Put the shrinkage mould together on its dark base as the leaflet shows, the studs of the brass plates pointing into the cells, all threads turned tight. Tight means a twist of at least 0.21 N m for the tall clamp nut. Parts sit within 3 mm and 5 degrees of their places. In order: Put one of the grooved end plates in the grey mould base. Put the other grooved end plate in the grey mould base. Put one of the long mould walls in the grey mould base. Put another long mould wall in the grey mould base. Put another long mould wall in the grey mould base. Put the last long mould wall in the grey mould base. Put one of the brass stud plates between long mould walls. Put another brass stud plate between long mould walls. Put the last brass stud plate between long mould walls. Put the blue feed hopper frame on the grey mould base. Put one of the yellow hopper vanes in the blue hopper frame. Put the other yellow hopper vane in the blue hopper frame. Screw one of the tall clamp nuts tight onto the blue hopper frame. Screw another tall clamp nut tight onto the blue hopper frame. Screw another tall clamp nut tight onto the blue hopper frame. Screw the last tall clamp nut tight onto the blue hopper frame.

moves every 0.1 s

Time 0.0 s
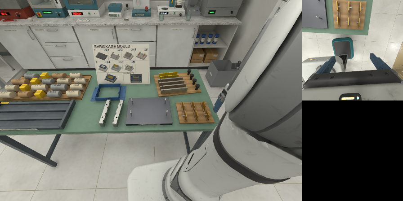C549 R579608337500600500599500516110e527512270 E491549

hold
B501500496
B504500486
B508500471
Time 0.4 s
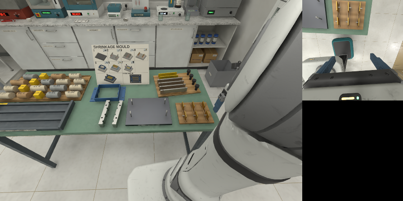C548 R579608337500600500599500516110e527512270 E491549

B512500453
R501500500 B515500436
B518499419
B520499406
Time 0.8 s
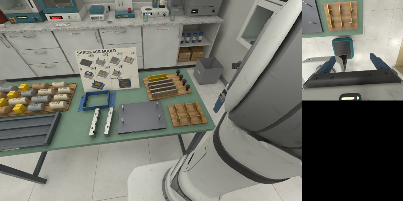C549 R579608337499600500599500516110e527512270 E491549

B521499395
R500500499 B522498388
R501500499500501500500 B523497385
B522497386
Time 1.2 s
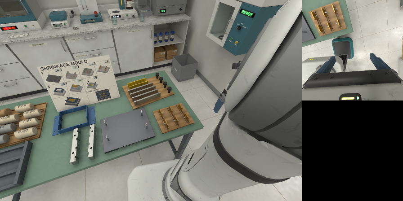C549 R579608336499600500599501515110e527512268 E491549

B519499393
B518496402
B516494420
R502502503 B511497434
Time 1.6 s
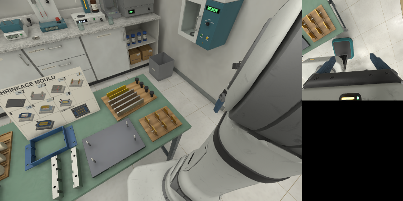C549 R579608336499600499599501515110e527512268 E491549

R497498497 B507496451
B504494473
R501501503500499500500
hold
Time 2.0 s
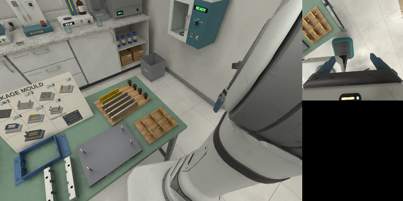C549 R579608337499600500599501516110e527512269 E491549

hold
R500500500
hold
hold
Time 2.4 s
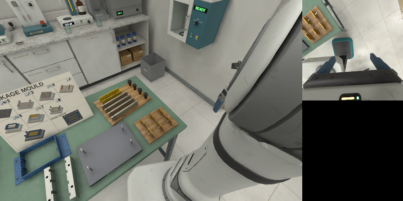C549 R579608337500600500599500516110e527512270 E491549

hold
hold
hold
B500500500
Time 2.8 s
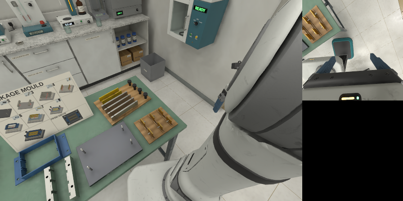C549 R579608337500600500599500516110e527512269 E491549

B504500495
B511500487
B513500485
hold
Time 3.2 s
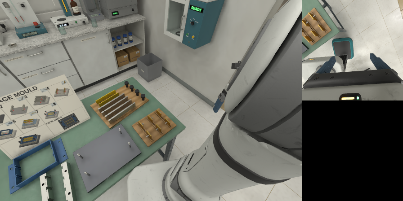C549 R579608336499600500599501516110e527512268 E491549

hold
hold
hold
hold
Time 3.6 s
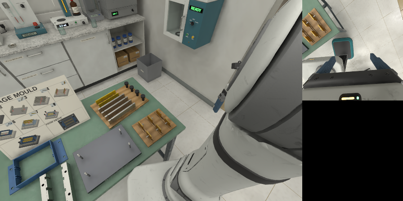C549 R579608337500600500599500516110e527512269 E491549

hold
hold
hold
B500500500 E503500
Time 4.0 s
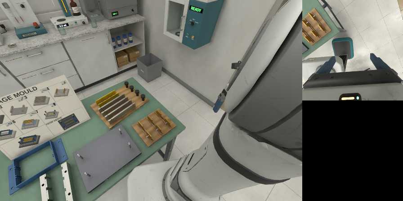C549 R579608337500600500599500516110e527512269 E491549

E521498
E552496
E585494
E606492
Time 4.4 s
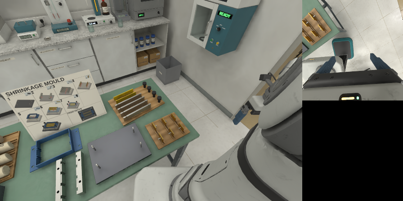C548 R594608322500600500600500500110e533512264 E500548

E609492
E590493
E557496
hold
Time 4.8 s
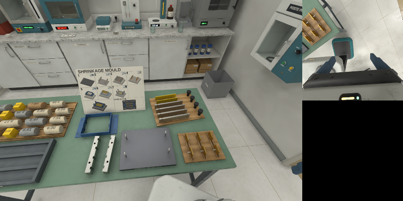C546 R622608276500600500591500459110e542513248 E524546

hold
hold
hold
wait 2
R496498504500500500460
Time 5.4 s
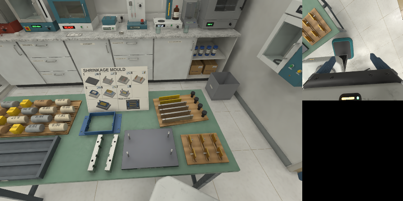C546 R623608273500600500591500457110e542513247 E525546

R490497510500499500460
R481500519500498500460
R473505526500497500460
R465511534500496500460
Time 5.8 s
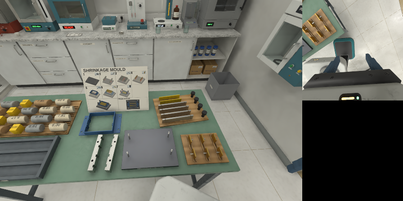C546 R616609280500600500592500460082e539513244 E525546

R460514540500496500460
R456517543501496500500
R453520544501496501500
R450521542501495501500
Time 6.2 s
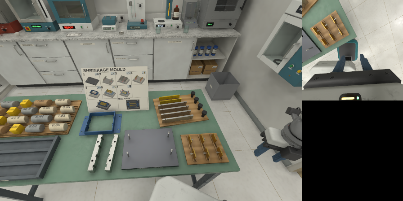C546 R596617299500600499594500466042e539513241 E525546

R447522538501495501500
R444522533501495501500
R441522528501495501500
R438522523501495501500
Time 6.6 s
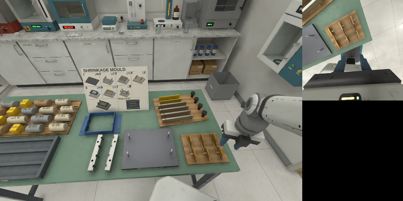C546 R572626312500600499596499473042e544513241 E525546

R437522519501495501500
R436522515501495501500
R435521512501496501500
R434520511500496501500
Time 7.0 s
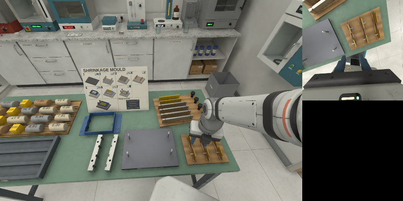C546 R546635317501600500598499479042e547513248 E525546

R433519510500496501500
R433518509500496502500
R433516508501496502500
R433515508501496502500
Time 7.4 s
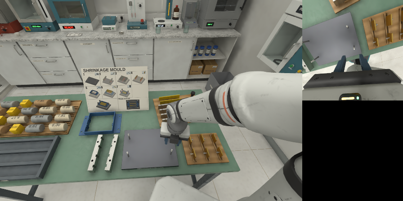C546 R519642321501600500599499484042e543514262 E525546

R432515508500497501500
R432515508500497501500
R433514507500497501500
R435514506500497502500
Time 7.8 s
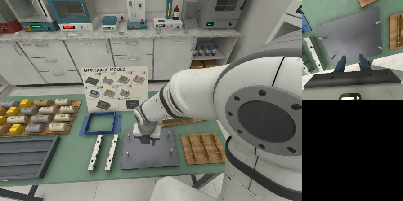C546 R492647323501600500599499489042e529518274 E525546

R436513506500497502500
R438514506500497501500
R440514505
R444514505500498501500
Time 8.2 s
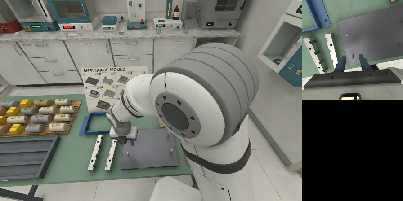C546 R467653325501600500600499492042e513525282 E525546

R449513506500498501500
R458513505500498501500
R466512504500498501500
R477510503
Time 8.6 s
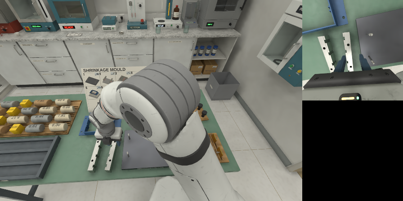C546 R450658327500600500600499495042e501533286 E525546

R487508501
R495505500
hold
R500500501
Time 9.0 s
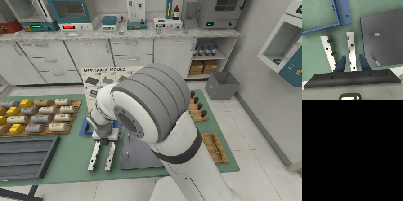C546 R448660327500600500600500495042e498535287 E525546

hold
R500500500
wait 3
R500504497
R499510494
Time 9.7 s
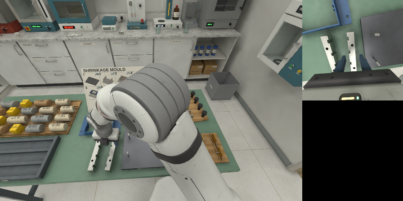C546 R448660327500600500600500495042e498535287 E525546

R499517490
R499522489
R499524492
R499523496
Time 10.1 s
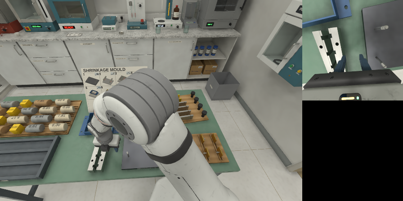C546 R447669323500600500600500495041e494538289 E525546

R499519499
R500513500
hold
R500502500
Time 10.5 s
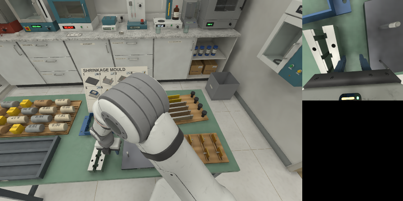C546 R447674323500600500600500495041e491541290 E525546

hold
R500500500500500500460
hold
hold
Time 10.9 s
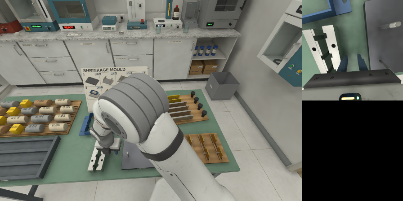C546 R447675323500600500600500495025e491541290 E525546

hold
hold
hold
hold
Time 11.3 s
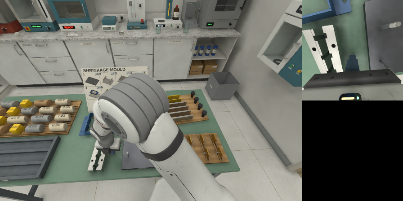C546 R447675323500600500600500495000e491541290 E525546

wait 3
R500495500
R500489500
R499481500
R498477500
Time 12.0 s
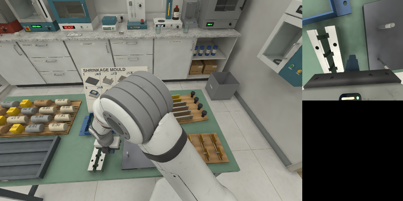C546 R447670323500600500600500495000e493539289 E525546

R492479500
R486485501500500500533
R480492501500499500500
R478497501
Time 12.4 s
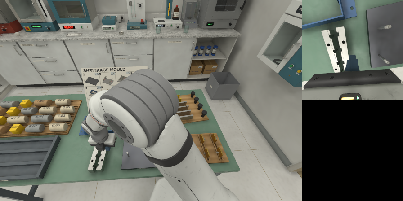C546 R442664323500600500600500496000e494537287 E525546

R482500501500499500500
R488500501500499500500
hold
hold
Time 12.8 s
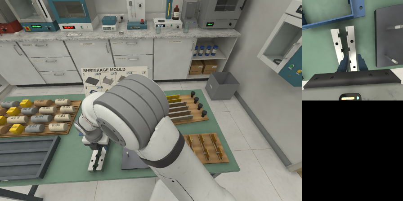C546 R437664323500600500600500497033e491539287 E525546

hold
hold
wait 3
R499506500
R499512500
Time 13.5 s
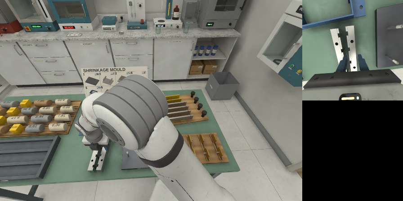C546 R437665323500600500600500497033e491540287 E525546

R500519500
R501522499
R501519499
R499513500
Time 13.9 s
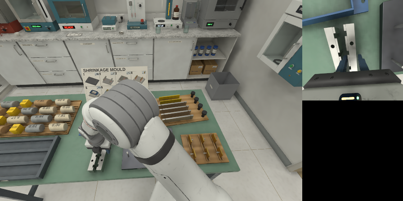C546 R437673323500600500600500497033e487544289 E525546

R500506500
hold
hold
R500500500500500500467
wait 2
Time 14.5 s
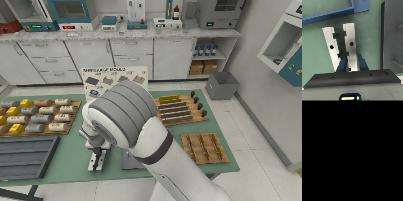C546 R437674323500600500600500497033e486545290 E525546

R500499500
hold
hold
hold
hold
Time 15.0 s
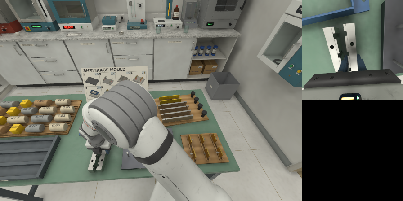C546 R437674323500600500600500497025e487545290 E525546

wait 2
R500493500
R501485500
R503471501
R509459501
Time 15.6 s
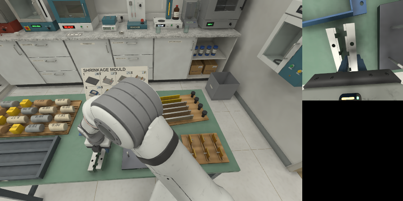C546 R438670323500600500600500497025e489542288 E525546

R521453502
R535457504500499500500
R547466505500498500500
R554475505
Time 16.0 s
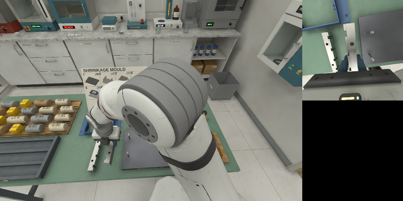C546 R453653325500600500600500499025e503531284 E525546

R558483506500499500500
R561487507500499500500
R564492507500498500500
R566494507
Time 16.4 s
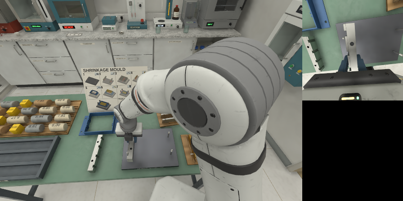C546 R478650328499600500600501501025e518523281 E525546

R567496506500498499500
R566496506
R563497506500498499500
R561497506
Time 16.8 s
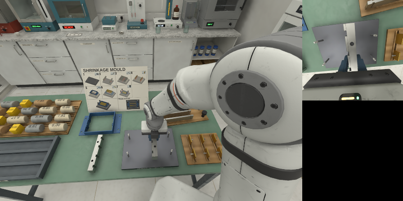C546 R505650331500600500600500504025e530519279 E525546

R557498506501499500500
R552500506501499500500
R543501504
R534502504500499499500
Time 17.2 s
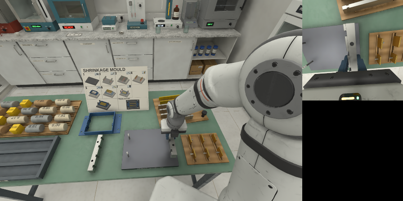C546 R523651333499600500600501505025e538518279 E525546

R523502502
R514502501
R506500501
hold
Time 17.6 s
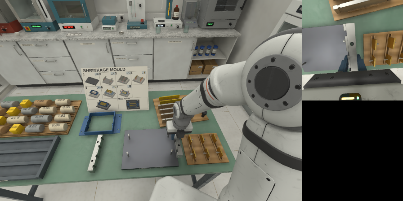C546 R530654333500600500600500505025e541519281 E525546

hold
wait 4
R499496499
R496496499
R495496499
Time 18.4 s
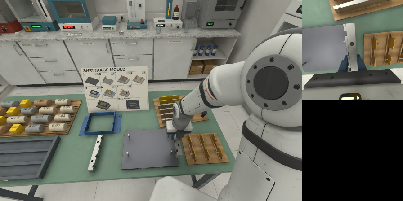C546 R529654333500600500600500505025e540519281 E525546

R494496499
R495496499
R494496499
R494496500
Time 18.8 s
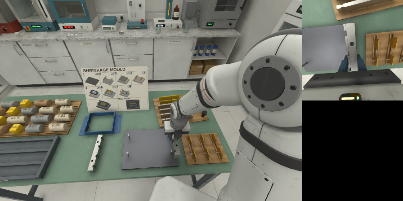C546 R527654333500600500600500505025e539519282 E525546

R494496499
R495496499
R495496499
R495496499
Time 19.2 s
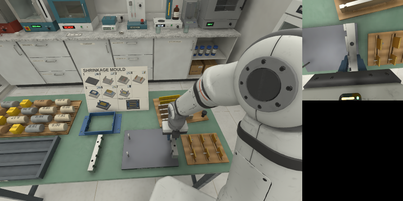C546 R525654333500600500600500505025e538519282 E525546

R494496499
R496497499
R498498500
R500500500
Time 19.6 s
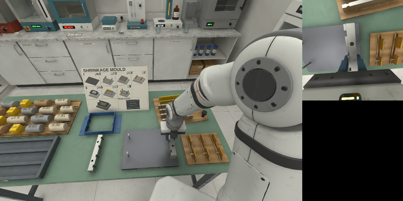C546 R523654333500600500600500505025e538519282 E525546

R500501499
R500501499
R500501499
R500501500
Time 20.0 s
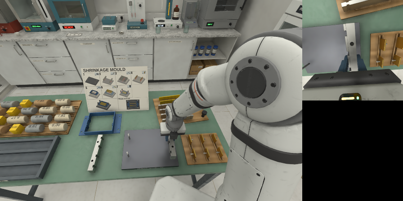C546 R523657333500600500600500505025e537520284 E525546

R500502499
R500501500
R500501499
R500501500
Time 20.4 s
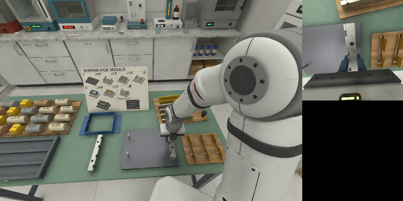C546 R523659333500600500600500505025e536521287 E525546

R500501499
R500501500
R501501499
R501501499
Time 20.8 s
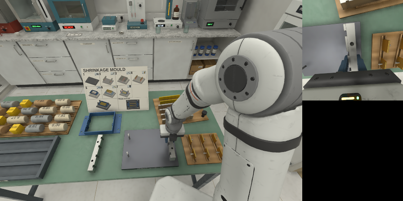C546 R523661333500600500600500505025e536522289 E525546

R501501499
R500501500
R500501500
R500501500
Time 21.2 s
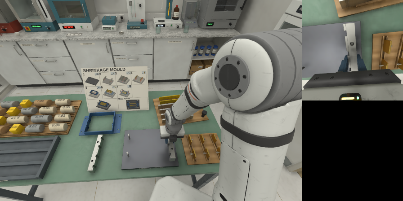C546 R523664333500600500600500505025e535523291 E525546

R501502499
R501502499
R500501499
R500501499
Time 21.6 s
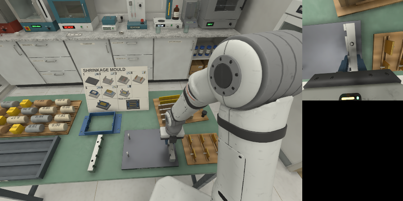C546 R523666333500600500600500505025e535524293 E525546

R500501499
R500501500
R500501500
R500501499
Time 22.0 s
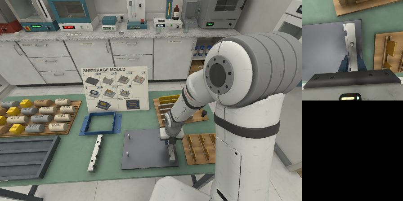C546 R523669333500600500600500505025e534526295 E525546

R500501499
R500500499
hold
hold
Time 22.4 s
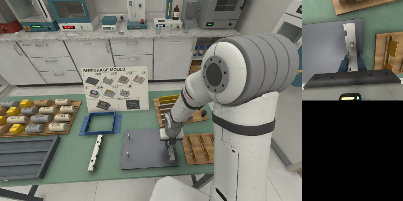C546 R523670333500600500600500505025e534526297 E525546

R500496500
hold
hold
hold
R500500499500500500513
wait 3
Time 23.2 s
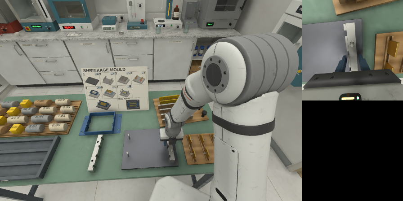C546 R523670333500600500600500505038e534526297 E525546

hold
hold
R500493500
R500486500
R501479500
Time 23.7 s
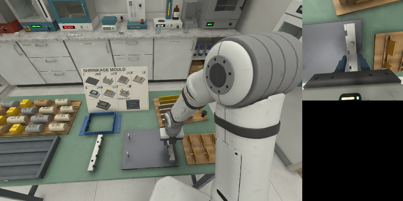C546 R523668333500600500600500505038e534525294 E525546

R500476500
R496479500
R490486499500500500503
R478492498
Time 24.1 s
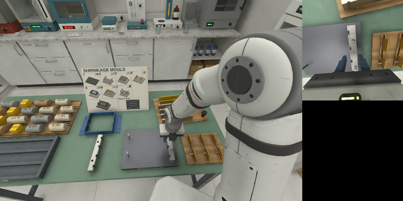C546 R522660333500600501600500505038e535521287 E525546

R466496497
R453498495500501500500
R445501494
R439502494499501501500
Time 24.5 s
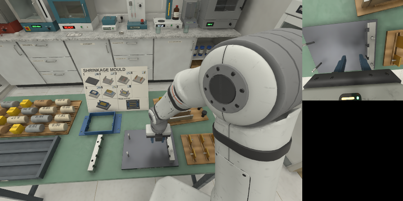C546 R507658331500600501600500504041e527522286 E525546

R437504493499501501500
R435505493
R433505493500501501500
R432505493
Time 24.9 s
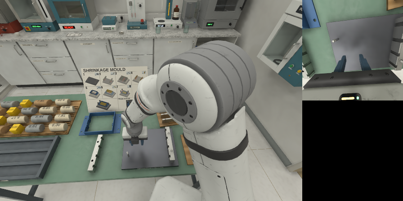C546 R481660329501600500600499503041e513527287 E525546

R432505493500501501500
R432506493
R433506493499502501500
R439505493
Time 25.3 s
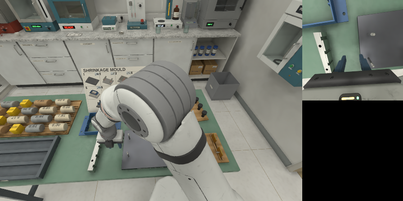C546 R449662325500600500600500501041e498535287 E525546

R446504494
R455504496
R464503497500501501500
R475502498
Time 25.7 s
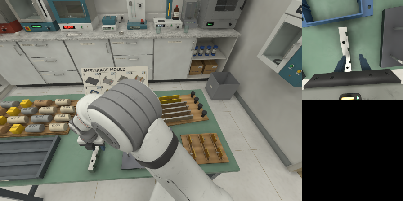C546 R432664323500600499600500501041e488542287 E525546

R485501498
R493500499
hold
hold
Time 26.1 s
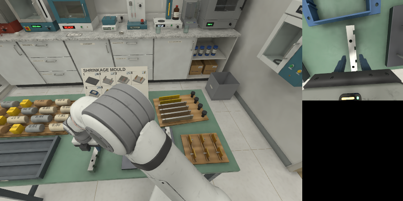C546 R426664322500600499600500500041e485544287 E525546

hold
R500500500
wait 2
R500506500
R500513500
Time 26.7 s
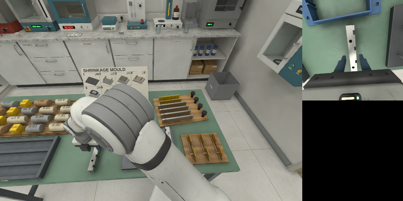C546 R426666322500600499600500500041e485544287 E525546

R500519500
R501522501
R501519500
R500513500
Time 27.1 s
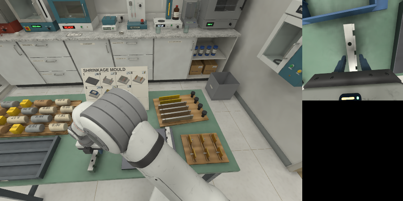C546 R426674322500600499600500500041e482549289 E525546

R500506500
hold
hold
R500500500500500500460
hold
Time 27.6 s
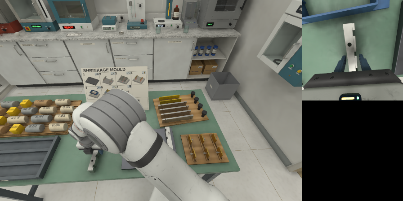C546 R426675323500600499600500500041e481550289 E525546

hold
hold
hold
hold
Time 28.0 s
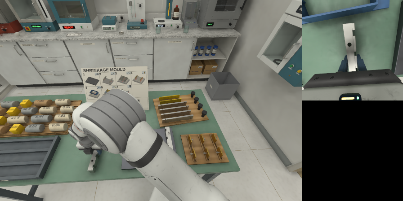C546 R426675323500600499600500500025e481550289 E525546

hold
hold
R500493500
R500487500
R504480501
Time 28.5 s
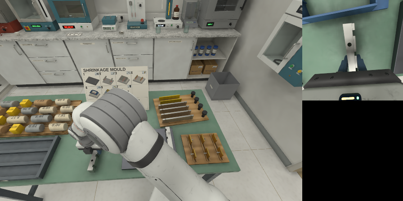C546 R426674322500600499600500500025e482549289 E525546

R510475502
R521470503500499500500
R532470505
R544470507500498500500
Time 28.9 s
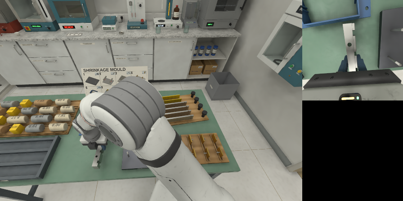C546 R436663324500600499600500501025e490541287 E525546

R552472508
R555472508500498500500
R556473508
R552477508500498499500
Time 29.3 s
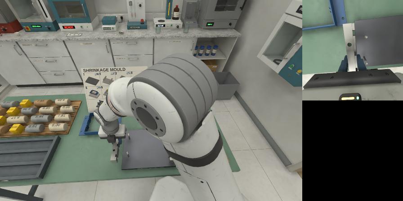C546 R459653328499600499600501504025e505530285 E525546

R546483507
R537492505500499500500
R528499504500499500500
R517504502
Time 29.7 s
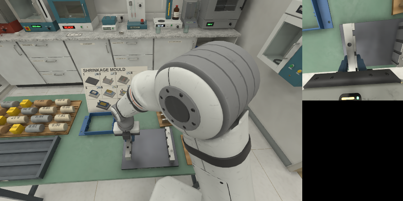C546 R473652330500600499600500506025e515525284 E525546

R508505501
R502502500
hold
hold
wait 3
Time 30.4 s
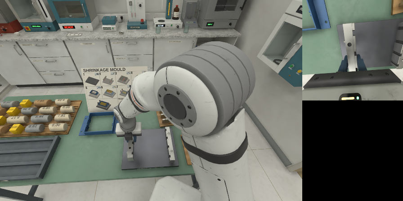C546 R474654330500600499600500506025e515526285 E525546

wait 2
R498496499
R496496499
R495496499
R495495500
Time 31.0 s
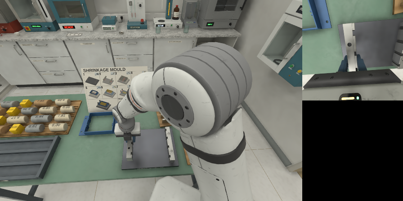C546 R472655330500600499600500506025e514526285 E525546

R496495500
R496496499
R496496499
R495496499
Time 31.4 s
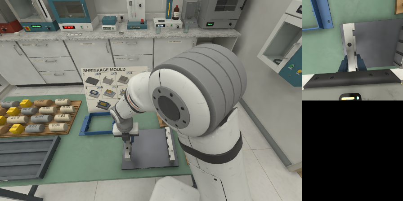C546 R470655330500600499600500506025e513527286 E525546

R495495499
R497497499
R499498500
R500500500
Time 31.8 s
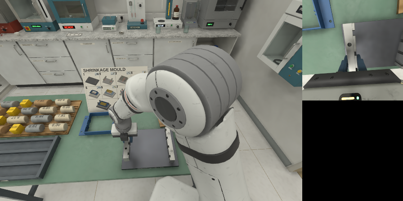C546 R469655330500600499600500506025e512527286 E525546

R500501500
R500501499
R500501499
R500501499
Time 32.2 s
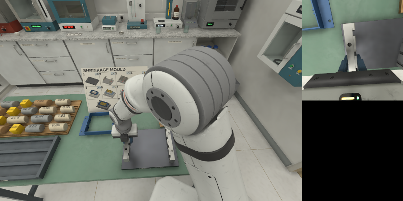C546 R469657330500600499600500506025e511528287 E525546

R501501500
R501501500
R501501500
R500501499
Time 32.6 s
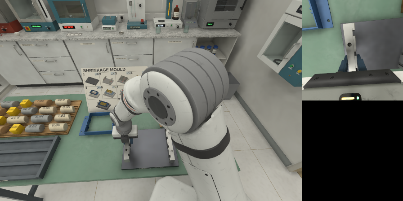C546 R469659330500600499600500506025e510529288 E525546

R500501499
R500501499
R500502500
R500501500
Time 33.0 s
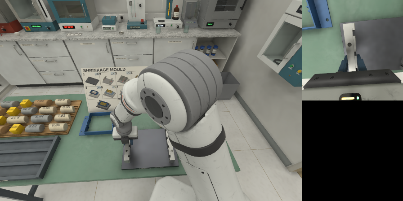C546 R469662330500600499600500506025e508530289 E525546

R500501499
R500501499
R500501499
R500501500
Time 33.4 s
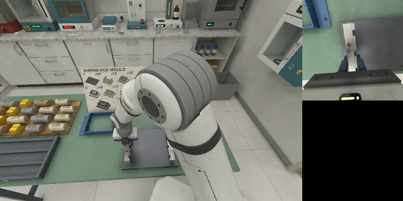C546 R469664330500600499600500506025e507531290 E525546

R500501500
R500501500
R500501499
R500501499
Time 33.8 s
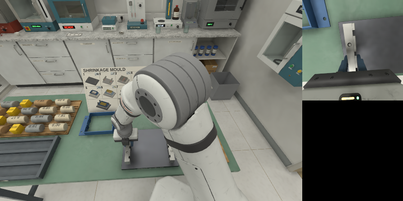C546 R469667330500600499600500506025e506533292 E525546

R500501499
R500501499
R500502499
R500501500
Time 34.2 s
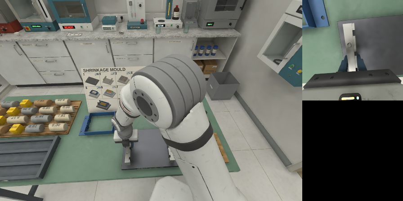C546 R469669330500600499600500505025e505534293 E525546

R500501500
R500500500
hold
hold
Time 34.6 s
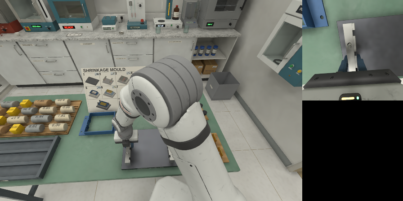C546 R469670330500600499600500506025e504535294 E525546

R500496500
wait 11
R500500500500500500513
hold
hold
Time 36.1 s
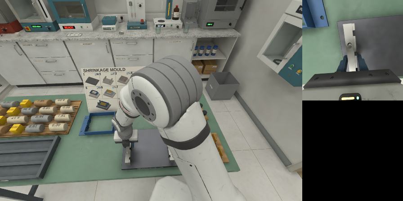C546 R469670330500600499600500506035e504535294 E525546

R501500499
R501500499
hold
hold
R500494499
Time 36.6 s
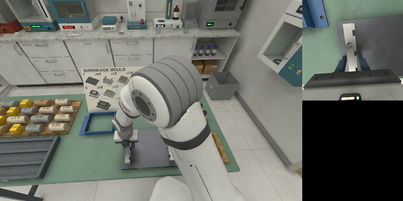C546 R469670330500600499600500506038e504535294 E525546

R500487499
R500476499
R501470501
R507471505500504500500
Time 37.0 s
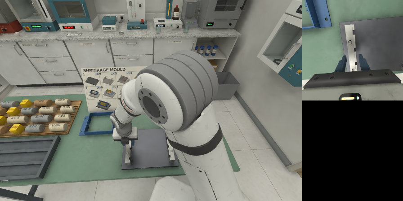C546 R469662330500600499600500506038e508530289 E525546

R515477510500510500491
R527484519500518500500
R538491527500525500500
R547498532500531500500
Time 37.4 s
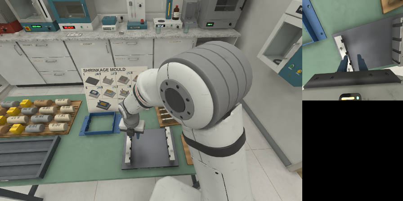C546 R479655337499600499598500482029e517527289 E525546

R551502535500534500500
R553505537500535500500
R554507538500536499500
R555509538500536499500
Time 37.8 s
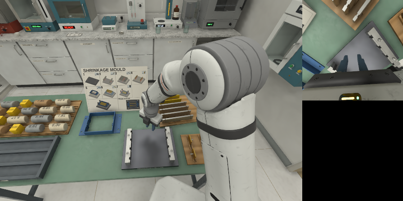C546 R500656352499600499578500437029e526528297 E525546

R554509538501536499500
R551508535501533499500
R545507531500530499500
R536506525500524499500
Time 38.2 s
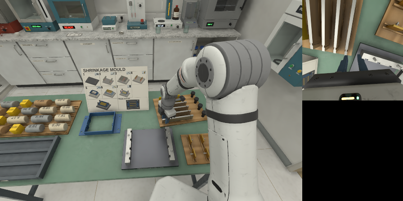C546 R521660367499600499540499408029e535532307 E525546

R528505520501519499500
R520504514501513500500
R513502509501509500500
R506501504
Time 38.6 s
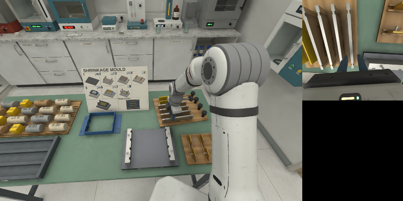C546 R530661373499600500519500402029e539535311 E525546

R502500502
hold
hold
hold
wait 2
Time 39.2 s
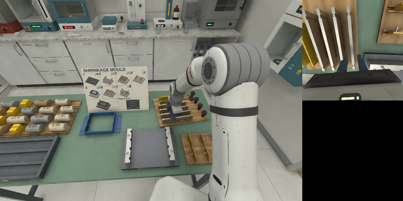C546 R531662374500600500518500402029e539535311 E525546

R504502500
R508504501
R512510503500501500500
R514514504
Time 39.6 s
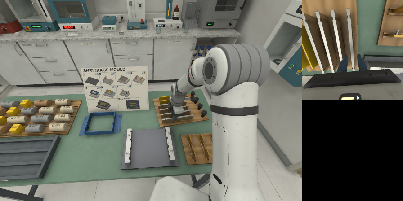C546 R533664374500600500518500402029e541536313 E525546

R510518502
R504518500
R500515499
R500510499
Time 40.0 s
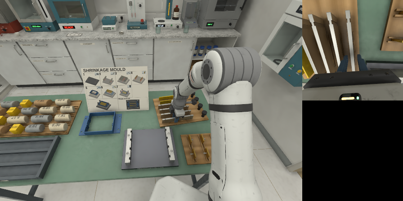C546 R536670375500600500517500402029e542540317 E525546

R500505500
hold
hold
R500499500500500500471
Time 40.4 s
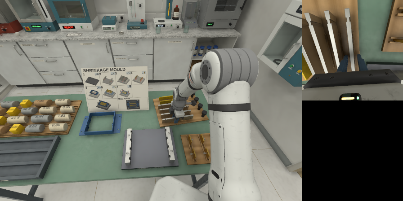C546 R536672375500600500517500402029e542541317 E525546

hold
hold
hold
hold
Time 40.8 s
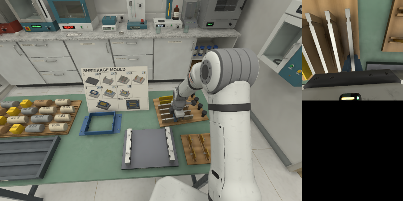C546 R536672375500600500517500402010e542541317 E525546

hold
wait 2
R500494500
R500487500
R500479500
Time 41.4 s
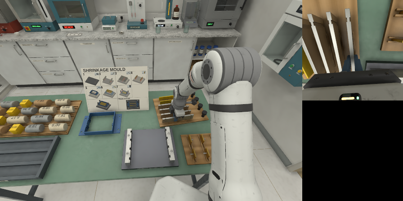C546 R536670375499600500517500402010e542540316 E525546

R499476499
R493477496
R484481493500501499500
R472485487500502499500
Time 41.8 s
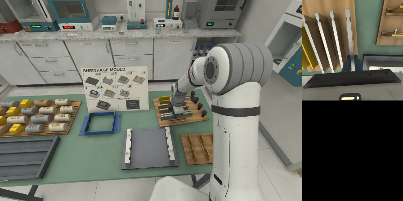C546 R531661373500600500516500401010e540535311 E525546

R462487482500503499500
R453489477500503500500
R448489474500503500500
R445491473500503499500
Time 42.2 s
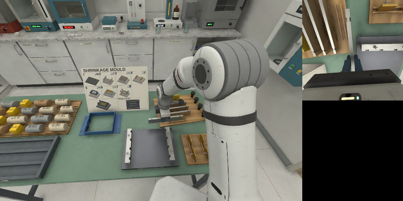C546 R515658364500600500512500401010e532531304 E525546

R445491473500503499500
R449494475500503500500
R455495478500503500500
R464498482
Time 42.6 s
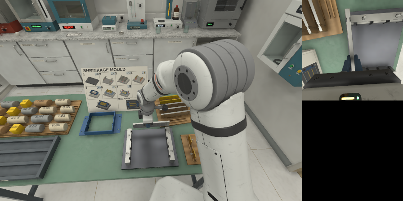C546 R492656353501600500507500400010e522530298 E525546

R472500486500502500500
R482503491
R490504495
R495502498
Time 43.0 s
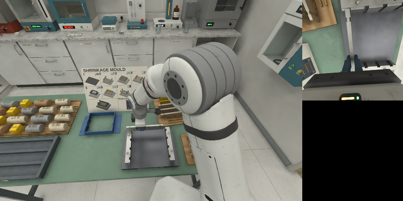C546 R485657350501600500506500400010e518530297 E525546

hold
R500498500500500499500
hold
hold
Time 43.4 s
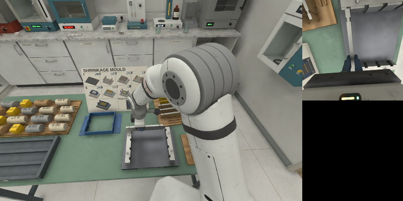C546 R485658350502600500506500400010e517531297 E525546

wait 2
R502498500
R504498500500500499500
R505498500
R505498500
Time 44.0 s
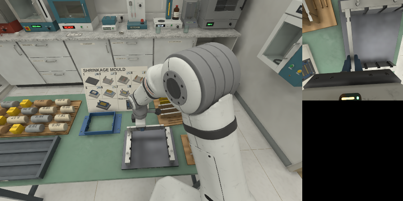C546 R486658350502600500506500400010e518531297 E525546

R506498500500500499500
R506497500
R505497500
R505498500
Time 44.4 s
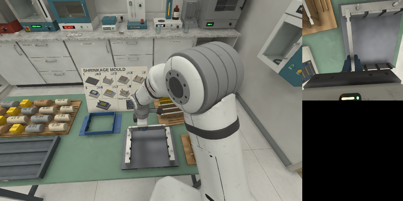C546 R488658350503600500506500400010e519530297 E525546

R505498501
R505498501
R504498500
R503500499
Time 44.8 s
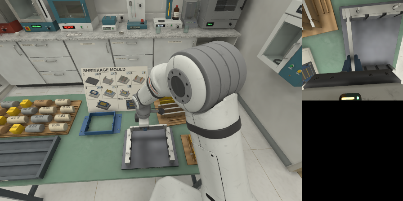C546 R490658350503600500506500400010e519530297 E525546

R501501500500500499500
R500502500500500498500
R500502500
R500501499
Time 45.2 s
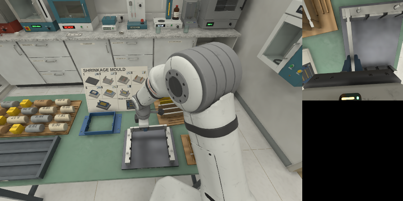C546 R490660350504600500506500400010e519531298 E525546

R499501499500500499500
R498501499
R498502500
R499503500
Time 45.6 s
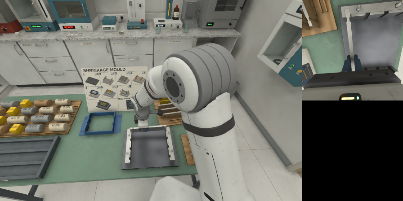C546 R490661350505600500506499400010e518532299 E525546

R500503500500500501500
R500503499500500502500
R500504500500500503500
R501505500500500504500
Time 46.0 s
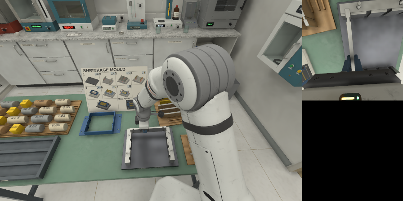C546 R490664350501600499505499400010e518532300 E525546

R501504500
R501503500
R500503500500500500500
R500503500
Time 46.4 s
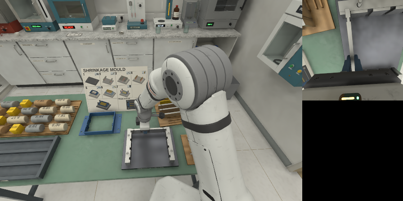C546 R490666350500600499505499400010e518533301 E525546

R500503500
R500503500
R500503500
R500503500
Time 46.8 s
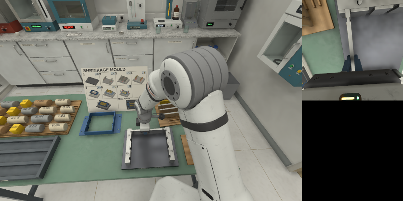C546 R490668350500600499505499400010e517534303 E525546

R500503500
R500503500
R500503500
R501503500
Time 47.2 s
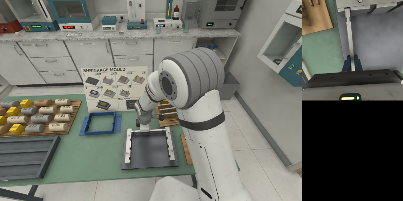C546 R490670350500600499505499400010e516536304 E525546

R501502500
hold
hold
R500498500
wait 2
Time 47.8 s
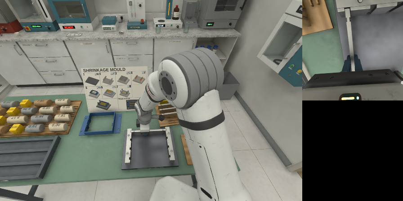C546 R490670350500600499505499400010e516536304 E525546

hold
R500500500500500500513
hold
hold
hold
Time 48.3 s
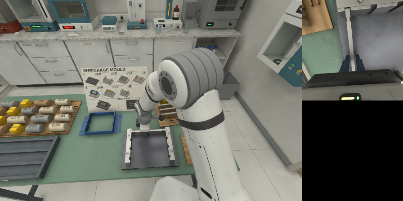C546 R490670350500600499505499400023e516536304 E525546

hold
hold
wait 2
R500494500
R500488500
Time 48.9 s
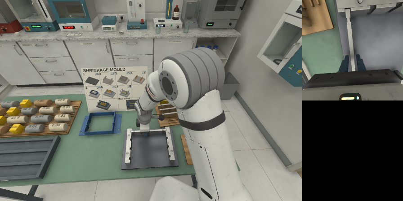C546 R490669350500600499505499400023e517535304 E525546

R500480499
R501476499
R502477502
R506483505500499500506
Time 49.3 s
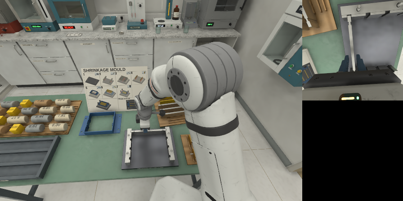C546 R490661351500600500505500400023e519531299 E525546

R514490512
R523494520500498500500
R534499528500497500500
R541502534500497500500
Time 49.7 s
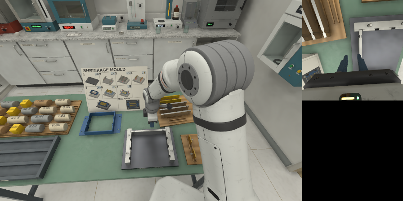C546 R499658358500600500508500400029e525531301 E525546

R545505537500496500500
R546505539500496500500
R543505536500496500500
R538505532501497499500
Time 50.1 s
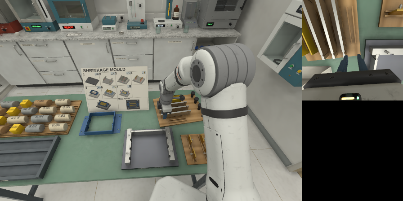C546 R517660374499600499514499401029e533536310 E525546

R531504525501497499500
R525503520
R517502515
R511502509500499500500
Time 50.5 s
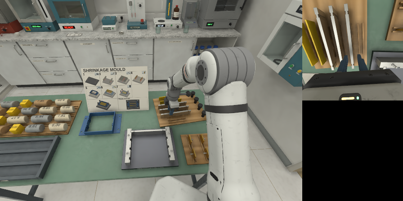C546 R528661383499600500517500401029e538540316 E525546

R505501504
hold
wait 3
R500499500
hold
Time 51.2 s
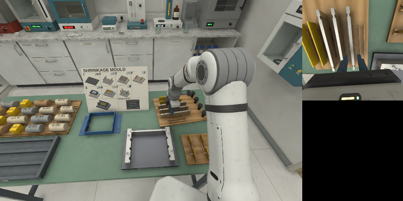C546 R529662384499600500517500402029e539540317 E525546

hold
hold
R504502501
R508505501
R511510502
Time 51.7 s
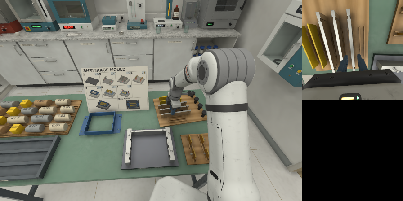C546 R531663384499600500517500402029e539541317 E525546

R512515502
R508518501
R503518501
R500514500
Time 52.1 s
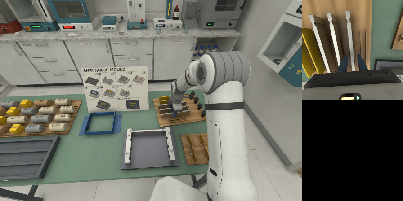C546 R534669385499600499517500402029e541544321 E525546

R500510500
hold
hold
hold
R500500500500500500471
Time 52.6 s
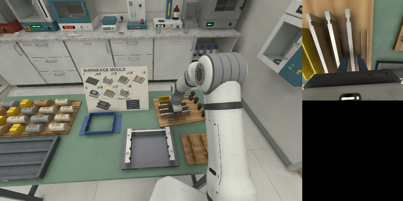C546 R534672385499600500517500402029e541545322 E525546

hold
hold
hold
hold
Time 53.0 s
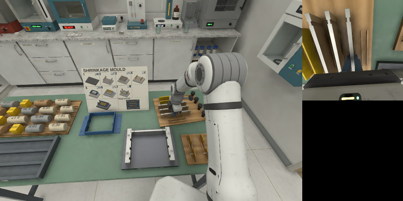C546 R534672385499600500517500402010e541546322 E525546

hold
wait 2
R500493500
R499487499
R496481496
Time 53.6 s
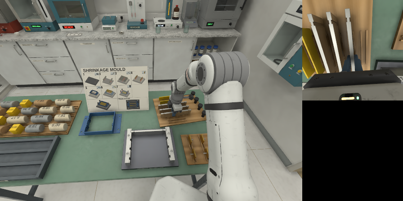C546 R534669384499600499517499402010e541544321 E525546

R491480491
R482478482500501499500
R473478473500502499500
R464478465500503499500
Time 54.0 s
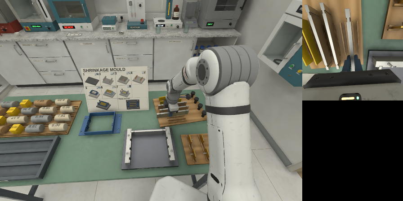C546 R525661376500600500515500401010e537538313 E525546

R458479460500503499500
R454479457500503499500
R453480455500503500500
R453481454500503500500
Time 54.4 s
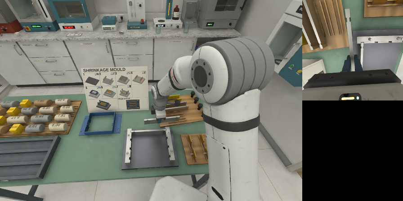C546 R507654358501600500511500401010e530529300 E525546

R455484455500503500500
R457490458500503499500
R461498463
R470508471500502500500
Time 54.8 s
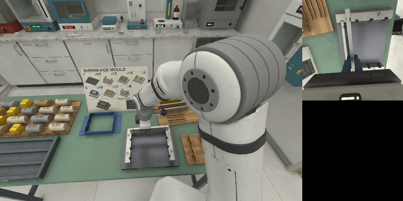C546 R490651341502600500507500400010e523524289 E525546

R479515480
R489516489499501500500
R495512496
R499505499
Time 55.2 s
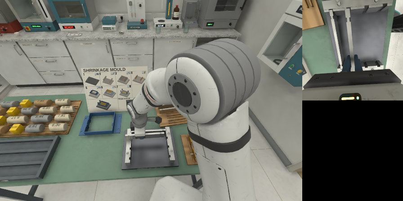C546 R486657337501600499506499400010e519527290 E525546

hold
hold
hold
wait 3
R502498500
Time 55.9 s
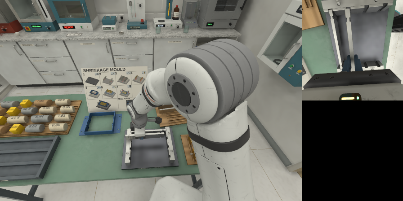C546 R486658337501600499506499400010e518527290 E525546

R504498500500500499500
R505498500
R505498500
R505498500
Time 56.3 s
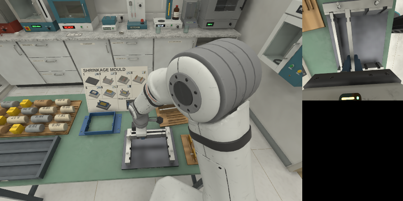C546 R488658337502600499506499400010e519527290 E525546

R506498500
R506498500
R506498500500500499500
R505498500
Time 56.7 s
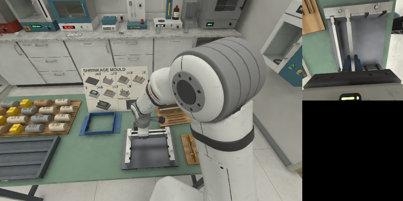C546 R490658338502600499506499400010e520526290 E525546

R505498500
R504499500
R502500500
R500501500500500499500
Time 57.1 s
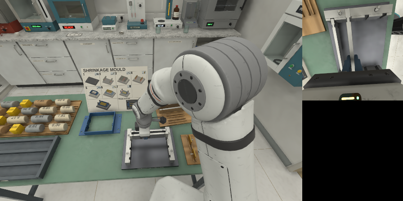C546 R491659338502600499506499400010e520526291 E525546

R500502500500500498500
R500502499
R500501499
R499501500501500499500
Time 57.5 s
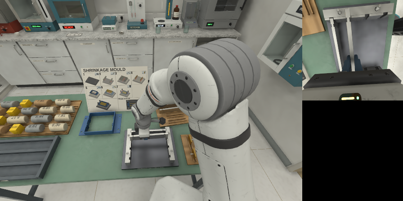C546 R491660338504600499506499400010e519527291 E525546

R498501500
R498502500
R500503499
R500504500500500501500
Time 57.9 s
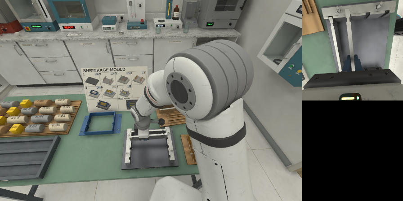C546 R491662338504600500506500400010e518528292 E525546

R500504500500500502500
R501503500500500503500
R501503500500500503500
R501503500
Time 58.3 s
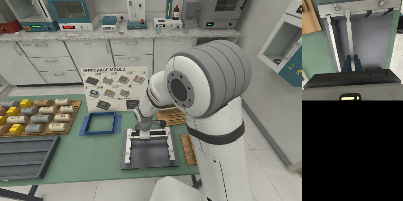C546 R491664338500600500505500400010e519528294 E525546

R501503500
R500504500500500500500
R500504500
R500503500
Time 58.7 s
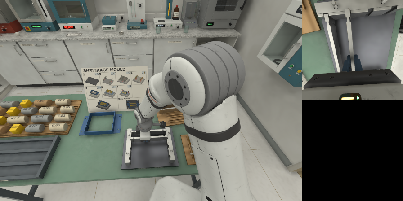C546 R491666338500600500505500400010e518530295 E525546

R500503500
R500503500
R501503500
R501503500
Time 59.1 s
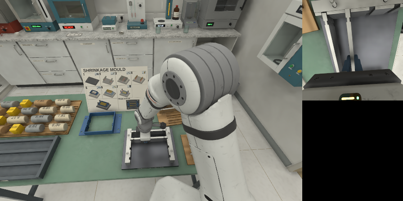C546 R491668338500600500505500400010e517531297 E525546

R500503500
R500503500
R500503500
R500502500
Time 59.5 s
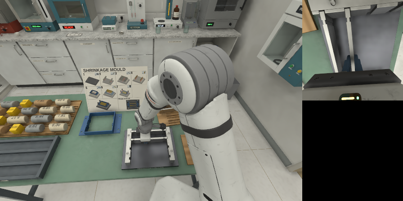C546 R491670338500600500505500400010e516532298 E525546

hold
hold
R500498500
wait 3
R500500500500500500513
hold
hold
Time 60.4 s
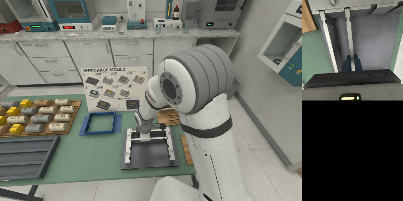C546 R491670338500600500505500400010e516532298 E525546

hold
hold
hold
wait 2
R500494500
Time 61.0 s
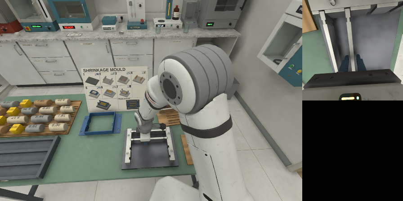C546 R491670338500600500505500400023e516532298 E525546

R500488500
R501480499
R501476500
R502477503
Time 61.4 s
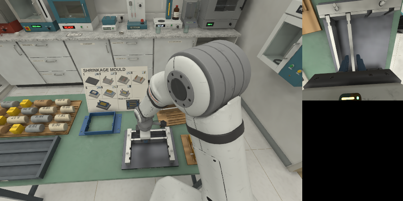C546 R491664338500600500505500400023e519528293 E525546

R504483507500500500506
R510490516500499500500
R517494526500498500500
R525498537500498500500
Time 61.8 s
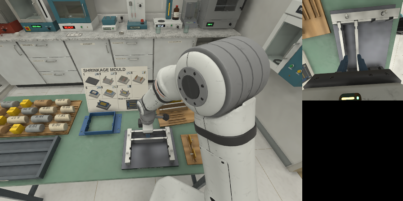C546 R495658344499600500507500400029e523527294 E525546

R530501544500497500500
R533503550500497500500
R535504553500497499500
R536505553500497499500
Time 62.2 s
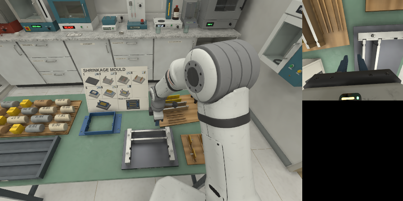C546 R508659364499600499511499401029e529532305 E525546

R536505552501496500500
R533504548501497500500
R529503543501497499500
R523503535
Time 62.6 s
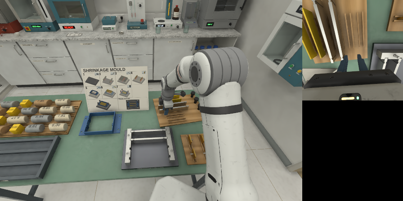C546 R520660382499600499515499401029e535541316 E525546

R518503528500498500500
R513502519
R508501512
R503499506
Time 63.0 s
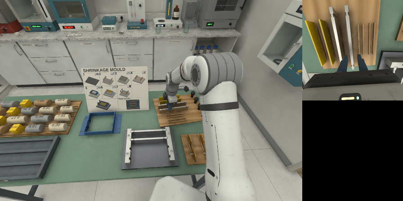C546 R527662393499600499517499401029e538545321 E525546

hold
R500500500
hold
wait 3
R504502500
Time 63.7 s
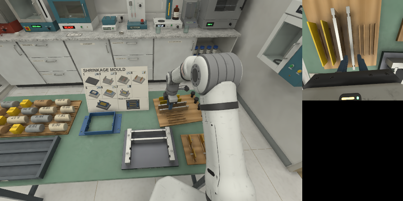C546 R528661394499600499517500401029e538546322 E525546

R508505501
R511511502
R512515502
R509518501
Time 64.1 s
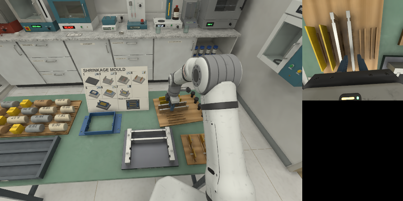C546 R532666394499600499517500401029e540548324 E525546

R504518500
R500514500
R499509500
hold
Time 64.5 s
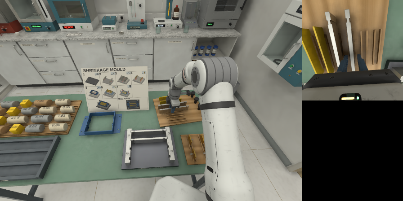C546 R533672394499600499517499401029e540551326 E525546

R500502500
R500500500
R500500500500500500471
hold
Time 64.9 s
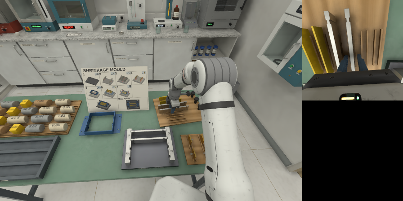C546 R532672394499600499517500401029e540551327 E525546

hold
hold
hold
hold
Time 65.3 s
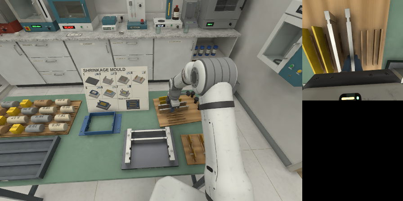C546 R532672395499600499517500401010e540551327 E525546

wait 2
R500494500
R500488499
R498483497
R495482492501500499500
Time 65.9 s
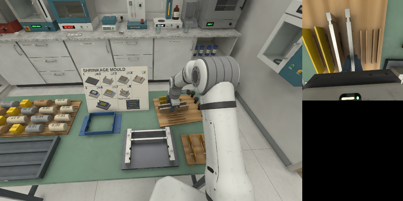C546 R532669394499600499517499401010e540549325 E525546

R489481484
R483481475500501499500
R477482465500502499500
R472483458500502500500
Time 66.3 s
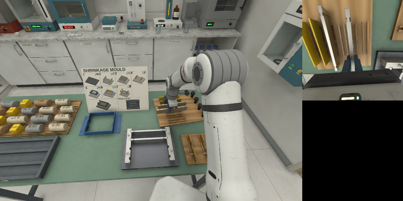C546 R526662384500600500516500401010e536541317 E525546

R469483454500502500500
R468483452500502499500
R467483450500503499500
R466484449
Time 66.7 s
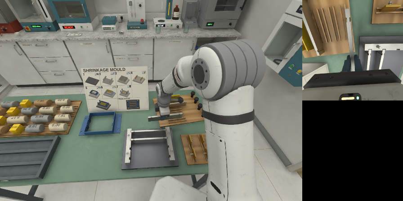C546 R514657367501600500513500401010e531531303 E525546

R466484449499502500500
R467486450499503500500
R467489451
R468492452500502499500
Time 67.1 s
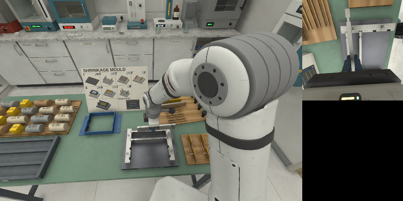C546 R499651344501600500509500400010e527524289 E525546

R471497456500502499500
R474503462
R480510471499501500500
R486514480499501500500
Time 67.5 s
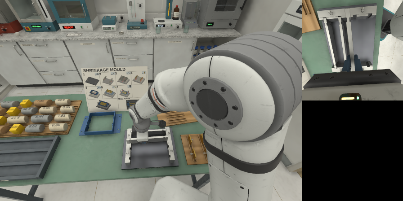C546 R489652329502600500507500400010e522522282 E525546

R493514489
R497510495
R500505499
hold
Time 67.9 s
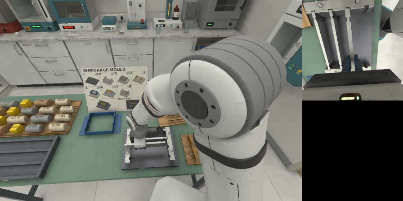C546 R487658325501600499506499400010e519523283 E525546

R500498500
hold
hold
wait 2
R502498500
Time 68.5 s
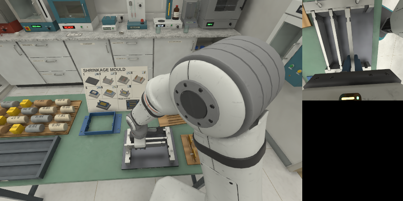C546 R487658325501600499506499400010e519523283 E525546

R504498500501501499500
R505498500
R505498500500500499500
R505498500
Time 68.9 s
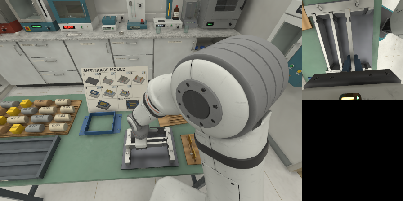C546 R488658325502600500505500400010e520523283 E525546

R505498500
R505498500
R505498500
R506498500
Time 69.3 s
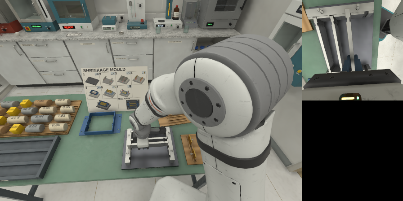C546 R490658325502600500505500400010e521523283 E525546

R506498500
R504498500
R501500500500500499500
R500501500500500498500
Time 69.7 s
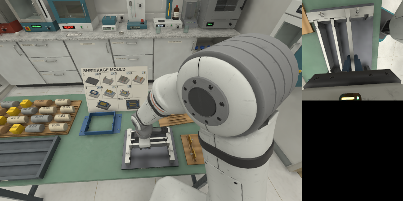C546 R492658325503600500505500400010e521523284 E525546

R500502500
R500502500
R500501500500500499500
R499501500
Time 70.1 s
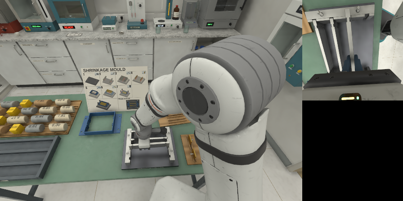C546 R492660325504600500505500400010e520524285 E525546

R498501500500500499500
R498502500
R499503500500500500500
R499504500500500502500
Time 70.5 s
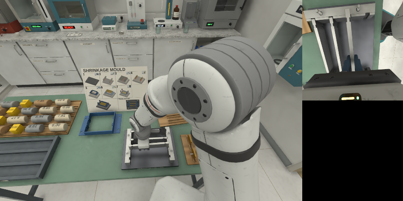C546 R491661325505600500505499400010e519525286 E525546

R499504500
R500504500500500502500
R500504500500500503500
R500503500
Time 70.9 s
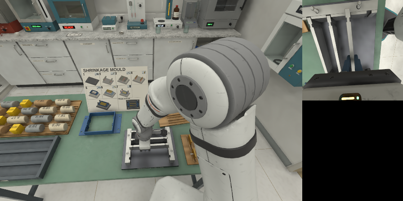C546 R492664325501600499505499400010e519525288 E525546

R500503500
R500504500
R500504500
R500503500
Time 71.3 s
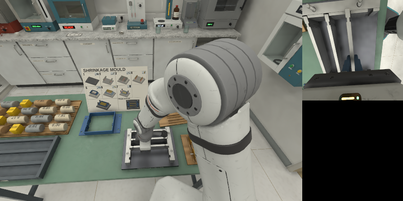C546 R492666325500600499505499400010e518526289 E525546

R500503500
R500503500500500500500
R500503500
R500503500
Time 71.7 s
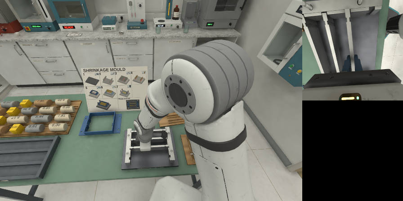C546 R492668325500600499505499400010e517527291 E525546

R500504500
R500504500
R500503500
R500501500
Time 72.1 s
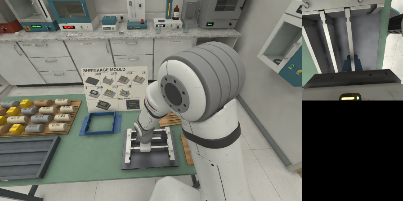C546 R492670325500600499505499400010e516529292 E525546

R500500500
hold
hold
R500498500
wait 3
R500500500500500500513
hold
hold
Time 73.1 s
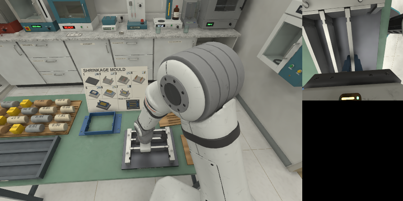C546 R492670325500600499505499400010e516529293 E525546

hold
hold
hold
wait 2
R500494500
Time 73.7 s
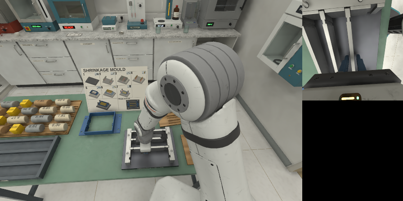C546 R492670325500600499505499400023e516529292 E525546

R500486500
R500478499
R501475500
R502478503
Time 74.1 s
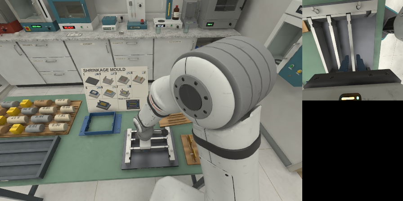C546 R492661325500600500505500400023e520525287 E525546

R504485509500500500506
R509491520500499500500
R514495532
R520498544500498500500
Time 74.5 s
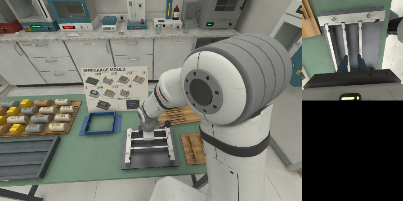C546 R496658335499600499506499400029e523524288 E525546

R523500552500497500500
R525501557
R526502559501498499500
R528504561501497499500
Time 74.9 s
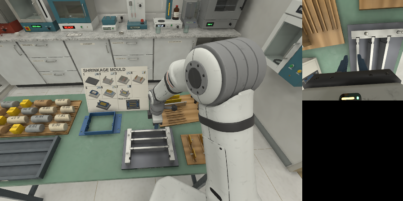C546 R506659359499600499510499401029e527529300 E525546

R528505562501497500500
R528505562500497500500
R527504561501497499500
R525503557501497499500
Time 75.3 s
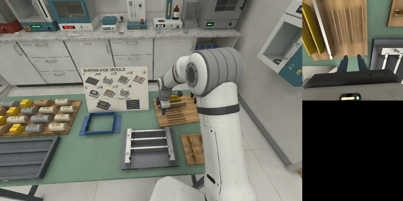C546 R517660385500600499515499401029e532540315 E525546

R523503551
R519503541501499500500
R514503532501499500500
R509501523
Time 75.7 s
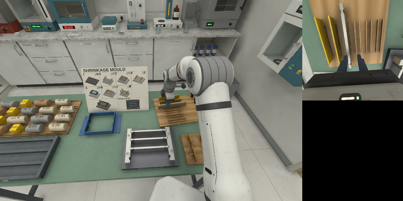C546 R525662401499600499517500401029e536549325 E525546

R506500515500499500500
R503500507
R501500502
hold
hold
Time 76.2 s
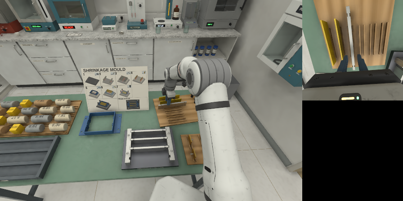C546 R526662404499600499517499401029e537552327 E525546

hold
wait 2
R504502500
R508505501
R512510502
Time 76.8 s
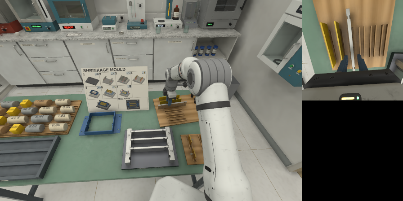C546 R528663404499600500517500401029e538553328 E525546

R512515502
R508518501
R503518500
R500514500
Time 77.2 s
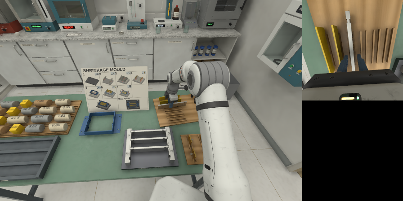C546 R531669404499600499517500401029e539556330 E525546

R500510500
R500504500
hold
hold
R500500500500500500471
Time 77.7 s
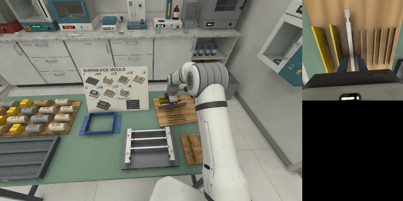C546 R531672404499600499517500401029e539557331 E525546

hold
hold
hold
hold
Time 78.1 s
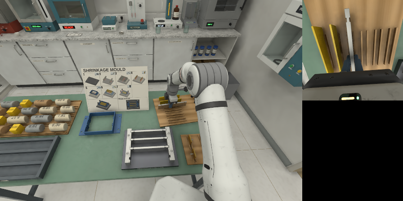C546 R531672404499600499517500401010e539558331 E525546

hold
hold
hold
R500493500
R500487499
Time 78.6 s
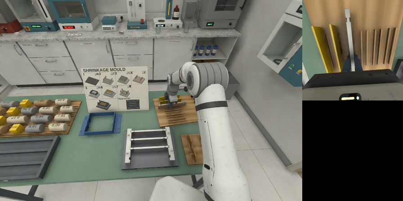C546 R531671404499600499517499401010e539557331 E525546

R498483496
R496483490501500499500
R490482481
R486482471500501499500
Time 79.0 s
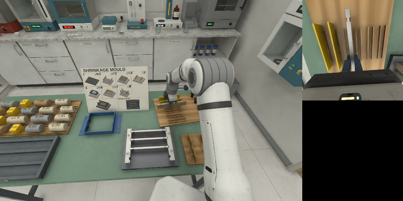C546 R528665399500600500517500401010e538551326 E525546

R481483459500502500500
R477484452500502500500
R475484448500502499500
R474485446
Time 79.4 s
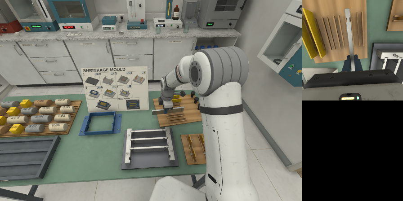C546 R519659379500600500514500401010e534539314 E525546

R473485444500502500500
R472485442500502500500
R472485441499502499500
R472487441499502499500
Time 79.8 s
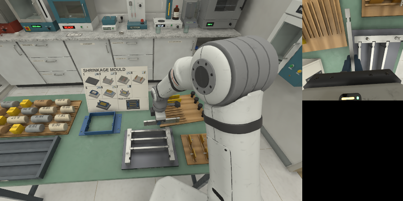C546 R507654355501600500511500401010e530528298 E525546

R473488443499502500500
R473489444500502500500
R474491445500502499500
R475494447
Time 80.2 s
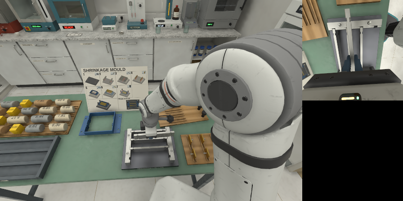C546 R497651332502600501508501400010e527521283 E525546

R476498451499502500500
R478503456
R483509465
R488514474499501500500
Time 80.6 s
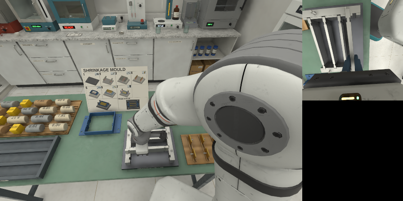C546 R489654315501600500506500400010e525519275 E525546

R493514486
R496511494
R499505499
hold
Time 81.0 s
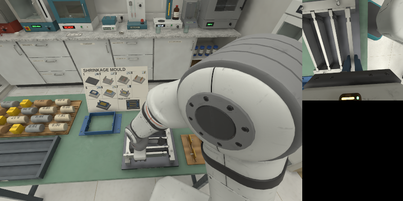C546 R488658312501600499505499400010e521521277 E525546

hold
R500498500501500499500
hold
hold
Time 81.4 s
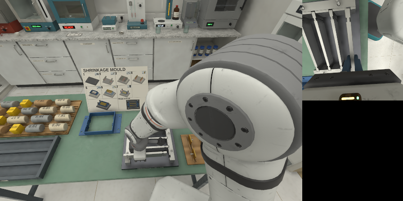C546 R488658312502600500505500400010e520521277 E525546

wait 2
R502498500
R505498500500500499500
R506498500
R506498500
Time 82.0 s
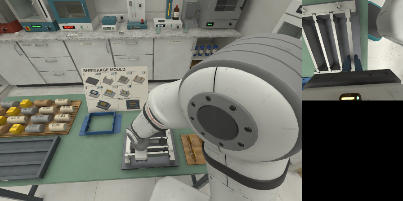C546 R489658312502600500505500400010e521521277 E525546

R505498500
R506498500499500499500
R506498500
R506498500
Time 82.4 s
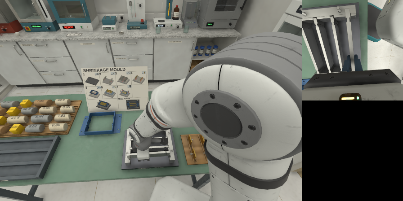C546 R492658313503600499505499400010e522520277 E525546

R505498500
R505498500
R503500500
R501501500501500499500
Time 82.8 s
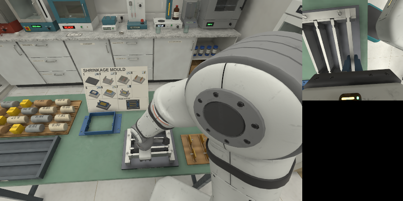C546 R493658313503600499506499400010e523520277 E525546

R500501500
R500501500500500498500
R500502500
R499502500
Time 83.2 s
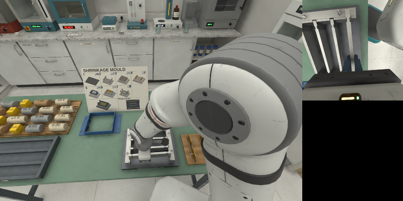C546 R493660313504600500505499400010e521521278 E525546

R498501499
R498501499
R499502500
R500504500500500500500
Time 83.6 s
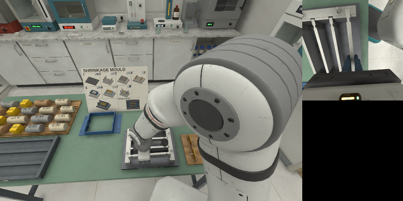C546 R492661313504600500505499400010e520522279 E525546

R500504500500500502500
R500504500
R500503500500500502500
R501503500500500502500
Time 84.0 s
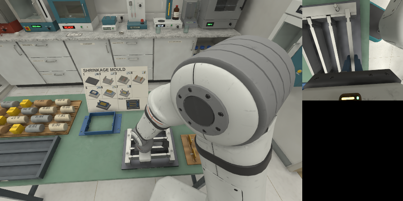C546 R493664313501600500505499400010e519522281 E525546

R501503500
R501504499
R500504499500500500500
R500503500
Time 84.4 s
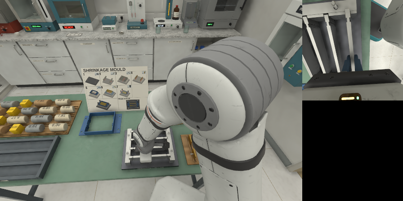C546 R493666313500600500505500400010e518523283 E525546

R500503500
R500503500
R500503500
R501503500
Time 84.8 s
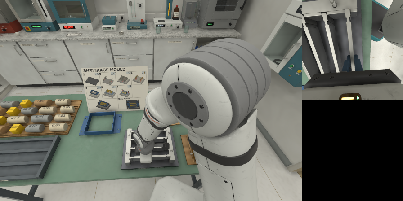C546 R493668313500600500505500400010e517525284 E525546

R501503500
R500503499
R500503499
R500503500
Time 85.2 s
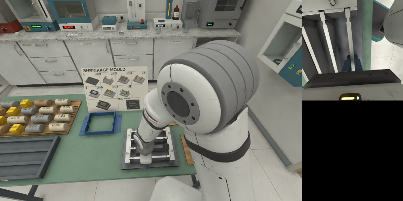C546 R493670313500600500505500400010e516526286 E525546

hold
hold
hold
R500502500500500500513
hold
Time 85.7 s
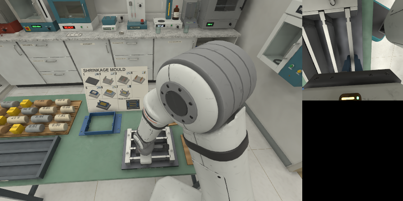C546 R493671313500600500505500400010e515526287 E525546

hold
hold
hold
R501499499
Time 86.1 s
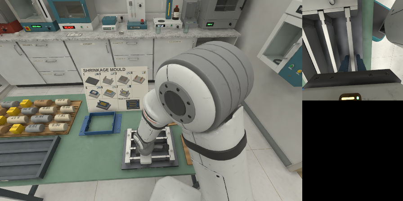C546 R493671313500600500505500400023e515526287 E525546

hold
hold
hold
R500493500
R500486500
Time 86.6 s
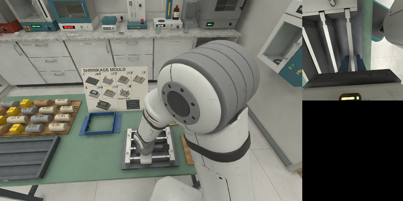C546 R493669313500600500505500400023e516526286 E525546

R500476500
R501470501500499500500
R505471503500496500500
R513476505500491500500
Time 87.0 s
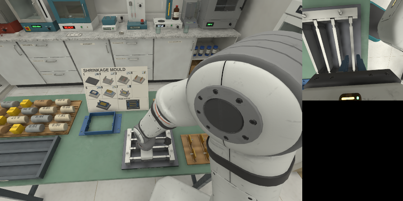C546 R494658313500600500509500400023e523520278 E525546

R526484511500481500500
R538490517500472500500
R546497521500466499500
R550502523500463499500
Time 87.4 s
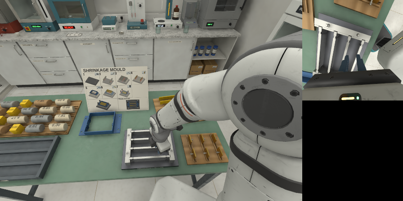C546 R510655320499600500548500412023e532518276 E525546

R551506523500462499500
R552508523500461499500
R552509523501461499500
R552509523501462499500
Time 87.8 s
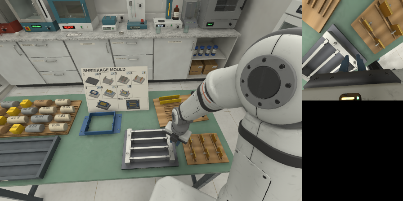C546 R531658330499600500587501451023e540519283 E525546

R549508522500464499500
R545508520500466499500
R537507517500472499500
R530505513501478499500
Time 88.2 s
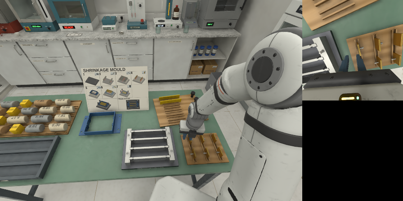C546 R546661337499600499599501489023e547522290 E525546

R521503509501484499500
R514502505500490500500
R507501503500495500500
hold
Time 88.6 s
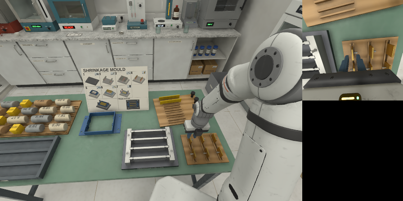C546 R553662340499600500600501506023e550523293 E525546

hold
hold
hold
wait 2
R500504500
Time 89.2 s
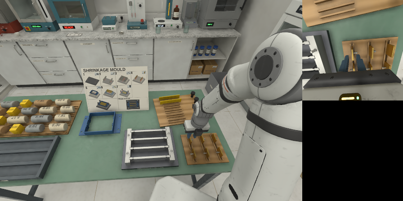C546 R553662340499600500600501506023e550523293 E525546

R500509500
R500513500
R500514501
R500512500
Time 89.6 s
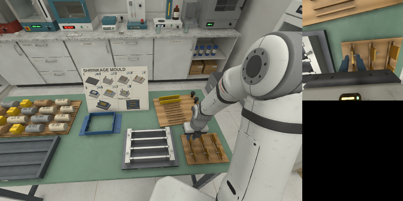C546 R553667340499600500600501506023e551526297 E525546

R500508500
R500504499
R500501500
hold
R500500500500500500477
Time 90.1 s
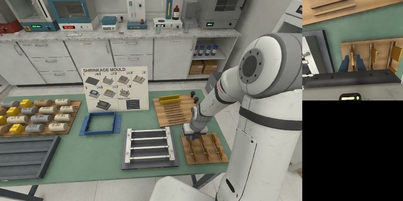C546 R553669340499600500600501506023e551527299 E525546

R500500500
hold
hold
hold
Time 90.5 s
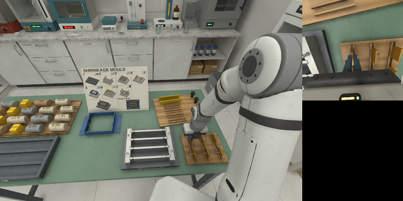C546 R553669340499600500600501506005e551527299 E525546

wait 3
R500493500
R499485500
R497474500
R493467500
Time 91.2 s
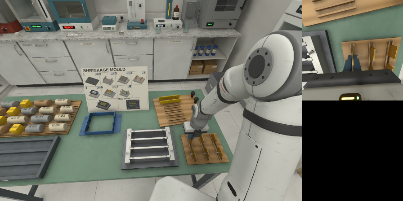C546 R553665340499600500600501506005e550524294 E525546

R481464501
R468467501
R456476502
R447485502
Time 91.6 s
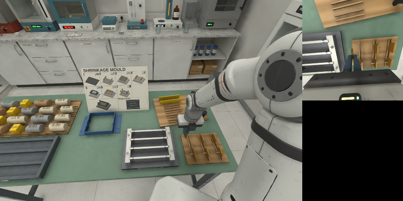C546 R541650341500600500600500506005e545519283 E525546

R441495503
R438501502
R436505503
R435507503
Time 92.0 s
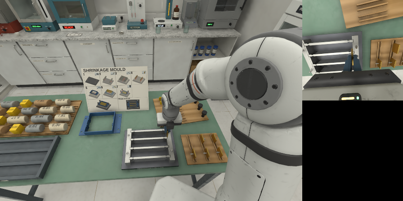C546 R516649341500600500600500506005e535520284 E525546

R435508503500501501500
R437509502
R443508502
R450507502
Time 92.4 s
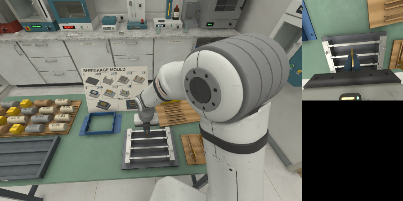C546 R490652342500600500600500505005e523525289 E525546

R459506502
R467505501
R477503501
R485502500
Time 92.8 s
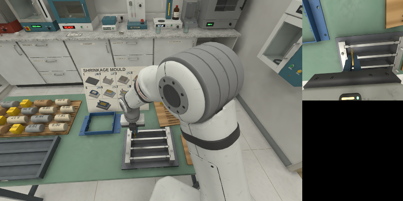C546 R477654343500600500600500505005e515529292 E525546

R493501500
hold
hold
hold
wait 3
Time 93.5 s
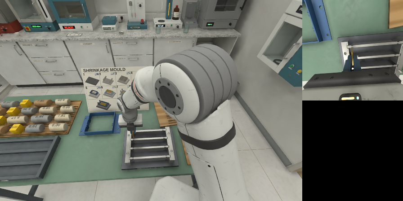C546 R474655343500600500600500505005e514529292 E525546

R500501500
R500503501
R500505501
R501505500
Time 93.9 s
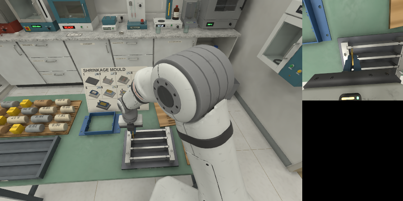C546 R474656343500600500600500505005e513530293 E525546

R501505499
R500505500
R499505500
R500505500
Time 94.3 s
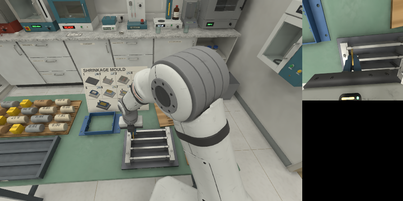C546 R474658343500600500600500505005e512531294 E525546

R500505500
R500505500
R500505500
R500504500
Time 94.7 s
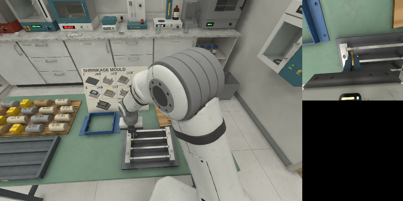C546 R474661343500600500600500505005e512532295 E525546

R500504500
R500505500
R500505500
R501505500
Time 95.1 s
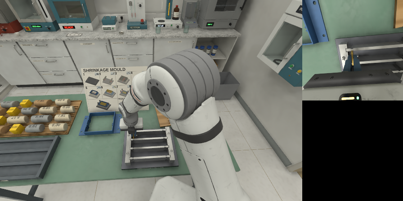C546 R474663343500600500600500505005e511533296 E525546

R501505500
R500505500
R500505500
R500505500
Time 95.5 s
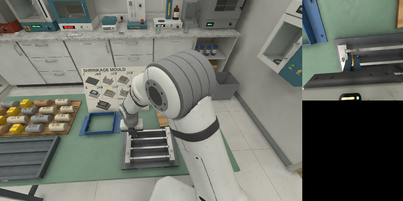C546 R474665343500600500600500505005e510534297 E525546

R500505500
R500505500
R500504499
hold
hold
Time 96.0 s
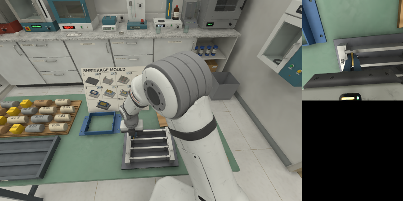C546 R474667343500600500600500505005e509535298 E525546

R500500500
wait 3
R500500500500500500510
R500500500500500500504
hold
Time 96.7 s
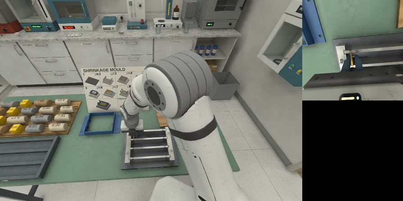C546 R475667343500600500600500505011e509535298 E525546

hold
hold
hold
hold
R499494500
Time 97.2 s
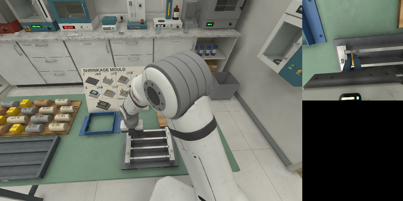C546 R474667343500600500600500505008e509535298 E525546

R500487499
R502476496
R505469493500500500500
R508470489
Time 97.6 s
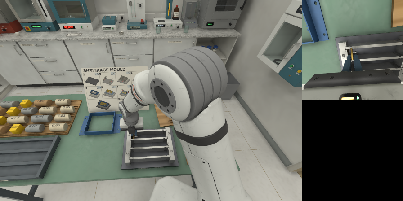C546 R475658342500600500600500505009e513530293 E525546

R509475488
R507481491
R505487494
R503494497
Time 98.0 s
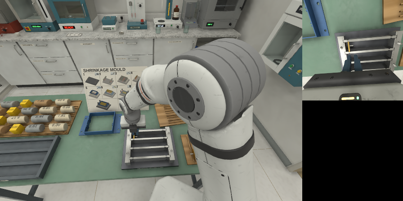C546 R478650338500600500600500505009e518525287 E525546

hold
R500500500
hold
hold
B496500500
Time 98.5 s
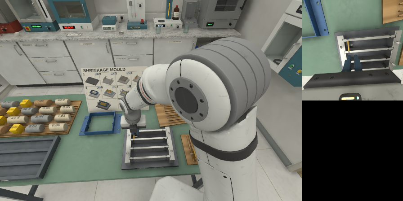C546 R479650337500600500600500505009e518525286 E525546

B492500500
B492500500
hold
hold
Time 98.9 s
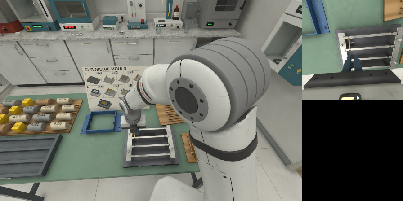C546 R479650337500600500600500505009e518525286 E525546

hold
hold
R505497498500500500515
R512496498
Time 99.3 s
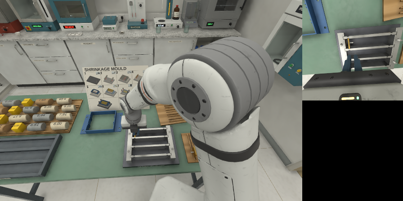C546 R480649337500600500600500505009e519525286 E525546

R523497496
R533500493
R544503491
R552506489
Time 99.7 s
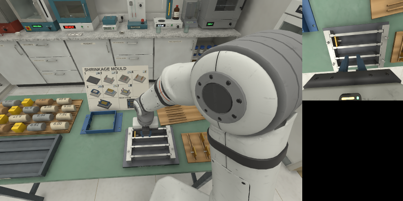C546 R495650334500600500600500505024e526522283 E525546

R556509489
R558511488
R561512488
R562512487
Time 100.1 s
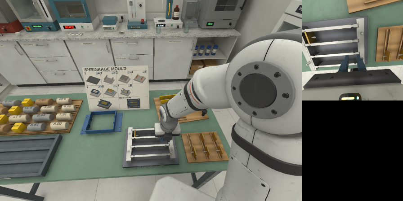C546 R519654329499600500600501505024e535519281 E525546

R561512487
R559511488
R554510490500499499500
R548510491
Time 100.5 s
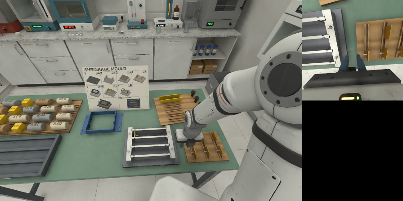C546 R542659325499600500600501506024e545518281 E525546

R539508492
R531506494
R522504495
R514503497
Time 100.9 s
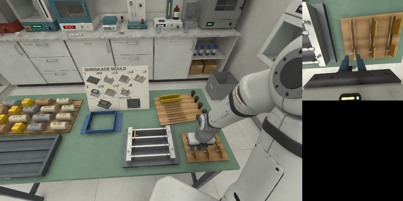C546 R554661322499600500600501506024e550519283 E525546

R507501499
hold
hold
hold
hold
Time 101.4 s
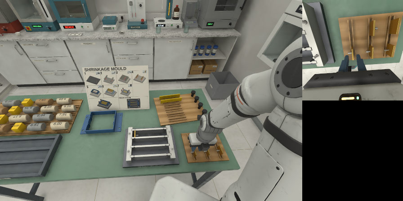C546 R555661322500600500600500506024e551519283 E525546

hold
hold
R500504500
R500509500
R500513501
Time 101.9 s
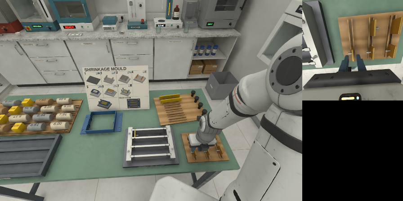C546 R555663322500600500600500506024e551520285 E525546

R500514501
R500512500
R500509500
hold
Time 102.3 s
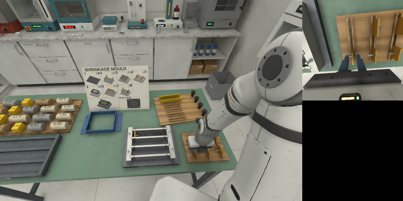C546 R555668322500600499600500506024e552522291 E525546

hold
hold
R500500500500500500476
hold
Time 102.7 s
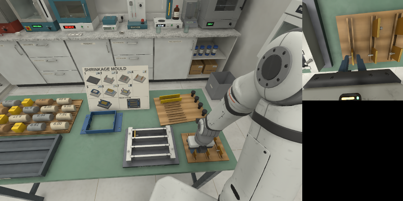C546 R555668322500600500600500506023e552523291 E525546

hold
hold
hold
hold
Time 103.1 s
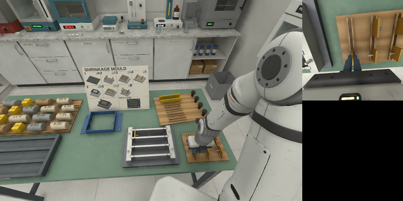C546 R555668322500600500600500506005e552523291 E525546

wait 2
R500494500
R500487500
R496482502
R491480506
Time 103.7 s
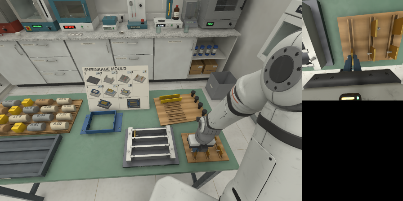C546 R555665322500600500600500506005e551520286 E525546

R481479513
R471478519
R461477525
R455476530
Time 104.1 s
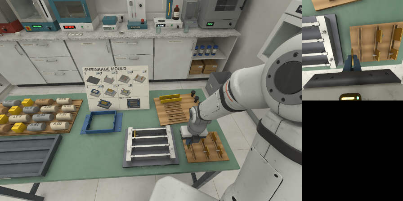C546 R546656329500600499600500506005e546518281 E525546

R452478532
R453481531500501501500
R458489528
R464497524
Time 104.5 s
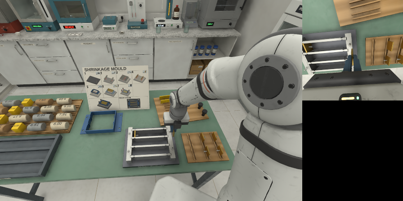C546 R525647342500600499600500505005e539519283 E525546

R474509517
R483517511
R492518506
R497513502
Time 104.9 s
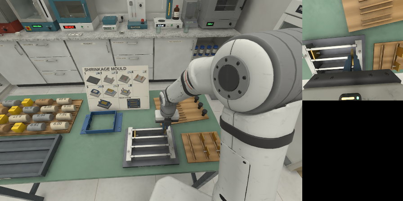C546 R517652347500600499600500505005e534523291 E525546

R500506500
hold
R500500500
hold
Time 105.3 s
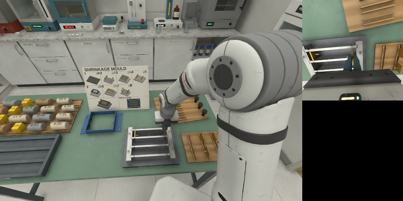C546 R517654348500600499600500505005e534524292 E525546

hold
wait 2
R500501500
R500503500
R500505500
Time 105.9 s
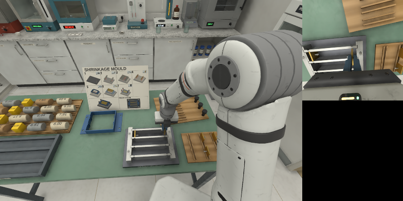C546 R517655348500600499600500505005e534524293 E525546

R500505500
R500505500
R500505500
R500505500
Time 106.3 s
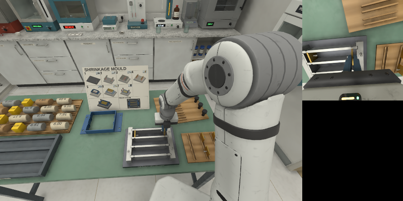C546 R517658348500600499600500505005e533525295 E525546

R500505500
R500505500
R500505500
R500505500
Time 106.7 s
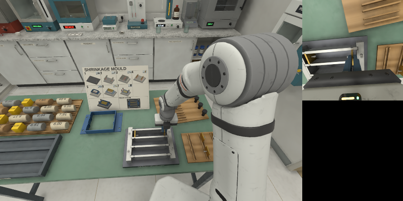C546 R517660348500600499600500505005e533526296 E525546

R500505500
R500504500
R500504500
R500505500
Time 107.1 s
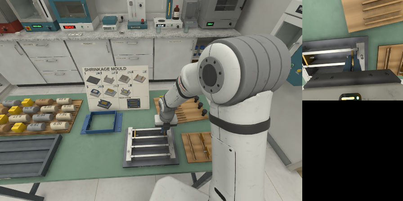C546 R517662348500600499600500505005e532527298 E525546

R500505500
R500505500
R500505500
R500505500
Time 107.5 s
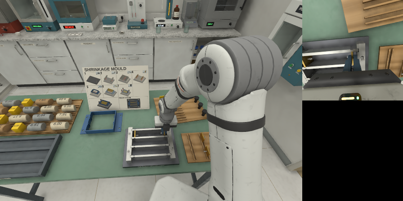C546 R517665348500600499600500505005e532528300 E525546

R500505500
R500505500
R500505500
R500504500
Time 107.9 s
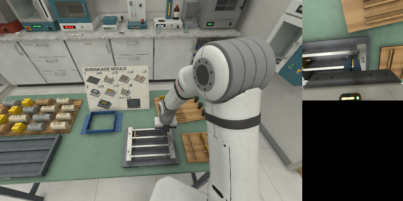C546 R517667348500600499600500505005e531529301 E525546

hold
hold
R500500500
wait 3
R500500500500500500510
R500500500500500500504
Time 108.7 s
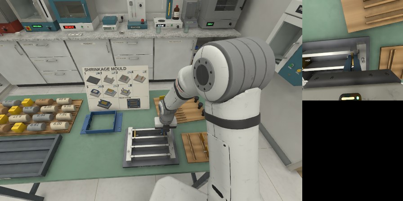C546 R517667348500600499600500505009e531529301 E525546

hold
hold
hold
hold
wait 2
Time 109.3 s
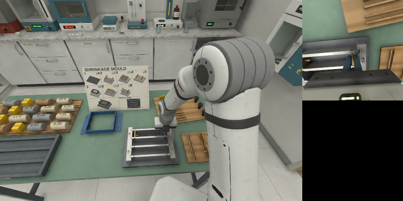C546 R517667348500600499600500505009e531530301 E525546

R500494500
R500486500
R500475499
R502467500500500500515
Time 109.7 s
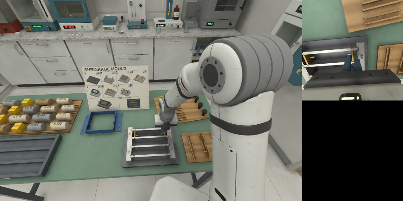C546 R517660348500600500600500505009e533527297 E525546

R508465499
R516470499
R526483498
R536496497
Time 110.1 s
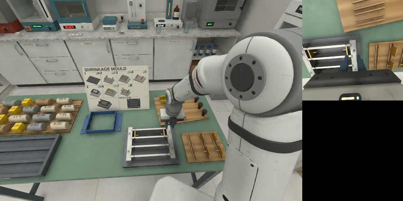C546 R525650347499600500600501505024e538522288 E525546

R547507496
R555513495
R559516495
R560516495
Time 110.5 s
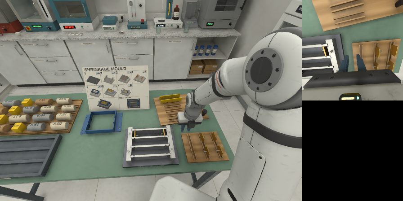C546 R544654346499600499600501505024e546522290 E525546

R555515495
R549514495501499499500
R540511496
R531509497
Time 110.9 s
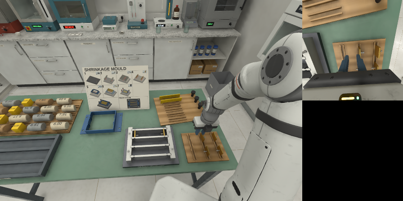C546 R566660344499600500600501506024e556524293 E525546

R522506498
R514504499
R507502500
hold
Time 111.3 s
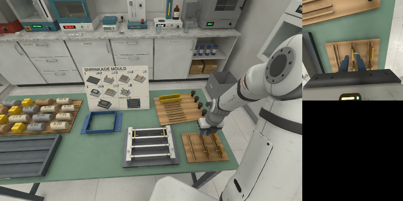C546 R571662344499600500600501506024e559525295 E525546

hold
hold
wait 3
R500503500
R500508500
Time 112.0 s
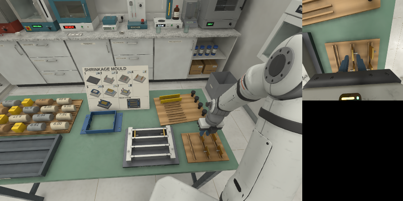C546 R571662344500600500600500506024e559525295 E525546

R500513500
R500515500
R500512499
R500508499
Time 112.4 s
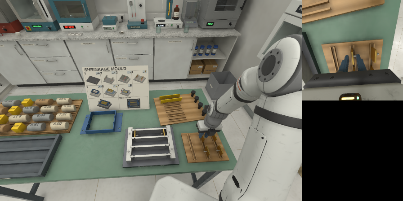C546 R571668344500600500600500506024e560528299 E525546

R500504500
hold
hold
R500500499500500500476
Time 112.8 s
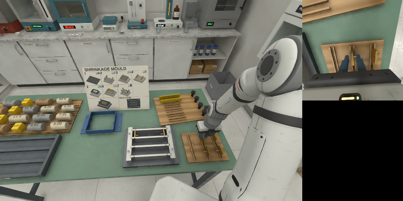C546 R571668344500600500600500506024e561528300 E525546

hold
hold
hold
R500499500
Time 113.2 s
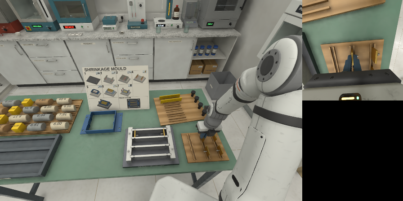C546 R571669343500600500600500506006e561528300 E525546

hold
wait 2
R500493500
R500486500
R500481500
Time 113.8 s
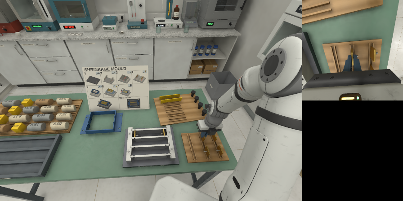C546 R571665344500600500600500506005e560527298 E525546

R499480500
R492482499
R482486498
R469489497
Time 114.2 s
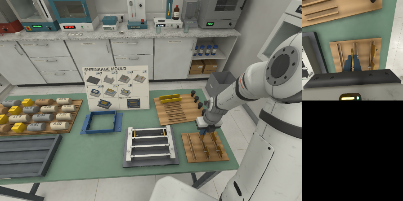C546 R566658343500600500600500506005e557523292 E525546

R459490496
R449490494
R443490494
R439491494
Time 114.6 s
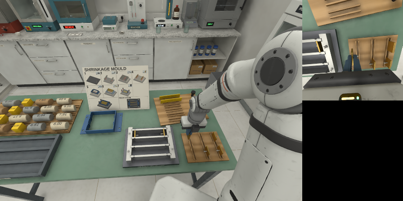C546 R545654341501600500600499506005e548521287 E525546

R438492494500501501500
R436493493
R435493493
R434493493
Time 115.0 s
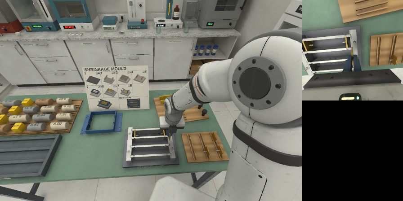C546 R522652338501600500600499505005e537520283 E525546

R435494493
R438495494
R440497494
R444499494
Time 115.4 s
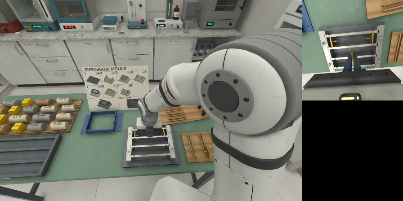C546 R497650335501600500600499505005e527521283 E525546

R449502495
R458505496
R468508497
R480510498
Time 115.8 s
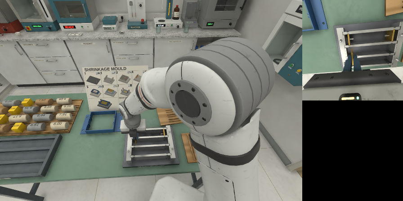C546 R479652333500600500600500505005e518524285 E525546

R490510500
R496506500
hold
hold
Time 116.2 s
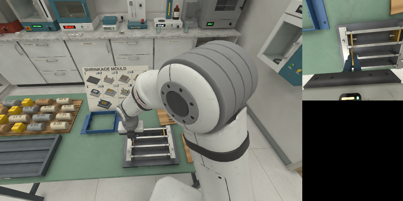C546 R476654333500600500600500505005e515526286 E525546

hold
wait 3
R500501500
R501503500
R501505500
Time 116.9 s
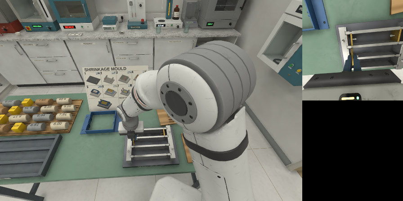C546 R476655333500600500600500505005e515526287 E525546

R500505500
R500505500
R500505499
R500505499
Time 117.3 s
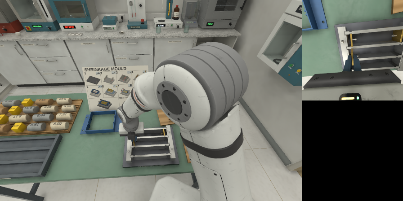C546 R476658333500600500600500505005e514527288 E525546

R500505500
R500505500
R500505500
R500505500
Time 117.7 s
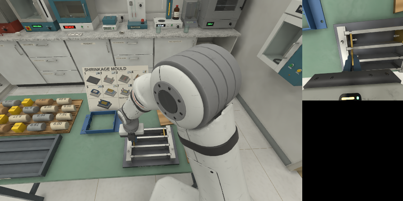C546 R476660333500600500600500505005e513528289 E525546

R500505500
R500505500
R500504500
R501504500
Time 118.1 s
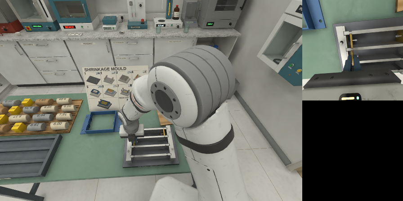C546 R476662333500600500600500505005e512529290 E525546

R501505500
R500506500
R500505500
R500505500
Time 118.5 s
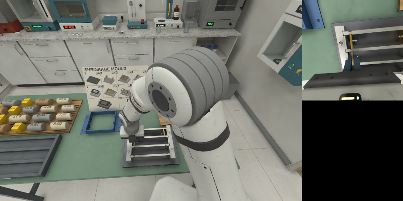C546 R476664333500600500600500505005e511530292 E525546

R500504500
R500505500
R500505500
R500504499
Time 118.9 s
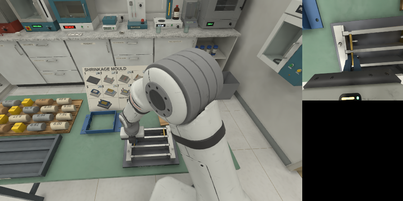C546 R476667333500600500600500505005e510531293 E525546

R500502499
hold
hold
R500500500500501500510
R500500500500501500504
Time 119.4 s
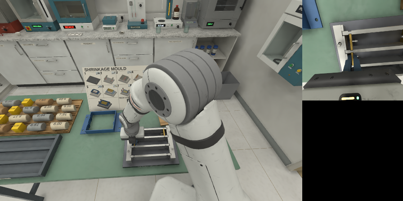C546 R476667333500600500600500505005e510531293 E525546

hold
hold
R499500500
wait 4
R499494500
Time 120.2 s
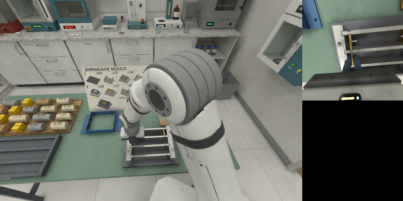C546 R476667333500600500600500504008e510531293 E525546

R499487500
R499481500
R501480500500500500516
R510484499500500500500
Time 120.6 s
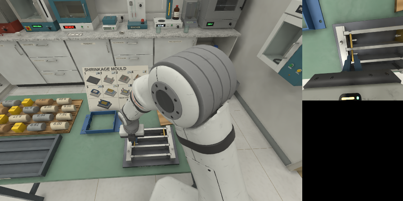C546 R476660333500600500600500504009e513528290 E525546

R520489498
R533492497
R544494496
R553495495
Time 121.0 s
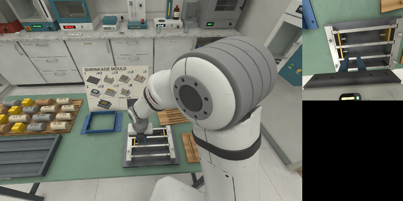C546 R486657332500600500600500504024e521524286 E525546

R558496494
R561496494500499499500
R563497494
R565498493
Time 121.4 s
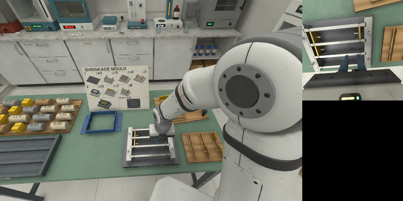C546 R514655329499600500600501505024e534519282 E525546

R566499493
R565499494
R564499494
R562501494
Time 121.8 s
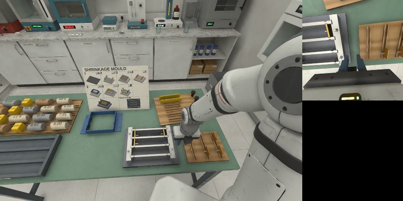C546 R540655327499600500600501505024e545517278 E525546

R560502494
R556504494
R551506495499499499500
R541510496
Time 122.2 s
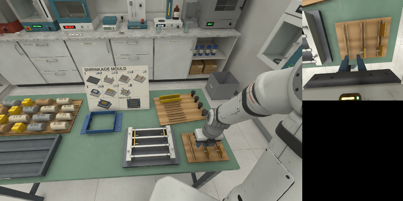C546 R561656325499600500600501505024e554518279 E525546

R532512497
R520511498
R510509500
R503506500
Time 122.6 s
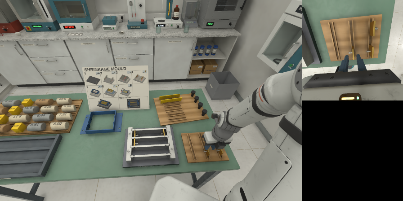C546 R572660324499600500600501506024e559520283 E525546

hold
hold
hold
hold
hold
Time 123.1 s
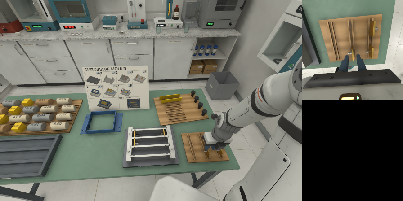C546 R572661324500600500600500506024e559520284 E525546

hold
R500504500
R500509500
R501513500
R501514501
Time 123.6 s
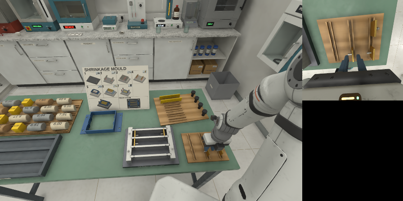C546 R572665324500600500600500506024e560522287 E525546

R500512500
R500508500
R500504499
hold
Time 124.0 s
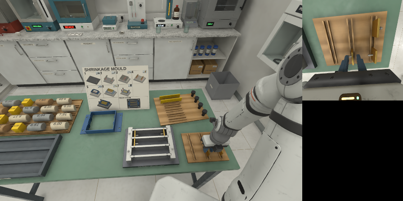C546 R573668324500600499600500506024e562524291 E525546

R500500500
R500500500500500500476
hold
hold
hold
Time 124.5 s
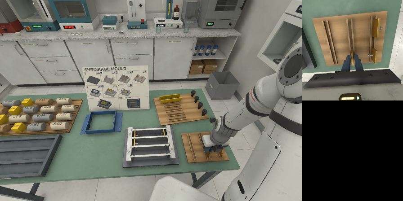C546 R573668324500600500600500506008e562524291 E525546

hold
hold
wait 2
R500493500
R500487500
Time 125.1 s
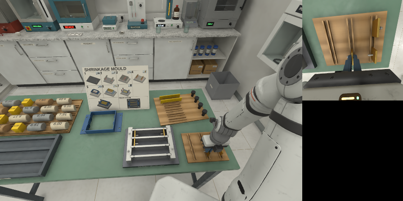C546 R573668323500600499600500506005e562523290 E525546

R500481500
R498479500
R492481502
R483484504
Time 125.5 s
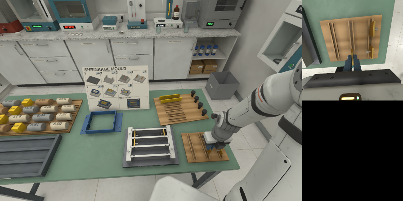C546 R571660324500600500600500506005e558519283 E525546

R471487507
R460489509
R449491511
R443492512
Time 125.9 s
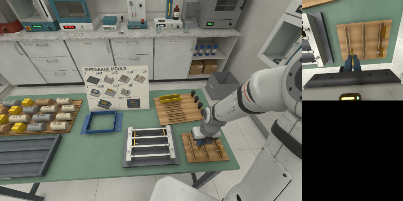C546 R556655327500600499600500506005e551518279 E525546

R439493513500501501500
R440493513
R445495512
R451497510
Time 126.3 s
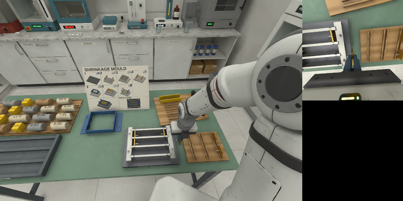C546 R532652332501600499600499505005e542518280 E525546

R460500508
R469503507
R480505505
R488506503
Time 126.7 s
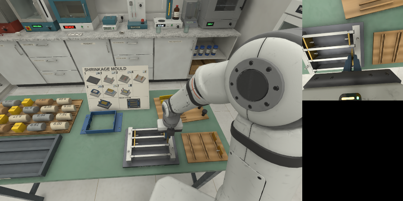C546 R519653335500600499600500505005e536520284 E525546

hold
R498501500
hold
hold
R500500500500501500500
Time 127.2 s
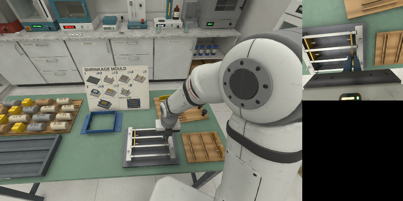C546 R517654335500600499600500505005e535520285 E525546

hold
hold
hold
R501502499
R501504499
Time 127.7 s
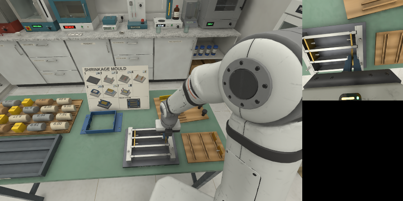C546 R517655335500600499600500504005e535521285 E525546

R500505500
R500505500
R500505500
R500505499
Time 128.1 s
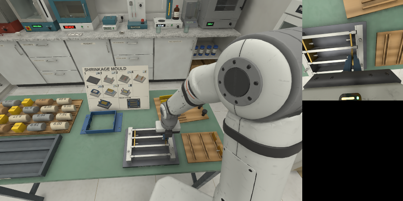C546 R518657335500600499600500504005e534521287 E525546

R500505500
R500505500
R500505500
R500505499
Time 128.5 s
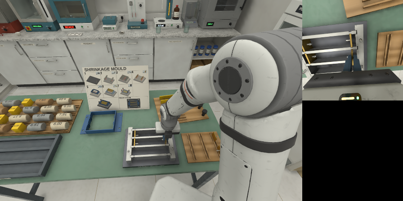C546 R517659335500600499600500504005e534522289 E525546

R500505499
R500505500
R500505500
R500505500
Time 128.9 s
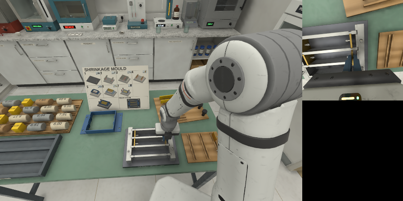C546 R517662335500600499600500504005e533523291 E525546

R500505499
R500505499
R500505500
R500505500
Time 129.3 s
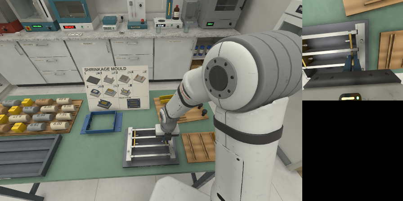C546 R517664335500600499600500504005e532524293 E525546

R500504500
R500504500
R500505500
R500505500
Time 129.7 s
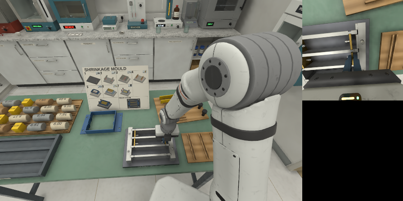C546 R517666335500600499600500504005e532525295 E525546

R500503500
hold
hold
R500501500500500500510
R500501500500500500504
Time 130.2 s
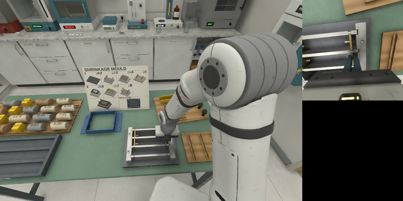C546 R517667335500600499600500504007e531526295 E525546

hold
hold
hold
hold
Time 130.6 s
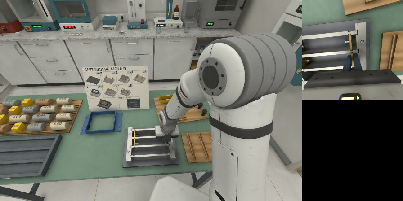C546 R517667335500600499600500504009e531526295 E525546

hold
hold
hold
R500493500
R500487500
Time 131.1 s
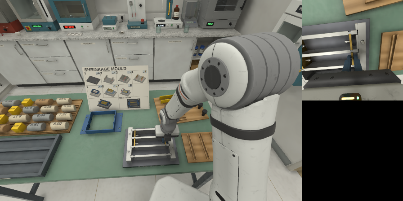C546 R518666335500600499600500504009e532525294 E525546

R500482500
R502481500
R509485501
R519490502500500500515
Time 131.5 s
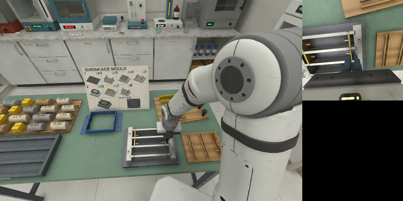C546 R519659335500600500600500504009e535522289 E525546

R532495504
R542497506
R552500507
R558502507
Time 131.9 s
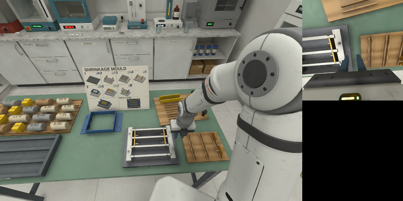C546 R538658338499600499600501504024e542521288 E525546

R562503508
R563504508500499499500
R564505508
R563505508
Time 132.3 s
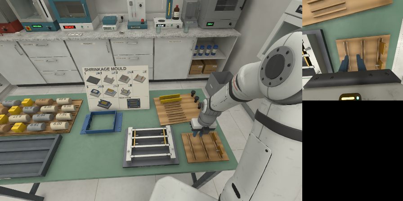C546 R564660341499600499600501505024e554523292 E525546

R558504507
R550504506501499499500
R541503505
R533502504
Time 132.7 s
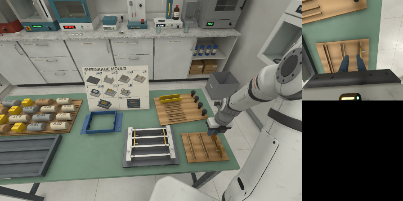C546 R583661344499600500600501506024e564526294 E525546

R523502503
R514501502
R507500501
hold
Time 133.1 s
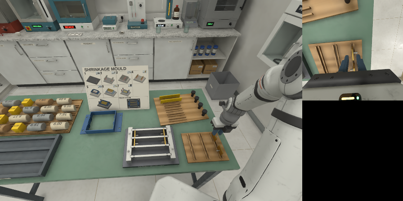C546 R589661345499600500600501506024e568527295 E525546

R500500500
hold
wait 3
R500504500
R500508500
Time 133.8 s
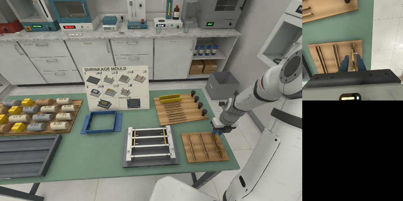C546 R589662345500600500600500506024e568527296 E525546

R500513500
R500515500
R500512501
R500508500
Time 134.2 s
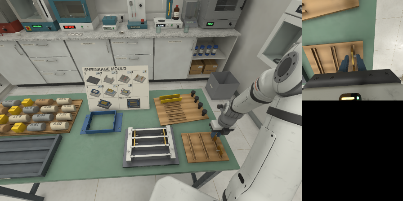C546 R589668345500600500600500506024e570530300 E525546

R500504500
hold
hold
R500499500500500500476
hold
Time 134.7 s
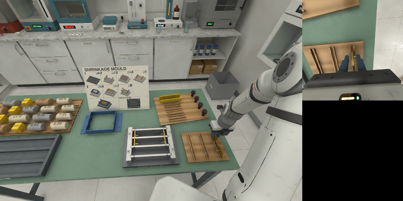C546 R589668345500600500600500506024e570531300 E525546

hold
R500500500
hold
hold
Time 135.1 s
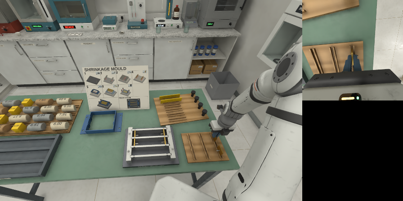C546 R589668345500600500600500506006e570531300 E525546

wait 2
R500493500
R500486500
R499478500
R496474499
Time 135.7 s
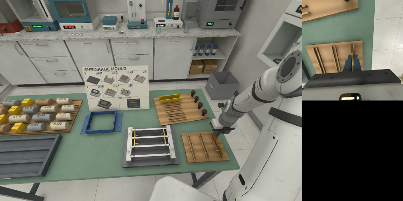C546 R588663345500600500600500506005e568528297 E525546

R486475497
R473478494
R460483491
R451486490
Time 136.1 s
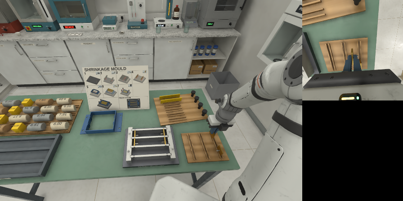C546 R578654343500600500600500506005e561522289 E525546

R445489488
R441491488
R439494487
R438495487
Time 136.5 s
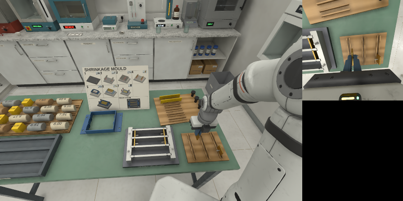C546 R555651338501600500600499506005e550518281 E525546

R436496487
R435496486
R434497486
R435497486
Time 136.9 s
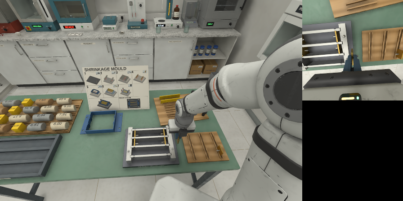C546 R529649332501600500600499506005e541517276 E525546

R436498487
R438499487
R440500488
R442501488
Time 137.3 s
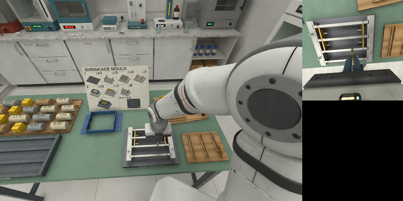C546 R503649326501600500600499506005e532518275 E525546

R445503489
R449506489
R458508491
R468510494
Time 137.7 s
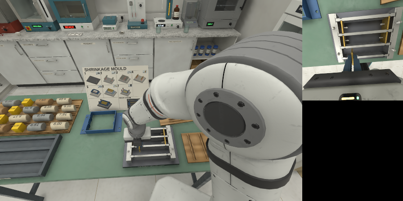C546 R483651321501600500600499506005e522520277 E525546

R480510497
R489509498
R496506499
R499502500
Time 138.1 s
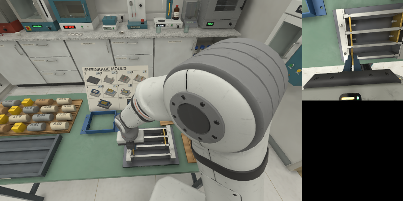C546 R477654320500600500600500506005e517523279 E525546

hold
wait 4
R500501500
R500503500500499500500
R500505499
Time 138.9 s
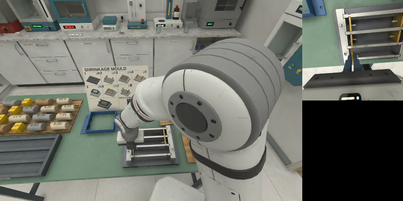C546 R477655321500600500600500506005e517523280 E525546

R500505499
R500505500
R500505500
R500505500
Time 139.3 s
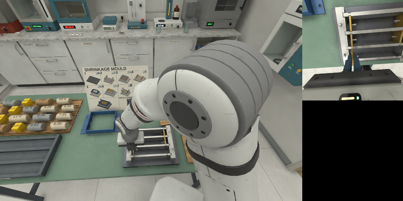C546 R477657320500600500600500507005e515524281 E525546

R500505500
R500505500
R500505500
R500505500
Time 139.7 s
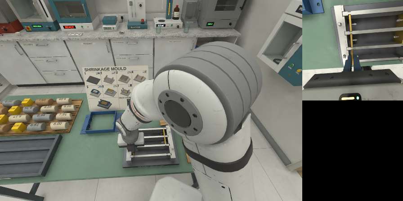C546 R477659320500600500600500507005e514525283 E525546

R500505500
R500505500
R500505500
R500505500
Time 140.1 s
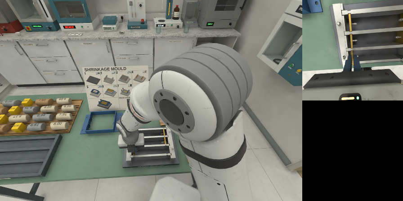C546 R477662320500600500600500507005e513526284 E525546

R500505500
R501505500
R501505500
R500504500
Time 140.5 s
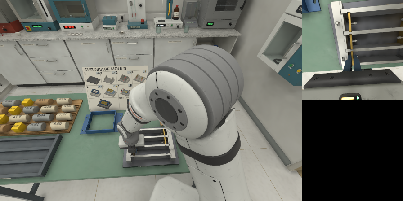C546 R477664320500600500600500507005e512527285 E525546

R500504500
R500505500
R500506499
R500504499
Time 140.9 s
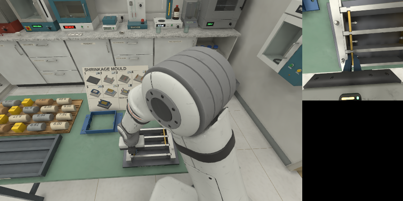C546 R477666321500600500600500507005e510528287 E525546

hold
R500501500
hold
hold
R500500500
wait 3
R500500500500500500510
R500500500500500500504
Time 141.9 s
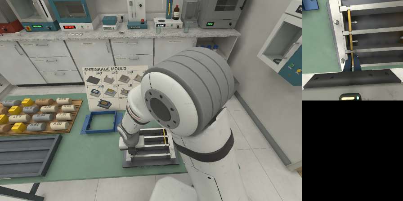C546 R477667320500600500600500507005e510528287 E525546

hold
hold
hold
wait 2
R499494500
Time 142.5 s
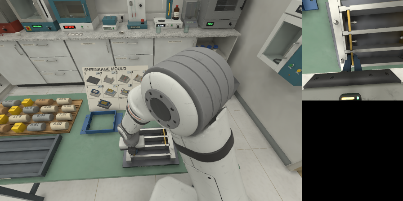C546 R477667320500600500600500506008e510528287 E525546

R499487500
R499481500
R501481500500500501516
R510485500
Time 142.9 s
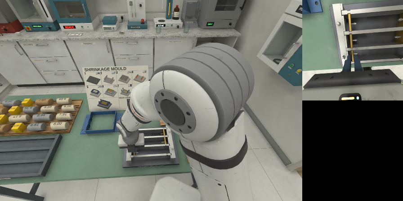C546 R477660320500600500600500506009e514525283 E525546

R521490501
R534493502
R544495502
R553497502
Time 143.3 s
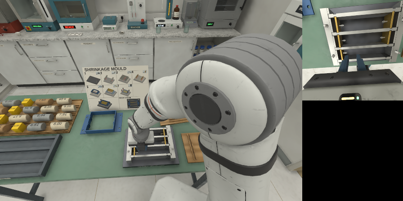C546 R488657321499600500600501506024e522521281 E525546

R558498502
R561499502
R563500502
R566500503
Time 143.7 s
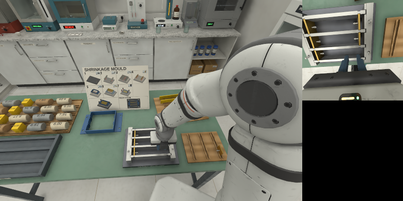C546 R515657322499600500600501506024e534518279 E525546

R567500503
R567501502
R567501502
R566501502
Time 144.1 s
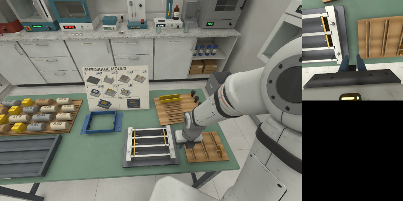C546 R542657323498600500600502506024e546517278 E525546

R565502502
R563502502
R561503502
R557503503
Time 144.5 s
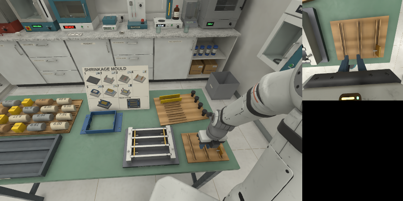C546 R568658324498600500600502506024e556518280 E525546

R552504502
R544505502
R535506501
R524506502
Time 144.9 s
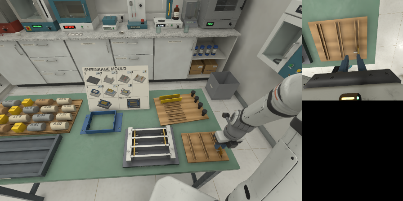C546 R586660325498600500600502506024e565521283 E525546

R514506502
R506504500
hold
hold
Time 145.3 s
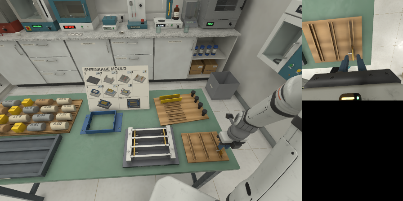C546 R590662325499600500600501506024e568522285 E525546

hold
hold
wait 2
R500504501
R500508501
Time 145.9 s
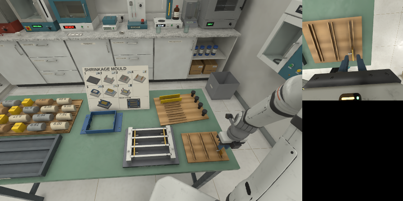C546 R590662325499600500600501506024e568522286 E525546

R500513500
R500515500
R501512500
R501508500
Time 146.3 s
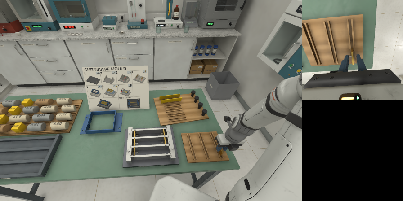C546 R590668325499600500600501506024e571525290 E525546

R500504500
hold
hold
R500500499500500500476
hold
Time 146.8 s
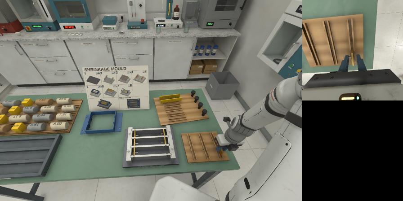C546 R590669325499600500600501506024e571526291 E525546

hold
hold
hold
hold
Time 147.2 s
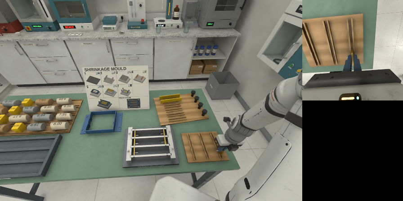C546 R590669325499600500600501506006e571526291 E525546

hold
hold
R500493500
R499487500
R496484500
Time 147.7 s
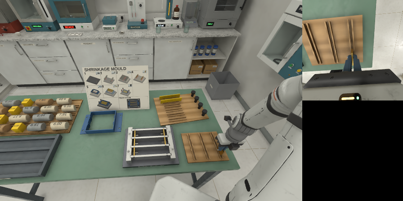C546 R590666325499600500600501506005e570524289 E525546

R491485500
R480484500
R468484499
R456483499
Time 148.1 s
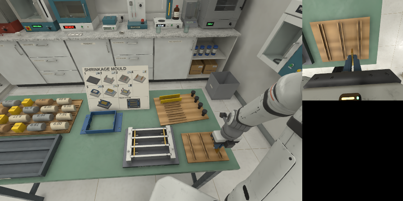C546 R580659325500600500600500506005e563520283 E525546

R449483499500500500500
R444483499
R440483498
R438483499
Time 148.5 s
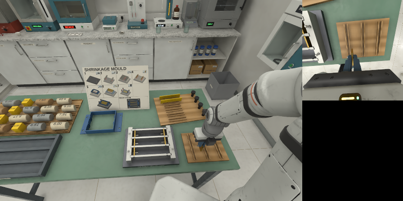C546 R560653324501600500600499506005e552516274 E525546

R438484499
R440487499
R442491499
R446497498
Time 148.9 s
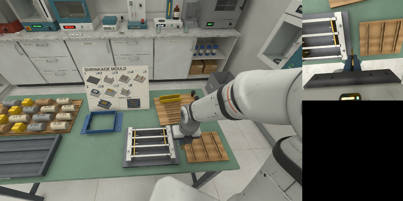C546 R535647323501600500600499506005e544515268 E525546

R452503499
R463511499
R475516500
R487516500
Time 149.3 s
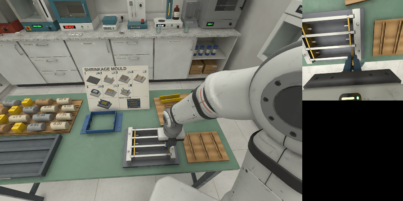C546 R519652323500600500600500507005e538516273 E525546

R494512500
R499506500
R500502500
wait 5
R500501500
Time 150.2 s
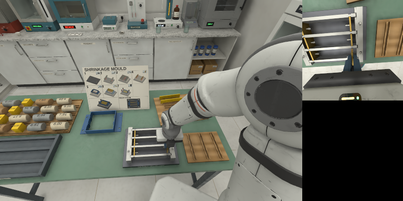C546 R518654323500600500600500506005e536517277 E525546

R500503500
R501505500
R501505500
R500505500
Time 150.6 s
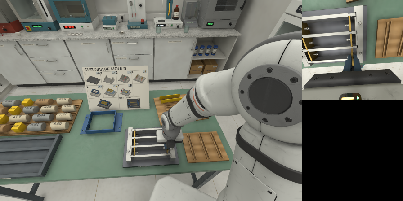C546 R518656323500600500600500506005e536518278 E525546

R500505500
R500505500
R500505500
R500505500
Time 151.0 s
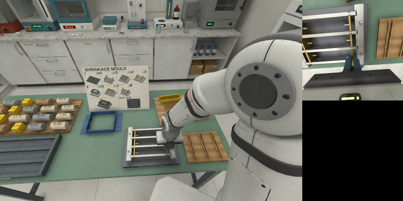C546 R518658323500600500600500506005e535519281 E525546

R500505500
R500505500
R500505500
R500505500
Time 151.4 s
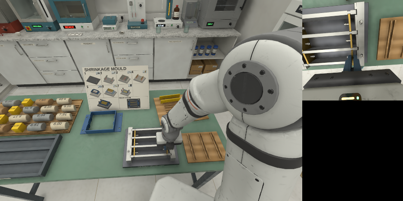C546 R518661323500600500600500506005e534520283 E525546

R500505500
R500505499
R500505499
R500505500
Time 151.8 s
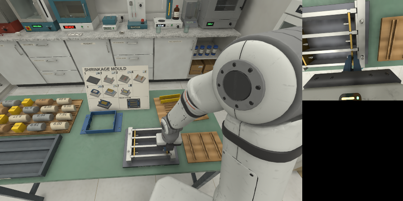C546 R518663323500600500600500506005e533521285 E525546

R500505500
R500505500
R500505500
R500505500
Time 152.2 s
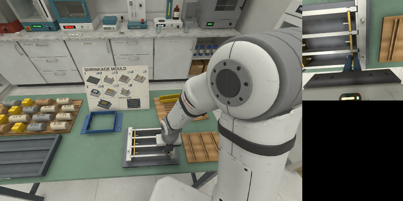C546 R518665323500600500600500506005e532522288 E525546

R500504500
R500503499
hold
hold
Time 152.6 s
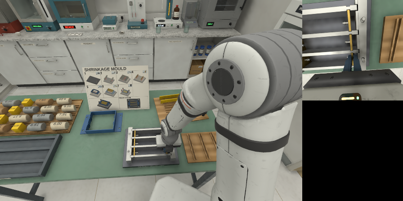C546 R518667323500600500600500506005e532523289 E525546

R500500500
hold
R500500500500500500510
R500500500500500500504
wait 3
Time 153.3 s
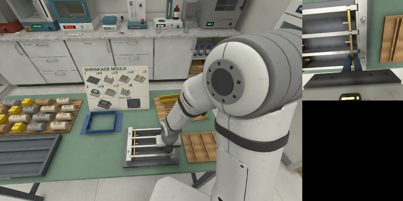C546 R518667323500600500600500506009e532523289 E525546

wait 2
R500494500
R500487500
R500482500
R499482501
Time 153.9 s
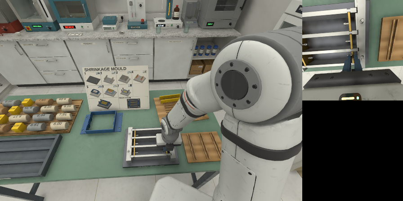C546 R518664323500600500600500506009e533521285 E525546

R492485505
R484489510500500500517
R474493517
R466496523
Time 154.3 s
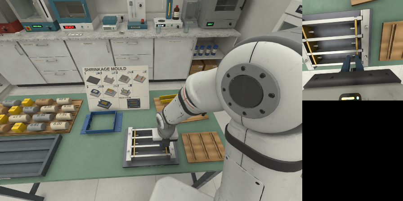C546 R512658327500600500600500506019e532520283 E525546

R458497528
R453498531
R450499533
R448500534
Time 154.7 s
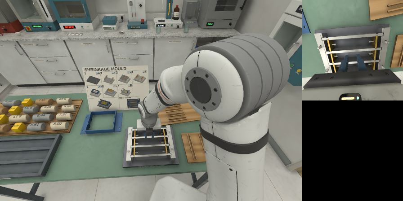C546 R496657337500600500600500506026e523525290 E525546

R447500535
R447500535
R448501535
R448502535
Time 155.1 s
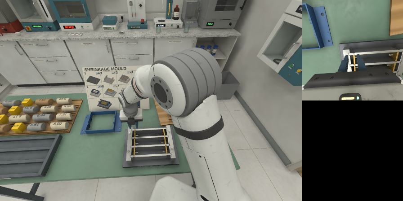C546 R471657353500600500600500507026e511535299 E525546

R450503533
R452504531500499501500
R456506529
R461508527
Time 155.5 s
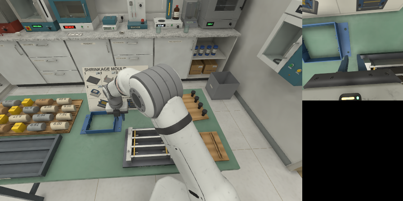C546 R451658367500600499600500507026e500548308 E525546

R468511522
R476512516
R485511509
R493509505
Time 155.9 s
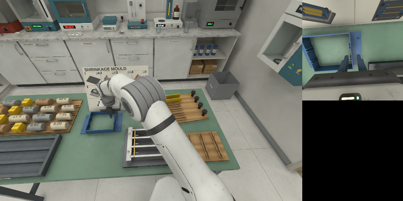C546 R440663374500600499600500507026e493559313 E525546

R498506502
hold
hold
hold
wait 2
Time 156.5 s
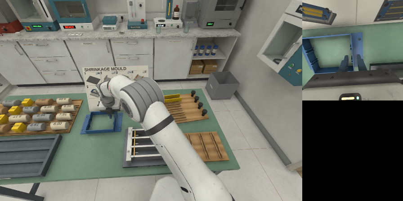C546 R440665374500600499600500507026e492560313 E525546

hold
R500506500
R500513500
R500521499
R500524499
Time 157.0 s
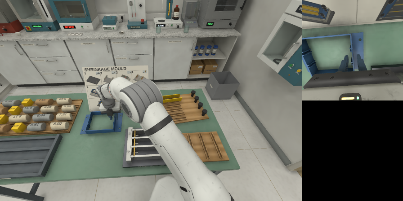C546 R440668374500600499600500507026e491562314 E525546

R500520500
R500514500
R500506500
hold
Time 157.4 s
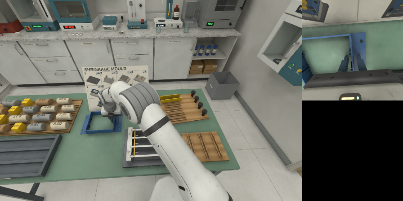C546 R440676374500600499600500507026e490566316 E525546

R500500500
R500500500500500500474
hold
hold
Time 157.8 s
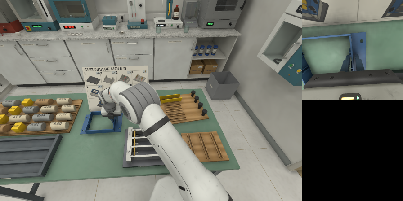C546 R440676374500600500600500507012e490566316 E525546

hold
hold
hold
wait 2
R500493500
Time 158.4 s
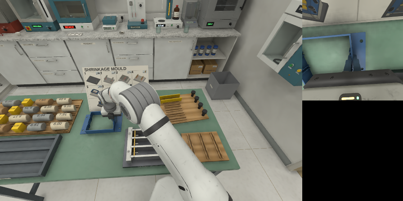C546 R440676374500600500600500507004e490566316 E525546

R500484500
R500470500
R503459498
R513455493
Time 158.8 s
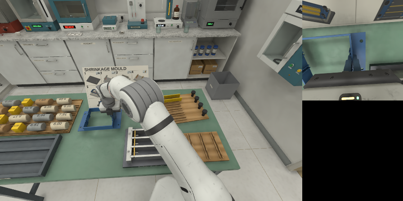C546 R440666374501600500600499508004e492560313 E525546

R524458487
R537467480500501502500
R546476474
R553487471
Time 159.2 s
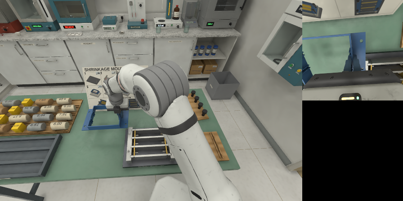C546 R457651365499600500600501507004e503543305 E525546

R556494469
R558500468499500501500
R559502467499501502500
R560504466
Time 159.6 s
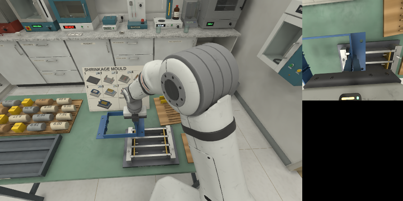C546 R481652352498600500600502506004e517531296 E525546

R559504467
R555504469
R549504473500501501500
R540503478
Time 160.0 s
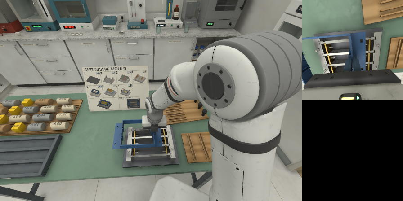C546 R501654341497600500600503506004e528523289 E525546

R532502483
R522501488
R514500492
R507499496
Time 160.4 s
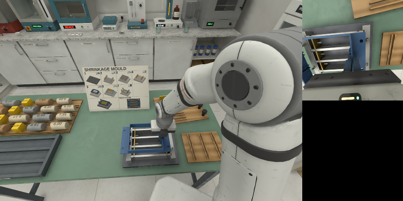C546 R512655335498600500600502505004e533521285 E525546

hold
R500499500500500502500
hold
hold
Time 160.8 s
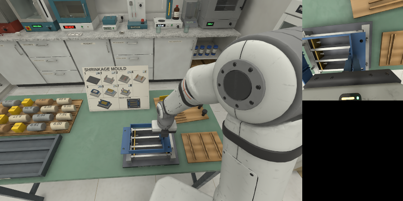C546 R512655335497600500600503505004e533521285 E525546

R499498500
hold
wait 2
R501499500
R503499500
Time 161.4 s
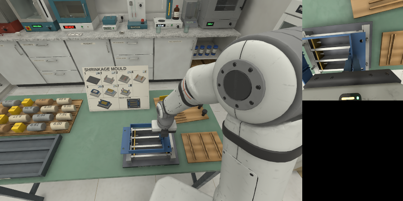C546 R512655335497600500600503505004e533521285 E525546

R505499500500500500500
R505499500
R505499500
R505499500
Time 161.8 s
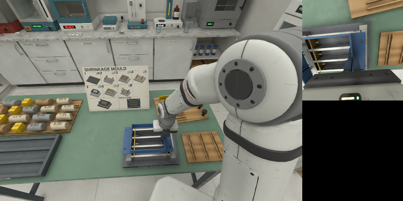C546 R514655335498600500600502505004e534521285 E525546

R504499500
R504499500
R505499500
R505499500
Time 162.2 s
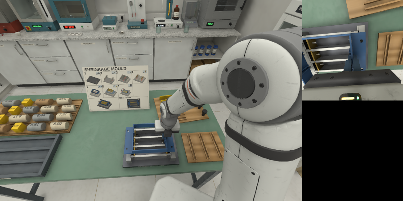C546 R516656335498600500600502505004e535521285 E525546

R504500499
R501501499
R500503500
R500504500
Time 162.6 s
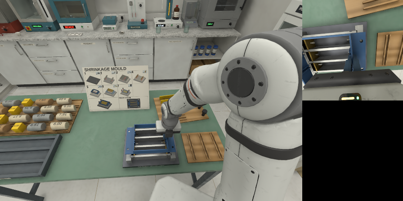C546 R517657335498600500600502505004e535521286 E525546

R500504500
R499503499
R499503499500500500500
R500503500
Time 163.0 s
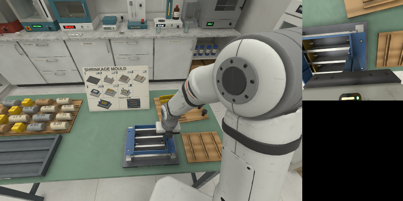C546 R517658335498600500600502505004e534522288 E525546

R500503500
R500503500
R499504499500500500500
R499503500
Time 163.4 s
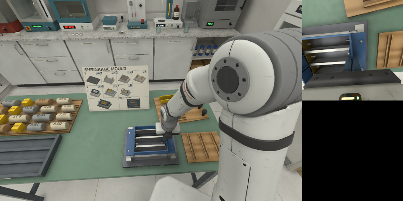C546 R517660335499600500600501505004e533523290 E525546

R499502500
R500502500
hold
hold
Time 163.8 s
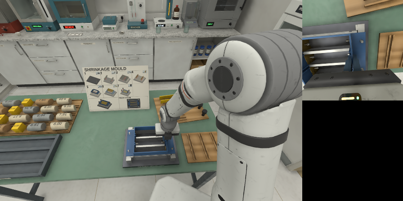C546 R517662335500600500600500505004e533523291 E525546

R500501500500500500514
hold
hold
hold
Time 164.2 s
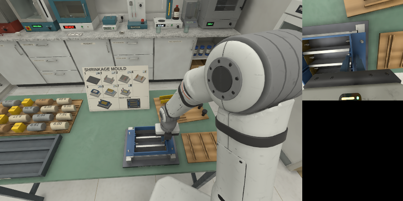C546 R517662335500600500600500505018e533523291 E525546

hold
hold
R500493500
R500485499
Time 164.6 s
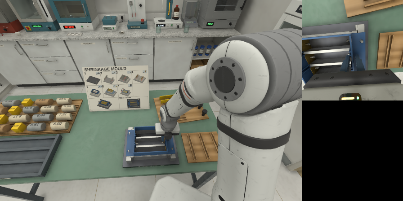C546 R517660335500600500600500505018e533523290 E525546

R500477499
R500474500
R500478504500502500500
R501485508500504500507
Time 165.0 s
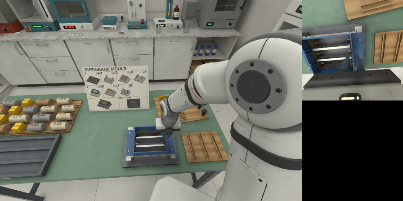C546 R517651336500600500600500504018e536519283 E525546

R503493519500509500500
R504498531500516500500
R506502544500523500500
R507505553499527500500
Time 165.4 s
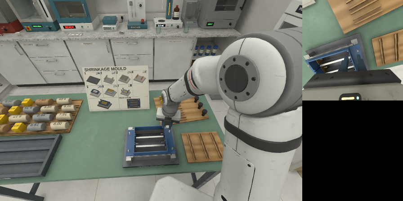C546 R519650350500600500598500478025e536522289 E525546

R508508559500530500500
R508510563500532499500
R508511564500533499500
R508511565501533500500
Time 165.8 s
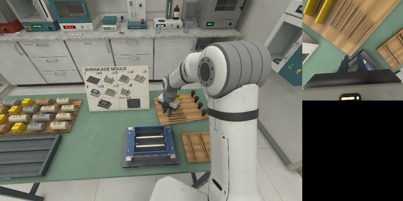C546 R522654373500600499581499442025e536533307 E525546

R509511566501533500500
R508511565501533500500
R507511560501531500500
R506509552501527500500
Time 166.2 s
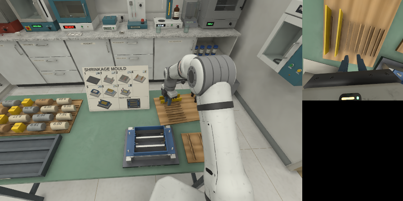C546 R525659402500600499542499409025e537548324 E525546

R506507543501522500500
R504506534501518500500
R502504524501513500500
R501502515501508500500
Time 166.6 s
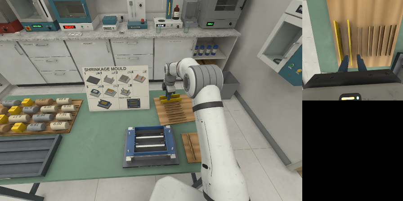C546 R527661415500600499519499402025e537560333 E525546

R501500507
R501500503501501500500
hold
hold
hold
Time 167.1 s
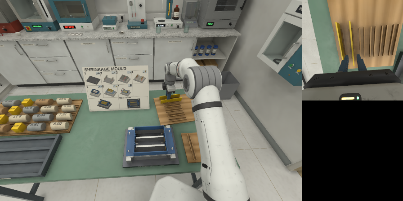C546 R527661416500600500517500402025e537562334 E525546

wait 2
R504505500
R508511501
R510518501
R508522501
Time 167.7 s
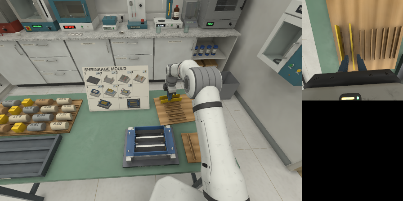C546 R530665417500600500517500402025e539564335 E525546

R504521500
R501514500
R500507499
hold
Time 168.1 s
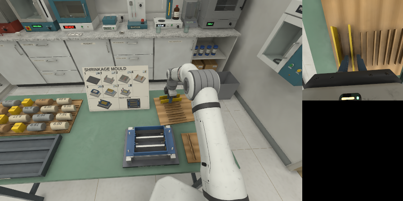C546 R531672417500600500517500402025e539567337 E525546

hold
R500499500500500500475
hold
hold
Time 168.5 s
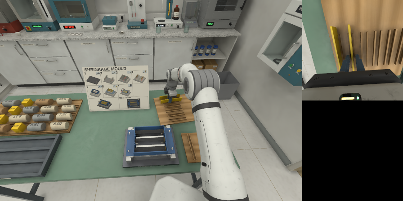C546 R531672417500600500517500402014e539567337 E525546

hold
hold
hold
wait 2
R500494500
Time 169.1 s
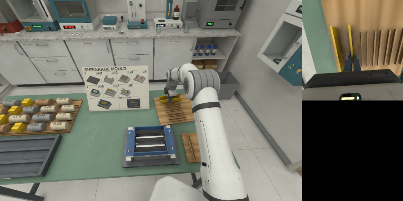C546 R531672417500600500517500402004e539567337 E525546

R499488499
R498484497
R496485492
R491484483500501500500
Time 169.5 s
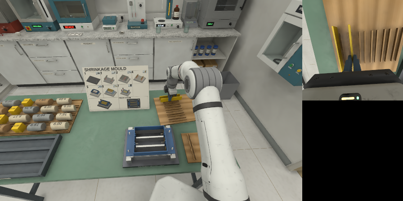C546 R530667415500600500517500402004e539563335 E525546

R486484473
R482482463500502499500
R479482456
R476482451499502500500
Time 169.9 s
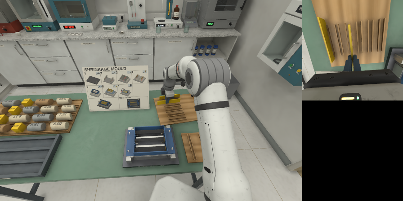C546 R523660401500600500515500401004e535550325 E525546

R474483448499503500500
R474483447
R473483446500502499500
R473483445500502499500
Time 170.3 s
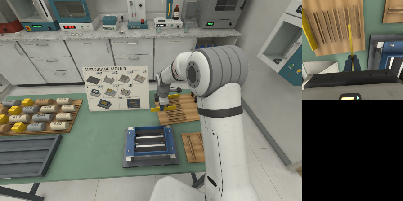C546 R513653379501600500512500401004e531536310 E525546

R473484445499503500500
R474486447499503500500
R475488450
R476491454499502500500
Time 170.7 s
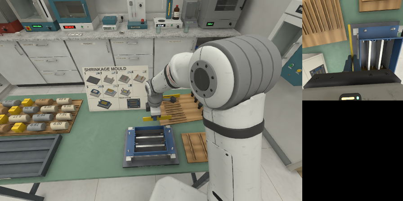C546 R503648360502600500508500400004e528526294 E525546

R478494458499502500500
R483499465
R487503473500501500500
R492507484
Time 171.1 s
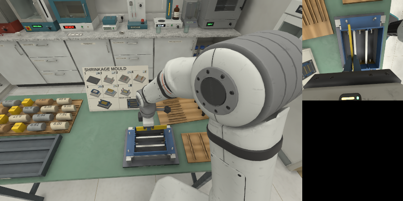C546 R495647342502600500506500400004e526522286 E525546

R495508492
hold
hold
R500500500
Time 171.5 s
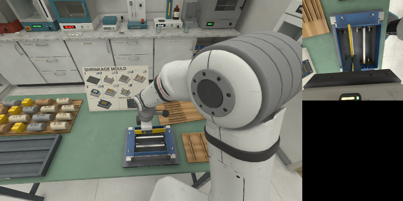C546 R494649340502600500506500400004e525523286 E525546

hold
hold
hold
hold
R500500500500500499500
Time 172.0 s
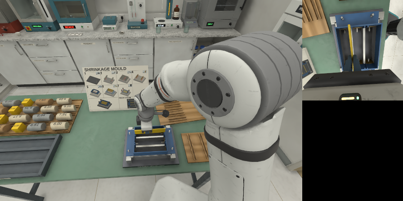C546 R494649340502600500506500400004e525523286 E525546

R499502500
R499503500500500498500
R500504501500501497500
R500503500
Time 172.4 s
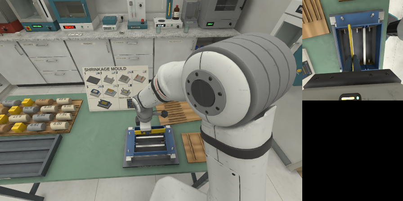C546 R493650340505600500505500400004e524523287 E525546

R499503500500500499500
R499503500500500499500
R498503500
R498503500
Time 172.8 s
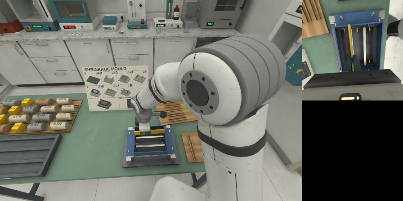C546 R493652340506600500505499400004e523524288 E525546

R499504500500500501500
R500505500500500502500
R501506500500500503500
R501505500500500503500
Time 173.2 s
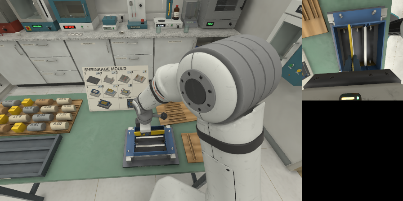C546 R493654340503600500505500400004e522525289 E525546

R501505500500500503500
R501505500500500503500
R500505500
R500505499
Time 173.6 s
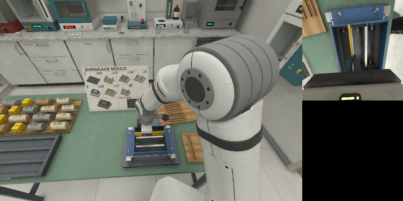C546 R493656340500600500505500400004e523525290 E525546

R500505499
R500505500
R500504500
R500504500
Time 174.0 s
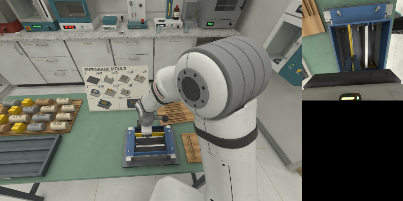C546 R493658340500600500505500400004e522526291 E525546

R500505500
R500505500
R500504500
R500503500
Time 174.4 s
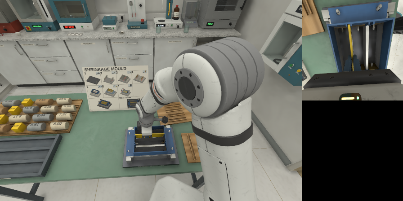C546 R493660340500600500505500400004e521527293 E525546

hold
hold
R500500500
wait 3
R500500500500500500515
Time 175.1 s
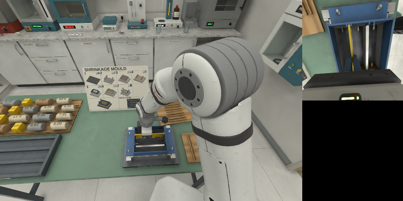C546 R493660340500600500505500400004e521527293 E525546

hold
hold
hold
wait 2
R500494500
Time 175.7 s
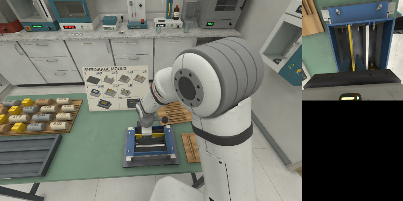C546 R493660340500600500505500400019e521527293 E525546

R500488500
R500481500
R501478500
R502481504
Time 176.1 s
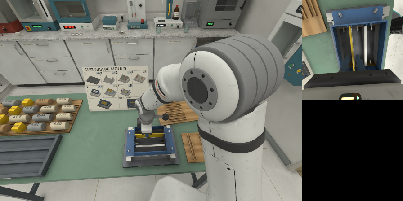C546 R493655340500600500505500400019e524524289 E525546

R504487509500500500506
R508492519499499500500
R511494530
R516497541500498500500
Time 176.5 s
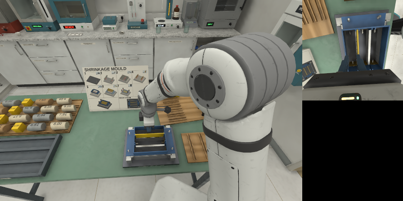C546 R496649348500600499506499400025e526525290 E525546

R519499549
R521500554500498500500
R522501556500497500500
R522502557
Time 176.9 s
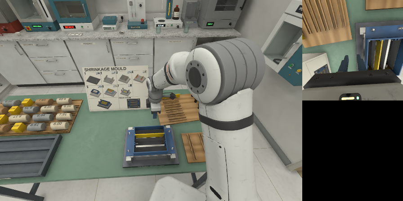C546 R504649369499600499509499400025e528531303 E525546

R522502558501498499500
R523503559501497499500
R523503560501497500500
R523503559501498500500
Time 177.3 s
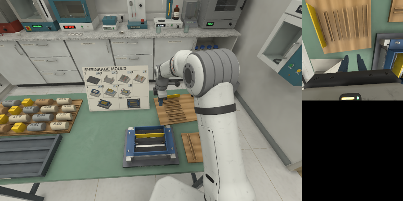C546 R512650391500600499513499401025e532543318 E525546

R522503557501498500500
R520502552501498500500
R518502546500498500500
R514502538500498500500
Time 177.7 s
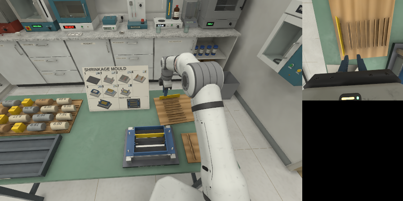C546 R522651416499600499516499401025e535558331 E525546

R511502530
R508501520501499500500
R505500512
R502500506
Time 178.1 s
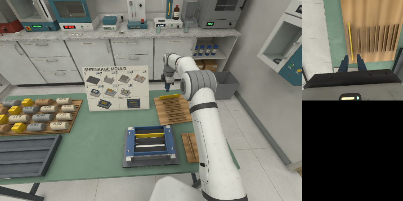C546 R525651425499600499518499402025e537568337 E525546

hold
R500500500
hold
hold
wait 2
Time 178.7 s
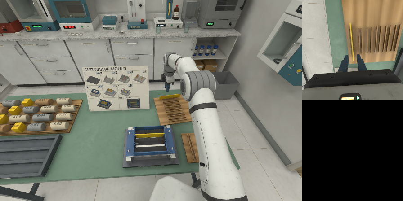C546 R525651426499600499518500402025e537569338 E525546

R501504500
R503510500
R505519501
R506524501
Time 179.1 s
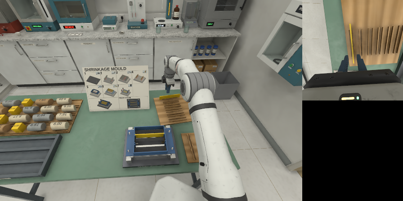C546 R527657426499600499518499402025e537570339 E525546

R507526501
R506526500
R504525500
R502522500
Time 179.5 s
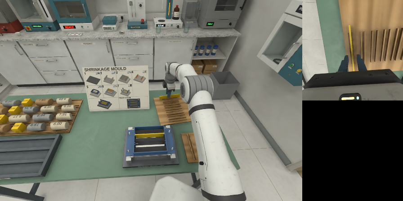C546 R529668427499600499518499402025e538575341 E525546

R501517500
R500511500
hold
hold
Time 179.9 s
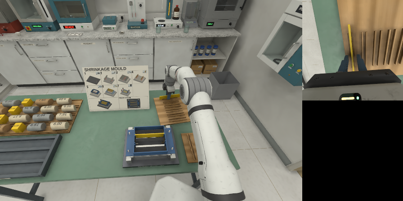C546 R529672427499600499518500402025e538578342 E525546

R500500500
R500500500500500500475
hold
hold
hold
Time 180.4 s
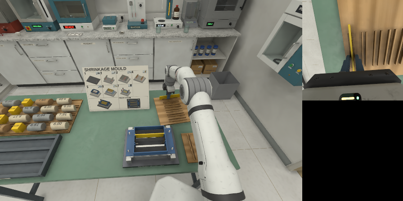C546 R529672427499600499518499402010e538578342 E525546

hold
hold
hold
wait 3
R500493500
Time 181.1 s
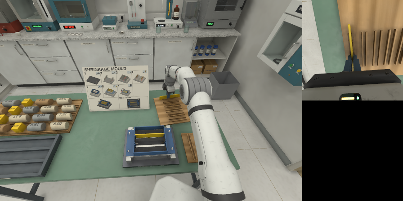C546 R529672427499600499518499402004e538578342 E525546

R500485500
R500473499
R500464498
R499457496
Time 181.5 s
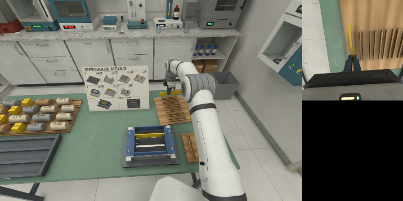C546 R529662427499600500518500402004e538573340 E525546

R497454492
R494454484500501499500
R491457476
R487468464500501500500
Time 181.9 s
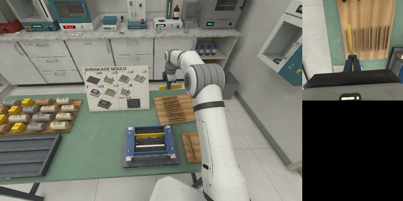C546 R526642419500600500517500401004e538559332 E525546

R484481454500502500500
R480494446
R478502441499502500500
R478507439499502500500
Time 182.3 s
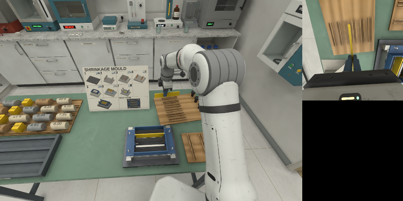C546 R519640399500600500514500401004e535541317 E525546

R479507439499502499500
R478507439500502499500
R477507439500502500500
R478507439499502500500
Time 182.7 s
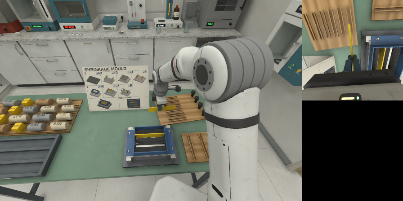C546 R509644370501600501511500401004e531530302 E525546

R478506439499502500500
R478506439499502500500
R478506441500502500500
R481506446500502500500
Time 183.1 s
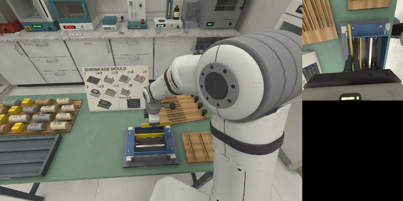C546 R500647345502600501508501400004e529523288 E525546

R483506453499502500500
R486505461499502500500
R488503469
R492502479
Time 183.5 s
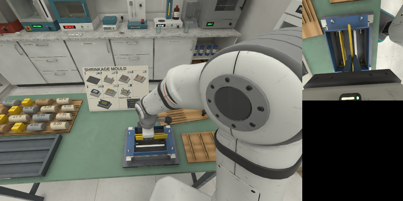C546 R495648330502600500506500400004e527520280 E525546

R495501487
R497501494
R499500498
hold
hold
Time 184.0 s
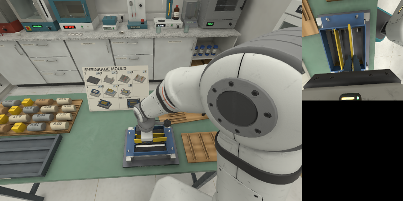C546 R494649328502600500506500400004e527520278 E525546

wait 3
R499500500
R499502500500500499500
R499503500500500498500
R499503500500500497500
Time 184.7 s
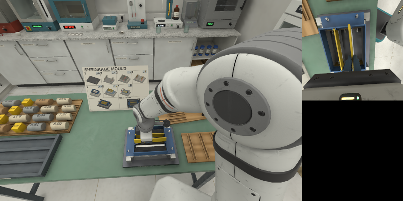C546 R494650328503600500506500400004e526520279 E525546

R499503500
R500503500500500498500
R500503500
R498503500
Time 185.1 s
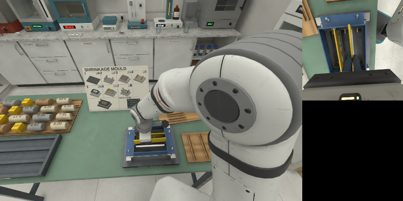C546 R494651328506600500506499400004e524521280 E525546

R498504500
R499504500500500501500
R500505500500500502500
R500505500500500503500
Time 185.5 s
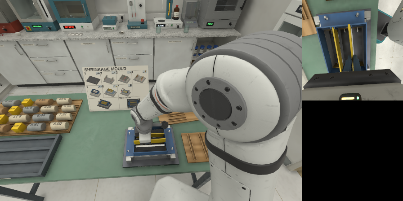C546 R493653328505600500506499400004e524521281 E525546

R500506500500501504500
R500505500500501504500
R501505500
R501505500500500501500
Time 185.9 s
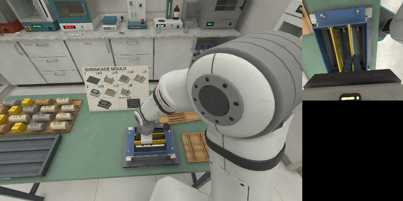C546 R494655328500600500505500400004e524522283 E525546

R500505500
R500505500
R500505500
R500504500
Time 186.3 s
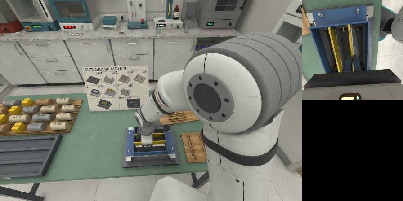C546 R494658328500600500505500400004e523523284 E525546

R500504500
R500505500
R500505500
R500505500
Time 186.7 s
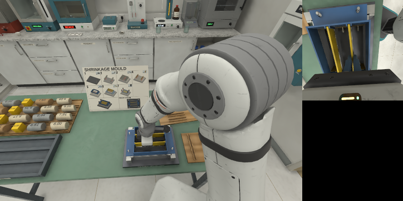C546 R494660328500600500505500400004e522523286 E525546

R500503500
hold
hold
R500500500
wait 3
R500500500500500500515
hold
hold
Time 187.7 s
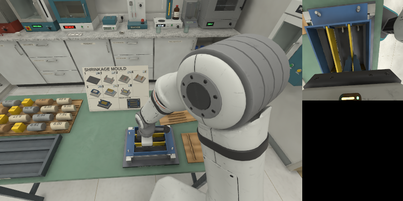C546 R494660328500600500505500400007e522524286 E525546

hold
hold
hold
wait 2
R500494500
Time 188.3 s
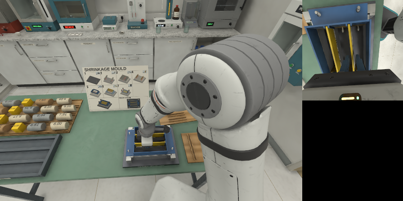C546 R494660328500600500505500400019e522524286 E525546

R500487500
R500480500
R501478500500499500500
R504482502500498500500
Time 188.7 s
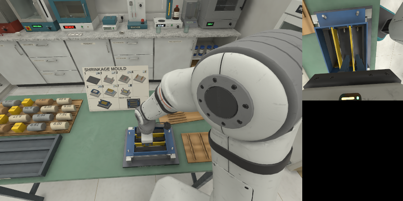C546 R494652328499600500506500400019e525521281 E525546

R510488506500495500531
R520494513499490500500
R529497519500485500500
R539500525500481499500
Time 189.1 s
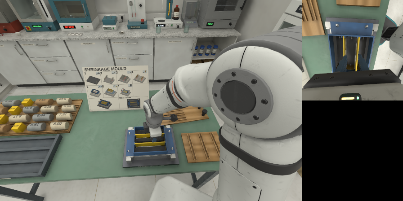C546 R501650333499600499519499402034e530520281 E525546

R545502529500477499500
R550504532500475500500
R552505533501474500500
R554505534501473499500
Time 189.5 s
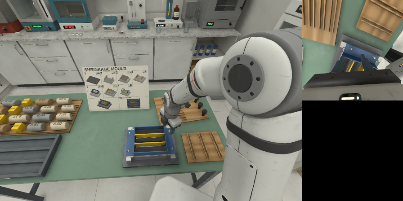C546 R521651345499600499551500414050e537522288 E525546

R554506535501472499500
R555507536500471499500
R556508537500471499500
R557507537501471499500
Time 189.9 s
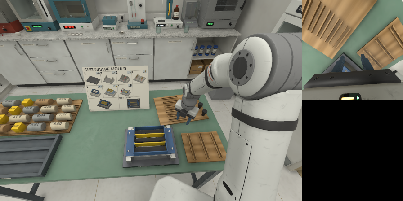C546 R543654360499600499581500441050e546526299 E525546

R557507536501471499500
R556507535500472499500
R554508535500472499500
R550507533501474500500
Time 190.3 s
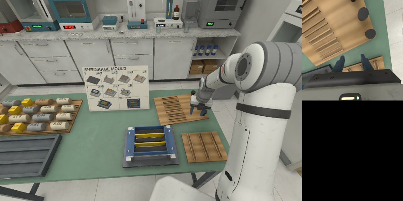C546 R569657377499600499599501483050e557534309 E525546

R545506529501477500500
R536504523500482499500
R528504519500486499500
R519503513501490499500
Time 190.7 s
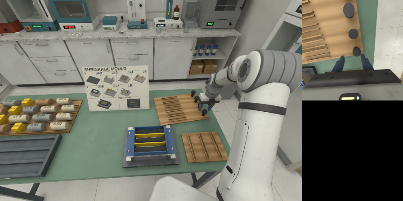C546 R583659386499600499600501508050e565541316 E525546

R513502508501493500500
R506500504
hold
R500500500
hold
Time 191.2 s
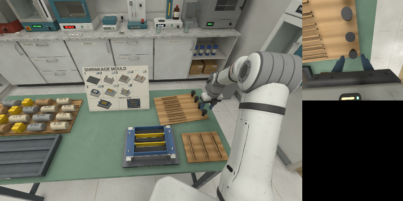C546 R585659388499600500599501512050e567543317 E525546

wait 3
R500504500
R500510500
R501516500
R501517499
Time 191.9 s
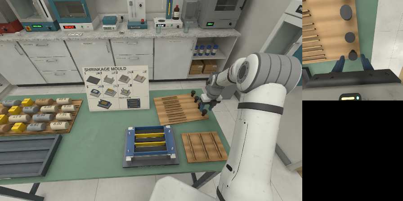C546 R585663388499600500599501512050e567545319 E525546

R501514499
R500510500
R500505500
hold
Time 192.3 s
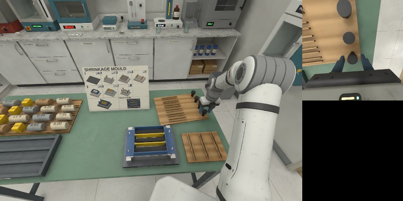C546 R585668388499600500599501512050e568547321 E525546

hold
R500500500500500499460
R500500500500500500460
R499500500500500500460
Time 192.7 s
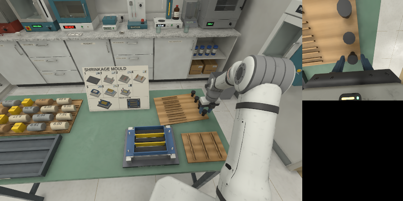C546 R585668388499600500599501512044e568547321 E525546

R500499500500500500460
R500499500500500500460
hold
hold
hold
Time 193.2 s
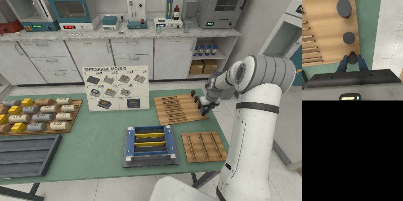C546 R585667388499600500599501512031e568547321 E525546

R500494500
R499488499500499500500
R496484497500497500500
R491485494500493500500
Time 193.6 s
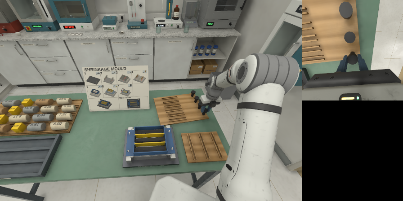C546 R585664387499600500599501514031e567545319 E525546

R482486489500486500500
R472486483500478500500
R462486477500470500500
R456486472499465500500
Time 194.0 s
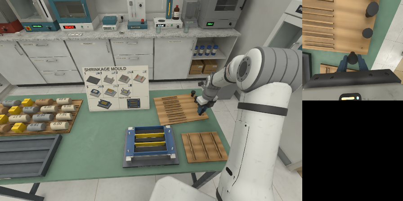C546 R574658381500600500591500542031e561538313 E525546

R452487470499463500500
R451488470500462500500
R451489470500462500500
R452489470500462500500
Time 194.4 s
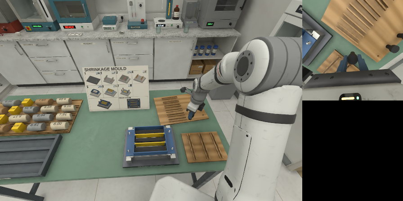C546 R554653368500600500555500583031e551529303 E525546

R452490470499462501500
R452491470499462501500
R455492472500464501500
R458494474500467500500
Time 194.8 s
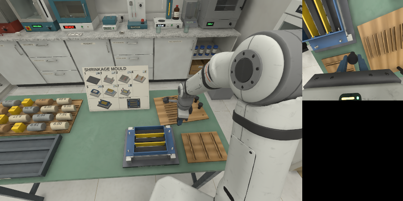C546 R535649356500600500504500600031e542523292 E525546

R465497478499473500500
R472500483499478501500
R482502490500485501500
R490504494500492501500
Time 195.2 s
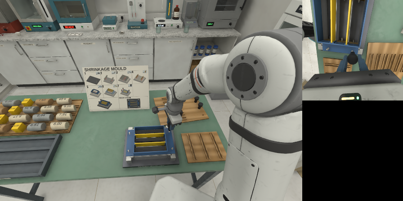C546 R524649349500600500473500596031e538521288 E525546

R495503497500497500500
R499501499500499500500
hold
hold
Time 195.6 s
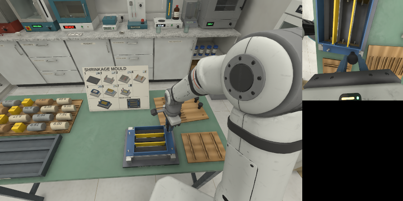C546 R522650347499600500469500595031e537522288 E525546

hold
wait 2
R501501500500498500500
R503502501500495500500
R504502502500494500500
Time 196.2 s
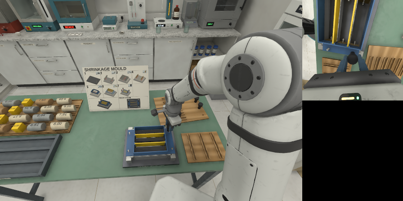C546 R522650347499600500467500594031e538522289 E525546

R505502502500493501500
R503503501500488501500
R502504500500483500500
R500503501500477499500
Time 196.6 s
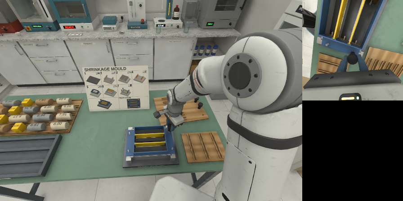C546 R524652348499600499450500587031e538522290 E525546

R499503501500471500500
R499502500500468500500
R499501499500467500500
R499501499500467500500
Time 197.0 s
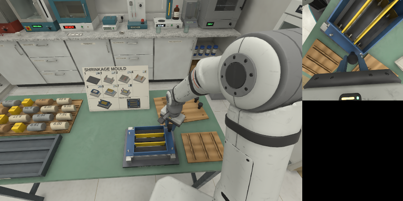C546 R524652348499600499422500562031e537523291 E525546

R500501499500467500500
R501501500500467501500
R501501501500468501500
R501501501500478500500
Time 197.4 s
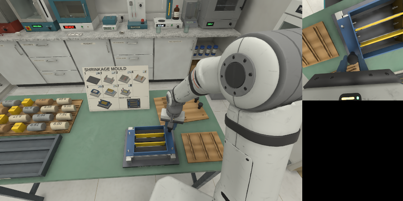C546 R524653348499600499401500514031e538523291 E525546

R499502500
R499502500500498500500
hold
hold
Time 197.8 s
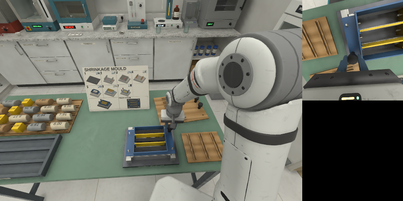C546 R524653348500600499400500505031e537523292 E525546

R500500500500525500500
R500500500500550500500
R500500500500561500500
R500500500500561500500
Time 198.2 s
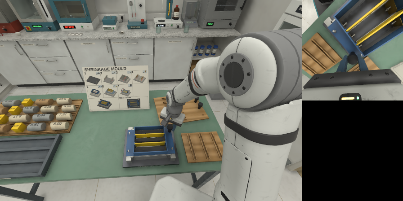C546 R524653348499600499412500548031e538523292 E525546

R500500500500562499500
R500500500500562499500
R500500500500561499500
R500500500499561499500
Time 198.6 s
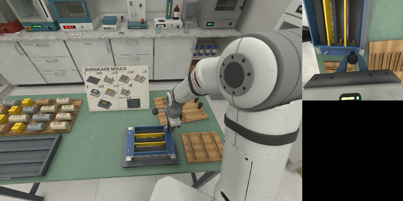C546 R524654348499600499492501600031e538523291 E525546

R500500500499562499500
R500500500499562499500
R500500500499562499500
R500500500499562499500
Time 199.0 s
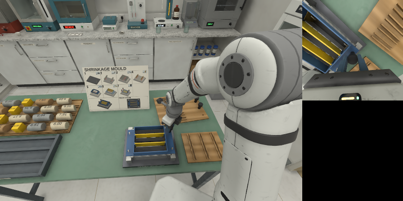C546 R524654348500600499572501569031e537523292 E525546

R500500500499562500500
R500500500500562500500
R500500500500562499500
R500500500500561500500
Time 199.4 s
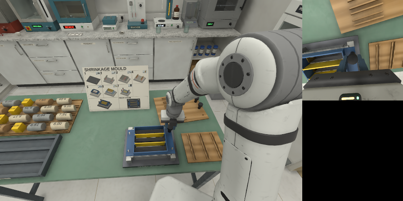C546 R524654348500600499599500487031e537523292 E525546

R500500500500561500500
R500500500499562499500
R500500500499562499500
R500500500499562499500
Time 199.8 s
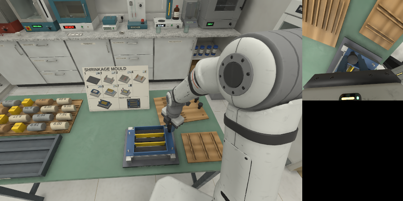C546 R524654348499600499553499415031e537523292 E525546

R500500500499562499500
R500500500499562499500
R500500500499561499500
R500500500499561499500
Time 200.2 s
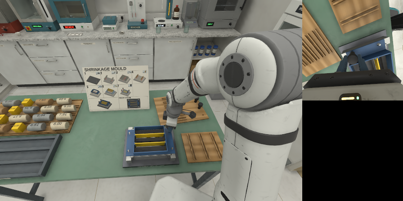C546 R524654348499600499468499405031e538523292 E525546

R500500500499562500500
R500501500499559500510
R500501500499538500508
hold
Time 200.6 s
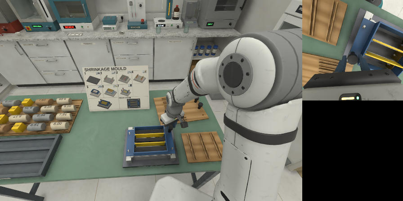C546 R524654348499600499413499451037e537523292 E525546

R500499500500502500500
R500499500500496500500
R499500500501475500500
R499500500501453500500
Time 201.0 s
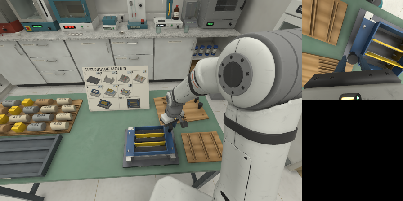C546 R524654348499600499413499451039e537523292 E525546

R500500499501441500500
R500500499500439500500
R500500500500438500500
R500500500500438500500
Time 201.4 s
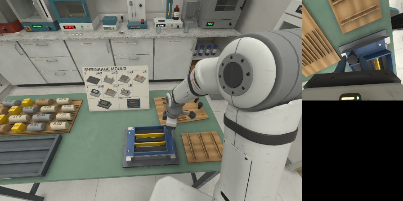C546 R524654348500600500489500401039e537523292 E525546

R500499500500439500500
R500499500500439500500
R500500500500438500500
R500500500500438500500
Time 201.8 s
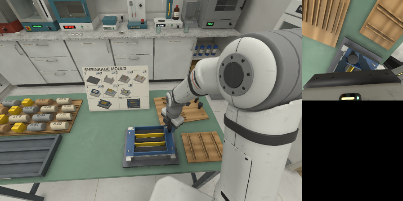C546 R524654348500600500570500429039e537523292 E525546

R500500500500438500500
R500500500500439500500
R500500500500439500500
R500500500500438500500
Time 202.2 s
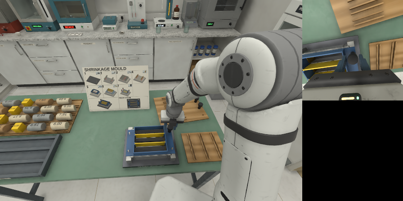C546 R524654348500600500600500509039e537523292 E525546

R500500500500438500500
R500500500500439500500
R500500500501439500500
R500499500501438500500
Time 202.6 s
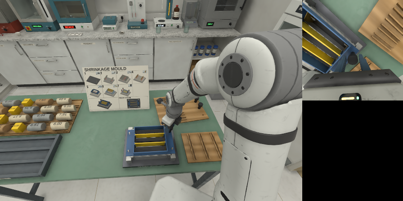C546 R524654348499600499565501576039e537523292 E525546

R500499500500438500500
R500500500500438499500
R500500500500439500500
R500500499500439500500
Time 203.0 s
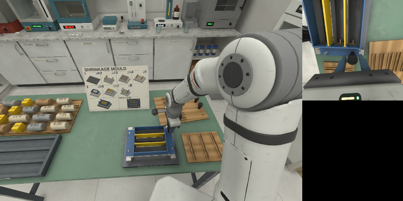C546 R524654348500600499471500596039e537523292 E525546

R501500500500438500500
R500500500501438500500
R500500500500439500500
R500499499500443500484
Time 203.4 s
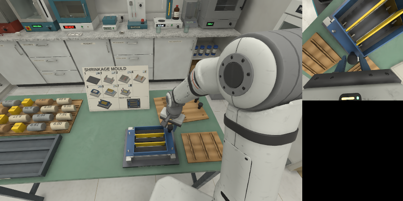C546 R524654348500600500408500539039e537523292 E525546

R500500500500463500500
R500500500500485500500
hold
hold
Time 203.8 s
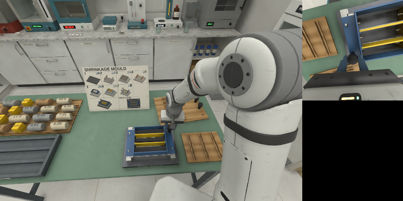C546 R524654348500600500400500506031e537523292 E525546

hold
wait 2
R500500500500525500500
R500500500500549500500
R500500500500561500500
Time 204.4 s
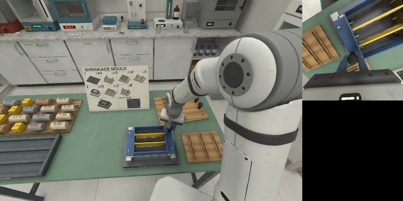C546 R524654348500600500404500529031e537523292 E525546

R500500500500561500500
R500500500500562500500
R500500500500562500500
R500500500500562500500
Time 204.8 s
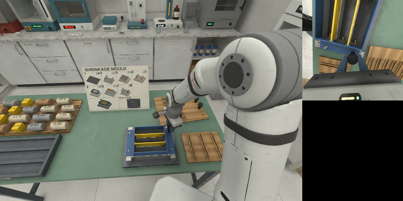C546 R524654348500600500472500596031e537523292 E525546

R500500500500561500500
R500500500500561500500
R500500500500562500500
R500500500500562500500
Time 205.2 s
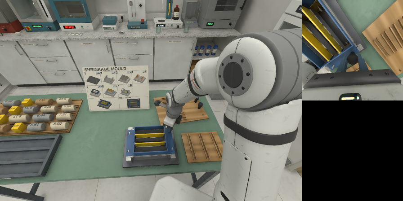C546 R524654348500600500556500583031e537523292 E525546

R500500500500562500500
R500500500500562500500
R500500500500561500500
R500500499500561500500
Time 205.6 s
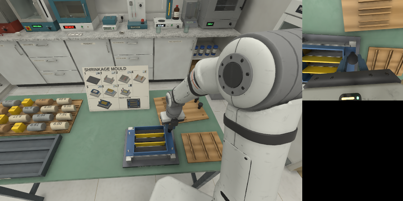C546 R524654348500600500600500509031e537523292 E525546

R500500499500562500500
R500500499500562500500
R499500499500562500500
R499500500500562500500
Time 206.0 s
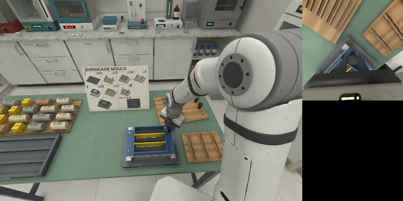C546 R524654348500600500577500437031e537523292 E525546

R499500500500562500500
R499500500500561500500
R499500500500561500500
R499500500500562500500
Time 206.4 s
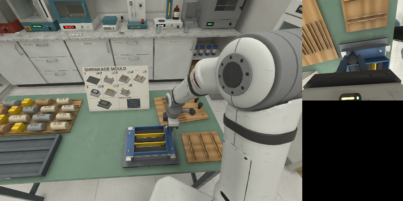C546 R524654348500600500489500401031e537523292 E525546

R499500500500562500500
R499500500500562500500
R499500500500557500510
R499500500500537500508
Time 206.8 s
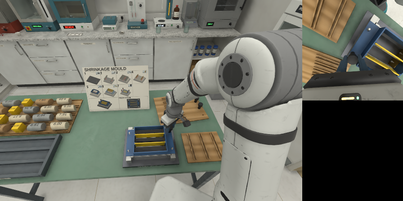C546 R524654348500600499417500444031e537523292 E525546

hold
hold
R500500500500496500500
R500500500500476500500
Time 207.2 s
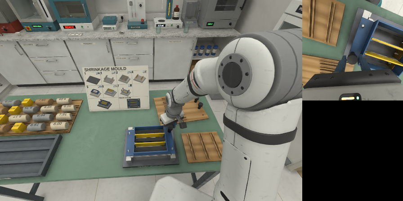C546 R524654348500600499411500454039e537523292 E525546

R500500500500453500500
R500500500500441500500
R500500500500439500500
R500499500500438500500
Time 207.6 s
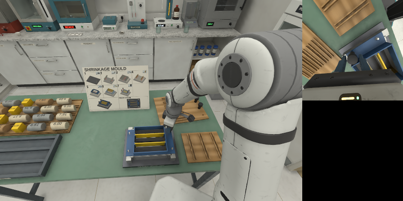C546 R524654348500600500467500406039e537523292 E525546

R500499500500438500500
R501500500500438500500
R501500500500438500500
R500500500500439500500
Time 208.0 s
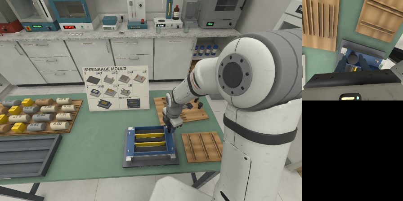C546 R524654348500600500553500415039e537523292 E525546

R500500500500439500500
R500500500500438500500
R500500500500438500500
R500500500500439500500
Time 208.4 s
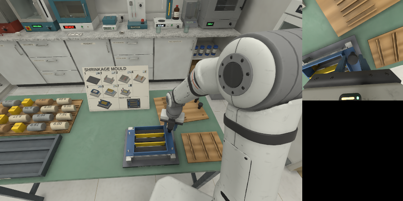C546 R524654348500600500599500487039e537523292 E525546

R500500499500439500500
R500500500500438499500
R500499500500438499500
R500499500500438500500
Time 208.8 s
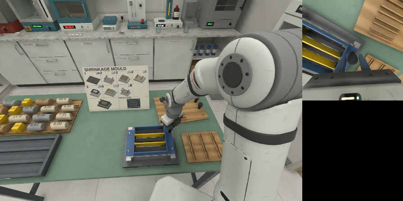C546 R524654348500600500573500569039e537523292 E525546

R500500500500439500500
R500500500500439500500
R499500500500438500500
R500500500500438500500
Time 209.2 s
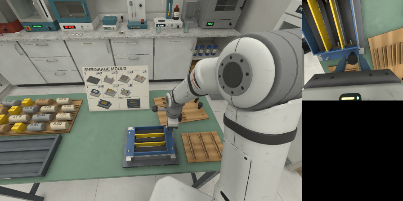C546 R524654348500600500493500600039e537523292 E525546

R500500500500438500500
R500500500501439500500
R500499500501439500500
R500499499500438500500
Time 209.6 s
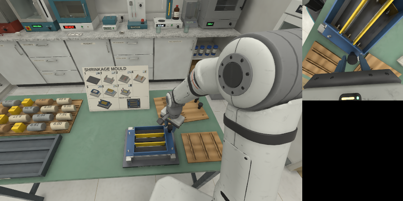C546 R524654348500600500418500558039e537523292 E525546

R500500500500442500484
R500501500500463500500
R500500500500486500500
hold
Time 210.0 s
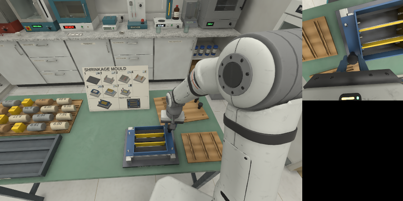C546 R524654348500600500400500507031e537523292 E525546

hold
hold
R500500500500525500500
R500500500500549500500
R500500500500561500500
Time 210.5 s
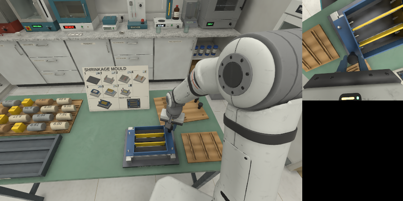C546 R524654348500600500408500539031e537523292 E525546

R500500500500562500500
R500500500500562500500
R500500500500561500500
R500500500500561500500
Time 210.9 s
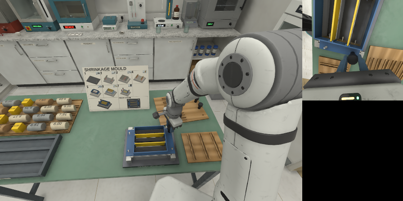C546 R524654348500600500471500596031e537523292 E525546

R500500500500562500500
R500500500500562500500
R500500500500562500500
R500500500500561500500
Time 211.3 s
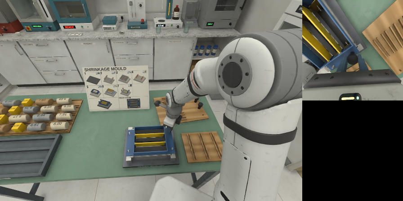C546 R524654348500600500556500583031e537523292 E525546

R500500500500561500500
R500500500500562500500
R500500500500562500500
R500500500500562500500
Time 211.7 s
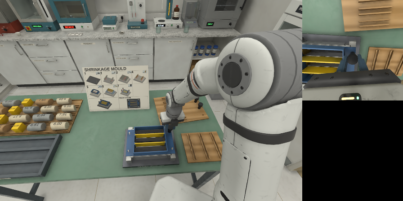C546 R524654348500600500600500509031e537523292 E525546

R500500500500562500500
R500500500500562500500
R500500500500561500500
R500500500500561500500
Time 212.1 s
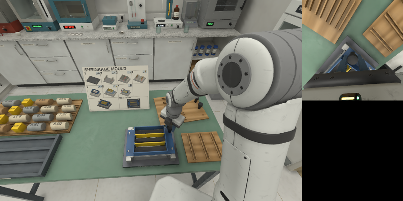C546 R524654348500600499570500428031e537523292 E525546

R500500500500562500500
R500500500500562500500
R500500500500562500500
R500500500500562500500
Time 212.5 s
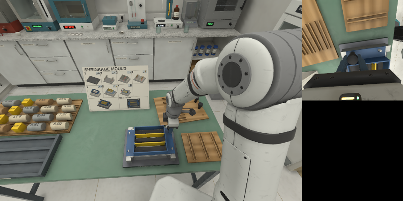C546 R524655348500600499489499401031e537523292 E525546

R500500500500562500500
R500500500500561500500
R500500500500557500510
R500500500500537500508
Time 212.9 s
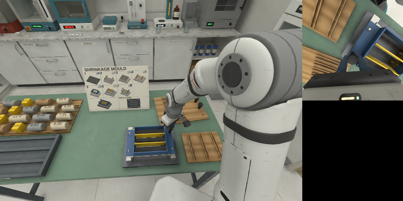C546 R524655348500600499417499444031e537523292 E525546

R500500500500515500500
hold
R499500500500496500500
R500500500500475500500
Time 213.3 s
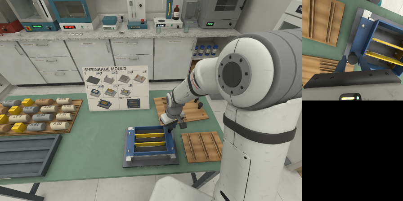C546 R524655348500600500410499455039e537523292 E525546

R500500500500453500500
R500499500500441500500
R500499500500438500500
R500500500500438500500
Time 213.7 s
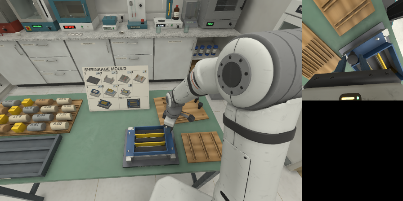C546 R524654348500600499457499410039e537523292 E525546

R500500500500438500500
R500500500500439500500
R500500500500439500500
R500500499500438500500
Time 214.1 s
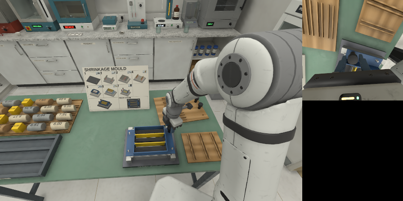C546 R524655348500600500552500415039e537523292 E525546

R500500499500438500500
R500499500500439500500
R500500500500439500500
R500500500500438500500
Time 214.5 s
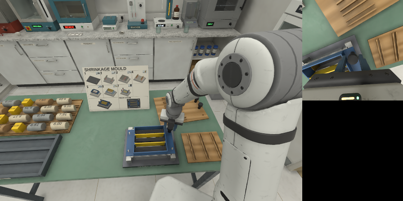C546 R524655348500600500599500487039e537523292 E525546

R500500500500438500500
R500499500500438500500
R500500500500439500500
R500500500500439500500
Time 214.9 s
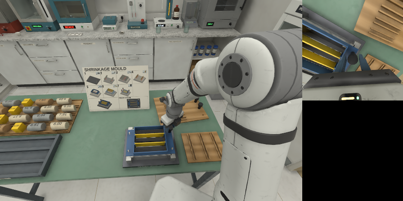C546 R524655348500600500573501569039e537523292 E525546

R500500500500438500500
R500500500500438500500
R500500500501438500500
R500500500501439500500
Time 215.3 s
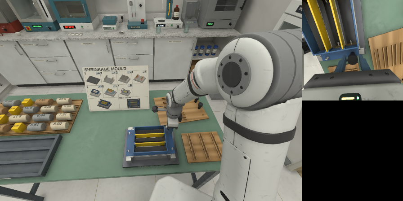C546 R524655348499600499504501600039e537523292 E525546

R500499500500439500500
R500499500500438499500
R500500500500438500500
R500500499500439500500
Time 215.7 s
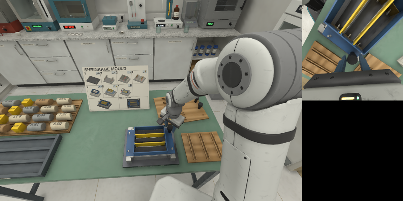C546 R524654348500600499418500557039e537523292 E525546

R500500500500443500484
R500500500501463500500
R500500500500485500500
hold
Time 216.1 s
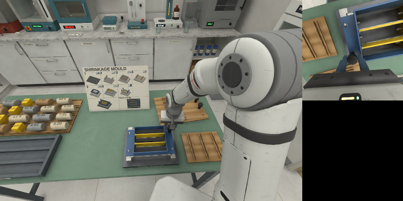C546 R524655348500600500400500507034e537523292 E525546

hold
hold
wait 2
R500500500500525500500
R500500500500549500500
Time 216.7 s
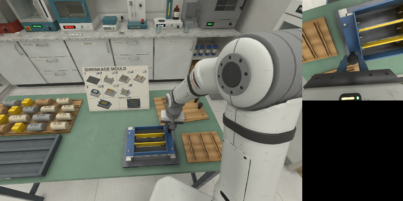C546 R524655348500600500402500518031e537523292 E525546

R500500500500561500500
R500500500500561500500
R500500500500562500500
R500500500500562500500
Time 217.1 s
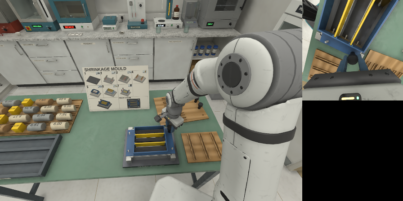C546 R524655348500600499451500587031e537523292 E525546

R500500500500562500500
R500500500500561500500
R500500500500561500500
R500500500500562500500
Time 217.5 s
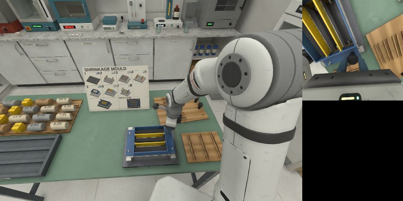C546 R524655348500600499536501593031e537524292 E525546

R500500500500562500500
R500500500500562500500
R500500500500562500500
R500500500500561500500
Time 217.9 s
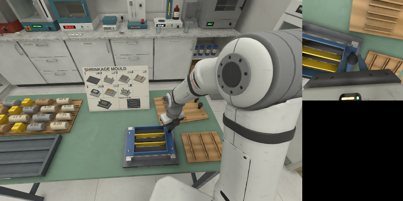C546 R524655348500600500595500530031e537524292 E525546

R500500500500561500500
R500500500500562500500
R500500500500562500500
R500500500500562500500
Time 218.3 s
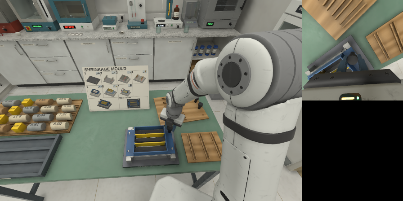C546 R524655348500600500584500445031e537524292 E525546

R499500500500562500500
R499500500500562500500
R499500500500561500500
R499500500500561500500
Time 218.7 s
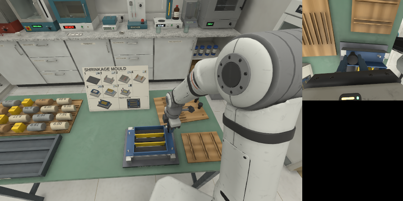C546 R524655348500600500511500401031e537524292 E525546

R499500500500562500500
R499500500500562500500
R499500500500562500500
R499500500500557501510
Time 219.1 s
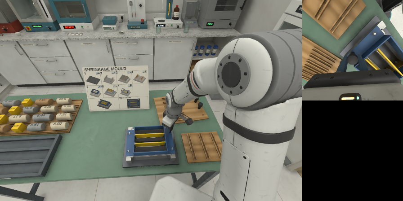C546 R524655348500600500438500421031e537524292 E525546

R499500500500537501508
R499500500500515500500
hold
R499500500500496500500
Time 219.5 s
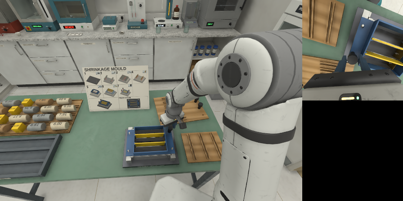C546 R524655348500600500410500456038e537524292 E525546

R500500500500477500500
R501500500500456500500
R500500500500445500500
R500500500500444500500
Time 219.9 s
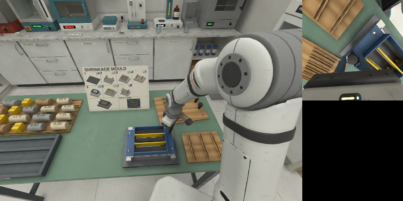C546 R524655348500600500444500417039e537524292 E525546

R500500500500444500500
R500500500500443500500
R500500500500443500500
R500500500500444500500
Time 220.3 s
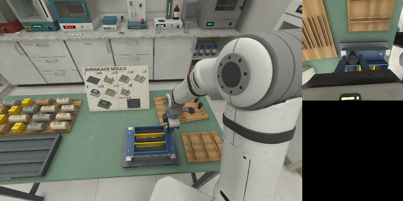C546 R524655348500600500512500401039e537524292 E525546

R500500500500444500500
R500500500500443500500
R500500500500443500500
R500499500500443500500
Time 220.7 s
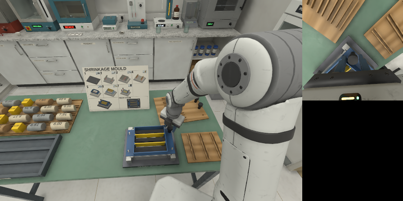C546 R524655348500600500580500440038e537524292 E525546

R499500497500443500500
R498500496500443500500
R498500496499443499500
R499500499499443500500
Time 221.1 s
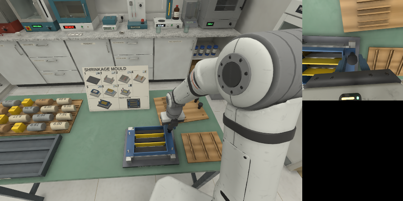C546 R524655349500600500596500527037e537524292 E525546

R498500497499443500500
R498500497500447500480
R499499499500466500500
R501500500500486500500
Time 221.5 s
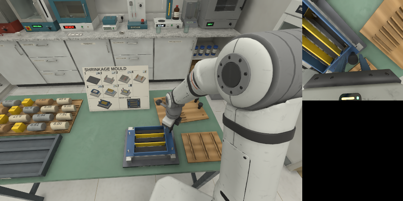C546 R524655348500600500559500580039e537524292 E525546

hold
hold
hold
R500500500500504500500
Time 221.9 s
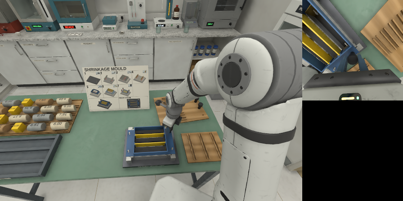C546 R524655348500600500555500584031e537523292 E525546

R500500500500521500500
R500500500500540500500
R500500499500550500500
R500500499500552500500
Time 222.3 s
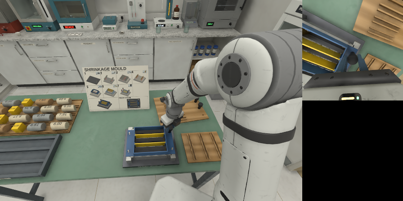C546 R524655348500600500587500549031e537523292 E525546

R500500499500552500500
R500500499500552500500
R500500499500552501500
R500500499500552501500
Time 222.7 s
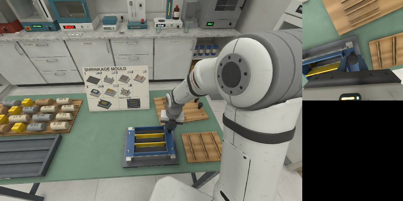C546 R524655348500600500597500477031e537524292 E525546

R499500499500551501500
R499500499500551501500
R499500499500552501500
R499500500500552501500
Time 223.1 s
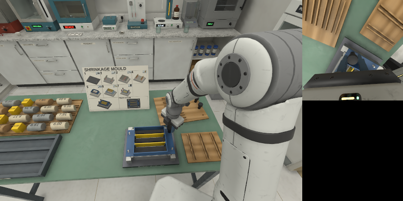C546 R524655348500600500556500417031e537524292 E525546

R499500500500548501500
R499500500500543501500
R499500500500538501500
R499500500500533501500
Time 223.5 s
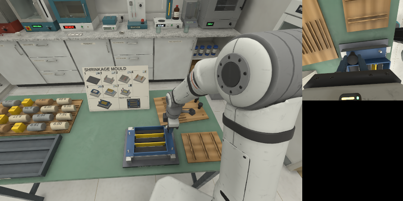C546 R524655348500600499503499400031e537524293 E525546

R499500500500527500500
R499500500500523500500
R499500500500518500500
R499500500500514500500
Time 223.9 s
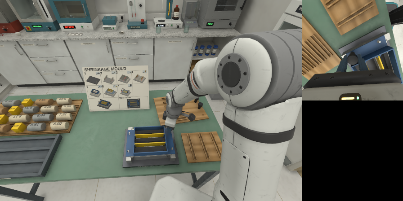C546 R524655348500600499464499407031e537524293 E525546

R499500500500509500500
hold
hold
R500500500500501500511
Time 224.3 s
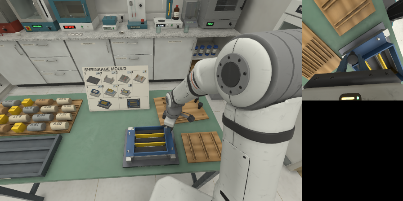C546 R524655348500600499458499409031e537524293 E525546

hold
hold
hold
hold
hold
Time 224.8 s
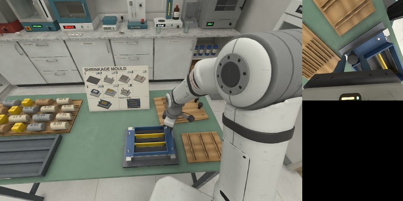C546 R524655348500600499457499410042e537524293 E525546

R500493500
R500486500
R500480500
R501480500500499500500
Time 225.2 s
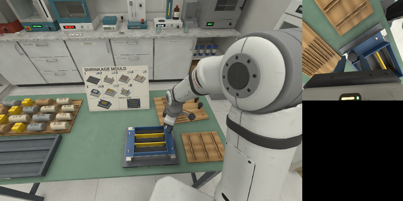C546 R524651348500600499457499410042e538522289 E525546

R506485506500494500500
R514492512500487500508
R523499521500478500500
R531503529500471500500
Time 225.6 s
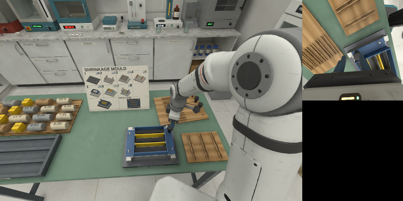C546 R529646353500600500474500403046e540522289 E525546

R537506534500465500500
R540508537500462500500
R542510538501460499500
R542510538501460499500
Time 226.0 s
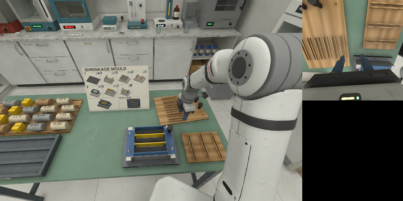C546 R545649368499600500526500403050e547527300 E525546

R542511538500460499500
R542511538500460500500
R541511538500459500500
R541511538501460500500
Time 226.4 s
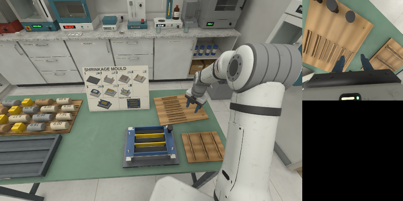C546 R562654384499600499575500434050e555537313 E525546

R540511536501462499500
R537510533501464499500
R531508529501469499500
R524506523500476500500
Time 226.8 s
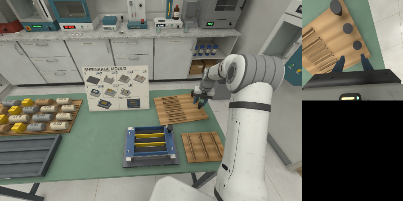C546 R577658398499600500598501479050e563548323 E525546

R517504516500483500500
R511503510500489500500
R505501505501494499500
hold
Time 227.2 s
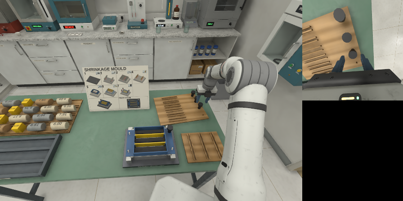C546 R582659403499600499600501496050e565553326 E525546

hold
R500500499
hold
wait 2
R500504500
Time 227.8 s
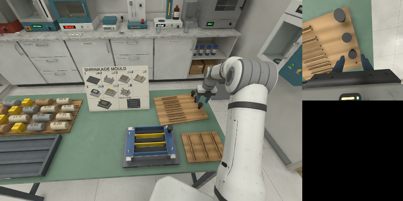C546 R583659403500600500600500497050e565552326 E525546

R500510500
R500515500
R500517499
R500515499
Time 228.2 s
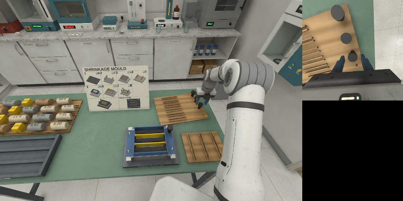C546 R583665403500600500600500497050e566555328 E525546

R500510499
R500505500
hold
hold
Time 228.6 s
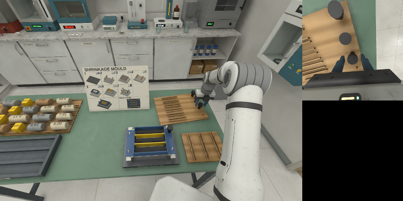C546 R583668403500600500600500497050e566556329 E525546

R500499500500500500460
R500499500500500500460
R500500500500500500460
R500500500500500500460
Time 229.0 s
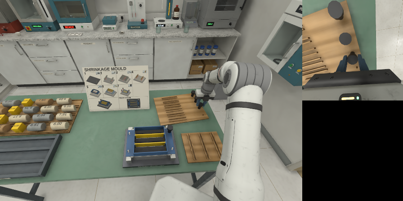C546 R583668403500600500600500497031e566556329 E525546

hold
hold
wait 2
R500493500
R499487499
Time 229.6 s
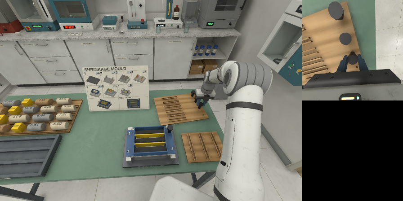C546 R583666403500600500600500497031e566556328 E525546

R495484497500498500500
R490485494500495500500
R480485490500488500500
R468486484499481500500
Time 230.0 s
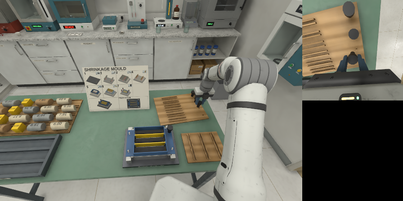C546 R577660400500600500600500509031e563551325 E525546

R457486479499475500500
R450487475500471500500
R446487472500468501500
R443488471499467501500
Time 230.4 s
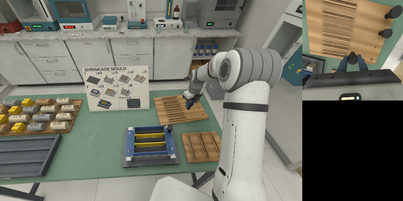C546 R556655389500600500587500550031e553541317 E525546

R442488471499467500500
R442489471500466500500
R442489471500466500500
R442489471500466501500
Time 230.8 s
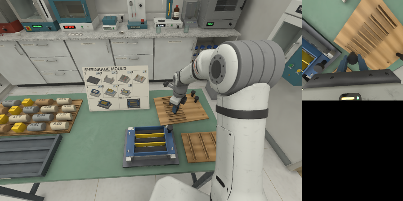C546 R535651379500600500558500581031e542533308 E525546

R442489471499467501500
R443488471499467501500
R442488471500466500500
R442489471500466500500
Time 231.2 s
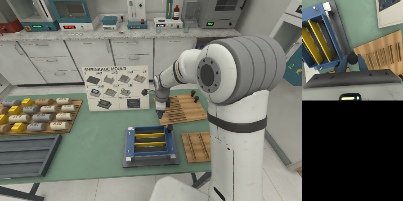C546 R511646366500600500513500599031e532528299 E525546

R442489471500466501500
R443489471499467501500
R444490472499467500500
R445493473500468500500
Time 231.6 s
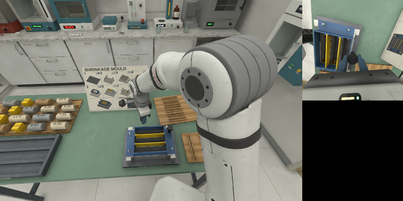C546 R488642354501600500465500594031e523526291 E525546

R449500475500471501500
R456507478499475501500
R468515484499482501500
R479520490500488501500
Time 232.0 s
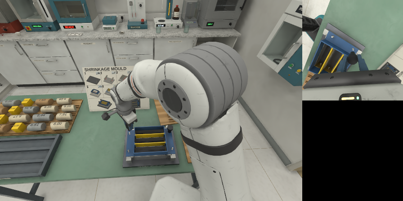C546 R469645344500600499433501574031e515527289 E525546

R490518495500494501500
R496513498500498500500
R499507500
hold
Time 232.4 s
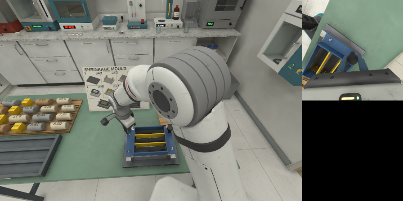C546 R467650343500600499430500572031e511530291 E525546

hold
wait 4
R501500501500498500500
R503501502500495500500
R504502503500493501500
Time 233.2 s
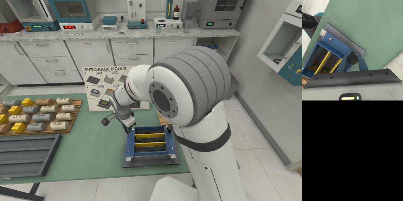C546 R467650344500600500428500569031e512530291 E525546

R504503503500491501500
R503503502500486500500
R501504501500481500500
R500503501500475500500
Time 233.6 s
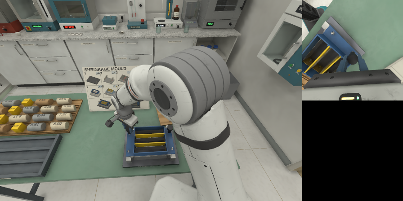C546 R468652345499600499416500554031e512530292 E525546

R500502501500470500500
R499501500500468500500
R498501499500468500500
R499501498501467500500
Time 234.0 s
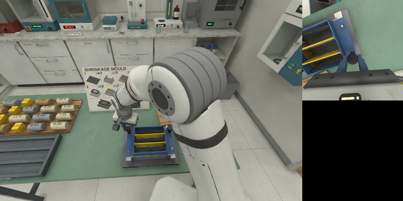C546 R468653345500600499401500513031e511531293 E525546

R500501499500467500500
R501501499500467501500
R501501500500470501500
R501502501500481500500
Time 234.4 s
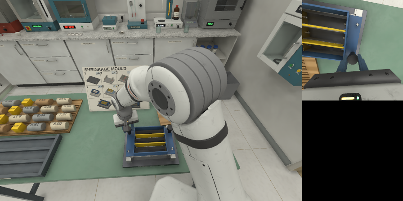C546 R468653344500600499404500471031e511531293 E525546

R500502500
R499502500
hold
hold
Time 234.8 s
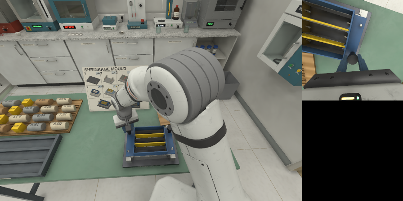C546 R468654345500600499408500461031e511531293 E525546

R500501500500525500500
R500501500500550500500
R500501500500561500500
R500501500500562500500
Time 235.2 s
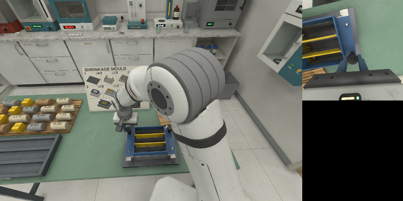C546 R468654345500600499401500514031e511531293 E525546

R500501500500563500500
R500501500500563499500
R500501500500563499500
R500501500500563499500
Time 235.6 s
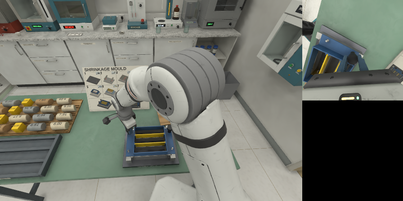C546 R468654345500600499440500580031e511531293 E525546

R500501500500562499500
R500501500500562499500
R500501500499562500500
R500501500499562500500
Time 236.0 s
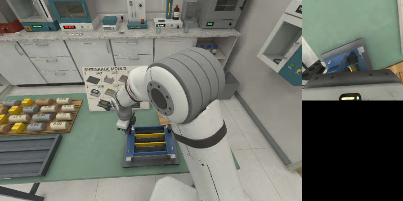C546 R468654345500600499524501597031e511531293 E525546

R500501500500562499500
R500501500499562500500
R500501500499562500500
R500501500500562499500
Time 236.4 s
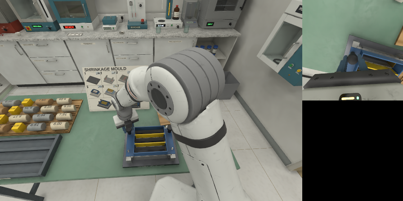C546 R468654345500600499595500532031e511531293 E525546

R500501500500562500500
R500501500500561500500
R500501500499561500500
R500501500499562500500
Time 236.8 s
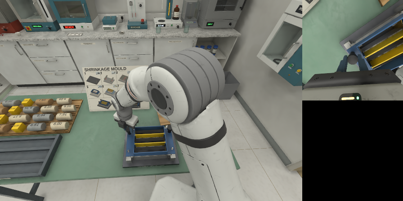C546 R468654345500600499585500447031e511531293 E525546

R500501500500562499500
R500501500500562499500
R500501500499562500500
R500501500499562500500
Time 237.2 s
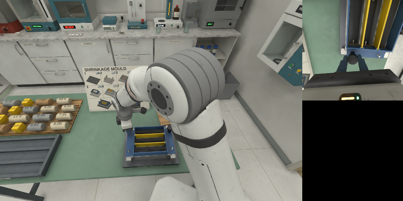C546 R468654345500600499523499403031e511531293 E525546

R500501500499562499500
R500501500499557499510
R500501500499537500508
R500501500500515500500
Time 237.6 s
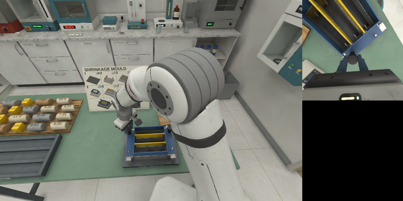C546 R468654345500600499441499419033e511531293 E525546

hold
R499500499500495500500
R500499500500475500500
R500499500500453500500
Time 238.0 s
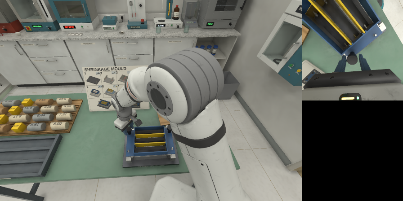C546 R468654345500600499444499417039e511531293 E525546

R500499500500441500500
R500499500500439500500
R500499500500438500500
R500500500500438500500
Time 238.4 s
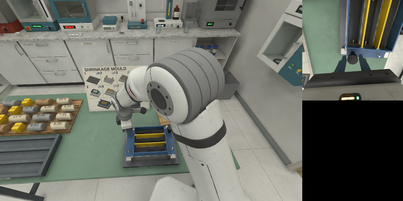C546 R468654345500600500534500406039e511531293 E525546

R500500500500438500500
R500500500500439500500
R500500500500439500500
R500500499500438500500
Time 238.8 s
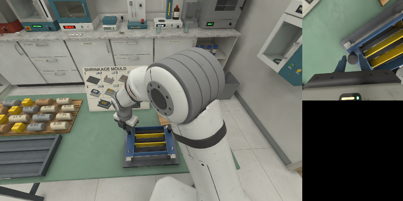C546 R468654345500600500594500466039e511531293 E525546

R500500499500438500500
R500500500500438500500
R500500500500439500500
R500500500500439500500
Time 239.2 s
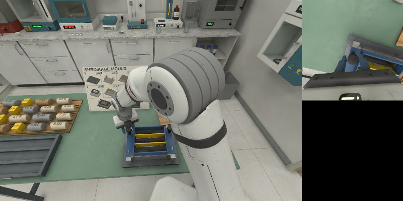C546 R468654345500600500591500543039e511531293 E525546

R500499500500438500500
R500499500500438499500
R500500500500439500500
R500500500500439500500
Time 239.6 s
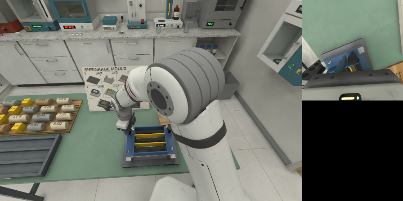C546 R468654344500600499514501599039e511531293 E525546

R501500500500438500500
R500500500501438500500
R500500500501438500500
R500500500500439500500
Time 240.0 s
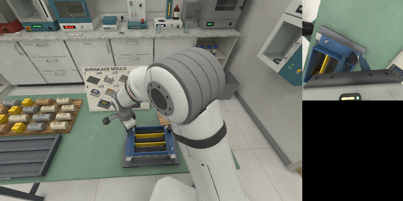C546 R468654345500600500432500573039e511531293 E525546

R500500500500439500500
R500500500500438500500
R500499500500438500500
R500499500500443500484
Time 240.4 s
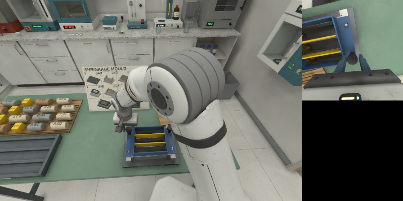C546 R468654345500600500400500493039e511531293 E525546

R500500500500463500500
hold
hold
R499500500500500500500
hold
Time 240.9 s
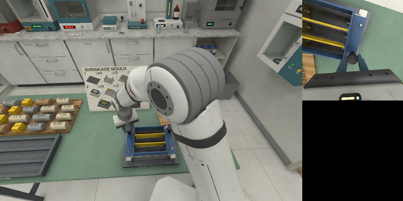C546 R468654345500600499408500461031e511531293 E525546

hold
R500500500500525500500
R500500500500550500500
R500500500500561500500
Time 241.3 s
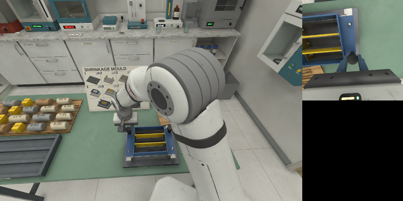C546 R468654345500600499400500505031e511531293 E525546

R500500500500561500500
R500500500500561500500
R500500500500562500500
R500500500500562500500
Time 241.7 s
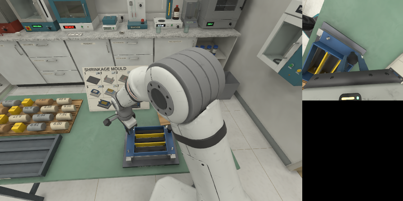C546 R468654345500600500432500573031e511531293 E525546

R500500500500562500500
R500500500500562500500
R500500500500562500500
R500500500500561500500
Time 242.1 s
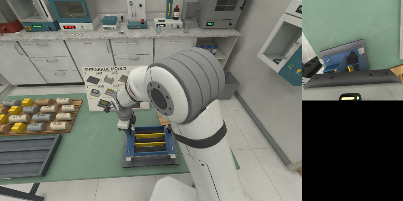C546 R468654345500600500525500597031e511531293 E525546

R500500500500561500500
R500500500500562500500
R500500500500562500500
R500500499500562500500
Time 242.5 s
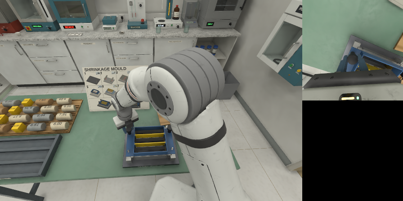C546 R468654345500600500591500542031e511531293 E525546

R500500499500562500500
R500500499500561500500
R500500499500561500500
R500500499500562500500
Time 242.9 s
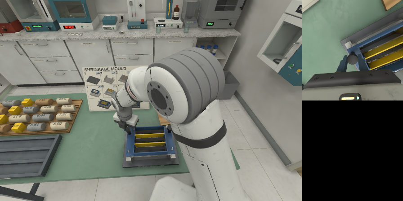C546 R468654345500600500590500456031e511531293 E525546

R500500499500562500500
R499500499500562500500
R499500499500562500500
R499500500500561500500
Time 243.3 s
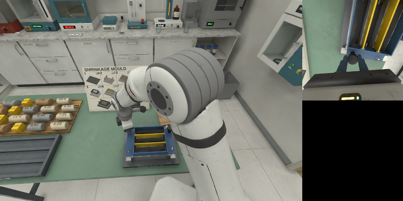C546 R468654345500600500523500403031e511531293 E525546

R499500500500561500500
R499500500500562500500
R499500500500558500510
R499500500500537500508
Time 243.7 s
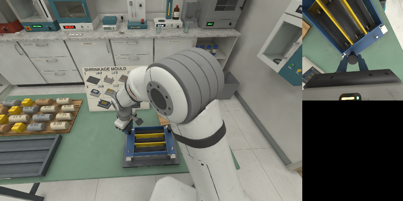C546 R468654345500600499450500413031e511531293 E525546

R499500500500515500500
hold
R500500500500496500500
R501500500500475500500
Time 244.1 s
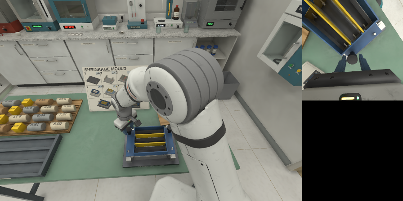C546 R468654345500600499440500420039e511531293 E525546

R500500500500452500500
R500500500500441500500
R500500500500439500500
R500500500500438500500
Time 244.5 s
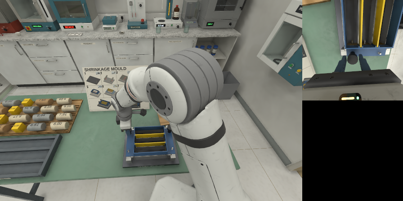C546 R468654345500600500512500401039e511531293 E525546

R500499500500438500500
R500499499500438500500
R500500499500438500500
R500500500500439500500
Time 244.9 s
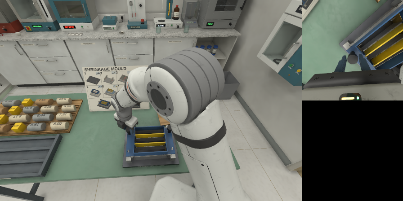C546 R468654344500600500585500447039e511531293 E525546

R500500500500439500500
R500500500500438500500
R501500500500438500500
R501500500500439499500
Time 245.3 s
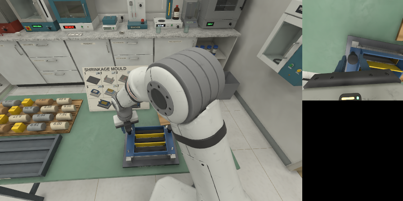C546 R468654345500600500591500542039e511531293 E525546

R500500500500439499500
R499500500500438500500
R500500500500438500500
R501500500500439500500
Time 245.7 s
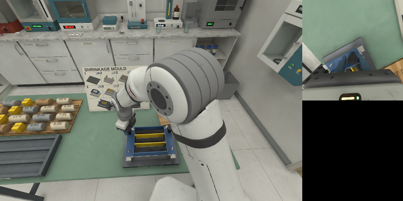C546 R468654345500600500525500597039e511531293 E525546

R500499500500439500500
R500500500500438500500
R500500500500438500500
R500500500500438500500
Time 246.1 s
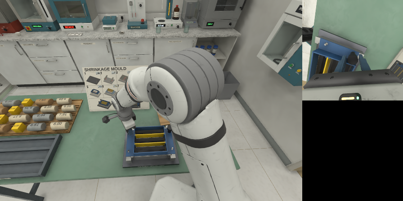C546 R468654345500600499450500586039e511531293 E525546

R500499500501439500500
R500500500501439500500
R500500500500438500500
R500500500500438500500
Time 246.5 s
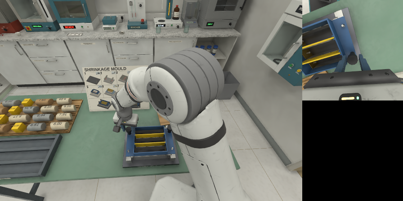C546 R468654345500600500400500504039e511531293 E525546

R500500500500443500484
R500499500500463500500
R500500500500485500500
R500500500
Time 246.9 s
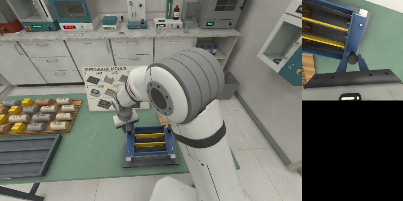C546 R468654345500600499408500461031e511531293 E525546

hold
hold
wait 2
R500500500500525500500
R500500500500550500500
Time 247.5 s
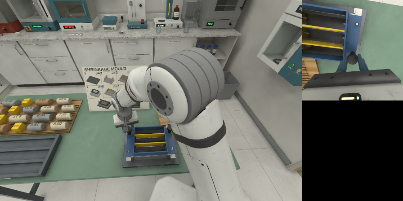C546 R468654345500600500401500484031e511531293 E525546

R500500500500561500500
R500500500500561500500
R500500500500561500500
R500500500500562500500
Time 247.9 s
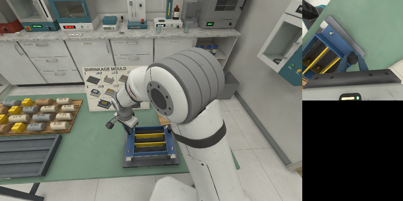C546 R468654345500600500424500565031e511531293 E525546

R500500500500562500500
R500500500500562500500
R500500500500561500500
R500500500500561500500
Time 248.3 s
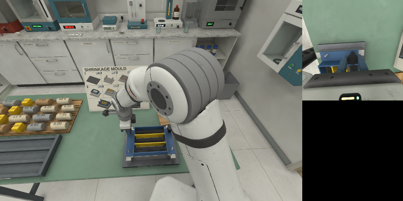C546 R468654345500600500492500600031e511531293 E525546

R500500500500562500500
R500500500500562500500
R500500500500562500500
R500500500500562500500
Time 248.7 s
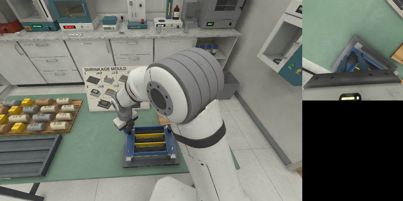C546 R468654345500600500572500569031e511531293 E525546

R500500500500561500500
R500500500500561500500
R500500500500562500500
R500500500500562500500
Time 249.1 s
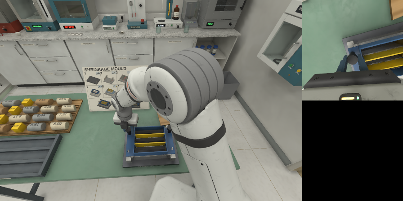C546 R468654345500600499597500477031e511531293 E525546

R500500500500562500500
R500500500500562500500
R500500500500562500500
R500500500500561500500
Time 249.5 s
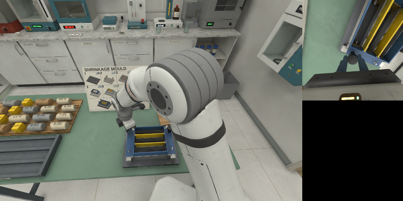C546 R468654345500600499544499410031e511531294 E525546

R500500500500561500500
R499500500500562500500
R499500500500562500500
R500500500500558500510
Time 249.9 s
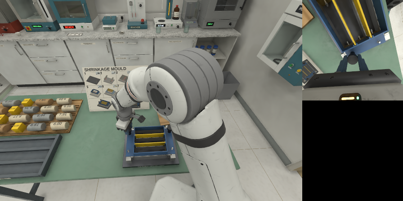C546 R468654345500600499458499409031e510531294 E525546

R500500500500537500508
hold
R500500500500502500500
R500500500500496500500
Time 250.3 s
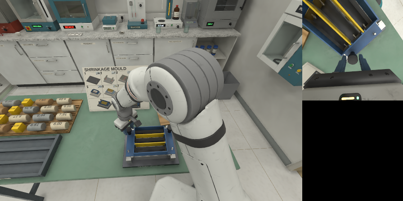C546 R468654345500600499440499420039e511531294 E525546

R500500499500475500500
R500500500500453500500
R500500500500441500500
R500500500500439500500
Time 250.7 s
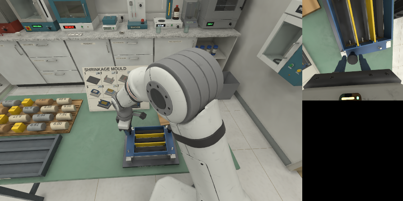C546 R468655345500600499501499400039e511531294 E525546

R500500500500438500500
R500500500500438500500
R500500500500439500500
R500500500500439500500
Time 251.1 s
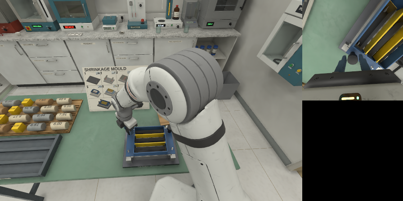C546 R468655345500600500578500438039e511531294 E525546

R500499500500438500500
R500499500500438500500
R500500500500438500500
R500500500500439500500
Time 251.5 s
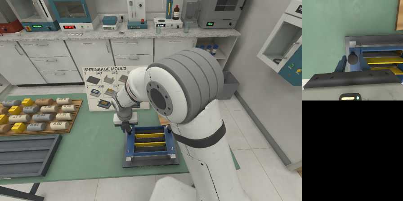C546 R468655345500600500598500522039e511531293 E525546

R500500499500439500500
R500500499500439500500
R500500500500438500500
R500500500500438500500
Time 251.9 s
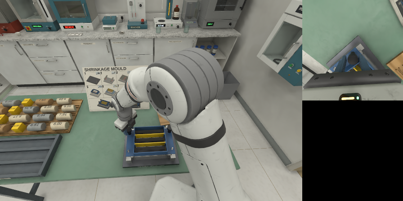C546 R468655345500600499545501589039e511531293 E525546

R500500500500438500500
R500500500501439500500
R500500500501439500500
R500499500500438500500
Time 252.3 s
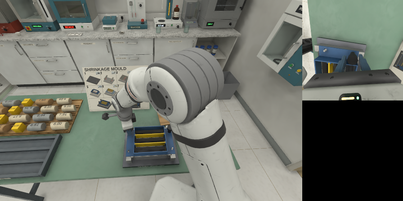C546 R468655345500600500460500592039e511531293 E525546

R500499500500438499500
R500500500500438500500
R500500500500439500500
R501500500500439500500
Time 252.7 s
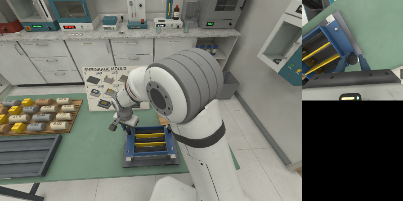C546 R468654345500600499404500527039e511531294 E525546

R500500500501438500500
R500500500500442500484
R500499500500463500500
R500500500500486500500
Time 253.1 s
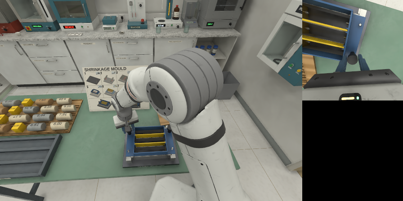C546 R468654345500600500408500462032e511531293 E525546

hold
hold
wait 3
R500500500500524500500
R500500500500549500500
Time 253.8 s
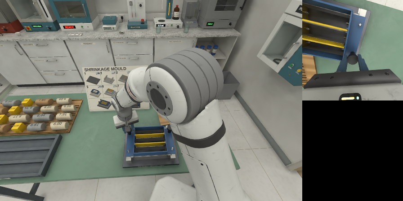C546 R468654345500600500404500473031e510531293 E525546

R500500500500561500500
R500500500500562500500
R500500500500562500500
R500500500500561500500
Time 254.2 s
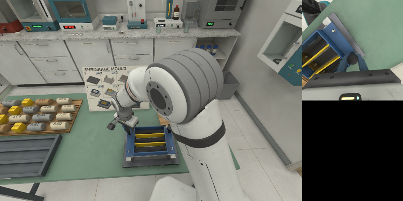C546 R468655345500600500418500557031e511531294 E525546

R500500500500561500500
R500500500500562500500
R500500500500562500500
R500500500500562500500
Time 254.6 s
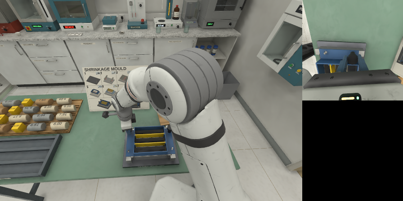C546 R468655345500600499492501600031e511531294 E525546

R500500500500562500500
R500500500500562500500
R500500500500561500500
R500500500500561500500
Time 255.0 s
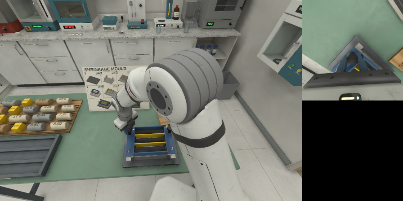C546 R468655345500600499572500569031e511531294 E525546

R500500500500562500500
R500500500500562500500
R500500500500562500500
R500500500500562500500
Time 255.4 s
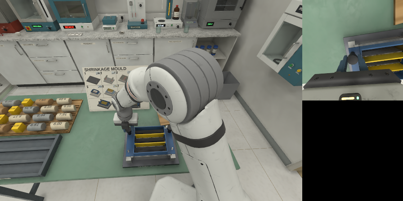C546 R468655345500600499599500488031e511531294 E525546

R500500500500561500500
R500500500500561500500
R500500500500562500500
R500500500500562500500
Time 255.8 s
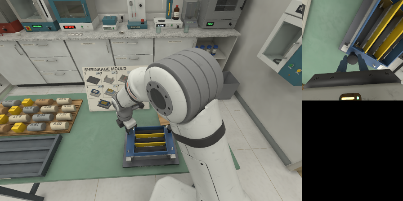C546 R468655345500600500563500422031e511531294 E525546

R499500500500562500500
R499500500500562500500
R499500500500561500500
R499500500500557500510
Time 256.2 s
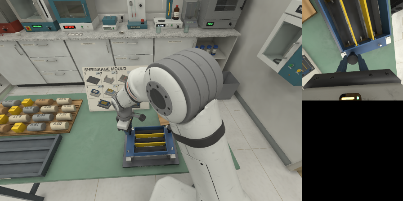C546 R468655345500600500468500405031e510532294 E525546

R499500500500537500508
R500500500500515500500
hold
R500500500500496500500
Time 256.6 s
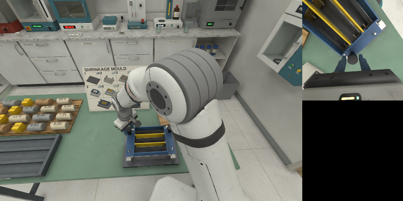C546 R468655345500600500439500421039e510532294 E525546

R500500500500477500500
R500500499500457500500
R500499499500446500500
R500500500500443500500
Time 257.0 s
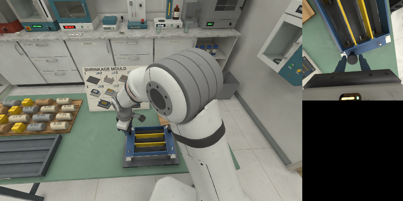C546 R468655344500600500476500403039e510531293 E525546

R500500500500443500500
R500500500500444500500
R500499500500444500500
R500500500500443500500
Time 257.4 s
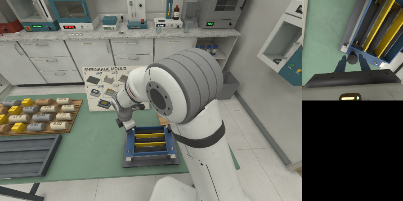C546 R468655345500600500554500416039e510531293 E525546

R500500500500443500500
R500500500500443500500
R502500502500443500500
R503500503500443499500
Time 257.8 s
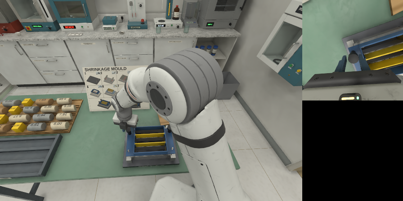C546 R468655344499600499600501491037e511531294 E525546

R502500502501443499500
R502500502501443500500
R501502503500443500500
R500501501500443500500
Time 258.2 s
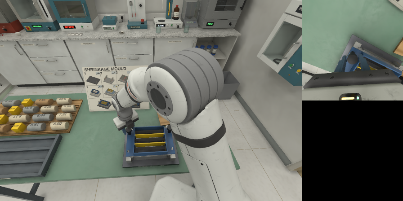C546 R468655345500600499575501566039e510531293 E525546

R499500500500443500500
R500500500500447500478
R500500500500466500500
hold
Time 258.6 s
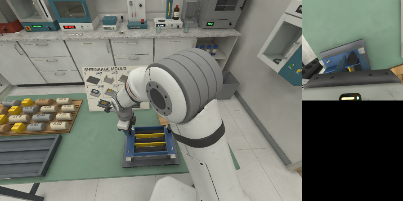C546 R468655345500600499515501599038e510532294 E525546

R500500500500498500500
hold
hold
R500500500500503500500
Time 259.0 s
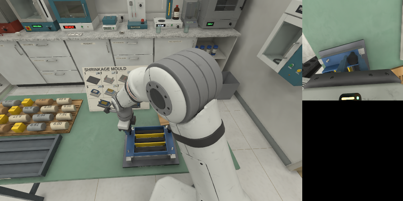C546 R468655345500600499513501599031e510532294 E525546

R500500500500521500500
R500500500500540500500
R500500499500550500500
R500500499500552500500
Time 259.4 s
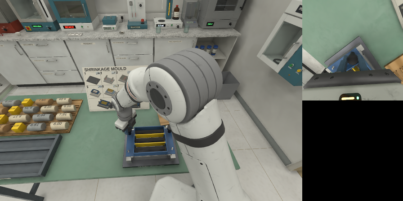C546 R468655345500600499548501587031e510532294 E525546

R500500499500552500500
R500500499500552500500
R500500499500552500500
R500500499500552500500
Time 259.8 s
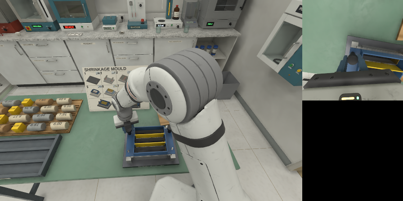C546 R468655345500600500598500522031e510532294 E525546

R500500499500552500500
R500500499500552500500
R500500499500552500500
R500500499500552500500
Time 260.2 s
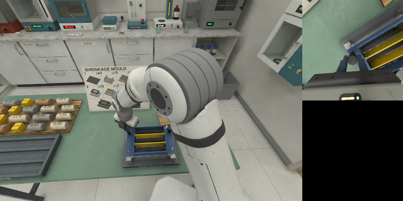C546 R468655345500600500587500450031e510531294 E525546

R499500499499548500500
R499500499499544500500
R499500499499538500500
R499500499500533500500
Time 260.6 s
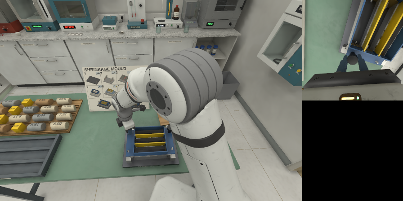C546 R468655345500600500546500411031e510532294 E525546

R499500499500527500500
R499500499500523500500
R499500500500519501500
R500500500499515501500
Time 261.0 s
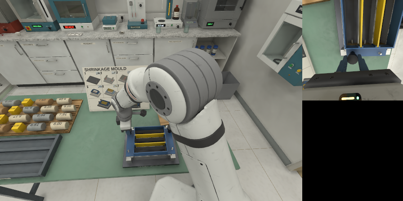C546 R468655345500600500509500400031e510532294 E525546

R501500500500509500500
hold
R501500500500502500500
hold
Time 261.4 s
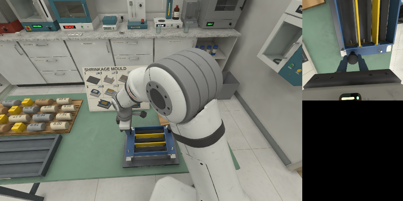C546 R468655345500600500502500400031e511532294 E525546

hold
R501500500500501500511
hold
hold
R500499500
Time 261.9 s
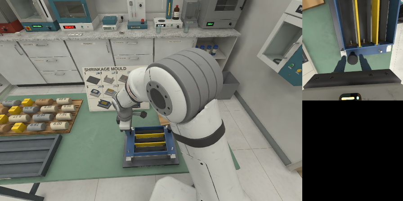C546 R468655345500600500501500400042e510532294 E525546

hold
hold
hold
R500494500
R500487500
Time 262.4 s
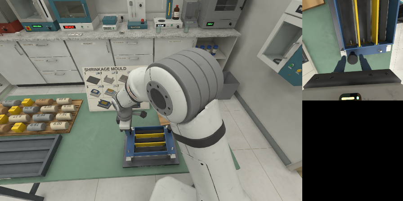C546 R468654345500600500501500400042e511531293 E525546

R500481500
R501481500
R505485504500498500500
R512491508500495500508
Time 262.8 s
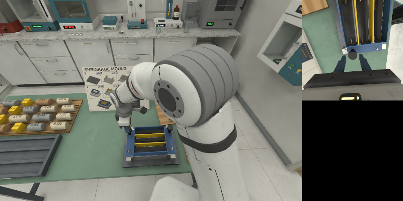C546 R469647345500600500502500400042e514528291 E525546

R522496515500490500500
R531499520500486499500
R539501525500483499500
R544503529500480500500
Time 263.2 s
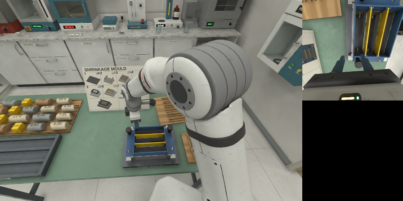C546 R481646353500600500520500402050e519528293 E525546

R548504531500478500500
R549505532500478500500
R550506532500478499500
R552507533501477499500
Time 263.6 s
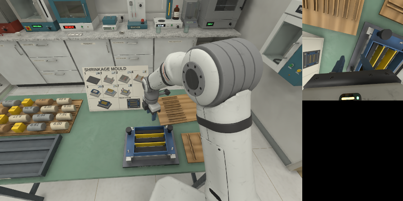C546 R498648365499600499546500411050e527530301 E525546

R553507534501476499500
R553507534500476500500
R553507535500476500500
R554507536500475499500
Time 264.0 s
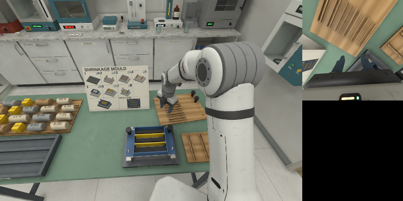C546 R523651381499600499576500435050e536535310 E525546

R555507535501475499500
R554508535501476500500
R554508535501476500500
R554508535500475499500
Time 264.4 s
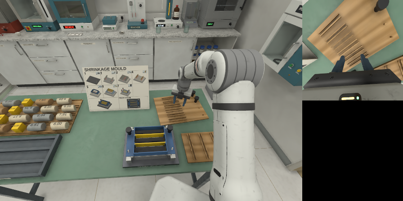C546 R545654396499600500594501466050e547543320 E525546

R554507535500475499500
R552507534500476499500
R548507531501479500500
R541506527501481500500
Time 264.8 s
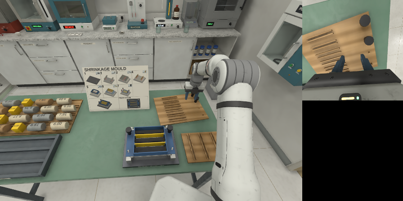C546 R564657408499600499600500496050e557555329 E525546

R534505521501485500500
R527504517500488499500
R518502512500491499500
R512501508500494499500
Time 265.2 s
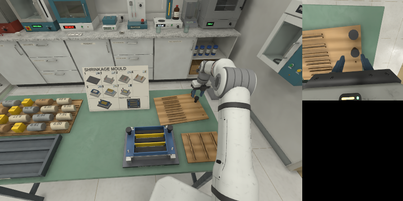C546 R578659417499600499598501518050e563564334 E525546

hold
R502500501
hold
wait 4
R499504500
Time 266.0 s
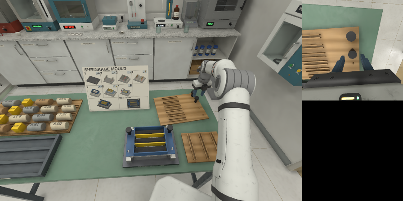C546 R580659418500600499598500520050e564565335 E525546

R499510500
R500516500
R500518500
R500515500
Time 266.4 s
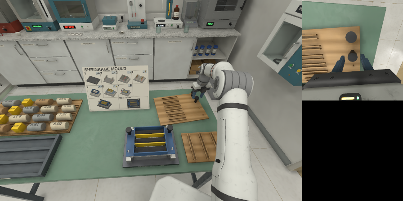C546 R580665419500600499598500520050e564568336 E525546

R500509500
R500504500
hold
hold
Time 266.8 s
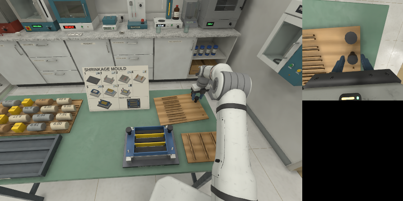C546 R580668419500600499598500520050e564569337 E525546

R500500499501500501460
R500500499501500501460
R500500500500500500460
R499500500500500500460
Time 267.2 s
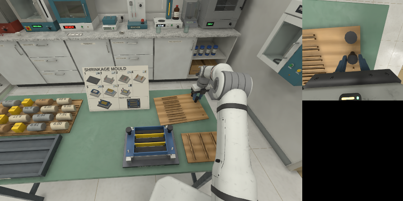C546 R580668419499600500598501520036e565569337 E525546

R499500500500500500500
hold
hold
hold
R500494500
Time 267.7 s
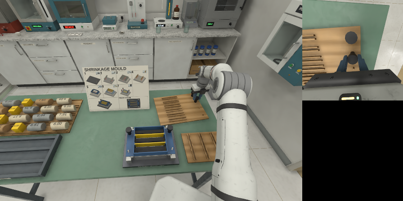C546 R580668419499600500598501520031e565569337 E525546

R500487499
R499483495500498500500
R496485488500494500500
R492487476500489500500
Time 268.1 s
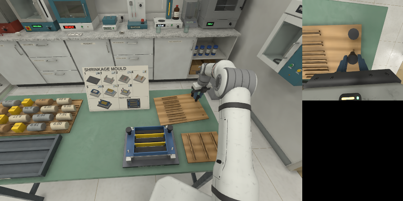C546 R579662415499600500597501526031e564564334 E525546

R488487464500484500500
R485487453499479500500
R482489445499475500500
R480490440499472500500
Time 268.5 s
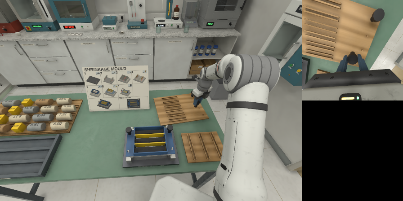C546 R573658398499600500587500550031e561547323 E525546

R479490438500471500500
R477491438500471500500
R473492438499470500500
R469491440499470500500
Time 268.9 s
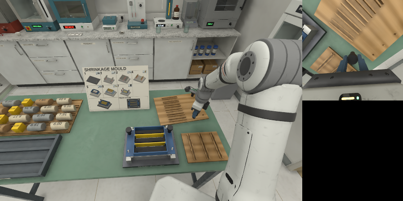C546 R562654369500600500554500584031e555531306 E525546

R466491442499470500500
R461491445499470500500
R458492447499470500500
R456492450499471500500
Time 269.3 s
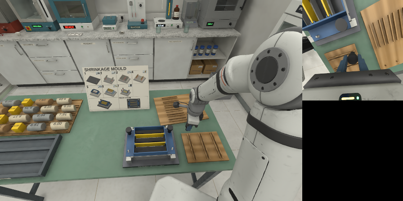C546 R546651346500600500513500599031e548521289 E525546

R456493453500472501500
R459494457500473501500
R462496461499476501500
R468498468499480501500
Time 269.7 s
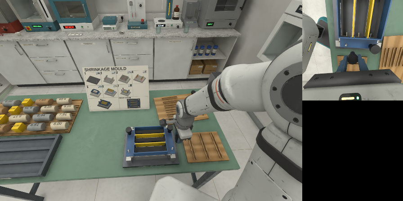C546 R530649329500600500477500597031e542516275 E525546

R475501475499485501500
R483504484500490500500
R490505491500494500500
R495504496
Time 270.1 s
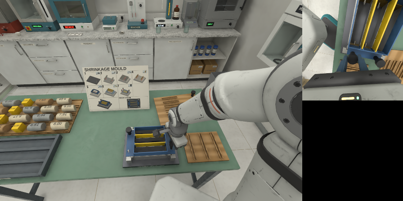C546 R524650322500600500464500593031e540516271 E525546

hold
hold
hold
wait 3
R501500501500498500500
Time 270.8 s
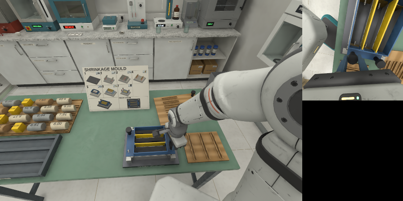C546 R524650322500600500464500593031e540516272 E525546

R503501501500495500500
R505502502500493501500
R505503502500492501500
R503503501500487500500
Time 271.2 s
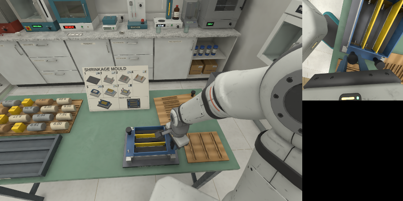C546 R525651323499600500454500589031e540516273 E525546

R501504500500482500500
R500503501500476500500
R500503501500471500500
R499502500500468500500
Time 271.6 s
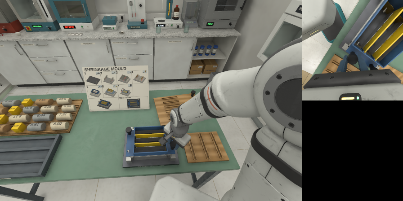C546 R526653323499600499429500571031e540517275 E525546

R498501499500468500500
R499500499500467500500
R500500498500467500500
R501501499500467500500
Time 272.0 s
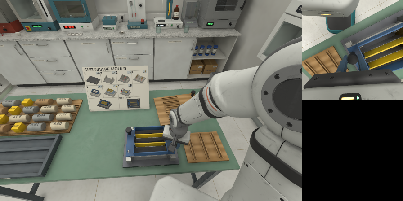C546 R526653323500600499403500525031e540517275 E525546

R501501500500468500500
R500502500499479500500
R499502500499492500500
hold
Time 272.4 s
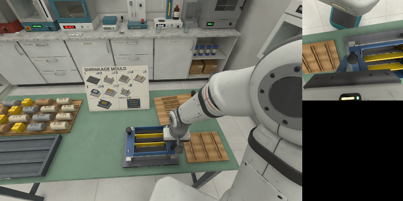C546 R526654323500600499400500500031e539517276 E525546

hold
R500500500
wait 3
R500501500500525500500
R500501500500549500500
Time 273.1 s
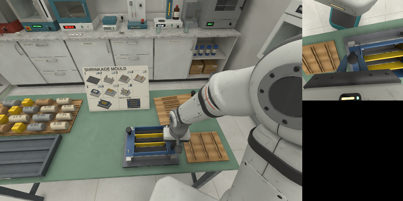C546 R526654323500600499400500503031e539517276 E525546

R500502500500561500500
R500502500500562499500
R500502500500562499500
R500502500500562499500
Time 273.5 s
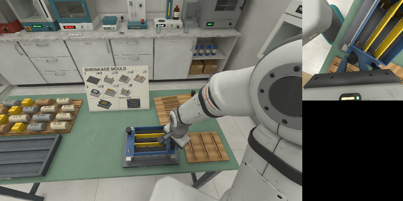C546 R526654323499600499445500584031e539517276 E525546

R500502500500563499500
R500502500499563499500
R500502500499562499500
R500502500499562499500
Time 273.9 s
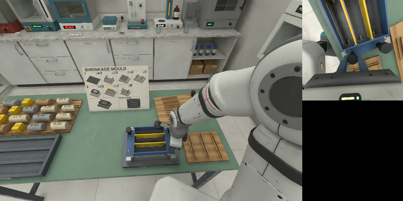C546 R526654323500600499531501595031e540517276 E525546

R500502500499562500500
R500502500499563500500
R500502500499563500500
R500502500499562500500
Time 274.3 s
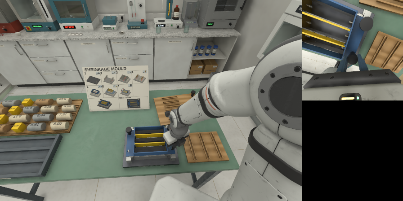C546 R526654323500600499589501546031e540517276 E525546

R500502500499562500500
R500502500499563500500
R500502500499563500500
R500502500499562500500
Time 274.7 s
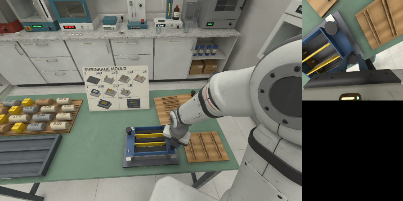C546 R526654323499600499587500451031e540517276 E525546

R500502500499562500500
R500502500499562499500
R500502500499563499500
R500502500499563500500
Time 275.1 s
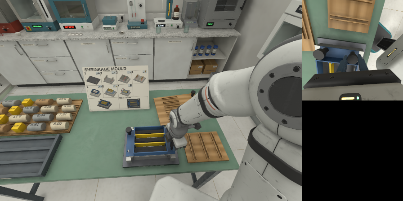C546 R526654323500600499517499401031e539517276 E525546

R500502500499562500500
R500502500499562500500
R500502500499562500500
R500502500499558500510
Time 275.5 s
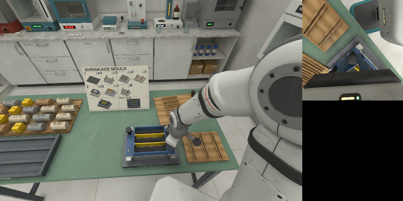C546 R526654323500600500434499425031e539517276 E525546

R500502500499538500508
R500501500499516500500
hold
R500499499500496500500
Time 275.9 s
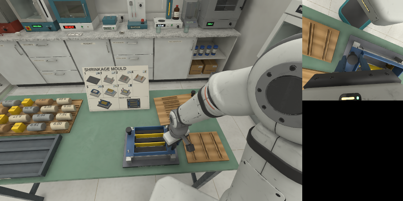C546 R526654323500600499413499451039e539517276 E525546

R500500499500475500500
R500499499501453500500
R500499500501441500500
R500499500500438500500
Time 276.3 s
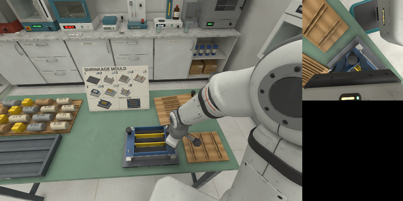C546 R526654323500600500452500412039e539517276 E525546

R500500500500438500500
R500500500500439500500
R500500500500439500500
R500500500500438500500
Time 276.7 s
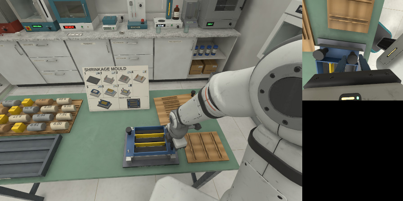C546 R526654323500600500527500404039e539517276 E525546

R500500500500438500500
R500500500500438500500
R500500500500439500500
R500500500500439500500
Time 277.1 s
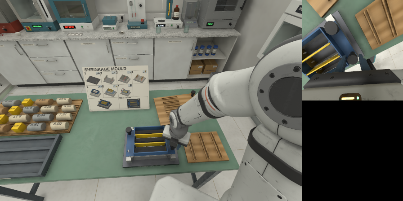C546 R526654323500600500592500460039e539517276 E525546

R500500500500438500500
R500500500500438500500
R500500500500438500500
R501500500500439500500
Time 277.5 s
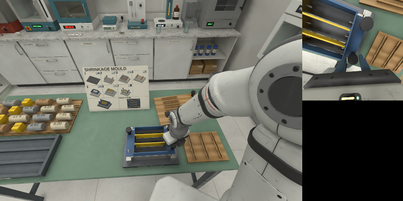C546 R526654323499600500583501556039e539517276 E525546

R501500500500439499500
R500500500500438499500
R499500500500438500500
R500499500500439500500
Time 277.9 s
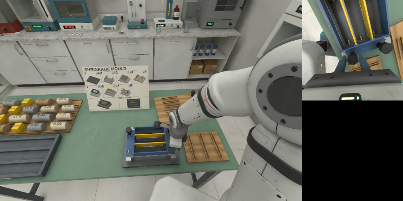C546 R526654323500600499509501600039e539517276 E525546

R500499500500439500500
R500500499500438500500
R500500500500438500500
R500500500500438500500
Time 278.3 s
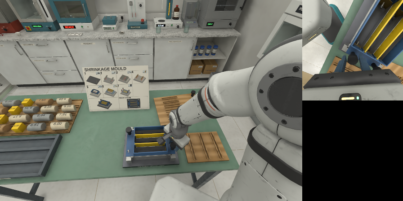C546 R526654323500600499429501570039e539517276 E525546

R500500500500439500500
R500500500500443500484
R500500500500463501500
R500500500500485501500
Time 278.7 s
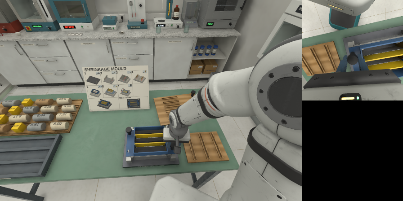C546 R526654323500600500400500506032e539517276 E525546

hold
hold
hold
R500500500500525500500
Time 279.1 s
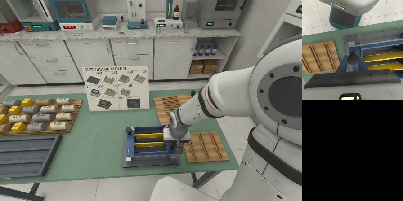C546 R526654323500600500400500503031e539517276 E525546

R500500500500549500500
R500500500500561500500
R500500500500562500500
R500500500500562500500
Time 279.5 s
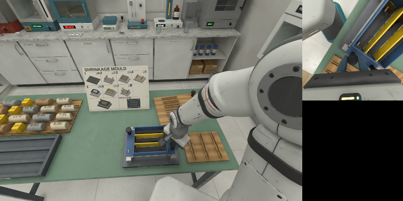C546 R526654323500600500429500571031e539517276 E525546

R500500500500561500500
R500500500500561500500
R501500500500562500500
R501500499500562500500
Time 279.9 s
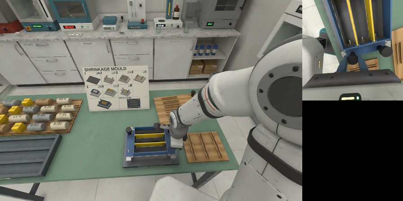C546 R526654323500600500521500598031e540517276 E525546

R501500499500562500500
R501500499500561500500
R500500499500561500500
R500500499500562500500
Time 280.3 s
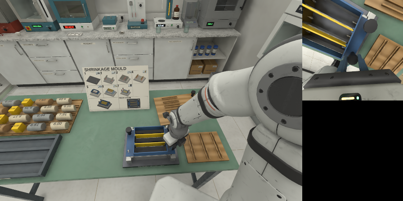C546 R526654323500600500583500556031e539517276 E525546

R500500499500562500500
R500500499500562500500
R500500499500562500500
R500500499500562500500
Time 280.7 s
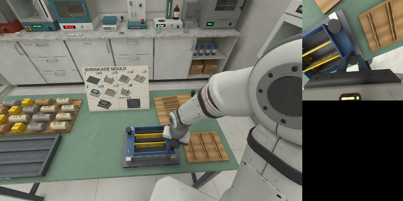C546 R526654323500600500595500470031e539517276 E525546

R500500499500561500500
R500500499500561500500
R500500499500562500500
R500500499500562500500
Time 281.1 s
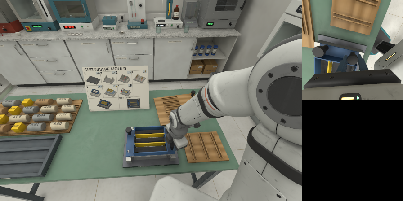C546 R526654323500600500527500404031e539517276 E525546

R499500499500562500500
R499500499500562500500
R499500499500561500500
R499500500500561500500
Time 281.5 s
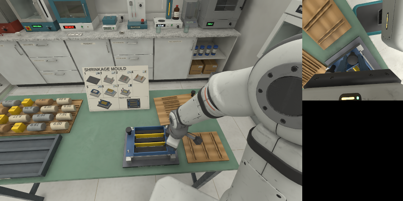C546 R526654323500600500443500418031e539517276 E525546

R500500500500558500510
R500500500500537500508
R500500500500515500500
hold
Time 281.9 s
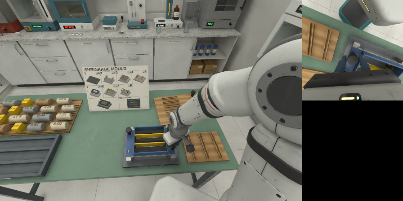C546 R526654323500600499413500451039e539517276 E525546

R500500500500496500500
R500500500500475500500
R500500500500452500500
R500500500500441500500
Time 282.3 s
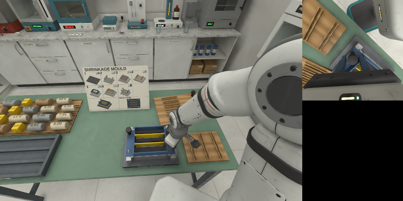C546 R526655323500600499434500425039e539517276 E525546

R500499500500439500500
R500499500500438500500
R500500500500438500500
R500500500500438500500
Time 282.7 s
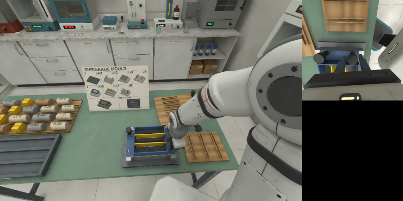C546 R526654323500600500527500404039e539517276 E525546

R500500500500438500500
R500500500500439500500
R500500500500439500500
R500500500500438500500
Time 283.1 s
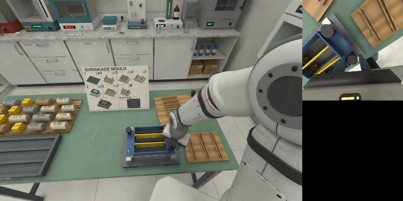C546 R526654323500600500592500460039e539517276 E525546

R500500500500438500500
R500500500500439500500
R500500500500439500500
R500500500500438499500
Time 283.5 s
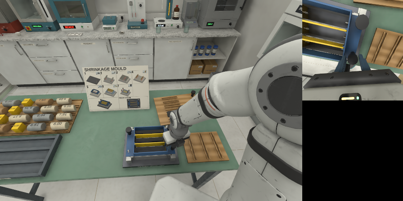C546 R526655323499600500589501546039e539517276 E525546

R500499500500438499500
R500499500500438500500
R500500500500439500500
R500500499500439500500
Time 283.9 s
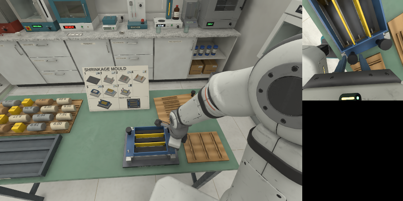C546 R526654323500600500521500598039e539517276 E525546

R500500500500438500500
R500500500500438500500
R500500500500439500500
R500500500500439500500
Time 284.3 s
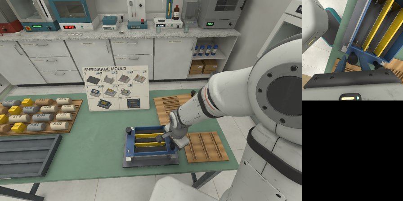C546 R526654323500600499446500584039e539517276 E525546

R500500500500438500500
R500500500500438500500
R500500500501442500484
R500499500501463500500
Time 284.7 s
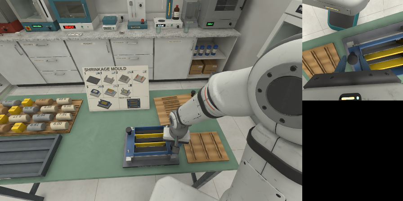C546 R526655323500600500401500513038e539517276 E525546

R500499500500486500500
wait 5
R500499500
hold
hold
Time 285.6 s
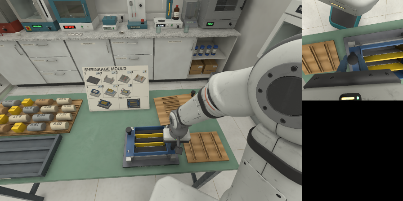C546 R526654323500600500400500501031e539517276 E525546

R500499500500524500500
R500499500500549500500
R500499500500561500500
R500499500500561500500
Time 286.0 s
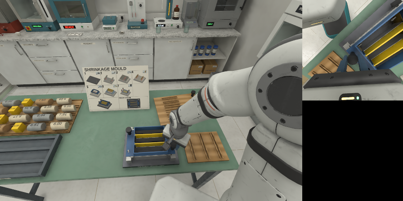C546 R526654323500600500416500554031e539517276 E525546

R500499500500561500500
R500499500500562500500
R500499500500562500500
R500499500500562500500
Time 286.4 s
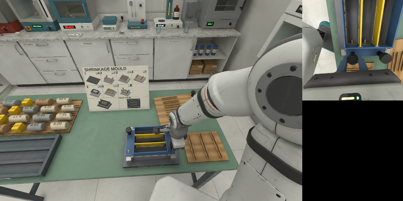C546 R526655323500600500499500600031e539517276 E525546

R500499500500562500500
R500499500500562500500
R500499500500561500500
R500499499500561500500
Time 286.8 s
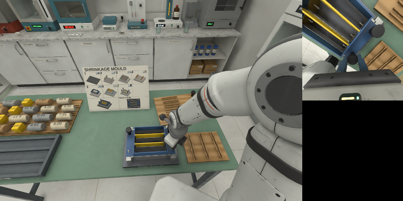C546 R526655323500600499577500564031e539517276 E525546

R500499499500562500500
R500499499500562500500
R500499499500562500500
R500499499500562500500
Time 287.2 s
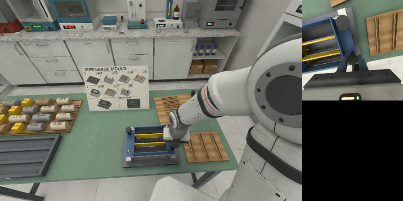C546 R526655323500600499598500481031e539517276 E525546

R500499499500562500500
R500499499500561500500
R500499499500561500500
R499499499500562500500
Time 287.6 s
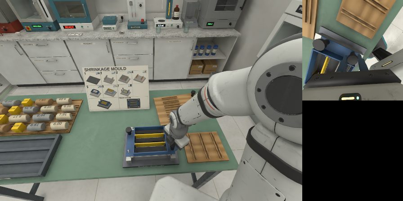C546 R526655323500600499548500412031e539517276 E525546

R499499499500562500500
R499499500500562500500
R499499500500562500500
R499499500500562500500
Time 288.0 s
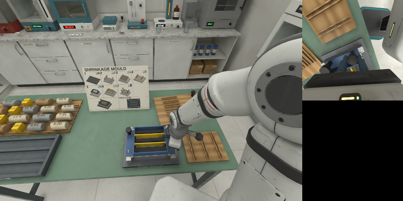C546 R526655323500600500462500408031e539517277 E525546

R499499500500561500500
R499499500500557500510
R499499500500537500508
R500499500500515500500
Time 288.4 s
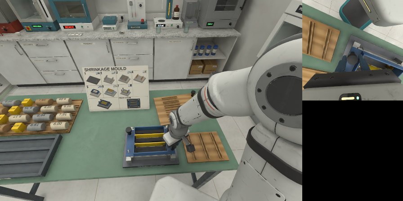C546 R526655323500600500413500450039e539517276 E525546

hold
R500500500500496500500
R500500500500475500500
R500500500500453500500
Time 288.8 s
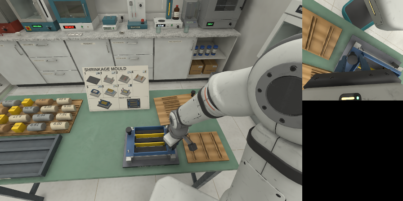C546 R526655323500600500426500432039e539517276 E525546

R500500500500441500500
R500500500500438500500
R500500500500438500500
R500500500500438500500
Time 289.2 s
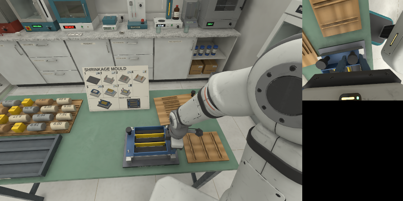C546 R526655323500600500506500400039e539517276 E525546

R500500500500439500500
R500499500500439500500
R500499500500438500500
R500500500500438500500
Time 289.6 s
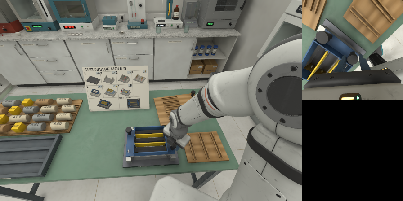C546 R526654323500600500581500441039e539517276 E525546

R500500500500439500500
R500500500500439500500
R500500500500438500500
R500500500500438500500
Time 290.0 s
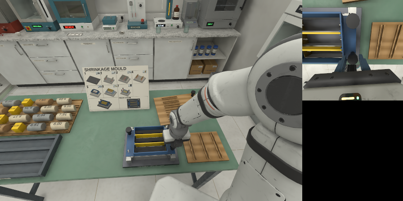C546 R526655323500600500597501525039e539517276 E525546

R500500500500438500500
R500500500500439500500
R500500500500439500500
R500499500501438500500
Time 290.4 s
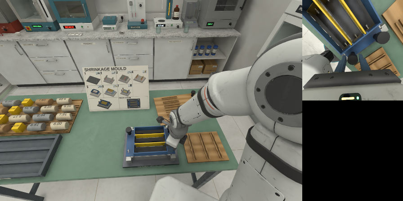C546 R525655323499600499552501586039e539517277 E525546

R500499499501438500500
R500500499500438499500
R500500500500439499500
R500500501500439500500
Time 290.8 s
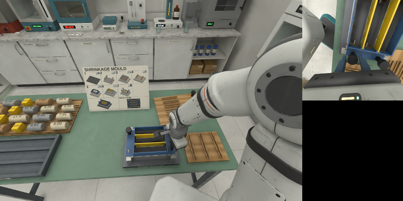C546 R526655323500600500456500590039e539517276 E525546

R501500500500438500500
R500500500500438500500
R500500500500439500500
R500500500500443500484
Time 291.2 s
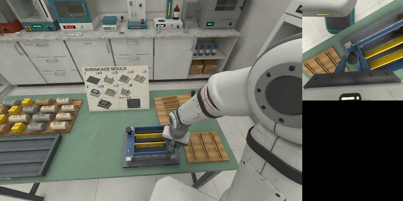C546 R526655323500600500406500533039e539517276 E525546

R500500499500463500500
R500500500500485500500
R500499500
hold
hold
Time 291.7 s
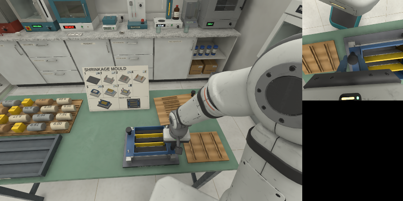C546 R526655323500600500400500501031e539517276 E525546

hold
hold
R500499500500525501500
R500499500500549501500
R500499500500561500500
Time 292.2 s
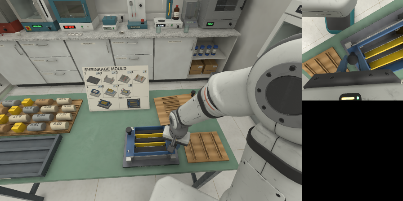C546 R526655323500600500410500544031e539517276 E525546

R500499500500561500500
R500499500500562500500
R500499500500562500500
R500500500500562500500
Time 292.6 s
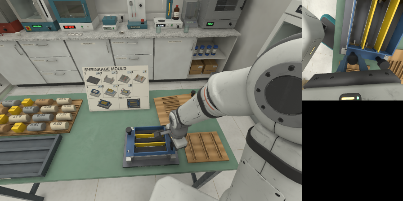C546 R526655323500600499467501594031e539517276 E525546

R500500500500561500500
R501500500500561500500
R501500500500562500500
R500500499500562500500
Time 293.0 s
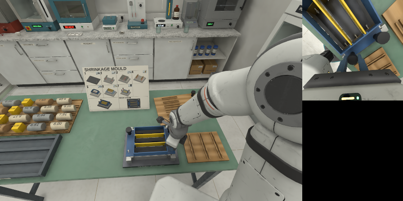C546 R526655323500600499561501579031e539517277 E525546

R500500499500562500500
R500500499500562500500
R500500499500561500500
R500500499500561500500
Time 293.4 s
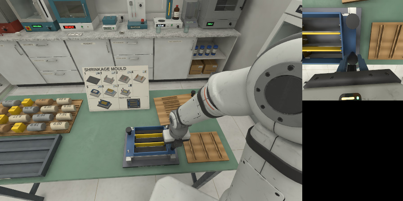C546 R526655323500600500599500514031e539517277 E525546

R500500499500562500500
R500500499500562500500
R500500499500562500500
R499500499500562500500
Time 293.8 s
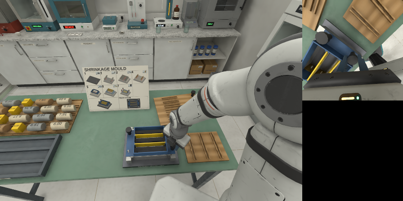C546 R526655323500600500574500432031e539517277 E525546

R499500499500562500500
R499500499500561500500
R499500499500561500500
R499500500500562500500
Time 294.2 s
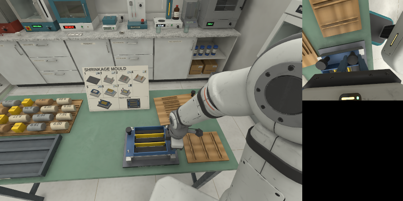C546 R526655323500600500494500400031e539517277 E525546

R499500500500562500500
R499500500500561500500
R499500500500557500510
R499500500500537500508
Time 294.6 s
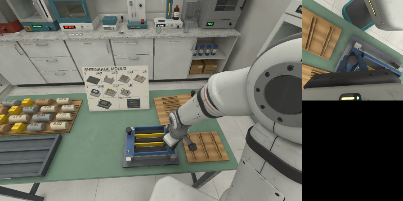C546 R526655323500600500416500446032e539517277 E525546

R499500500500515500500
hold
R499500500500496500500
R500500500500477500500
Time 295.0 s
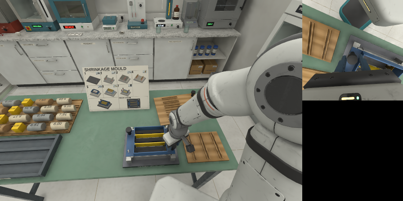C546 R526655323500600500416500446039e539517277 E525546

R500500500500457500500
R500500500500446500500
R500500500500443500500
R500500500500443500500
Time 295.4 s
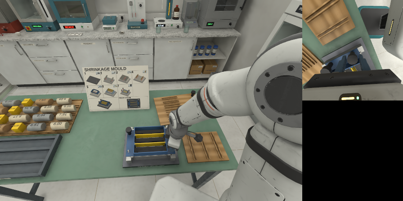C546 R526655323500600500476500403039e539517277 E525546

R500500500500443500500
R500500500500444500500
R500500500500444500500
R500500500500443500500
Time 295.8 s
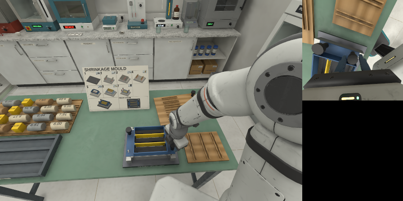C546 R525655323500600500554500416039e539517277 E525546

R500500500500443500500
R500499500500444500500
R500499500500444500500
R499500496499443500500
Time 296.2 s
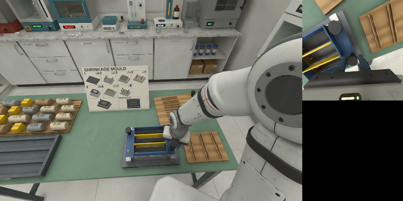C546 R526655324500600501598500481038e539517276 E525546

R498500496499442500500
R498500497499442500500
R499500498499443500500
R499500496499443500500
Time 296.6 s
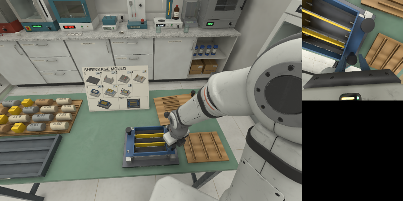C546 R526655323500600500581500559038e539517277 E525546

R499500497499447500480
R499500500500466500500
R500500501500486500500
hold
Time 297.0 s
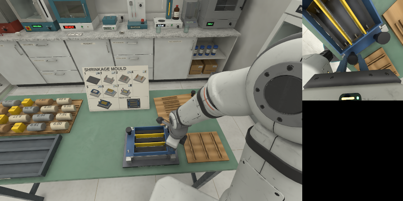C546 R526655323500600500551500586032e539517277 E525546

hold
hold
R500499499500504500500
R500499499500521500500
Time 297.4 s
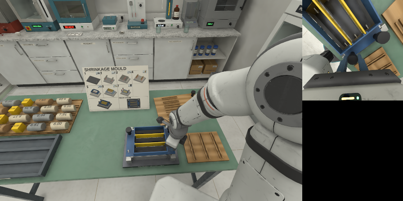C546 R526655323500600500555500584031e539517277 E525546

R500499499500540500500
R500499499500550500500
R500499499500552500500
R500499499500552500500
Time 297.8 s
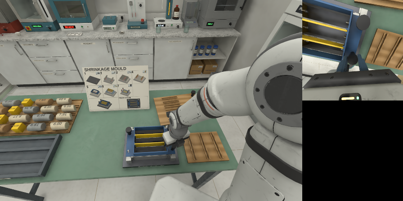C546 R526655323500600500596500529031e539517277 E525546

R500499499500552500500
R500499499500552500500
R500499499500552500500
R500499499500553500500
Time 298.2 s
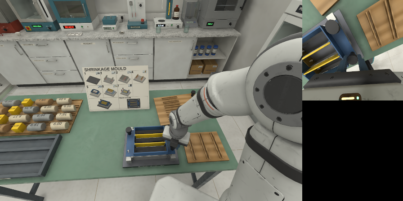C546 R526655323500600500590500457031e539517277 E525546

R500500499500553500500
R500500499500552500500
R500500499500552500500
R500499499500549500500
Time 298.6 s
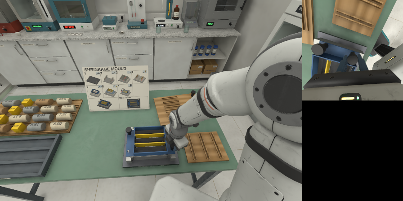C546 R526655323500600499537499407031e539517277 E525546

R499499500500544500500
R499499500500538500500
R499499500500533500500
R499499500500527500500
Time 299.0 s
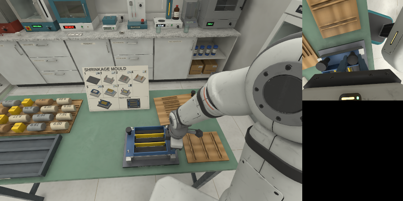C546 R526655323500600499486499401031e539517277 E525546

R499499500500523500500
R499499500500518500500
R499499500500514500500
R499499500500509500500
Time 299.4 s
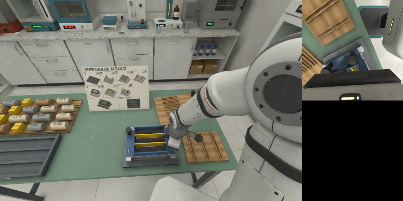C546 R526655323500600499464499407031e539517277 E525546

hold
hold
R500499500501501500511
hold
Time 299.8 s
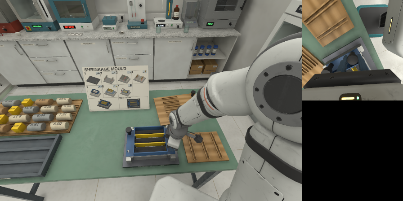C546 R526655323500600500462500407031e539517277 E525546

hold
hold
R500500500500500500500
hold
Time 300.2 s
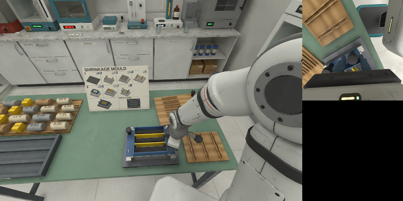C546 R526655323500600500462500408042e539517277 E525546

hold
hold
R500493500
R500486500
R500481499
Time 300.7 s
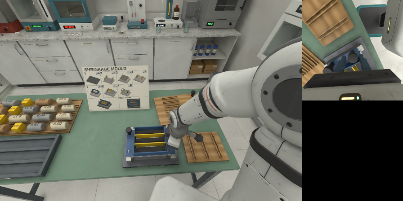C546 R526652323500600500462500408042e540516274 E525546

R500481501
R503485507500497500500
R507491514500492500508
R512497524500486500500
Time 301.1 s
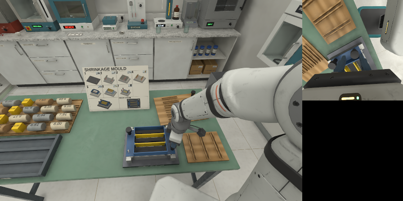C546 R527646326500600500467500406042e542515270 E525546

R516500534500481500500
R521502543500476500500
R523504549500472499500
R525505553500470499500
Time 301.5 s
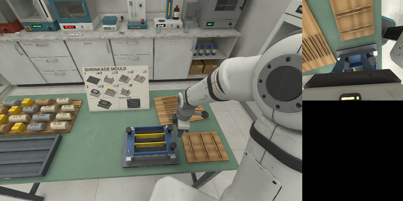C546 R535647343499600500499500400050e543519282 E525546

R525506554500469499500
R527507556501469500500
R527508556501468500500
R527508557501467500500
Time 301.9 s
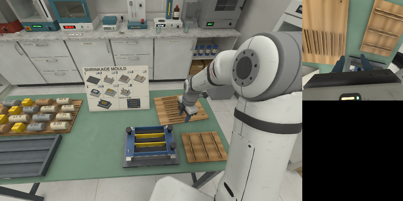C546 R544649363499600500537500407050e547527299 E525546

R527508558500466499500
R528508559500466499500
R528509559501466500500
R528509559501467500500
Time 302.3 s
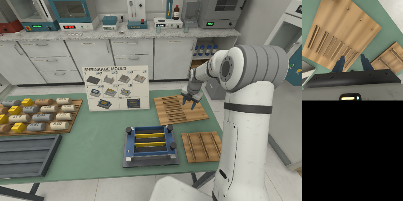C546 R557653390499600499580500440050e552539316 E525546

R527508559501467500500
R527508559501467500500
R526508557501467500500
R524508552501470499500
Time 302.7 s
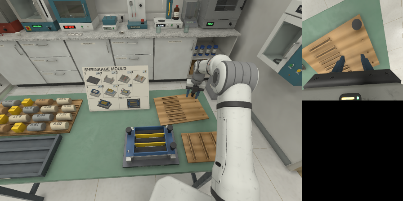C546 R568656414499600499599501484050e558558331 E525546

R521507546501474499500
R517505537501479500500
R514504529500483500500
R509502521500488500500
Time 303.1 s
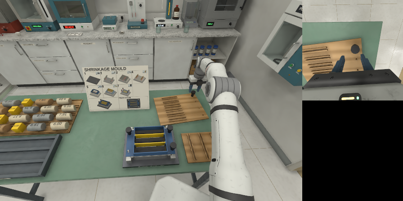C546 R575659429499600499599501513050e562580341 E525546

R505502514501492499500
R502501507501496500500
hold
R500500500
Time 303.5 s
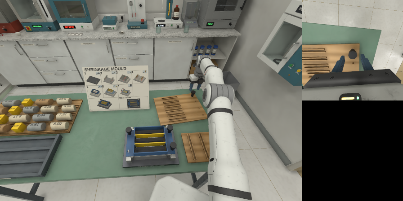C546 R577659435499600500597501523050e563588344 E525546

hold
hold
hold
hold
R500504500
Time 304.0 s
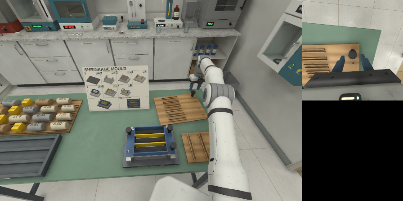C546 R577659434499600500597501523050e563587344 E525546

R500509500
R500515500
R500517499
R500515499
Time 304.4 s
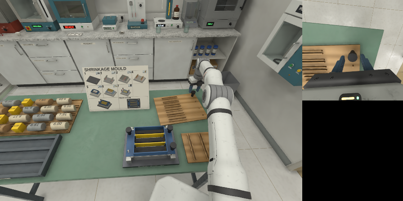C546 R577664434499600500597501523050e563589344 E525546

R500510500
R500505500
hold
hold
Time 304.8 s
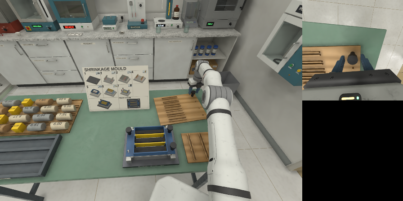C546 R577668434499600500597501523050e563591345 E525546

R500499500500500499460
R500500500500500499460
R499500500500500500460
R500500500500500500460
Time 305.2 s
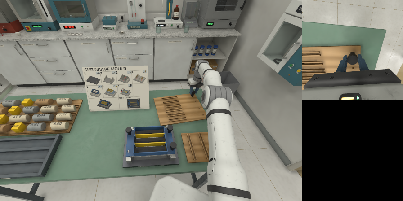C546 R577668434500600500597501523031e563591345 E525546

hold
hold
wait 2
R500492500
R500485500
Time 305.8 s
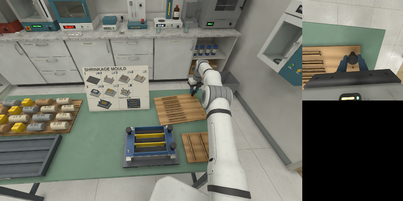C546 R577666434500600500597500523031e563590344 E525546

R499479499
R498479498500499500500
R492481492500496500500
R485485484500491500500
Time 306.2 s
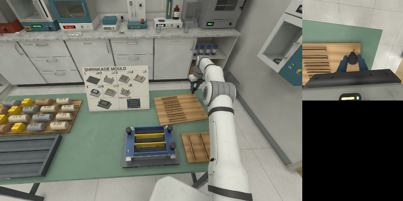C546 R576659433500600500597500526031e562584343 E525546

R475487474500485500500
R467488465500480500500
R461489458500477500500
R457489454499475500500
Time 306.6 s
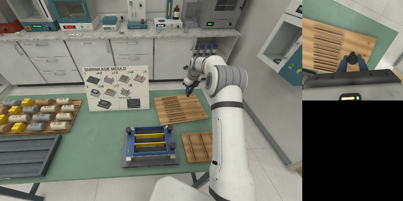C546 R561654417500600501584500554031e556561334 E525546

R454490451499473500500
R453491450499473500500
R453491449499473500500
R453492450499472500500
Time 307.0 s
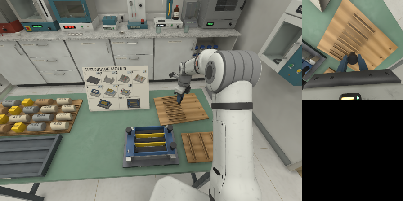C546 R542650397500600500557499582031e546543320 E525546

R453492451499472500500
R453492451499472500500
R453491450499472501500
R453492450499472501500
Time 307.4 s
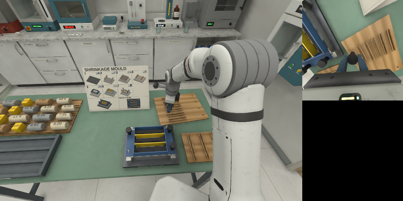C546 R522647376500600500520500598031e537532306 E525546

R453492450499473500500
R453492451499473500500
R452491451499472500500
R452491451500472501500
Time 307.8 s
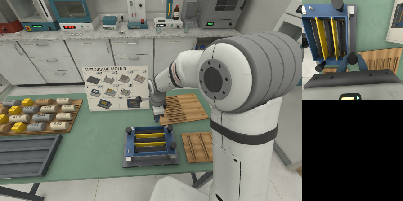C546 R506644358501600500485500599031e530525292 E525546

R452491450500472501500
R453492450499473500500
R454494452499473500500
R455497454499474500500
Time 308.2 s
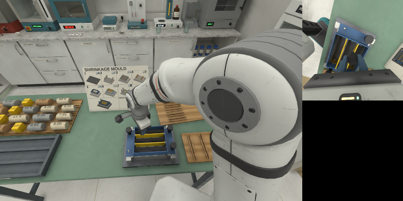C546 R484641334501600500444500583031e526520280 E525546

R458502458499476501500
R463509462499479501500
R471516472499484500500
R480520480500489500500
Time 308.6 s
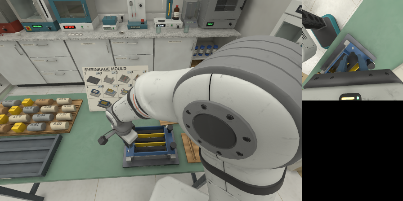C546 R472644321501600500425500566031e519521275 E525546

R489519490500494501500
R495514496500497501500
R499507499
hold
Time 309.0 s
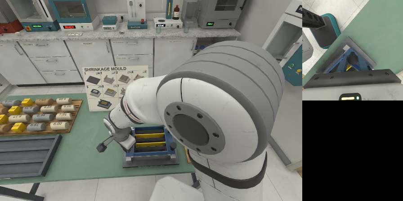C546 R469650318500600500421500561031e515522277 E525546

hold
hold
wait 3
R500500501500498500500
R502501503499495500500
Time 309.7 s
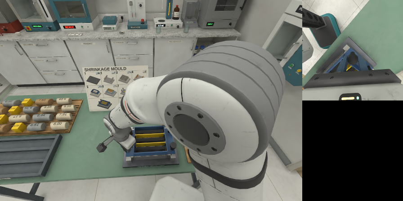C546 R469650318500600500420500560031e515523277 E525546

R503502504499493500500
R503503504500491500500
R502504503500487500500
R501504501500481500500
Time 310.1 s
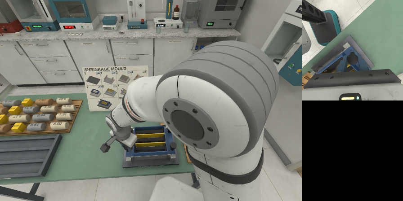C546 R470651320500600499413500549031e515523279 E525546

R500503501500475500500
R499502500500470500500
R499502500500468500500
R499502499500467500500
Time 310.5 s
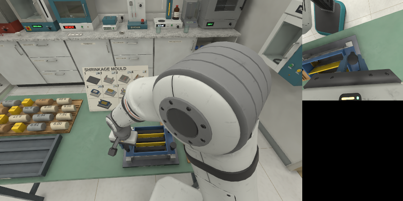C546 R470653320500600499401501510031e514524280 E525546

R499501499500467501500
R500500499500467501500
R501500500500467501500
R501501501500470500500
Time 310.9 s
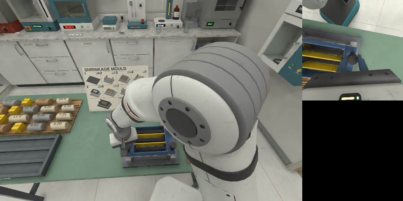C546 R470653320500600499407500463031e514524279 E525546

R501502501500482500500
R499502500
R499502500
hold
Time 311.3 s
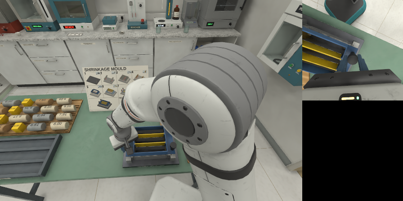C546 R470654320500600499414500449031e514524280 E525546

hold
R500500500
hold
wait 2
R500500500500524500500
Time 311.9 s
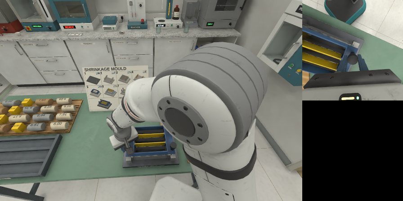C546 R470654320500600499413500451031e514524280 E525546

R500501500500549500500
R500501500500561500500
R500501500500561500500
R500501500500561499500
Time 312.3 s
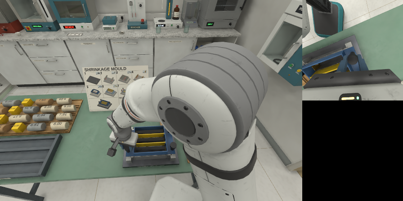C546 R470654320500600499406500534031e514524280 E525546

R500501500500562499500
R501501500500562499500
R501501500500562499500
R501501500500562499500
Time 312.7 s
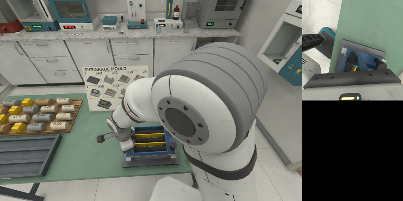C546 R470654320500600500467500594031e514524280 E525546

R501501500500562499500
R501501500500561499500
R501501500499561500500
R501501500499562500500
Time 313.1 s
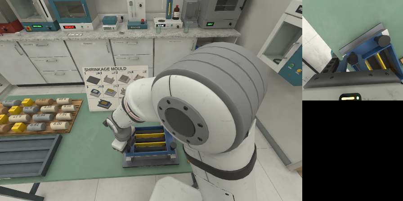C546 R470654320500600500552500585031e514524280 E525546

R501501499499562499500
R501501499499562500500
R501501499499562500500
R500501499499562500500
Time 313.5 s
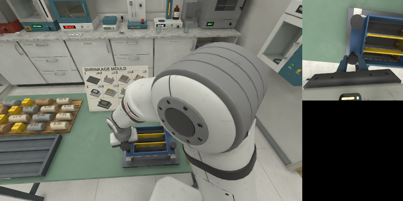C546 R470654320500600500597500524031e514524280 E525546

R500501499499562500500
R500501499499562500500
R500501499500561500500
R500501499500561500500
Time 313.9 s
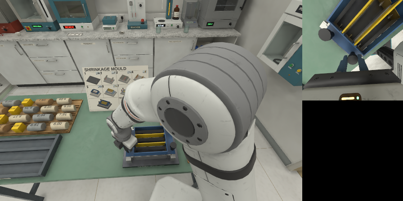C546 R470654320500600500573500432031e513524280 E525546

R500501499499562500500
R500501499500562500500
R500501499500562500500
R500501500500562500500
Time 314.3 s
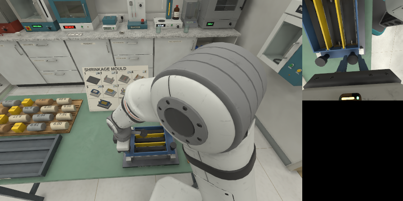C546 R470654320500600500493500400031e514524280 E525546

R500501500500558500510
R500501500500537500508
hold
R499500500500502500500
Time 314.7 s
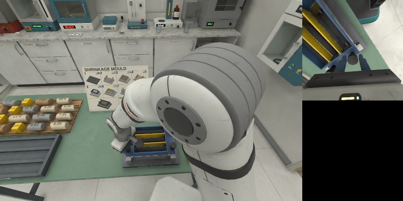C546 R470654320500600499451500413039e513524280 E525546

R499500500500496500500
R500499500500475500500
R500499500500453501500
R500499500500441501500
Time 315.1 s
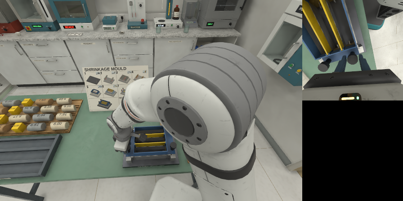C546 R470654320500600499493499400039e514524280 E525546

R500500500500439500500
R500500500500438500500
R500500500500438500500
R500499500500439500500
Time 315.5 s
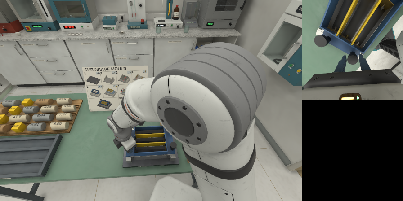C546 R470654320500600499565500424039e514524280 E525546

R500499500500439500500
R500500500500438500500
R501500500500438500500
R500500500500438500500
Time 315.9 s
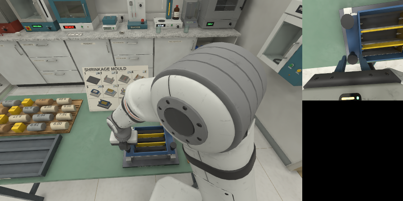C546 R470654320500600499599500513039e514524280 E525546

R500500500500439500500
R500500500500439500500
R500500500500438500500
R500500500500438500500
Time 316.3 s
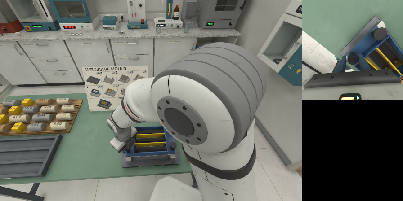C546 R470654320500600499552501585039e514524280 E525546

R500500500500439500500
R500500500500439500500
R500500500500438500500
R500500500500438500500
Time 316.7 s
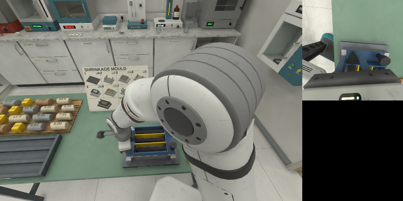C546 R470654320500600499467501594039e513524280 E525546

R500499500500438500500
R500499500500439500500
R500500500500439500500
R500500500500438501500
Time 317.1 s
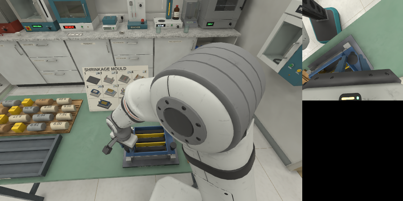C546 R470654320501600499406501534039e513524280 E525546

R500500500500438501500
R500500500501439500500
R500500500501443500484
R500500500500463500500
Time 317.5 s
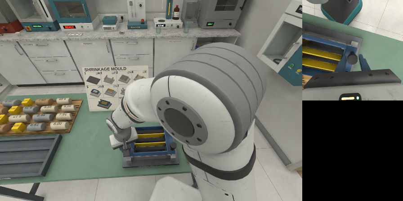C546 R470654320500600500411500454039e514524280 E525546

R501499500500485500500
hold
hold
hold
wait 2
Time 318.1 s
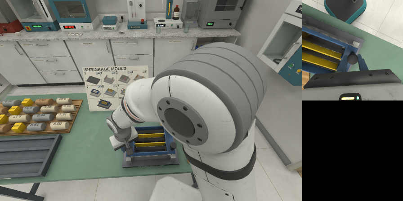C546 R470654320500600500414500449031e514524280 E525546

R500500500500525500500
R500500500500549500500
R500500500500561500500
R500500500500561500500
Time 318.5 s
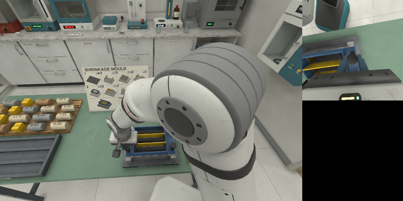C546 R470654320500600500401500513031e513524280 E525546

R500500500500562500500
R500500500500562500500
R500500500500562500500
R500500500500561500500
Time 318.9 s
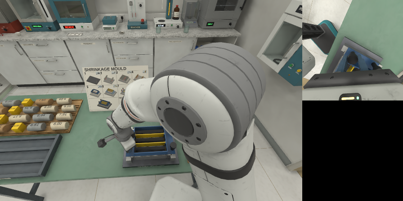C546 R470654320500600500448501585031e513524280 E525546

R500500500500561500500
R500500500500562500500
R500500500500562500500
R500500500500562500500
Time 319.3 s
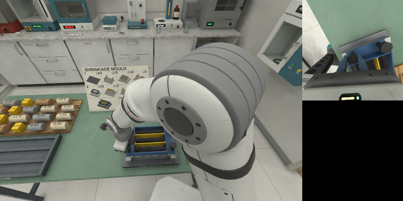C546 R470654320500600499522501598031e513524280 E525546

R500500500500562500500
R500500500500562500500
R500500500500561500500
R500500500500561500500
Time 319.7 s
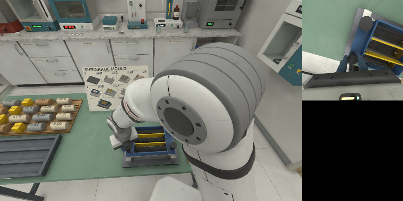C546 R470654320500600499594500535031e513524280 E525546

R500500500500562500500
R500500500500562500500
R500500500500562500500
R500500500500561500500
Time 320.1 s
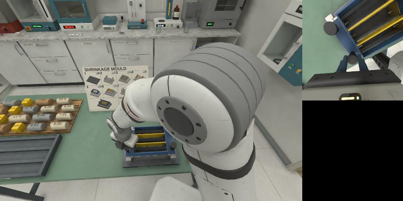C546 R470654320500600499591500459031e513524280 E525546

R500500500500561500500
R500500500500562500500
R500500500500562500500
R500500500500562500500
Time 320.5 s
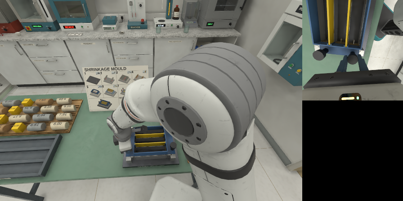C546 R470654320500600500515500401031e513524280 E525546

R500500500500562500500
R500500500500558500510
R500500500500537500508
hold
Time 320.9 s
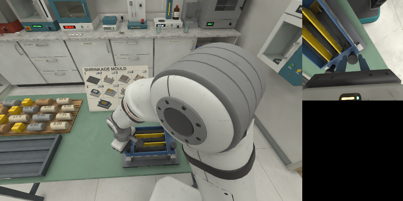C546 R470654320500600500451500413040e513524280 E525546

R500500500500502500500
R500500500500496500500
R500500500500475500500
R500500500500453500500
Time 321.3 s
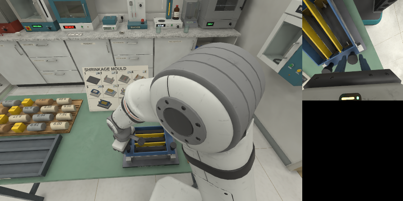C546 R470654320500600500472500404039e513524280 E525546

R500500500500441500500
R500499500500439500500
R500499500500438500500
R500500500500438500500
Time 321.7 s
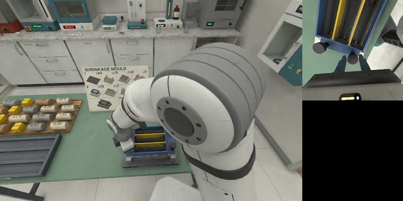C546 R470654320500600500556500417039e513524280 E525546

R500500500500438500500
R500500500500439500500
R501500500500439500500
R501500500500438500500
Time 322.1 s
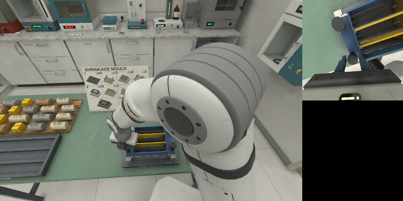C546 R470654320500600500600500491039e513524280 E525546

R500500500500438500500
R500500500500439500500
R500500500500439500500
R500500500500438500500
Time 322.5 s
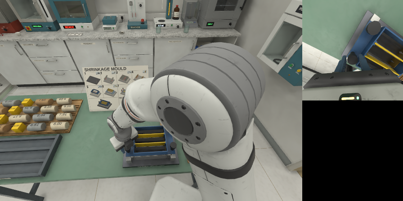C546 R470654320500600499570501571039e513524280 E525546

R500499500501438500500
R500499500501438500500
R500500499500439500500
R500500500500439499500
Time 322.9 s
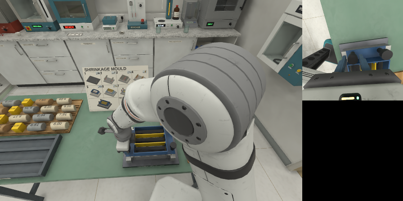C546 R470654320500600499500501600039e513524280 E525546

R500500500500438500500
R500500500500438500500
R500500500500439500500
R500500500500439500500
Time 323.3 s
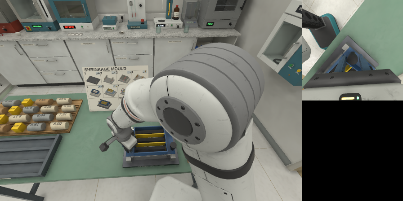C546 R470654320500600499416501554039e513524280 E525546

R500500500500438500500
R500500500500438500500
R500500500500438500500
R500499500500443501484
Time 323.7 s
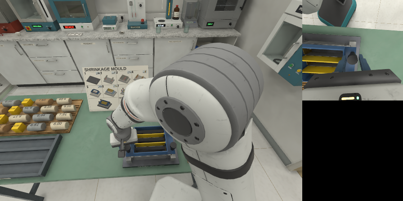C546 R470654320501600499402500480039e513524280 E525546

R500499500500463501500
hold
hold
R500500500500500500500
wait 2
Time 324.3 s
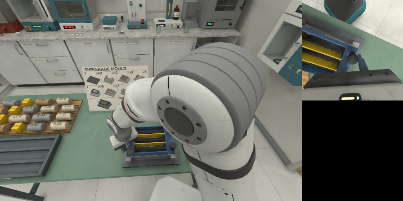C546 R470654320500600499414499449031e513524280 E525546

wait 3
R500501500
hold
hold
R500501500500525500500
R500501500500549500500
R500501500500561500500
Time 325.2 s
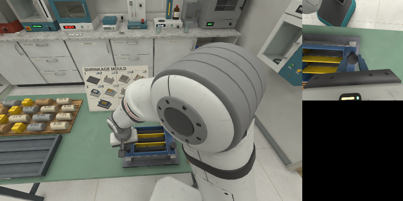C546 R470654320500600500400500490031e513524280 E525546

R500501500500562500500
R500501500500562500500
R500501500500562500500
R500501500500563500500
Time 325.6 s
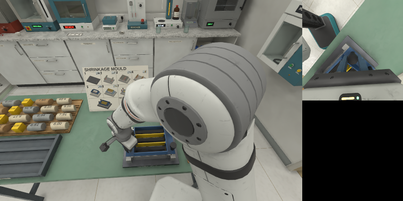C546 R470654320500600500429500571031e513524280 E525546

R500501500500563500500
R500501500499562500500
R500501500499562500500
R500501499500562500500
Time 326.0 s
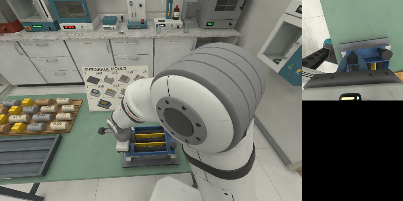C546 R470654320500600500511500599031e513524280 E525546

R500501500500562500500
R500501500499562500500
R500501500500562500500
R500501500500562500500
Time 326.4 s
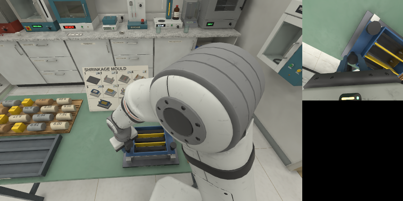C546 R470654320500600500584500554031e513524280 E525546

R500501500500562500500
R500501500500562501500
R500501500500562501500
R500501500500562500500
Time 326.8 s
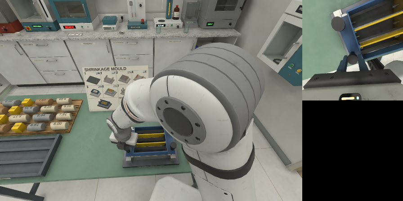C546 R470654320500600500595500469031e513524280 E525546

R500501500500562500500
R500501500500561501500
R500501500500561501500
R500501500500562500500
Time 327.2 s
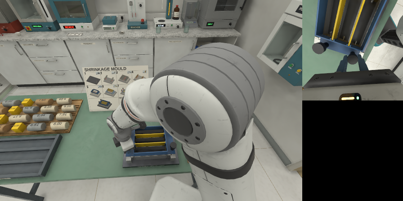C546 R470654320500600499537499407031e513524280 E525546

R500501500500562500500
R500501500500562500500
R500501500500558500510
R500501500500537500508
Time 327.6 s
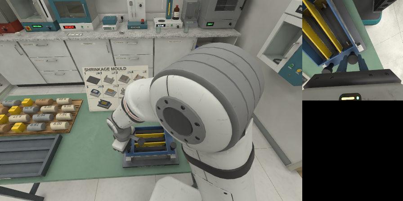C546 R470654320500600499456499410031e513524280 E525546

R500501500500515500500
hold
R500500499500496500500
R500500499500475500500
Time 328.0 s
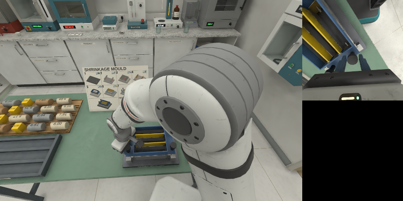C546 R470655320500600499452499412039e513524280 E525546

R500500500500452500500
R500500500500441500500
R500500500500439500500
R500500500500438500500
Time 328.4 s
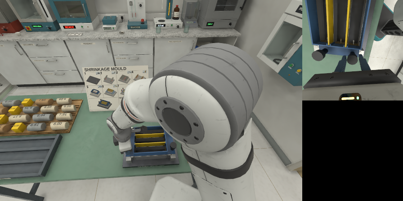C546 R470655320500600500526499403039e513524280 E525546

R500500500500438500500
R500500500500438500500
R500500500500439500500
R501499501500438500500
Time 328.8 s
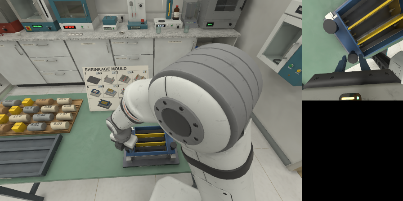C546 R470655319500600500595500469038e513524281 E525546

R503500503500438500500
R503500503500438500500
R500500500500438500500
R499500500500438500500
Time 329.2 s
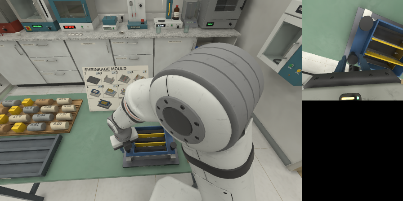C546 R470655320500600499589500545039e513524280 E525546

R500500500500438500500
R500500500500439500500
R500500499500439500500
R500500500500438500500
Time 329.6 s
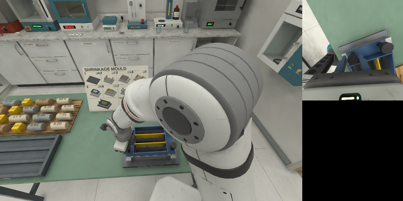C546 R470655320500600499511501599039e513524280 E525546

R500500500501438500500
R500500500501438500500
R500499500500439500500
R500499500500439500500
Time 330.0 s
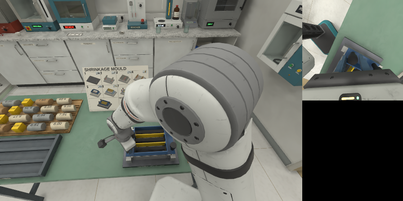C546 R470655320500600499430500571039e513524280 E525546

R500500500500439500500
R500500500500438500500
R500500500500438500500
R500500500500438500500
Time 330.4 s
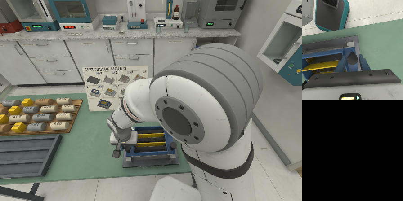C546 R470655320500600499400500491039e513524280 E525546

R500500500500443500484
R500500500500463500500
hold
hold
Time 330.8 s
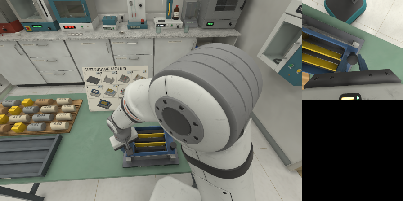C546 R470655320500600499414500449031e513524280 E525546

hold
hold
R500500500500524500500
R500500500500549500500
R500500500500561500500
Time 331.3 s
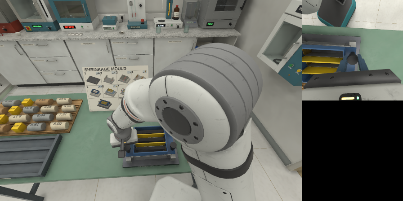C546 R470655320500600499400500491031e513524280 E525546

R500500500500561500500
R500500500500561500500
R500500500500562500500
R500500500500562500500
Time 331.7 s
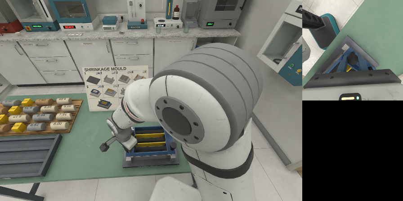C546 R470655320500600499423500563031e513524280 E525546

R500500500500562500500
R500500500500562500500
R500500500500561500500
R500500500500561500500
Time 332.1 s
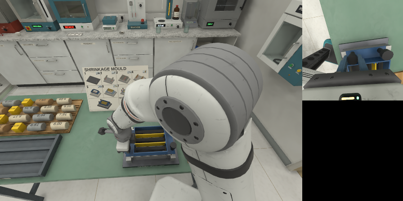C546 R470655320500600500511500599031e513524280 E525546

R500500500500562500500
R500500500500562500500
R500500500500562500500
R500500500500562500500
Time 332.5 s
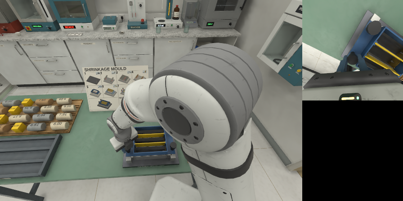C546 R470655320500600500578500563031e513524280 E525546

R500500499500561500500
R500500499500561500500
R500500499500562500500
R500500499500562500500
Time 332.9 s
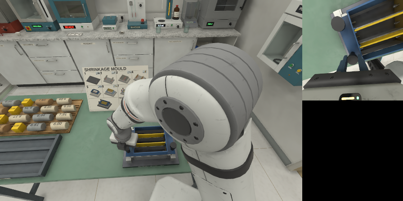C546 R470655320500600500598500480031e513524280 E525546

R500500499500562500500
R500500499499562500500
R500500499499562501500
R500500499500562501500
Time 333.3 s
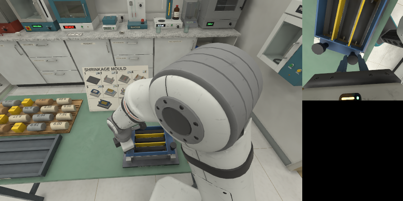C546 R470655320500600500536500407031e513524280 E525546

R500500499500562500500
R500500500500562500500
R500500500500557500510
R500500500500537500508
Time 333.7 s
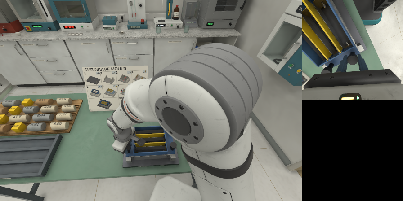C546 R470655320500600500456500410033e513524280 E525546

hold
hold
R500500500500496500500
R500500500500478500500
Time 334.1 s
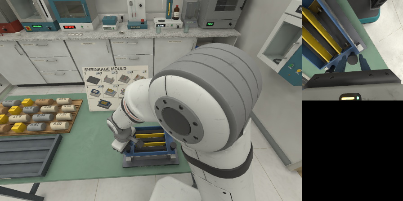C546 R470655320500600500453500412039e513524280 E525546

R500500500500457500500
R500500500500446500500
R500500500500443500500
R500500500500443500500
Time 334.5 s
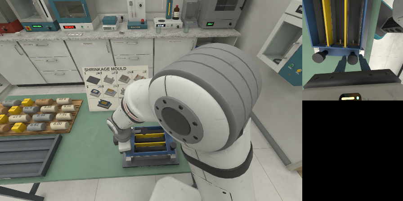C546 R470655320500600500520500402039e513524280 E525546

R500499500500443500500
R500499500500444500500
R500500500500444500500
R500500500500444500500
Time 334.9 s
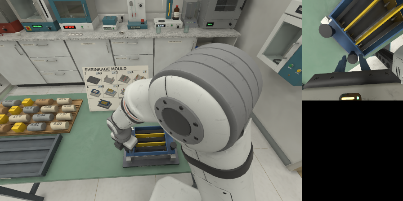C546 R470655320500600500585500447038e513524281 E525546

R502500502500443500500
R503500503500442500500
R503500503501442499500
R502500502501443499500
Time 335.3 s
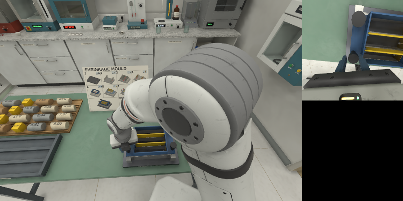C546 R470655319500600499597501525036e513524280 E525546

R502500504501443500500
R501503504500442500500
R499501501501442500500
R499501500501443500500
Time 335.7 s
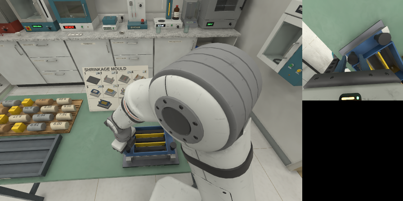C546 R470655320500600499539500592039e513524280 E525546

R500500500500447500479
R501500500500466500500
R500500500500486500500
hold
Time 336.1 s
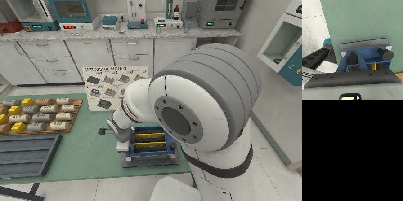C546 R470655320500600499498501600031e513524280 E525546

hold
hold
R500499500500504500500
R500499500500521500500
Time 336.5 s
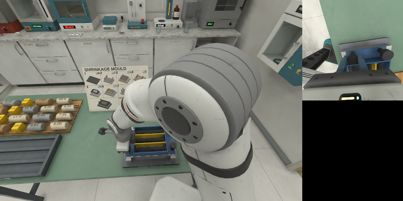C546 R470655320500600499503501600031e513524280 E525546

R500500500500540500500
R500500500500550500500
R500500500500552500500
R500500500500552500500
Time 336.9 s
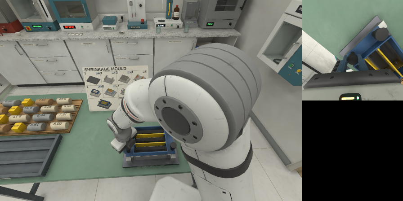C546 R470655320500600499560500580031e513524281 E525546

R500500500500552500500
R500500500500552500500
R500500500500552500500
R500500500500553500500
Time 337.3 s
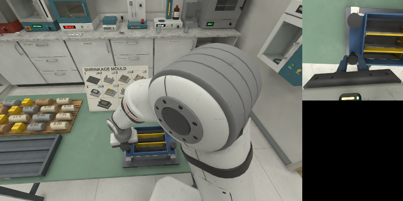C546 R470655320500600500600500509031e513524280 E525546

R500500500500552500500
R500500500500552500500
R500500500500552500500
R500500500500548500500
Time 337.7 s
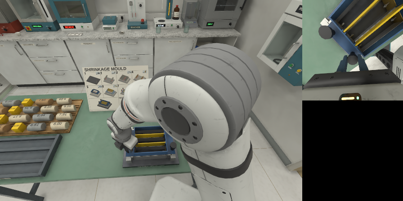C546 R470655320500600500579500439031e513524280 E525546

R500500500500543500500
R500500500500538500500
R500500500500533500500
R500500500500527500500
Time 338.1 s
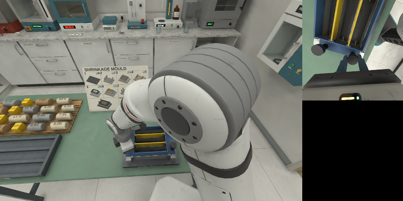C546 R470655320500600500539500408031e513525280 E525546

R500500500500523501500
R500500500500519501500
R500499500500515500500
R500499500500509500500
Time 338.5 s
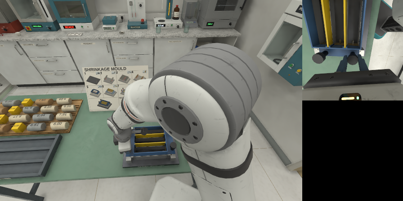C546 R470655320500600500517500401031e513524280 E525546

hold
R500500500500502500500
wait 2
R500500500500501500511
hold
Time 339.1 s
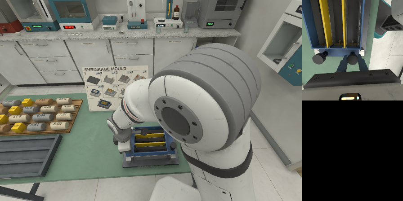C546 R470655320500600500516500401031e513524280 E525546

hold
R500499500500501500500
hold
hold
hold
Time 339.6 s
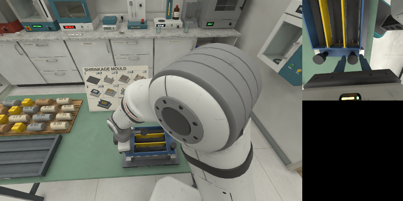C546 R470655320500600500515500401042e513524280 E525546

R500495499
R500488499
R500479500
R500471500
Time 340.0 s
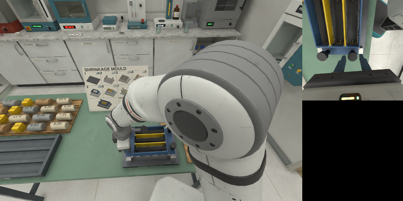C546 R470649320500600500515500401042e515523278 E525546

R501465500
R501462500
R500461500
R499463501
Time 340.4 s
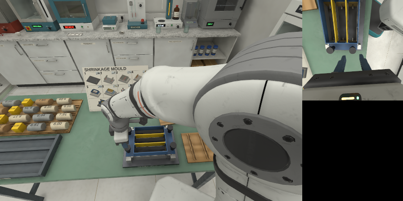C546 R470633320500600500515500401042e523518271 E525546

R500468500
R500474500
R500482500
R500488500
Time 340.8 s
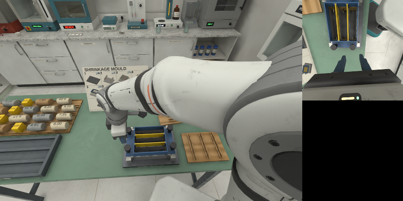C546 R470624320500600500515500401042e528516266 E525546

R500494500
hold
hold
hold
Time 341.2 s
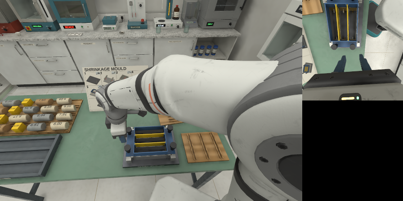C546 R470623320500600500515500401042e528516266 E525546

hold
hold
hold
hold
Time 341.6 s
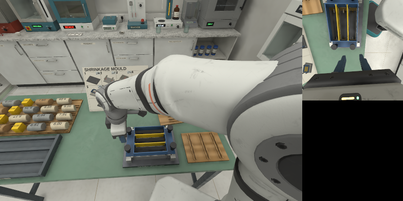C546 R470623320500600500515500401042e528516266 E525546

hold
hold
hold
hold
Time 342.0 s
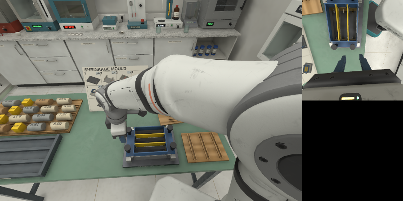C546 R470623320500600500515500401042e528516266 E525546

done
